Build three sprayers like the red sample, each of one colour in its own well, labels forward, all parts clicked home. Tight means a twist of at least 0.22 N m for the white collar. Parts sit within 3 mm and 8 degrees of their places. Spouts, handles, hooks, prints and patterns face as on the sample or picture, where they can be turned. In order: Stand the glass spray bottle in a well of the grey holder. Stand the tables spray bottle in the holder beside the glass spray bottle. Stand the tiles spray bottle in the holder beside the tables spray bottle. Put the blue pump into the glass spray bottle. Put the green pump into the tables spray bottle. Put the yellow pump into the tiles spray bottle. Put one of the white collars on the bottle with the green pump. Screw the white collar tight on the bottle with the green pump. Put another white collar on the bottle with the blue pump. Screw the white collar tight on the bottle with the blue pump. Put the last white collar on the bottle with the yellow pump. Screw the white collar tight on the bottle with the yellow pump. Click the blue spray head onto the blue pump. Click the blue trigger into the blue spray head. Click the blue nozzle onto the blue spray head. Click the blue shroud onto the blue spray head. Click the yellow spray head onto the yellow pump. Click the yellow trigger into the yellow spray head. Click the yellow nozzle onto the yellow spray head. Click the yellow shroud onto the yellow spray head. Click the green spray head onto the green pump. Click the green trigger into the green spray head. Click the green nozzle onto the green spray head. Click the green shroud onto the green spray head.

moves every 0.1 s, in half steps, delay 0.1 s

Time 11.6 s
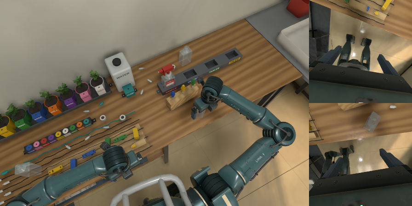C563 R547724349501600499584500554110e607692310 L465711281500600500584500554110e398666248

hold
R500494500 L500494500
R500482500e500482500 L500482500e500482500
R500464500e500464500 L500466500e500464500
R500452500e500454500 L500452500e500454500
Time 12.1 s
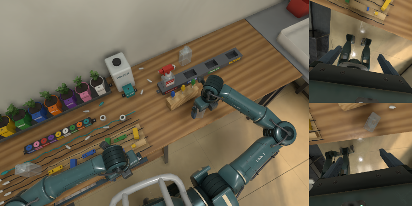C563 R547721349501600499584500554110e607690310 L464708281500600500584500554110e398665248

R500450500e500454500 L500448500e502454500
R500450500e500454500 L500450500e502454500
R500456500e500456500 L500458500e500456500
R500462500e500458500 L500462500e500458500
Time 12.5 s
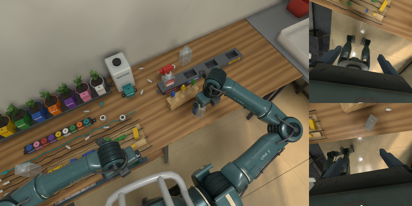C563 R547710349501600499584500554110e607680310 L465698281500600500584500554110e398655248

R500470500e502464498 L500470500e498462502
Re502480498 L500484500
hold
hold
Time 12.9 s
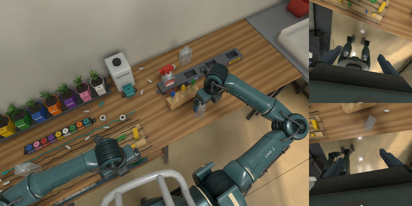C563 R547706349501600499585500553110e607673310 L465693281500600500584500554110e398647248

hold
hold
R501508506500510500474 L485506494
R502520514500522500500 L463512487
R502526518500540500500 L434524479
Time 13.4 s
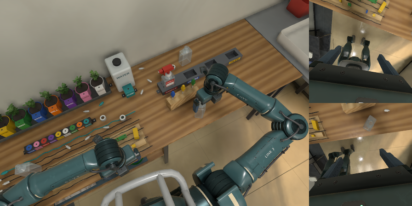C563 R547706349501600499586500551106e607673310 L463693281500600500584500554110e397648247

R504526519500558500500 L409532470
R504526517500570500500 L390538464e425546408
R502524516500576500500e498512504 L382540461e431548394
R504524517500578500500 L380542460e442552388
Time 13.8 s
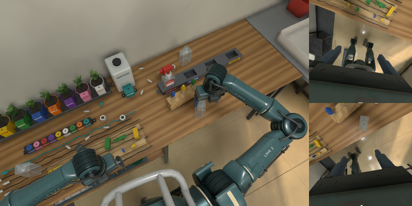C563 R548712353501600499599500514084e607674311 L445699275500600500584500554110e384656233

R504526517500580500500 L380544460e456552385
R504524517502578500500 L382542463
R504524517500578500500 L380542460
R502524516500578500500 L382542461
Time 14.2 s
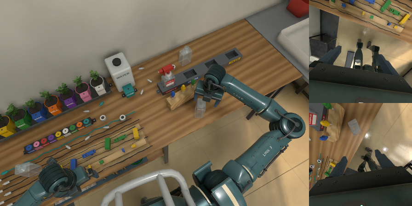C563 R549717357501600500590499457084e606676311 L420709266500600500584500554110e374667209

R502526516500578500500 L382540463
R504526517500578500500 L393536466
R504524517500580500500 L409532470
R504524517500580500500 L436522480
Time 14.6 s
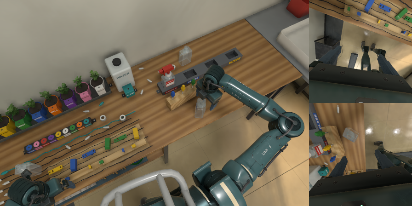C563 R549723360500600499552499415084e606676312 L395718258500600500584500554110e373676188

R504524519500578500500 L461514489502500500500
R504524519500578500500 L482506496
R502524516502578500500 L494502499
R502524516502578500500
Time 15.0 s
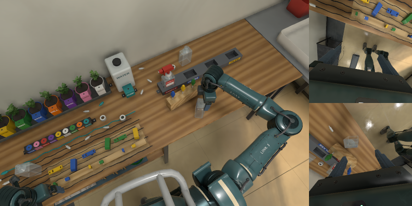C563 R550728364500600499496499400084e605676313 L385721255500600500585499553110e375678181

R504526517500580500500
R504526517500578500500
R504524517500578500500
R502524516500578502500
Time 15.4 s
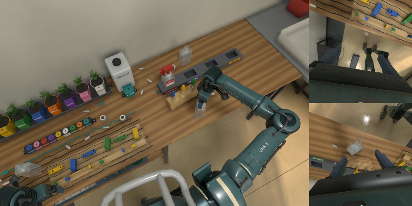C563 R551734367501600499441500419084e604676315 L385721255500600500584500554110e375678181

R502524516500580502500
R504526517500580500500
R504524517500578500500
R504524517500568500500
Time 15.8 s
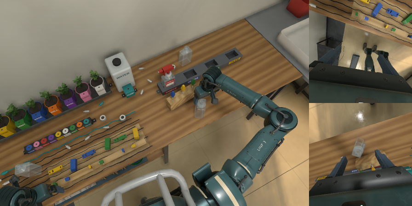C563 R552739371500600499406500466084e602677316 L385721255500600500584500553110e375678181

R502524516500558500500
R502524516500540500500
R502522514500524500500
R503512508500512500500
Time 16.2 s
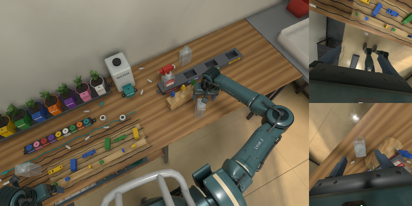C563 R552744375500600500400500508084e600677318 L385721255500600500584500553110e375678181

R502504502
hold
hold
hold
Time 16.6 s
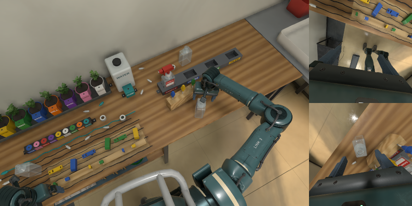C563 R553746376500600500401500513084e600677319 L385721255500600500584500554110e375678181

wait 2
R500516500500500500497
R500534500500502498497
R502552500
R500560500502502500500
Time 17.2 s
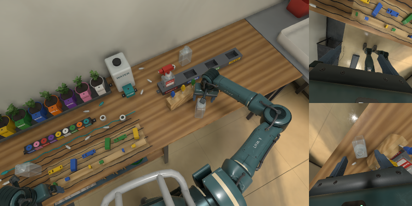C563 R553750375500600500401501514081e599677319 L385721255500600500584500554110e375678181

R500564500
R500562500
R500552502500500500500
R500538500
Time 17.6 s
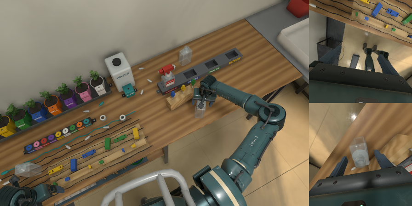C563 R553763375500600500401500514081e597679321 L385721255500600500584500554110e375678181

R500520500
hold
hold
R498498500500500500462
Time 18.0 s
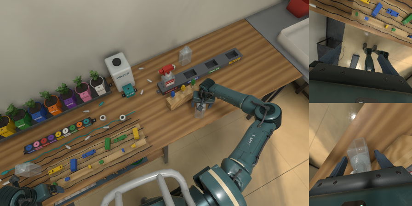C563 R553768375501600500401501514081e595680323 L385721255500600500584500554110e375678181

hold
hold
hold
hold
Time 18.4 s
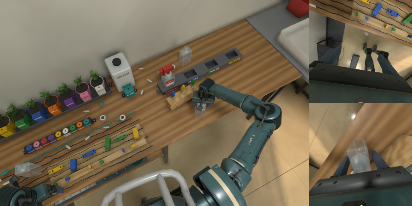C563 R553768375501600500401501514062e595680323 L385721255500600500584500554110e375678181

hold
hold
hold
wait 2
R502484500
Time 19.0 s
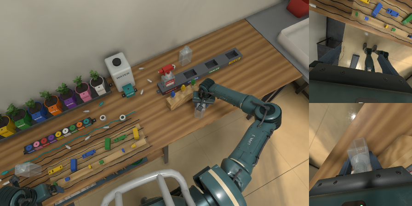C563 R553768375501600500401501514046e595680323 L385721255500600500584500554110e375678181

R502464500
R500434500
R500410498
R500394498
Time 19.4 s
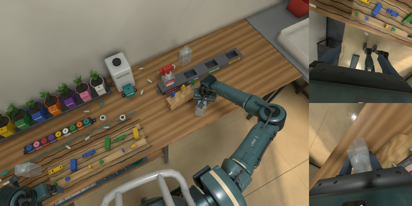C563 R553758376500600500401500514046e597679321 L385721255500600500584500554110e375678181

R500392498
R500392500
R500394500
R500400498
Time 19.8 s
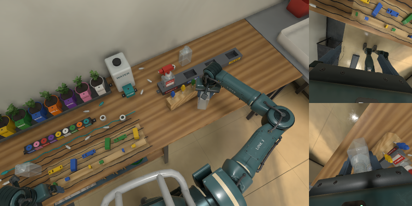C563 R553734376500600501401500514046e601677318 L385721255500600500584500554110e375678181

R500412498
R500436500
R500460500
R500482500
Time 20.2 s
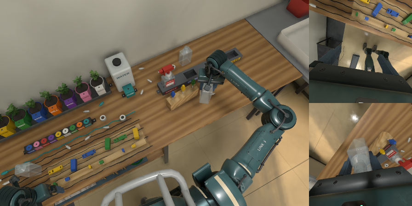C563 R553718375501600500401500515046e600674318 L385721255500600500584500554110e375678181

hold
hold
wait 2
B504498502
B515493509
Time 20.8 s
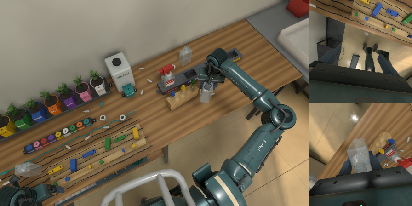C563 R553716375501600500401501515046e600674318 L385721255500600500584500554110e375678181

L500500502 B529486519
B541481526
B546478529
B544479528
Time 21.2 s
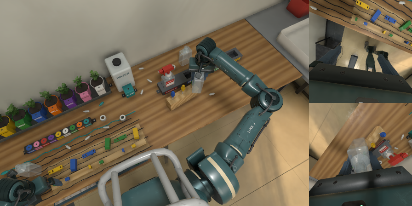C563 R542717393501600500400500509046e594674334 L382721262500600500581500558110e375678187

B535484522
B521491513
hold
hold
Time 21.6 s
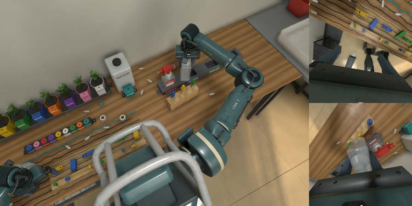C563 R530717409501600500400501503046e583674357 L377721270500600500578500563110e375678195

hold
hold
hold
hold
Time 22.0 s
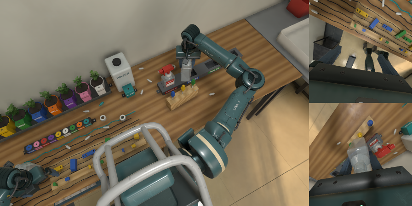C563 R530717408501600500400501503046e584674356 L378721269500600500578500563110e375678195

hold
R506502515500494500500
R514506532500482500500
R520510545500462500500
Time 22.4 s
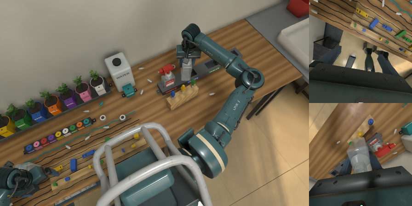C563 R531717410501600500400501500046e583673357 L378721269500600500578500563110e375678195

R524512551500442500500
R523518553500428500500
R521526553500422500500
R520534549502420500500
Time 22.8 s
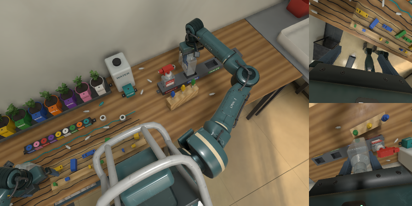C563 R536720421500600499410500457046e579673359 L378721269500600500578500563110e375678195

R518540545502420500500
R517546539502420500500
R514552534502420500500e478506513
R512558530500418500500e476508511
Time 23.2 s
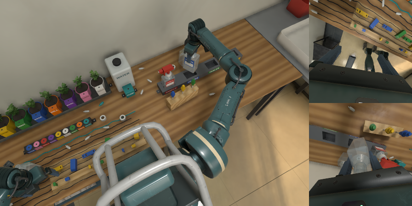C563 R540730430500600500449500414046e574674363 L378721269500600500578500563110e375678195

R511558526500420500500
R509560521502420500500
R507560521502420500500
R508556519502428500500
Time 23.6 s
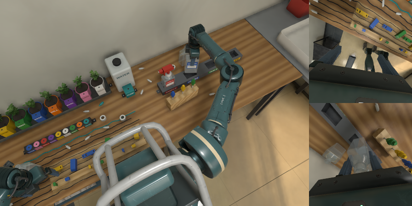C563 R542743435500600499506499400046e569677365 L378721269500600500578500563110e375678195

R506552517500440500500
R506542515500460500500
R504532513500478500500
R503518506
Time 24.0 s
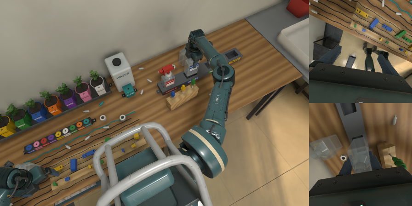C563 R544753439500600499543499410046e563682368 L378721269500600500578500563110e375678195

hold
R500498500502500500500
hold
hold
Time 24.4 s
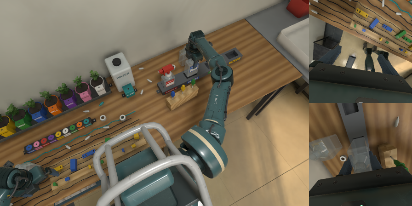C563 R544754439500600500545500411046e562684368 L378721269500600500578500563110e375678195

R500500500
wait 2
R500508502
R500518502498500500500
R498524502
R498526500
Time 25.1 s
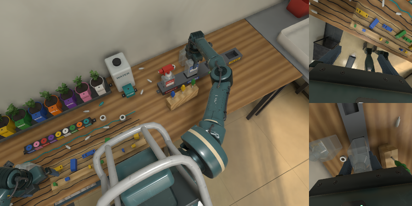C563 R544756440500600499545499411046e561685369 L378721269500600500578500563110e375678195

R500526500
R500526500
R500524500
R500522500
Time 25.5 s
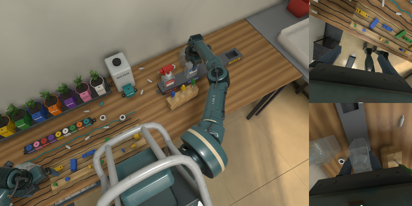C563 R544762440500600499545499411046e559687369 L378721269500600500578500563110e375678195

R500520500
R500518500
hold
R500502500
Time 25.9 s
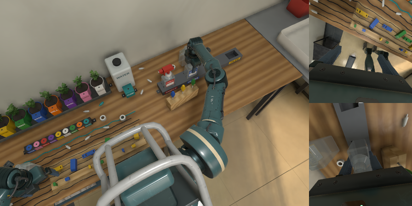C563 R544766440500600499545499411046e557690369 L378721269500600500578500563110e375678195

hold
hold
R500502500500500500520
hold
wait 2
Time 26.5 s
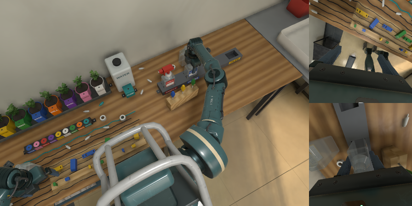C563 R544767440500600499545499411058e557690369 L378721269500600500578500563110e375678195

hold
hold
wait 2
R500484500 L487506504500494500500
R500466500 L472512511500486500500
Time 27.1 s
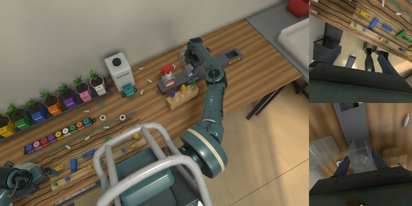C563 R544766440500600499545499411066e557690369 L377721269500600500578500563110e375678195

R500444500 L461518517500466500500
R500426498 L453520520500446500500
R499418494 L453520520500434500500
R494418485e530458488 L453520518500428500500
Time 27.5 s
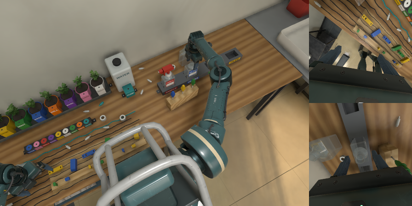C563 R544753440500600499545499411066e561685369 L369725273500600500556500583110e374679198

R479426461 L453520518500426500500
R466432435 L453520520500426500500
R456438416 L453520518500426500500
R450442405 L453520518500424500500e495500526
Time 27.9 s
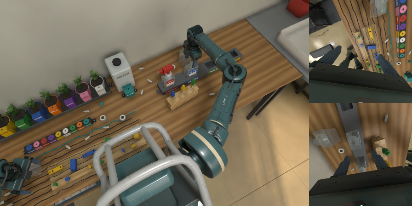C563 R539738430500600499545499411066e571677364 L359729277500600500504500600110e373680203

R448452401 L453520520500424500500e497496526
R445458396 L453520520500426502500
R443466394498498500500 L453518520500426502500
R443470394 L455518518500426500500
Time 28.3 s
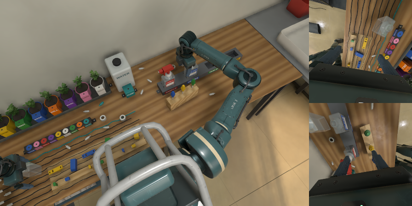C563 R527727408500600500545500411066e582676358 L349734281500600499450501587110e371680209

R443478394498500500500 L455520518502426500500
R443482394 L453520520502426500500
R448486405 L453520520500426500500
R456490420e489488507 L453520520500424500500
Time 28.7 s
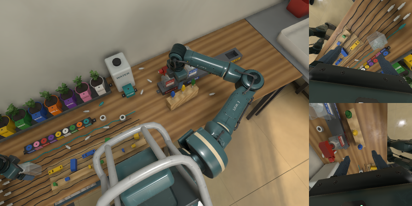C563 R515722386500600500545500411066e584676356 L339738285500600500412500547110e370682216

R469494444498500500500e489486507 L455520520500426502500
R480496465 L455520518500428502500
R490498485 L455520518500436500500
R497500496 L455518518500448500500
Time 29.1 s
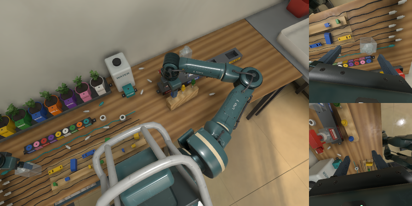C563 R509721375501600500545499411066e582674358 L329743289500600499400500495110e370683226

L464514515500466500500
L472512511500482502500
L485506506
hold
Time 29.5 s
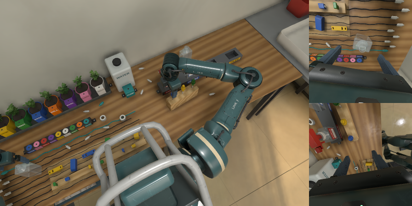C563 R509721375501600499545499411066e582673358 L322746292500600499404500472110e371685236

hold
hold
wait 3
L496512498
L495524495500502500500
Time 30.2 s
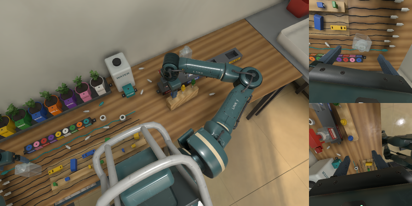C563 R509721375500600499545499411066e582674358 L322746292500600499404499473110e371685236

L497538494
L497548496500502500500
L497552496
L498554500
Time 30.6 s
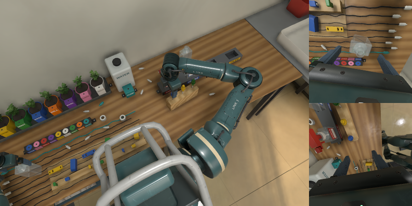C563 R509721375500600499545499411066e582674358 L321755291500600499403500474110e372688237

L500554500
L502550502
L500538500
L500526500
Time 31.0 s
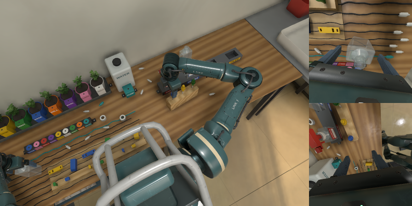C563 R509721375500600499545499411066e582674358 L321766291500600499403500474110e373694240

L500514500
hold
hold
L500500500500500500460
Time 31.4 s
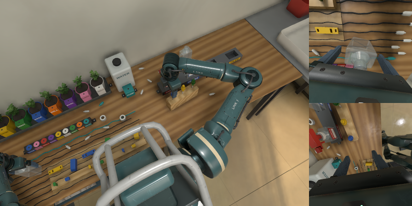C563 R509721375500600499545499411066e582673358 L321768291500600499403500474110e373695241

L500500500500500500460
L500500500500500500462
hold
hold
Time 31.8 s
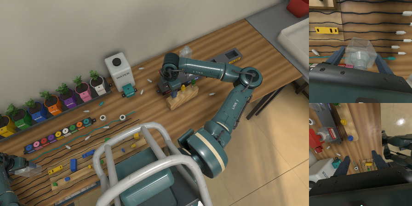C563 R509721375500600499545499411066e582673358 L321768291500600499403500474084e373695241

hold
hold
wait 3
L500486500
L500468500
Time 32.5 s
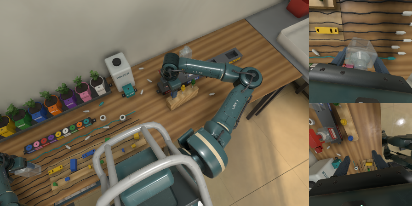C563 R509721375500600499545499411066e582673358 L321768291500600499403500474072e373695241

L501442496
L503420494
L506402489
L510394483
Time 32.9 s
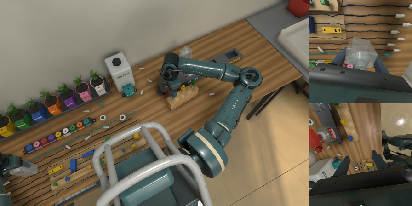C563 R509721375501600499545499411066e582673358 L321757290500600499403499474072e372690236

L511388479
L511384479
L513386479
L513388479500502498500
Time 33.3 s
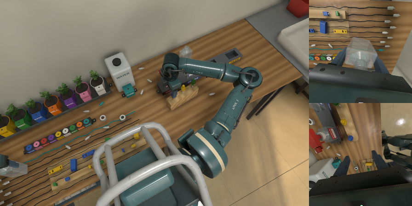C563 R509721375500600499545499411066e582673358 L323733286499600499403499474072e370680228

L511402479
L508422483
L505444491e504472497
L503466494
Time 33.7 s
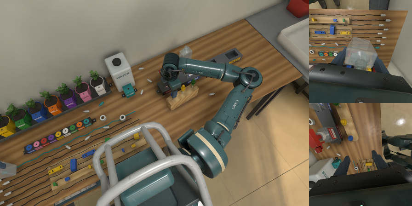C563 R509721375500600499545499411066e582674358 L325712282500600500403500475072e370672225

L502486498
L500496500
hold
hold
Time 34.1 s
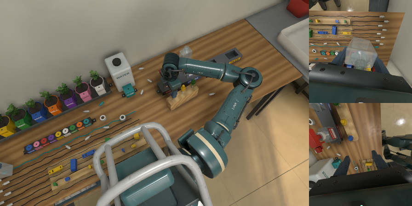C563 R509721375500600499545499411066e582674358 L326707282500600500403500475072e371670225

hold
B499497499
B498490498
B497483496
B496477495
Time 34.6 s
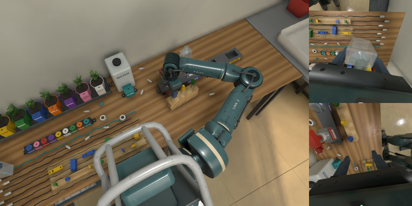C563 R511721376501600499545499411066e584674358 L327708282500600500403500475072e372670226

B495472493
B494468493
B494466492
B494466492
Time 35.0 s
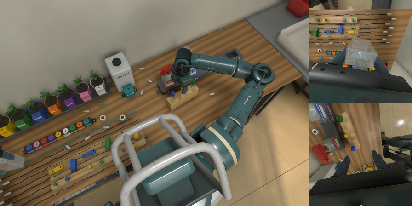C563 R523721381501600499543499410066e596674362 L338708291500600500403500477072e382670234

B494468493
B494471494
B496476494
B497481495
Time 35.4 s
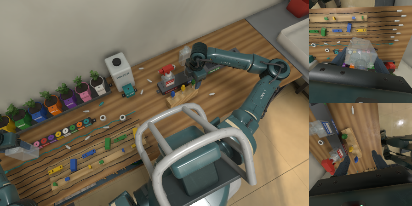C563 R539721387500600499541499409066e611674367 L352707302500600499402500479072e394670243

B498488497
B499494499
B499496499
B499492498
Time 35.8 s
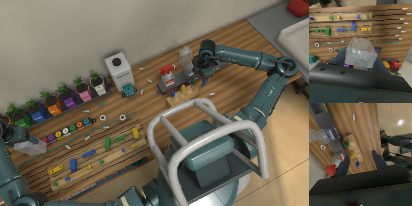C563 R546721390500600499540499408066e617674369 L357707306500600499402500480072e400670247

B498484496
B497477495
B496471493
B496467492
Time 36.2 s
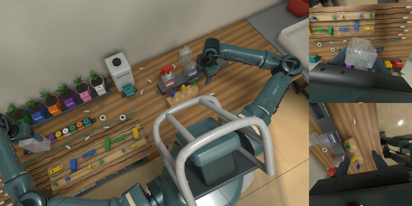C563 R552721393501600499539499408066e623674371 L363707311500600500402500481072e405670251

B496466492
B496466493
B496468493
B496470493
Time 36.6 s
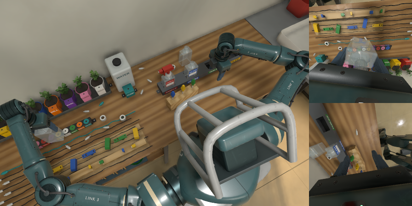C563 R568721399500600499537499407066e638674375 L377707322500600499401500483072e417670261

B497475494
B498481495
B498488497
hold
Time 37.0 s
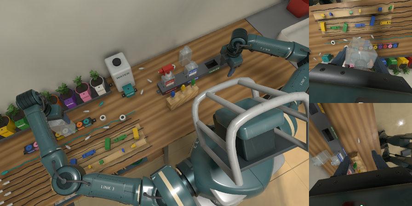C563 R580721404500600499535499407066e650674379 L388707330500600499401500485072e427670269

B501496499
B504492498
B507484496
B510477494
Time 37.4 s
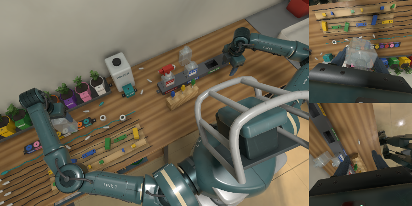C563 R583721405501600499535499406066e653674380 L390708332500600500401500486072e429670271

B512472493
B514468493
B515466492
B515465492
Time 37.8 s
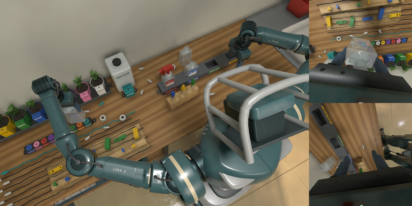C563 R592721415500600499533499406066e662674389 L398707346500600500401500488072e436670284

B514466492
B512470493
B511474494
B509479495
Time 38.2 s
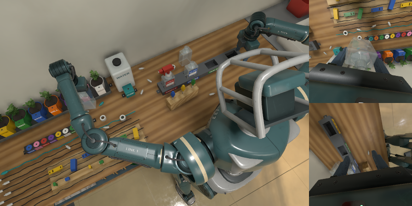C563 R604721427500600499531499405066e673674399 L408707363500600499401500490072e445670300

B507485496
B503492498
B502496499
B503494499
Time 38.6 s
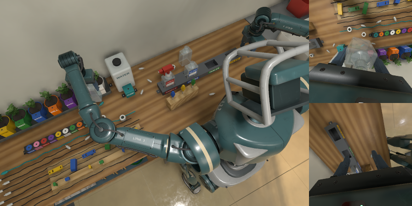C563 R610721433500600499530499405066e679674404 L414707371500600499400500491072e449670307

B506488497
B510480495
B513473494
B516469493
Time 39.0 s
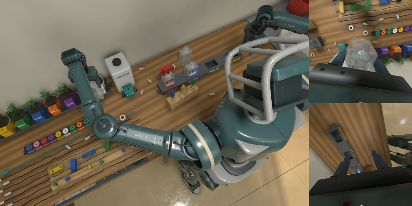C563 R614721437500600499529499404066e682674408 L417707376500600500400500492072e452670313

B517467493
B517466493
B516466493
B515469493
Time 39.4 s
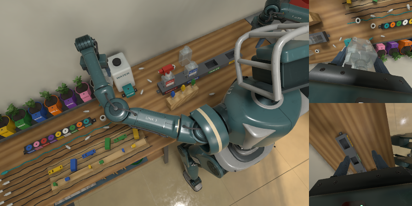C563 R625721449500600499527499404066e693674419 L427707393500600499400500494072e461670328

B514472493
B512477495
B508484496
B504491498
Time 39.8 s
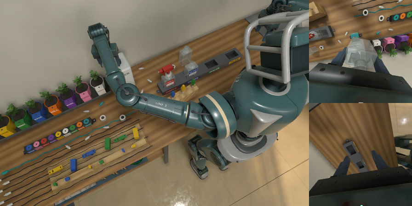C563 R636721460500600499525499403066e703674428 L437707407500600499400500496072e469670342

hold
hold
hold
hold
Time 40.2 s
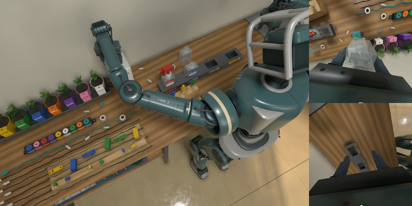C563 R638721462500600499525499403066e705674429 L438707409500600499400500496072e471670344

hold
L516500504500502500500
L535500513500504500500
L566500523500514500500
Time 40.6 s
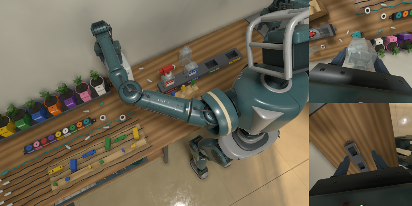C563 R638721462500600499525499403066e705674429 L439707410500600500400500497072e470670344

L593502532500526500500
L610502538500542500500
L620502542500558500500
L624502542500566500500
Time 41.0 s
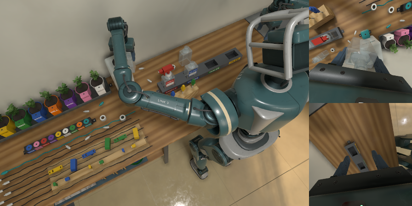C563 R638721462500600499525499403066e705674429 L457708416500600500401500515072e470671345

L624502542500568500500
L624502542498568500500
L622500542498568498500e523492555
L622500542500568498500e529488560
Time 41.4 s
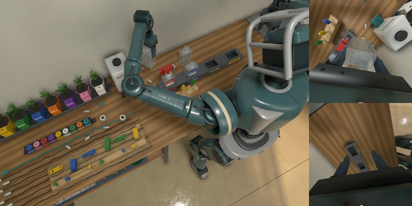C563 R638721462500600499525499403066e705674429 L484708425499600499421500561072e473671354

L620502542500568500500
L622506542500568500500
L622510542500568498500
L620516542500568498500
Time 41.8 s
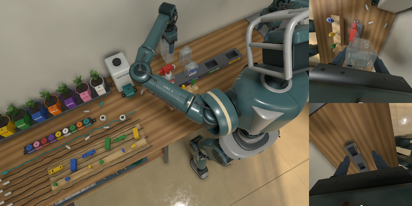C563 R638721462500600499525499403066e705674429 L510709434499600499461500592072e481669368

L618522541500566500500
L620530542500568500500
L616538539500568500500
L614544539502568500500
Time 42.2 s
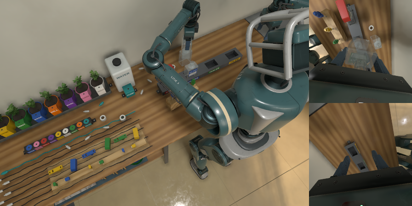C563 R638721462500600499525499403066e705674429 L536713443499600499511501599072e494671383

L610550538502566498500
L600564535500566498500
L591580532500568500500
L579596530500566500500
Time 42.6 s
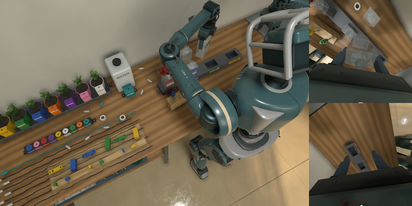C563 R638721462500600499525499403066e705674429 L560725451500600499558501582072e511676395

L565604525502560500500
L550596519502542500500
L540584515502526500500
L527560512500514500500
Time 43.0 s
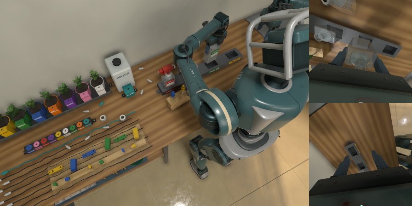C563 R638721462500600499525499403066e705674429 L575745456499600499586501550072e525686401

L515538506
L506516503
hold
hold
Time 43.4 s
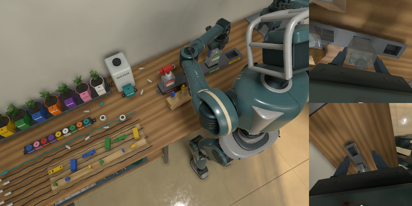C563 R638721462500600499525499403066e705674429 L579755458499600499590501545072e531691402

hold
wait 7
L500508500500500498500
L502518498
L502524498
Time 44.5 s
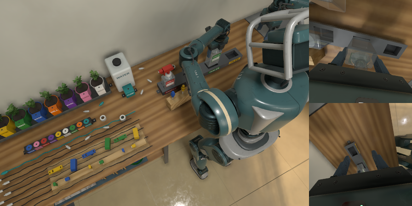C563 R638721462500600499525499403066e705674429 L579756458500600500589500545072e530691402

L502526500
L500526500
L500524500
L500522500
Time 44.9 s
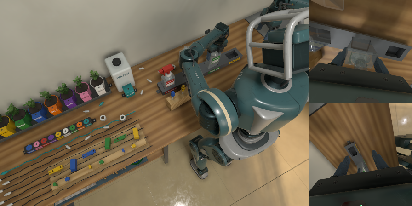C563 R638721462500600499525499403066e705674429 L579761457500600499589500545072e531694401

L500522500
L500522500
L500518500
hold
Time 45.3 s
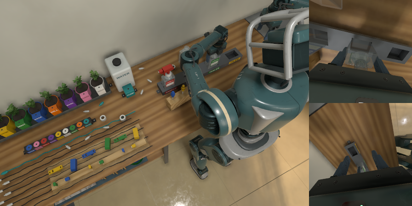C563 R638721462500600499525499403066e705674429 L579766457500600499589500545072e532697401

L502502500
hold
hold
L500502500500500500520
hold
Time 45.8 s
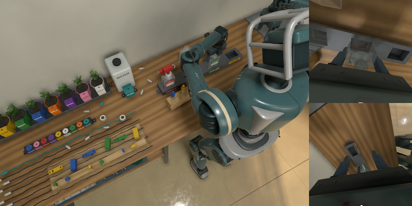C563 R638721462500600499525499403066e705674429 L579766457500600499589500545072e532697401

hold
hold
hold
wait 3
L500486500
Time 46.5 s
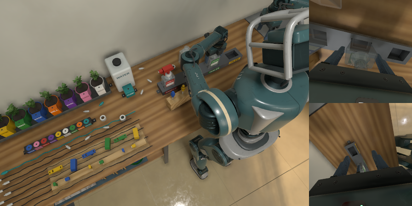C563 R638721462500600499525499403066e705674429 L579767457500600499589500545092e532697401

L500466500
L500442500
L500424498
L495420495
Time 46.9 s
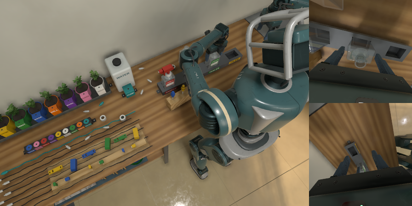C563 R638721462500600499525499403066e705674429 L579760458500600500589500545092e531694401

R498500500500500500540 L485426488
R484504502500502500540 L461438471
R461510503500504500539 L436452449
R429518507500516500500 L413466436
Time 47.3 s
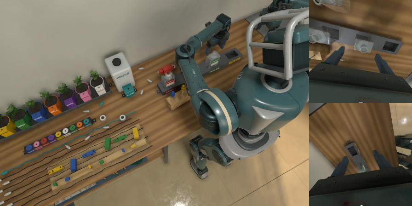C563 R637721462500600499524499403080e704673430 L575744454500600500589500545092e523685401

R400524511500532500500 L405474427
R381528513500544500500 L403478425
R373530512500550500500e389480564 L401478425
R369532511502554500500e380486557 L401478423
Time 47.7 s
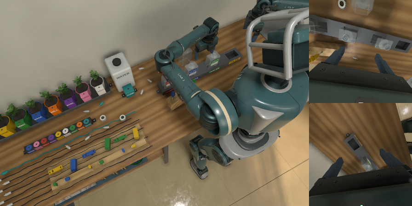C563 R617726464500600499504499400110e689670442 L556737440500600500589500545092e500682390

R369532511502554500500e379492545 L401478423
R369532513502554502500 L401478423
R369532513502556502500 L399478422
R369532513500556500500 L401478423
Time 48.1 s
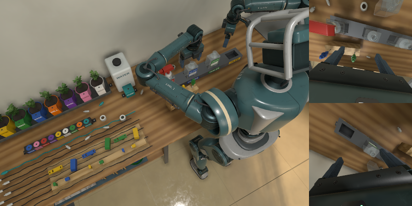C563 R589733466501600499465500406110e662668452 L535732424500600500589500545092e482680371

R369532513500556500500 L403478423
R369532513502556502500 L401478425
R373530514502552502500 L401478425e469492381
R387528514502542500500 L401478423e481490383
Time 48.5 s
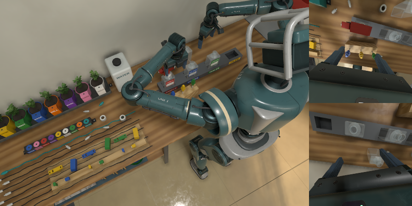C563 R561741469501600499430500429110e633672453 L514727407500600500589500545092e470679347

R404524512502532500500 L405478425
R430518509502518500500 L418480435
R457510507502508502500 L434484449
R481504506 L452488464
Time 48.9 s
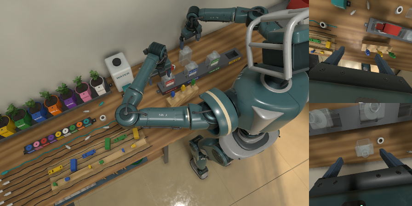C563 R541746471501600500415501447110e610679445 L494723392500600500589500545092e468678323

L469492476
L483496488
L494498497
hold
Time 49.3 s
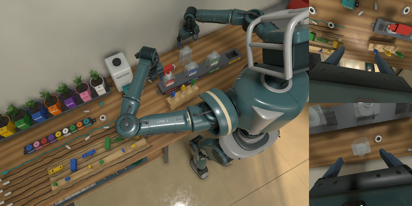C563 R538746472500600500414500448110e607680444 L487721386500600499589500545092e468679315

hold
hold
hold
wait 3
R496516499
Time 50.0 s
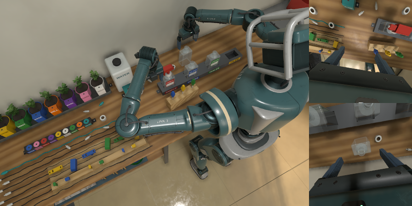C563 R538746472500600500414500448110e607680444 L486721386500600499589501545092e468679315

R494534499
R494552499498500498500
R496560499
R498564500
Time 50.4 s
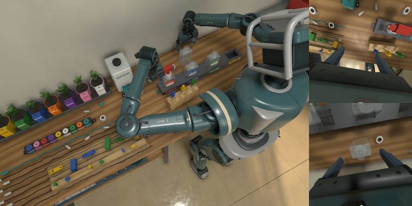C563 R537754472501600500414501448110e605684442 L486721386500600499589501545092e468679315

R500562500
R500552502
R500538500
R500520500
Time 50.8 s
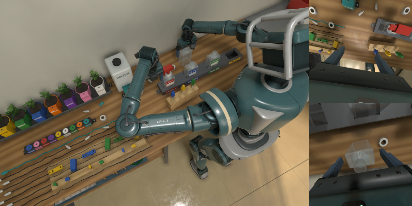C563 R537767472501600500414501448110e602691440 L487721386500600499589501545092e468679315

hold
hold
R500498500500500500460
R500498500500500500460
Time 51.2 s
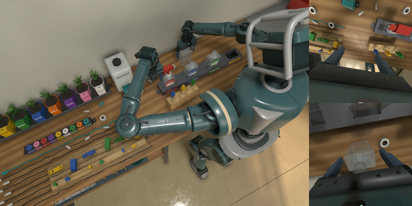C563 R537768471501600500414501448110e601693439 L487721386500600499589501545092e468679315

R500500500500500500461
hold
R500500500
hold
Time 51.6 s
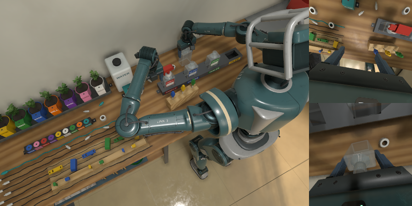C563 R537768472501600500414501448076e602693439 L486721386500600499589501545092e468679315

hold
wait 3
R500484500
R502464500500498500500
R514436500500490500500
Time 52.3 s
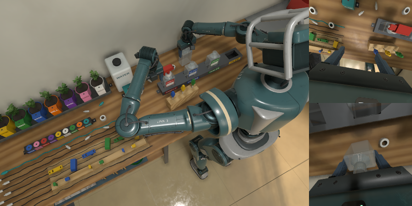C563 R537767471501600500414501448072e602692439 L486721386500600499589500545092e468679315

R526416501500480500500
R538408503500458500500
R542414501500438500500
R544420502500426500500
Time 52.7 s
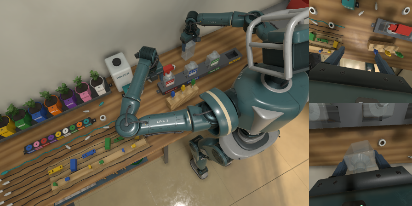C563 R542751472501600500424501435072e611682446 L487721386500600499589500545092e468679315

R544426502498424500500
R550430502498424500500
R554436501500426500500e561460514
R562446502500426500500
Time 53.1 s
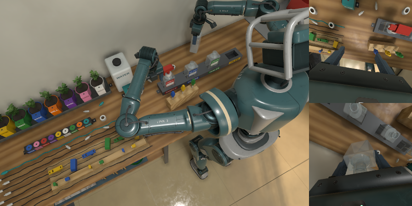C563 R552734472500600500470500404072e624672451 L486721386500600499589500545092e468679315

R570456505500424498500
R576468506500424498500
R580478504500424500500
R584490505498424500500
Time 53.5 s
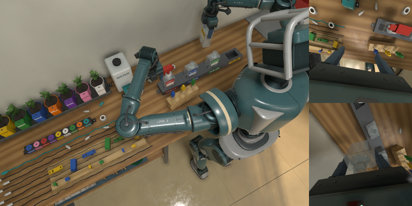C563 R567725473500600501526501403072e639667453 L486721386500600499589500545092e468679315

R586498505498424498500
R584506505500424498500
R582512505500426498500
R580524504500424498500e576514488
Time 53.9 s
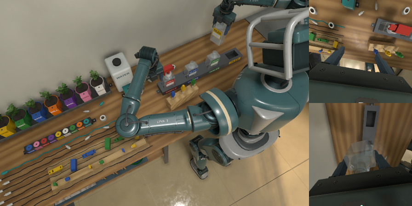C563 R585724474500600500573500432072e657668453 L486721386500600499589500545092e468679315

R576536506500424500500e571514485
R568548507500424500500
R558558503500426498500
R550568502500426498500
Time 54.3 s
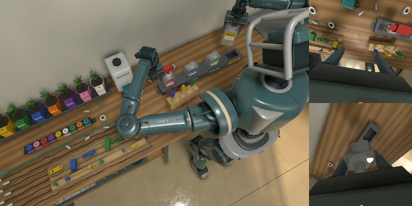C563 R601731475500600500598500482072e672672450 L487721386500600499589500545092e468679315

R544572504500426498500
R540574503500438500500
R538572503500452500500
R528554504500474500500
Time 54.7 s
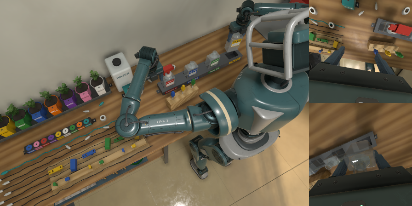C563 R611746475500600500594500533072e680679448 L486721386500600499589500545092e468679315

R516532502500488500500
R508516501
hold
hold
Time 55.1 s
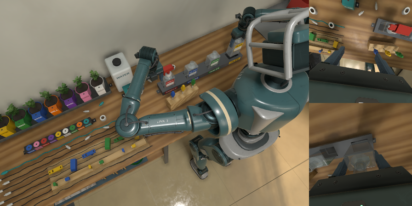C563 R615755476500600500589500545072e683682447 L486721386500600499589500545092e468679315

hold
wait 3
R498508498502500500500
R499518496
R499524496
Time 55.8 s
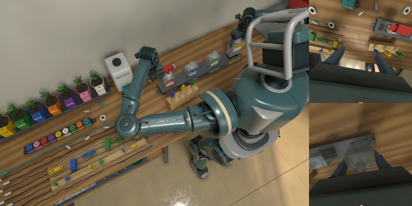C563 R615756475500600501589500545072e683682447 L486721386500600499589501545092e468679315

R498524498
R500524500
R502526502e494502503
R500524502
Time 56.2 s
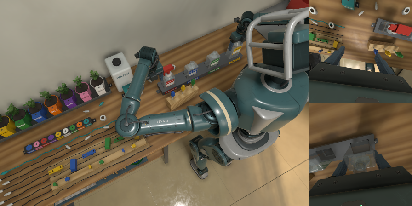C563 R615761475500600501589500545072e682684447 L486721386500600499589501545092e468679315

R500522500
R500520500
R500518500
hold
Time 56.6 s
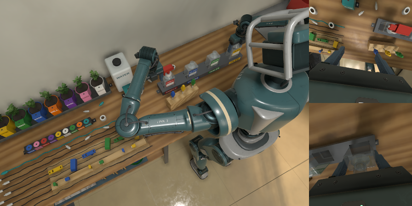C563 R615766475500600501589500545072e681685447 L487721386500600499589501545092e468679315

hold
R500502500
hold
R500502500500500500520
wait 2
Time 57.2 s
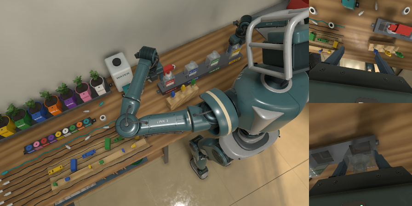C563 R615767475500600501589500545076e681686448 L486721386500600499589501545092e468679315

hold
hold
hold
R500486500 L510508501500498500460
R500470500 L522516501500496500460
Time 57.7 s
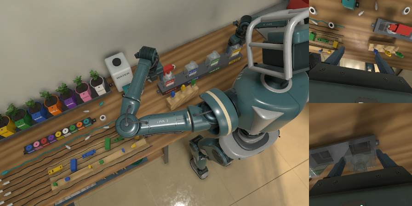C563 R615767475500600501589500545092e680686448 L486721386500600499589501545092e468679315

R500448500 L542530503500490500460
R500430498 L558544505500482500465
R502420498 L574556507500476500500
R509418495500504500500 L580558506500476500500
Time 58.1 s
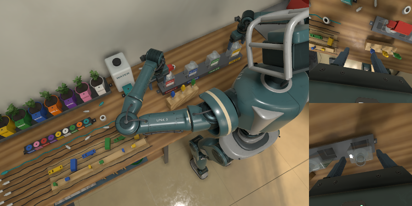C563 R615756475500600501589500545092e683682447 L495727387500600499586501552061e468680318

R522418483498516500500 L572552505500478500500e497510542
R540418469498530500500 L558542505500482500500e497504538
R554422457498540500500 L540528503500488500500e500506530
R563426452498544500500 L524516501
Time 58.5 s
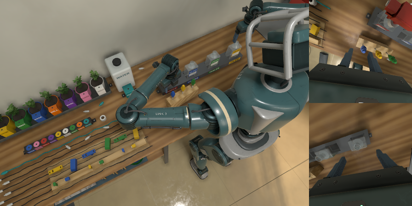C563 R620739472500600501594500534092e689677443 L510738388499600499576501565044e467682327

R558434455498540500500 L512508500
R547446462498532500500
R532464474498518500500
R520478484498508498500 L498500502
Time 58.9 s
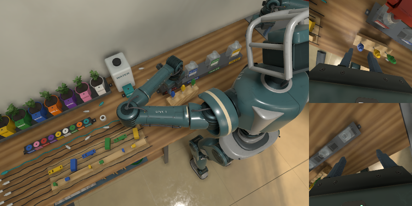C563 R632724462500600500600500506092e701675433 L513740388499600499575501567044e468683329

R509492493
R502498498500500500500
hold
hold
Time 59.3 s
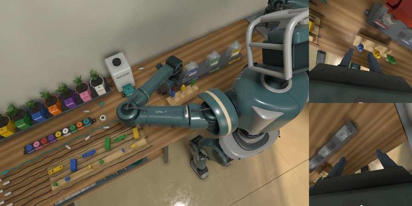C563 R634721460500600499600500503092e703675431 L513740388500600499575501566044e468683329

hold
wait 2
L500512500
L500524498
L500538498500500498500
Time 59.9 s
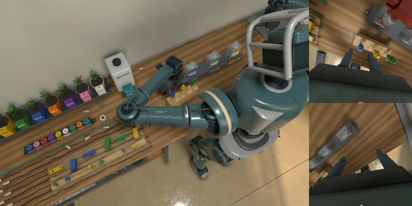C563 R634721460500600500600500503092e703675431 L513741388499600499575501566044e468683329

L500546500
L500540500
L502528500
hold
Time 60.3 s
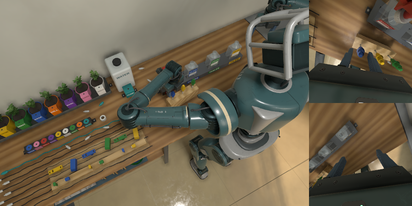C563 R634721460500600500600500503092e703675431 L513750388500600499575500566044e468687329

L500504500
hold
L500500500500500500469
hold
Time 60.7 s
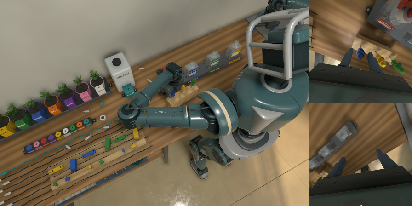C563 R634721460500600500600500503092e703675431 L513751388500600500575500566044e468687329

hold
hold
hold
hold
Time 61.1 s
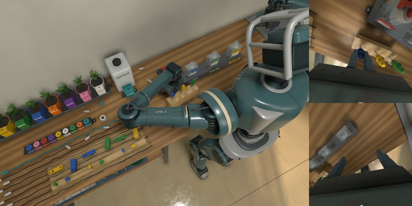C563 R634721460500600500600500503092e703675431 L513751388500600500575500566018e468687329

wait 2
L500482500
L500462500
L500438500
L500420500
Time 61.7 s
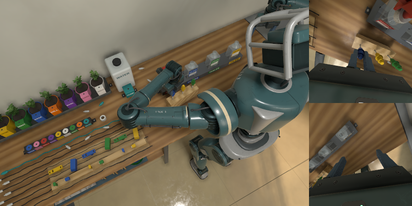C563 R634721460500600500600500503092e703675431 L513747388500600500575500566018e468686329

L502406502
L505402505e501458510
Re498492500 L510394515
L517388526
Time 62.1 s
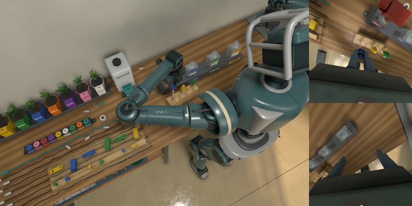C563 R634721460500600500600500503092e703675431 L514729389500600500575500566018e468679330

L523394537
L529414544
L533448557
L539480570
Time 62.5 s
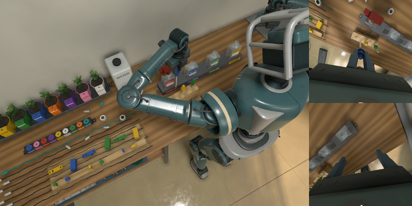C563 R634721460500600500600500503092e703674431 L518707396500600500575500567018e470669342

L547500587
L556510600
L563518609
L565522609
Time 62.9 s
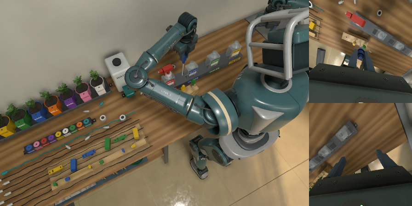C563 R634721460500600500600500503092e703674431 L528705414500600499575501567018e478666362

L558522600
L550520585e560498566
L534516561
L519510539
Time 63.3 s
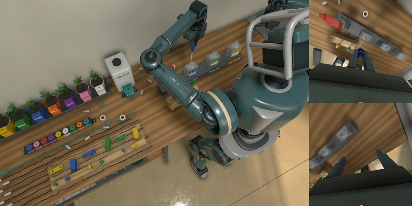C563 R634721460500600500600500503092e703674431 L541709435500600499575501567018e492666380

L508506517
hold
hold
hold
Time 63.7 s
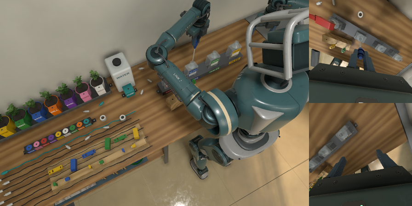C563 R634721460500600500600500503092e703674431 L543710440500600500575500566018e495667384

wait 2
L500512502500500502500
L500526502
L500540500
L500546500
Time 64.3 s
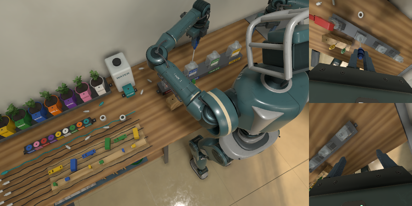C563 R634721460500600500600500503092e703674431 L543713440499600499575501566018e495668384

L500550500
L500550500
L500550500
L500550502
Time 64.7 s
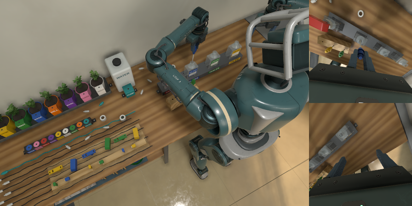C563 R634721460500600500600500503092e703674431 L543723440499600499575501566018e494673384

L500550500
L500548500
L498550500
L500548500
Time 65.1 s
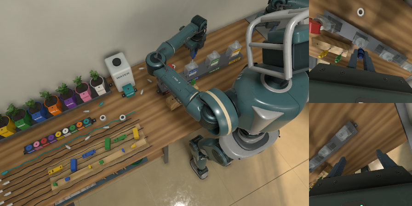C563 R634721460500600500600500503092e703674431 L543734440499600499575501566018e494678384

L500544500
L500538500
L500528502
L500522502
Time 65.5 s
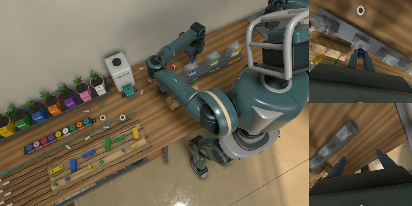C563 R634721460500600500600500503092e703674431 L543744440500600499575501566018e494683384

L500518500
L500516500
L500510500
hold
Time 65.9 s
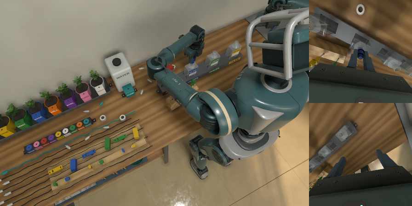C563 R634721460500600500600500503092e703674431 L543748440500600499575501566018e494685385

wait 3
L500502500
hold
hold
L500502500500500500513
hold
hold
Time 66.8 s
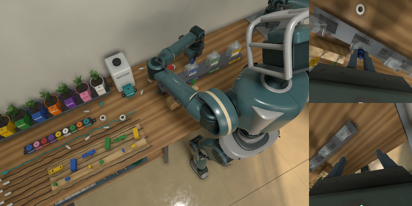C563 R634721460500600500600500503092e703674431 L543749440500600500575501566022e494686384

hold
hold
hold
R487502492500500500460 L500486500
R470506482500500500460 L500468498
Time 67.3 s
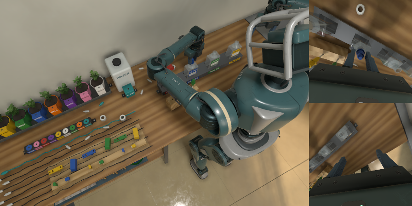C563 R634721460500600500600500503092e703674431 L543749440500600499575501566031e494686384

R444512469500500500460 L495448495
R423516456500500500466 L486436486
R406520446 L462434467
R397522440 L438442446
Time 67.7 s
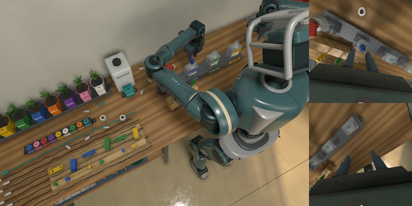C563 R621724453500600500600500503056e696673437 L541737438500600500575500566031e492681383

R393522438e398484555 L422452431
R395522438e391484548 L417464425
R395522440e384488541 L411472422
R395522440e377494533 L410480420
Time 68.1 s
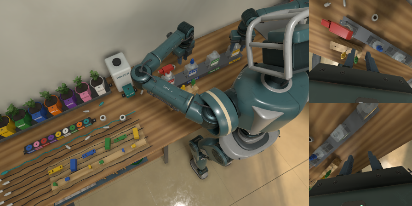C563 R598729439501600500600499503045e676670449 L525727423500600500575500566031e480676367

R393522438e372496522 L410486420
R393522438 L410488420
R395522440 L410490420
R395522440 L410490420e484502387
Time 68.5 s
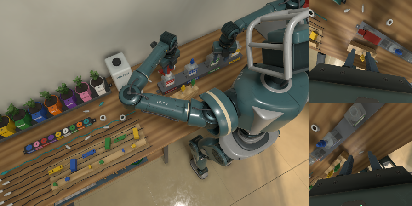C563 R575734426501600500600499503045e648669454 L505724406500600500575500566031e470676344

R397522440 L412492420e494500390
R399522441 L413490422
R412518448 L424492432
R427516458 L435492443
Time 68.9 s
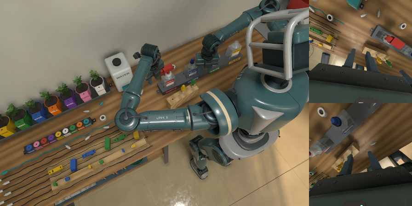C563 R553739413501600500600499503045e621672450 L486722389500600500575500566031e468677320

R449512471 L456494462
R466508482 L473498476
R483502492 L487500490
R494500497 L496500498500500500500
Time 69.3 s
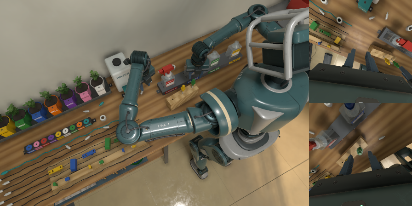C563 R543741407500600500600500503045e608674444 L477721381499600499575501566031e469679309

hold
hold
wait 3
R500512500500500500497
R502524500500502500497
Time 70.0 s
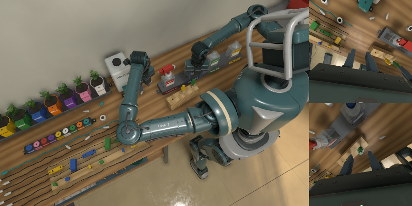C563 R543741407500600500600500503045e608674444 L477721381500600499575501566031e470679308

R502538500
R500544500
R500538500
R500526500
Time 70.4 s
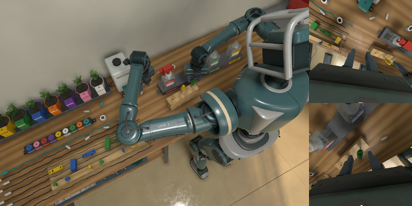C563 R543749407500600500600500502044e607678444 L477721381499600499575501566031e470679308

R500512500
hold
hold
R500500500500500500472
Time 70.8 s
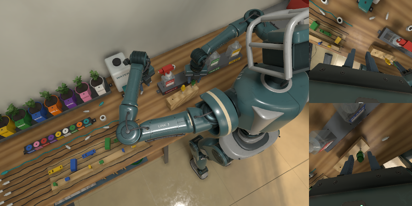C563 R543752407500600500600500502042e607680444 L477721381500600499575501566031e470679308

hold
hold
hold
hold
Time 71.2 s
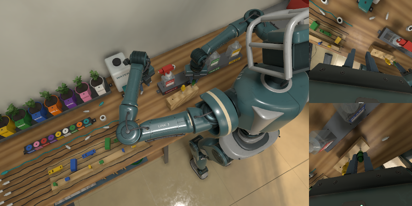C563 R543752407500600500600500502018e607680444 L477721381500600499575501566031e470679308

hold
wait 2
R500484500
R500464500
R500440500
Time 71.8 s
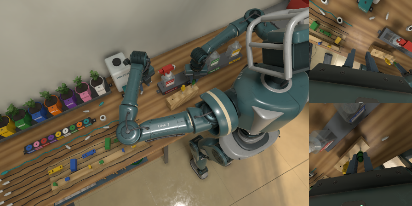C563 R543749407500600500600500502018e607679444 L477721381500600499575501566031e470679308

R502422500
R504416502
R509416511
R526420536
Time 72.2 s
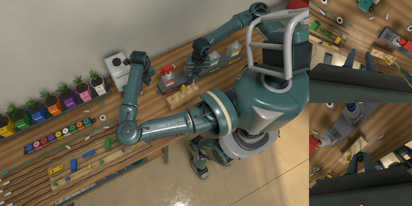C563 R544733408500600500600500502018e609671444 L477721381500600499575501566031e470679308

R543424560
R556426580
R563432589
R567444593e586478519
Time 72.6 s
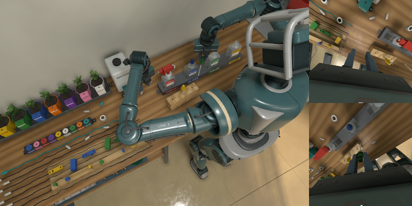C563 R553716422500600500600500502018e621664448 L477721381500600499575501566031e470679308

R568456598e587484515
R572476602e585500513
R571494604e581510510
R564506595
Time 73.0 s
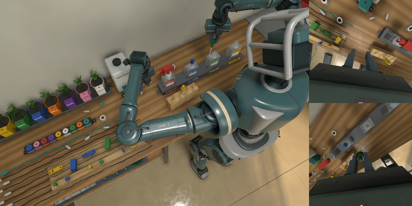C563 R568709443500600500600500502018e640661452 L477721381500600499575501566031e470679308

R553510577
R537510555
R522506533
R510504515
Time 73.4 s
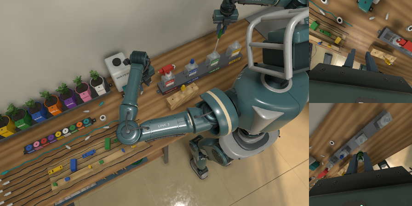C563 R578711458500600500600500502018e652664453 L477721381500600499575501566031e470678308

hold
hold
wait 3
R498498498
hold
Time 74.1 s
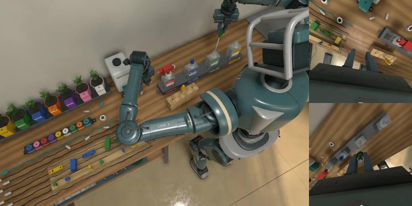C563 R579711459500600500600500502018e654665453 L477721381500600499575501566031e470678308

hold
hold
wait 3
R500516500
R500532500498500498500
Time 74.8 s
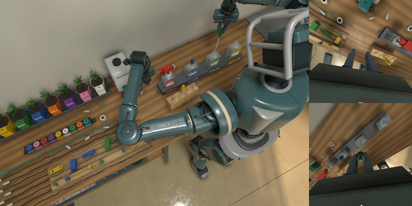C563 R579711458500600500600500502018e653665453 L477721381500600499575501566031e470678308

R500546500
R498552500
R500554500
R500556500
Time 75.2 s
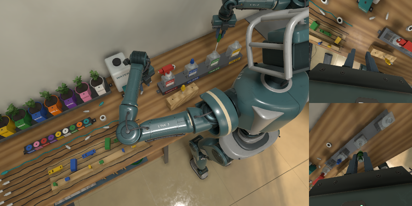C563 R579721458501600499600499502018e653669454 L477721381500600499575501566031e470678308

R500556500
R500556502
R500554502
R500554500e498520502
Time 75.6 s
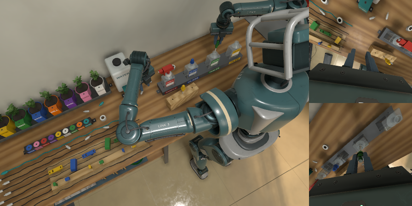C563 R579733458501600499600499502018e653675455 L477721381500600499575501566031e470678308

R500552500e502514500
R500548500e502516500
R500536500
R500526500
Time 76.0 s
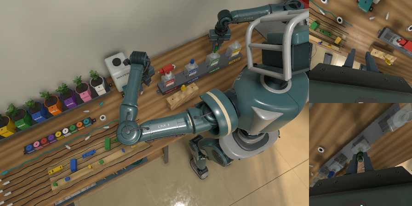C563 R579744458501600499600499502018e653679455 L477721381500600499575501566031e470679308

R498522500
R498518502
R500510502
hold
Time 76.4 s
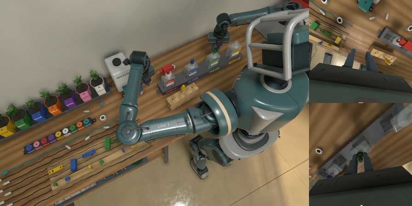C563 R579748458501600499600499502018e652681455 L477721381500600499575501566031e470679308

hold
hold
R500500500500500500513
hold
hold
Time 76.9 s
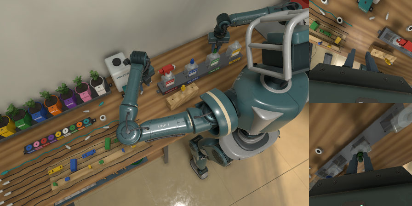C563 R579748458501600499600499502023e653681455 L477721381500600499575501566031e470679308

hold
hold
hold
R500486500
R500468498
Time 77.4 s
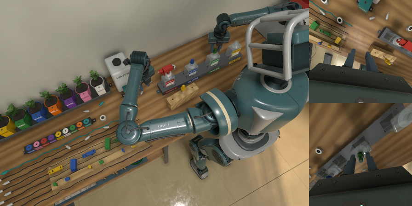C563 R579748458501600499600499502031e653681455 L477721381500600499575501566031e470679308

R495452493
R486448482500500500513
R465458457
R444474432
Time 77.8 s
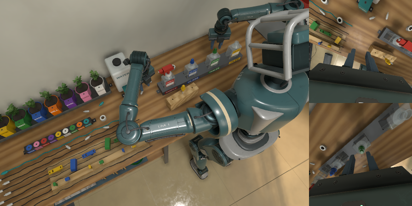C563 R577738456501600499600499502039e652678455 L477721381499600499575501566031e470679308

R430488416500500500500
R423496409
R420502405
R420508403
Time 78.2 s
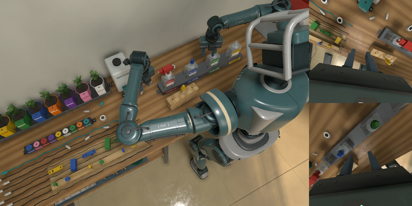C563 R562736438501600499600499502044e637676454 L477721381499600499575501566031e470679308

R420510403500500502500
R420512405
R420512405
R423514407
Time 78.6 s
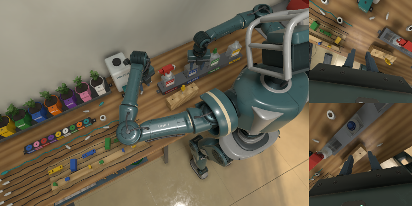C563 R544738417501600500600499502044e615677448 L477721381499600499575501566031e470679308

R432512417
R444510432
R462506453
R477504473
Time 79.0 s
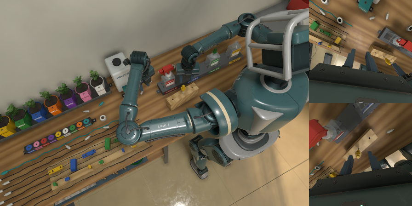C563 R530740400501600500600499502044e597679437 L477721381499600499575501566031e470679308

R489502489
R497502496
hold
hold
hold
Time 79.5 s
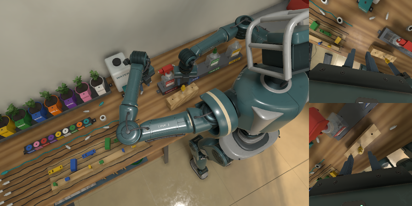C563 R528741398500600500600500502044e594679434 L477721381500600499575501566031e470679308

hold
hold
R502500502
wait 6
R498510498502500500500
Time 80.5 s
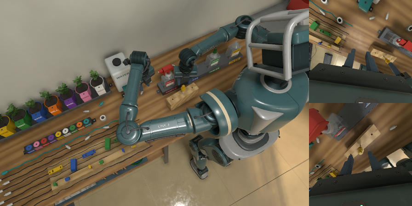C563 R528741398500600499600500502044e594679434 L477721381500600499575501566031e470679308

R498524498
R498538498
R500544500
R500538500
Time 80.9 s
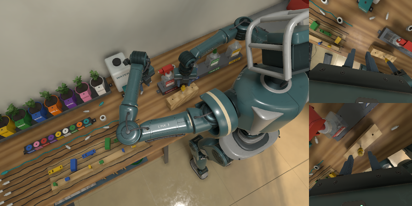C563 R528745397500600500600500502044e594681433 L477721381500600499575501566031e470679308

R500524500
R500512500
hold
hold
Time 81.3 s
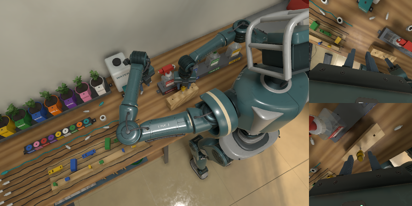C563 R528751397500600500600500502044e593684433 L477721381500600499575501566031e470679308

R500500500500500500470
hold
hold
hold
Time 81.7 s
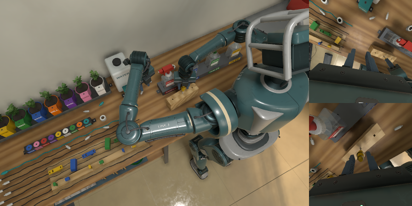C563 R528751397500600500600500502031e593684433 L477721381500600499575501566031e470679308

hold
hold
hold
R500500500500500500495
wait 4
R500484500
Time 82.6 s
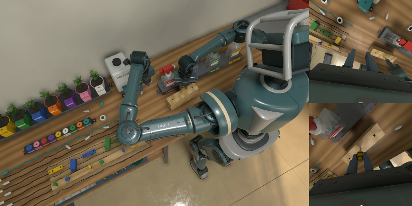C563 R528751397500600500600500502018e593684433 L477721381500600499575501566031e470679308

R500464500
R500440500
R502422500
R506416503
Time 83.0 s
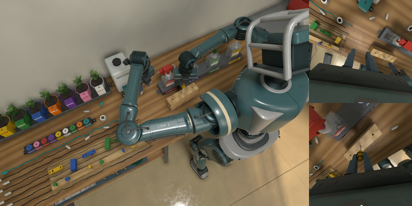C563 R528742397500600500600500502018e594681433 L477721381500600499575501566031e470679308

R513422510
R536432533
R560442554
R580448571
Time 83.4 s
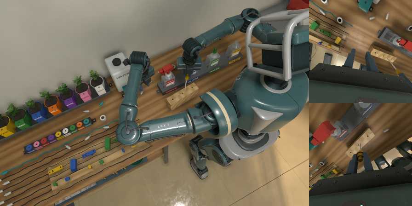C563 R533726402500600501600500502018e598672436 L477721381500600499575501566031e470679308

R587454580
R590458582e601476547
R590458582
R592456582
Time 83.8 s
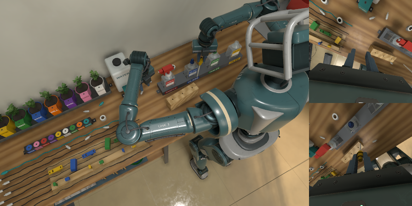C563 R552716419500600500600500502018e618667448 L477721381500600499575501566031e470679308

R590458582
R590458582
R590458582
R590462582
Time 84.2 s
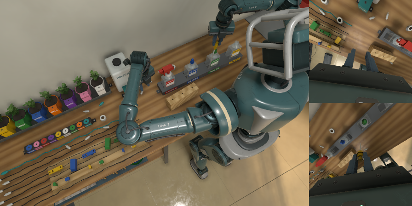C563 R572707437500600500600500502018e641665453 L477721381500600499575501566031e470678308

R590470580e596480488
R590490582e595486484
R588510582e585508485
R590526584
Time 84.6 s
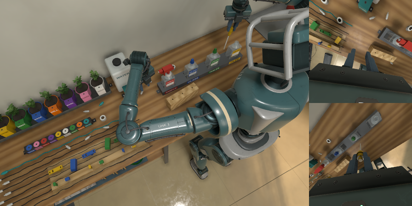C563 R591702454500600500600500502018e662663451 L477721381500600499575501566031e470679308

R590530584
R581528575
R570524564
R549518545
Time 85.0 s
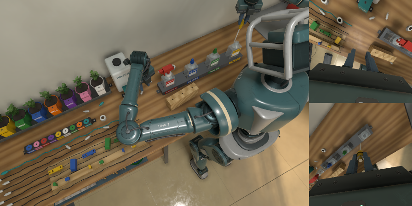C563 R609708471500600500600500502018e678669448 L477721381500600499575501566031e470679308

R529510526
R513504512
hold
hold
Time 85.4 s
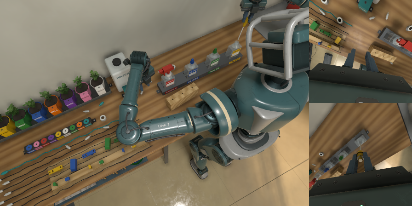C563 R615710476500600500600500502018e682671446 L477721381500600499575501566031e470679308

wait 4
R498512500
R498528498498500500500
R500540498
R500546500
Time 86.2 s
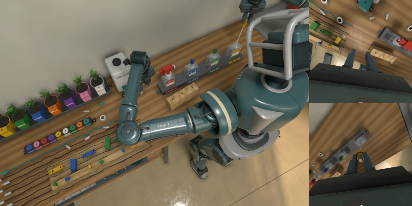C563 R615713476501600500600499502018e682672446 L477721381500600499575501566031e470679308

R500550500
R498550500
R500548502e504510499
R500550502
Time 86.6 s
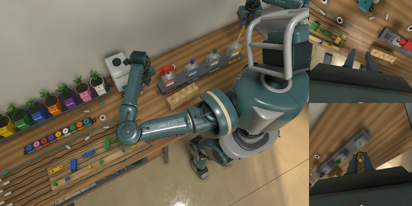C563 R615723476501600499600499502018e683676446 L477721381500600499575501566031e470679308

R500550502
R500550500
R500550500
R500550500
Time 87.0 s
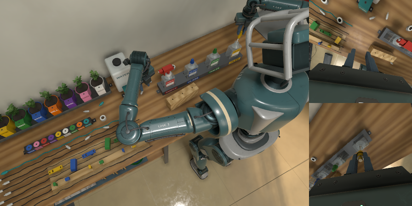C563 R615734476501600499600499502018e683679446 L477721381500600499575501566031e470679308

R500542500
R498536500
R498530500
R500524500
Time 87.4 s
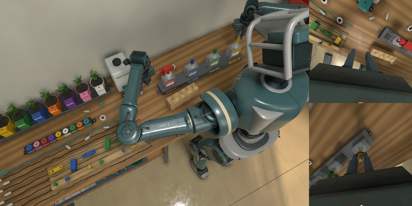C563 R615744476501600499600499502018e683682446 L477721381499600499575501566031e470679308

R500518500
R500516500
R500510500
hold
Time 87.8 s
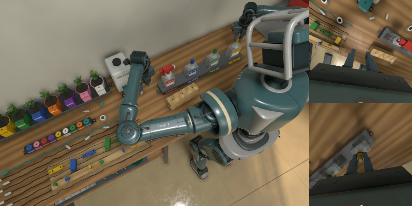C563 R615748476501600499600499502018e683684446 L477721381499600499575501566031e470679308

hold
R500500500500500500513
hold
hold
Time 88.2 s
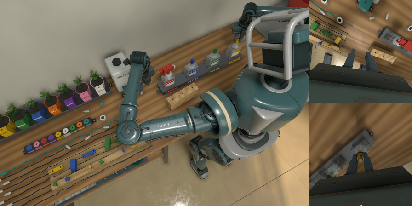C563 R615748476501600499600499502022e683684446 L477721381500600499575501566031e470679308

hold
hold
hold
R500484500 L490512499500500500531
R502464498 L479528493500498500500
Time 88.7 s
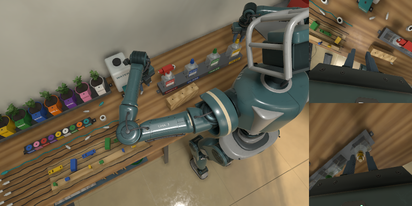C563 R615748476501600499600499502031e683684446 L477721381499600499575501566032e470679308

R509440493 L461554487500494500500
R522426483 L446576481500490500500
R550424468500502500500 L434592477500486500500
R573430453 L430598477500484500500
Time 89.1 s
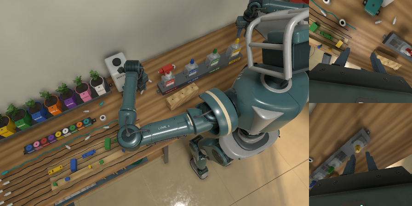C563 R618735473500600499600500502031e686680445 L468734378500600499571501570062e471681304

R577442447500502500500 L429598475500484500500
R571452453 L427600474500486502500
R553468466 L426602476502486502500
R531482480 L428598479502484502500
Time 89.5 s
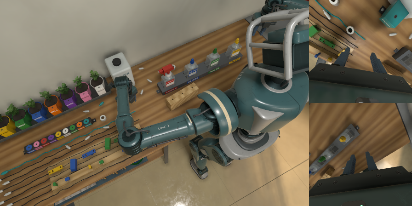C563 R634723463500600500600500500031e700678434 L453756372500600499563501578062e471683303

R513492490 L436588480500486500500
R504498497 L448572483500490500500e492508527
L463550489
L476530495502498502500
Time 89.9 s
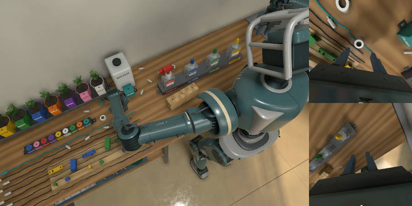C563 R636721461500600500600500500031e704678431 L440774368500600498556501583062e470686307

L490514497
hold
hold
hold
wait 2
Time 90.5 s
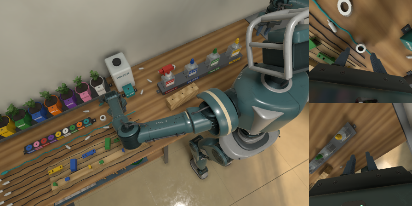C563 R636721461500600499600500500031e704678431 L438776367500600499555501583062e470687309

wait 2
L500514502500500500497
L502528502
L502542502
L500546502
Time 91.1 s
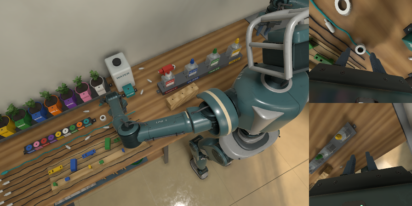C563 R636721461500600499600500500031e704678431 L438780368500600499555501583059e469688310

L500540500
L500528500
L500514500
hold
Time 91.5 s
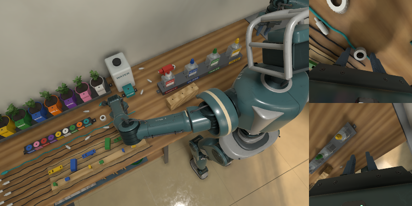C563 R636721461500600500600500500031e704678431 L438788368500600499555501583059e469691314

hold
L500500500500500500472
hold
hold
hold
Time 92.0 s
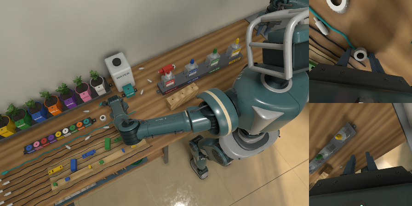C563 R636721461500600500600500500031e704678431 L438788368500600499555501583049e469691314

hold
hold
hold
L500500500500500500495
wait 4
L500484502
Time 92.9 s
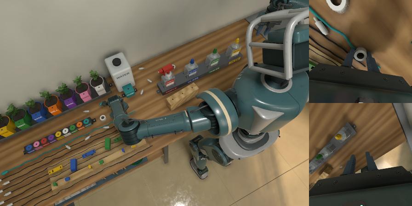C563 R636721461500600500600500500031e704678431 L438788368500600499555501583035e469691314

L504464502
L519438510500498500500
L537420523500492500500
L556412535498480500500
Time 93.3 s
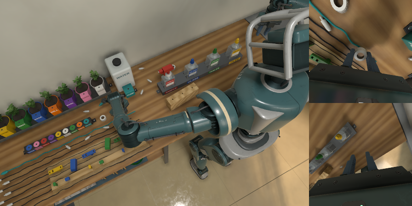C563 R636721461500600500600500500031e704678431 L441778369499600499554501584035e469689311

L569412543498468498500
L578414548500458498500
L582416551500452498500
L584422553500450500500
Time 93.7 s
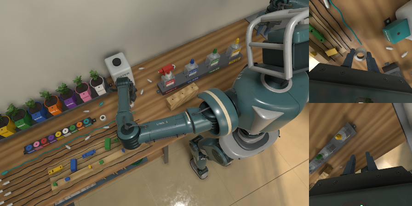C563 R636721461500600499600500500031e704678431 L456759379500600499531501595035e470685308

L588424556500448500500e491484539
L588424556500448498500e490482549
L588424556500448498500e493484556
L588426556500448500500e496482566
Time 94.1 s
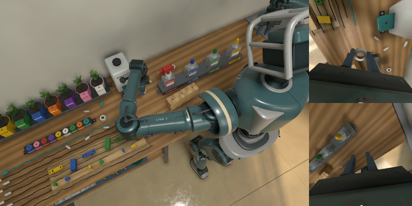C563 R636721461500600499600500500031e704678431 L474743391499600499493501600035e468682316

L588432556500448500500e498480576
L584446553500452498500e502482577
L580466551500458498500e506482575
L587484558500456500500e513484588
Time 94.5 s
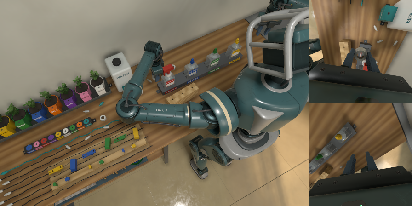C563 R636721461500600500600500500031e704678431 L493729403499600499459501591035e468678331

L599496563500452500500
L604500568500448500500
L608500570502446498500
L608502570502448500500
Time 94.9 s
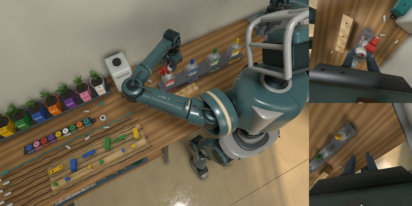C563 R636721461500600500600500500031e704678431 L514728417499600499429500571035e472675352

L608504568502448500500
L610504569502448500500e568492599
L610504571502448500500e579490595
L608504570502448500500e584494585
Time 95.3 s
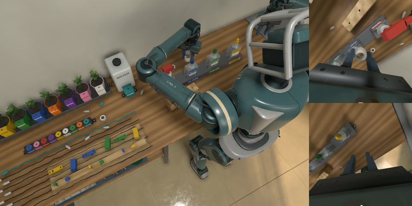C563 R636721461500600500600500500031e704678431 L537729431499600499408499540035e485674374

L608506570502448498500e594496581
L608504568502450498500e601500574
L606504568502454500500
L600506565502466500500
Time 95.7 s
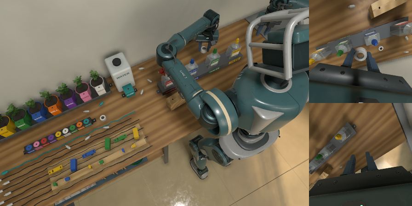C563 R636721461500600500600500500031e704678431 L561730446499600499400500503035e505673392

L591510560502478500500
L565520545502488498500
L539530527
L512532514
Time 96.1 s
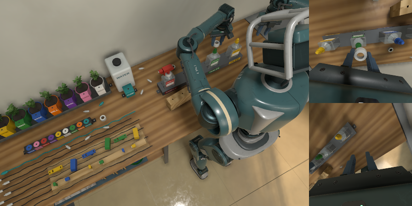C563 R637721461500600500600500500031e704678431 L578733457500600500401500488035e527675401

L501530504
L498518502
hold
hold
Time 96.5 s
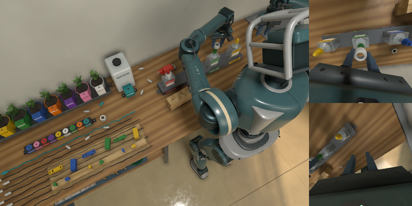C563 R636721461500600500600500500031e704678431 L579738458500600500401500488035e529678402

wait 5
L500508498
L502518496
L504526497498500502500
L504528497
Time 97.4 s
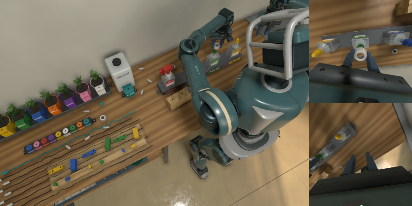C563 R636721461500600500600500500031e704678431 L579740458500600500401500488035e529679402

L504526499
L502520498
L500510498
hold
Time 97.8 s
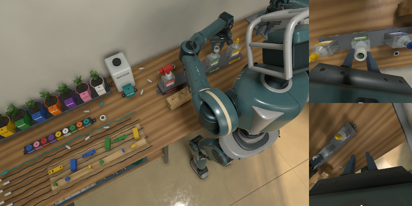C563 R636721461500600500600500500031e704678431 L580745457499600499401499488035e530682402

L500500500
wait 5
L496502501
L492504503502500498500
L492508503
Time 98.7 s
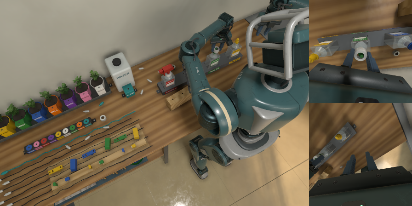C563 R636721461500600500600500500031e704678431 L580746457499600499401499489035e530682402

L496512499
L500514500
L502514500
hold
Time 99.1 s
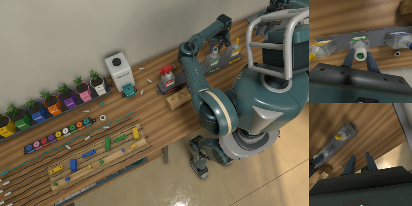C563 R636721461500600500600500500031e704678431 L578748458500600500401500488035e529684402

hold
hold
L500502500
L500496500
L502496500
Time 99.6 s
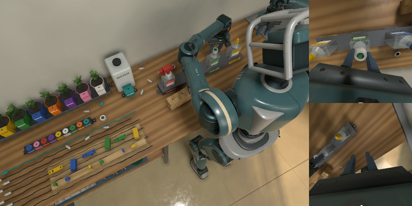C563 R636721461500600499600500500031e704678431 L578748458500600500401500489035e529684402

hold
L502502498
L500506500
L500508500
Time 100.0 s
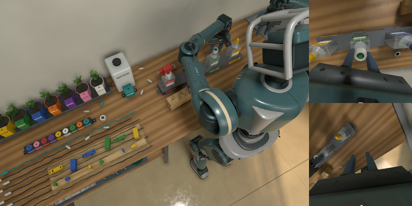C563 R636721461500600500600500500031e704678431 L579748457500600500401500488035e529683402

L500508500
hold
hold
hold
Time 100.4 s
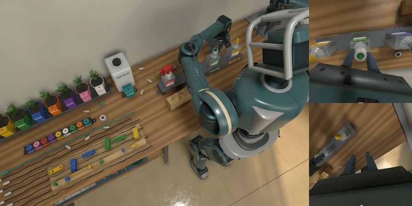C563 R636721461500600500600500500031e704678431 L579749458500600500401500488035e529684402

L500504500
L500506500500506500500
L500506500500542502500
L500502500500580502500
L498500500500600502500
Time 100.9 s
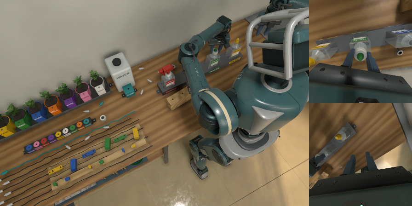C563 R636721461500600500600500500031e704678431 L579750458500600500400500501035e529685402

L498500500500604502500
L498500500500602502500
L498500500500604502500
L498502502500604502500
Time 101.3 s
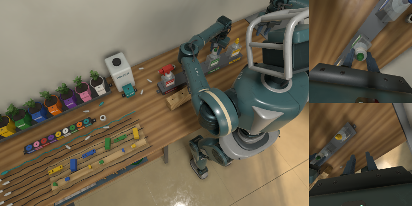C563 R636721461500600499600500500031e704678431 L579750457500600500427500569035e529685402

L500502502500604502500
L500500500500602502500
L500500500500602502500
L500500500500604500500
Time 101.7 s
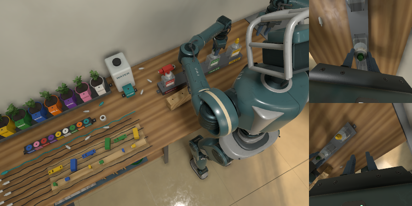C563 R636721461500600500600500500031e704678431 L579750457500600500495500600035e530685402

L500500500500604500500
L500500500500604502500
L500502500500602502500
L500502500500604502500
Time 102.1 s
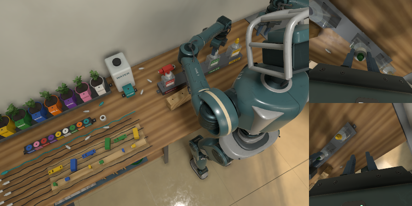C563 R636721461500600499600500500031e704678431 L579750457500600500566500575035e529685402

L498502500500604502500
L498502500500602502500
L498502500498604502500
L500502500498604502500
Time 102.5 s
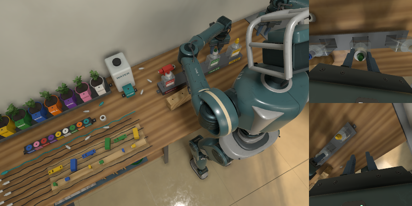C563 R636721461500600500600500500031e704678431 L579750457500600501600500508035e529685402

L500502500500596502500
L500500500500560502500
L498500500500524502500
hold
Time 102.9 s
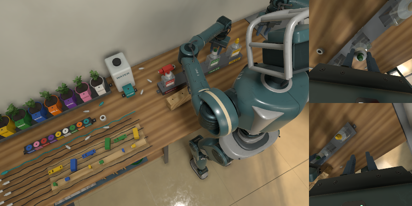C563 R636721461500600500600500500031e704678431 L579750457500600500585500448035e529685402

hold
L498500500500500500510
L498500500500500500508
L502500500
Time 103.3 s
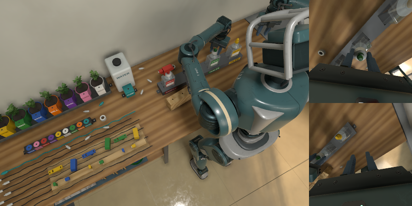C563 R636721461500600500600500500031e704678431 L579750457500600500584500446041e529685402

L502500500
L500500500500492500500
L500500500500454500500
L500500500500412500500
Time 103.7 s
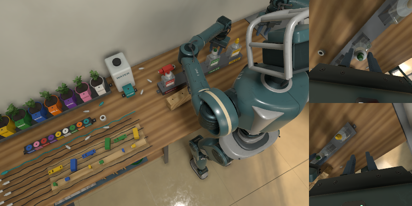C563 R636721461500600500600500500031e704678431 L579750457500600500585500448043e529685402

L500500500500392500500
L500500500502388500500
L500500500502388500500
L500500500500388498500
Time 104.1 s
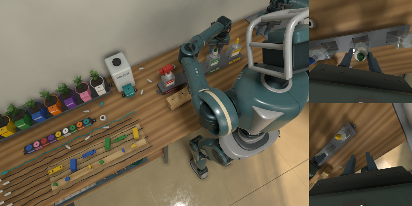C563 R636721461500600500600500500031e704678431 L579750457499600500598501518043e530685402

L500500500500386498500
L500500500500388500500
L500500500500388500500
L500500500502386498500
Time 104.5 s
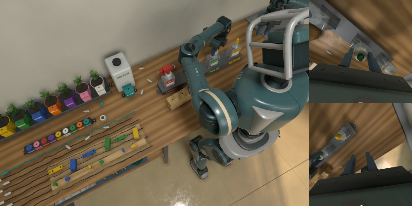C563 R636721461500600500600500500031e704678431 L579750457499600500554500584043e530685402

L500500500502386498500
L500500500500386500500
L500500500500388500500
L500500500500390500500
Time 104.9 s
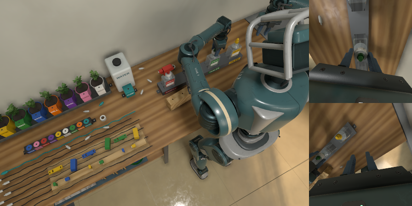C563 R636721461500600500600500500031e704678431 L579750457500600500473500596043e530685402

L500500502500390498500
L500500500500388498500
L500500500500386500500
L500500500500388500500
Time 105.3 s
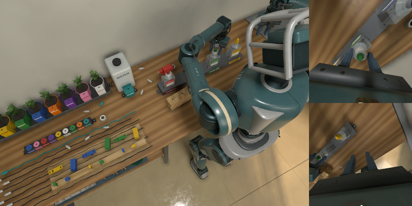C563 R636721461500600500600500500031e704678431 L579750458500600500411500546043e530685402

L500500500502388500500
L500500500502388500500
L500500500500386500500
L500500500500386498500
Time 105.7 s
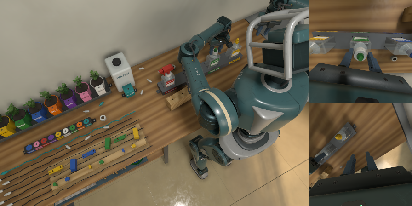C563 R636721461500600500600500500031e704678431 L579750457499600500406500465043e529685402

L500500500500388498500
L500500500500388500500
L500500500500388500500
L500500500500388500500
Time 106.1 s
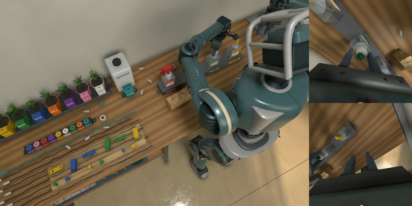C563 R636721461500600500600500500031e704678431 L579751458500600500463500407043e530684402

L500500500500390498500
L500500500500394498500
L500500500500432500500
hold
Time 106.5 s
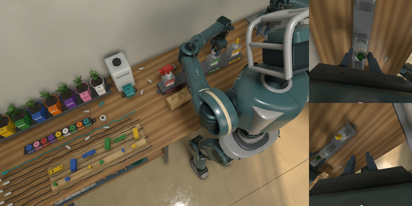C563 R636721461500600500600500500031e704678431 L579750458500600500542500409043e529684402

L500500500500496500500
L500500500
hold
L500500500500502500486
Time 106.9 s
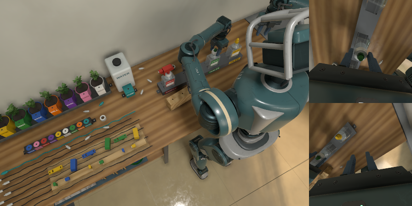C563 R636721461500600500600500500031e704678431 L579750458500600500552500415043e530684402

hold
L500500500500500500500
hold
L500500500500508500500
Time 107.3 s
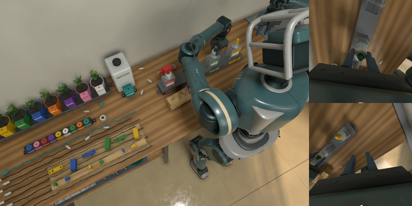C563 R636721461500600500600500500031e704678431 L579750458500600500552500414035e530684402

L500500500500546500500
L500500500500588500500
L500500500500608502500
L500500500500612502500
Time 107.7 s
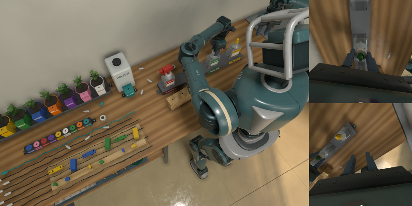C563 R636721461500600499600500500031e704678431 L579750458500600500511500401035e529684402

L500500500500614502500
L500500500500614502500
L498500500500612502500
L498500500500612502500
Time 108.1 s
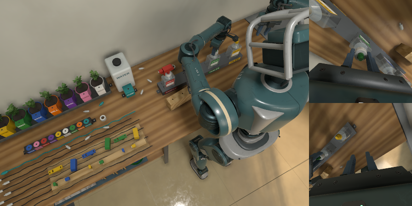C563 R636721461500600500600500500031e704678431 L579751458500600500434500425035e530685402

L498502500500612502500
L500502500500614502500
L500502500500612502500
L498502500500614502500
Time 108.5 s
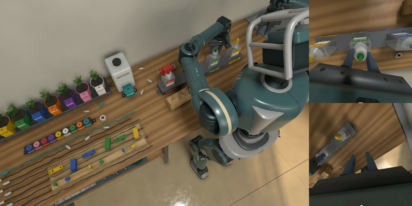C563 R636721461500600500600500500031e704678431 L579751458500600500400500498035e529685402

L498502500500614502500
L498500500500612502500
L500502500500612502500
L500502500500614502500
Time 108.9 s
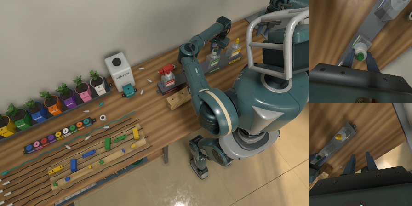C563 R636721461500600500600500500031e704678431 L579751457500600500431500573035e529685402

L500502500500614502500
L498502500500614502500
L498502502500612502500
L498502502500612500500
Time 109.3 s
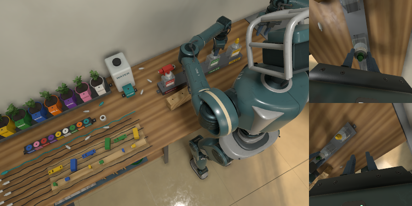C563 R636721461500600500600500500031e704678431 L579751457500600500508500600035e530685402

L500502500500612500500
L500502500500612500500
L500502500500612500500
L500500500500614500500
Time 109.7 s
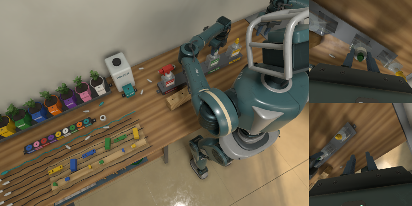C563 R636721461500600500600500500031e704678431 L579751458500600500579500562035e530685402

L500500500500614500500
L500502500500612502500
L500502500500614502500
L500500500500606502500
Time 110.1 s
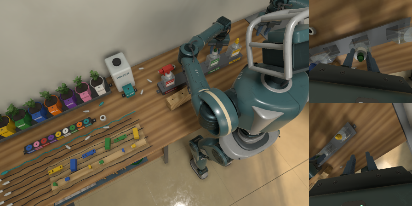C563 R636721461500600500600500500031e704678431 L579751457500600500599500483035e529686402

L500500500500566500500
L500500500500524500500
hold
hold
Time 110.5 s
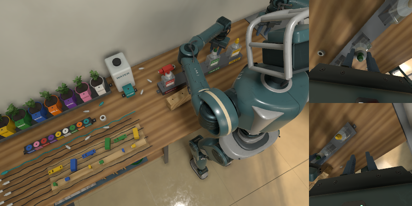C563 R636721461500600500600500500031e704678431 L579751457500600500584500446035e529686402

L500500500500500502510
L500500500500500500508
L500500500500500500500
hold
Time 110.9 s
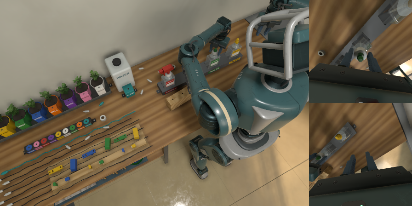C563 R636721461500600500600500500031e704678431 L579751458500600500584500446043e529686402

L500500500500492500500
L500500500500454500500
L500500500500412500500
L500500500500392500500
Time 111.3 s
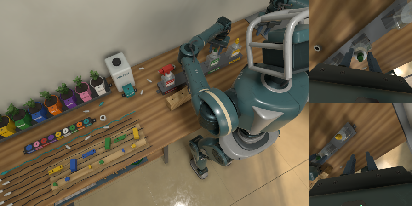C563 R636721461500600500600500500031e704678431 L579751457500600500594501466043e529686402

L500500500500388498500
L500500500500388498500
L500500500500388500500
L500500500500386500500
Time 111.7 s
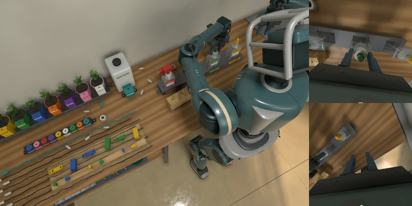C563 R636721461500600500600500500031e704678431 L579751457500600500589500546043e529686402

L500500500502388500500
L498500500502388500500
L498500500500386498500
L500500500500386498500
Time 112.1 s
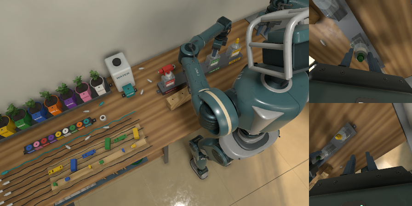C563 R636721461500600500600500500031e704678431 L579751457499600500525500597043e530685402

L502500500500388500500
L502500500500388500500
L500500500502388500500
L498500500502388500500
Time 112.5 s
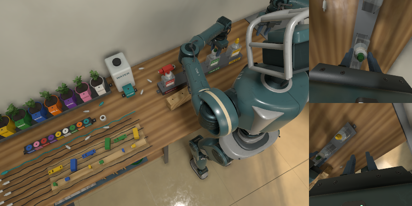C563 R636721461500600500600500500031e704678431 L579751457500600500445500584043e530685402

L498500500500388498500
L500500502500388498500
L502500500500386500500
L502500500500386500500
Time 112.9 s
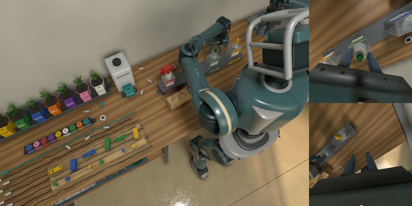C563 R636721461500600500600500500031e704678431 L579751458500600500401500516043e529685402

L500500500502388500500
L498500500502388500500
L500500500500388498500
L500500500500386498500
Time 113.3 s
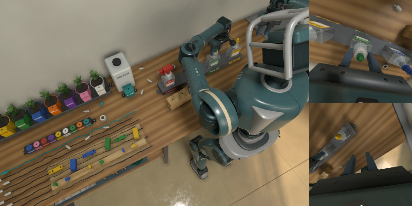C563 R636721461500600500600500500031e704678431 L579751457499600500422500438043e530685402

L500500500500388500500
L500500500500388500500
L500500500500386500500
L500500500500388498500
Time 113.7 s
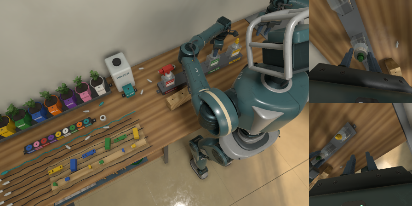C563 R636721461500600500600500500031e704678431 L579751457500600500494500400043e530685402

L500500500500396498500
L500500500500434500500
hold
L500500500500496500500
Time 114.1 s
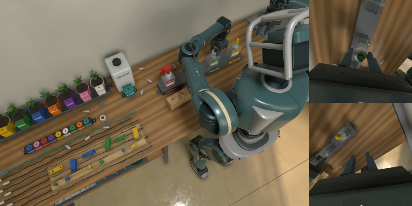C563 R636721461500600500600500500031e704678431 L579751458500600500552500414043e530685402

hold
hold
L500500500500500500487
hold
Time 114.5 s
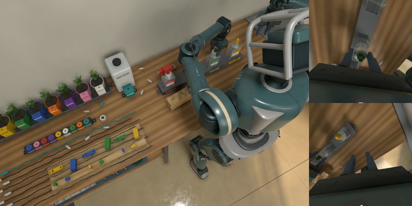C563 R636721461500600500600500500031e704678431 L579751458500600500552500415042e530685402

hold
hold
L500500500500508500500
L500500500500548500495
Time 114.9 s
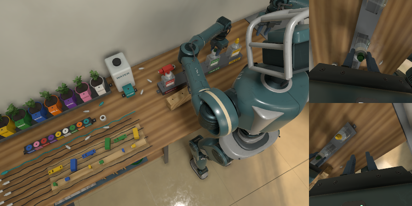C563 R636721461500600500600500500031e704678431 L579751458500600500552500414034e530685402

L500500500500588500500
L500500500500608502500
L500500500500612502500
L500500500500612502500
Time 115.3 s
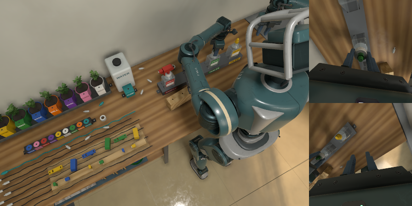C563 R636721461500600499600500500031e704678431 L579751458500600500490500401034e529685402

L500500500500612502500
L500500500500614502500
L498500500500612502500
L498500500500612502500
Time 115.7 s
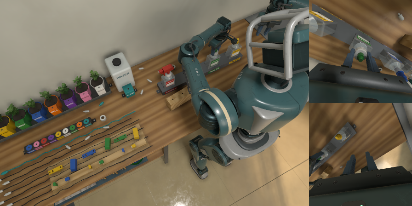C563 R636721461500600500600500500031e704678431 L579751458500600500420500440034e530685402

L498500500500612502500
L500500500500614502500
L500500500500614502500
L498500500500612502500
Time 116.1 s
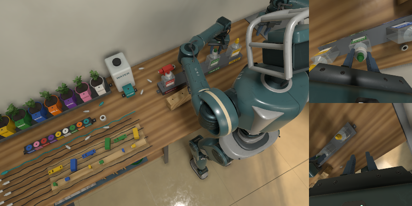C563 R636721461500600500600500500031e704678431 L579751457500600500402500520034e529685402

L498500500500612502500
L498500500500612502500
L500500500500612502500
L500502500500612502500
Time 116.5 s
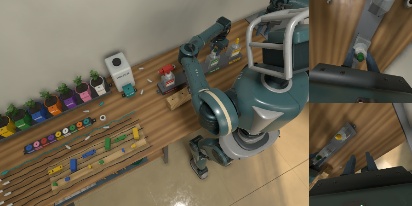C563 R636721461500600500600500500031e704678431 L579751457500600500448500585034e529686402

L500502500500612502500
L500500502500614502500
L500500502500614500500
L500500500500612500500
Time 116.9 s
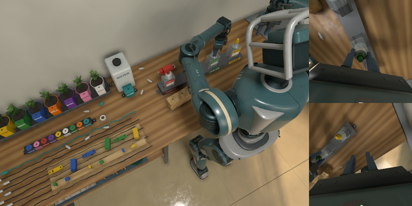C563 R636721461500600500600500500031e704678431 L579752458499600500528501596034e530686402

L500500500502614500500
L500500500502612500500
L500500502500612502500
L500500502500612502500
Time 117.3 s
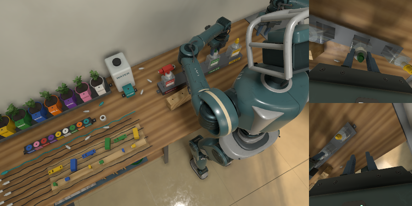C563 R636721461500600500600500500031e704678431 L579752457500600500590500544034e529686402

L500500500500614502500
L500500500500612500500
L500500500500606500500
L500500500500568500500
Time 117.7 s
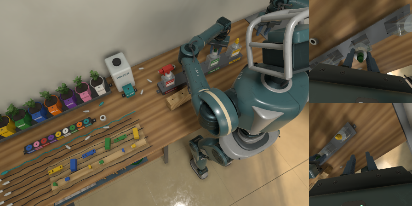C563 R636721461500600500600500500031e704678431 L579752458500600500593500464034e530686402

hold
hold
hold
L500500500500500500510
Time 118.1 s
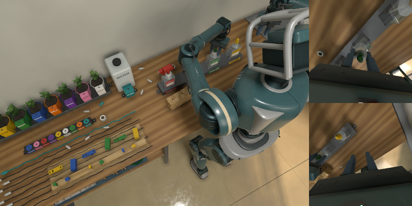C563 R636721461500600500600500500031e704678431 L579752458500600500584500446034e530686402

L500500500500500500509
hold
hold
L500500500500476500500
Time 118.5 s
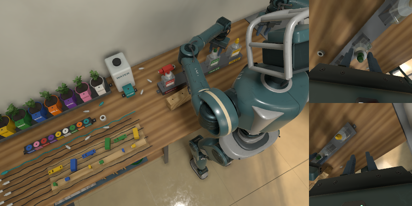C563 R636721461500600500600500500031e704678431 L579752458500600500584500446043e530686402

L500500500500434500500
L500500500500402500500
L500500500500394500500
L500500500500392500500
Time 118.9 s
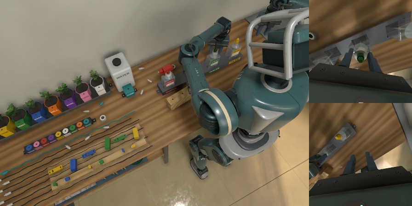C563 R636721461500600500600500500031e704678431 L579752458500600500600500495043e530686402

L500500500500392500500
L500500500502390500500
L500500500502390498500
L500500500500390498500
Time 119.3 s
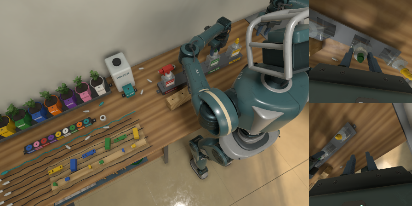C563 R636721461500600499600500500031e704678431 L579752458499600500573501568043e530686402

L500500500500392498500
L500500500500392500500
L500500500500390500500
L500500500500392500500
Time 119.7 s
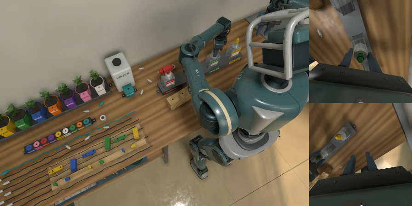C563 R636721461500600500600500500031e704678431 L579752458499600500501500600043e530686402

L500500500502392500500
L500500500502390500500
L500500500500390498500
L500500500500390498500
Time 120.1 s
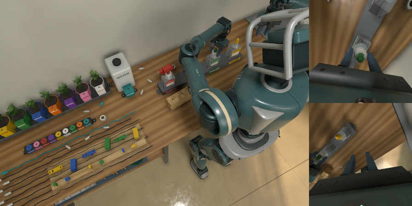C563 R636721461500600500600500500031e704678431 L579752458499600500429499571043e530686402

L500500500500390500500
L500500500500392500500
L500500500502392500500
L500500500502414500500
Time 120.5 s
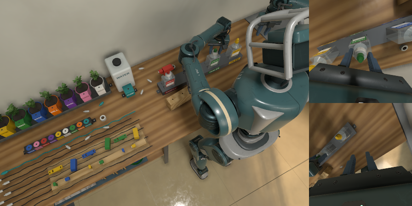C563 R636721461500600500600500500031e704678431 L579752458500600500400500498043e530686402

L500500500500458500500
hold
L500500500
hold
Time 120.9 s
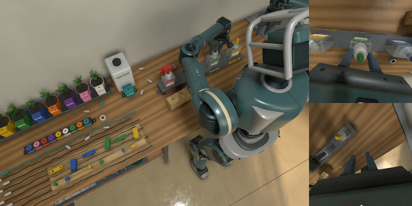C563 R636721461500600499600500500031e704678431 L579752458499600500405499469043e530685402

L500500500500500500486
hold
hold
hold
hold
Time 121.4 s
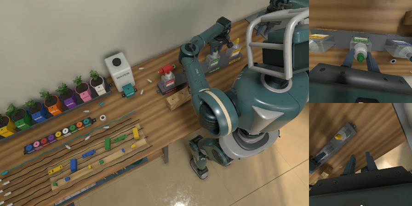C563 R636721461500600500600500500031e704678431 L579752458499600500405499469035e530685402

hold
L500500500500526500500
L500500500500570500500
L500500500500600500500
L500500500500610500500
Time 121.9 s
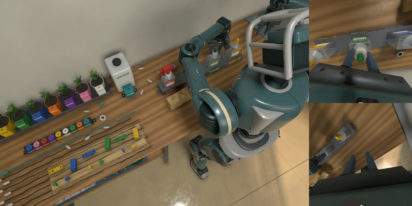C563 R636721461500600499600500500031e704678431 L579752458500600500400500502035e530686402

L500500500500612500500
L500500500500610502500
L500500500500612502500
L498500500498612502500
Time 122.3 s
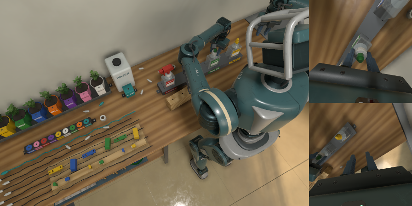C563 R636721461500600500600500500031e704678431 L579752458500600501433499574035e530686402

L498500500498612502500
L500500500500612502500
L500500500500612500500
L500500500500612500500
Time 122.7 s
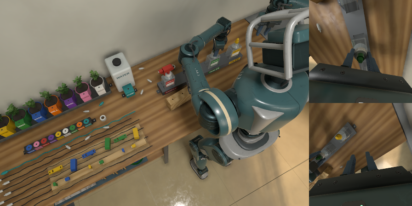C563 R636721461500600500600500500031e704678431 L579752458499600500510500600035e530686402

L500500500500612502500
L500500500500612502500
L498500500500612502500
L498500500500612502500
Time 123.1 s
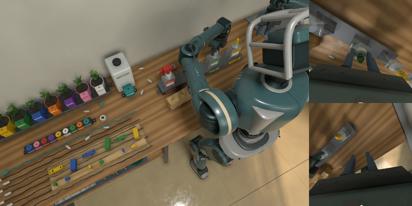C563 R636721461500600499600500500031e704678431 L579752458500600500580500560035e530686402

L498500500500596502500
L500500500500568502500
L500500500500546502500
L498500500500538502500
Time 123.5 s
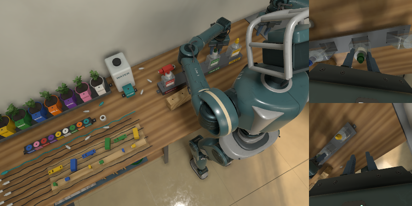C563 R636721461500600500600500500031e704678431 L579752458500600500600500503035e529686402

L498500500500530502500
hold
hold
hold
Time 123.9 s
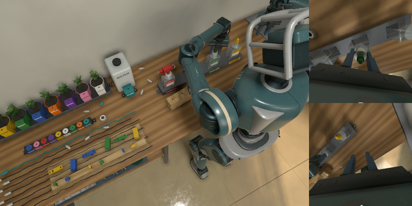C563 R636721461500600500600500500031e704678431 L579752458500600500599500488035e529686402

L500500500500502500490
hold
L500500500500506500500
L500500500500510502500
L500500500500512502500
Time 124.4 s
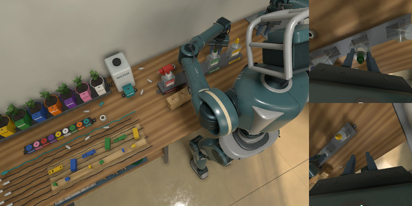C563 R636721461500600500600500500031e704678431 L579752458500600500599500487035e529686402

hold
hold
L500500500500504500513
hold
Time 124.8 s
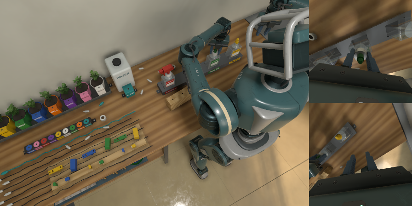C563 R636721461500600500600500500031e704678431 L579752458500600500599500483035e530686402

hold
hold
hold
hold
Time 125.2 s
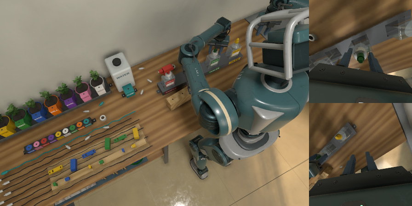C563 R636721461500600500600500500031e704678431 L579752458500600500598500481048e530686402

L500490500
L500476498
L500456498
L498440500
L500436500
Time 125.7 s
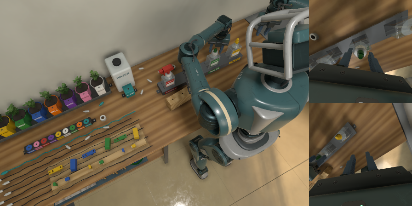C563 R636721461500600499600500500031e704678431 L579747457500600500598500481048e529683402

L500440500
L500458500
L500474500
L500488500
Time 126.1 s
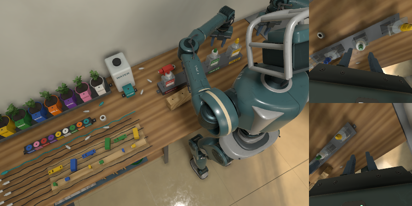C563 R636721461500600500600500500031e704678431 L579735458500600500598500481048e529677402

hold
hold
hold
B500503500
B500509500
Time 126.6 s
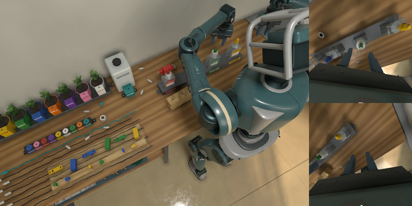C563 R636721461500600500600500500031e704678431 L579733458500600500598500481048e529676402

B501518500
L498500498 B501524500
B501526500
B501523500
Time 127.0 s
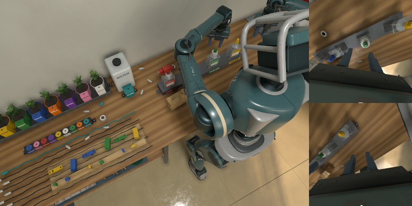C563 R630721459500600499600500500031e698678428 L573734455500600500598500481048e523676399

B500515500
hold
hold
hold
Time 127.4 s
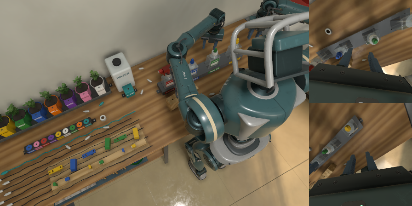C563 R624721456501600500600499501031e691678425 L566734452500600500598500481048e516676396

hold
hold
hold
hold
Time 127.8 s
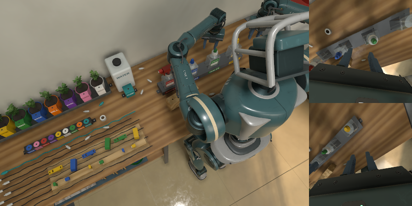C563 R624721456500600500600500501031e692678425 L567734452500600500598500481048e517676396

L485498492500500500514
L466496482500498500500
L438492468500492500500
L413488455500488500500
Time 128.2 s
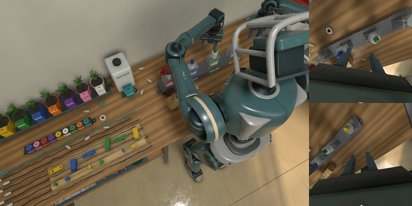C563 R625721456500600499600500500031e692678425 L564733450500600500598501482059e513676395

L394486446500480500500
L387486441498472500500
L383486439498468500500
L385486439498466500500
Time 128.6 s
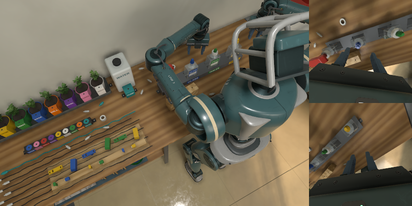C563 R624721456500600499600500500031e692678425 L543731439500600501600500496062e491674385

L387490439498464500500
L385494439498464500500
L381496438498466500500
L383498439500466500500
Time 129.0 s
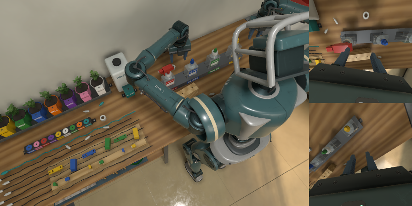C563 R624721456500600499600500500031e692678425 L518728426500600500598500522062e472673367

L385500439500464500500e449496399
L389502441498466500500
L402504449498470500500
L413512455498474502500
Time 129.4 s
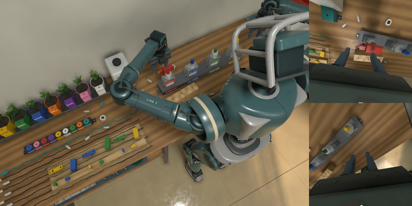C563 R624721456500600499600500500031e692678425 L493728413500600500589500546062e460674346

L413528455500472502500
L407544452500470500500
L400554449500468500500
L396556448500466500500
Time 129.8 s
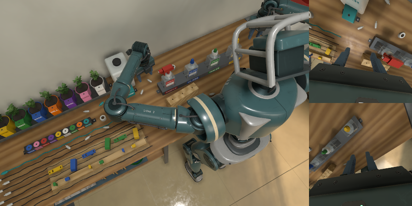C563 R625721456500600499600500500031e692678425 L474734403500600500577500564062e456677330

L396556446500466500500
L396556446500466502500
L396558444500464502500e499506460
L398558447500466502500
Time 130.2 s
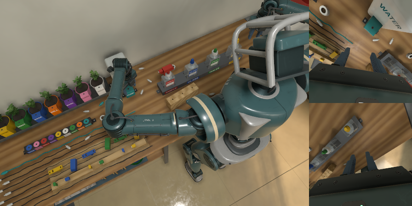C563 R624721456500600500600500500031e692678425 L451746391500600499558500581062e456682317

L398556448500466500500
L400562447500466500500
L402566449500468502500
L403568451500472502500
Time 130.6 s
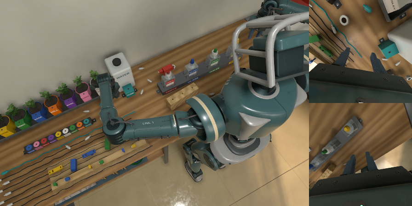C563 R624721456500600500600500500031e692678425 L430759379500600499536501593062e456684313

L417564457500480500500
L432558465500488502500
L452542478500494502500
L471526488
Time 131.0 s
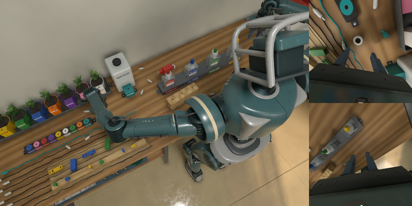C563 R624721456500600500600500500031e692678425 L412773369500600499520501598062e456689317

L486510496
L496502499
hold
hold
hold
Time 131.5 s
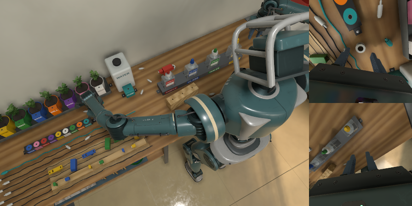C563 R624721456500600500600500500031e692678425 L408776368500600499519501598062e456691320

hold
L502500502
hold
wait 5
L500512498500498500497
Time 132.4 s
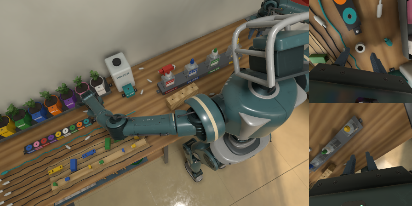C563 R624721456500600500600500500031e692678425 L408776368500600499520501598062e456691320

L500526498500498500497
L500542498
L500548500
L500542500
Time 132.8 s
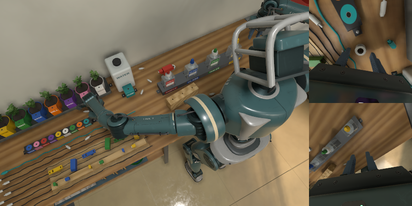C563 R624721456500600500600500500031e692678425 L408783368500600498519502598059e457694321

L500528500
L500514500
hold
hold
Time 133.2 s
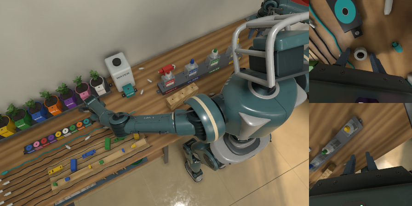C563 R624721456500600500600500500031e692678425 L408788368500600498519502598059e457697324

L500498500500500500472
hold
L500500500
hold
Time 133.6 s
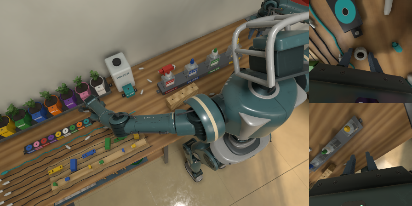C563 R624721456500600500600500500031e692678425 L408788368500600499519502598043e457697324

hold
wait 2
L500500500502500500495
hold
L500500500500500500500
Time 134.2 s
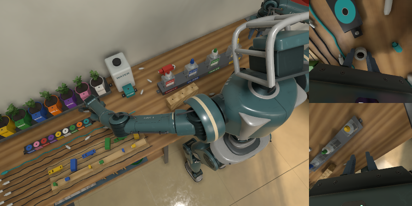C563 R624721456500600499600500500031e692678425 L408788368500600499519501598035e457697324

hold
hold
hold
L500484500
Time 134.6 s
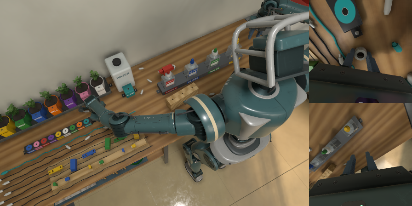C563 R624721456500600499600500500031e692678425 L408788368500600499519501598035e457697324

L504462502
L521436511500496500500
L542416522500488498500
L564408533500474498500
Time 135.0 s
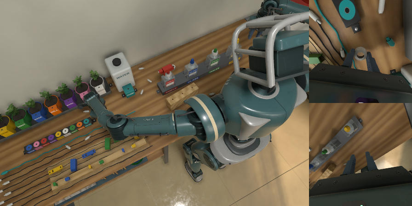C563 R624721456500600499600500500031e692678425 L411778370499600499516501599035e456693320

L581412541500460498500e498458467
L593418546498450500500
L598426551498444498500
L602434555500442498500
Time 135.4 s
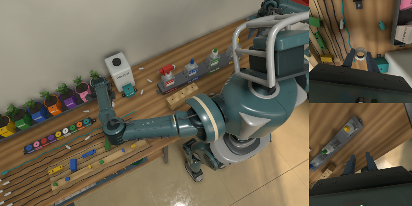C563 R624721456500600500600500500031e692678425 L429759379499600499486501599035e456684312

L606440556500440498500
L607442558500440500500
L607444558500440500500
Re500502500 L607444558500440498500e499480552
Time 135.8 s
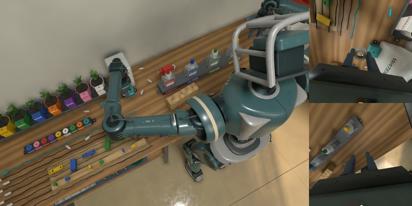C563 R624721456500600499600500500031e692678425 L451746391499600499445500584035e456682316

L606444556500440498500e502474561
L610444557500440498500
L608448556500440500500
L606454556500442500500
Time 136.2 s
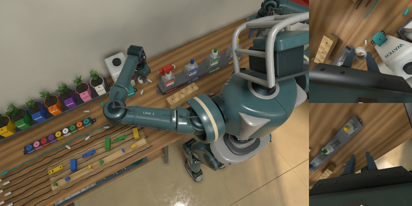C563 R625721456500600499600500500031e692678425 L474734403500600499415500553035e456677329

L606466556500444498500
L607484558500444498500
L613494561500442500500
L617500563500440500500e549484601
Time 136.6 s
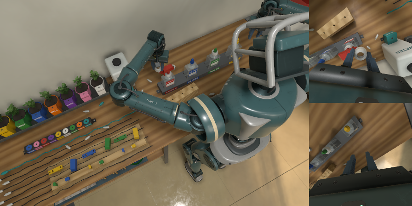C563 R624721456500600500600500500031e692678425 L497728415500600499401500513035e461673347

L617500563502440500500
L617502561502442500500
L617506561502444498500
L613510561502454498500
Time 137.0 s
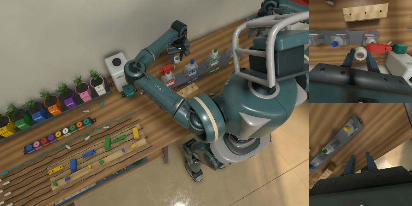C563 R624721456500600500600500500031e692678425 L522728429499600499404499471035e473671369

L602516555500468500500
L577526540500482500500
L547534524502492500500
L521536513
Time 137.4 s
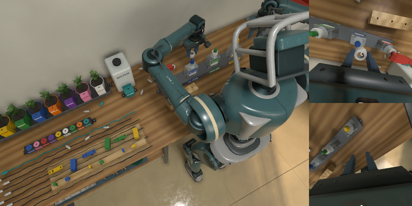C563 R625721456500600499600500500031e692678425 L542733439499600499413499451035e490672384

L503530504
L498518500
L498506500
hold
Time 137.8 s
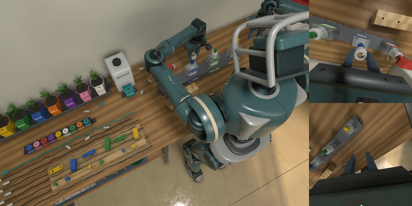C563 R624721456500600500600500501031e692678425 L543738440500600500413500451035e492675386

L500500500
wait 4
L500510500
L500522500
L500532498
L500534498
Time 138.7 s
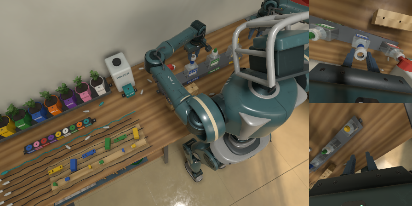C563 R624721456500600499600500500031e692678425 L543741440499600500413500451035e492677386

L500530500
L500526500
L500520500
L500514500
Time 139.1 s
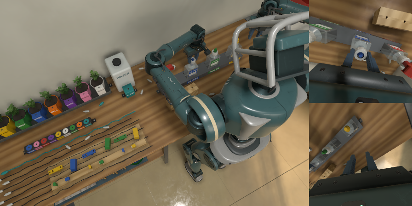C563 R624721456500600499600500500031e692678425 L544747440500600500413499451035e492680387

L498508500
hold
hold
hold
L500504500
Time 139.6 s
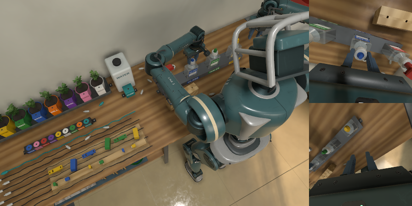C563 R624721456500600500600500500031e692678425 L543749440500600500413500451035e492681387

L500506500498506500500
L500506500498542500500
L500502500500582500500
L500502500500602500500
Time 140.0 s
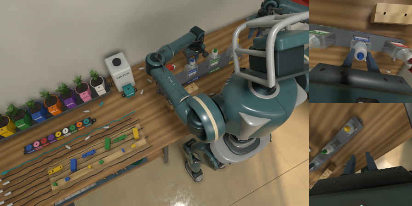C563 R624721456500600500600500500031e692678425 L543749440500600499405499470035e493682387

L500502502500604500500
L500502502500604500500
L500502502500604500500
L500502500500604500500
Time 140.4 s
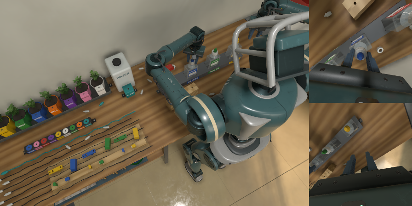C563 R624721456500600500600500500031e692678425 L543750440500600499411500545035e493682387

L500502500500606500500e502494502
L500502502500606500500
L500502502500604500500
L500502502500604500500
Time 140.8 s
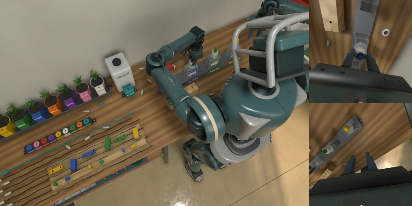C563 R625721456500600500600500500031e692678425 L543750440500600499468501595035e493682387

L500502500500606500500
L500502500500604500500
L500502502500604500500
L500502502500606500500
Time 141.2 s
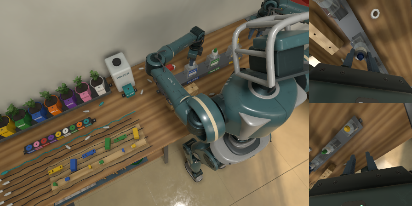C563 R624721456500600500600500500031e692678425 L543750440499600499543501590035e493682387

L500502502500606500500
L500502500500604500500
L500502502500604498500
L500502502500606498500
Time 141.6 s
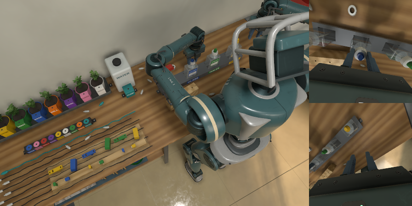C563 R624721456500600500600500500031e692678425 L543750440499600499594501535035e493683387

L500502502500606500500
L502502500500604500500
L502502500500598500500
L500502500500562500500
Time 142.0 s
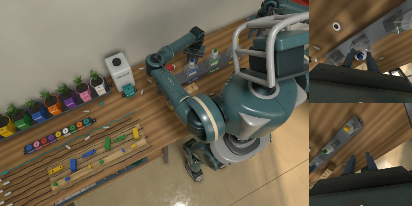C563 R624721456500600500600500500031e692678425 L543750440500600499592500460035e493683387

L500502500500524500500
hold
hold
L500500500500500500510
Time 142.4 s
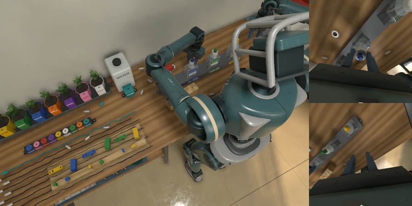C563 R624721456500600500600500500031e692678425 L543750440500600499582500443035e492683387

L500500502500500500508
hold
L502500500
L502500498500492500500
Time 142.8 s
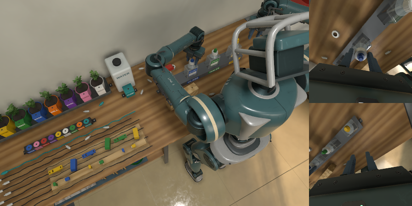C563 R624721456500600499600500500031e692678425 L543750440500600499582500443043e493683387

L500500500500452500500e500492500
L500500500500412500500
L500500500502392500500
L500500500502388500500
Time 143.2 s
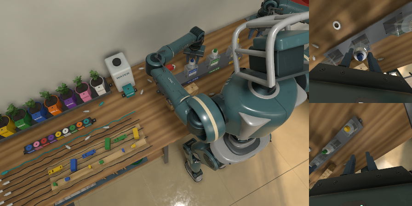C563 R624721456500600500600500500031e692678425 L544750440500600499598500482043e493682387

L498500500500386500500
L498500500500386500500
L500500500500388500500
L500500500500388500500
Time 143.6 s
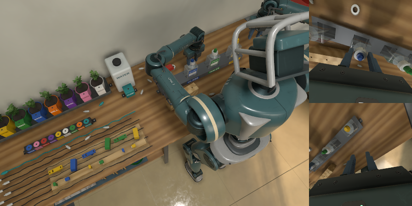C563 R624721456500600499600500500031e692678425 L543750440499600500579501562043e493682387

L500500500500388500500
L500500500500386500500
L500500500502386500500
L500500500502388500500
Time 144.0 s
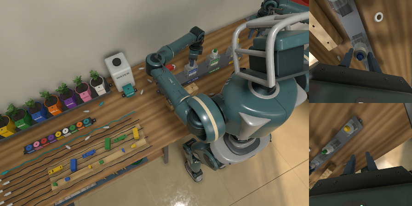C563 R624721456500600499600500500031e692678425 L543750440500600499508501600043e493682387

L500500500500388500500
L500500500500388500500
L500500500500386500500
L500500500502386500500e500490502
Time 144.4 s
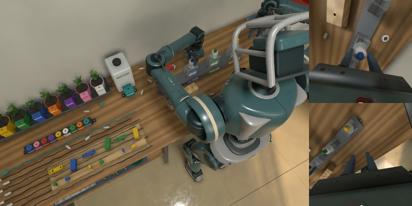C563 R624721456500600499600500500031e692678425 L543750440499600499431500573043e493683387

L500500500502388500500
L500500500500388500500
L500500500500388500500
L500500500500388500500
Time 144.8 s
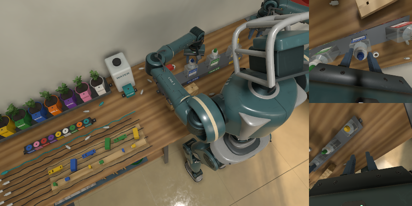C563 R624721456500600499600500500031e692678425 L543750440500600499400500498043e493681387

L502500500500388500500
L500500500500386500500
L500500500500388500500
L500500500502388500500
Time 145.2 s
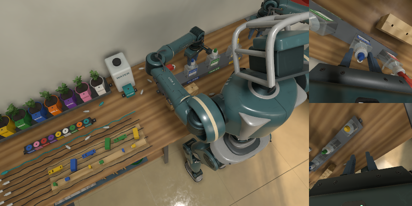C563 R624721456500600500600500500031e692678425 L543750440500600499435499424043e493681387

L500500500502388500500
L500500500500388500500
L500500500500388500500
L500500500500394500500
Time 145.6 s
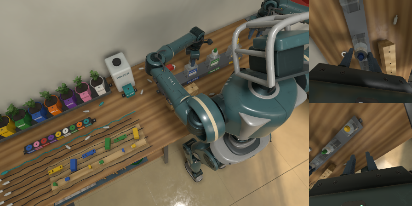C563 R624721456500600500600500500031e692678425 L543750440500600500511500401043e493681387

L500500500500434500500
L500500500500474500500
hold
hold
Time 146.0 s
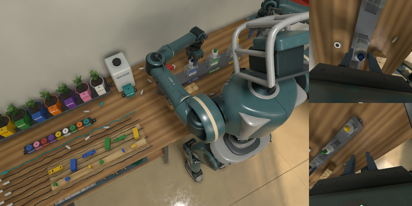C563 R624721456500600499600500500031e692678425 L543750440500600500550500413043e493681387

L500500500500502500486
hold
hold
hold
L500500500500508500500
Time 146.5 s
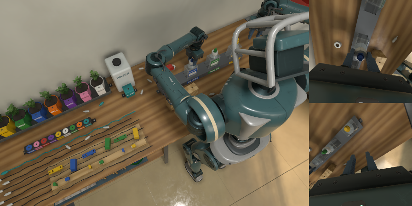C563 R624721456500600499600500500031e692678425 L543750440500600500549500413035e493681387

L500500500500542500500
L500500500500582500500
L500500500500602500500
L500502500500604500500
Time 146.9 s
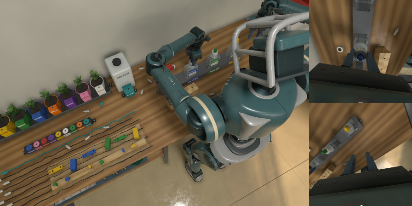C563 R624721456500600500600500500031e692678425 L543750440500600500521500402035e493681387

L500502500500606500500
L500502502500606500500
L500502502500606500500
L500502500500606500500
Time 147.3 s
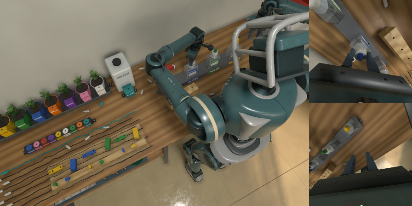C563 R624721456500600500600500500031e692678425 L543750440500600499447500415035e493682387

L500502500500606500500
L500502500500606500500
L500502502500604500500e500492500
L500502502502604500500
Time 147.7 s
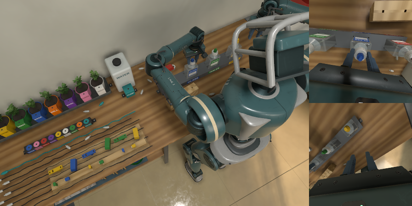C563 R624721456500600500600500500031e692678425 L544750440500600499402500478035e493683387

L498502500502606500500
L498502500500606502500
L500502502500604502500
L500502502500606502500
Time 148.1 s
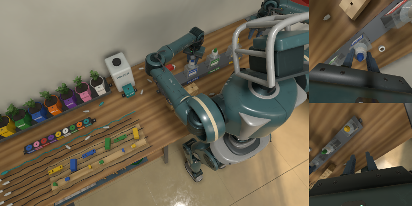C563 R624721456500600500600500500031e692678425 L543750440500600499415501552035e493682387

L498502502502606500500
L498502502502606500500
L500502502502604500500
L500502502502606502500
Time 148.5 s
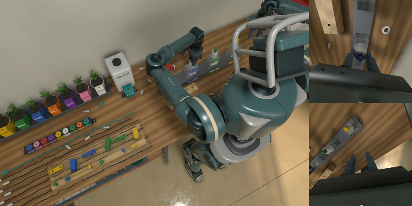C563 R624721456500600500600500500031e692678425 L543750440500600499476501597035e493683387

L500502502502606500500
L500502502500606500500
L500502502500606500500
L500502500500604500500
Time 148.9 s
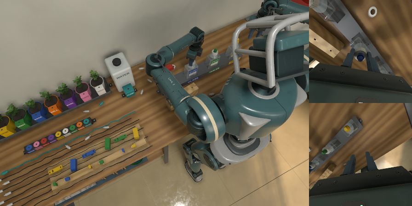C563 R624721456500600500600500500031e692678425 L543750440500600499552501585035e493683387

L500502500500606500500
L500502500500606500500
L500500500500606500500
L500500500500604500500
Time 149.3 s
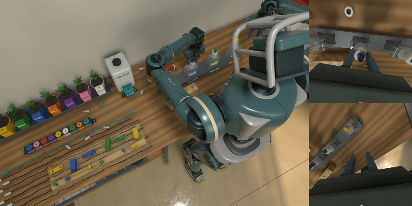C563 R624721456500600500600500500031e692678425 L543751440500600499597500524035e493683387

L500502500500604500500e500494500
L500502500500598500500
L500500500500562500500
L500500502500524500500
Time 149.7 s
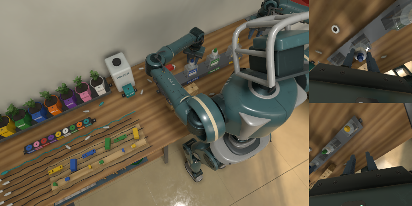C563 R624721456500600500600500500031e692678425 L543751440500600500587500451035e493683387

hold
hold
L500500500502500500510
L500500500500500500508
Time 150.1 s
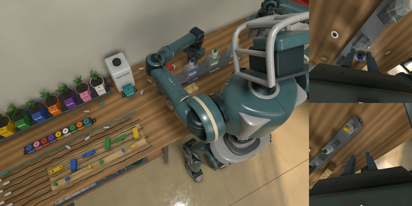C563 R624721456500600499600500500031e692678425 L543751440500600499582500442035e493683387

hold
hold
L500500500502492500500
L500500500502456502500
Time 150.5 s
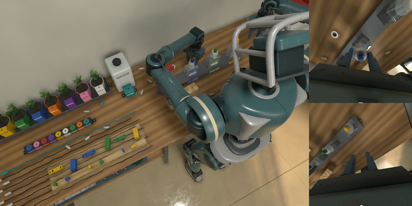C563 R624721456500600499600500500031e692678425 L543751440500600499582499442043e493683387

L500500500500418500500
L500500500500398500500
L498500500500396500500
L500500500500396500500
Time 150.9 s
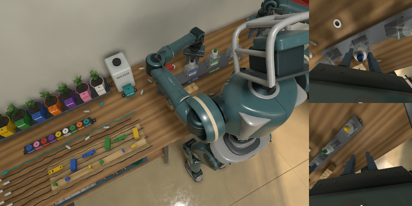C563 R624721456500600499600500500031e692678425 L543751440500600500599500490043e493683387

L500500500500394500500
L500502500500394500500
L500500500500396500500
L500500500502396500500
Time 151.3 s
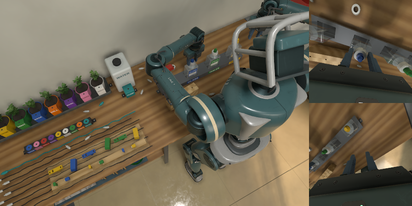C563 R624721456500600500600500500031e692678425 L543751440499600499578501563043e493683387

L500500500502396500500
L500500500500396500500
L500500500500394500500
L502500500500394500500e500492500
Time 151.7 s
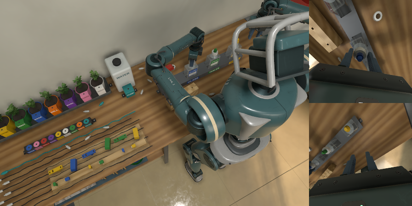C563 R624721456500600500600500500031e692678425 L543751440499600499512501599043e493683387

L500500500502396500500
L500500500502396500500
L500500500500394500500
L500500500500394500500
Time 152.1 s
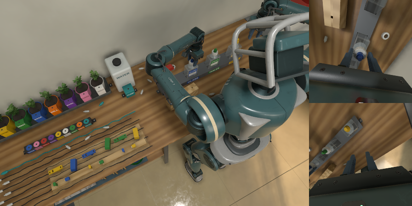C563 R624721456500600499600500500031e692679425 L543751440499600500439500579043e493682387

L500500500500396500500
L500500500502396500500
L500500500502394500500
L500500500500394500500
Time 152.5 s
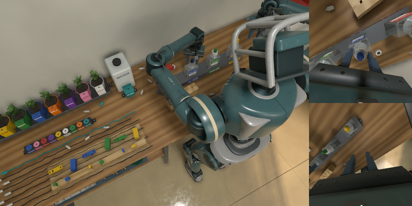C563 R624721456500600500600500500031e692679425 L543751440500600499401500514043e493682387

L500500500500396500500
L500500500500394500500
L500500500500394500500
L500500500500394500500
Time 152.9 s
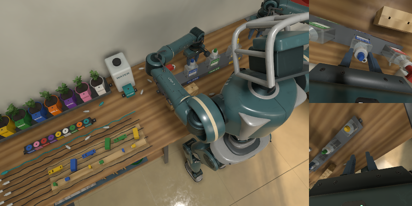C563 R624721456500600499600500500031e692679425 L543751440500600499420499440043e493682387

L500500500500396500500
L500500500502394500500
L500500500502394500500
L500500500500394500500
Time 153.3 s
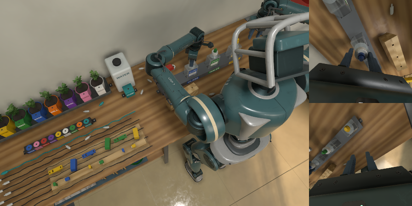C563 R624721456500600499600500500031e692679425 L543751440500600500485500401043e493682387

L500500500500402500500
L500500500500438500500
L500500500500476500500
hold
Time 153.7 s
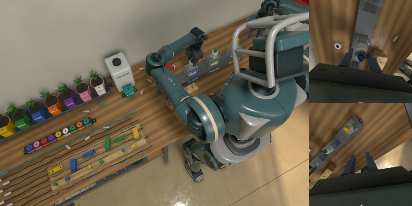C563 R624721456500600499600500500031e692679425 L543751440500600500549500413043e493682387

hold
L500500500500502500486
hold
hold
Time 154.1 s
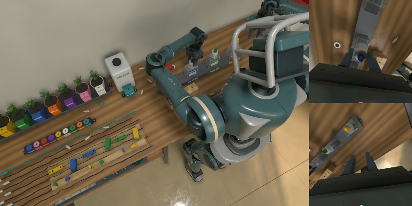C563 R624721456500600500600500500031e692679425 L543751440500600500550500413038e493682387

hold
L500500500500506500500
L500500500500542500500
L500500500500582500500
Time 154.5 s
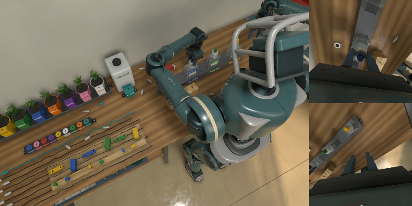C563 R624721456500600500600500500031e692679425 L543751440500600500548500412035e493682387

L500500500500602500500
L500500500500606500500
L500500500500606500500
L500502500500604502500
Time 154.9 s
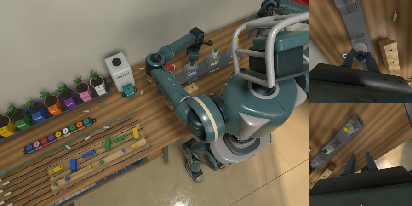C563 R624721456500600499600500500031e692679425 L543751440500600500482500402035e492683387

L500502500500606502500e504494502
L500502500500606502500
L498502500500604500500
L498502500498604500500
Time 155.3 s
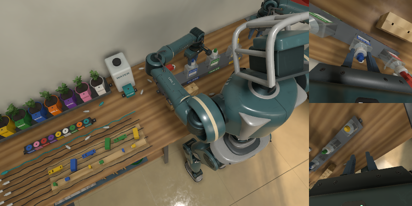C563 R624721456500600500600500500031e692678425 L544751440500600500418500442035e493682387

L498502500500606502500
L500502500500606502500
L498502500500606502500
L498502502500606502500
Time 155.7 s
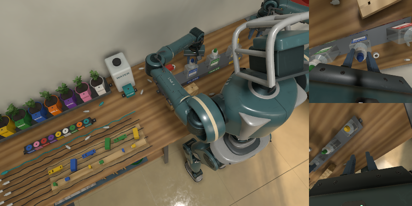C563 R625721456500600500600500500031e692678425 L544751440501600499401501516035e492683387

L498502502500606502500
L500502502502606502500
L500502502502604500500
L500502502502604500500
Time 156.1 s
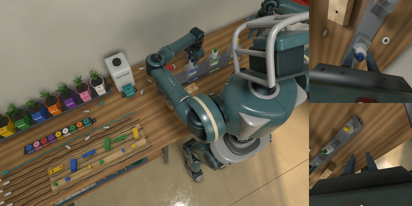C563 R624721456500600500600500500031e692678425 L543751440500600499441501581035e493683387

L498500502502606500500
L500500502500606500500
L500500500500606500500
L500500500500606500500
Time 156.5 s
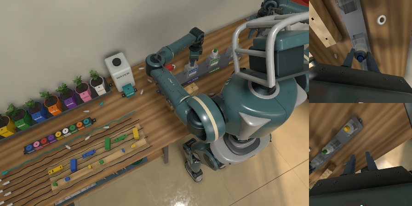C563 R624721456500600500600500500031e692678425 L543751440500600499514501599035e493683387

L500500500500604500500
L500500500500606500500e500492500
L500500500502606500500
L500500500500606500500
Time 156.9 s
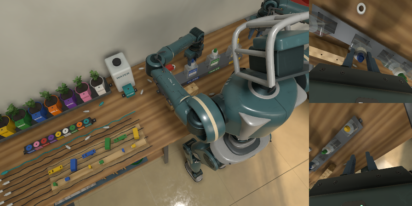C563 R624721456500600500600500500031e692678425 L543751440500600499580501560035e493683387

L500500502500604500500
L500500502500604500500
L500500500500606500500
L500500500500600500500
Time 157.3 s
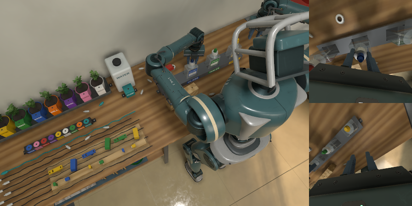C563 R624721456500600500600500500031e692678425 L543751440500600499599500487035e493683387

L500500500500564500500
hold
hold
L500500500502500502500
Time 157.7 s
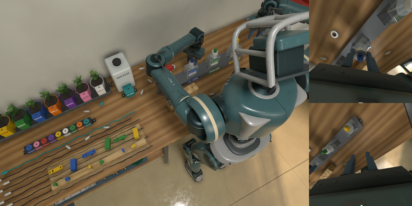C563 R624721456500600499600500500031e692678425 L543751440500600499582499443035e493683387

hold
hold
L498500502500500500510
L500500502500500500508
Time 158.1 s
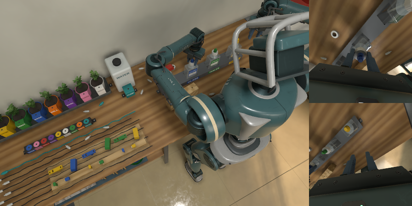C563 R624721456500600500600500500031e692678425 L544751440500600500582500443035e493683387

L500500500
hold
L500500498500494500500
L500500500500456500500
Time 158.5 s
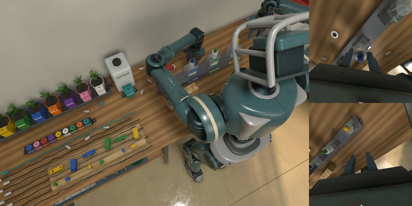C563 R624721456500600499600500500031e692678425 L543751440500600500582500443043e493683387

L500500500500416500500
L500502500500396500500
L500502500500394500500
L500500500500394500500
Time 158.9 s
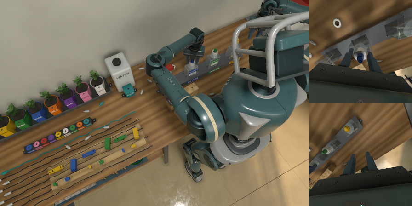C563 R624721456500600500600500500031e692678425 L543752440500600499600500490043e493683387

L500500500500392500500
L500500500500394500500
L500500500502394500500e502492502
L500500500502392500500
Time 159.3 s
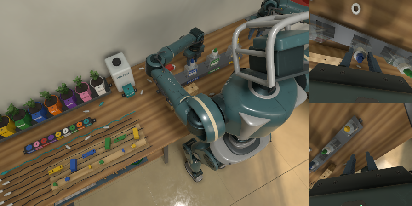C563 R624721456500600500600500500031e692678425 L543752440500600499577501563043e493684387

L500500500500394500500
L500498500500394500500
L500498500500394500500
L500500500500392500500
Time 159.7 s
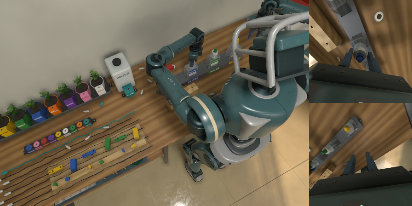C563 R624721456500600500600500500031e692678425 L543752440500600499510501600043e493683387

L500500500500394500500
L500500500502394500500
L500500500502394500500
L500500500500392500500
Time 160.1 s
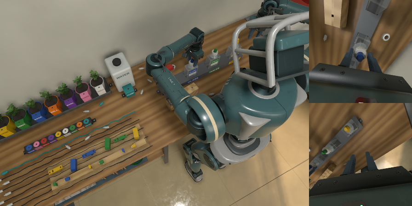C563 R624721456500600499600500500031e692678425 L543751440500600499436500577043e493683387

L500500500500402500500
L500500500500438500500
hold
hold
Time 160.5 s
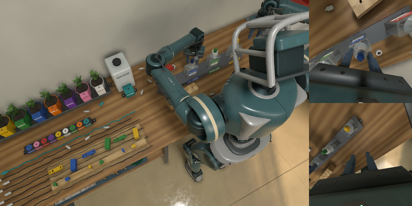C563 R624721456500600499600500500031e692678425 L543751440500600500402500521043e493683387

hold
L500500500500500500487
hold
hold
hold
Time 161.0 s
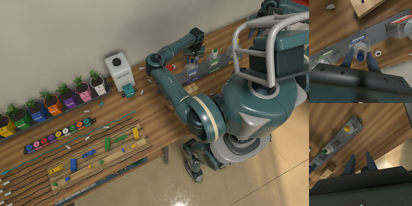C563 R624721456500600500600500500031e692678425 L543751440500600499402500520036e493683387

hold
L500500500500500500494
L500500500500524500500
L500500500500568500500
L500502500500598500500
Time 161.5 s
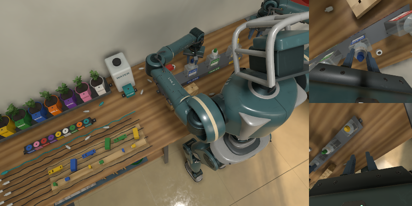C563 R624721456500600500600500500031e692678425 L543751440500600499406500533035e493683387

L500502500500606500500
L500502500500610500500
L500502500500610500500
L498502502500610500500
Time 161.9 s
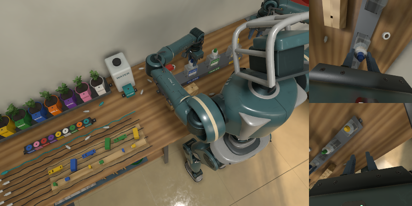C563 R624721456500600500600500500031e692678425 L544752440500600499457501590035e493683387

L498502502500608500500
L498502502500608502500
L500502500502610502500
L500502500502612500500e502492502
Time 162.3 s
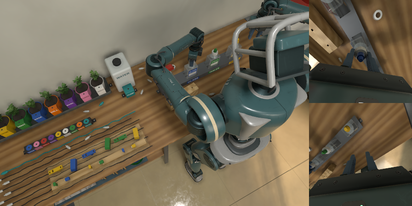C563 R624721456500600500600500500031e692678425 L543752440500600499535501594035e493684387

L500502502500610500500
L500502502500608500500
L500502500500608500500
L500502500500594500500
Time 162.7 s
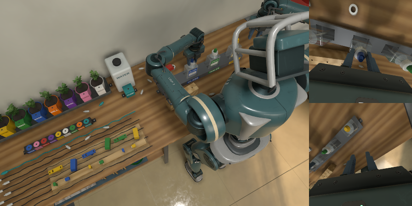C563 R624721456500600500600500500031e692678425 L543752440500600500592500539035e493683387

L500502500500566500500
L500502500500546502500
L500502502500538502500
L500502502500530502500
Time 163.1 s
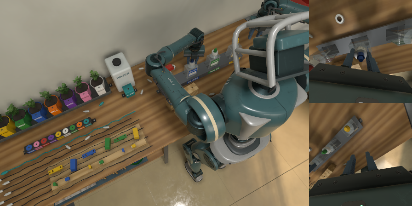C563 R624721456500600500600500500031e692678425 L543752440500600500600500493035e493683387

hold
hold
L500502500500502500500
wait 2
L500502500500500500490
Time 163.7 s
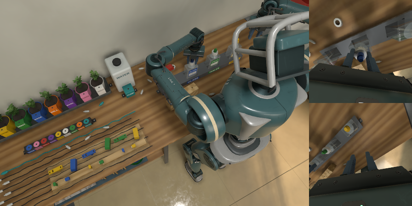C563 R624721456500600500600500500031e692678425 L543752440500600500599500484035e493683387

hold
L500502500500504500500
L500502500500510500500
L500502500500510500500
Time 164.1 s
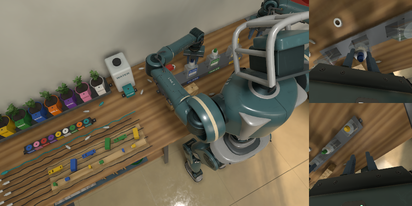C563 R624721456500600500600500500031e692678425 L543752440500600500599500483035e493683387

L500502500500508500500
hold
hold
L500502500500502500513
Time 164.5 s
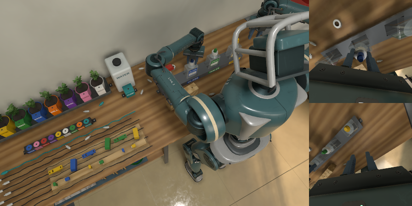C563 R624721456500600500600500500031e692678425 L543752440500600500598500479035e493683387

hold
hold
hold
hold
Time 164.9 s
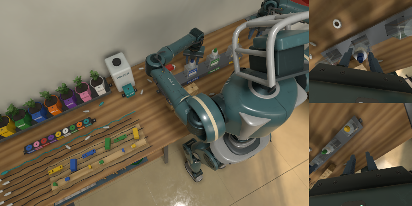C563 R624721456500600499600500500031e692678425 L543752440500600500598500479048e493683387

hold
L502484500
L500464498
L499440496
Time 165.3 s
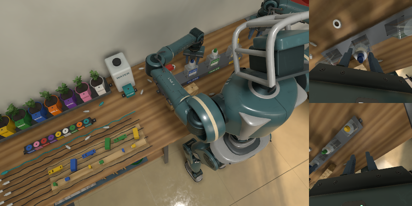C563 R624721456500600499600500500031e692678425 L543751440500600500598500478048e493683387

L491426493
L471424474500494500500
L446434453500488500500
L424446434498480500500
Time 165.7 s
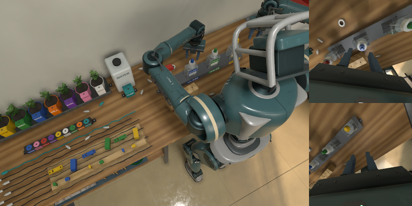C563 R625721456500600499600500500031e692678425 L541737438500600500598500480048e489675384

L411458424498476500500
L406470419500474500500e423478407
L404478415500472502500
L404484415498472500500
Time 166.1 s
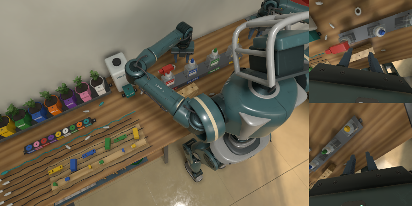C563 R624721456500600499600500500031e692678425 L523727422500600500600500496048e472670367

L404488417498472500500
L402490415498472500500
L402490415498472500500
L402490417498472500500
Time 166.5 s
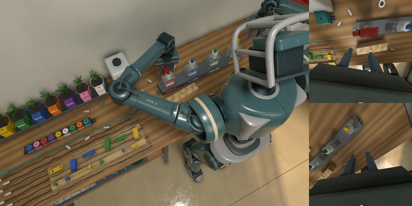C563 R624721456500600499600500500031e692678425 L502724404500600500599500517048e460671343

L406492419498474500500e485512381
L417492427500480502500e495510395
L429494438500486502500e503510418
L449496457498492500500
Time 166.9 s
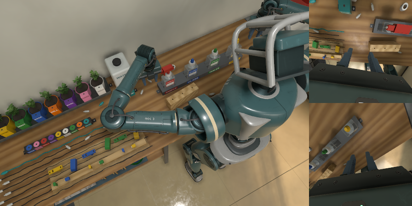C563 R624721456500600499600500500031e692678425 L482722387500600500594500535048e456673317

L467498474498496500500
L485500488
hold
hold
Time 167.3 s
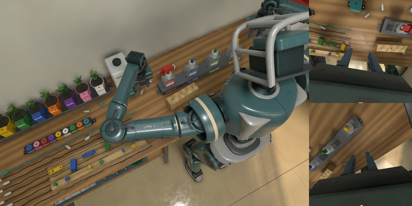C563 R624721456500600499600500500031e692678425 L475721380500600499592500538048e457675309

B500500501
B499502511
B496506528
B493510545
B492513554
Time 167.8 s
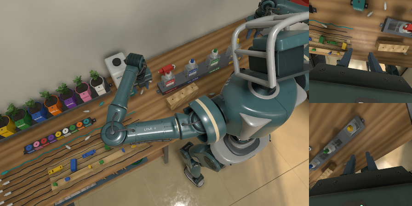C563 R620721456500600499600500504031e688678428 L473721376500600499591501542048e457675303

B492513555
B493510546
B495507530
B498502511
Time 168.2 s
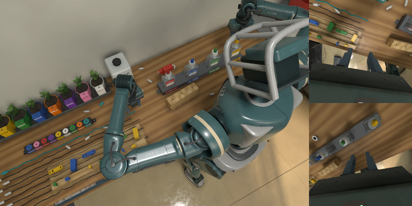C563 R597721453501600500598499520031e669678437 L465721351500600499583500555048e461675277

hold
hold
hold
hold
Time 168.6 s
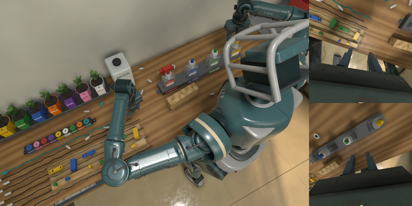C563 R595721453500600499598500521031e667678437 L465721348500600499582501557048e462675274

hold
hold
R486506502500500500531
R466514502
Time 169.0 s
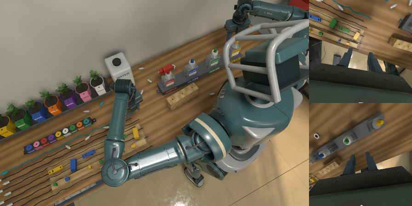C563 R595721453500600500598500521031e667678437 L464721348500600499582501557048e462675274

R437528504
R410540507
R392548508
R384550509
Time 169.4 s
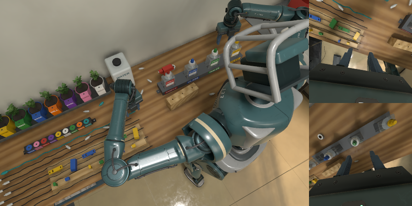C563 R583727454501600499598499521060e656679444 L464721348500600499582501557048e462675274

R382554509
R384558509
R388566508e394522510
R392572508e391524502
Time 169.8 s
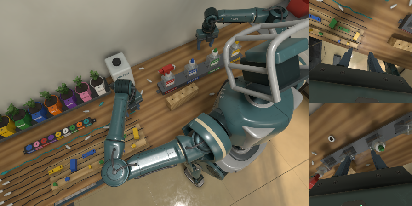C563 R558738456501600499598499522062e632683450 L464721348500600499582501557048e462675274

R396576509
R398580509
R400582507
R406584508
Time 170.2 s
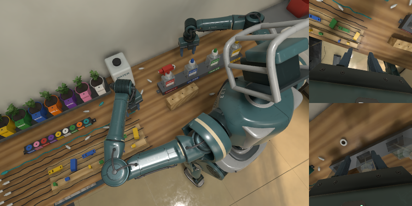C563 R535755457501600499598499522062e609689449 L464721348500600499582501557048e462675274

R421580506
R441574506
R465556506
R485538504
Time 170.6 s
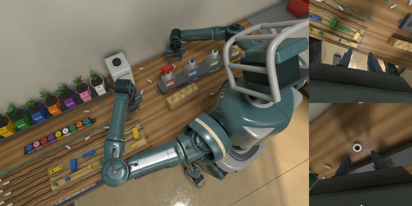C563 R519772459501600500598499522062e589698441 L464721348500600499582501557048e462675274

R498518504
hold
hold
hold
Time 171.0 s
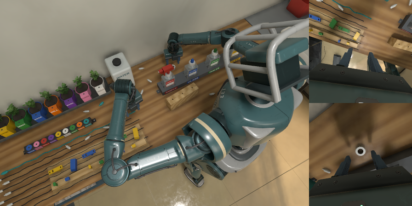C563 R517777459501600500598499522062e586701438 L464721348500600499582501557048e462675274

hold
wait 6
R500512500500500500497
R500526500500500500497
R500540500
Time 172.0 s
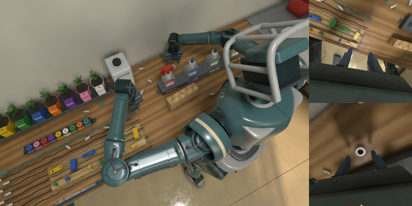C563 R517778459500600500598500522062e586701438 L464721348500600499582501557048e462675274

R500548502
R500542500
R500528500
R500514500
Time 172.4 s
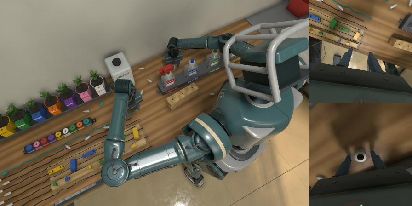C563 R517787459501600500598499522059e583706435 L464721348500600499582501557048e462675274

hold
hold
R500500500500500500472
hold
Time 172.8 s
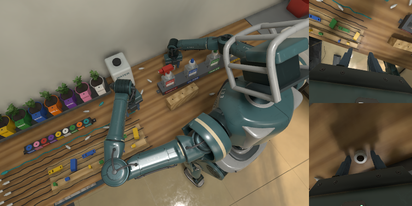C563 R517788459500600500598500522055e582707434 L464721348500600499582501557048e462675274

hold
hold
hold
hold
R500500500500500500495
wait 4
R500484500
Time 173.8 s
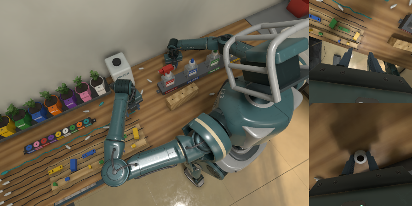C563 R517788459500600500598499522035e582707434 L464721348500600499582501557048e462675274

R502462500
R506434503
R516414502500498500500
R538404505500494500500
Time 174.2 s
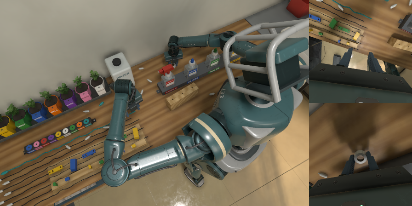C563 R517781459500600501598500522035e586703437 L464721348500600499582501557048e462675274

R563408510498490500500
R585416515498488500500
R598422519498486498500
R606426520498484498500
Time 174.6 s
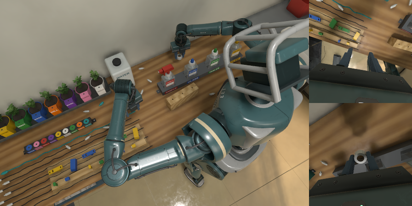C563 R529761461500600501596500528035e602693447 L464721348500600499582501557048e462675274

R607430518498486500500
R609432518500486500500
R611432518500484498500
R612442521498484498500
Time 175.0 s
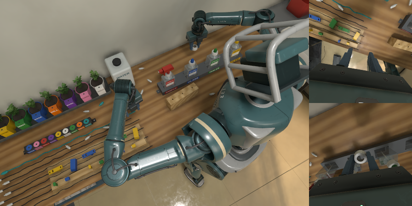C563 R552745465500600500593500538035e626685451 L464721348500600499582500557048e462675274

R616454521498486498500
R624468522498486500500
R628478523500486500500
R626484522500486498500
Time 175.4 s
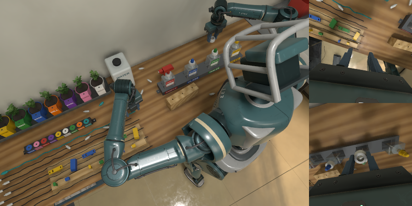C563 R577735470500600500588500548035e648681447 L464721348500600499582500557048e462675274

R624488522500486498500
R618492521500488500500
R607498518500492500500
R575512514
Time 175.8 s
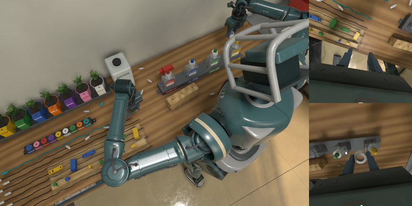C563 R603732474500600500583500556035e668681437 L464721348500600499582500557048e462675274

R543524510
R520530505
R506528501
R500518500
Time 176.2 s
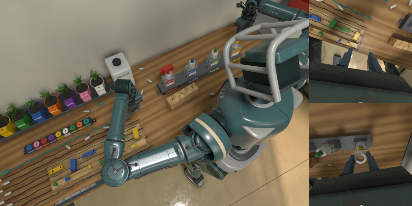C563 R615736476500600500582500558035e675681431 L464721348500600499582501557048e462675274

hold
hold
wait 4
R500512500
R498524500
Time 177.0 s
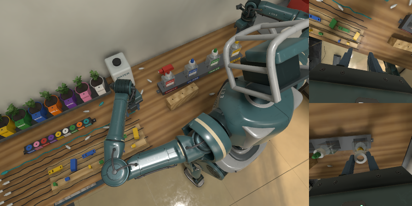C563 R615738476500600500582500558035e675682431 L464721348500600499582501557048e462675274

R498532500498500498500
R500532500
R500528500500500500500
R500524500
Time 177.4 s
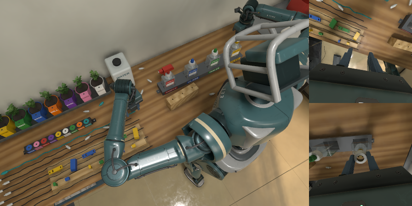C563 R615744476501600499582499558035e674682432 L464721348500600499582501557048e462675274

R500520500
R500514500
R500510500
hold
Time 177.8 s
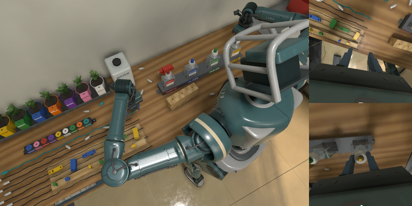C563 R615748476501600499582500558035e674683432 L464721348500600499582501557048e462675274

hold
R500502500
R500498500
R500496500
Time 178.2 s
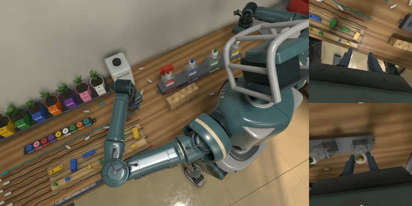C563 R615748476501600499582500558035e674683432 L464721348500600499582501557048e462675274

R500496498
R500500498
R500506500
R500510500
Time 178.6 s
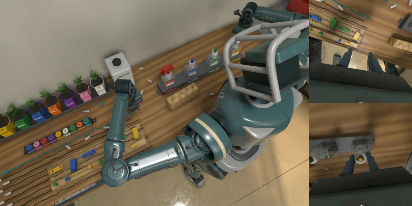C563 R615747476501600499582500558035e674683432 L464721348500600499582501557048e462675274

R500508500
R500504500
hold
hold
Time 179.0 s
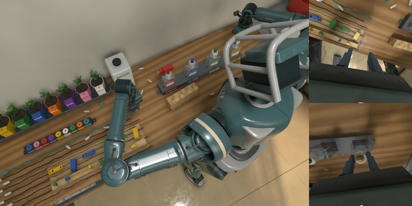C563 R615749476501600499582500558035e674683432 L464721348500600499582501557048e462675274

R500504500
R500506500500508500500
R500506500500544500500
R500502500500584500500
R500502500500604500500
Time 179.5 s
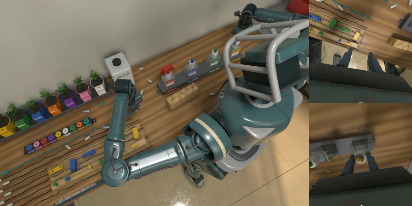C563 R615750476501600499589499546035e674683432 L464721348500600499582501557048e462675274

R500502500500610500500
R500502502502610500500
R500502502502610500500e500494500 Le502500500
R500502500500610500500
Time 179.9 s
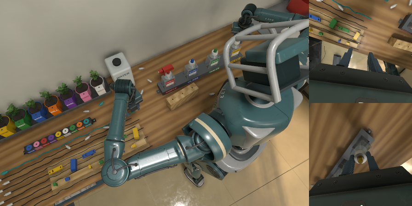C563 R615750476501600499595499470035e674684432 L464721348500600499582501557048e462675274

R500502500500610500500
R500502500502610500500
R500502500502610500500
R500502502500610500500
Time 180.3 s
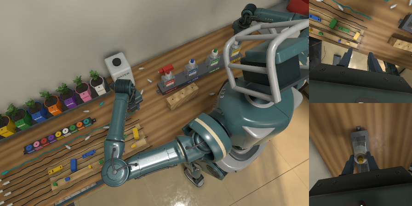C563 R615750476501600499544499410035e674683432 L464721348500600499582501557048e462675274

R500502502500610500500
R500502502502610500500
R500502500502610500500
R500502500502608500500
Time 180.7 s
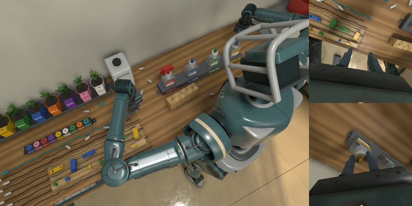C563 R615750476501600499464499407035e674683432 L464721348500600499582501557048e462675274

R500502502500610498500
R500502502500610498500
R500502500502610498500e500494502
R500502500502610498500
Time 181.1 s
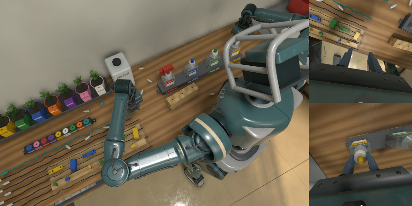C563 R615750476501600499408500461035e674684432 L464721348500600499582501557048e462675274

R500502500500608500500
R500502500500610500500
R500502500500610500500
R500502500500608500500
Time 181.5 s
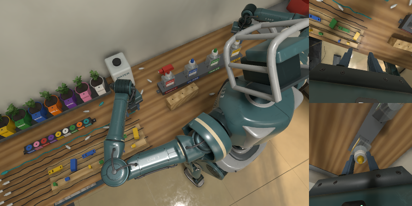C563 R615750476501600499408501540035e674683432 L464721348500600499582501557048e462674274

R498502500500610500500
R498502500500610500500
R500502500500612500500
R500502500500610500500
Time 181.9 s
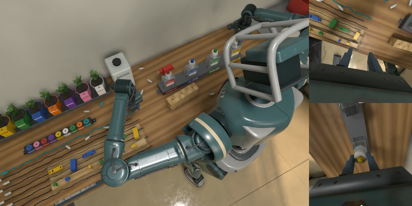C563 R615750476501600499465501594035e674683432 L464721348500600499582501557048e462674274

R500502502500602500500
R498502502500564500500
R498502500502524500500
hold
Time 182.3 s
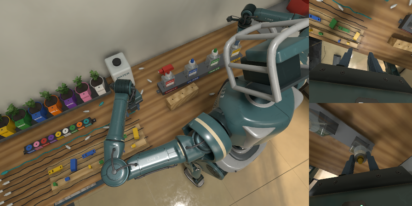C563 R615750476502600499532501595035e674684432 L464721348500600499582501557048e462674274

R500502500500500502500
hold
hold
R500502500500500500510
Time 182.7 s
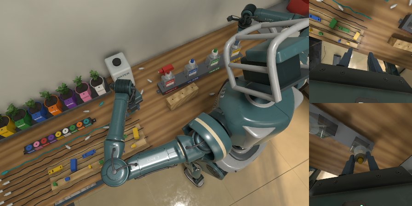C563 R615750476501600499534501594035e674684432 L464721348500600499582501557048e462674274

R500502500500500500508
hold
hold
R500498500500492500500
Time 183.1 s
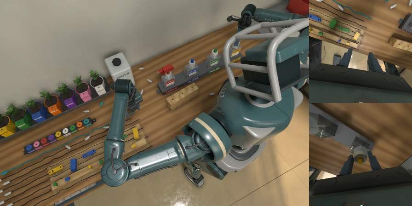C563 R615751476501600499534501594043e674684432 L464721348500600499582501557048e462674274

R500500500500454500500
R500500500500412500500
R500500500500390500500
R500500500500388500500
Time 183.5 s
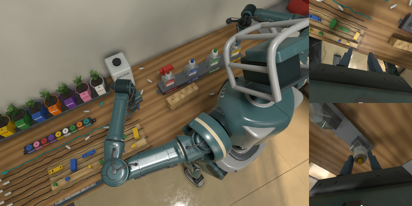C563 R615751476501600499501501600043e674684432 L464721348500600499582501557048e462674274

R500500500500386500500
R500500500500388500500
R500500500500386500500
R500500500500388500500
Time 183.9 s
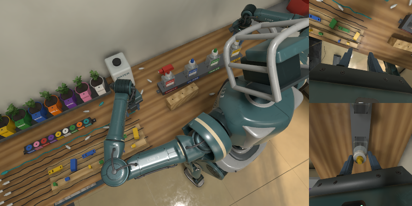C563 R615751476501600500427501568043e674684432 L464721348500600499582501557048e462674274

R500500502498388500500
R500500500498388500500
R500500500500388502500
R500500500500386502500
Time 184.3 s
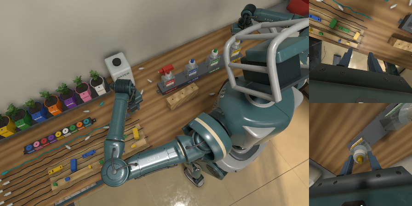C563 R615751476501600499400501492043e674684432 L464721348500600499582501557048e462674274

R500500500500386500500
R500500500500388500500
R500500500500388500500e499494504
R500500500500388500500
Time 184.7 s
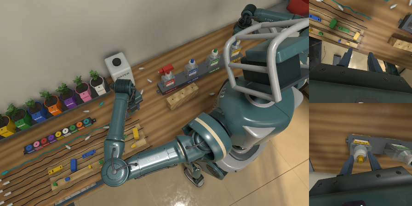C563 R615751476501600499439500420043e674685432 L464721348500600499582501557048e462674274

R500500500500388500500
R500500500500388500500
R500500500500386500500
R500500500498388500500
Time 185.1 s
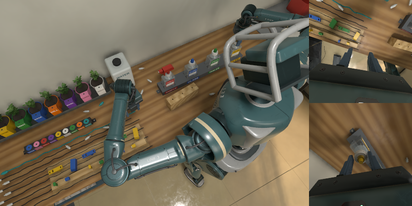C563 R615751476501600500518500402043e674684432 L464721348500600499582501557048e462674274

R500500500498388500500
R500500500500388500500
R500500500500386500500
R500500500500386500500
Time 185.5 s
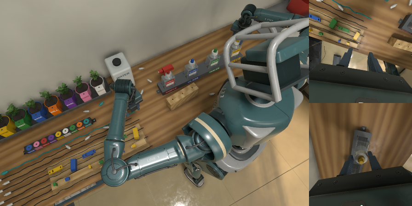C563 R615751476501600499584499446043e674684432 L464721348500600499582501557048e462674274

R500500500500388500500
R500500500500388500500
R500500500498388500500
R500500500498396500500e499494504
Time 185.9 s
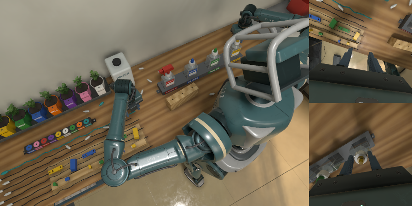C563 R615751476501600500596499527043e674684432 L464721348500600499582501557048e462674274

R500500500500434500500
R500500500500474500500
hold
R500500500500500500500
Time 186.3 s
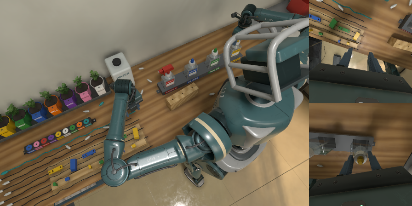C563 R615751476501600499571500570043e674684432 L464721348500600499582501557048e462674274

R500500500500500500486
hold
hold
hold
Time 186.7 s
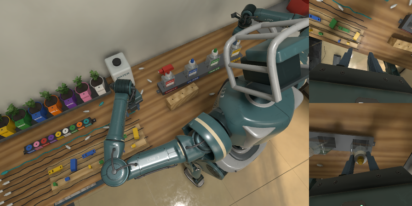C563 R615751476501600499571500570035e674684432 L464721348500600499582501557048e462674274

R500500500500508500500
R500500500500548500500
R500500500500588500500
R500500500502608500500
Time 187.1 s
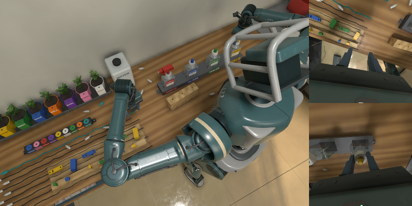C563 R615751476501600499586500551035e674684432 L464721348500600499582501557048e462674274

R500500500502612500500
R500500500500612500500
R500500502500614500500
R498500502500612500500
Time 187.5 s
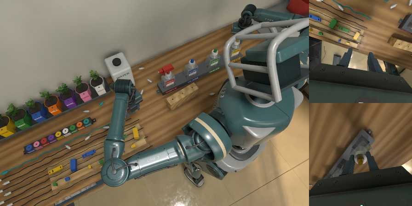C563 R615751476501600499596499473035e674684432 L464721348500600499582501557048e462674274

R498500500502614500500
R498500500502614500500
R500502500502612502500
R500502502502614502500
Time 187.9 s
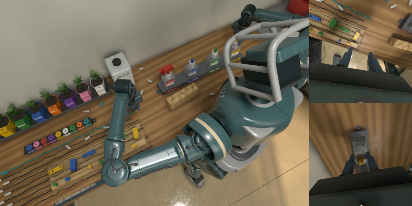C563 R615751476502600499544498410035e674684432 L464721348500600499582501557048e462674274

R500502502502614500500
R498502502502614500500e500494502
R500502500502612500500
R500502500502612500500
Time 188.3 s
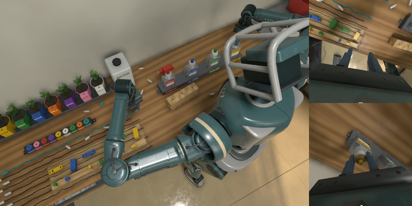C563 R615751476501600499463500407035e674684432 L464721348500600499582501557048e462674274

R500502500500612500500
R500502500500612500500
R500502500500614500500
R500500500500612500500
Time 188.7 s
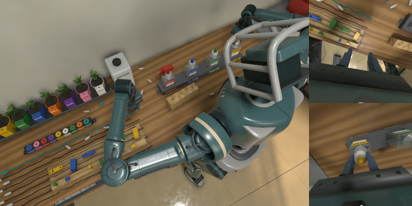C563 R615751476501600499407501464035e674684432 L464721348500600499582501557048e462674274

R500500500500614500500
R498500500500614500500
R498500500500614500500
R500502500500612502500
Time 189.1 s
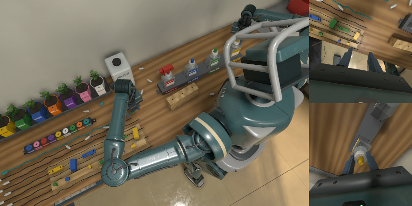C563 R615751476502600499411502546035e674684432 L464721348500600499582501557048e462674274

R500500500502612502500
R500500502502614500500
R500500502500612500500
R500500502500614500500e500494502
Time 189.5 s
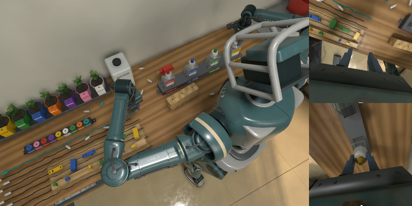C563 R615751476501600499474501596035e674685432 L464721348500600499582501557048e462674274

R500500500502606500500
R500500500502566500500
hold
R500500500500504500500
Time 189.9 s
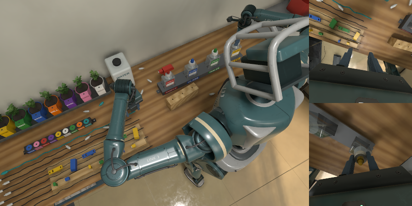C563 R615751476501600499533500594035e674684432 L464721348500600499582501557048e462674274

hold
hold
R500500500500500500510
R500500500500500500508
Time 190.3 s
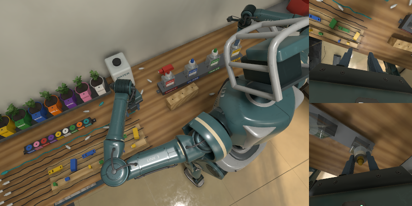C563 R615751476501600499534500594035e674684432 L464721348500600499582501557048e462674274

hold
hold
R500500500500492500500
R500500500500454500500
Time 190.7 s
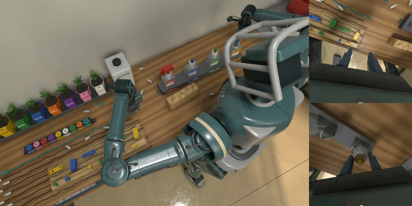C563 R615751476501600499534500594043e674684432 L464721348500600499582501557048e462674274

R500500500500412500500
R500500500500390500500
R500500500500388500500
R500500500500388500500
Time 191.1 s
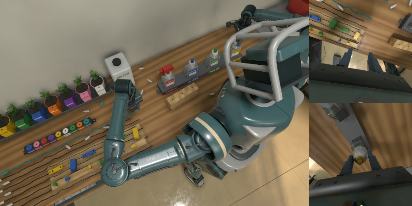C563 R615751476501600499471501596043e674684432 L464721348500600499582501557048e462674274

R500500500500386500500
R500500500500386500500
R500500500498388500500
R500500500498388500500
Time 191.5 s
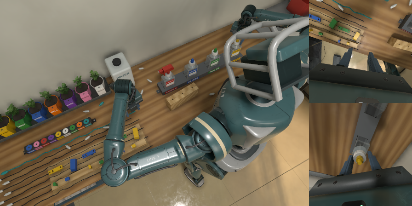C563 R615751476501600500410501543043e674684432 L464721348500600499582501557048e462674274

R500500500500386500500
R500500500500386500500
R500500500500386500500
R500500500500390502500
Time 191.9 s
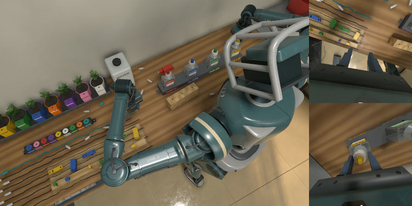C563 R615751476501600499408501461043e674685432 L464721348500600499582501557048e462674274

R500500500500388502500e502494502
R500500500500388500500
R500498502500386500500
R500500500500386500500
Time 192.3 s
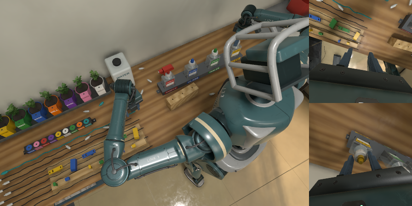C563 R615751476501600500466500406043e674684432 L464721348500600499582501557048e462674274

R500500500500388500500
R500502500500388500500
R500500500500388500500
R500500500500388500500
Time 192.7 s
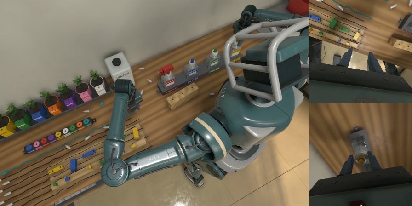C563 R615751476501600500547499412043e674684432 L464721348500600499582501557048e462674274

R500500500500388500500
R500500500498388500500
R500500500498386500500
R500500500500386500500e500494502
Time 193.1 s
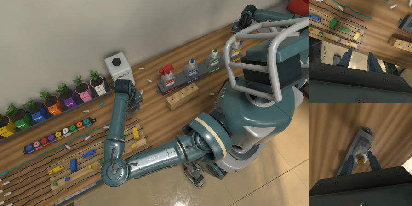C563 R615751476501600499597499475043e674684432 L464721348500600499582501557048e462674274

R500500500500388500500
R500500500500386500500
R500502500500394500500
R500500500500432500500
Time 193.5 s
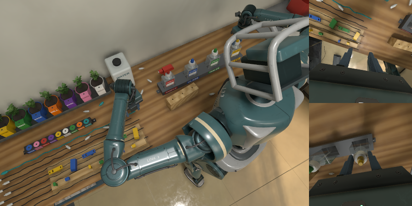C563 R615751476501600499584500554043e674684432 L464721348500600499582501557048e462674274

hold
hold
R500500500500500500500
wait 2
R500500500500500500487
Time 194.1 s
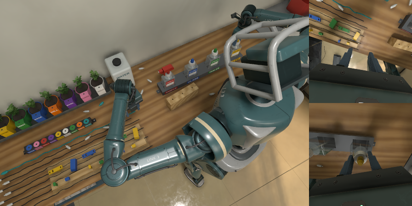C563 R615751476501600499571500570043e674684432 L464721348500600499582501557048e462674274

hold
hold
hold
R500500500500508500500
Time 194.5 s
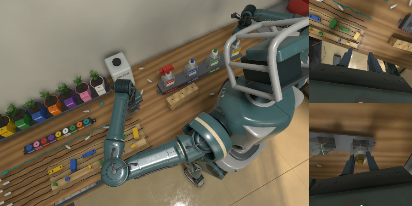C563 R615751476501600499571500570035e674684432 L464721348500600499582501557048e462674274

R500500500500546500495
R500500500500588500500
R500500500500610500500
R500500500500612500500
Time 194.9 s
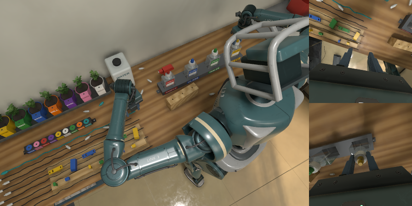C563 R615751476501600499594499534035e674684432 L464721348500600499582501557048e462674274

R500500500500614500500
R498500500500614500500
R498500500500614500500
R498500500502612500500
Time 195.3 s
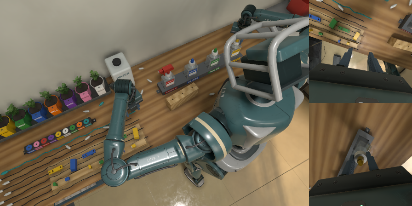C563 R615751476501600499588498453035e674684432 L464721348500600499582501557048e462674274

R500502500502614500500
R500502500502614502500e502492500 Le502500500
R500502500502614502500
R498502502502612502500
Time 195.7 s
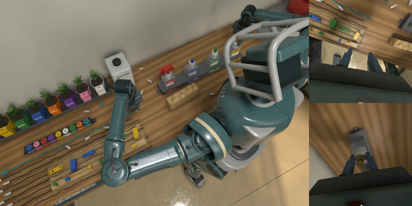C563 R615751476501600499524499403035e674684432 L464721348500600499582501557048e462674274

R498502502500612500500
R498502502500612500500
R500502500502612500500
R500502500502612500500
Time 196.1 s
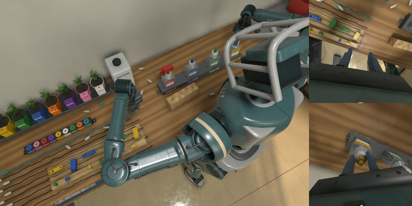C563 R615751476502600499444500417035e673684433 L464721348500600499582501557048e462674274

R500502500502612500500
R500502502500612500500
R500502502500614500500
R500502500502614500500
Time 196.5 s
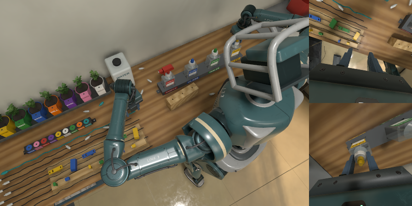C563 R615752476501600499401501485035e674684432 L464721348500600499582501557048e462674274

R500502500502614500500
R500502502502612500500
R500502502502612500500
R500502502502614500500
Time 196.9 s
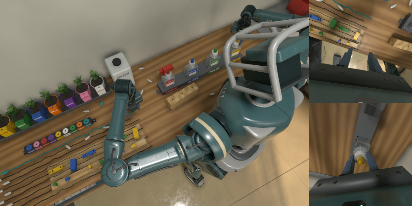C563 R615752476502600499422502563035e674685432 L464721348500600499582501557048e462674274

R500502502502614502500e502494500
R500502502502612502500
R500500502502612500500
R500500500502604500500
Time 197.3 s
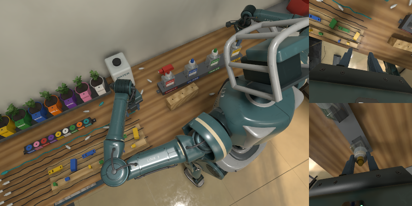C563 R615752476501600499495501600035e674684432 L464721348500600499582501557048e462673274

R500500500502566500500
R500500500500526500500
hold
hold
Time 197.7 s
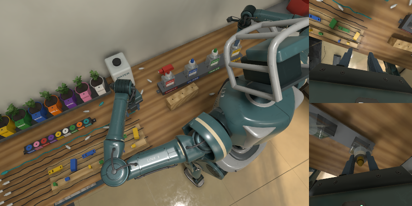C563 R615752476501600499534501594035e674684432 L464721348500600499582501557048e462673274

R500500502500500500510
R500500500500500500509
R500500500
R500500500
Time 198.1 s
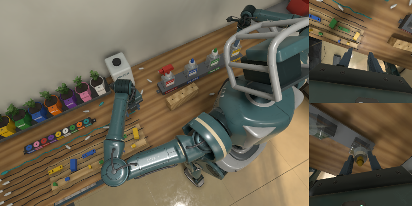C563 R615752476501600499534501594044e673684432 L464721348500600499582501557048e462673274

R500500500500492500500
R500500500500460500500
R500500500500424502500
R500500500500406502500
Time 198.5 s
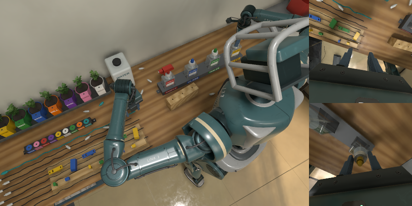C563 R615752476501600499515501599044e674685432 L464721348500600499582501557048e462673274

R500500500500402500500
R500500500500402500500
R500500500500402500500
R500500500500402500500
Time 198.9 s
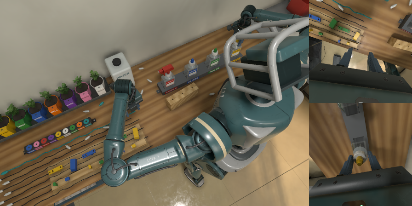C563 R615752476501600499446501584044e674685432 L464721348500600499582501557048e462673274

R500500500500402500500
R500500500500402500500
R500500500500402500500
R500500500500402500500e502494502
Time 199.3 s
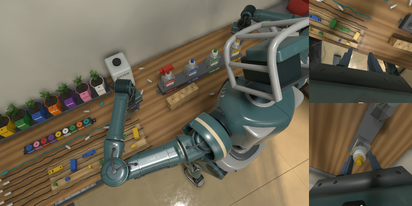C563 R615752476501600499404501527044e674685432 L464721348500600499582501557048e462673274

R500500500500410500500
R500500500500442502500
hold
hold
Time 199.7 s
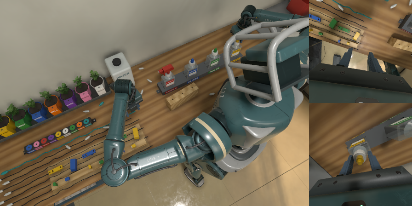C563 R615752476501600499403500475044e674684432 L464721348500600499582501557048e462674274

hold
R500500500500500500486
hold
hold
hold
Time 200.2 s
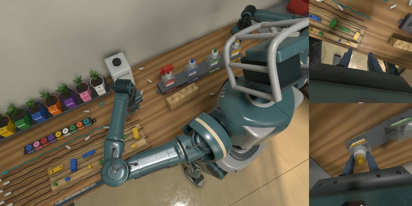C563 R615752476501600499403500475035e674684432 L464721348500600499582501557048e462674274

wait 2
R500500500500522498500
R500500500500560498500
R500500500500588500500
R500500500500596500500
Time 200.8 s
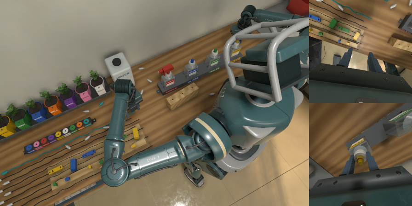C563 R615752476501600499400501495035e674684432 L464721348500600499582501557048e462674274

R500500500500596500500
R498500500500598500500
R498500500500598500500
R498500500500598500500
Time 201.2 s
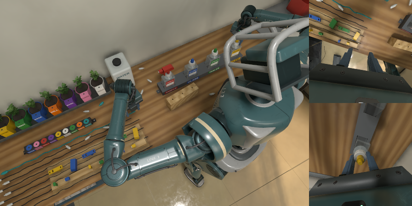C563 R615752476501600499421501562035e674685432 L464721348500600499582501557048e462674274

R500502500500584502500
R500502500500560502500
R500500500500544502500
R498500500500540500500
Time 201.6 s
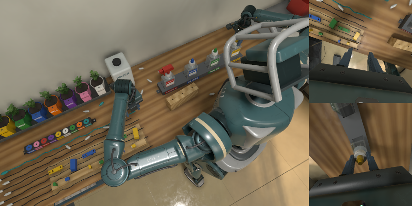C563 R615752476501600499469501595035e674685432 L464721348500600499582501557048e462674274

R498500500500532500500
hold
hold
hold
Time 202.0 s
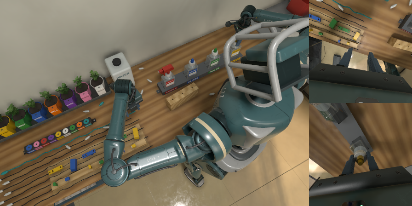C563 R615752476501600499489501599035e674685432 L464721348500600499582501557048e462674274

R502500502500504500513
hold
hold
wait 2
R500500500502502500500
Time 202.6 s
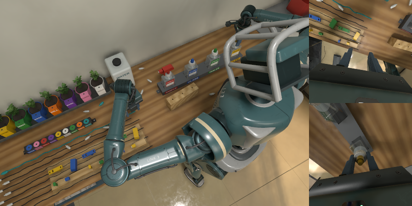C563 R615752476501600499489501599035e674685432 L464721348500600499582501557048e462674274

hold
hold
hold
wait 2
R500486500
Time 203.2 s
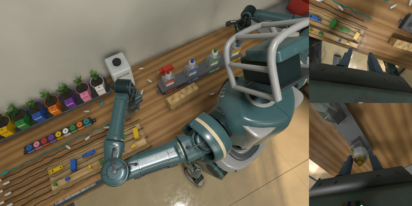C563 R615752476501600499490501600048e674685432 L464721348500600499582501557048e462674274

R500468500
R500446498
R497430494500496500500
R486430482500478500500
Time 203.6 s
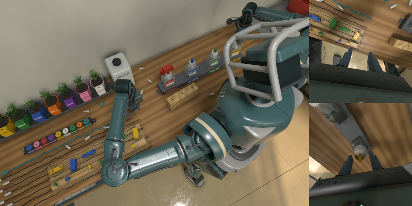C563 R615746476501600500490501600048e674684432 L464721348500600499582501557048e462674274

R476442471500456500500
R467456461498440500500
R461464457498432500500
R459470454500428500500
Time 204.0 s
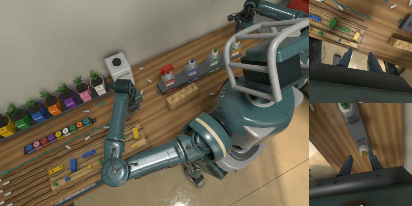C563 R610733470501600499463501593048e674682432 L464721348500600499582501557048e462674274

R459472454500428500500
R459474454500428500500
R461476455500432500500
R465478459500440500500
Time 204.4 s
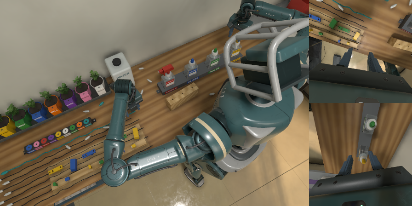C563 R601726460501600500420501561048e670683435 L464721348500600499582501557048e462674274

R470480466498450500500
R475484473498466502500
R482488480500484500500e489494509
R489494489500494500500
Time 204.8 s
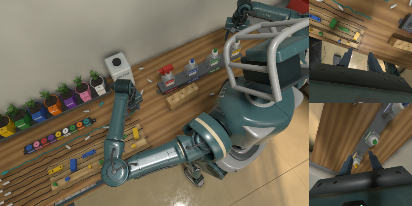C563 R594722453501600499404501527048e666683438 L464721348500600499582501557048e462674274

hold
hold
hold
hold
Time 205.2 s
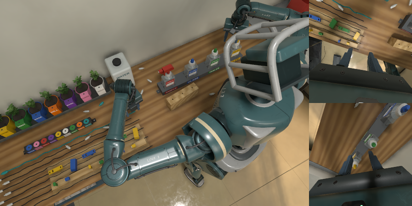C563 R593721452501600499403501525048e665683439 L464721348500600499582501557048e462674274

R500502500
R496506499499500504500
R488512496499498508500
R482518496497496510500
R477526493496496512500
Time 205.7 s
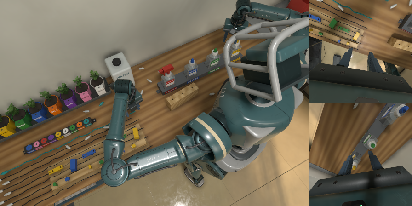C563 R592723451498600499403498524048e666683438 L464721348500600499582501557048e462674274

R473532492496494516500
R469534490495494522500
R463538487495494524500
R460540485495494526500
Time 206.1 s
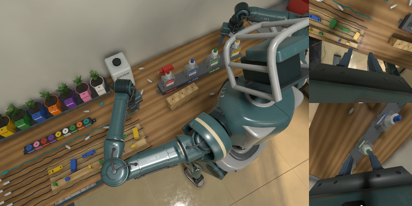C563 R586729450486599496403487521048e667684437 L464721348500600499582501557048e462674274

R458540482496494530500
R458540482496494532500
R458538480498496534500
R458534480499496536500
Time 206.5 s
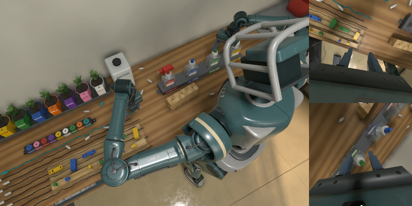C563 R577738446466594491407468517048e670686435 L464721348500600499582501557048e462674274

R460530481499498538500
R462526481499500538500
R466522482501502538500
R472516482503504541500
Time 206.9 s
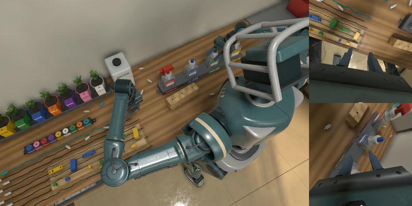C563 R569745442443581490418444516048e673687432 L464721348500600499582501557048e462674274

R478510485505506539500
R485504488507508539500
R491498491509510537500
R499494494510512536500
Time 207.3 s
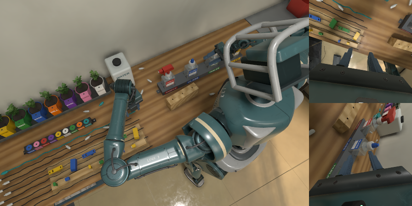C563 R564747438421562495439423517048e677687429 L464721348500600499582501557048e462674274

R502490496510514536500
R510488499510516534500
R516484500512518530500
R522482503513518528500
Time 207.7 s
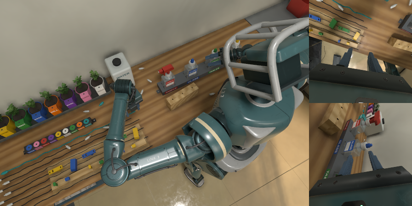C563 R565746437409540508462409516048e680686426 L464721348500600499582501557048e462674274

R526482503511518524500
R528480504511518522500
R529480506512518520500
R532482504512518518500
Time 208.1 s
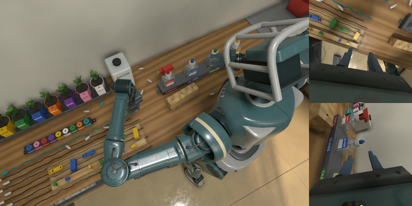C563 R570741438405521523481402511048e682683424 L464721348500600499582501557048e462674274

R532482504510518515500
R528482506508516513500
R526486503507512511500e502494498
R522488503507510509500
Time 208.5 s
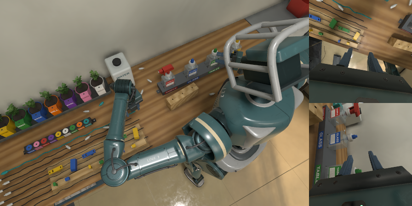C563 R577737439407508537493400505048e683682423 L464721348500600499582501557048e462674274

R520492503505510505500
R514494502503508504500
R508496501
R502498500
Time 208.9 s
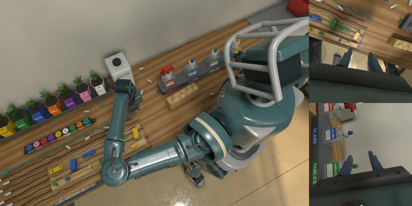C563 R581735439410502543498400502048e683681423 L464721348500600499582501557048e462673274

hold
hold
B499501497
B492504486
B482509469
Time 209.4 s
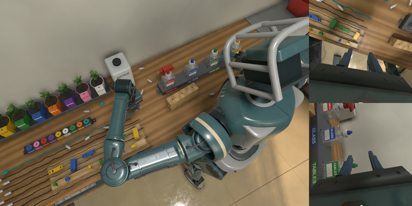C563 R582735439410502544499400502048e684681422 L464721348500600499582501557048e462673274

R502498496502500500500 B473514452
B470516445
B471515448
B477512458
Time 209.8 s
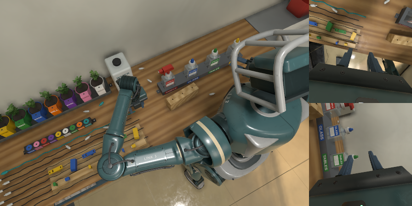C563 R598735427416501554499400501048e696681399 L470721352500600499589501546048e458673279

B487507477
hold
hold
hold
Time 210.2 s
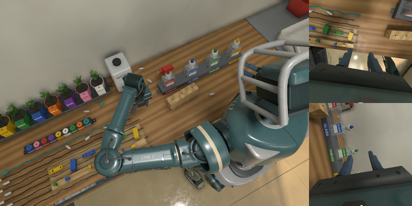C563 R607735419421501561499400501048e703681382 L474721354500600499592501539048e456673282

hold
hold
hold
L498502500500500500494
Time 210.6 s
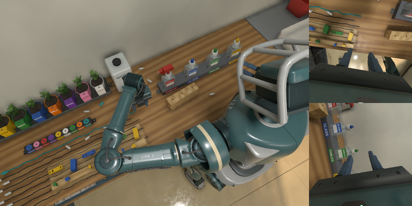C563 R607735419421501561499400501048e703681383 L473721354500600499592501539048e456673282

L487508492500498500500
L472520484500494500500
L447538473500478500500
L423554460500460500500
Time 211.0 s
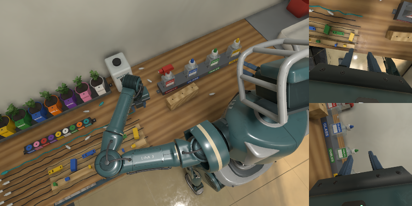C563 R607735419421501561499400501048e703681383 L471723353500600499591501541042e456674280

L407562452500444500500
L402566449500434500500
L400568449500430500500
L400568447500430502500
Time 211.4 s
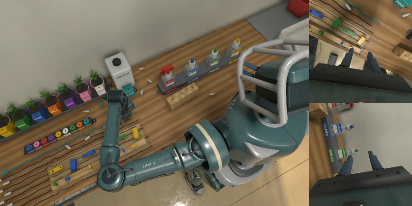C563 R607735419421501561499400501048e703681383 L452736343500600499569500572042e459679269

L400568449500430502500
L400568449500430502500
L402568449500430500500
L400570449500430502500
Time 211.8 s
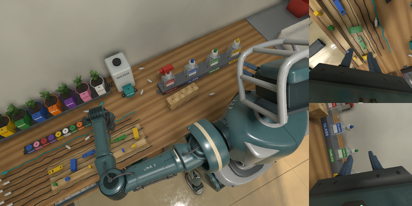C563 R607735419421501561499400501048e703681383 L431750332500600499524501597042e460680266

L401572451500430502500
L405572453500432502500
L415566459502444502500e483512552
L430558467502460502500
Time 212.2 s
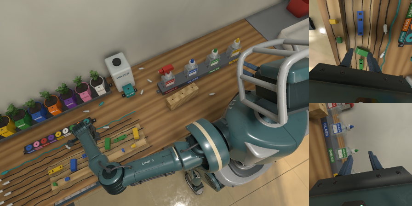C563 R607735419421501561499400501048e703681383 L410766320501600498473502596042e458683272

L448538479502478502500
L471526488
L486512496
L496504499500500500500
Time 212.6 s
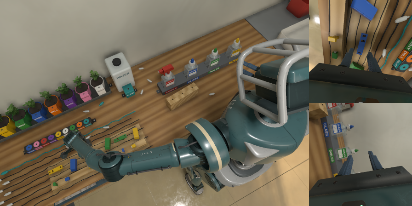C563 R607735419421501561499400501048e703681383 L398775314500600499455501589042e456686281

hold
hold
hold
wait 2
L500510502500500500497e502512496
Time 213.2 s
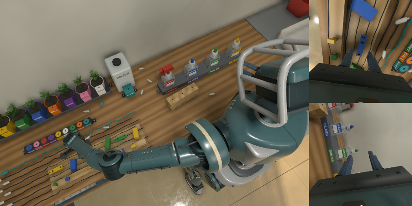C563 R607735419421501561499400501048e703681383 L398776314500600499455501589042e456686282

L502522502500502500497
L502534500
L500540500
L502538500
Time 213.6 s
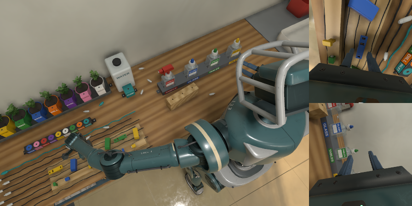C563 R607735419421501561499400501048e703681382 L398781314500600499455501589039e456689283

L500526502
L500512502
hold
hold
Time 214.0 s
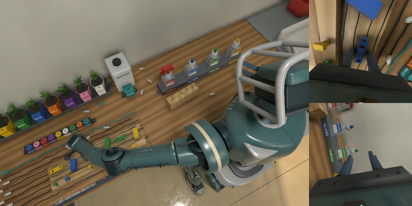C563 R607735419421501561499400501048e703681382 L398786315500600499455501589039e456693287

L500500498500500502461
hold
L500500500
hold
hold
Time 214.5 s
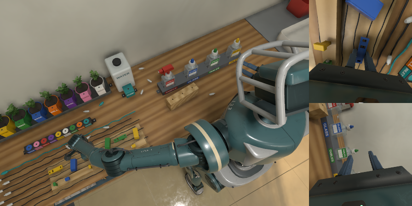C563 R607735419421501561499400501048e703681382 L398786314499600499455501589021e456692286

hold
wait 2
L500484500
L504464502
L515438512
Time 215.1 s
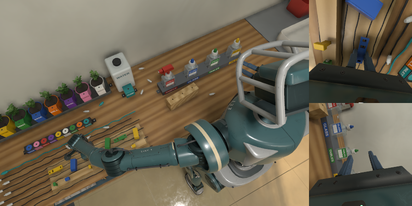C563 R607735419421501561499400501048e703681382 L398785315500600498455501590020e456692285

L533418526
L555414545498500498500
L571418560
L582432569
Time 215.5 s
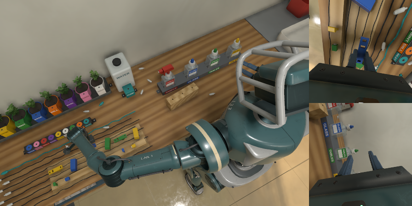C563 R607735419421501561499400501048e703681382 L405769320499600499455501590020e457685276

L589442576
L594452581
L594462583
L596468583
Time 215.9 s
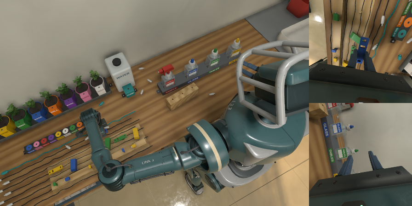C563 R607735419421501561499400501048e703681382 L423756336499600498455501589020e458682273

Re500500498 L598468583e490486543
L598466583e489484555
L596466583e492482563
L596468583e493486572
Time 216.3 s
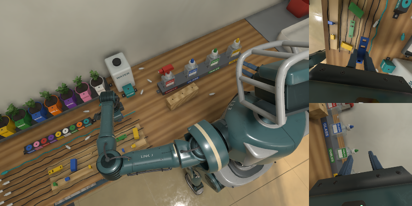C563 R607735419421501561499400501048e703681382 L444748354499600498455501589020e456680282

L596468583e496488578
L596468583e501486585
L598468583e508480594
L596466583
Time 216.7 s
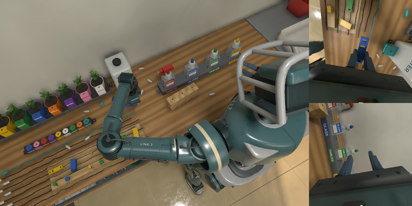C563 R607735419421501561499400501048e703681382 L465742372500600498455501589020e455677299

L594466583
L596468583
L598468583502500500500
L598468583
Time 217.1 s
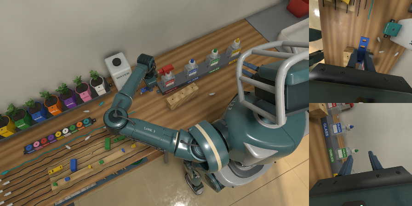C563 R607735419421501561499400501048e703681382 L485734390500600498455501589020e460673321

L594468583e558478596
L598476585
L598486585
L600494585
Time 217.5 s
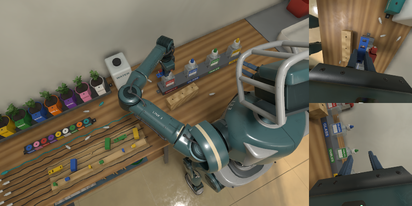C563 R607735419421501561499400501048e703681382 L506728408499600499455501589020e472669342

L598500585
L598512585502500502500
L594524583
L581536573
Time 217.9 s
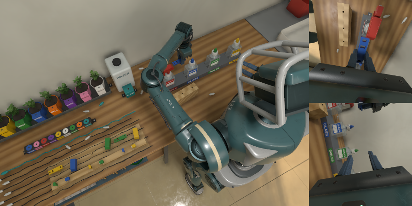C563 R607735419421501561499400501048e703681382 L527728426499600498455501589020e493670361

L565544559
L541538540
L521526521
L507514509
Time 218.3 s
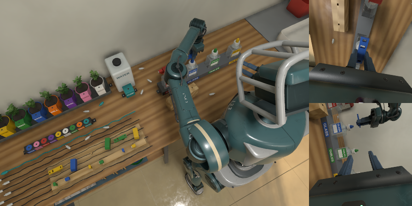C563 R607735420421501561499400501048e703681382 L542736439499600498455501589020e515677370

L499506504
hold
hold
hold
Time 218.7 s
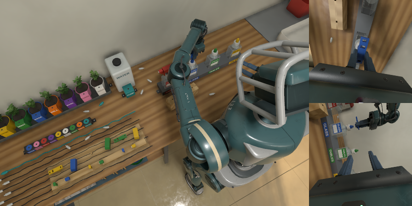C563 R607735419421501561499400501048e703681382 L543738440499600499455500589020e517678371

hold
hold
L498500500
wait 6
L502506500
L504510501
L502512498
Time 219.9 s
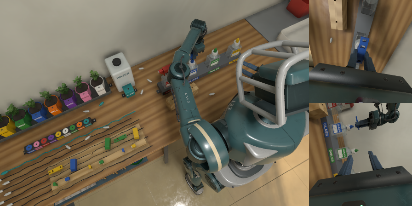C563 R607735419421501561499400501048e703681382 L543738440499600499455500589020e517678371

L500512498
L500516500500500498500
L500518500
L500520500
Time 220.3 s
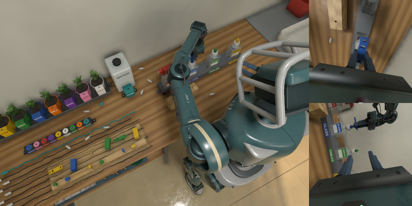C563 R607735419421501561499400501048e703681382 L543741440499600499455500589020e517680371

L500526500
L500530502
L500534500
L500534500
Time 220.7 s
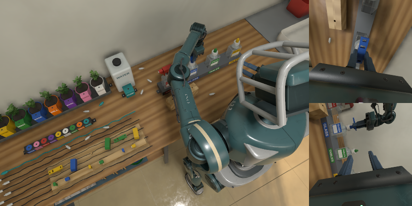C563 R607735419421501561499400501048e703681382 L543743440499600500455500589020e517681371

hold
hold
L500514500
L500504500498502500513
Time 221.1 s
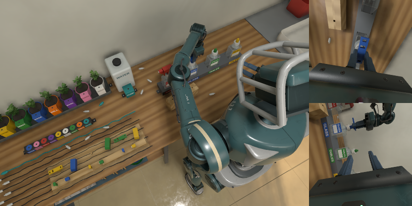C563 R607735419421501561499400501048e703681382 L543744440499600500455500589020e517681371

L500502500
L500500500500500500500
hold
hold
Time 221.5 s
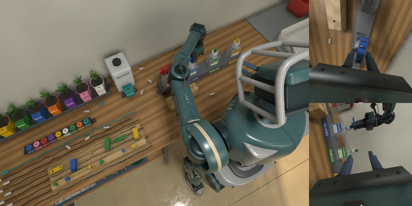C563 R607735420421501561499400501048e703681382 L543744440499600499455501590033e517681371

hold
L500486500
L498468498
L491454489
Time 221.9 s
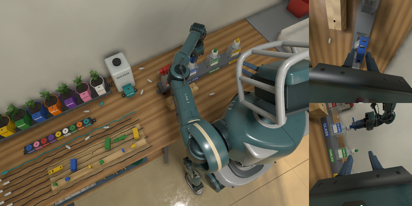C563 R607735420421501561499400501048e703681382 L543743440499600499455501589033e517680371

L479450473500500500507
L458456448
L441468426
L429476410
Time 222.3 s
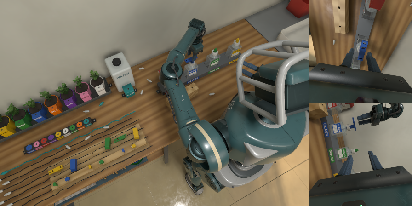C563 R607735420421501561499400501048e703681382 L539733434499600500455500589040e506674367

L424482403e388472427
L424494403
L424506403
L423520405
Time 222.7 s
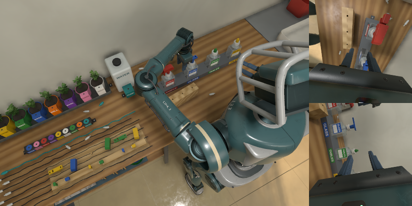C563 R607735419421501561499400501048e703681382 L523729414499600500455499590040e482669352

L421532405
L421538405
L423540405
L424540403
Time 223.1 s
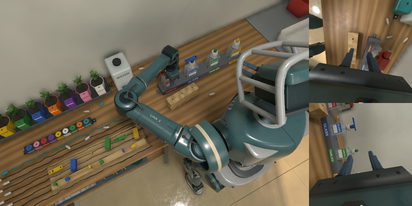C563 R607735419421501561499400501048e703681382 L507734394499600500455500590040e465671332

L425540406498500500500
L423540405e470516387
L425540406
L423538405
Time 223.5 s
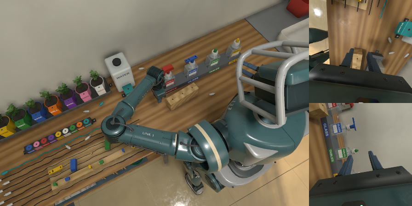C563 R607735419421501561499400501048e703681382 L490743373500600499455500590040e456676308

L423538405
L423540405
L425538408
L425538406
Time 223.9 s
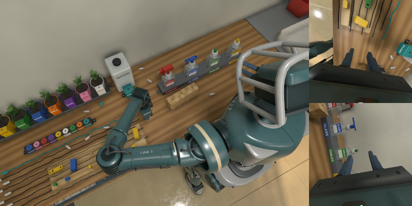C563 R607735419421501561499400501048e703681382 L474751353500600499455500590040e455681283

L425538406
L423540405
L425538410
L434532419
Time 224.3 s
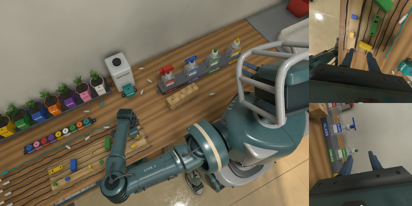C563 R607735419421501561499400501048e703681382 L458759333500600499455501590040e462683262

L446526433
L462520451e519504474
L474514468e512504481
L486506484500500500500e505504495
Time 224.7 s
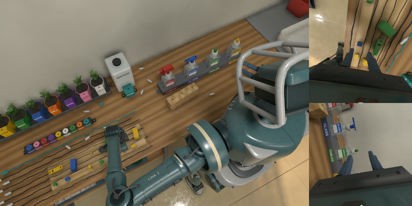C563 R607735419421501561499400501048e703681382 L446765318500600499455501590040e467683252

hold
hold
hold
hold
hold
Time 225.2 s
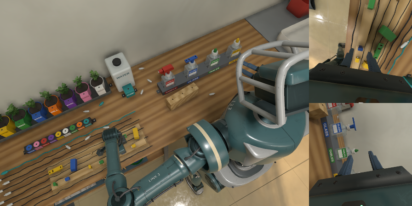C563 R607735419421501561499400501048e703681382 L444766316500600499455501590040e468683251

L502500500
hold
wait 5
L500508502500500500497
L500520502500500500497
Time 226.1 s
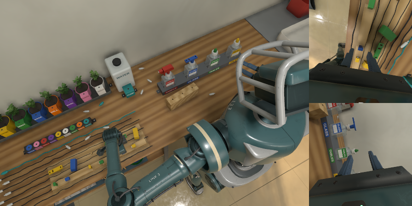C563 R607735419421501561499400501048e703681382 L445766316500600499455501590040e468683251

L502532500
L502538498
L500532500
L500522500
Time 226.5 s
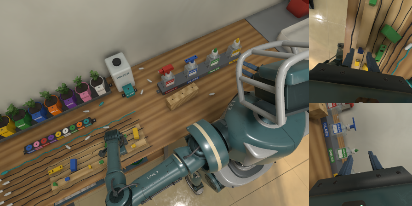C563 R607735419421501561499400501048e703681382 L445773316500600499456501590037e466683253

L498510502
hold
L500500500
L500500500500500500463
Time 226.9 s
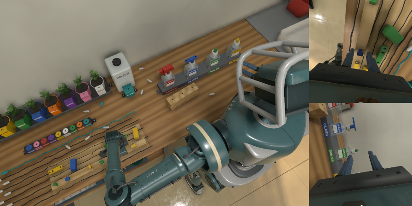C563 R607735419421501561499400501048e703681382 L445775316500600499455501590037e466683255

hold
L500500500
hold
hold
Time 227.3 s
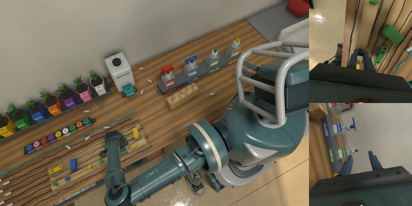C563 R607735419421501561499400501048e703681382 L445775316500600499456501590017e466683255

hold
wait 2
L500482500
L502462500
L509440509
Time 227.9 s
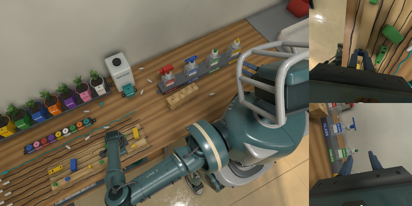C563 R607735419421501561499400501048e703681382 L445774316500600499455501590017e466683254

L517424522
L536418547
L554422569
L567432587
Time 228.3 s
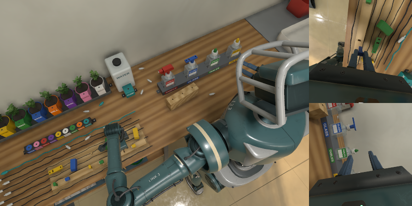C563 R607735419421501561499400501048e703681382 L449759321500600499455501589017e467683252

L572440596
L576450601
Re500500498 L576458599e463482602
L578462601e470476611
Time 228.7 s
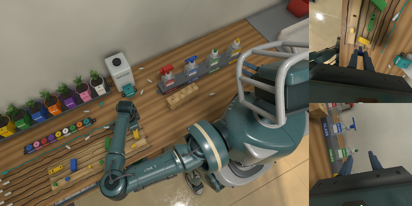C563 R607735419421501561499400501048e703681382 L464745341499600499455501589017e459682268

L577460603e478470620
L580464601
L579462603
L578462601
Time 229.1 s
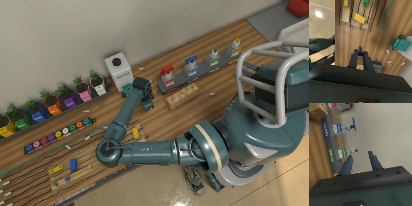C563 R607735419421501561499400501048e704681382 L481737363499600499455501589017e455676294

R498500500500500500479 L577462603
R485502504 L577462603e537470620
R465504508500502500500 L578462601
R435506516500508500500 L579462603
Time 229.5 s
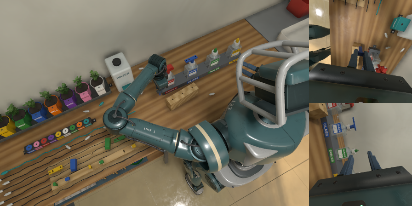C563 R606735420421501561499400501038e703682382 L497729385500600499455501589017e460671321

R408508522500512500500e458594547 L579464603
R390510526500516502500 L577468603
R382514527500518500500 L579472603502498500500
R379512531500516500500 L579484603
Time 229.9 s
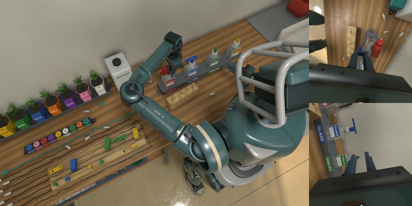C563 R587737424426501567500400501027e694701392 L514721407500600498455501589017e475666344

R381512531500514500500 L579496605
R395510535 L570508596
R416506538e420536530 L558516580
R443502533500502500500e445514523 L541516556
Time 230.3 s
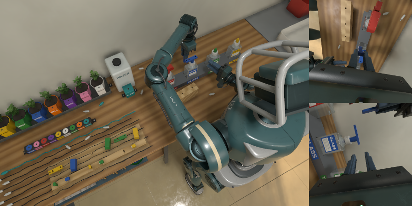C563 R563740431433501574500400501027e672722400 L531720429500600498454501589017e497667363

R469502524 L524510533
R486500512 L508506515
L501504506
hold
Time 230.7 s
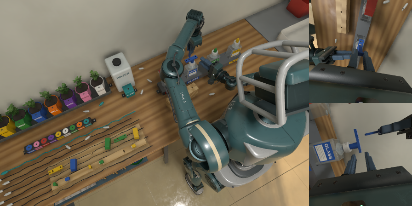C563 R554740436433501575500400500027e664725404 L537722437500600499454501589017e510669368

hold
hold
hold
L498500500
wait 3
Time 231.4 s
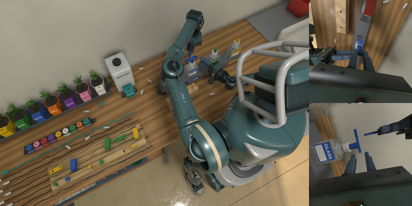C563 R554740436433501575500400501027e664724404 L537722437500600499454501589017e510669368

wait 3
R493500509
R484500518
R477500525
R474500527500498498500
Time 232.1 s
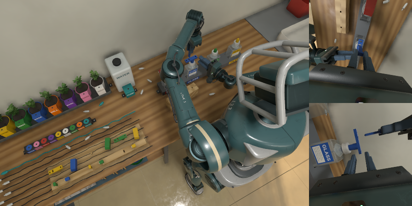C563 R552740439433501575500400501027e663725404 L537722437499600499454501589017e510669368

R477500523
R484500518
R491500511
hold
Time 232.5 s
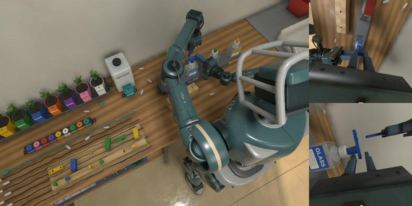C563 R548740443433501574499400500027e658725406 L537722437499600499454501589017e510669368

hold
R500500498500500500474
hold
hold
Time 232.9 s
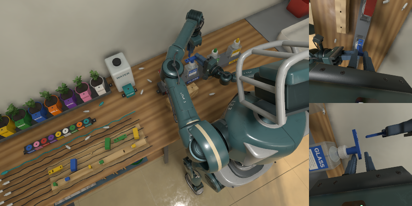C563 R548740444433501574499400500020e658725406 L537722437500600499454501589017e510669368

hold
hold
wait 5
R498500500
hold
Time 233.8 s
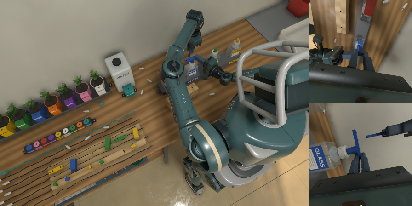C563 R548741443433501574499400500008e658725406 L537722437500600499454501589017e510669368

hold
hold
L500510498
L501522496502502502500
L500526498
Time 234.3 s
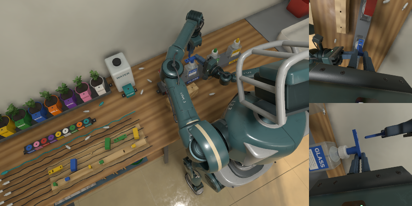C563 R547741443433501574499400500008e658725406 L537724437499600499454500589017e509670368

L502522500
L502520500
L500516498
L500508500
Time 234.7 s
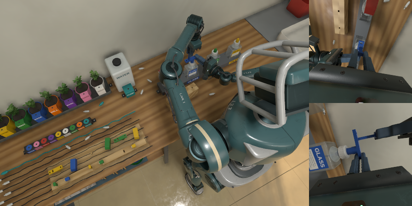C563 R547741443433501574499400500008e658725406 L537729437498600500455499589017e508672368

L500502500
hold
hold
L500510500
L500522500
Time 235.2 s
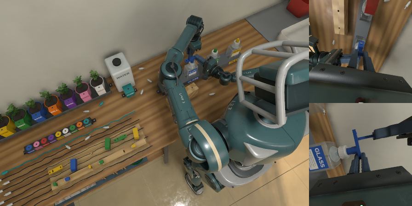C563 R547741443433501574499400500008e658725406 L537729437499600500455499589017e508672368

L500532500
L500534500
L500532500
R500502500 L500526502
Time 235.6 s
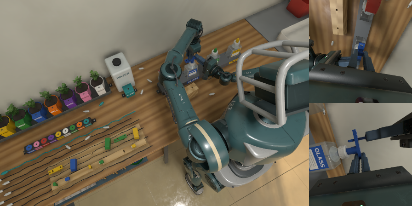C563 R547741443433501574499400500008e658725406 L537735437499600500455500589017e508675368

R500506500498500500500 L500522500
R500510500 L500520500
R500514500 L500524500
R500518502496500498500 L500530502
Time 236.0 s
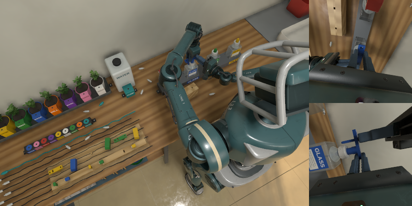C563 R547741443433501574499400500008e658725406 L537739437499600500455499589017e508677368

L500530502
hold
R500520502
hold
R500518502 L500526500
R500512502496500499500 L500516500
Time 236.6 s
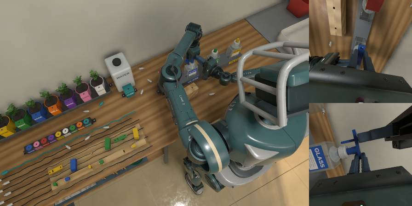C563 R547741443433500574499400500008e658725406 L537739437499600501455499589017e508678368

R500504502496500499519 L500504500498500502514
R500502502498500500500 L500502500
hold
hold
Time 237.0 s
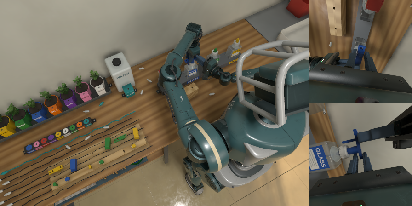C563 R547741444433501574499400501020e658726406 L537740437498600500455499589029e508678368

hold
L500500502
hold
hold
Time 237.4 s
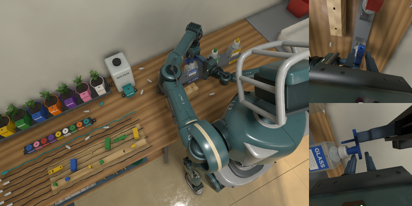C563 R547741444433501574499400501027e658725406 L537739437498600500455499589031e508678368

hold
R509500489 L500488500
R521500479e518494498 L500472500
R538500469 L500454498
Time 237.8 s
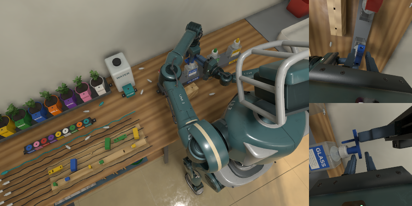C563 R549741442433501574499400501027e658725406 L537738437498600500455499589031e508677368

R553496463 L502446498
R577488468500496500500 L500452500
R591480480500490500500 L500468500
R600476491500484500500 L500484500
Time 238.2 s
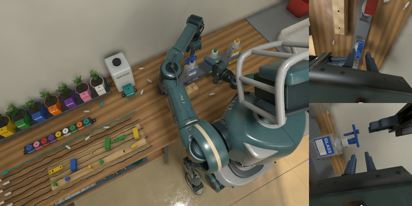C563 R562739435431501573499400501027e670722403 L537728437498600500455499589031e508672368

R602474493500482500500
R587478495500482500500
R571482497500486500500
R551488498500492500500 L500502500
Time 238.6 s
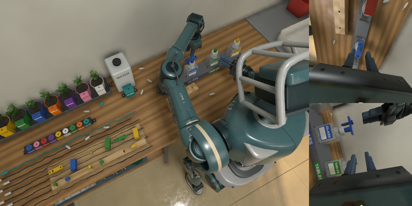C563 R582734434423501564499400501027e691704395 L537726437498600500455499589031e508671368

R531494498
R514496500
hold
R500500502
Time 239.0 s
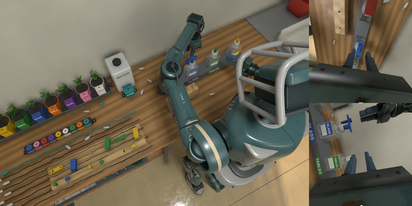C563 R588732433421502562499400501027e697696390 L537726437498600500455499589031e508671368

hold
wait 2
B500502500
B499507500
B498515500
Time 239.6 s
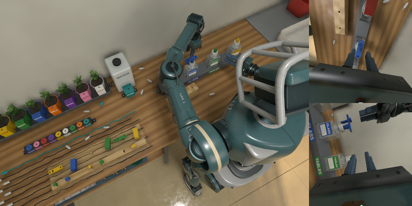C563 R588732434421501562499400501027e696696390 L537726436498600500455499589031e508671368

B497523500
B497528500
B496531499
B496532499
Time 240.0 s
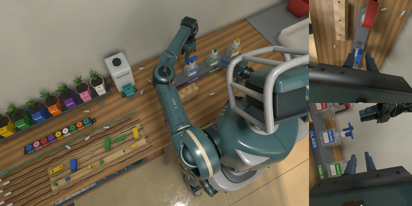C563 R579732428421501562499400501027e689696386 L528726431498600500455499589031e501671363

B496530500
B497526500
B497519500
B498512499
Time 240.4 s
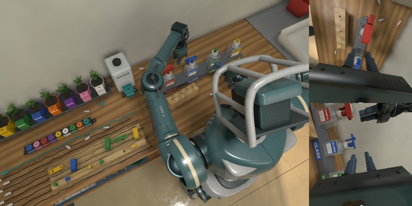C563 R569732421422501562499400501027e679696378 L518726424498600500455499589031e490671356

hold
hold
hold
hold
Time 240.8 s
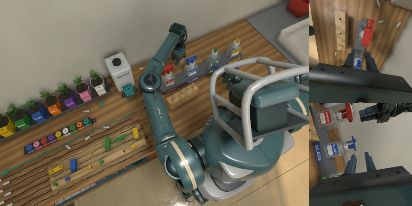C563 R568732420422501562499400501027e676696376 L517726423498600500455499589031e488671354

hold
L489502489500500500508
L475502475
L450504453
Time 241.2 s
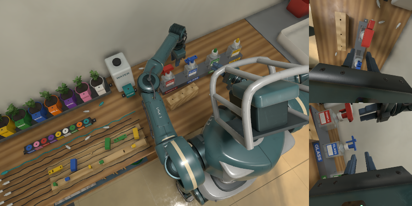C563 R568732420422501562499400501027e676696376 L516727421498600500455499590038e487671354

L430508432
L416512419
L411514412
L409516410
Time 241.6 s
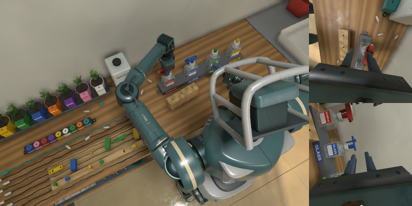C563 R568732420422501562499400501027e676696376 L501729406498600501455498590039e467670343

L411520410
L411524410
L409526410498500500500
L409526412
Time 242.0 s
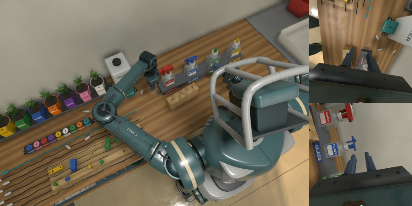C563 R568732420422501562499400501027e676696376 L482733387498600501455498589039e448672324

L411528412e453512397
L411528412498500498500e463510396
L411526412
L411526412
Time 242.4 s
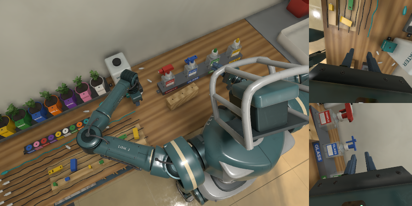C563 R568732420422501562499400501027e676696376 L462739368499600500456499590039e437675301

L411528412
L412528414
L413526412
L411526412498500500500
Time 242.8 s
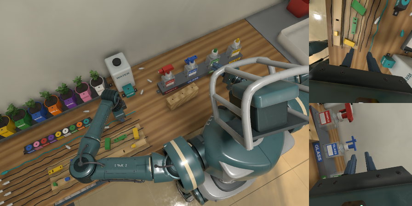C563 R568732420422501562499400501027e676696376 L443744349499600500456500590039e434679278

L411526412
L411526412
L413526412
L411526412
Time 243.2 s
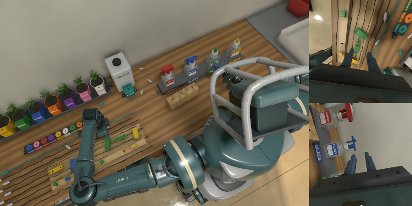C563 R568732420422501562499400501027e676696376 L424750330500600499456501590039e437682260

L412526414
L412526414
L412526414
L413528412
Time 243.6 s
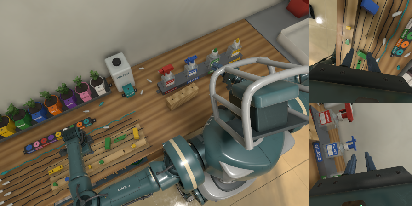C563 R568732420422501562499400501027e676696376 L405755311500600499456501590039e441682249

L411532412
L412536414
L416538417
L427536428
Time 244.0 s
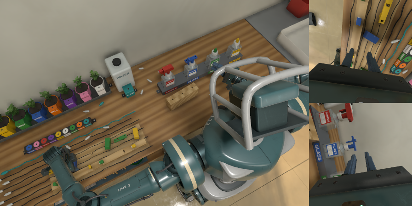C563 R568732420422501562499400501027e676696376 L386763292500600499455501590039e441683248

L439532442
L455524458
L473516474
L487508490
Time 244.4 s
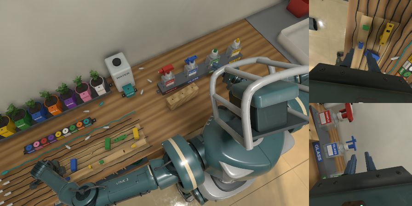C563 R568732420422501562499400501027e676696376 L375769280500600499456501590039e439685254

L496502498
L500500500
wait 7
L502500500
hold
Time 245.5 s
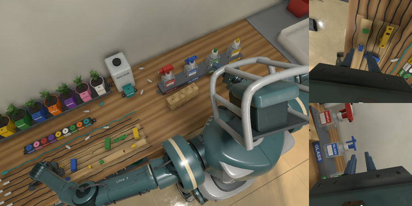C563 R568732420422501562499400501027e676696376 L374769280500600499456501590039e438685256

hold
hold
L500512500500498500497
L502524500
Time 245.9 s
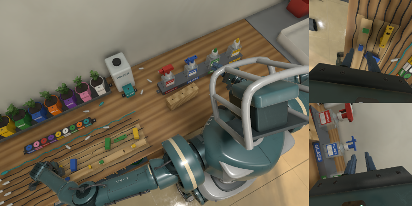C563 R568732420422501562499400501027e676696376 L374769280500600499456501590038e438685255

L502538500
L500544500
L498538500
L498526502
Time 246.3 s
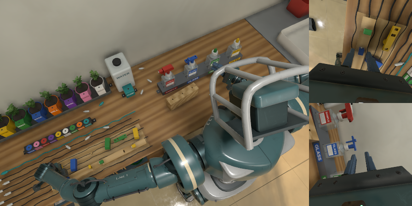C563 R568732420422501562499400501027e676696376 L374778280500600499455501589036e437688259

L500512500
hold
hold
L500500500500500500464
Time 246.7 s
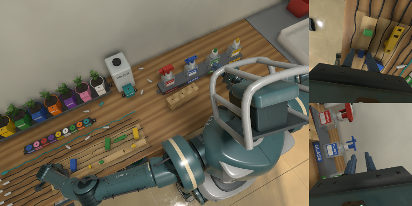C563 R568732420422501562499400501027e676696376 L374780280500600499455501589036e437689261

hold
hold
hold
hold
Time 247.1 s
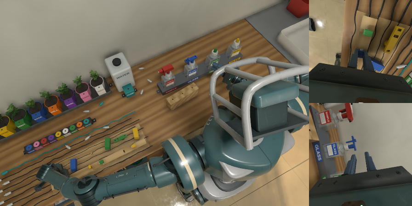C563 R568732420422501562499400501027e676696376 L374780280500600499455501589015e437689261

hold
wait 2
L500484500
L500468500
L500448500
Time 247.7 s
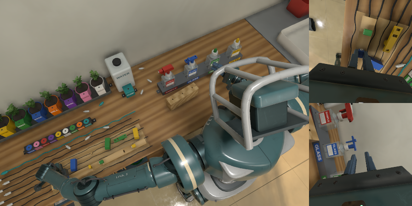C563 R568732420422501562499400501027e676696376 L374778280500600499455501589015e437689260

L500436500
L502444498
L502464498
L500484500
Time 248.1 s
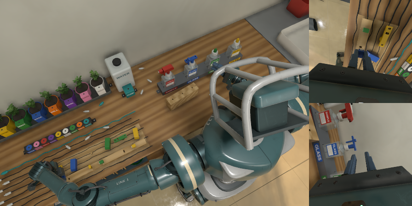C563 R568732420422501562499400501027e676696376 L374766280500600499455501589015e439685254

hold
hold
L500500500
B500499500
B503494500
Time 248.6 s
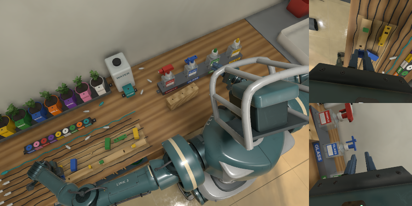C563 R568732420422501562499400501027e676696376 L374765280500600499455501589015e439684253

B508487500
B512479500
B514475500
B513477500
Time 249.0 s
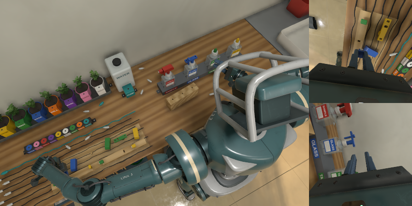C563 R572732426422501562499400501027e680696381 L378765286500600499455501589015e442684258

B509483500
hold
L498502498500500498500
hold
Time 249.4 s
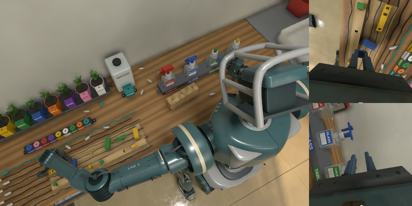C563 R576732432422501562499400501027e684696388 L382765292500600498455502589015e447684265

hold
hold
hold
hold
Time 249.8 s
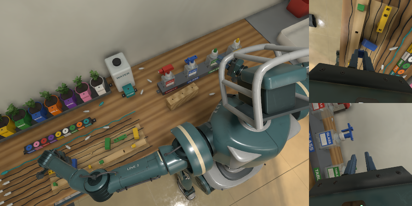C563 R576732431422501562499400501027e684696388 L382765291501600498455502589015e447684265

L511496511
L527488526
L550478547
L570470566
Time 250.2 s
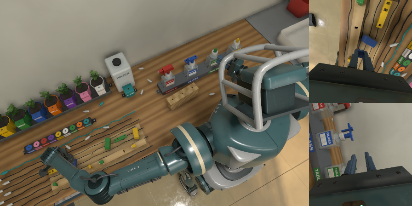C563 R575732431422501562499400501027e684696388 L386763295500600498455502589015e447684263

L585466579
L592466584
L593468589
L593470589
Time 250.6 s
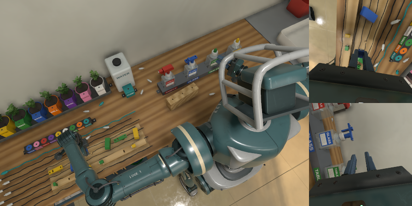C563 R576732431422501562499400501027e684696388 L404756312500600498455501589015e450682257

L595472591
L593474589
L593474589
L593472589
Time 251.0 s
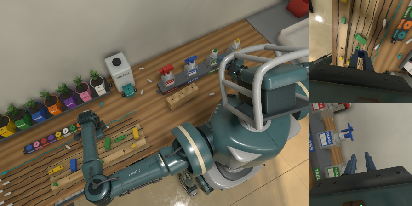C563 R576732431422501562499400501027e684696388 L424750331500600499455501589015e448682261

L593472589
Re500500500 L593472589e479498572
L593472589e481494582
L593472589e484492593
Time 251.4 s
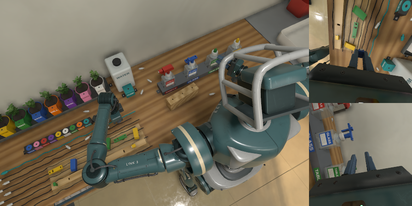C563 R575732431422501562499400501027e684696388 L444744351500600499455501589015e444683274

L594474587
L593472589
L593472589
L593472589
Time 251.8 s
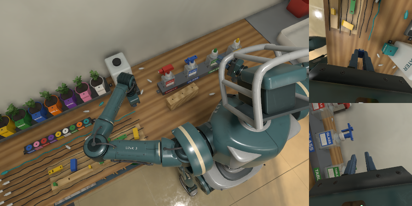C563 R575732431422501562499400501027e684696388 L465738370500600499455501589015e442682296

L592472586
L593472589502500500500
L595472589e548484615
L593474589e557478608
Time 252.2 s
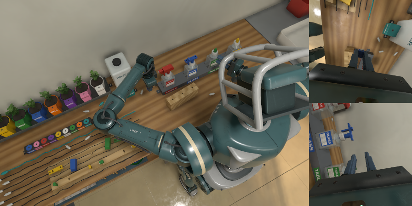C563 R575732431422501562499400501027e684696388 L485732389500600499455501589015e447680321

L593474589
R498500500 L593478589
R488504500500504500500 L593482589
R474512499500508500500 L595490589502500502500
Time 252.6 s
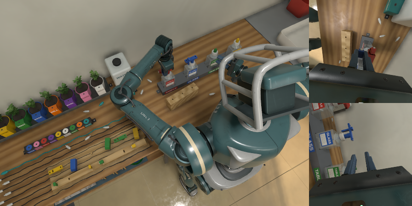C563 R575732431422501562499400501027e684696388 L505727408500600499455501589015e461676344

R454524500500518500500 L592498586
R437532504502524500500 L584504581
R426532511500520500500 L573512574
R427526519500512500500 L564520565
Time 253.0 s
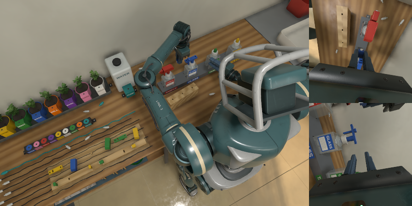C563 R564738432431501572499400500027e675709393 L524727426499600499454500589015e483675361

R447514521 L545522544
R469504520 L527518526
R487500510 L508510513
R496500503
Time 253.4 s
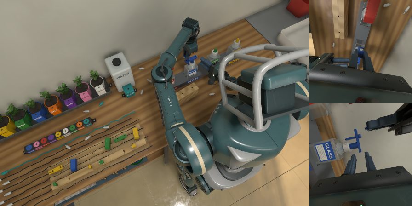C563 R554740436433501575499400500027e664720397 L533731434499600499455500589015e500677367

hold
hold
hold
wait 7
R493500509
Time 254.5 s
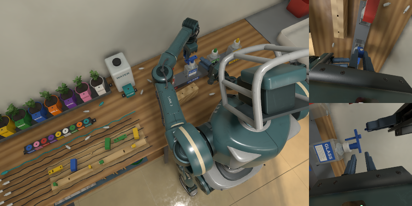C563 R554740436433501574499400500027e663720397 L533731435499600500455500589015e500677367

R484500518
R477500525498500500500
R476500527e476500515
R479500523e478500513
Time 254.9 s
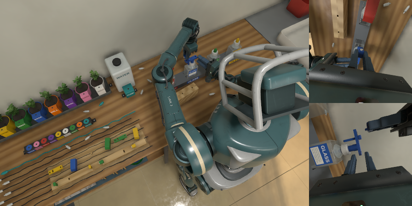C563 R550740440433501574499400501027e661721398 L533731435499600500455500589015e500677367

R484500518e483502510
R491500511
hold
R500500500
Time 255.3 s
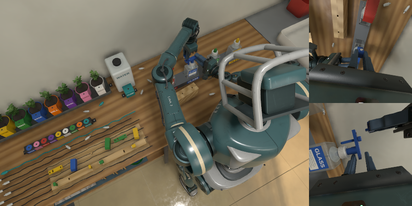C563 R547740443433501574499400501027e657721401 L533731435499600500455500589015e500677367

R500500500500500500474
hold
hold
hold
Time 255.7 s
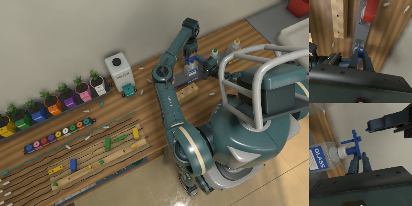C563 R547740443433501574499400501009e657721401 L533731435499600500455500589015e500677367

hold
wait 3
L500508498
L500516498500502498500
L500522500
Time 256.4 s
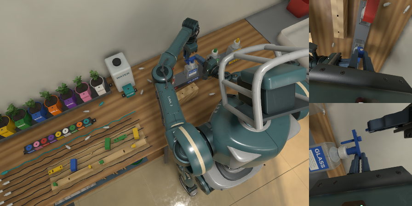C563 R547740443433501574499400501008e657721401 L533731435499600500455500589015e500678367

L500524500500500498500
L502520500
L500514502
R500504500 L500514500
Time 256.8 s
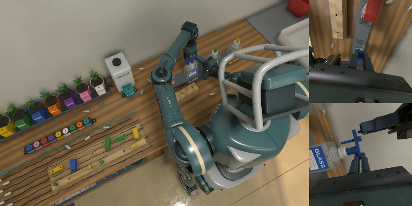C563 R547740443433502574499400501008e657721401 L533736434500600500455500589015e499680367

R500508500 L500516500
R500514500498500500500 L500520500
R500518500496500498500 L498526500500500500500
R498522500 L498530500
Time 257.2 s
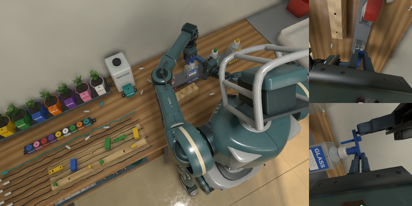C563 R548740443433501574499400500008e657721400 L533738435500600501455500589015e500681367

R498528502494500497500 L498534502
hold
R500528502492500497500
hold
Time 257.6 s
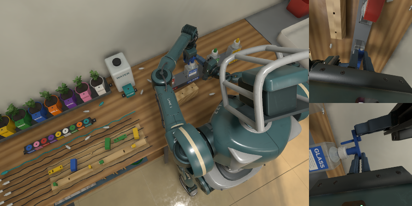C563 R547740443433500575499400499008e656722400 L533739434501600502455499589015e499682367

hold
R500516500494500499500 L498514500
R500504500496500499519 L498504500498500502514
R500502502 L498502502
L498500500498500500500
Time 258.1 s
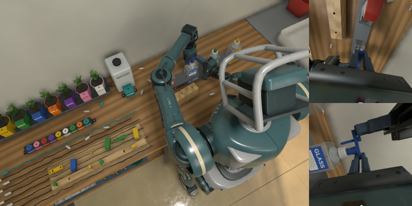C563 R547741443433500575500400500010e657722400 L533739434500600501455499589016e499682367

hold
hold
R500500500
hold
hold
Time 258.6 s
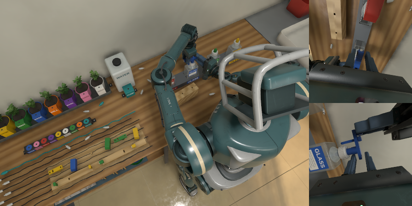C563 R547740443433501575499400501027e657722400 L533739434501600500455500589029e499682367

hold
R509502489 L502490500
R521500477 L502474500
R543496461 L502456500
R560492453500498500500 L500446500
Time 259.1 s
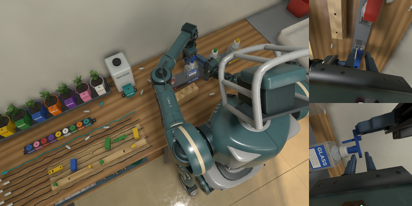C563 R550740441433501575499400501027e659721399 L533736435501600500455500589029e499680367

R582484456500490500500e582436470 L500454500
R595474464502482502500 L500472498
R594472472502478502500 L500486500
R578476476500480500500 L500496500
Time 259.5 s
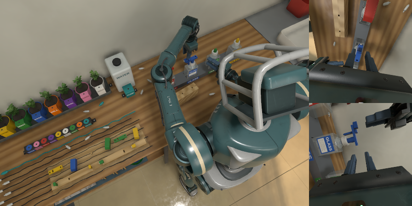C563 R566737432429501570500400501027e676709393 L533727435501600500455500589029e500676367

R554482485500486498500
R534490490500492500500
R515496496
hold
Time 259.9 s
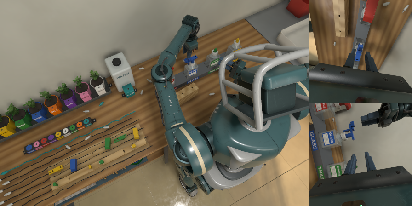C563 R579733428421501562500400501027e686693386 L533727434501600500455500589029e500675367

hold
B500501500
B497505500
B493512500
B491517500
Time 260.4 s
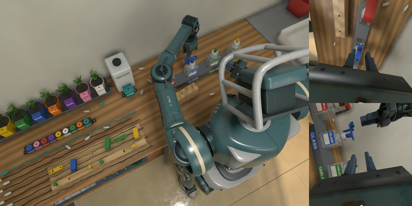C563 R579733428421501562500400501027e686693385 L533727434500600500455500589029e499675366

B492516501
hold
hold
hold
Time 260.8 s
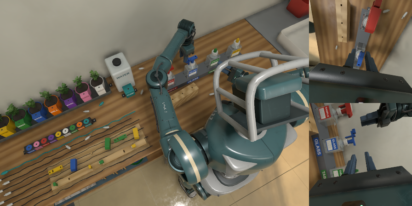C563 R574732422421501562500400501027e682693380 L528726428501600501455500589029e495675361

hold
hold
hold
hold
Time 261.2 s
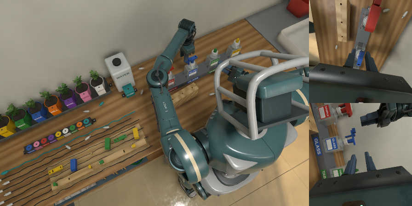C563 R575732422421501562500400501027e682693380 L529727429501600500455500589029e496675361

L489500491500498500520
L471502476500494500500
L445504455500486500500
L426506436500474500500
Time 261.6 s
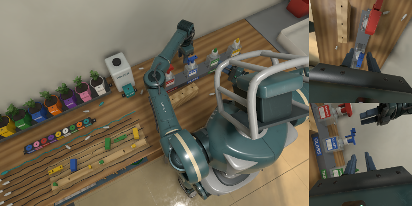C563 R575733422421501562500400501027e682693380 L526727426500600500453500588043e491675360

L415506424498454500500
L412508420498436498500
L413510422498426498500
L415512426498422500500
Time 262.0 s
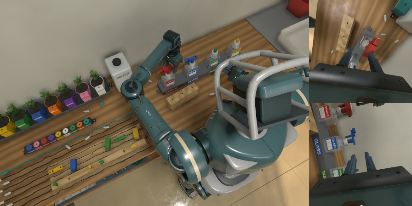C563 R575733422421501562500400501027e682693380 L509728411500600501428500570049e468676348

L417516427496422499500
L418520429498424500500
L418522431498424500500
L418524429498422500500
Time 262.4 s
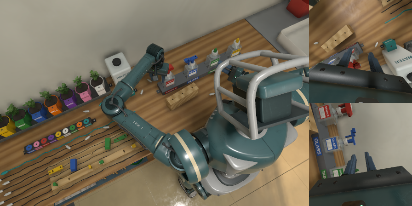C563 R575733422421501562500400501027e682693380 L491731396501600500402500520049e452678331

L420524429498422500500
L420524429498424500500
L420524431498426500500
L420524431498424500500
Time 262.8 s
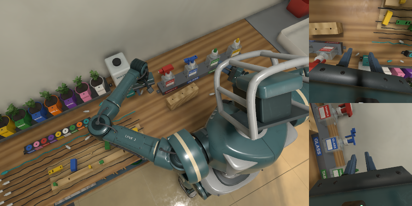C563 R575733422421501562500400501027e682693380 L474736380501600500407501463049e442681312

L420524431498424500500
L420524431498424500500
L420524431498424500500
L420524431500424502500
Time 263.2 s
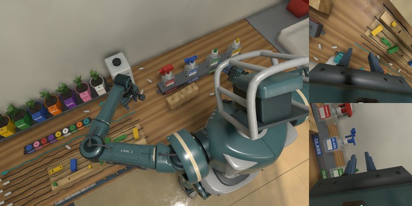C563 R575733422421501562500400501027e682693380 L457742365501600499441500419049e438683293

L420524429500424502500
L418524429498424500500
L418524431498424500500
L420524431500426500500
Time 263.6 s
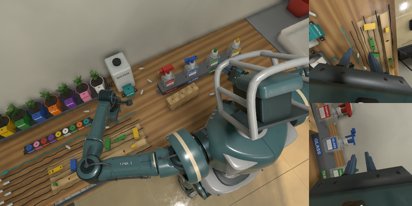C563 R575732422421501562500400501027e682693380 L439747350501600499495499400049e438684276

L420524431500426502500
L420524429498424502500
L420524431498424500500
L420524431500424500500
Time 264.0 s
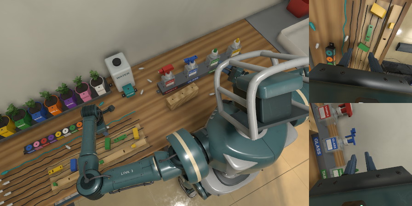C563 R575732422421501562500400501027e682693380 L422752335500600499549499413049e441684265

L420524431500424500500
L420524431500426502500
L420528431498426502500
L420532429498424500500
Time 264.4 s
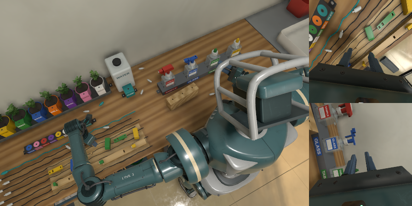C563 R575733422421501562500400501027e682693380 L405757320501600499588499453049e443683259

L418540429500428500500
L418548429500436502500
L427550438500454502500e488512533
L438546448500472502500
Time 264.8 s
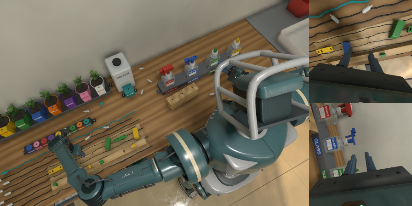C563 R575732422421501562500400501027e682693380 L387765305501600499600499504049e442685262

L452532464500486502500
L473522476500494502500
L489510491
L496502498
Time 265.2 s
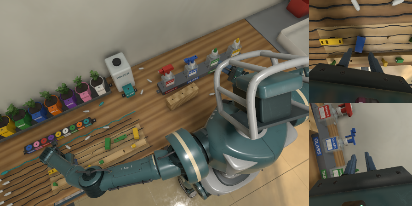C563 R575733422421501562500400501027e682693380 L377773296501600499598500519049e440689269

hold
hold
hold
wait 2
L500512500500500500497
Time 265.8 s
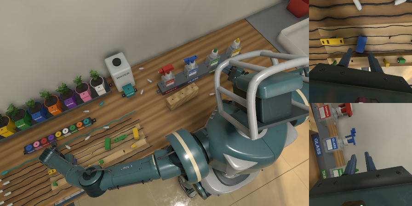C563 R575733422421501562500400501027e682693380 L377773296500600499598500518049e440689269

L500528500498502500500
L498542502
L500548502
L500542500
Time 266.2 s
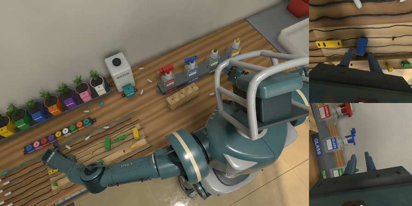C563 R575733422421501562500400501027e682693380 L377780296500600498598500518046e440691272

L500530500
L500514500
hold
hold
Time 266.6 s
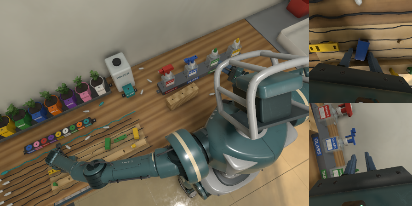C563 R575733422421501562500400501027e682693380 L377785296500600498598500518046e440696276

L500500500500500500460
L500500500500500500460
L500500500500500500460
hold
hold
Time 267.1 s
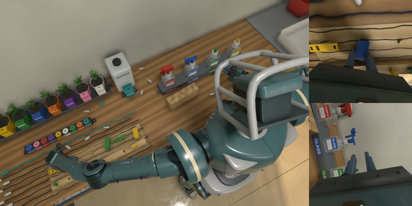C563 R575733422421501562500400501027e682693380 L377785296500600498598500518027e440695276

hold
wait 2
L500488500
L500474500
L500454500
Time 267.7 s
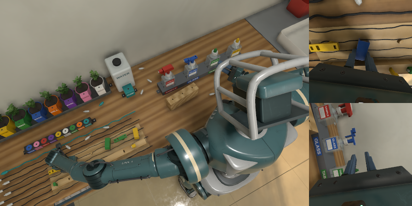C563 R575733422421501562500400501027e682693380 L377784296500600498598500518026e440695275

L500438500
L500432500
L500438500
L500454498
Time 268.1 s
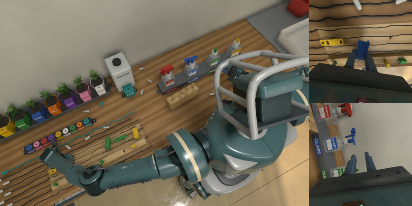C563 R575733422421501562500400501027e682693380 L377772296500600498598500518026e440689269

L500472498
L500488500
hold
hold
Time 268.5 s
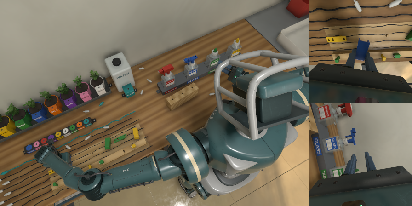C563 R575733422421501562500400501027e682693380 L377765296500600498598500518026e441686266

hold
hold
hold
L502502502
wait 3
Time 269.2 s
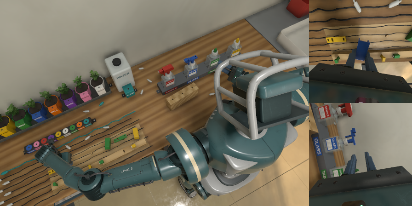C563 R575733422421501562500400501027e682693380 L377766296500600498598500518026e441686266

B502498500
B506491500
B511482500
B514476500
B515475501
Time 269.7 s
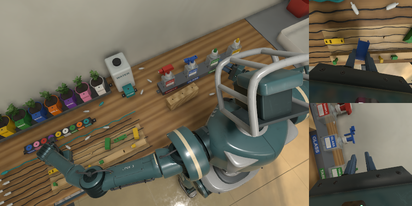C563 R577732426421501562500400501027e684693384 L379766300500600498598500518026e443686270

B513480501
B508488500
hold
hold
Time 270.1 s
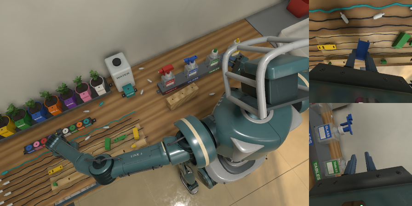C563 R583733435421501561500400501027e689693393 L384766309500600498598500518026e448686279

hold
hold
hold
hold
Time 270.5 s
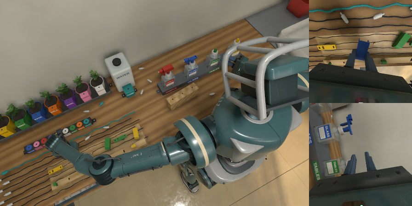C563 R582733435421501562500400501027e689693392 L384766308500600498598500518026e448686278

hold
L515496512500502500500
L531490526500506500500
L553480543500514500500
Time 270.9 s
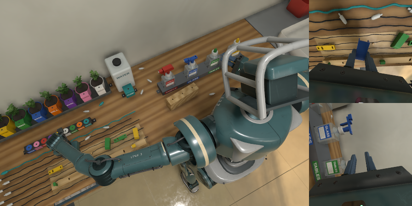C563 R582733435421501562500400501027e689693392 L386765310500600498599500517026e448686278

L571474558500526498500
L584472567500544498500
L590470572500562498500
L588470572500572498500
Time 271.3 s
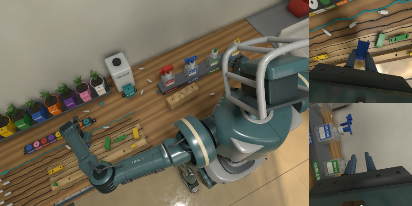C563 R582733435421501562500400501027e689693392 L402760323500600498600500491026e450683271

L586472570500576498500
L586472570500576498500
L584472569500576498500
L584472569500576498500
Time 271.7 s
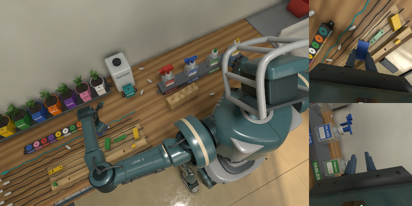C563 R582733435421501562500400501027e689693392 L420753338500600498580499439026e450683271

L584472569500576498500
L584472569500576500500
L584472569500576500500e485498551
L584472569500574498500e487494557
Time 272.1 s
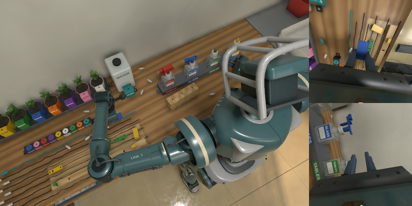C563 R582732435421501562500400501027e689693392 L438747353499600498534499406026e448684279

L584472569500574498500e488492565
L584474567500576498500e491496569
L584472567500576498500
L586470570500576498500
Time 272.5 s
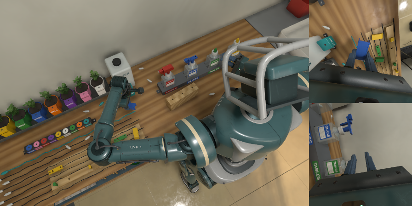C563 R582733435421501562500400501027e689693392 L457742368500600498477498403026e445683293

L582472569502574500500
L582472569502576500500
L584472569500576498500
L584472567500576498500
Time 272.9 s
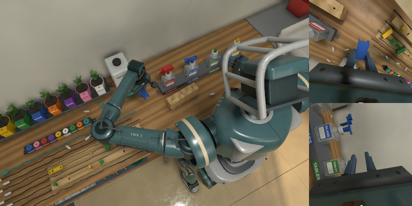C563 R582732435421501562500400501027e689693392 L474735383500600499429499430026e446682311

L586472570500576500500
L584472569502576500500e538480594
L584474569502576500500
L584480569500576498500
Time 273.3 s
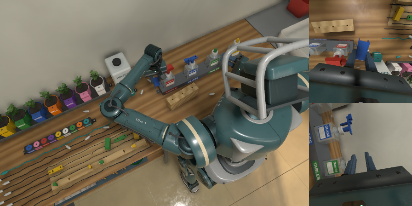C563 R582733435421501562500400501027e689693392 L493729398500600499402499480026e453679332

L586486570500576498500
L586492570502576500500
L584498569502576500500
L586500572502576500500
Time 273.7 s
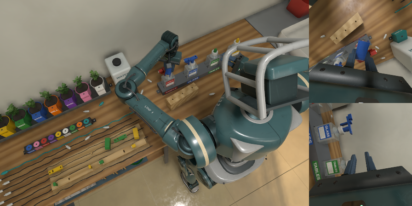C563 R582733435421501562500400501027e689693392 L511727413500600499407500536026e465677351

L587502574502576498500
L591504574502572498500
L595508577502564500500
L586510572502546500500
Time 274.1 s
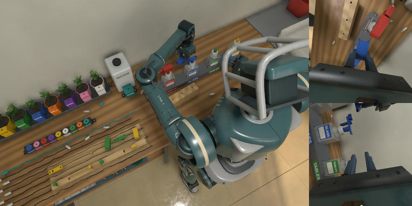C563 R582733435421501562500400501027e689693392 L530727428500600499439501579026e484677366

L573510562502528500500
L549508543502514500500
L529504526502506500500
L512502514
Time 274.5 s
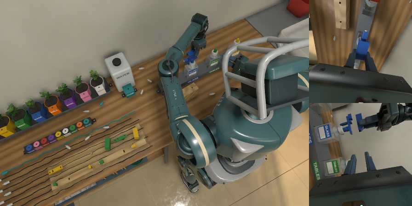C563 R583733435421501562500400501027e689693392 L544729440500600500455500589026e507677374

hold
hold
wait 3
L498500500
hold
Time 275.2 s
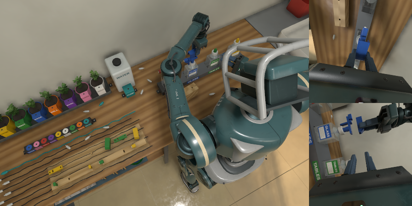C563 R582733435421501562500400501027e689693392 L545729441500600500455500589026e510677375

hold
hold
L500498500
hold
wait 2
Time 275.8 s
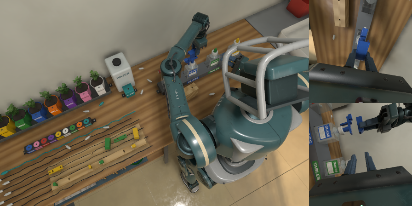C563 R582733435421501562500400501027e689693392 L545729441500600500455500589026e509677375

L500510500
L500520498
L498526498
L498524500498500498500
L500520500
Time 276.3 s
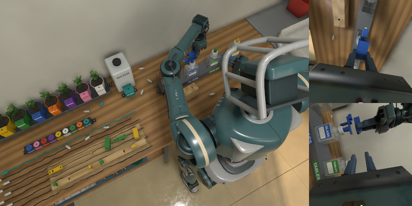C563 R582733435421501562500400501027e689693392 L545733441500600500455500589026e509679375

L502516500
L500516500
L500516500
L500514500
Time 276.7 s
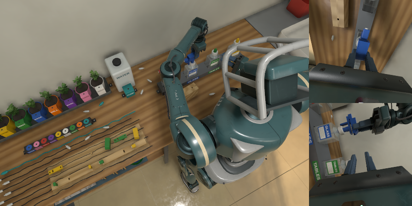C563 R582733435421501562500400501027e689693392 L545737441501600499455501589026e509681375

L500512500
hold
hold
hold
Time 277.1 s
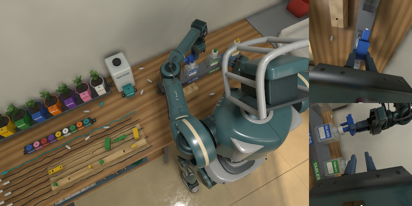C563 R582733435421501562500400501027e689693392 L545739441501600499455501589026e509683375

L500506500500500502500
L500510502499500504500
L500516500497500508500
L500522500495500507500
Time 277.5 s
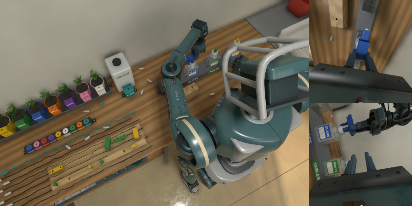C563 R582732435421501562500400501027e689693392 L545739441499600499455500589026e510683375

L498526500495500507500
L498530500495500507500
hold
hold
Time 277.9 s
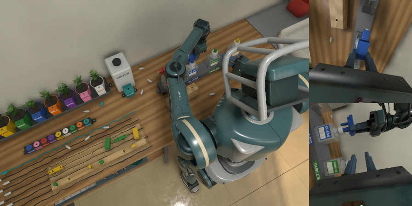C563 R583732434421500562500400501027e689693392 L546739441495600498455500589026e514682376

hold
L496536499
L496540499496500503500
hold
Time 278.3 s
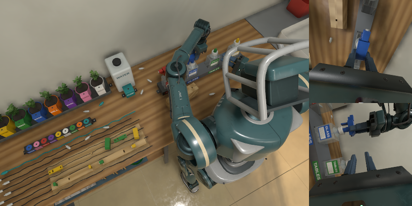C563 R583732434421500562500400501027e689693392 L546740441495600497455500589026e514682376

hold
hold
L496528499501500496500
L496520499503500490500
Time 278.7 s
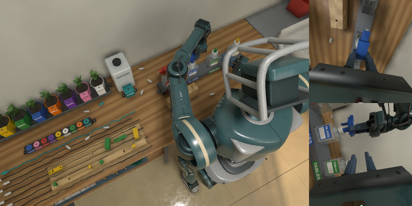C563 R583732434421500562500400501027e689693392 L546740441494600497455500589026e516682376

L496510499504500486500
L496504498504500486515
L498502498503500492500
L500500500
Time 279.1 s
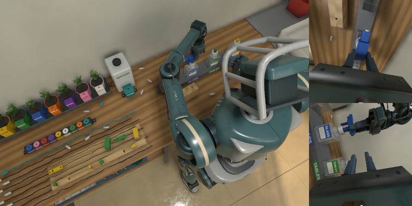C563 R582733435421501562500400501027e689693392 L545740441502600500455501589035e508683375

hold
hold
hold
L500488500
L500472500
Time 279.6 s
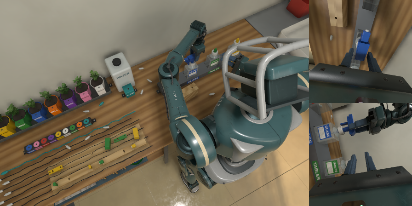C563 R582732435421501562500400501027e689693392 L545740441503600501455500589041e507683375

L500452500
L500440500
L500450498
L500468500
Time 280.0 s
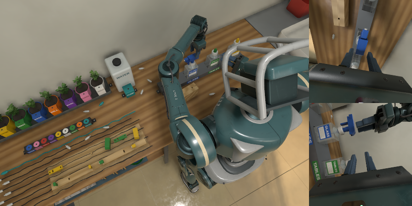C563 R582732435421501562500400501027e689693392 L545731441503600501455500589041e507678375

L500486500
hold
hold
hold
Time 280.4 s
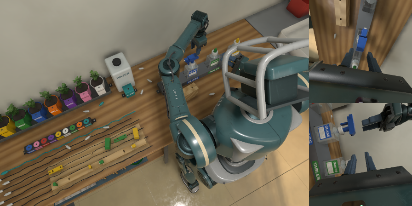C563 R582732435421501562500400501027e689693392 L545726441503600501455500589041e507676375

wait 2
B497505500
B493512500
B488521500
B485526500
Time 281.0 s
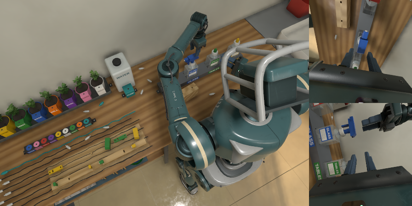C563 R581733432421501561500400501027e688693390 L543726438503600501455501589041e506676372

B482530500
B482531500
B483529500
B486524500
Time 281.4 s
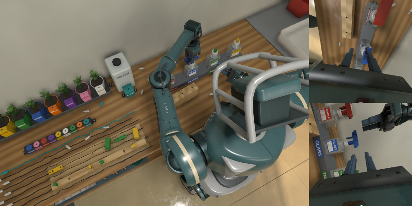C563 R572732419421501562500400501027e680693378 L535726425503600501455500589041e499676361

B490516500
B495508500
B499504500
B499508500
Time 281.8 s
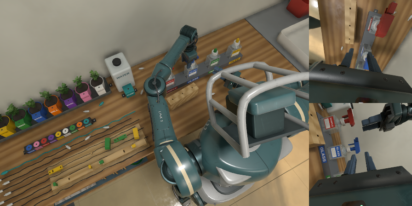C563 R569732413421501562500400501027e676693371 L531726419503600501455500589041e494676353

B497516500
B494523500
B493529500
B492532500
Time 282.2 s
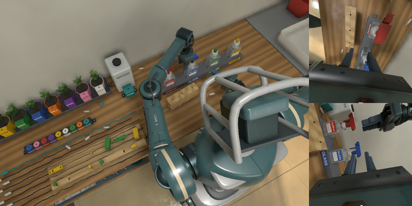C563 R563732408421501561500400501027e671693367 L525726414503600501455500589041e489676349

B492533500
B492532500
B493529500
B494523500
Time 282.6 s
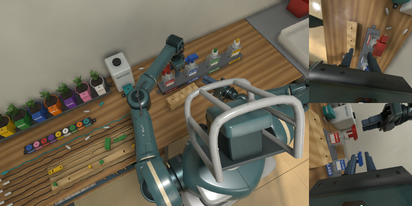C563 R552732399421501562500400501027e660693358 L514726405503600501455500589041e478676340

B496517500
B498509500
hold
hold
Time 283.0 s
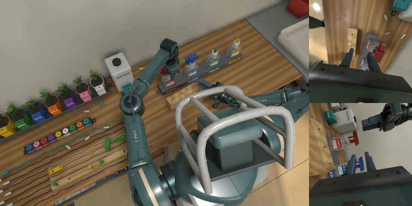C563 R547732395421501562500400501027e654693352 L509726400503600501455500589041e472676335

L485504490 B500500500
L465508475
L441514460
L426518450
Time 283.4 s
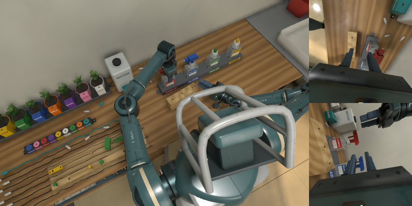C563 R547732395421501562500400501027e654693352 L505727397503600501455500589041e466677333

L411522440
L400526431
L397526426
L396526428498500502500
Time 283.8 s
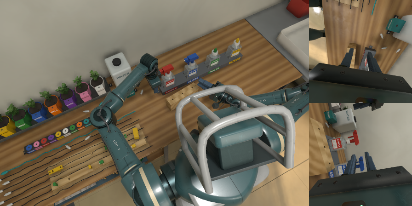C563 R547733395421501561500400501027e654693352 L485732384503600502455500589041e444680323

L396526428
L396526428
L394526428
L394528428
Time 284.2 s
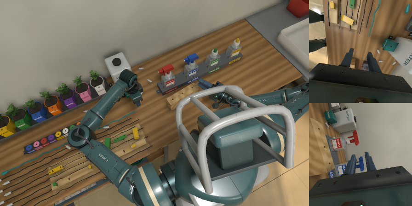C563 R547733395421501561500400501027e654693352 L463738368502600501455500589041e425683306

L396526428
L396526428498500502500
L398526428
L396526430
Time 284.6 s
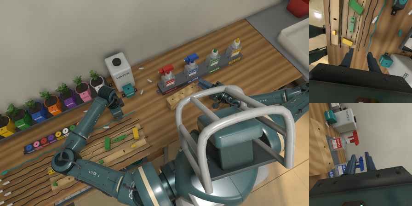C563 R547732395421501561500400501027e654693352 L441743352502600500455500589041e414685285

L394526428
L396526428
L398526428e494494425
L398526430
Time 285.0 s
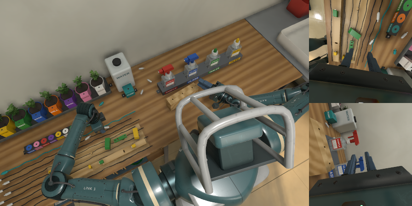C563 R547733395421501561500400501027e654693352 L418749337501600500455501589041e410687265

L398524430500500502500
L396526428
L394524428
L396526428
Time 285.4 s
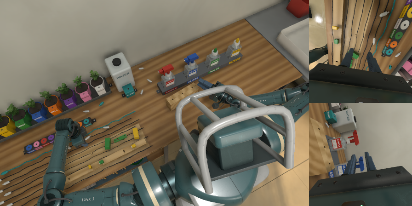C563 R547733395421501561500400501027e654693352 L396755321501600499455501589041e410686251

L398530430500500502500
L400538431
L404546435
L407554436498500502500
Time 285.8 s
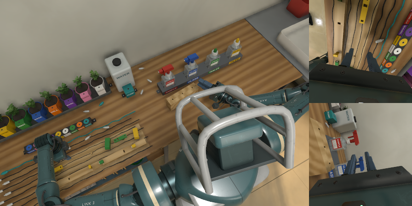C563 R547732395421501562500400501027e654693352 L374762306501600499455501589041e411687245

L422556446
L435554457
L455540472
L474524485
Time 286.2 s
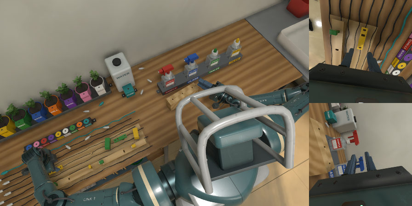C563 R547733395421501562500400501027e654693352 L358773295501600498455502589041e411691249

L489510493
hold
hold
hold
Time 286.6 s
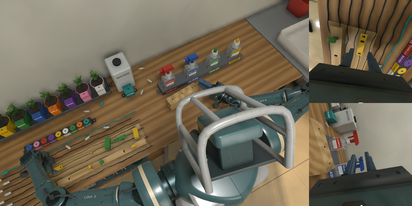C563 R547733395421501562500400501027e654693352 L356775293500600498455502589041e411693252

L500500500
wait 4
L500512500
L498524500502502502500e499502508
L498538500
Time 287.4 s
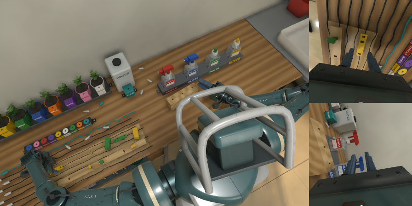C563 R547733395421501562500400501027e654693352 L356777293500600498455502590041e411694252

L498542498
L500538500
L500526500
L500512500
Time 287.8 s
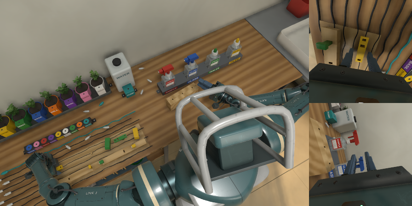C563 R547733395421501562500400501027e654693352 L355785293499600499456501590041e411696255

hold
hold
L500500500500500500460
hold
hold
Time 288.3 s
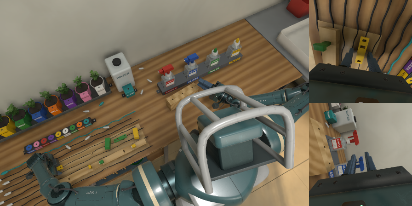C563 R547733395421501562500400501027e654693352 L356786293499600499456501590038e411697256

hold
hold
hold
hold
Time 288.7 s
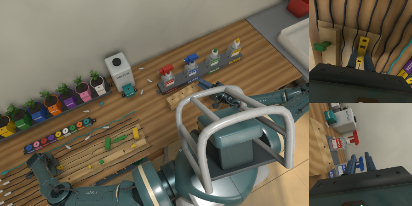C563 R547733395421501562500400501027e654693352 L356786293499600499456501590020e411697256

hold
L500484500
L500466500
L500438500
L500416498
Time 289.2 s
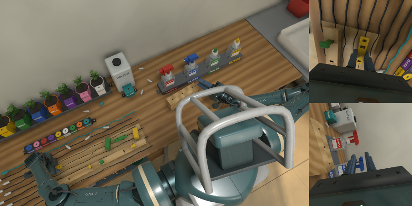C563 R547733395421501562500400501027e654693352 L356781293499600499456501590020e411695254

L500402498
L500400500500500498500
L502406500
L502418500
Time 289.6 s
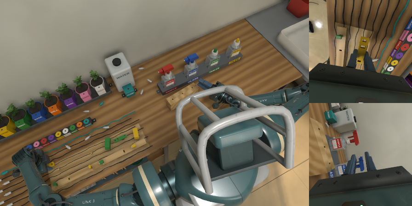C563 R547733395421501562500400501027e654693352 L355760293499600499456500590020e411688247

L500440500
L500462498
L500484500
hold
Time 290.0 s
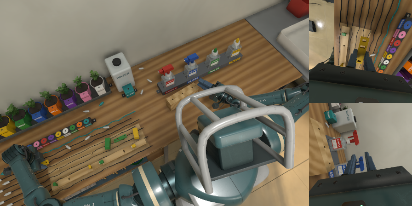C563 R547733395421501562500400501027e654693352 L356749293500600499456501590020e411684244

hold
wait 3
B500498499
B502493498
B504486496
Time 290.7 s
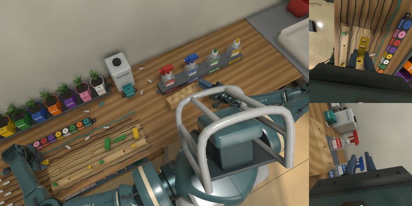C563 R547732395421501562500400501027e654693352 L356749293500600499456501590020e411684244

B505479494
B506473492
B508469490
B508467490
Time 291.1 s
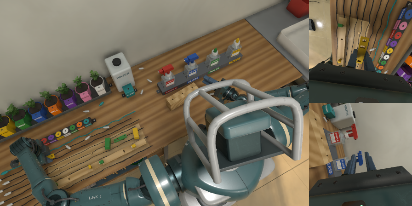C563 R556732400422501563500400501027e662693356 L362749302500600499457501590020e417684252

B508467490
B508469490
B507472491
B506477493
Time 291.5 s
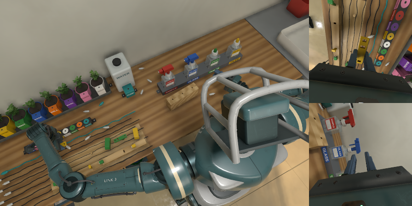C563 R571733409424501565500400501027e675693362 L375749317500600499460501592020e427684265

B504483495
B502490497
B501496498
B502495498
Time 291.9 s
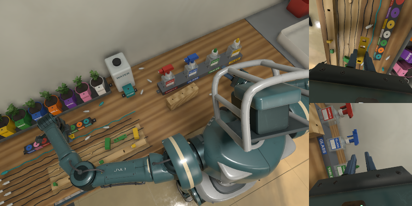C563 R579733414425501566500400501027e683693365 L382749325499600499462501592020e434684273

B505489496
B508481494
B511475492
B513470491
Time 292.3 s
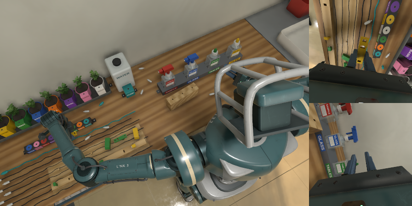C563 R583732417426501567500400501027e687693367 L385749330500600499463501593020e437684277

B514467490
B514466489
B514466488
B514468489
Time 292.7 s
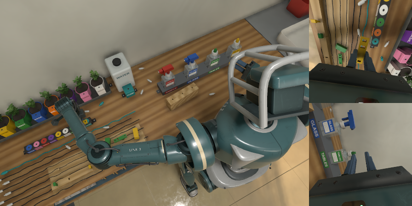C563 R598733428428501570500400501027e699693374 L397749347500600499466501594020e447684292

B513470490
B511475492
B508481494
B505487496
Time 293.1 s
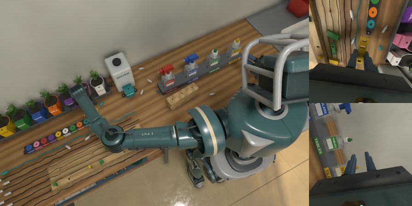C563 R612733437430501572500400501027e712693380 L408749362499600499468501595020e456684306

hold
B502496499
B504492497
B508484495
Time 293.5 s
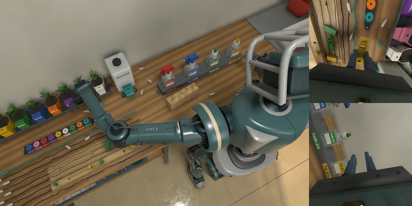C563 R615732439431501572500400501027e715693382 L411749366500600499469501595020e459684310

B512477492
B515472491
B516469490
B517466489
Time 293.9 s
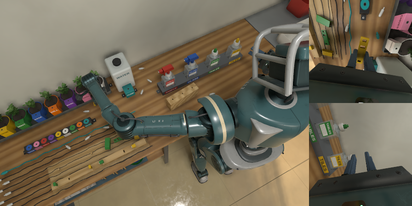C563 R625733446432501574500400501027e723693386 L419749377500600499471501596020e466684320

B517466488
B517467489
B515471491
B513475492
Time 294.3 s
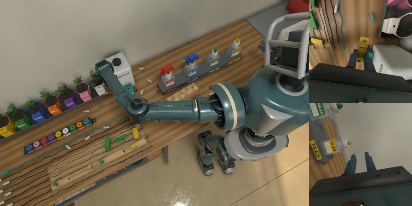C563 R641733456435501576500400501027e737693394 L433749395499600499474501597020e477684335

B510480493
B507486495
hold
hold
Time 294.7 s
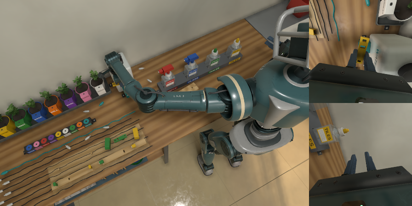C563 R650733463436501577500400501027e745693398 L442749405499600499476501597020e485684345

hold
hold
hold
hold
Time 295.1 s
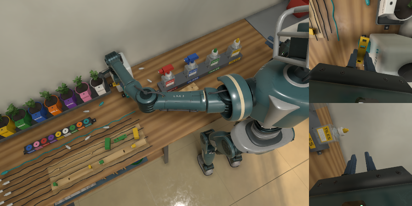C563 R650732463436501577500400501027e745693398 L441749405500600499476501597020e485684345

hold
L500482500
L502462500
L512436504
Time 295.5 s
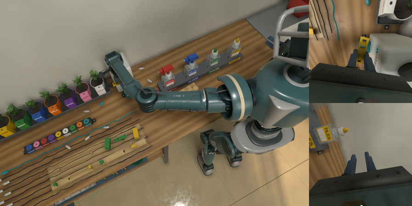C563 R650733463436501577500400501027e745693398 L441748405500600499476501597020e485684345

L525420509
L555428523
L586452535498498500500
L609474544498496500500
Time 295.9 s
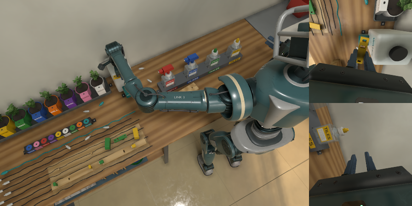C563 R650732463436501577500400501027e745693398 L448733408499600499476500597020e485682343

L621484550500496498500
L623492550500496498500
L625494550500494498500
Re500500500 L625496550500494498500e503494543
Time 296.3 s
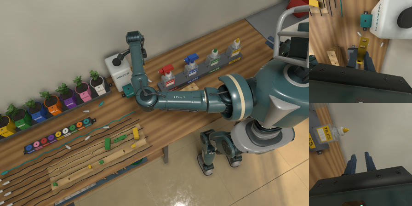C563 R650733463436501577500400501027e745693398 L472728418499600499473500596020e485681345

L627496551500494498500
L627496551
L623500550500496500500
L622500552500494500500
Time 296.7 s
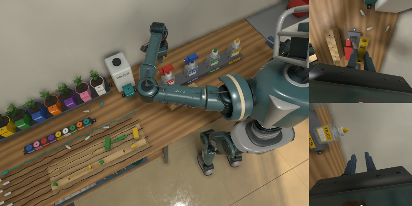C563 R650733463436501577500400501027e745693398 L499728429499600499470500595020e486681356

L625500550500494500500
L625500550500494498500e535490589
L623500550500494498500e543490592
L624498552500494500500
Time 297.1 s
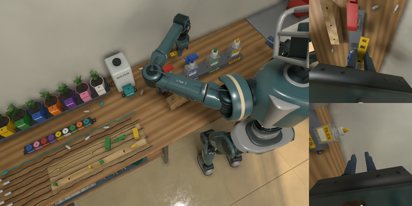C563 R650733463436501577500400501027e745693398 L526728440499600499466500594020e492680374

L627500551500494500500
L625502550
L623504550500496500500
L624508552502494500500
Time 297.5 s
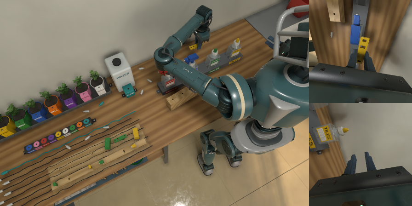C563 R650733463437501577500400501027e745693398 L553728451499600499462501593020e505680395

L622514552502494498500
L625520550502494498500
L621522550500494500500
L623522550500496500500
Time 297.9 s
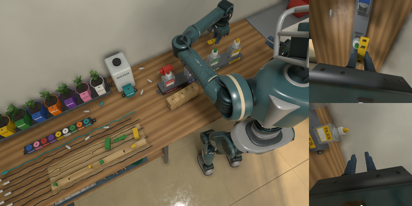C563 R650733463437501577500400501027e745693398 L579731462499600499458501591020e525680411

L621522550502496500500
L607520544
L590518538
L561516528
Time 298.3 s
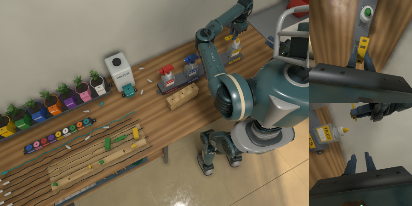C563 R650733463437501577500400501027e745693398 L605735472499600499455501589020e552682420

L538514519
L515508510
hold
hold
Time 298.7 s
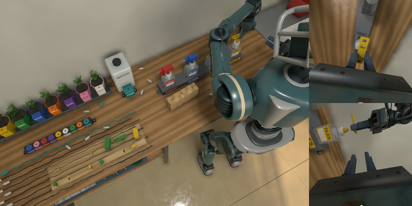C563 R650733463436501577500400501027e745693398 L614738476499600499455500589020e565683420

hold
hold
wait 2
L500506500
L502514500
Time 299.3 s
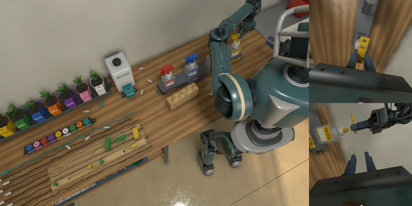C563 R650733463436501577500400501027e745693398 L614738476499600499455500590020e565683420

L502516500502500498500
L502514500
L500514500500500500500
L500516500
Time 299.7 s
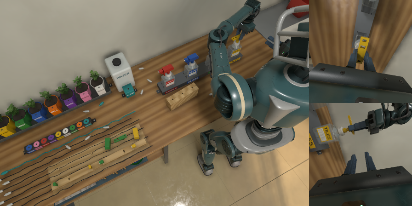C563 R650733463436501577500400501027e745693398 L615741476500600500455500590020e564684420

L500520500
L500526500
L500530500
L500534502
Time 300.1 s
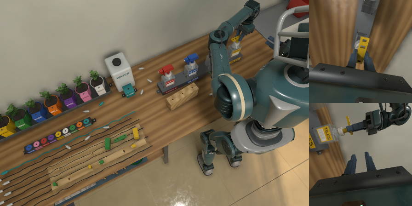C563 R650732462436501577500400501027e745693398 L615743476499600500455499590020e565685420

L500530502
hold
hold
L500516502
L500504502500500500513
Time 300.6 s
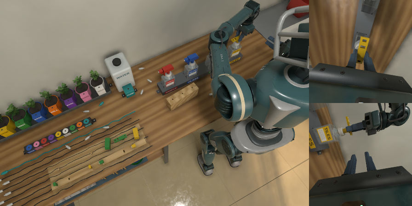C563 R650732462436501577500400501027e745693398 L615744476499600500455500590020e565686420

L500502502
hold
L500498498
hold
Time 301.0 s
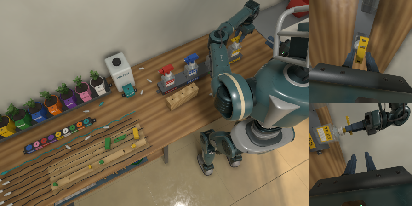C563 R650733463436501577500400501027e745693398 L615744476499600500455500590033e565686420

hold
hold
L500488500
L500472500
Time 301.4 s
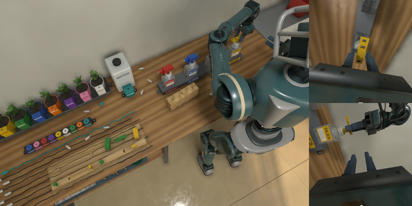C563 R650732463436501577500400501027e745693398 L615744476499600500455500590033e564686420

L500454500
L500442500
L500452500
L500468500
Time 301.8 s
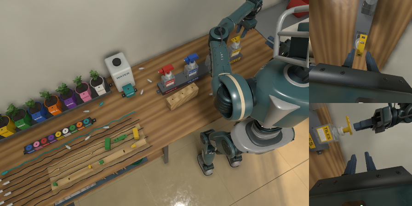C563 R650732463436501577500400501027e745693398 L614733476499600500455499590033e564681420

L500486500
hold
hold
B499501501
B496505505
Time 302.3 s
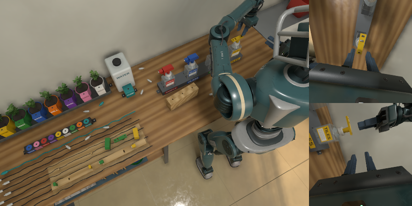C563 R650733463436501577500400501027e745693398 L614730476499600500455500590033e565679420

L500500498 B490513514
B484521523
B480526528
B479527528
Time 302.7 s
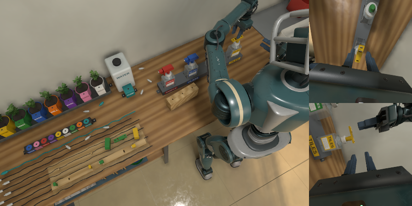C563 R640733458433501574500400501027e740693398 L604731469499600500451500587033e558679413

B482523524
B489515516
B495506507
B497505506
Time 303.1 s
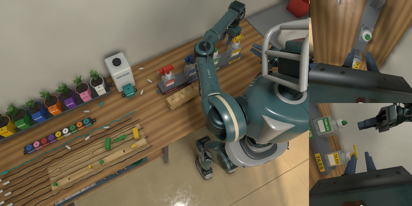C563 R626732450428501570500400501027e728693396 L589730459500600500446499584033e546679399

B493512513
B487521521
B484526526
B483527527
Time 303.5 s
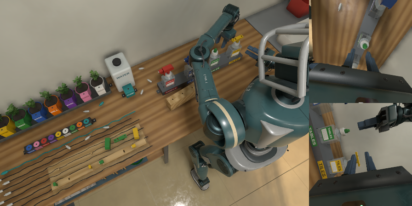C563 R616733445425501566500400501027e722693396 L579731452499600500442500582033e540679392

B485524524
B489517517
B495508509
hold
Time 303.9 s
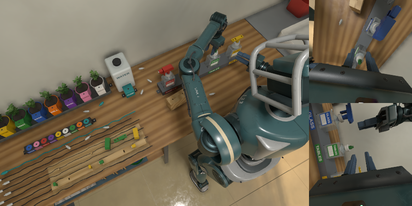C563 R602732436421501562500400501027e710693394 L565730441500600500437500578033e528679377

hold
hold
hold
hold
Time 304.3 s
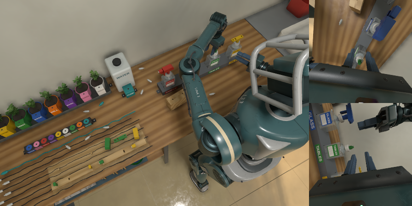C563 R603733437421501562500400501027e710693394 L565731442499600500437500578033e528679377

hold
L489494491500500500508
L475488477
L449488455
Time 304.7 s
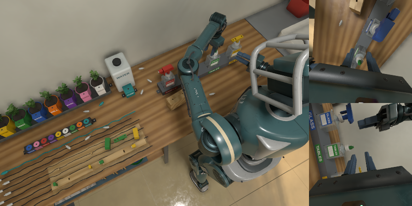C563 R603733437421501562500400501027e710693394 L564730440499600500437499578041e527679376

L428492436
L411498422498502500500
L406506415498504500500
L406514413498504500500
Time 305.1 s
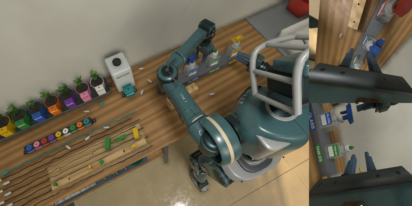C563 R603733437421501561500400501027e710693394 L548728426499600500438499578041e506678369

L406520413498504500500
L404524413498504500500
L404526415498504500500
L404526415498504500500
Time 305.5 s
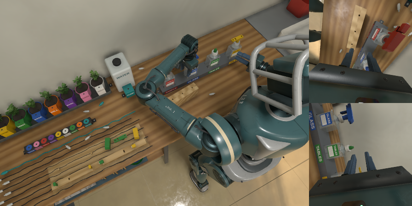C563 R603733437421501561500400501027e710693394 L528733408499600500440499580041e484681351

L406526415498504500500
L406526415498504500500
L404526415500504500500
L406524415500504500500
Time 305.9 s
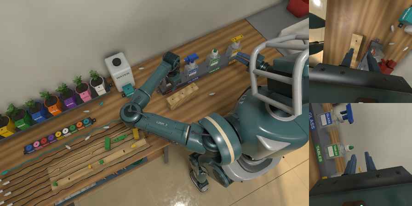C563 R603733437421501561500400501027e710693394 L507738389499600500443500582041e471684328

L406524415498504500500
L408524418498504500500
L406526417500504500500
L406526415500504500500
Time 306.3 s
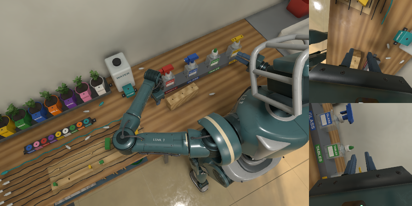C563 R603733437421501561500400501027e710693394 L487743371500600500445500584041e466686303

L406524415498504500500
L406524415498504500500
L406524417500504500500
L406524417500504500500
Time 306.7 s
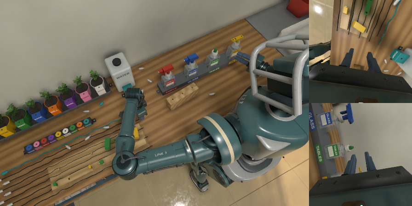C563 R603733437421501561500400501027e710693394 L467749353500600499448501585041e468684281

L406526415500504502500
L406526415500504502500
L406524415500504500500
L406524415500504500500
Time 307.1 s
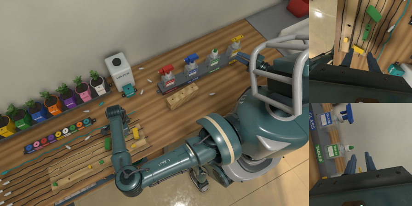C563 R603733437421501561500400501027e710693394 L447754335500600499450501587041e472682268

L408524418500504500500
L408526418500504502500
L406526415500504502500
L406524415500504502500
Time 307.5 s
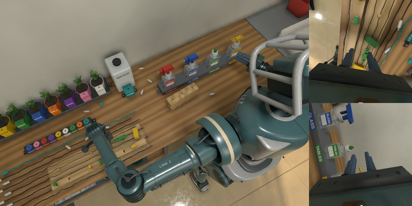C563 R603733437421501562500400501027e710693394 L427759316500600499453501588041e474681264

L410524420
L424520434
L438516446498502500500
L453512458
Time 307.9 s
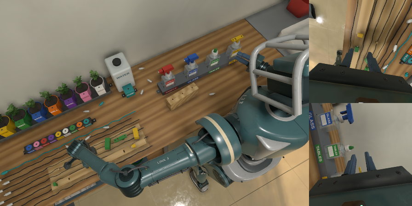C563 R603733437421501562500400501027e710693394 L409764300500600499454501589041e472683269

L466510469500502502500
L480504483
hold
hold
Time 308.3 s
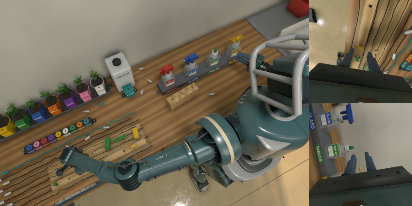C563 R603732437421501562500400501027e710693394 L403765294500600499455501589041e470686274

hold
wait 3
L502502500
hold
hold
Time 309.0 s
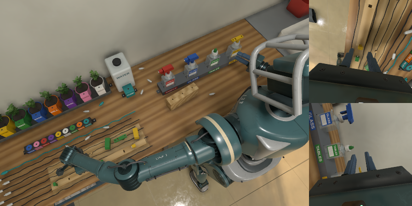C563 R603733437421501562500400501027e710693394 L403765295500600499455501589041e470686274

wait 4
L498510500500500500497
L498520500
L498532500
L496538499
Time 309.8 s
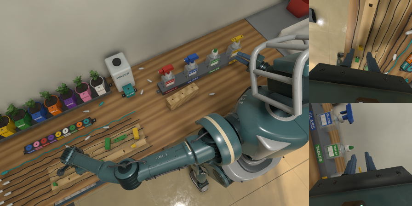C563 R603733437421501562500400501027e710693394 L403768295500600499455501589038e470687275

L498534500
L500522500
L500510500
hold
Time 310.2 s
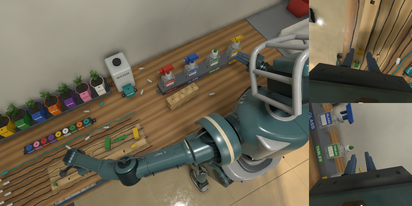C563 R603733437421501562500400501027e710693394 L402774294500600499455501589038e469690278

hold
L500500500500500500462
hold
hold
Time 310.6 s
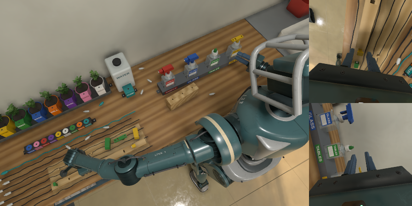C563 R603733437421501562500400501027e710693394 L402775294500600499455501589034e469690278

hold
hold
hold
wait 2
L500490500
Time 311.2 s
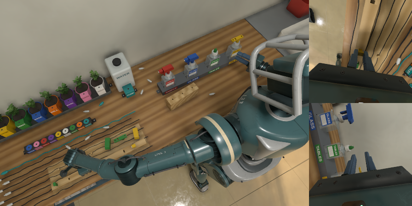C563 R603733437421501562500400501027e710693394 L402775294500600499455501589017e469690278

L500476500
L500454500
L502436498
L502432500500500498500
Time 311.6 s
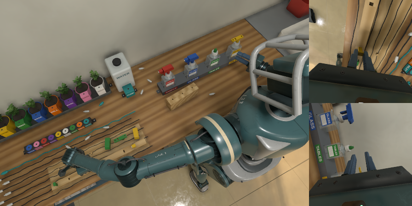C563 R603733437421501562500400501027e710693394 L402769294500600499455501589017e470688276

L500440500
L500458500
L500474498
L500488500
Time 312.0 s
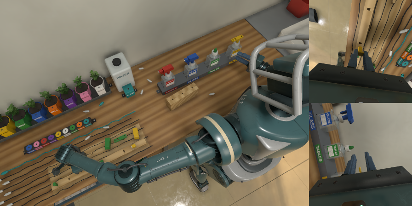C563 R603733437421501562500400501027e710693394 L402757294500600499455501589017e471684272

hold
hold
hold
hold
B500497500
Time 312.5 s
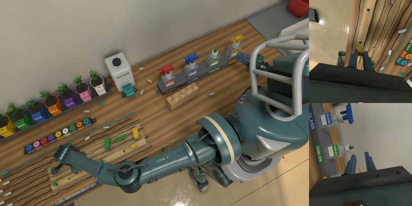C563 R603733437421501562500400501027e710693394 L402755294501600499455501589017e471684271

B500493500
B500489500
B500484500
B500480500
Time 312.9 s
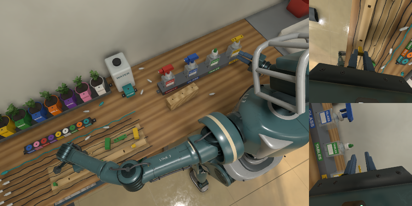C563 R606732438421501562500400501027e712693395 L405755296501600499455501589017e473684273

B500476500
B500472500
B500469500
B500467500
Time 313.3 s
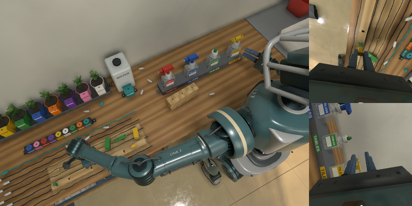C563 R615732443421501562500400501027e721693400 L415756301501600499455501589017e482684277

B500465499
B499463499
B499462500
B500462500
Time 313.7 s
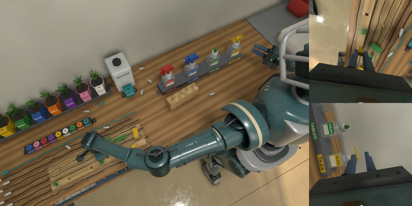C563 R629733450421501562500400501027e734693406 L429755308501600499455502589017e496684284

B500463500
B500464500
B500465500
B500467500
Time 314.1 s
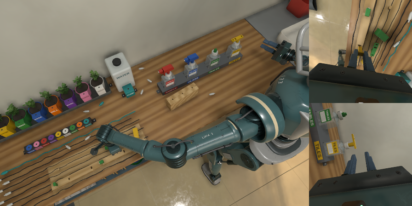C563 R644732457421501562500400501027e749693414 L443756315501600499455501589017e510684291

B500470500
B500473500
B500477500
B500481500
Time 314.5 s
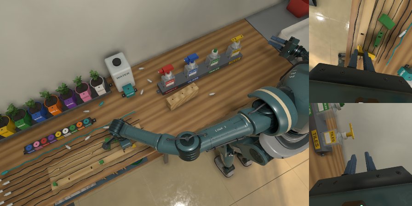C563 R655733463421501562500400501027e761693420 L454755321500600499455501589017e522684297

B500485500
B500489500
L500500500 B500494500
hold
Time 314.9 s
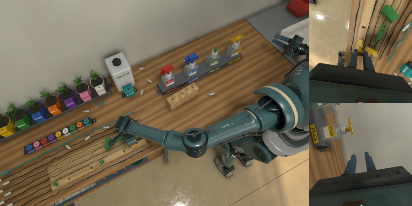C563 R660733466421501562500400501027e767693423 L460755324500600499455501589017e528684300

hold
L511496511
L527488526
L548478547
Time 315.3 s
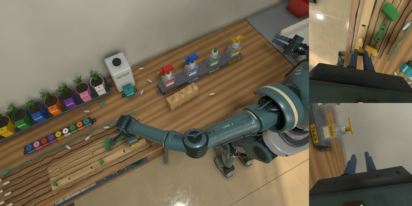C563 R660732465421501562500400501027e767693423 L461755326501600499455501589017e529683300

L568472567
L580470581
L587470588
L591472590
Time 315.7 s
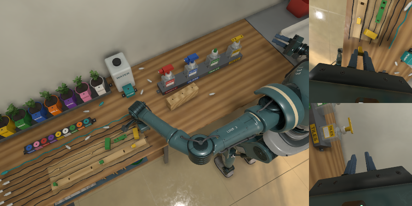C563 R660733465421501562500400501027e767693423 L476749340500600499455501589017e532680293

L593476591
L591478592
L593480595
L591480590
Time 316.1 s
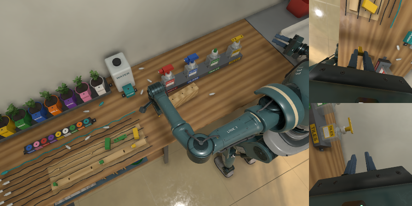C563 R660733466421501562500400501027e767693423 L496744360499600499455501589017e531680294

L593480593
L591480590
L591480590e475514569
L591480592
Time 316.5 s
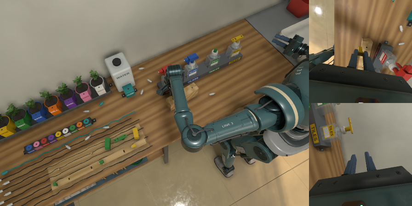C563 R660733466421501562500400501027e767693423 L516739380500600499455501589017e527684304

L591478592
L591480590
L591480590
L591480590
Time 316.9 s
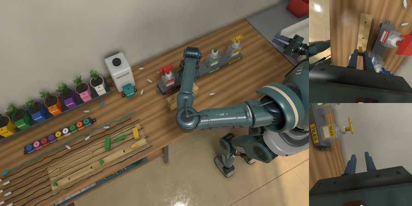C563 R660733466421501562500400501027e767693423 L535735399500600499455501589017e523687323

L589480590500500500500
L593478593
L593478593e531494619
L591480590e541488616
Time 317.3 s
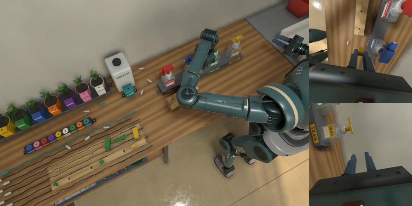C563 R660733466421501562500400501027e767693423 L555731419500600499455501589017e526689349

R498500500 L591480590e550484611
R488502500500502500500 L591480590e559490604
R470506500500504500500 L591480590e571486604
R443514503500510500500 L591482590
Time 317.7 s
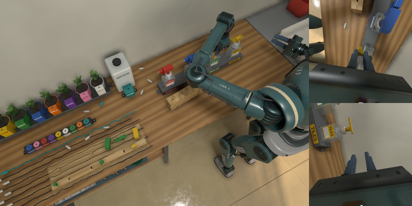C563 R658733466422501563500400501027e767694423 L575726439500600499455501589017e536686373

R419520504500518500500 L591484590
R401524503500522500500 L591486592
R396526507500520498500 L589488590
R407520516500512498500e403576530 L580490581
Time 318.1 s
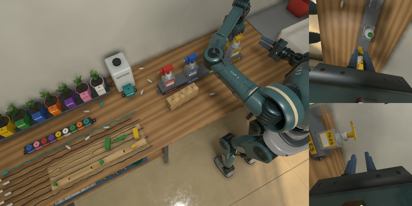C563 R640737466431501572500400501027e754714430 L594723458500600499455501589017e556682393

R423514522e422544524 L570490569
R451508522e452520516 L546494548
R471502518 L526496530
L510498515502500500500
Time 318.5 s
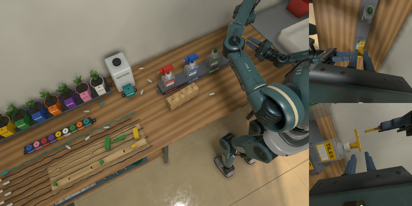C563 R626740471433501574499400501027e737725436 L608721471500600499455501589017e577678404

hold
R500500500
hold
hold
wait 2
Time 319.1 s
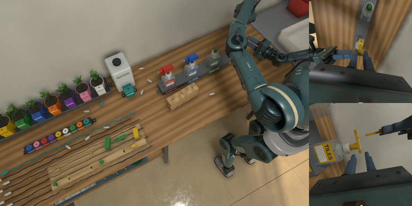C563 R625740472433501574499400501027e735726436 L608721473500600500455500589017e580677404

hold
hold
hold
R502502500
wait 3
R493500509
R486500518
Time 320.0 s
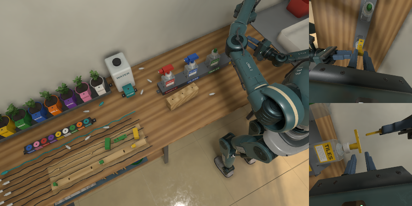C563 R625740472433501574499400501027e736725436 L608721473500600500455500589017e580677404

R479500525
R476500527
R477500525
R481500520
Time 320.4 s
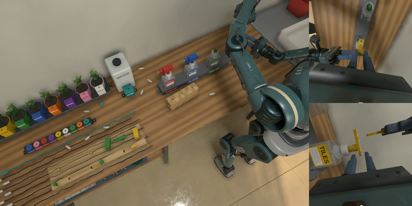C563 R621740477433501574499400501027e732726438 L608721473500600500455500589017e580677404

R491500511
hold
hold
R500500500500500500474
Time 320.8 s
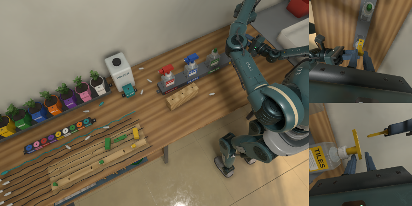C563 R619741479433501574499400501027e729727439 L608721473500600500455500589017e580677404

hold
hold
hold
hold
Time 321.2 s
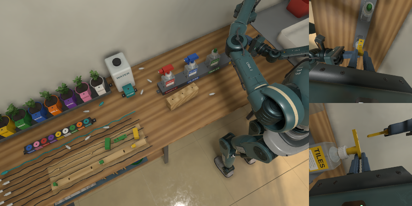C563 R619741479433501574499400501008e729727439 L608721473500600500455500589017e580677404

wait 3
L502508500500500502500
L502518500
L502524500502500502500
L500524500502500502500
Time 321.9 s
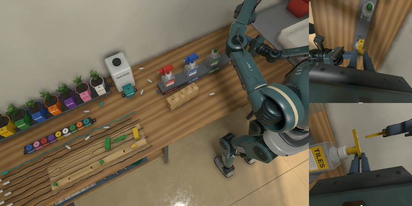C563 R619741479433501574499400500008e729727439 L609723473499600499455500589017e581678404

L500522500
L500518502
L500514502
L500512500
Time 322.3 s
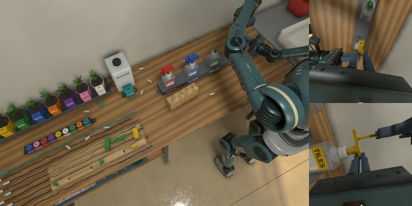C563 R619741479433501574499400501008e729727439 L609727473498600500455499589017e580680404

hold
hold
hold
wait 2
L500498500
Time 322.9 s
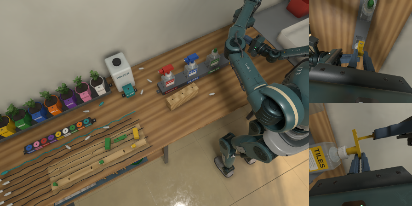C563 R619741479433501574499400501008e729727439 L609729473498600500455499589017e580681404

hold
hold
hold
L500510500
L500522500
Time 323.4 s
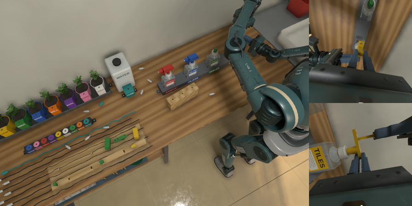C563 R619741479433501574499400501008e729727439 L609729473498600500455499589017e580681404

L500532500
L500536500
L500532500
L500526500
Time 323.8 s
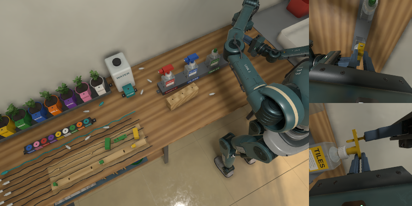C563 R619741479433501574499400501008e729727439 L609736473498600500455499589017e579684404

R500504500 L500522500
R500510500498500500500 L500522500
R500514500 L500524502
R500518500496500498500 L500530502
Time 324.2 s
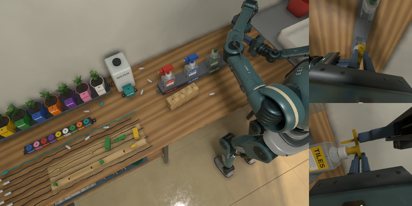C563 R619741479433501574499400500008e729727438 L609738473498600501455498589017e579686404

L500532502
hold
R500520500
hold
R500518500 L500528502
R500510500498500500500 L500516500
R500502500 L500504500498500502514
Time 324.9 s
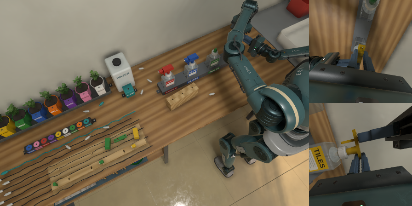C563 R619741479433501574499400500008e729727438 L609739473498600501455498589017e580686404

L500502500
L500500500
L500496500
hold
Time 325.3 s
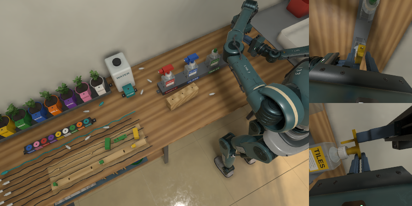C563 R619741479433501574500400501008e729727438 L609739473497600500455499589031e579686404

R500500500
hold
hold
L500484500
L498466498
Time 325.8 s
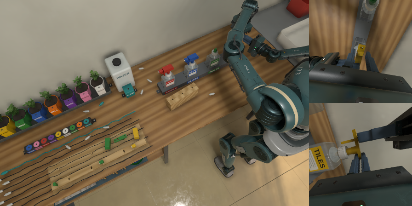C563 R619741479433501575499400501008e729727438 L609738473497600500455499589031e580686404

L489458489
L475464475500500498508
L450482451
L427502428
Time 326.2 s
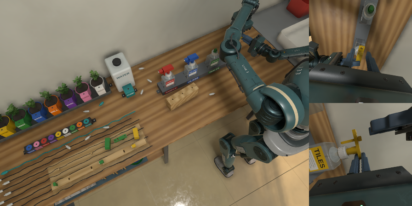C563 R619741479433501574499400501008e729727438 L605730469498600501455498589038e575682403

L413516412498500500500
L409522408
L407524407e402528415
L407526407
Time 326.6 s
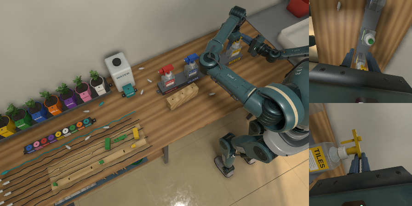C563 R619741479433501574499400501008e729727438 L586733451498600501455498589039e551686389

L407526407
L405524405
L407524405498500498500
L407524407
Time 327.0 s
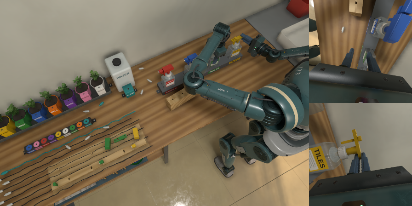C563 R619741479433501574499400501008e729727438 L566738431498600501455498589039e533690368

L405524407
L407522409498500500500
L409522410
L407524405
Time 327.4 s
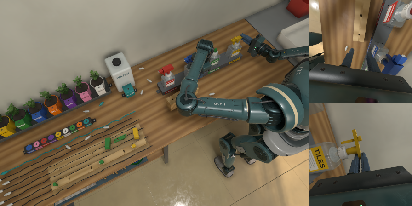C563 R619741479433501574499400501008e729727438 L546743411499600500455499589039e525691343

L407524407
L407522407
L409522410
L405522407
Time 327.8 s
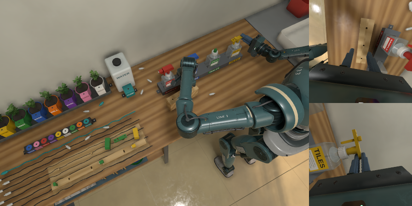C563 R619741479433501574499400501008e729727438 L527748391499600500455500589039e524688319

L405524407498500498500
L407522407
L409522408500500500500
L407522407
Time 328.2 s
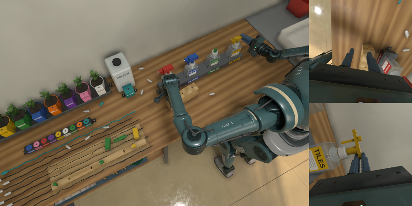C563 R619741479433501574499400501008e729727438 L507752371500600499455501589039e528684303

L407524409
L409524410
L407524407
L409526410
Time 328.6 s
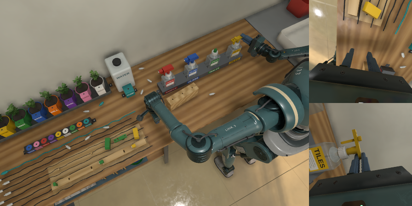C563 R619741479433501574499400501008e729727438 L487758351500600499455501589039e531681295

L409532410
L413536412
L419536421
L432534435
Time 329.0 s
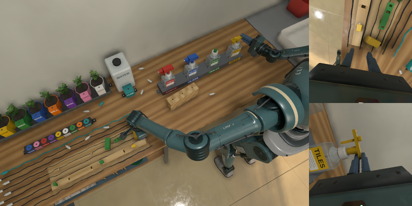C563 R619741479433501574499400501008e729727438 L468764331501600499455501589039e530683298

L453526456
L473516474
L487508488
hold
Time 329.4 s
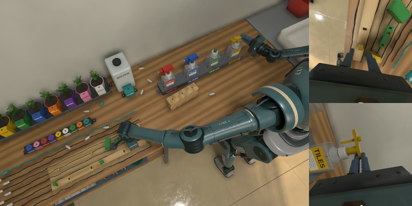C563 R619741479433501574499400501008e729727438 L459769323500600499455501589039e527689305

hold
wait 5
L500502500
hold
hold
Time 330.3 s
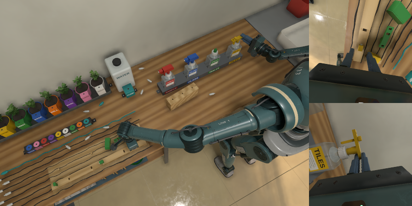C563 R619741479433501574499400501008e729727438 L458769322500600499455501589039e527689306

hold
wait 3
L500510502500500500497
L500522502
L500536500500498500500
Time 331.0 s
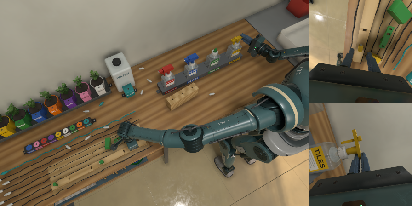C563 R619741479433501574499400501008e729727438 L459771323500600499455501589039e527690306

L500544500
L500538500
L500524500
L500510500
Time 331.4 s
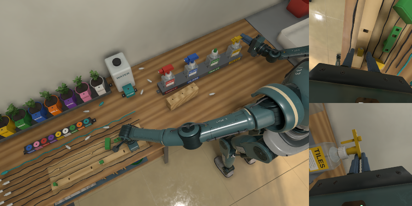C563 R619741479433501574499400501008e729727438 L459779323500600499454501589036e526694310

hold
hold
L500500500498500500464
hold
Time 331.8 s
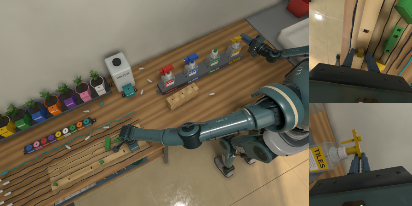C563 R619741479433501574499400501008e729727438 L459780323500600499454501589031e526695311

L500500500500500500500
hold
hold
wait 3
L500484500
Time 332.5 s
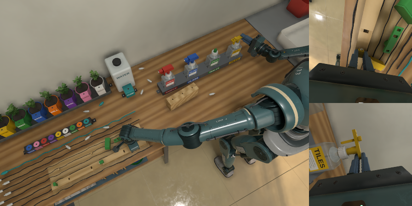C563 R619741479433501574499400501008e729727438 L459780323500600498454502589015e526695311

L502466502
L516446516
L536434533
L555430556
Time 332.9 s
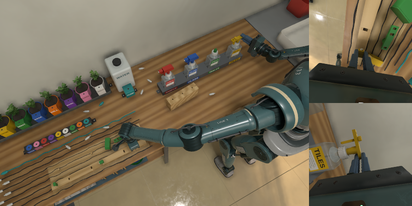C563 R619741479433501575499400501008e729727438 L460773324500600498454502589015e527690307

L571436572
L580448581
L586458586
L589468590
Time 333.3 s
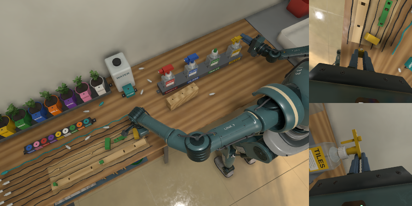C563 R619741479433501575499400501008e729727438 L474759338499600498454501589015e531681296

L591474592
L591480592
L591480590
L589480590
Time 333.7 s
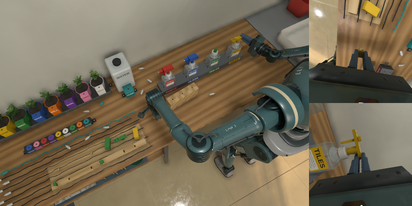C563 R619741479433501575499400501008e729727438 L493753358499600498454501589015e530681296

L589480592
L589480590
L589480590
L591478592e480520576
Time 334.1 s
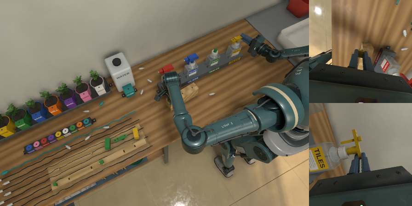C563 R619741479433501575499400501008e729727438 L512749377499600498454501589015e527686305

L591478592e483520583
L589478590
L591480590
L589478592
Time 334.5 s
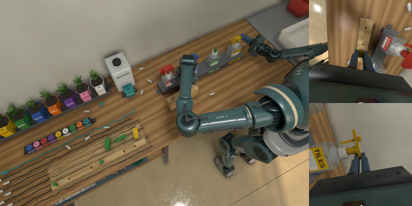C563 R619741479433501575499400501008e729727439 L531744397499600499454501589015e524691323

L587480590
L589480588502502500500
L591480590
L589478590
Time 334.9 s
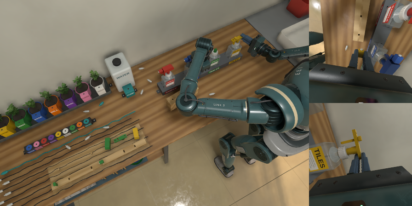C563 R619741479433501575499400501008e729727439 L551740416499600499455500589015e526695347

L587478590
L589478590
L589480590
L591480590
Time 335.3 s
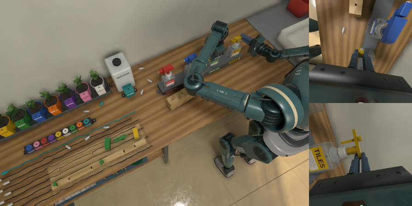C563 R619741479433501575499400501008e729727439 L570735436499600499455500589015e536694371

L589480590
L589478590
L587480588
L578486581
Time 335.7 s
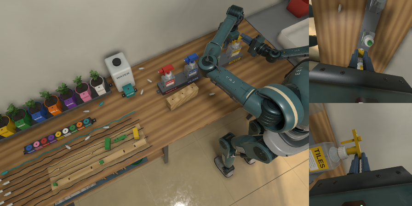C563 R619741479433501575499400501008e729727439 L589731455499600499455501589015e554690391

L566494567
L544506546
L523512527
L505512511502500500500
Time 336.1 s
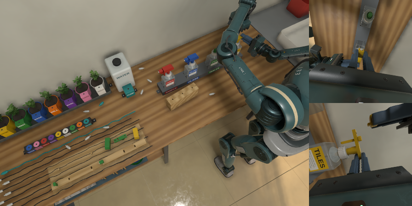C563 R619741479433501575499400501008e729727439 L604729469499600499455500589015e573685402

hold
L498502500
hold
hold
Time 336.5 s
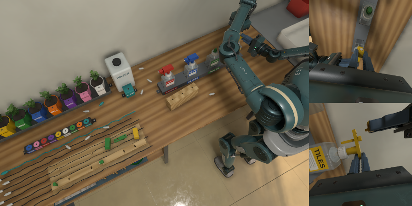C563 R619741479433501575499400501008e729727439 L604731471499600500455500589015e575686403

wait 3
L500510500
L502522500502500498500
L502528500
R500502500 L500524500
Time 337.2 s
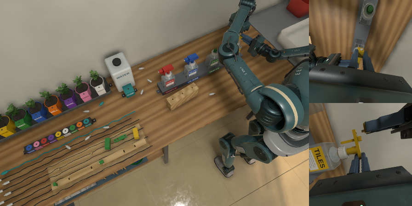C563 R619741479433501574499400501008e729727439 L604734471500600501455499589015e574687402

R500506500 L500520500
R500510500 L500518500
R500514500498500498500 L500520502
R500520500496500498500 L500526502
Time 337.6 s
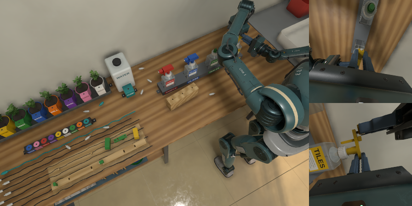C563 R619740479433500575500400500008e729727438 L605737470500600501455499589015e574689402

R500524500 L500532502
R500528500494500497500 L500534502
R500530500 L500534502
hold
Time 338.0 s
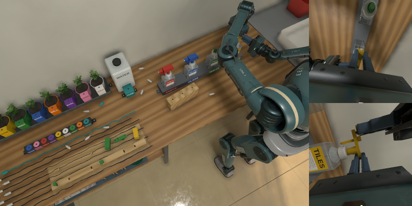C563 R619740479434500575499400499008e729728438 L604738470500600502455498589015e574690402

hold
hold
R502516500494498497500 L502514502
R502504500496498499519 L502504502498502500514
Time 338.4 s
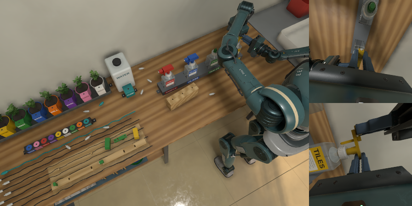C563 R619740479434499575500400499008e729728438 L604739470500600502455498589015e574690402

R500502500 L502502502
hold
R500496500
hold
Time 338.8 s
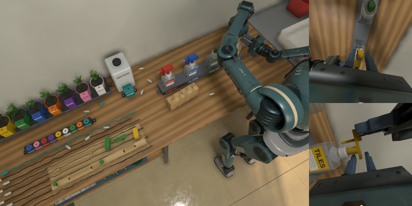C563 R619741479433501574500400501027e730728438 L605739471500600501456499590029e574690402

hold
hold
hold
R509500489 L498484500
R523500477 L498468498
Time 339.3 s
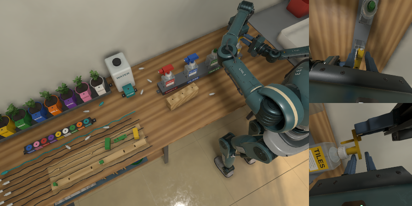C563 R619740479433501574500400501027e730728438 L605739471500600501456499590029e574690402

R543500463 L489458489500498500500
R562496456e559476481 L477462477500496500519
R584490458500494500500 L449480455498486500500
R601484467500490500500 L428502436498472498500
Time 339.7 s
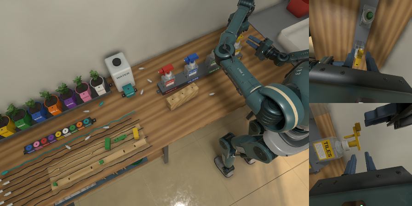C563 R630739471433501574500400501027e738725435 L601731467500600502453499588037e570686401

R613482470500486500500 L415516424498452498500e404536435
R610478474502482500500 L415520423498438500500
R602482477502482500500 L417522425498428500500
R583486480500486500500 L422522429498424500500
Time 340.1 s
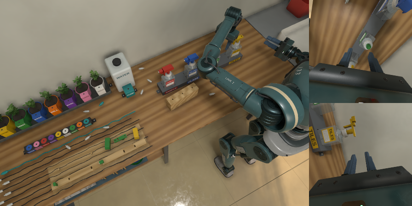C563 R653735465425501566499400501027e760706427 L583734451500600501424499565048e551692388

R558490487500492500500 L424522432498422498500
R537494495500496500500 L422520429498422498500
R516496498 L424520432498422500500
L424520432498424500500
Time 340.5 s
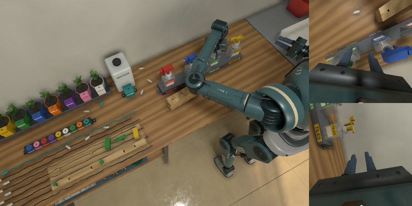C563 R664733462421501562499400501027e769690421 L567738436501600501401501513048e537697371

L424520432498424500500
L426518432498424500500
L424518432498422500500
L424520432498424500500
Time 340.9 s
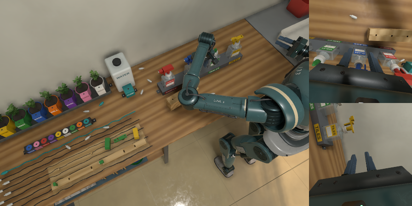C563 R665733462421501562500400501027e769690421 L550742421500600500410500457048e529699353

L424520434500424500500
L424520432500422500500
L424518432498422500500
L426520432498424500500
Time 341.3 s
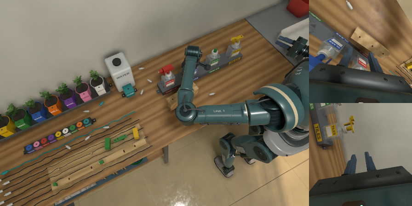C563 R665733462421501562500400501027e769690421 L534746406500600500448500415048e525698335

L424520432498424500500
L424520432500424500500
L422518431500424500500
L424518432500424500500
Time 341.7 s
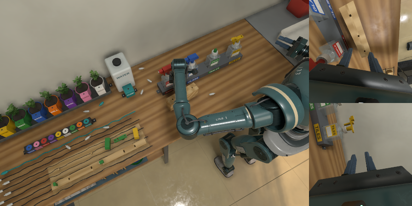C563 R665733462421501562500400501027e769690421 L518750392500600500503500400048e525694319

L424520432498424500500
L426520432498424500500
L424520432500424500500
L424518432500424500500
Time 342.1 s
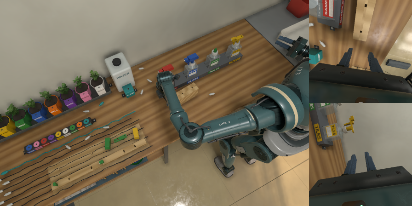C563 R665733462421501562500400501027e769690421 L501754377500600499556499417048e526690308

L424518432498424500500
L426520432498424500500
L424524432500424502500
L424528432500424502500
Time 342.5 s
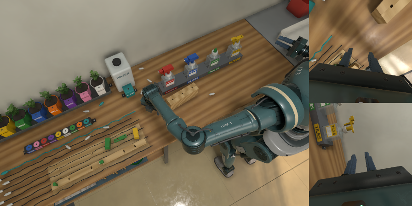C563 R665733462421501562500400501027e769690421 L485758362501600499592499461048e527687304

L422536429498426500500
L422546429498432500500
L430550436500450502500
L440546446500470502500
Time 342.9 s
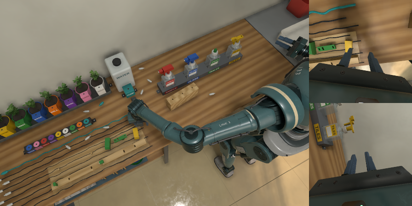C563 R665733462421501562500400501027e769690421 L468767347501600499599499513048e527690306

L457534460500484502500
L473522478
L487510492500500500500
hold
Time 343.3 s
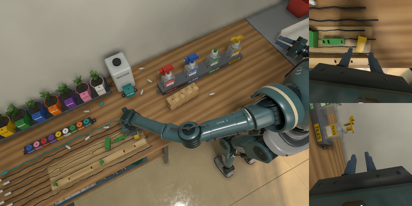C563 R665733462421501562500400501027e769690421 L460773339500600499597500523048e526696312

hold
hold
hold
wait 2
L500512498
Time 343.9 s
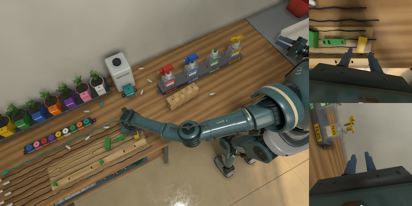C563 R665733462421501562500400501027e769690421 L460773339500600499597500523048e526696313

L500526498500500502500
L500540500
L500546500
L502542500
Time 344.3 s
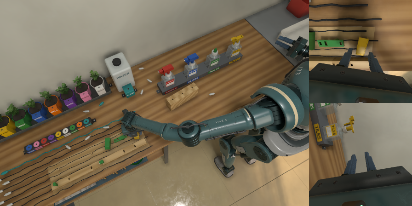C563 R665733462421501562500400501027e769690421 L460779339500600499597501523048e526699314

L500530500498500500500
L498514500
L500504502
hold
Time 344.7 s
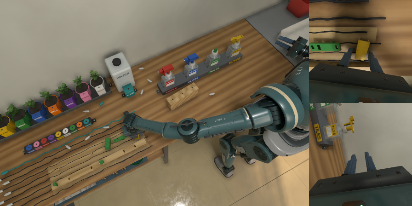C563 R665733462421501562500400501027e769690421 L460785339500600498597501523048e527703318

L500500500500500500460
L500500500500500500460
L500500500500500500460
L500500498500500500463
hold
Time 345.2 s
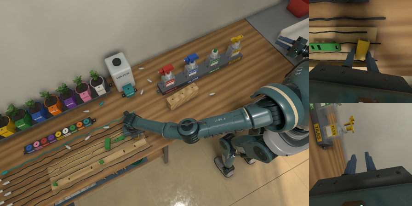C563 R665733462421501562500400501027e769690421 L460785339500600498597501523028e527703318

L500500500
hold
hold
L500484500
L502464502
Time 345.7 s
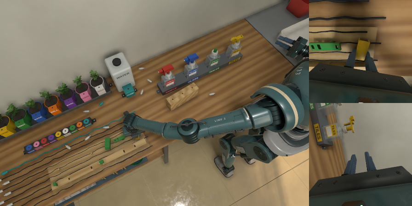C563 R665733462421501562500400501027e769690421 L460785339500600498597500523026e527703318

L513442512500504500500
L529428526500510500500
L549420543500522500500
L567424557500536498500
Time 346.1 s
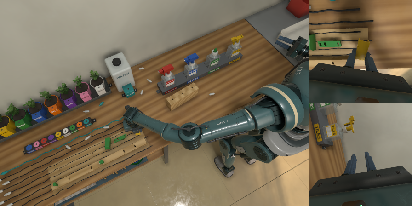C563 R665733462421501562500400501027e769690421 L464771343499600498598501518026e527695310

L578434567500556498500
L580446571500570498500
L581458573500576498500
L581468573501576496500
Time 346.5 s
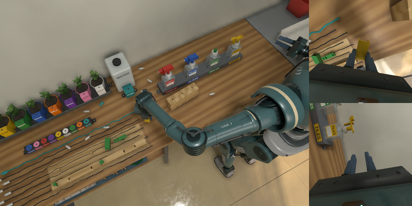C563 R665733462421501562500400501027e769690421 L481758357499600498597501475026e528687302

L583474573500576498500
L583478573500576498500
L583478573500576498500
L583478573500576498500e489512535
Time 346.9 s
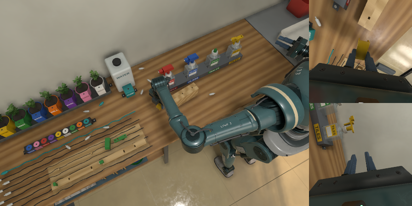C563 R665733462421501562500400501027e769690421 L499753373500600498568499427026e527687304

L583478573502576498500e491516541
L583478573502576498500e489520551
L583480573500576498500e491524557
L581476573500574500500e493526568
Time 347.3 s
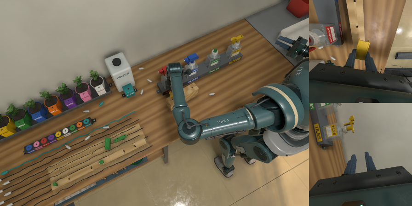C563 R665733462421501562500400501027e769690421 L516748388500600499518499402026e525691313

L585478574500576500500e496524576
L585480574500576500500
L583478573500576498500
L581476573500574498500
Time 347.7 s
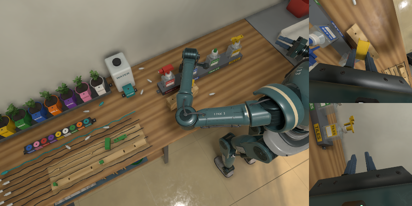C563 R665733462421501562500400501027e769690421 L534743404500600499462499407026e524696329

L583478573502576500500
L583478573502576500500
L582478571500576498500e524492594
L583478573500576498500e526474592
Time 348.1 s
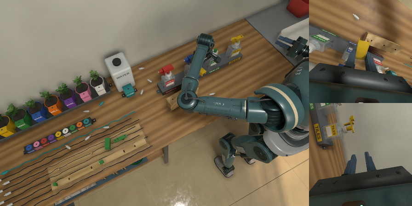C563 R665733462421501562500400501027e769690421 L552738420500600499418499442026e527699349

L583478573502576500500
L582476571502574500500e539470586
L584478571502574500500e546464585
L583478573502576498500e554466584
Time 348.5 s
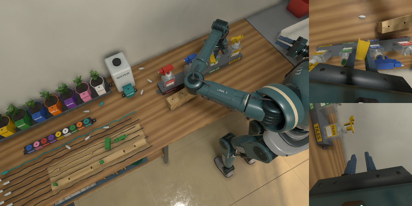C563 R665733462421501562500400501027e769690421 L570734436500600499400500495026e535693369

L583480573502576498500e564474583
R500500500 L583478573502576500500e573482578
L583482573502576500500e579482573
L583488573502576500500
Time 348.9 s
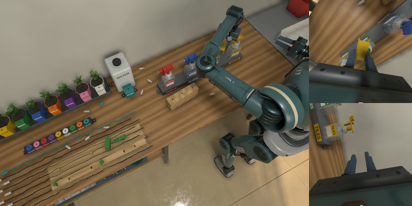C563 R665733462421501562500400501027e769690421 L588729452500600499413500549026e548687387

L587494578502570500500
L590498580502562500500
L585502576502546500500
L570504564502528500500
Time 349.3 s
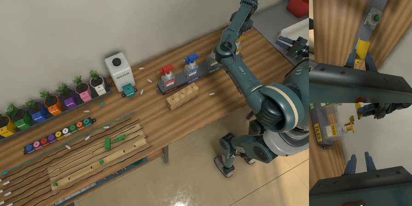C563 R665733462421501562500400501027e769690421 L607728468500600499447501584026e570683401

L549504545502514500500
L529502526
L510502513
L501502504
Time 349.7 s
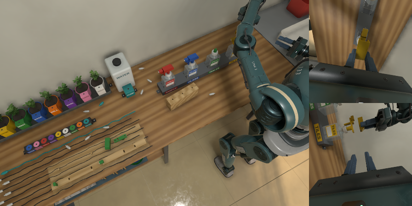C563 R665733462421501562500400501027e769690421 L617729477500600500455500589026e590680406

hold
hold
L500500500
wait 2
L500510500500502498500
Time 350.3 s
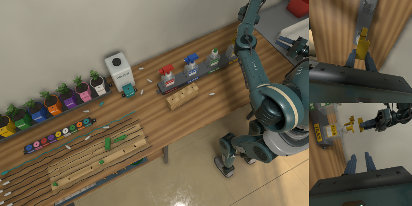C563 R665733462421501562500400501027e769690421 L616729477500600500455500589026e591680407

L500520500
L498526500
L498524500
L500520500
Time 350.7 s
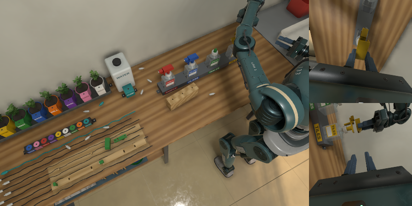C563 R665733462421501562500400501027e769690421 L616733477501600500455500590026e590682406

L500518500
L500516500
L500516500
L500514500
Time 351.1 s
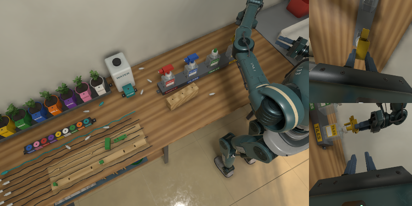C563 R665733462421501562500400501027e769690421 L616737477501600500455500590026e590684406

L500512500
L500508500
hold
hold
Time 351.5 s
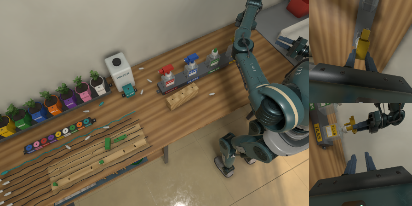C563 R665733462421501562500400501027e769690421 L616739477501600500455500590026e590685406

L500508500498500504500
L500516500495500505500
L500524500495500507500
L498530500495500509500
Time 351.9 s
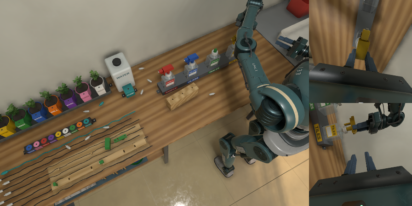C563 R665733462421501562500400501027e769690421 L617739477499600499455501590026e592685407

hold
hold
hold
hold
L498522502501500496500
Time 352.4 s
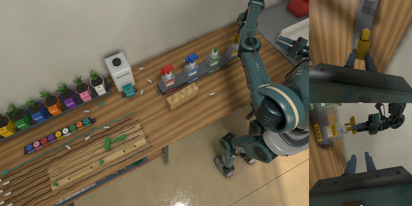C563 R665733462421501562500400501027e769690421 L617739477495600498456500590026e597685407

L498514500503500490500
L498508500504500488500
L498502500504500488515
L498500500503500492500
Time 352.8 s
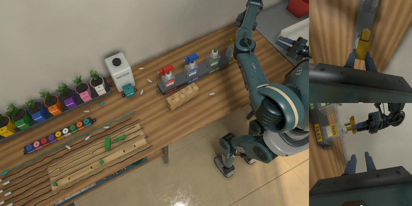C563 R665733462421501562500400501027e769690421 L617739477500600500456501590026e591685406

hold
hold
hold
hold
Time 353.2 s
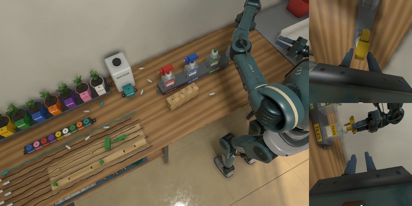C563 R665733462421501562500400501027e769690421 L616739477504600501456501590041e588686406

hold
L500488500
L500472500
L500454500
L500442500
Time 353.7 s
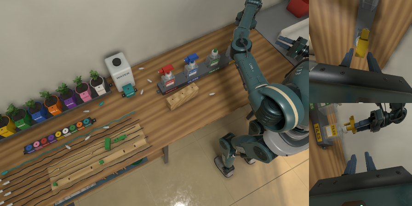C563 R665733462421501562500400501027e769690421 L616735477504600501456501590041e588685406

L502450500
L502468498
L500486500
hold
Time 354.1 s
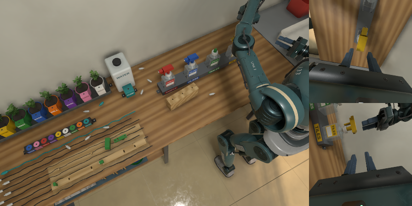C563 R665733462421501562500400501027e769690421 L616726477504600501456501590041e588679406

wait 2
B500501500
B500507500
B500515500
B500523500
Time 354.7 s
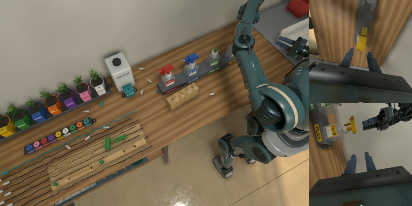C563 R664733462421501562500400501027e768690420 L616726476503600501456501590041e588679406

B500528500
B500531500
B500532500
B500531500
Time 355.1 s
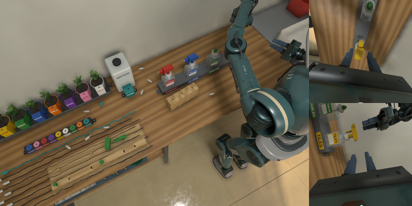C563 R654733457421501562500400501027e758690415 L605726471504600501456501590041e578679401

B500528500
B500523500
B500516500
B500508500
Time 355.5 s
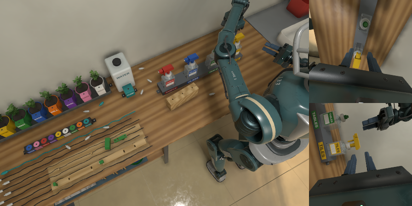C563 R643733451421501562500400501027e747690410 L594726466504600501456501590041e567679395

hold
hold
hold
hold
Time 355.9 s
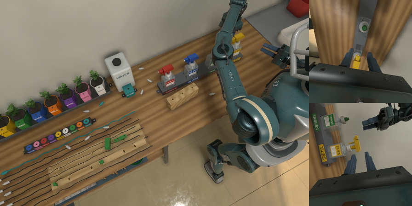C563 R641733450421501562500400501027e745690409 L593726465504600501456501590041e565679394

L498500498
L487500490
L473502478
L447502457
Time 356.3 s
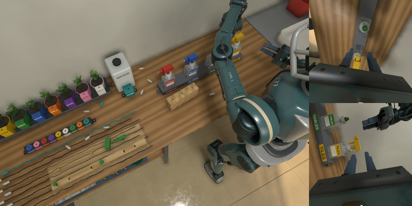C563 R641733450421501562500400501027e745690409 L592726464504600501456501590041e563679394

L425504438
L409504424
L406502417498500500500
L402504415
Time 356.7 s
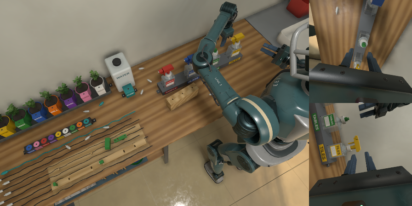C563 R641733450421501562500400501027e745690409 L577727452503600502456500590041e540682386

L400504416
L400504416
L402504417
L400510416498500502500
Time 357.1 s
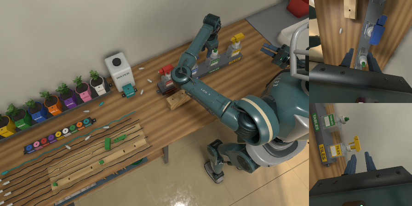C563 R641733450421501562500400501027e745690409 L556727434503600501456500590041e519685369

L400514416
L404522419
L404526419
L406532419
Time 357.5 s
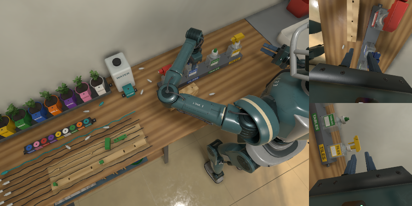C563 R641733450421501562500400501027e745690409 L535730416503600501456500590041e505687347

L405536421498500502500
L407536423
L405536421
L404536419
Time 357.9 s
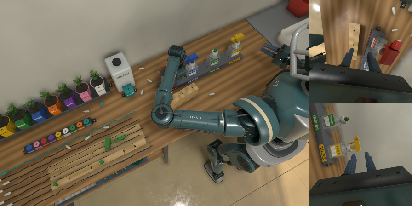C563 R641733450421501562500400501027e745690409 L515738399502600500456501590041e500689326

L405536421
L407536423
L405538421500500502500
L405536421
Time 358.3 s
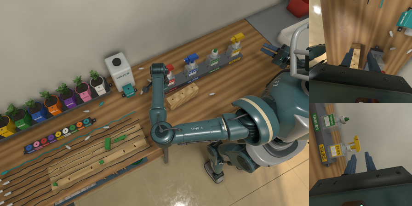C563 R641733450421501562500400501027e745690409 L494745382502600500456501590041e500688307

L405536421
L407536421500498502500
L407538421
L407542421
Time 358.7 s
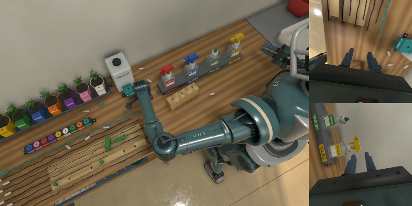C563 R641733450421501562500400501027e745690409 L474753365501600499455501590041e502687297

L407546421
L411552426
L418558433500500502500
L427558440
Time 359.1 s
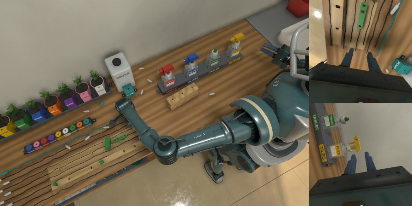C563 R641733450421501562500400501027e745690409 L454763348501600499455501589041e503688295

L440552450
L460538467500502502500e494516529
L476524481
L489508493500500502500
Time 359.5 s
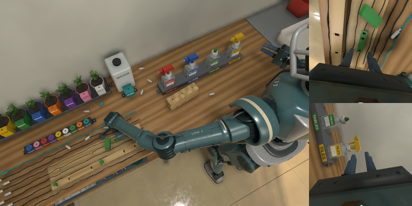C563 R641733450421501562500400501027e745690409 L442774336501600499455501590041e502693302

L496504498
hold
hold
hold
hold
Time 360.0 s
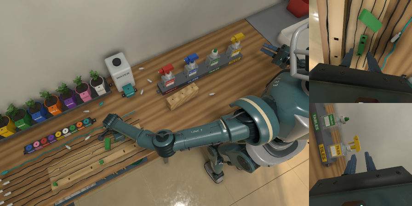C563 R641733450421501562500400501027e745690409 L440775336500600499455501590041e501693303

hold
L502510502
L502522502
L502538502
L500544500
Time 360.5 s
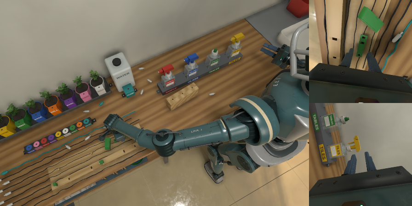C563 R641733450421501562500400501027e745690409 L440778336500600499456501590041e501694304

L500538500
L500524500
L500512502
L500504500
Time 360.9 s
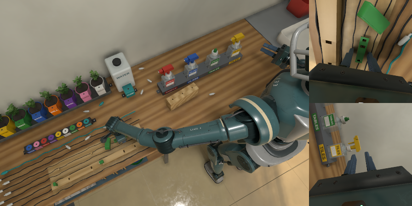C563 R641733450421501562500400501027e745690409 L440785336500600499455501590041e502698307

hold
L500500500498500500460
hold
hold
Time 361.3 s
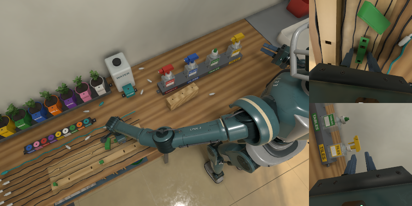C563 R641733450421501562500400501027e745690409 L440786336500600498455502590036e502699308

hold
hold
hold
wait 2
L500484500
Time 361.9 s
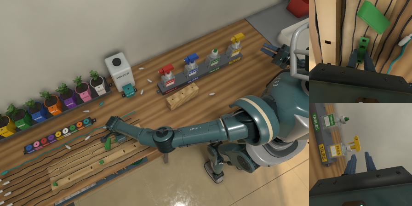C563 R641733450421501562500400501027e745690409 L440786336500600498455502590020e502699308

L504464502
L515438512
L531420524
L551414543
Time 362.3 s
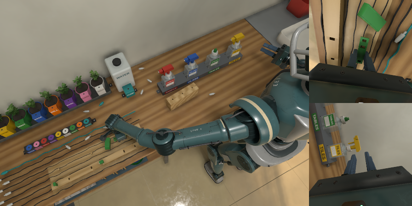C563 R641733450421501562500400501027e745690409 L442779337500600498455502590020e502694304

L567418559
L578430569
L585442574
L591452578
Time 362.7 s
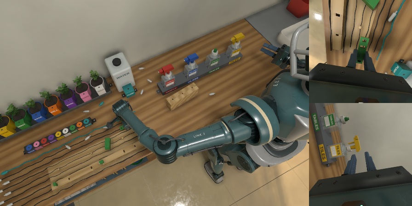C563 R641733450421501562500400501027e745690409 L455761349499600498455501589020e503687295

L592460582
L594464585
L594466583
L596466583
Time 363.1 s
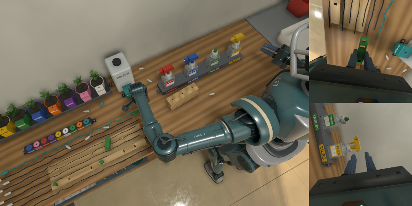C563 R641733450421501562500400501027e745690409 L474752366499600498455501589020e502687298

L594466583e489502557
L594466583e491504567
L594464583e494506574
L592468580e498504580
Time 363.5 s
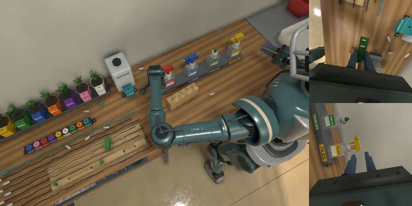C563 R641733450421501562500400501027e745690409 L495744384499600499455501589020e500688310

L592466582
L592466580
L594464583
L594464583
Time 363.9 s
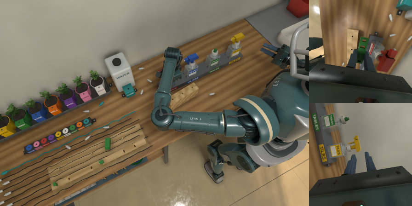C563 R641733450421501562500400501027e745690409 L514737401499600499455501589020e500689329

L594466581
L594468581
L594472583
L594482585
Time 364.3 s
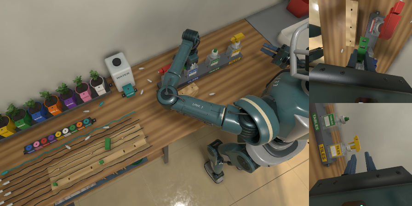C563 R641733450421501562500400501027e745690409 L535730419500600499455501589020e507687351

L596490585
L596496583
L594502581
L581512573
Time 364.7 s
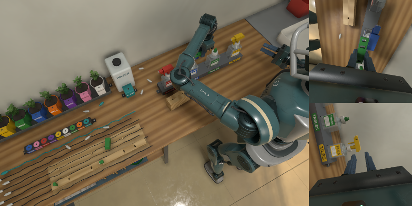C563 R641733450421501562500400501027e745690409 L555727437500600498455501589020e522685373

L572522566
L565534559
L560542552
L542536538
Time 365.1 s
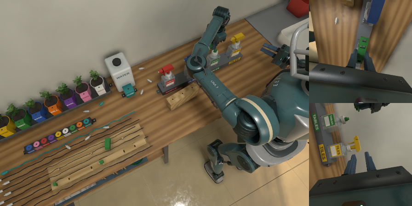C563 R641733450421501562500400501027e745690409 L572731452500600498455501589020e540685386

L523522523
L511510511502500500500
hold
hold
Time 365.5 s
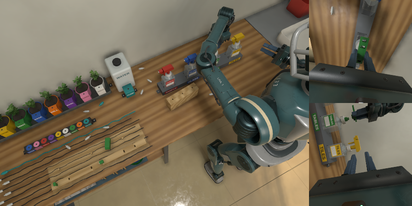C563 R641733450421501562500400501027e745690409 L578737457500600499455501589020e548687390

hold
hold
hold
L498498500
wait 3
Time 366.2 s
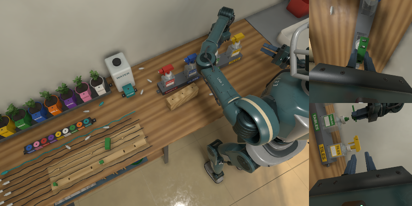C563 R641733450421501562500400501027e745690409 L578737457500600499455501589020e548687389

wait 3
L502510500502502498500
L504520501
L502522500500502500500
L502518502
L502518502
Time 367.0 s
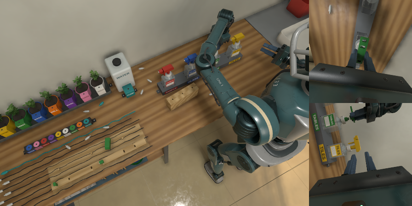C563 R641733450421501562500400501027e745690409 L579740457500600500456500590020e548688389

L500518500
L500522500
L498528500
L498532500
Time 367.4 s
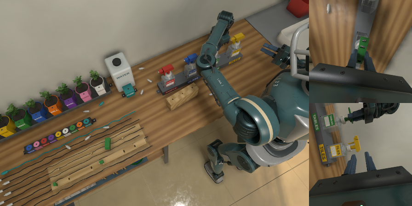C563 R641733450421501562500400501027e745690409 L579742458500600500456500590020e548689389

L498536500
L498530500
L498530500
hold
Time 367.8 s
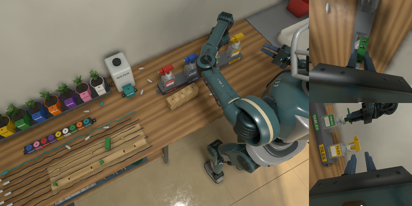C563 R641733450421501562500400501027e745690409 L579744458500600500456500590020e549690389

hold
L498516500
L498504500498500500513
L498502500
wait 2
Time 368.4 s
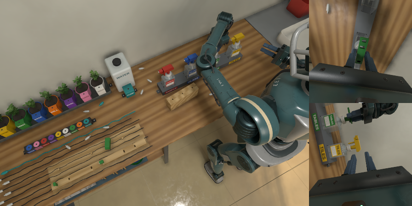C563 R641733451421501562500400501027e745690409 L579744458500600499457500590030e549690389

hold
hold
L500482500
L500462498
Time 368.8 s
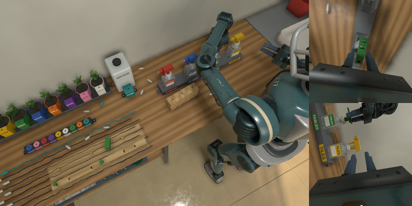C563 R641733450421501562500400501027e745690409 L579744458500600499456500590033e549690389

L500438500
L500424500
L502434500
L502458498
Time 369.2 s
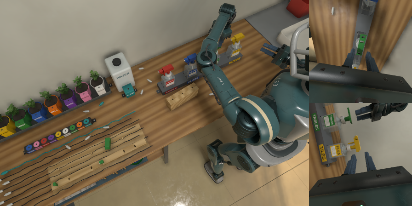C563 R641733450421501562500400501027e745690409 L579730458500600500456500590033e548684390

L500482500
hold
L500500500
hold
hold
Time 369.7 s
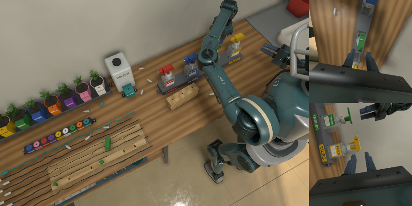C563 R641733450421501562500400501027e745690409 L579726458500600500456500590033e549681390

B500502500
B500505500
B499509500
B499512500
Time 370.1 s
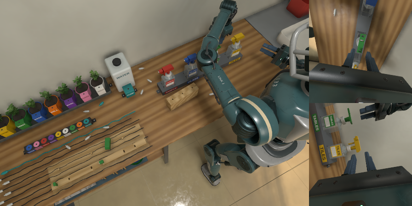C563 R640733450421501562500400501027e745690408 L578726457500600500456500590033e548681390

B498516500
B498519500
B498523500
B498526500
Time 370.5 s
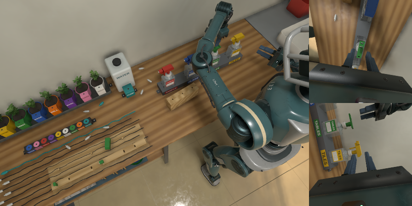C563 R634733446421501562500400501027e739690405 L572726453500600500456500590033e543681386

B497529500
B497531500
B497532499
B497535499
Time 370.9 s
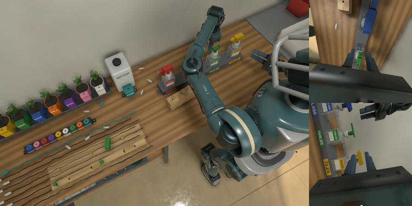C563 R623733439421501562500400501027e729690398 L561726446500600500456500590033e532681380

B497536500
B497538500
B496538500
B496539500
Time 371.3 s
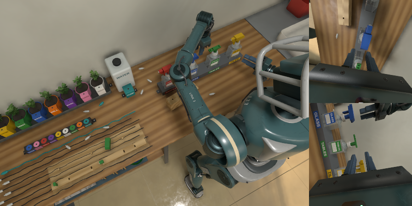C563 R610733431422501562500400501027e716690390 L548726438500600500457500590033e519681371

B496539500
B497539500
B497539500
B497538500
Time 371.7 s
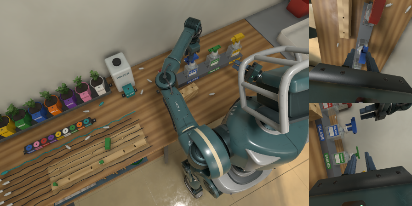C563 R595733422422501562500400501027e701690381 L533726429500600500457500590033e505681362

B497536499
B497535499
B497533500
B497530500
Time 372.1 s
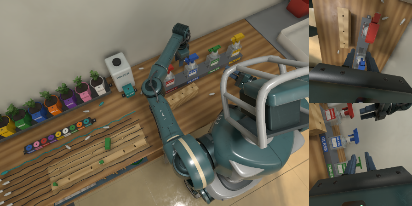C563 R582733413422501562500400501027e688690372 L520726421500600500457500590033e491681354

B497528500
B497525500
B498523500
B498519500
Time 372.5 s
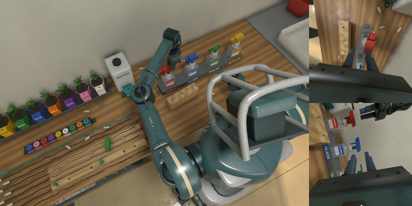C563 R572733407422501562500400501027e677690366 L510726414500600500457500590033e481681348

B499516500
B499513500
B499509500
B499505500
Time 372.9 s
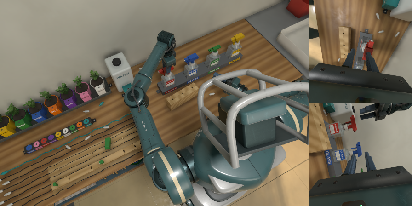C563 R566733404422501562500400501027e671690362 L504726411500600500457500590033e475681344

hold
hold
hold
hold
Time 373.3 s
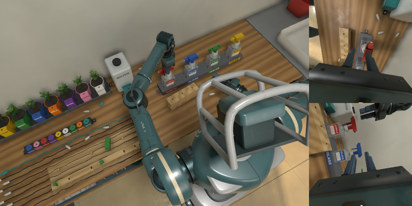C563 R566733403422501562500400501027e670690361 L504726411500600500457500590033e474681343

L484504484500500500507
L464510465
L444516448
L434518437
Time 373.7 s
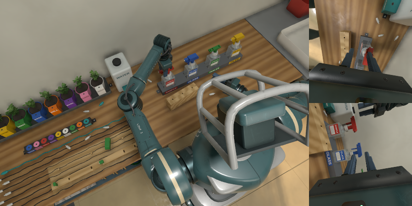C563 R566733403422501562500400501027e670690361 L499728406500600500457500590040e468682341

L421522425
L410524416
L405526409
L403526409
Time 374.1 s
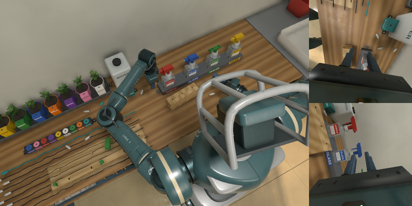C563 R566733403422501562500400501027e670690361 L481732389500600500457500590040e448687327

L405528409
L405526411
L405526411
L403526409498498500500
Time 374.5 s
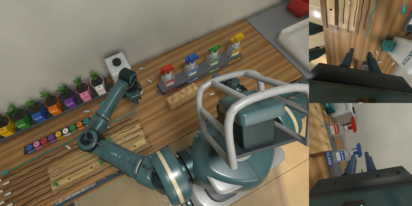C563 R566733403422501562500400501027e670690361 L461738370500600500457500590040e432690305

L405526409
L407526411
L405526411
L405526411
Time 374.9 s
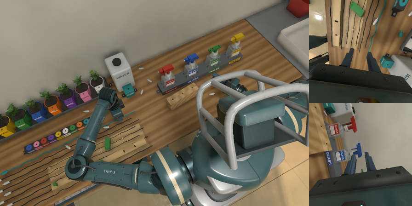C563 R566733403422501562500400501027e670690361 L441743350500600499456501590040e425691280

L405528409
L405526409
L405526411
L407526411500498500500
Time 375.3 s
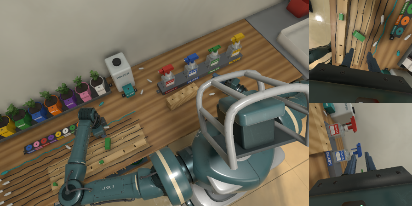C563 R566733403422501562500400501027e670690361 L420749330500600499456501590040e425688259

L405526409
L407526411
L407526411
L405526411
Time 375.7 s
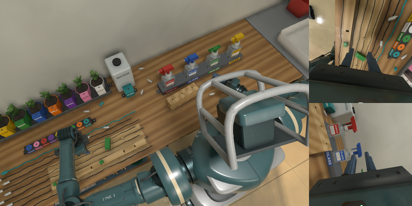C563 R566733403422501562500400501027e670690361 L400755311501600499456501590040e428685245

L405526409
L407526411
L407526411
L410524416500500502500
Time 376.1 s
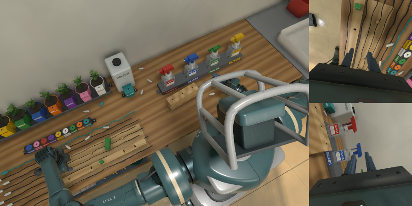C563 R566733403422501562500400501027e670690361 L379760291501600499455501589040e430684241

L423520428
L439518442
L452514453
L462510465
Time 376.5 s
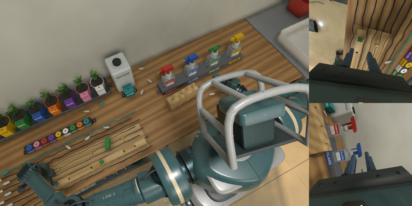C563 R566733403422501562500400501027e670690361 L364764277501600499455501589040e428687245

L478506481
hold
hold
hold
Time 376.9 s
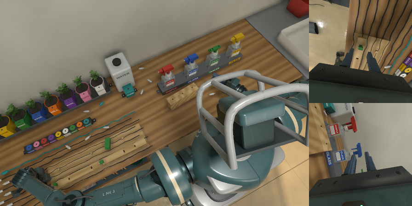C563 R566733403422501562500400501027e670690361 L360766273500600499455501590040e427689249

hold
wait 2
L500508500500500500497
L498520500
L498534500
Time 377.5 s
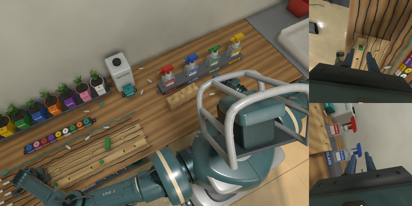C563 R566733403422501562500400501027e670690361 L360767273500600499455501589037e427689249

L500540502
L500534500
L500522500500500502500
L500510500
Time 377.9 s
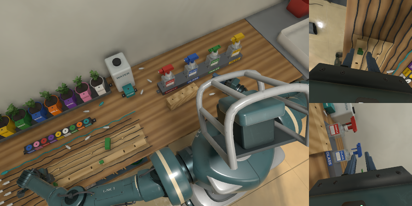C563 R566733403422501562500400501027e670690361 L360774273500600499455501590037e427693252

hold
hold
L500500500500500500463
hold
hold
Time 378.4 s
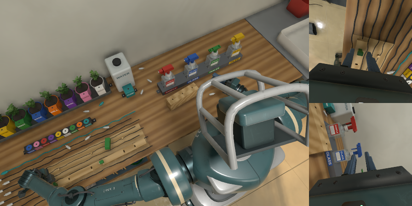C563 R566733403422501562500400501027e670690361 L360775273500600499455501589033e427693252

hold
hold
hold
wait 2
L500490500
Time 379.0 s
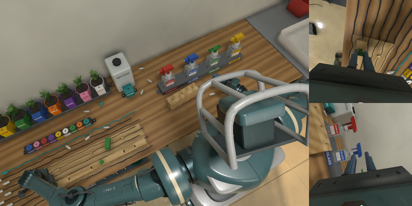C563 R566733403422501562500400501027e670690361 L360775273500600499455501589017e427693252

L500476500
L500454500
L500436500
L502432498500500498500
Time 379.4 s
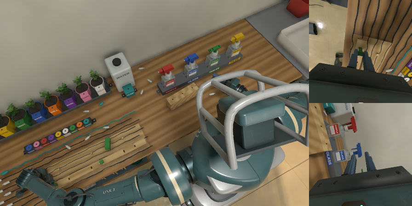C563 R566733403422501562500400501027e670690361 L360770273499600499455501589017e427691250

L502440500
L500458500
L500474500
L500486500
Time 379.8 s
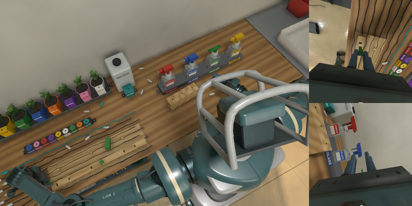C563 R566733403422501562500400501027e670690361 L360757273500600499455501589017e428686246

hold
hold
L500502500
hold
hold
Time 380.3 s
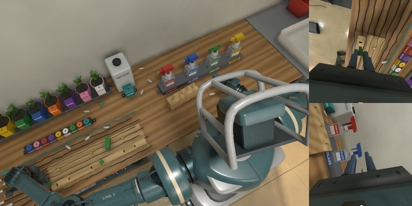C563 R566733403422501562500400501027e670690361 L360755273500600499455501589017e428686246

B500499500
B501496500
B503491500
B505486500
B506481500
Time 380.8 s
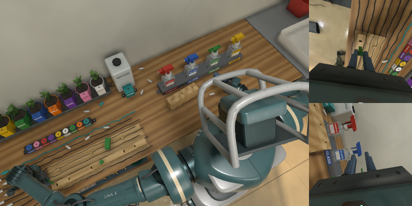C563 R568733405422501562500400501027e672690362 L362755275500600499455501589017e429686247

B508477500
B509473500
B510470500
B510468500
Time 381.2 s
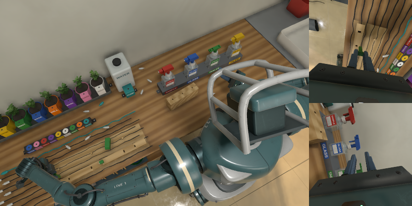C563 R575733413422501562500400501027e679690370 L369755283500600499455501589017e436686254

B511466500
B512464500
B513462500
B512462500
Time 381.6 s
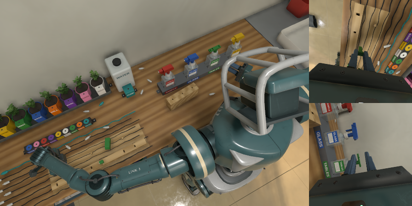C563 R587733424422501562500400501027e690690380 L381755294500600499455501589017e447686265

B512463500
B512464500
B512465500
B511467500
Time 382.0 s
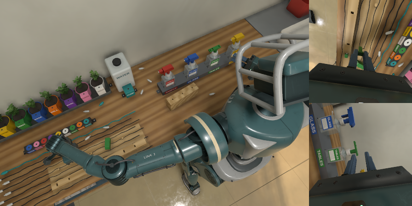C563 R599733436422501562500400501027e702690393 L393755306500600499455501589017e459686277

B510470500
B509473500
B507476500
B506480500
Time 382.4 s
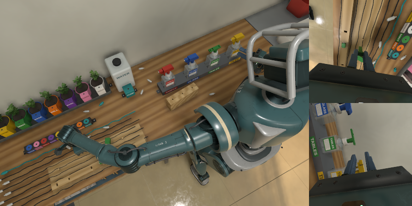C563 R608733445422501562500400501027e712690402 L402755315500600499455501589017e469686287

B505485500
B504489500
B502494500
hold
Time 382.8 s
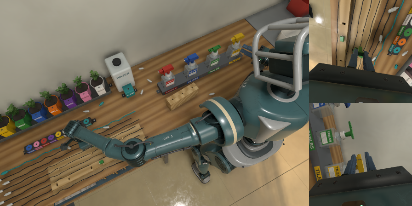C563 R613733450422501562500400501027e717690408 L407755320500600499455501589017e475686292

hold
hold
hold
hold
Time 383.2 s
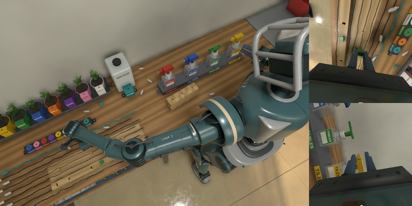C563 R613733450422501562500400501027e717690408 L407755320500600499455501589017e475686293

L513494510
L529488524
L555478543
L577470562
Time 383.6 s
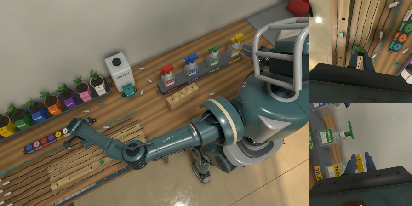C563 R613733450422501562500400501027e717690408 L411754323500600498455501589017e476685290

L593466575
L600464582
L600466582
L600468582
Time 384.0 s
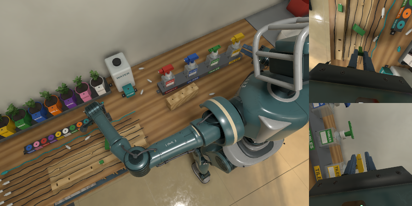C563 R613733450422501562500400501027e717690408 L431746340499600499455501590017e479680284

L602470584
L602472584
L602472584
L602470584500500498500
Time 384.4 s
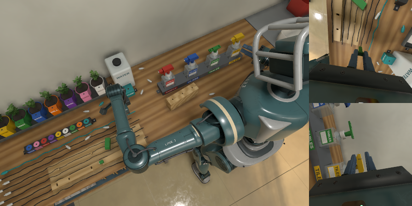C563 R613733450422501562500400501027e717690408 L453740357499600499455501589017e477681286

L602470584
L602472582e478518574
L602470584e481518584
L602470582
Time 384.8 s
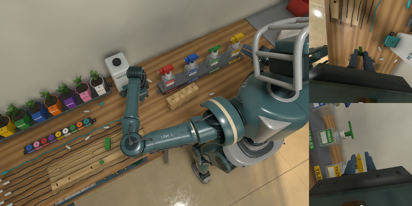C563 R613733450422501562500400501027e717690408 L475734375499600499455501589017e473686299

L602472582
L602472582
L602470584e509500620
L600470582e519478621
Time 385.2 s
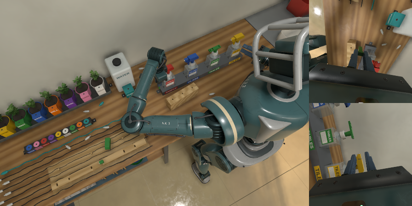C563 R613733450422501562500400501027e717690408 L497728393500600499455500589017e471690322

L602470582e525458616
L602472584e534448613
L600472582e550454613
L602472582502500500500e560470611
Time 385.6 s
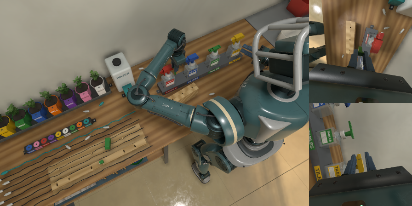C563 R613733450422501562500400501027e717690408 L519721411500600499455501589017e477683347

L602476582e570462602
R498502500 L602482584e579460595
R488504498500504500500 L604488584e589472590
R472508498500508500500 L602496584
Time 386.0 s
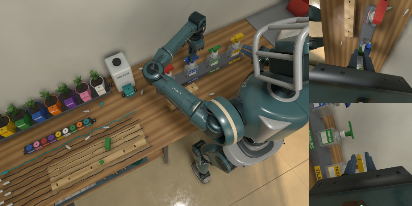C563 R613733450422501562500400501027e717690408 L541717429499600499455500589017e492674370

R448520497500518500500 L600506584
R430526499500526500500 L598512581
R421528506500522500500 L589516574
R423520516500512500500 L576518564
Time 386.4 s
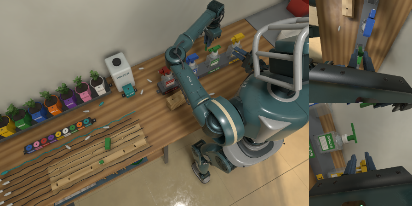C563 R601738450431501573500400501027e710706412 L562718446499600499455500589017e514672386

R443512521 L555514545
R467504520 L533510528
R486500512 L512504514
hold
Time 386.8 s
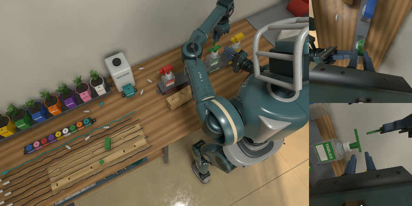C563 R590740454434501575500400501027e699720416 L573720455499600500455500589017e531673393

hold
hold
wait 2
R500500498
hold
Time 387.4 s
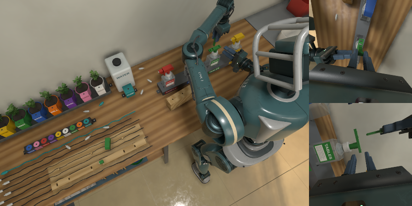C563 R590740454434501575500400501027e699720416 L573720455500600500455500589017e532673393

hold
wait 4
R491500509
R484500518500498498500
R477500525
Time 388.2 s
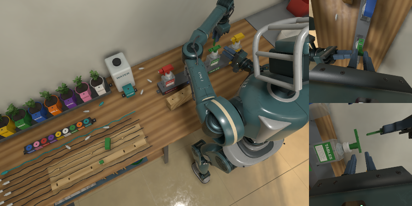C563 R589740454434501575500400501027e698720417 L573720455500600500455500589017e532673393

R474500529e478504517
R477500525
R483500520
R491500511
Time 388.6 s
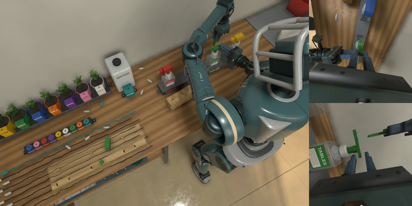C563 R584740460433501574499400501027e694721420 L573720455500600500455500589017e532673393

hold
R500500500
R500500500500500500474
hold
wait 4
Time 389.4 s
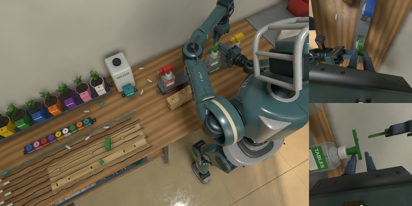C563 R583740462433501574499400501027e693722420 L573720455500600500455500589017e532673393

hold
hold
hold
hold
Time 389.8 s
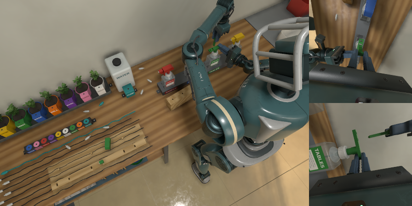C563 R583740462433501574499400501008e693722420 L573720455500600500455500589017e532673393

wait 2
L500510500500500502500
L500518500
L500526502500500502500
L500526502500498502500
L500522500
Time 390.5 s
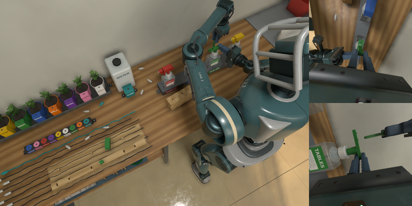C563 R583740462433501574499400501008e693722420 L573724455499600500455500589017e532675393

L500518500
L498516500
L500512500
L500506500
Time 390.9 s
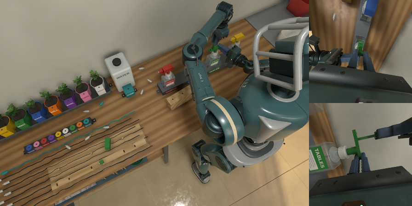C563 R583740462433501574499400501008e693722420 L573728455498600500454499589017e532677393

hold
hold
L500510500
L500522500
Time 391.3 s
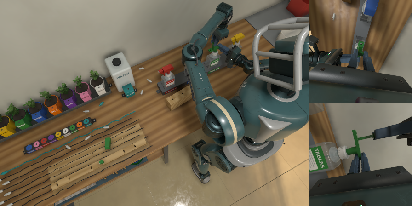C563 R583740462433501574499400501008e693722420 L573729455498600500454499589017e532677393

L500530500
L500534500
L500532502
L500524502
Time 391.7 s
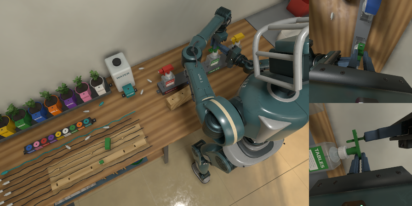C563 R583740462433501574499400501008e693722420 L573736455498600500454500589017e532680393

R500504500 L500522500
R500508500498498500500 L500520500
R500514500 L498522500
R500518500496500498500 L498528502
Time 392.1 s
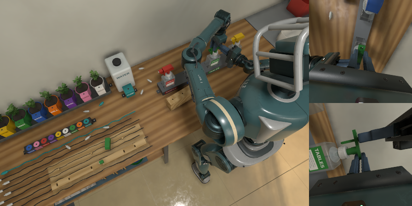C563 R583740462433501574499400501008e693722420 L573739455498600500454499589017e532682393

hold
hold
R500510500498498498500 L498514502
R500502500498498500519 L498502502498500502514
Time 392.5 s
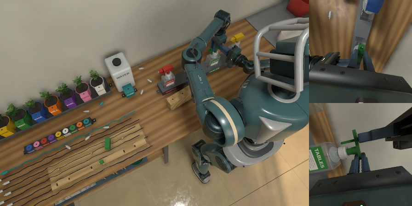C563 R583740462433501574499400500008e692722420 L573739455498600501454499589017e532682393

L498500502
R500498500500500500500
hold
hold
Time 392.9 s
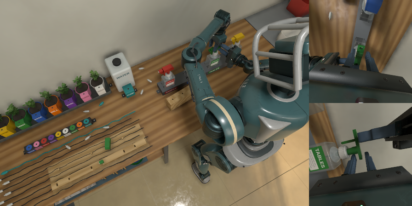C563 R583741462433501574499400501027e693722420 L573739455498600500454499589031e532682393

hold
R509500489 L500490500
R521500479 L502476500
R539498465 L502462498
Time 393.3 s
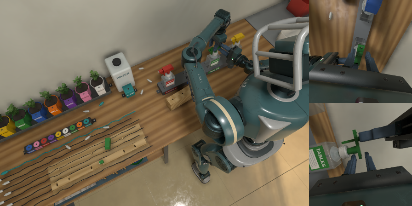C563 R584740460433501574499400501027e693722420 L573737455498600500454499589031e532682393

R558494459500498500500 L500454498
R577484464500490500500 L498460500
R590476473500482500500 L500474500
R587474483500480500500
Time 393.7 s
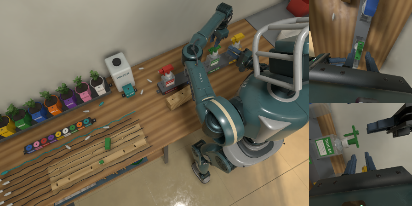C563 R598738452429501571499400501027e705713415 L573729455498600500454499589031e532677393

R572478487500482500500
R551484493500488502500
R531490496500492502500 L500500500
R514496500
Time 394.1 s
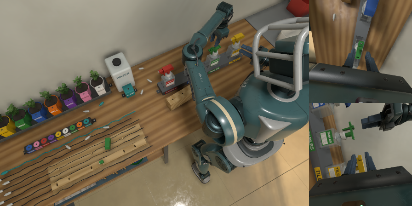C563 R612733450422501562500400502027e717692408 L573728455498600500454499589031e532677393

hold
hold
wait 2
B499501500
B491504500
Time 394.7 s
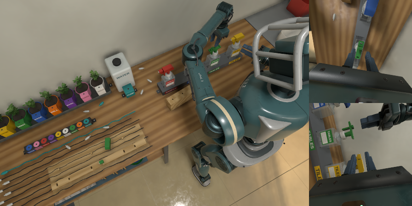C563 R613733450421501562500400501027e717690408 L573728455498600500454499589031e532677393

B479510500
B469515500
B469515501
B480509501
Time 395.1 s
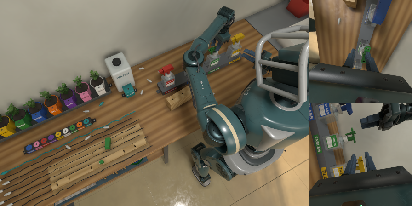C563 R613733439421501562500400501027e718690399 L573728444498600500454499589031e532677385

hold
hold
hold
hold
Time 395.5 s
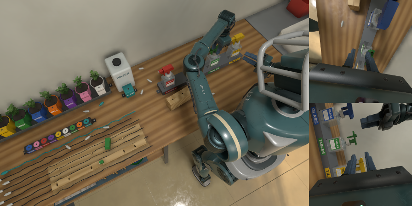C563 R613734436421501562500400502027e718690394 L573728441498600500454499589031e532677379

hold
hold
hold
hold
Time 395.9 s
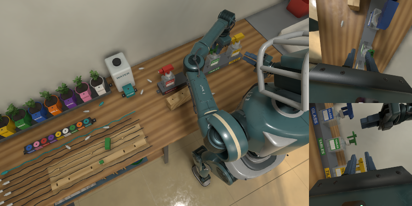C563 R613733436421501562500400501027e718690394 L573728441498600500454499589031e532677379

L484504486500500500507
L466508469
L444512452
L431516441
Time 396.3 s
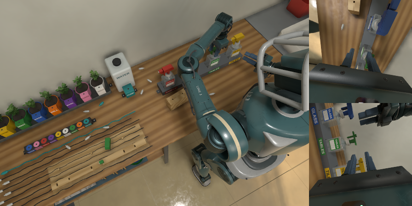C563 R613733436421501562500400501027e718690394 L568729437498600500454499589038e527677378

L417520427
L408522418
L401524411
L401524411
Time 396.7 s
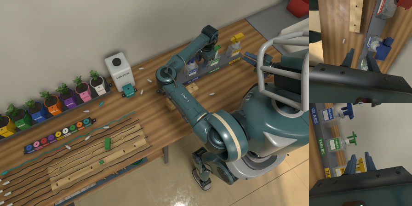C563 R613733436421501561500400501027e718690394 L550733421498600500454499589038e504679367

L402524413
L402524413498500500500
L402522413
L400522413
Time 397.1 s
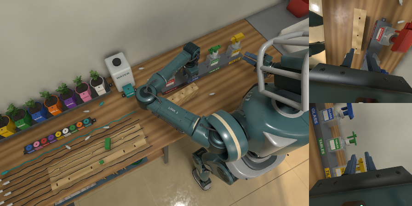C563 R613733436421501561500400501027e718690394 L529738402498600500454499589038e485682347

L400524415498500500500
L400524415
L404522413
L404522413498500498500
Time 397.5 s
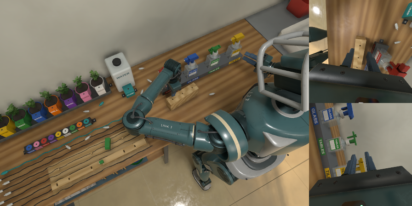C563 R613733436421501561500400501027e718690394 L508743383498600500454499589038e473685321

L402522415
L402524415
L402522413
L404522415
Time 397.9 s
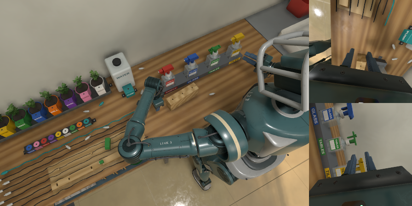C563 R613733436421501562500400501027e718690394 L487748365499600499454500589038e472685295

L402522415
L404522415
L402522413500500500500
L402522413
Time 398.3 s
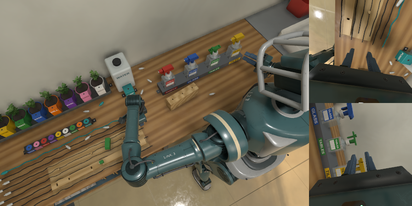C563 R613733436421501562500400501027e718690394 L467752346500600499454501589038e476683276

L404524415
L404524415
Re498500500 L402524415e511502479
L404526415
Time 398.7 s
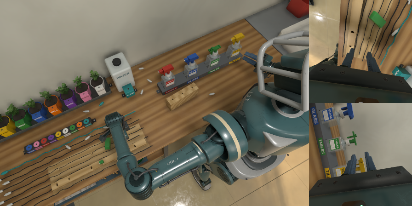C563 R613733436421501562500400501027e718690394 L446757327500600499454501589038e481681266

L406530417
L408536418
L418536429
L429534438
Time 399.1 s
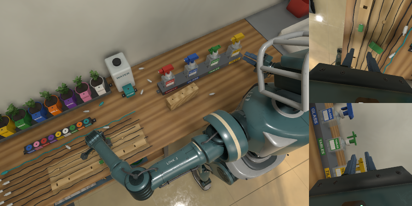C563 R613733436421501562500400501027e718690394 L426764309500600499454501589038e481682266

L451526457
L471516476
L487508490
hold
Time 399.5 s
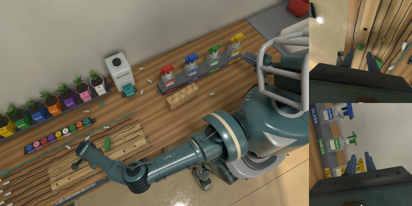C563 R613733436421501562500400501027e718690394 L416769301500600499455501589038e478684272

hold
hold
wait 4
L500510500
L500524502
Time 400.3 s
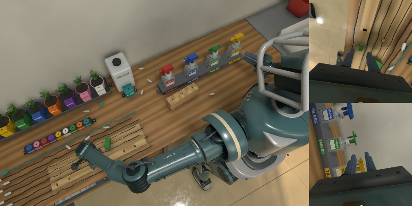C563 R613733436421501562500400501027e718690394 L416769301500600498455501589038e478684272

L500538502
L498544500
L498538500
L500526500
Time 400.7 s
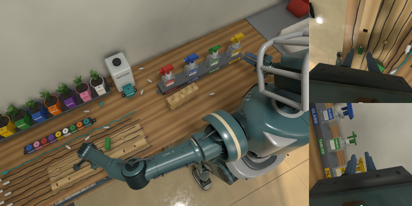C563 R613733436421501562500400501027e718690394 L416776301500600499455501589038e476686276

L500514500
hold
hold
L502498500500500500462
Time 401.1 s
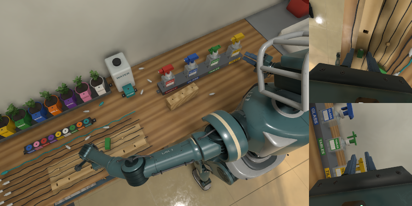C563 R613733436421501562500400501027e718690394 L416780301500600499455501589038e476687278

hold
L500500500
hold
hold
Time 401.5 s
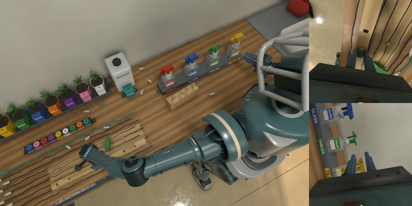C563 R613733436421501562500400501027e718690394 L416780301500600499455501589017e476687277

hold
hold
hold
L500486500
L500468500
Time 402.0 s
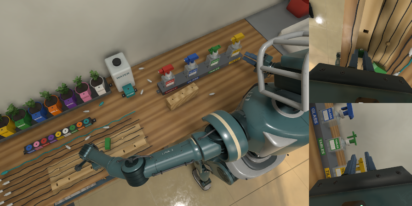C563 R613733436421501562500400501027e718690394 L416780301500600498455501589015e476687277

L500446500
L502434500
L500446498
L500466498
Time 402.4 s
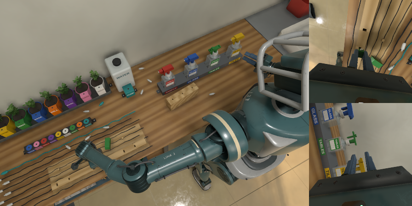C563 R613733436421501562500400501027e718690394 L416768301500600499455501589015e478684272

L500484500
hold
hold
hold
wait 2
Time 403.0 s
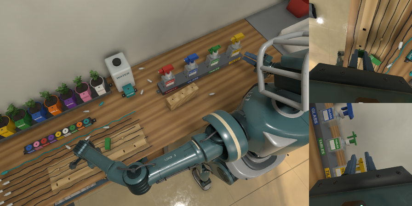C563 R613733436421501562500400501027e718690394 L416765301500600498455501589015e479683270

L500502502
hold
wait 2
B503498500
B509491500
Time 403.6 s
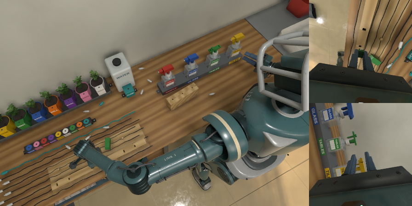C563 R613733436421501562500400501027e718690394 L416765302500600498455501589015e478683271

B517482500
L501498504500502500500 B524476500
B526475500
B522479500
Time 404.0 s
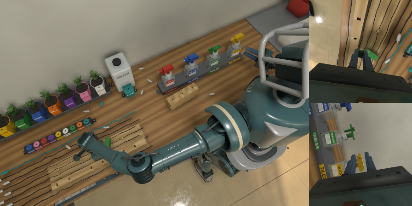C563 R617733447421501562500400501027e720690403 L420765312500600499455501589015e481683279

B514486500
hold
hold
hold
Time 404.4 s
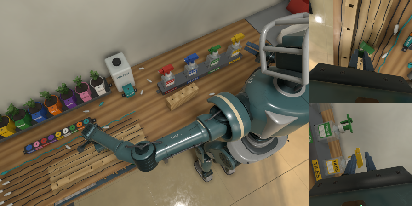C563 R619733454421501561500400501027e723690412 L422765319500600499455501589015e484683288

hold
hold
hold
hold
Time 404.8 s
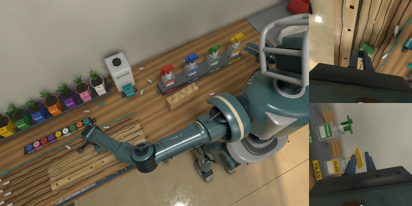C563 R619733453421501562500400501027e723690411 L422765319500600499455501589015e484683288

L511496509
L525488523
L549478543
L567470559
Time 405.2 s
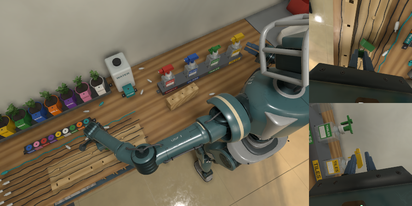C563 R619733453421501562500400501027e723690411 L425763322500600499455501589015e485682286

L581466573
L588466580
L592468584500500498500
L592470582
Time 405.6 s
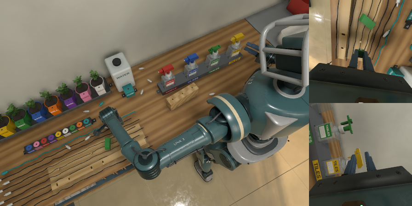C563 R619733453421501562500400501027e723690411 L443756338499600499455501589015e487680282

L594470585
L592472582
L592472584
L590472582
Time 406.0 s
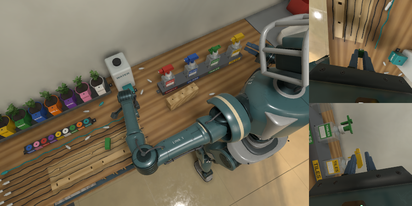C563 R619733453421501562500400501027e723690411 L463750356499600499455501589015e485681285

L592470584
L592472582
L592472582e475506584
L592470584e478500592
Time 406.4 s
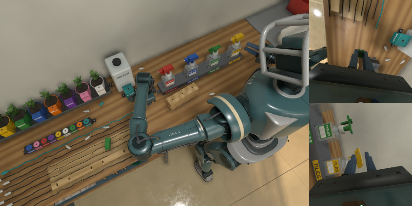C563 R619733453421501562500400501027e723690411 L483744374499600499455500589015e480684298

L592470584
L594472585
L592472582
L590470582
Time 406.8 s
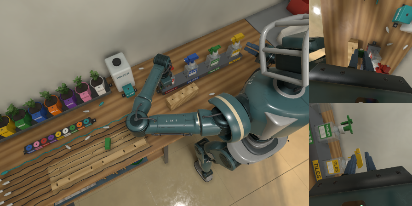C563 R619733453421501562500400501027e723690411 L502737392500600499455500589015e477684319

L592470584
L592472584e529488619
L594472585500500500500e541480620
R498500500 L592472582
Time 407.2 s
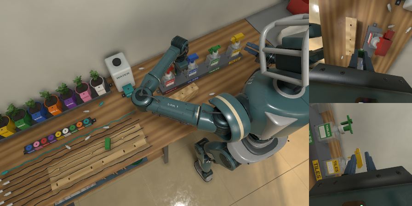C563 R619733453421501562500400501027e723690411 L522731410500600499455501589015e481683345

R490504497500502500500 L592474582
R476506495500504500500 L592480582
R455512492500510500500 L594488585
R435518490500516500500 L594496585
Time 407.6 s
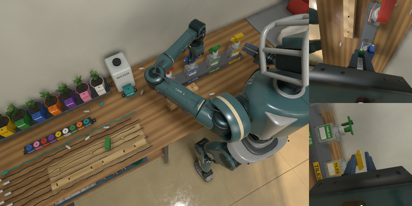C563 R615734453423501564500400501027e722693412 L542726428500600499455501589015e493680369

R419522488500520500500 L587502580
R412524491500520498500 L579504573
R421518502500512498500 L568512565
R436512514 L559520558502500500500
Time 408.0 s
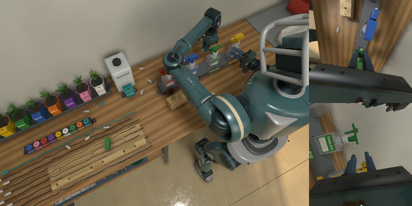C563 R598739451432501573499400501027e710716417 L561727445500600499455501589015e512679386

R457506519 L543524542
R478502515500500500500 L525520525
R491498507 L509510511
hold
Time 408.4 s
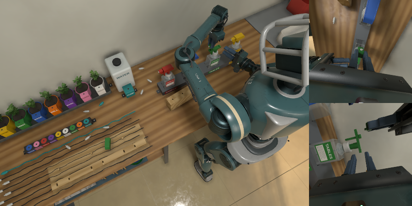C563 R590740454433501574499400501027e700725419 L569731452500600499455501589015e525680392

R500500500
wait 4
L498500498
hold
hold
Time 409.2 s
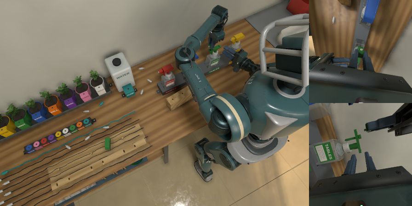C563 R590740454433501574499400501027e700725419 L569731452500600500455500589015e525680392

hold
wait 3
R493500509e491500507
R484500518e482502512
R477500525500502500500e476508513
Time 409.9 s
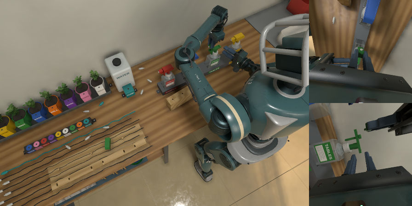C563 R589740455433501574499400501027e700725420 L569731452500600500455500589015e525680392

R476502527e474510513
R479500525e478506511
R483500520
R491498511
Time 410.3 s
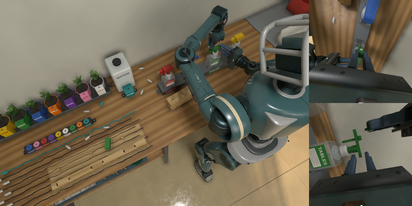C563 R584740460433501575499400501027e695726423 L568731452500600499455500589015e525680392

hold
hold
R500500500500500500474
hold
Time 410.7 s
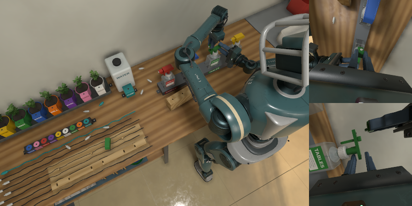C563 R583740461433501575499400501027e694727423 L569731452500600500455500589015e525680392

hold
hold
hold
hold
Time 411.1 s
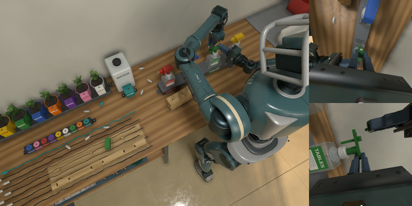C563 R583740462433501575499400501008e694727423 L568731452500600499455500589015e525680392

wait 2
L502512500
L502524502502500498500
L502526502
R500502500 L500524500
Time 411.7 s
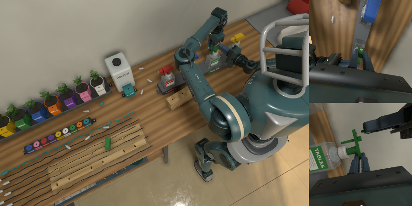C563 R583740462433501575499400501008e694727423 L569734453500600500455500589015e524682392

R500504500 L500520500
R500510500 L500518500
R500514500498500498500 L500520500
R500518500 L500526500
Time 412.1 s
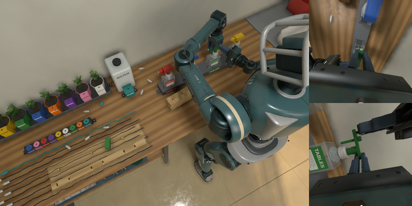C563 R583740462434501575500400500008e694727423 L569737452500600501455499589015e524683392

R500524500496500498500 L500532500
R500528500494500497500 L500534502
L500532502
hold
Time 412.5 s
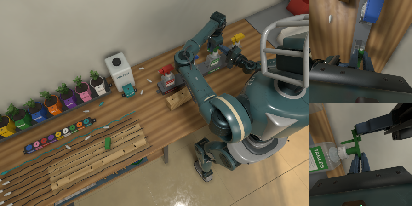C563 R583740461434500575500400499008e693727423 L569739452501600502455499589015e524684392

R500530500
hold
R500528500 L500524502
R500516500494498497500 L500514502
R500504500496498499519 L500502502498500500514
R500502500 L500500500
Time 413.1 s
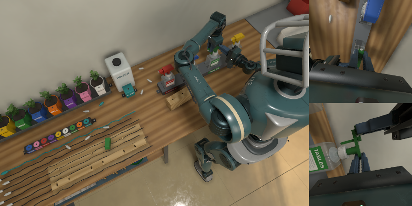C563 R583740462434500575500400500009e693727423 L569739452501600501455499589016e524685392

hold
hold
hold
hold
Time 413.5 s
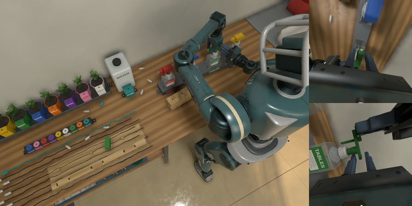C563 R583740461433501574500400501027e694727423 L569738452501600501455500589029e524684392

R512500487 L502482500
R525500475 L498466498
R547496464 L487454488500498500500
R567492462500498500500 L471456476498494502519
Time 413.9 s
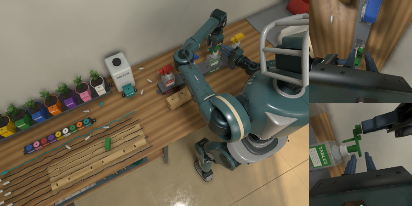C563 R587740458433501574500400501027e696726422 L568734452501600501455500589029e524682392

R590484473500490500500 L444468452500482500500
R604478489500482500500 L420486431500468500500
R599476497500478500500 L405496421498448500500
R587478499500480500500 L406500419498432500500
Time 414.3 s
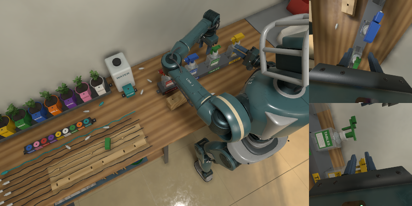C563 R607736453427501568500400501027e714710416 L555728441500600501440499580048e510680385

R563486500500488500500 L411502422498424498500
R538492501500494500500 L413504424498422498500
R516496500 L413510426498422500500
L414514428498422500500
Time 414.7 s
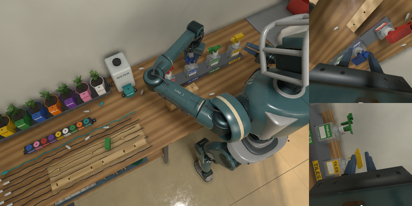C563 R618733453421501562499400501027e723691411 L536728424501600501407500536048e492681367

L414518428498420500500
L415520426498420500500
L416524429498422500500
L418528429498422500500
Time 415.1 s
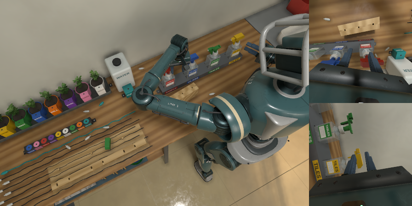C563 R619733453421501562500400501027e723690411 L518732409500600501402501478048e481683346

L418530429498422500500
L416530429498422500500
L416530431498422500500
L418528431498422500500
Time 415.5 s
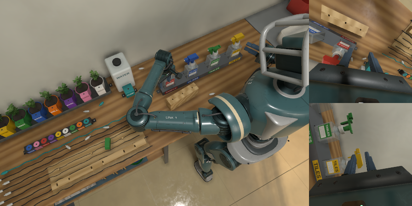C563 R619733453422501562500400501027e723690411 L500738393500600500431500428048e477685325

L418528429498422500500
L416528429500422500500
L416528431500422502500
L418528431498424502500
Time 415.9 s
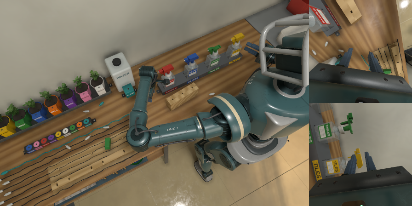C563 R619733453422501562500400501027e723690411 L482744378501600500482500402048e478685305

L418530429498422500500
L418530431500422500500
L416530429500422500500
L418528429500424500500
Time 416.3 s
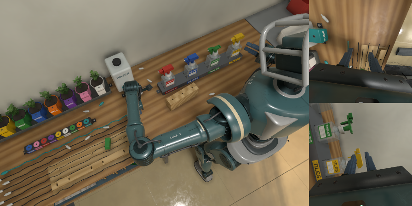C563 R619733453422501562500400501027e723690411 L464750363500600499540499408048e482683293

L418528429500422502500
L418530431498422502500
L418532431498422500500
L418536431500424500500
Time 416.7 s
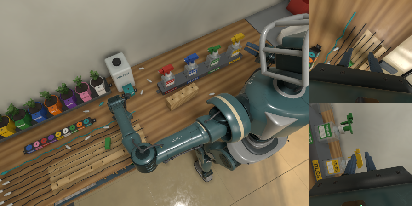C563 R619733453422501562500400501027e723690411 L447757348500600499584499445048e484681287

L414542428500426502500
L414548428500430502500
L424552436500448502500
L435550443500468502500
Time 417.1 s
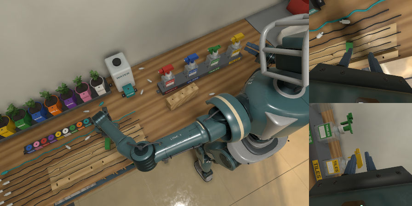C563 R619733453422501562500400501027e723690411 L429766332500600499600500495048e483683289

L455536462500486502500
L473522478500496500500
L487510490
hold
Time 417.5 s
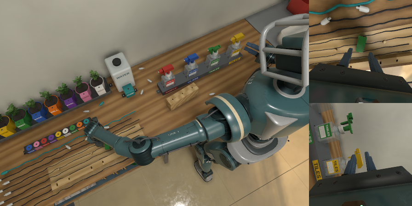C563 R619733453422501562500400501027e723690411 L420773325500600499600500506048e481687295

L500500500500500502500
hold
hold
hold
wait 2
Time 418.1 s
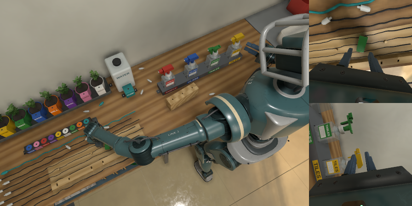C563 R619733453422501562500400501027e723690411 L420773325500600499600500506048e481687295

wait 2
L500514502
L502528502498500498500
L502542502
L500548502
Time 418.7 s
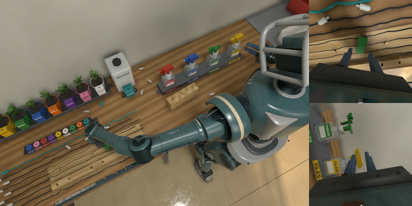C563 R619733453422501562500400501027e723690411 L420777325501600498600499506048e481688296

L500542500
L500530500
L500514500
hold
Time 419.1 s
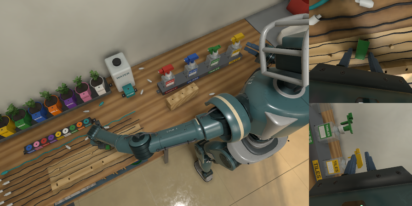C563 R619733453422501562500400501027e723690411 L420785325501600498600499506048e480693301

L498500500
L498500500500500500460
L500500500500500500460
L500500500500498500460
L500500498500498500464
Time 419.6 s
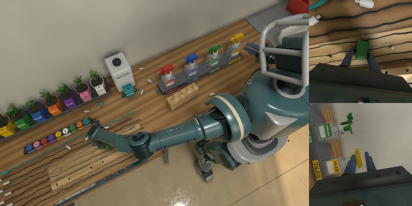C563 R619733453422501562500400501027e723690411 L420785325501600498600499506036e480693301

hold
hold
L500500500
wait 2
L500484500
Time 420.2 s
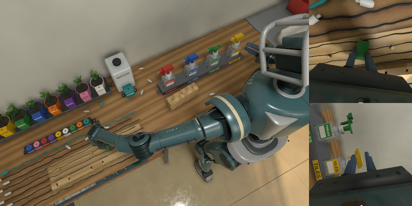C563 R619733453422501562500400501027e723690411 L420785325501600498600499507026e480693301

L502464502500502500500
L515440512500504500500
L533424526500510500500
L555416543502524500500
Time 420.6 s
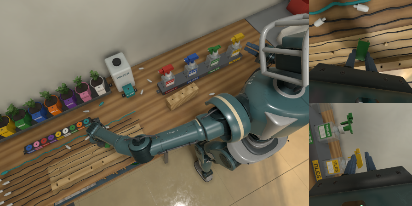C563 R618733453422501562500400501027e723690411 L422776327500600498600500504026e481689297

L571420558502540498500
L582432567500556498500
L588444572500570498500
L589456574500578498500
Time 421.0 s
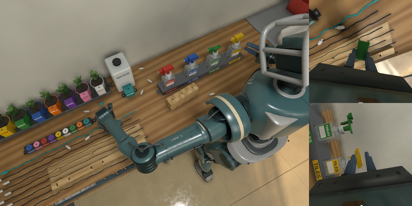C563 R619733453422501562500400501027e723690411 L438760340500600499596500471026e484682287

L589464576500578498500
L591468576500578498500
L591472574500578498500
L593472577502578498500
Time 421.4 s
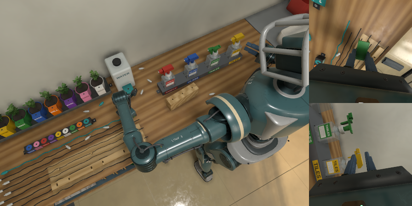C563 R619733453422501562500400501027e723690411 L457752355500600499564499423026e484681287

L591472576502578498500
L589470576500578500500
L591470576500578500500e478512564
L591472574500578498500e481510570
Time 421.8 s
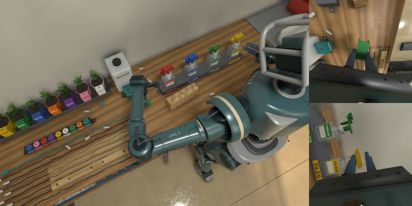C563 R619733453422501562500400501027e723690411 L476746372500600499511499401026e481685296

L591470574500578498500
L591472574500576498500
L589472574502576500500
L589472574502578500500
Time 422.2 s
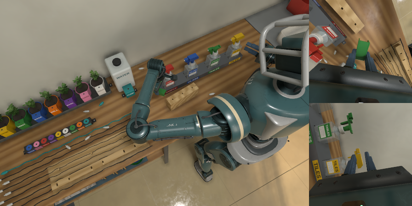C563 R619733453422501562500400501027e723690411 L496739388501600499454499411026e477687313

L591470574502578500500
L591470576500576498500
L591470576500578498500
L589472574502578500500
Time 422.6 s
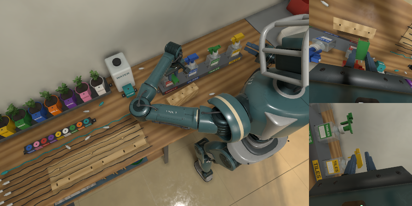C563 R619733453422501562500400501027e723690411 L515733404501600499413500451026e479688337

L591472574502578500500
L591476576502578500500
L591480574500578500500
L591488574500576498500
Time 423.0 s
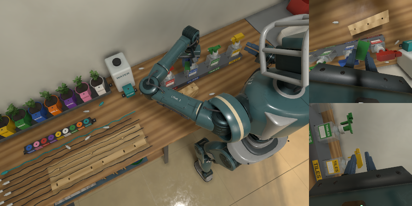C563 R619733453422501562500400501027e723690411 L535728420500600499400500507026e488687360

L593496577502576498500
L593500579502578500500
L595500579502578500500
L596504581502572498500
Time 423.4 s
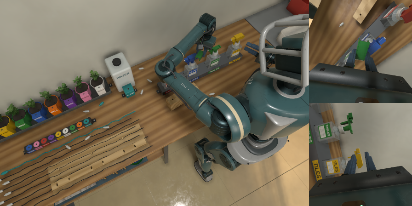C563 R619733453422501562500400501027e723690411 L555727437500600499420501561026e504685380

L596506581504564499500
L587508574502546500500
L574510564502528500500
L551508545502514500500
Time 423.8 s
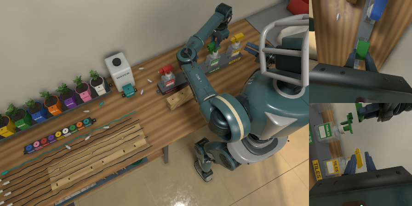C563 R619733453422501562500400501027e723690411 L575728453500600498451501587026e527682393

R500500500 L531506528
L512504514502500498500
hold
hold
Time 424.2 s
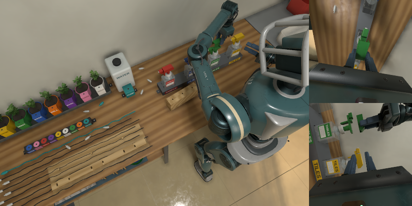C563 R619733453422501562500400501027e723690411 L581729458501600500455501589026e539681397

hold
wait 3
L500508502
L500518502
L502524502502500500500
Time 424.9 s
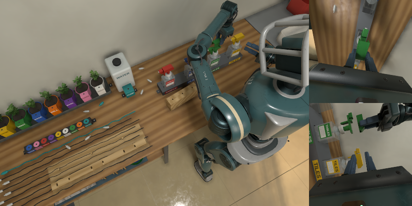C563 R619733453422501562500400501027e723690411 L581730458501600500455501589026e539682397

L500524502
L500520500
L500516500
L500516500
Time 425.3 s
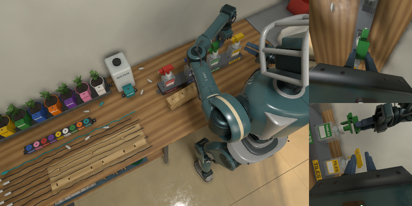C563 R619733453422501562500400501027e723690411 L581735459501600501455500589026e538684396

L498516500
L500514500
L500512500
L500508500
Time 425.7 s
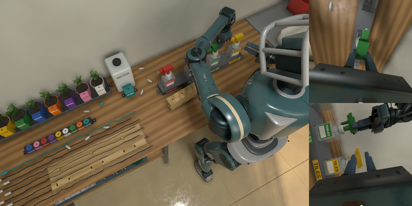C563 R619733453422501562500400501027e723690411 L581738459501600501455500589026e538686396

hold
hold
L502508500498500504500
L502514500497500508500
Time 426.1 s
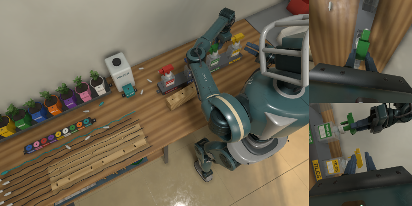C563 R619733453422501562500400501027e723690411 L581739459501600501455500589026e538686396

L500522500495500509500
L500528500495500507500
L498528500495500505500
hold
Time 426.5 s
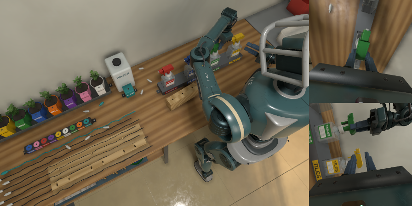C563 R619733453422501562500400501027e723690411 L581739459496600499455499589026e542686397

hold
L498520500501500496500
L498512500503500490500
L498506500504500488500
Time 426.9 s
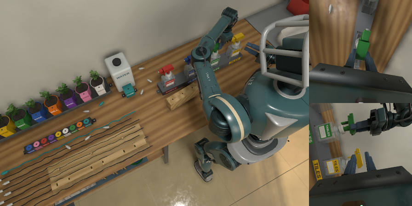C563 R619733453422501562500400501027e723690411 L581739459496600499455499589026e542686397

L498500500503500490515
L500500500503500494500
hold
hold
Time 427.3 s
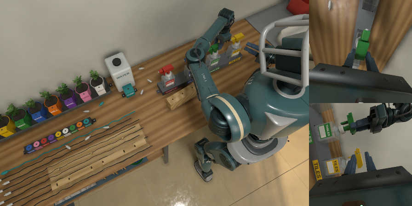C563 R619733453422501562500400501027e723690411 L581739459503600501455500589036e537687396

hold
hold
R500500500500500500540 L500484500
R500500500500500500540 L498466498500500500540
R500500500500500500540 L487450488500500500540
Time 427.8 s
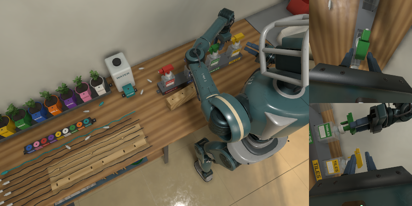C563 R619733453422501562500400501033e723690411 L581738459503600501455500589041e537686396

R500500500500500500540 L471448474500500500540
R500500500500500500540 L444458450500500500540
R500500500500500500540 L423476428500500500540
R498500500500500500540 L408488416498500500540
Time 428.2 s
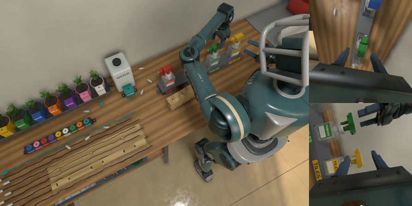C563 R619733453421501562500400501069e723690411 L575728453503600502455500589068e527682393

R500500500500500500533 L403492411498500502533
R500500500 L403494411
L405494411
L403494409496500499500
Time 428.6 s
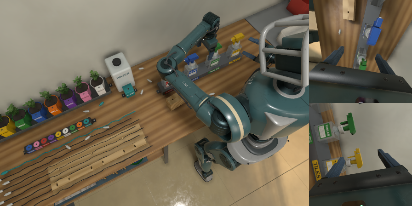C563 R619733453421501562500400501105e723690411 L554725435502600502455499589099e503683379

L403494409496500501500
L403494409
L403494411
L403494411
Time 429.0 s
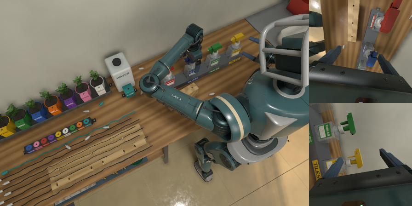C563 R619733453421501562500400501110e723690411 L534724415501600501455500589110e486684358

L403494411
L401492409498500502500
L405492411
L415494423
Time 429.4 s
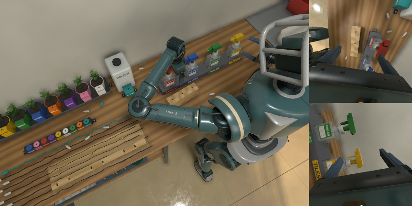C563 R619733453421501562500400501110e723690411 L513722396501600501455500589110e478684332

L428496434
L450496453
L468498470
L485500488
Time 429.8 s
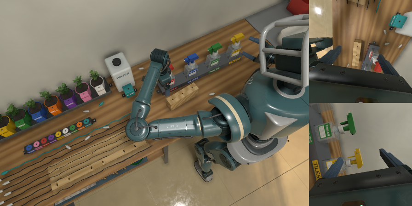C563 R619733453421501562500400501110e723690411 L498721382500600500455500589110e477683312

L494500497
hold
hold
hold
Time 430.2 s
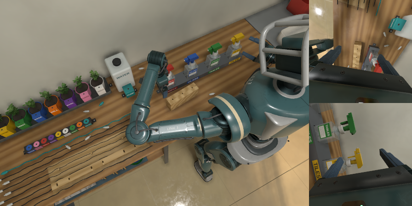C563 R619733453421501562500400501110e723690411 L496721380500600500455500589110e477683310

hold
hold
hold
hold
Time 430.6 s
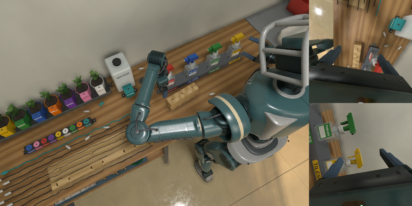C563 R619733453421501562500400501110e723690411 L496721380500600500455500589110e477683310

hold
hold
hold
hold
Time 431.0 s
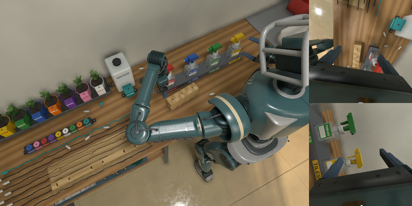C563 R619733453421501562500400501110e723690411 L496721380500600500455500589110e477683310

done
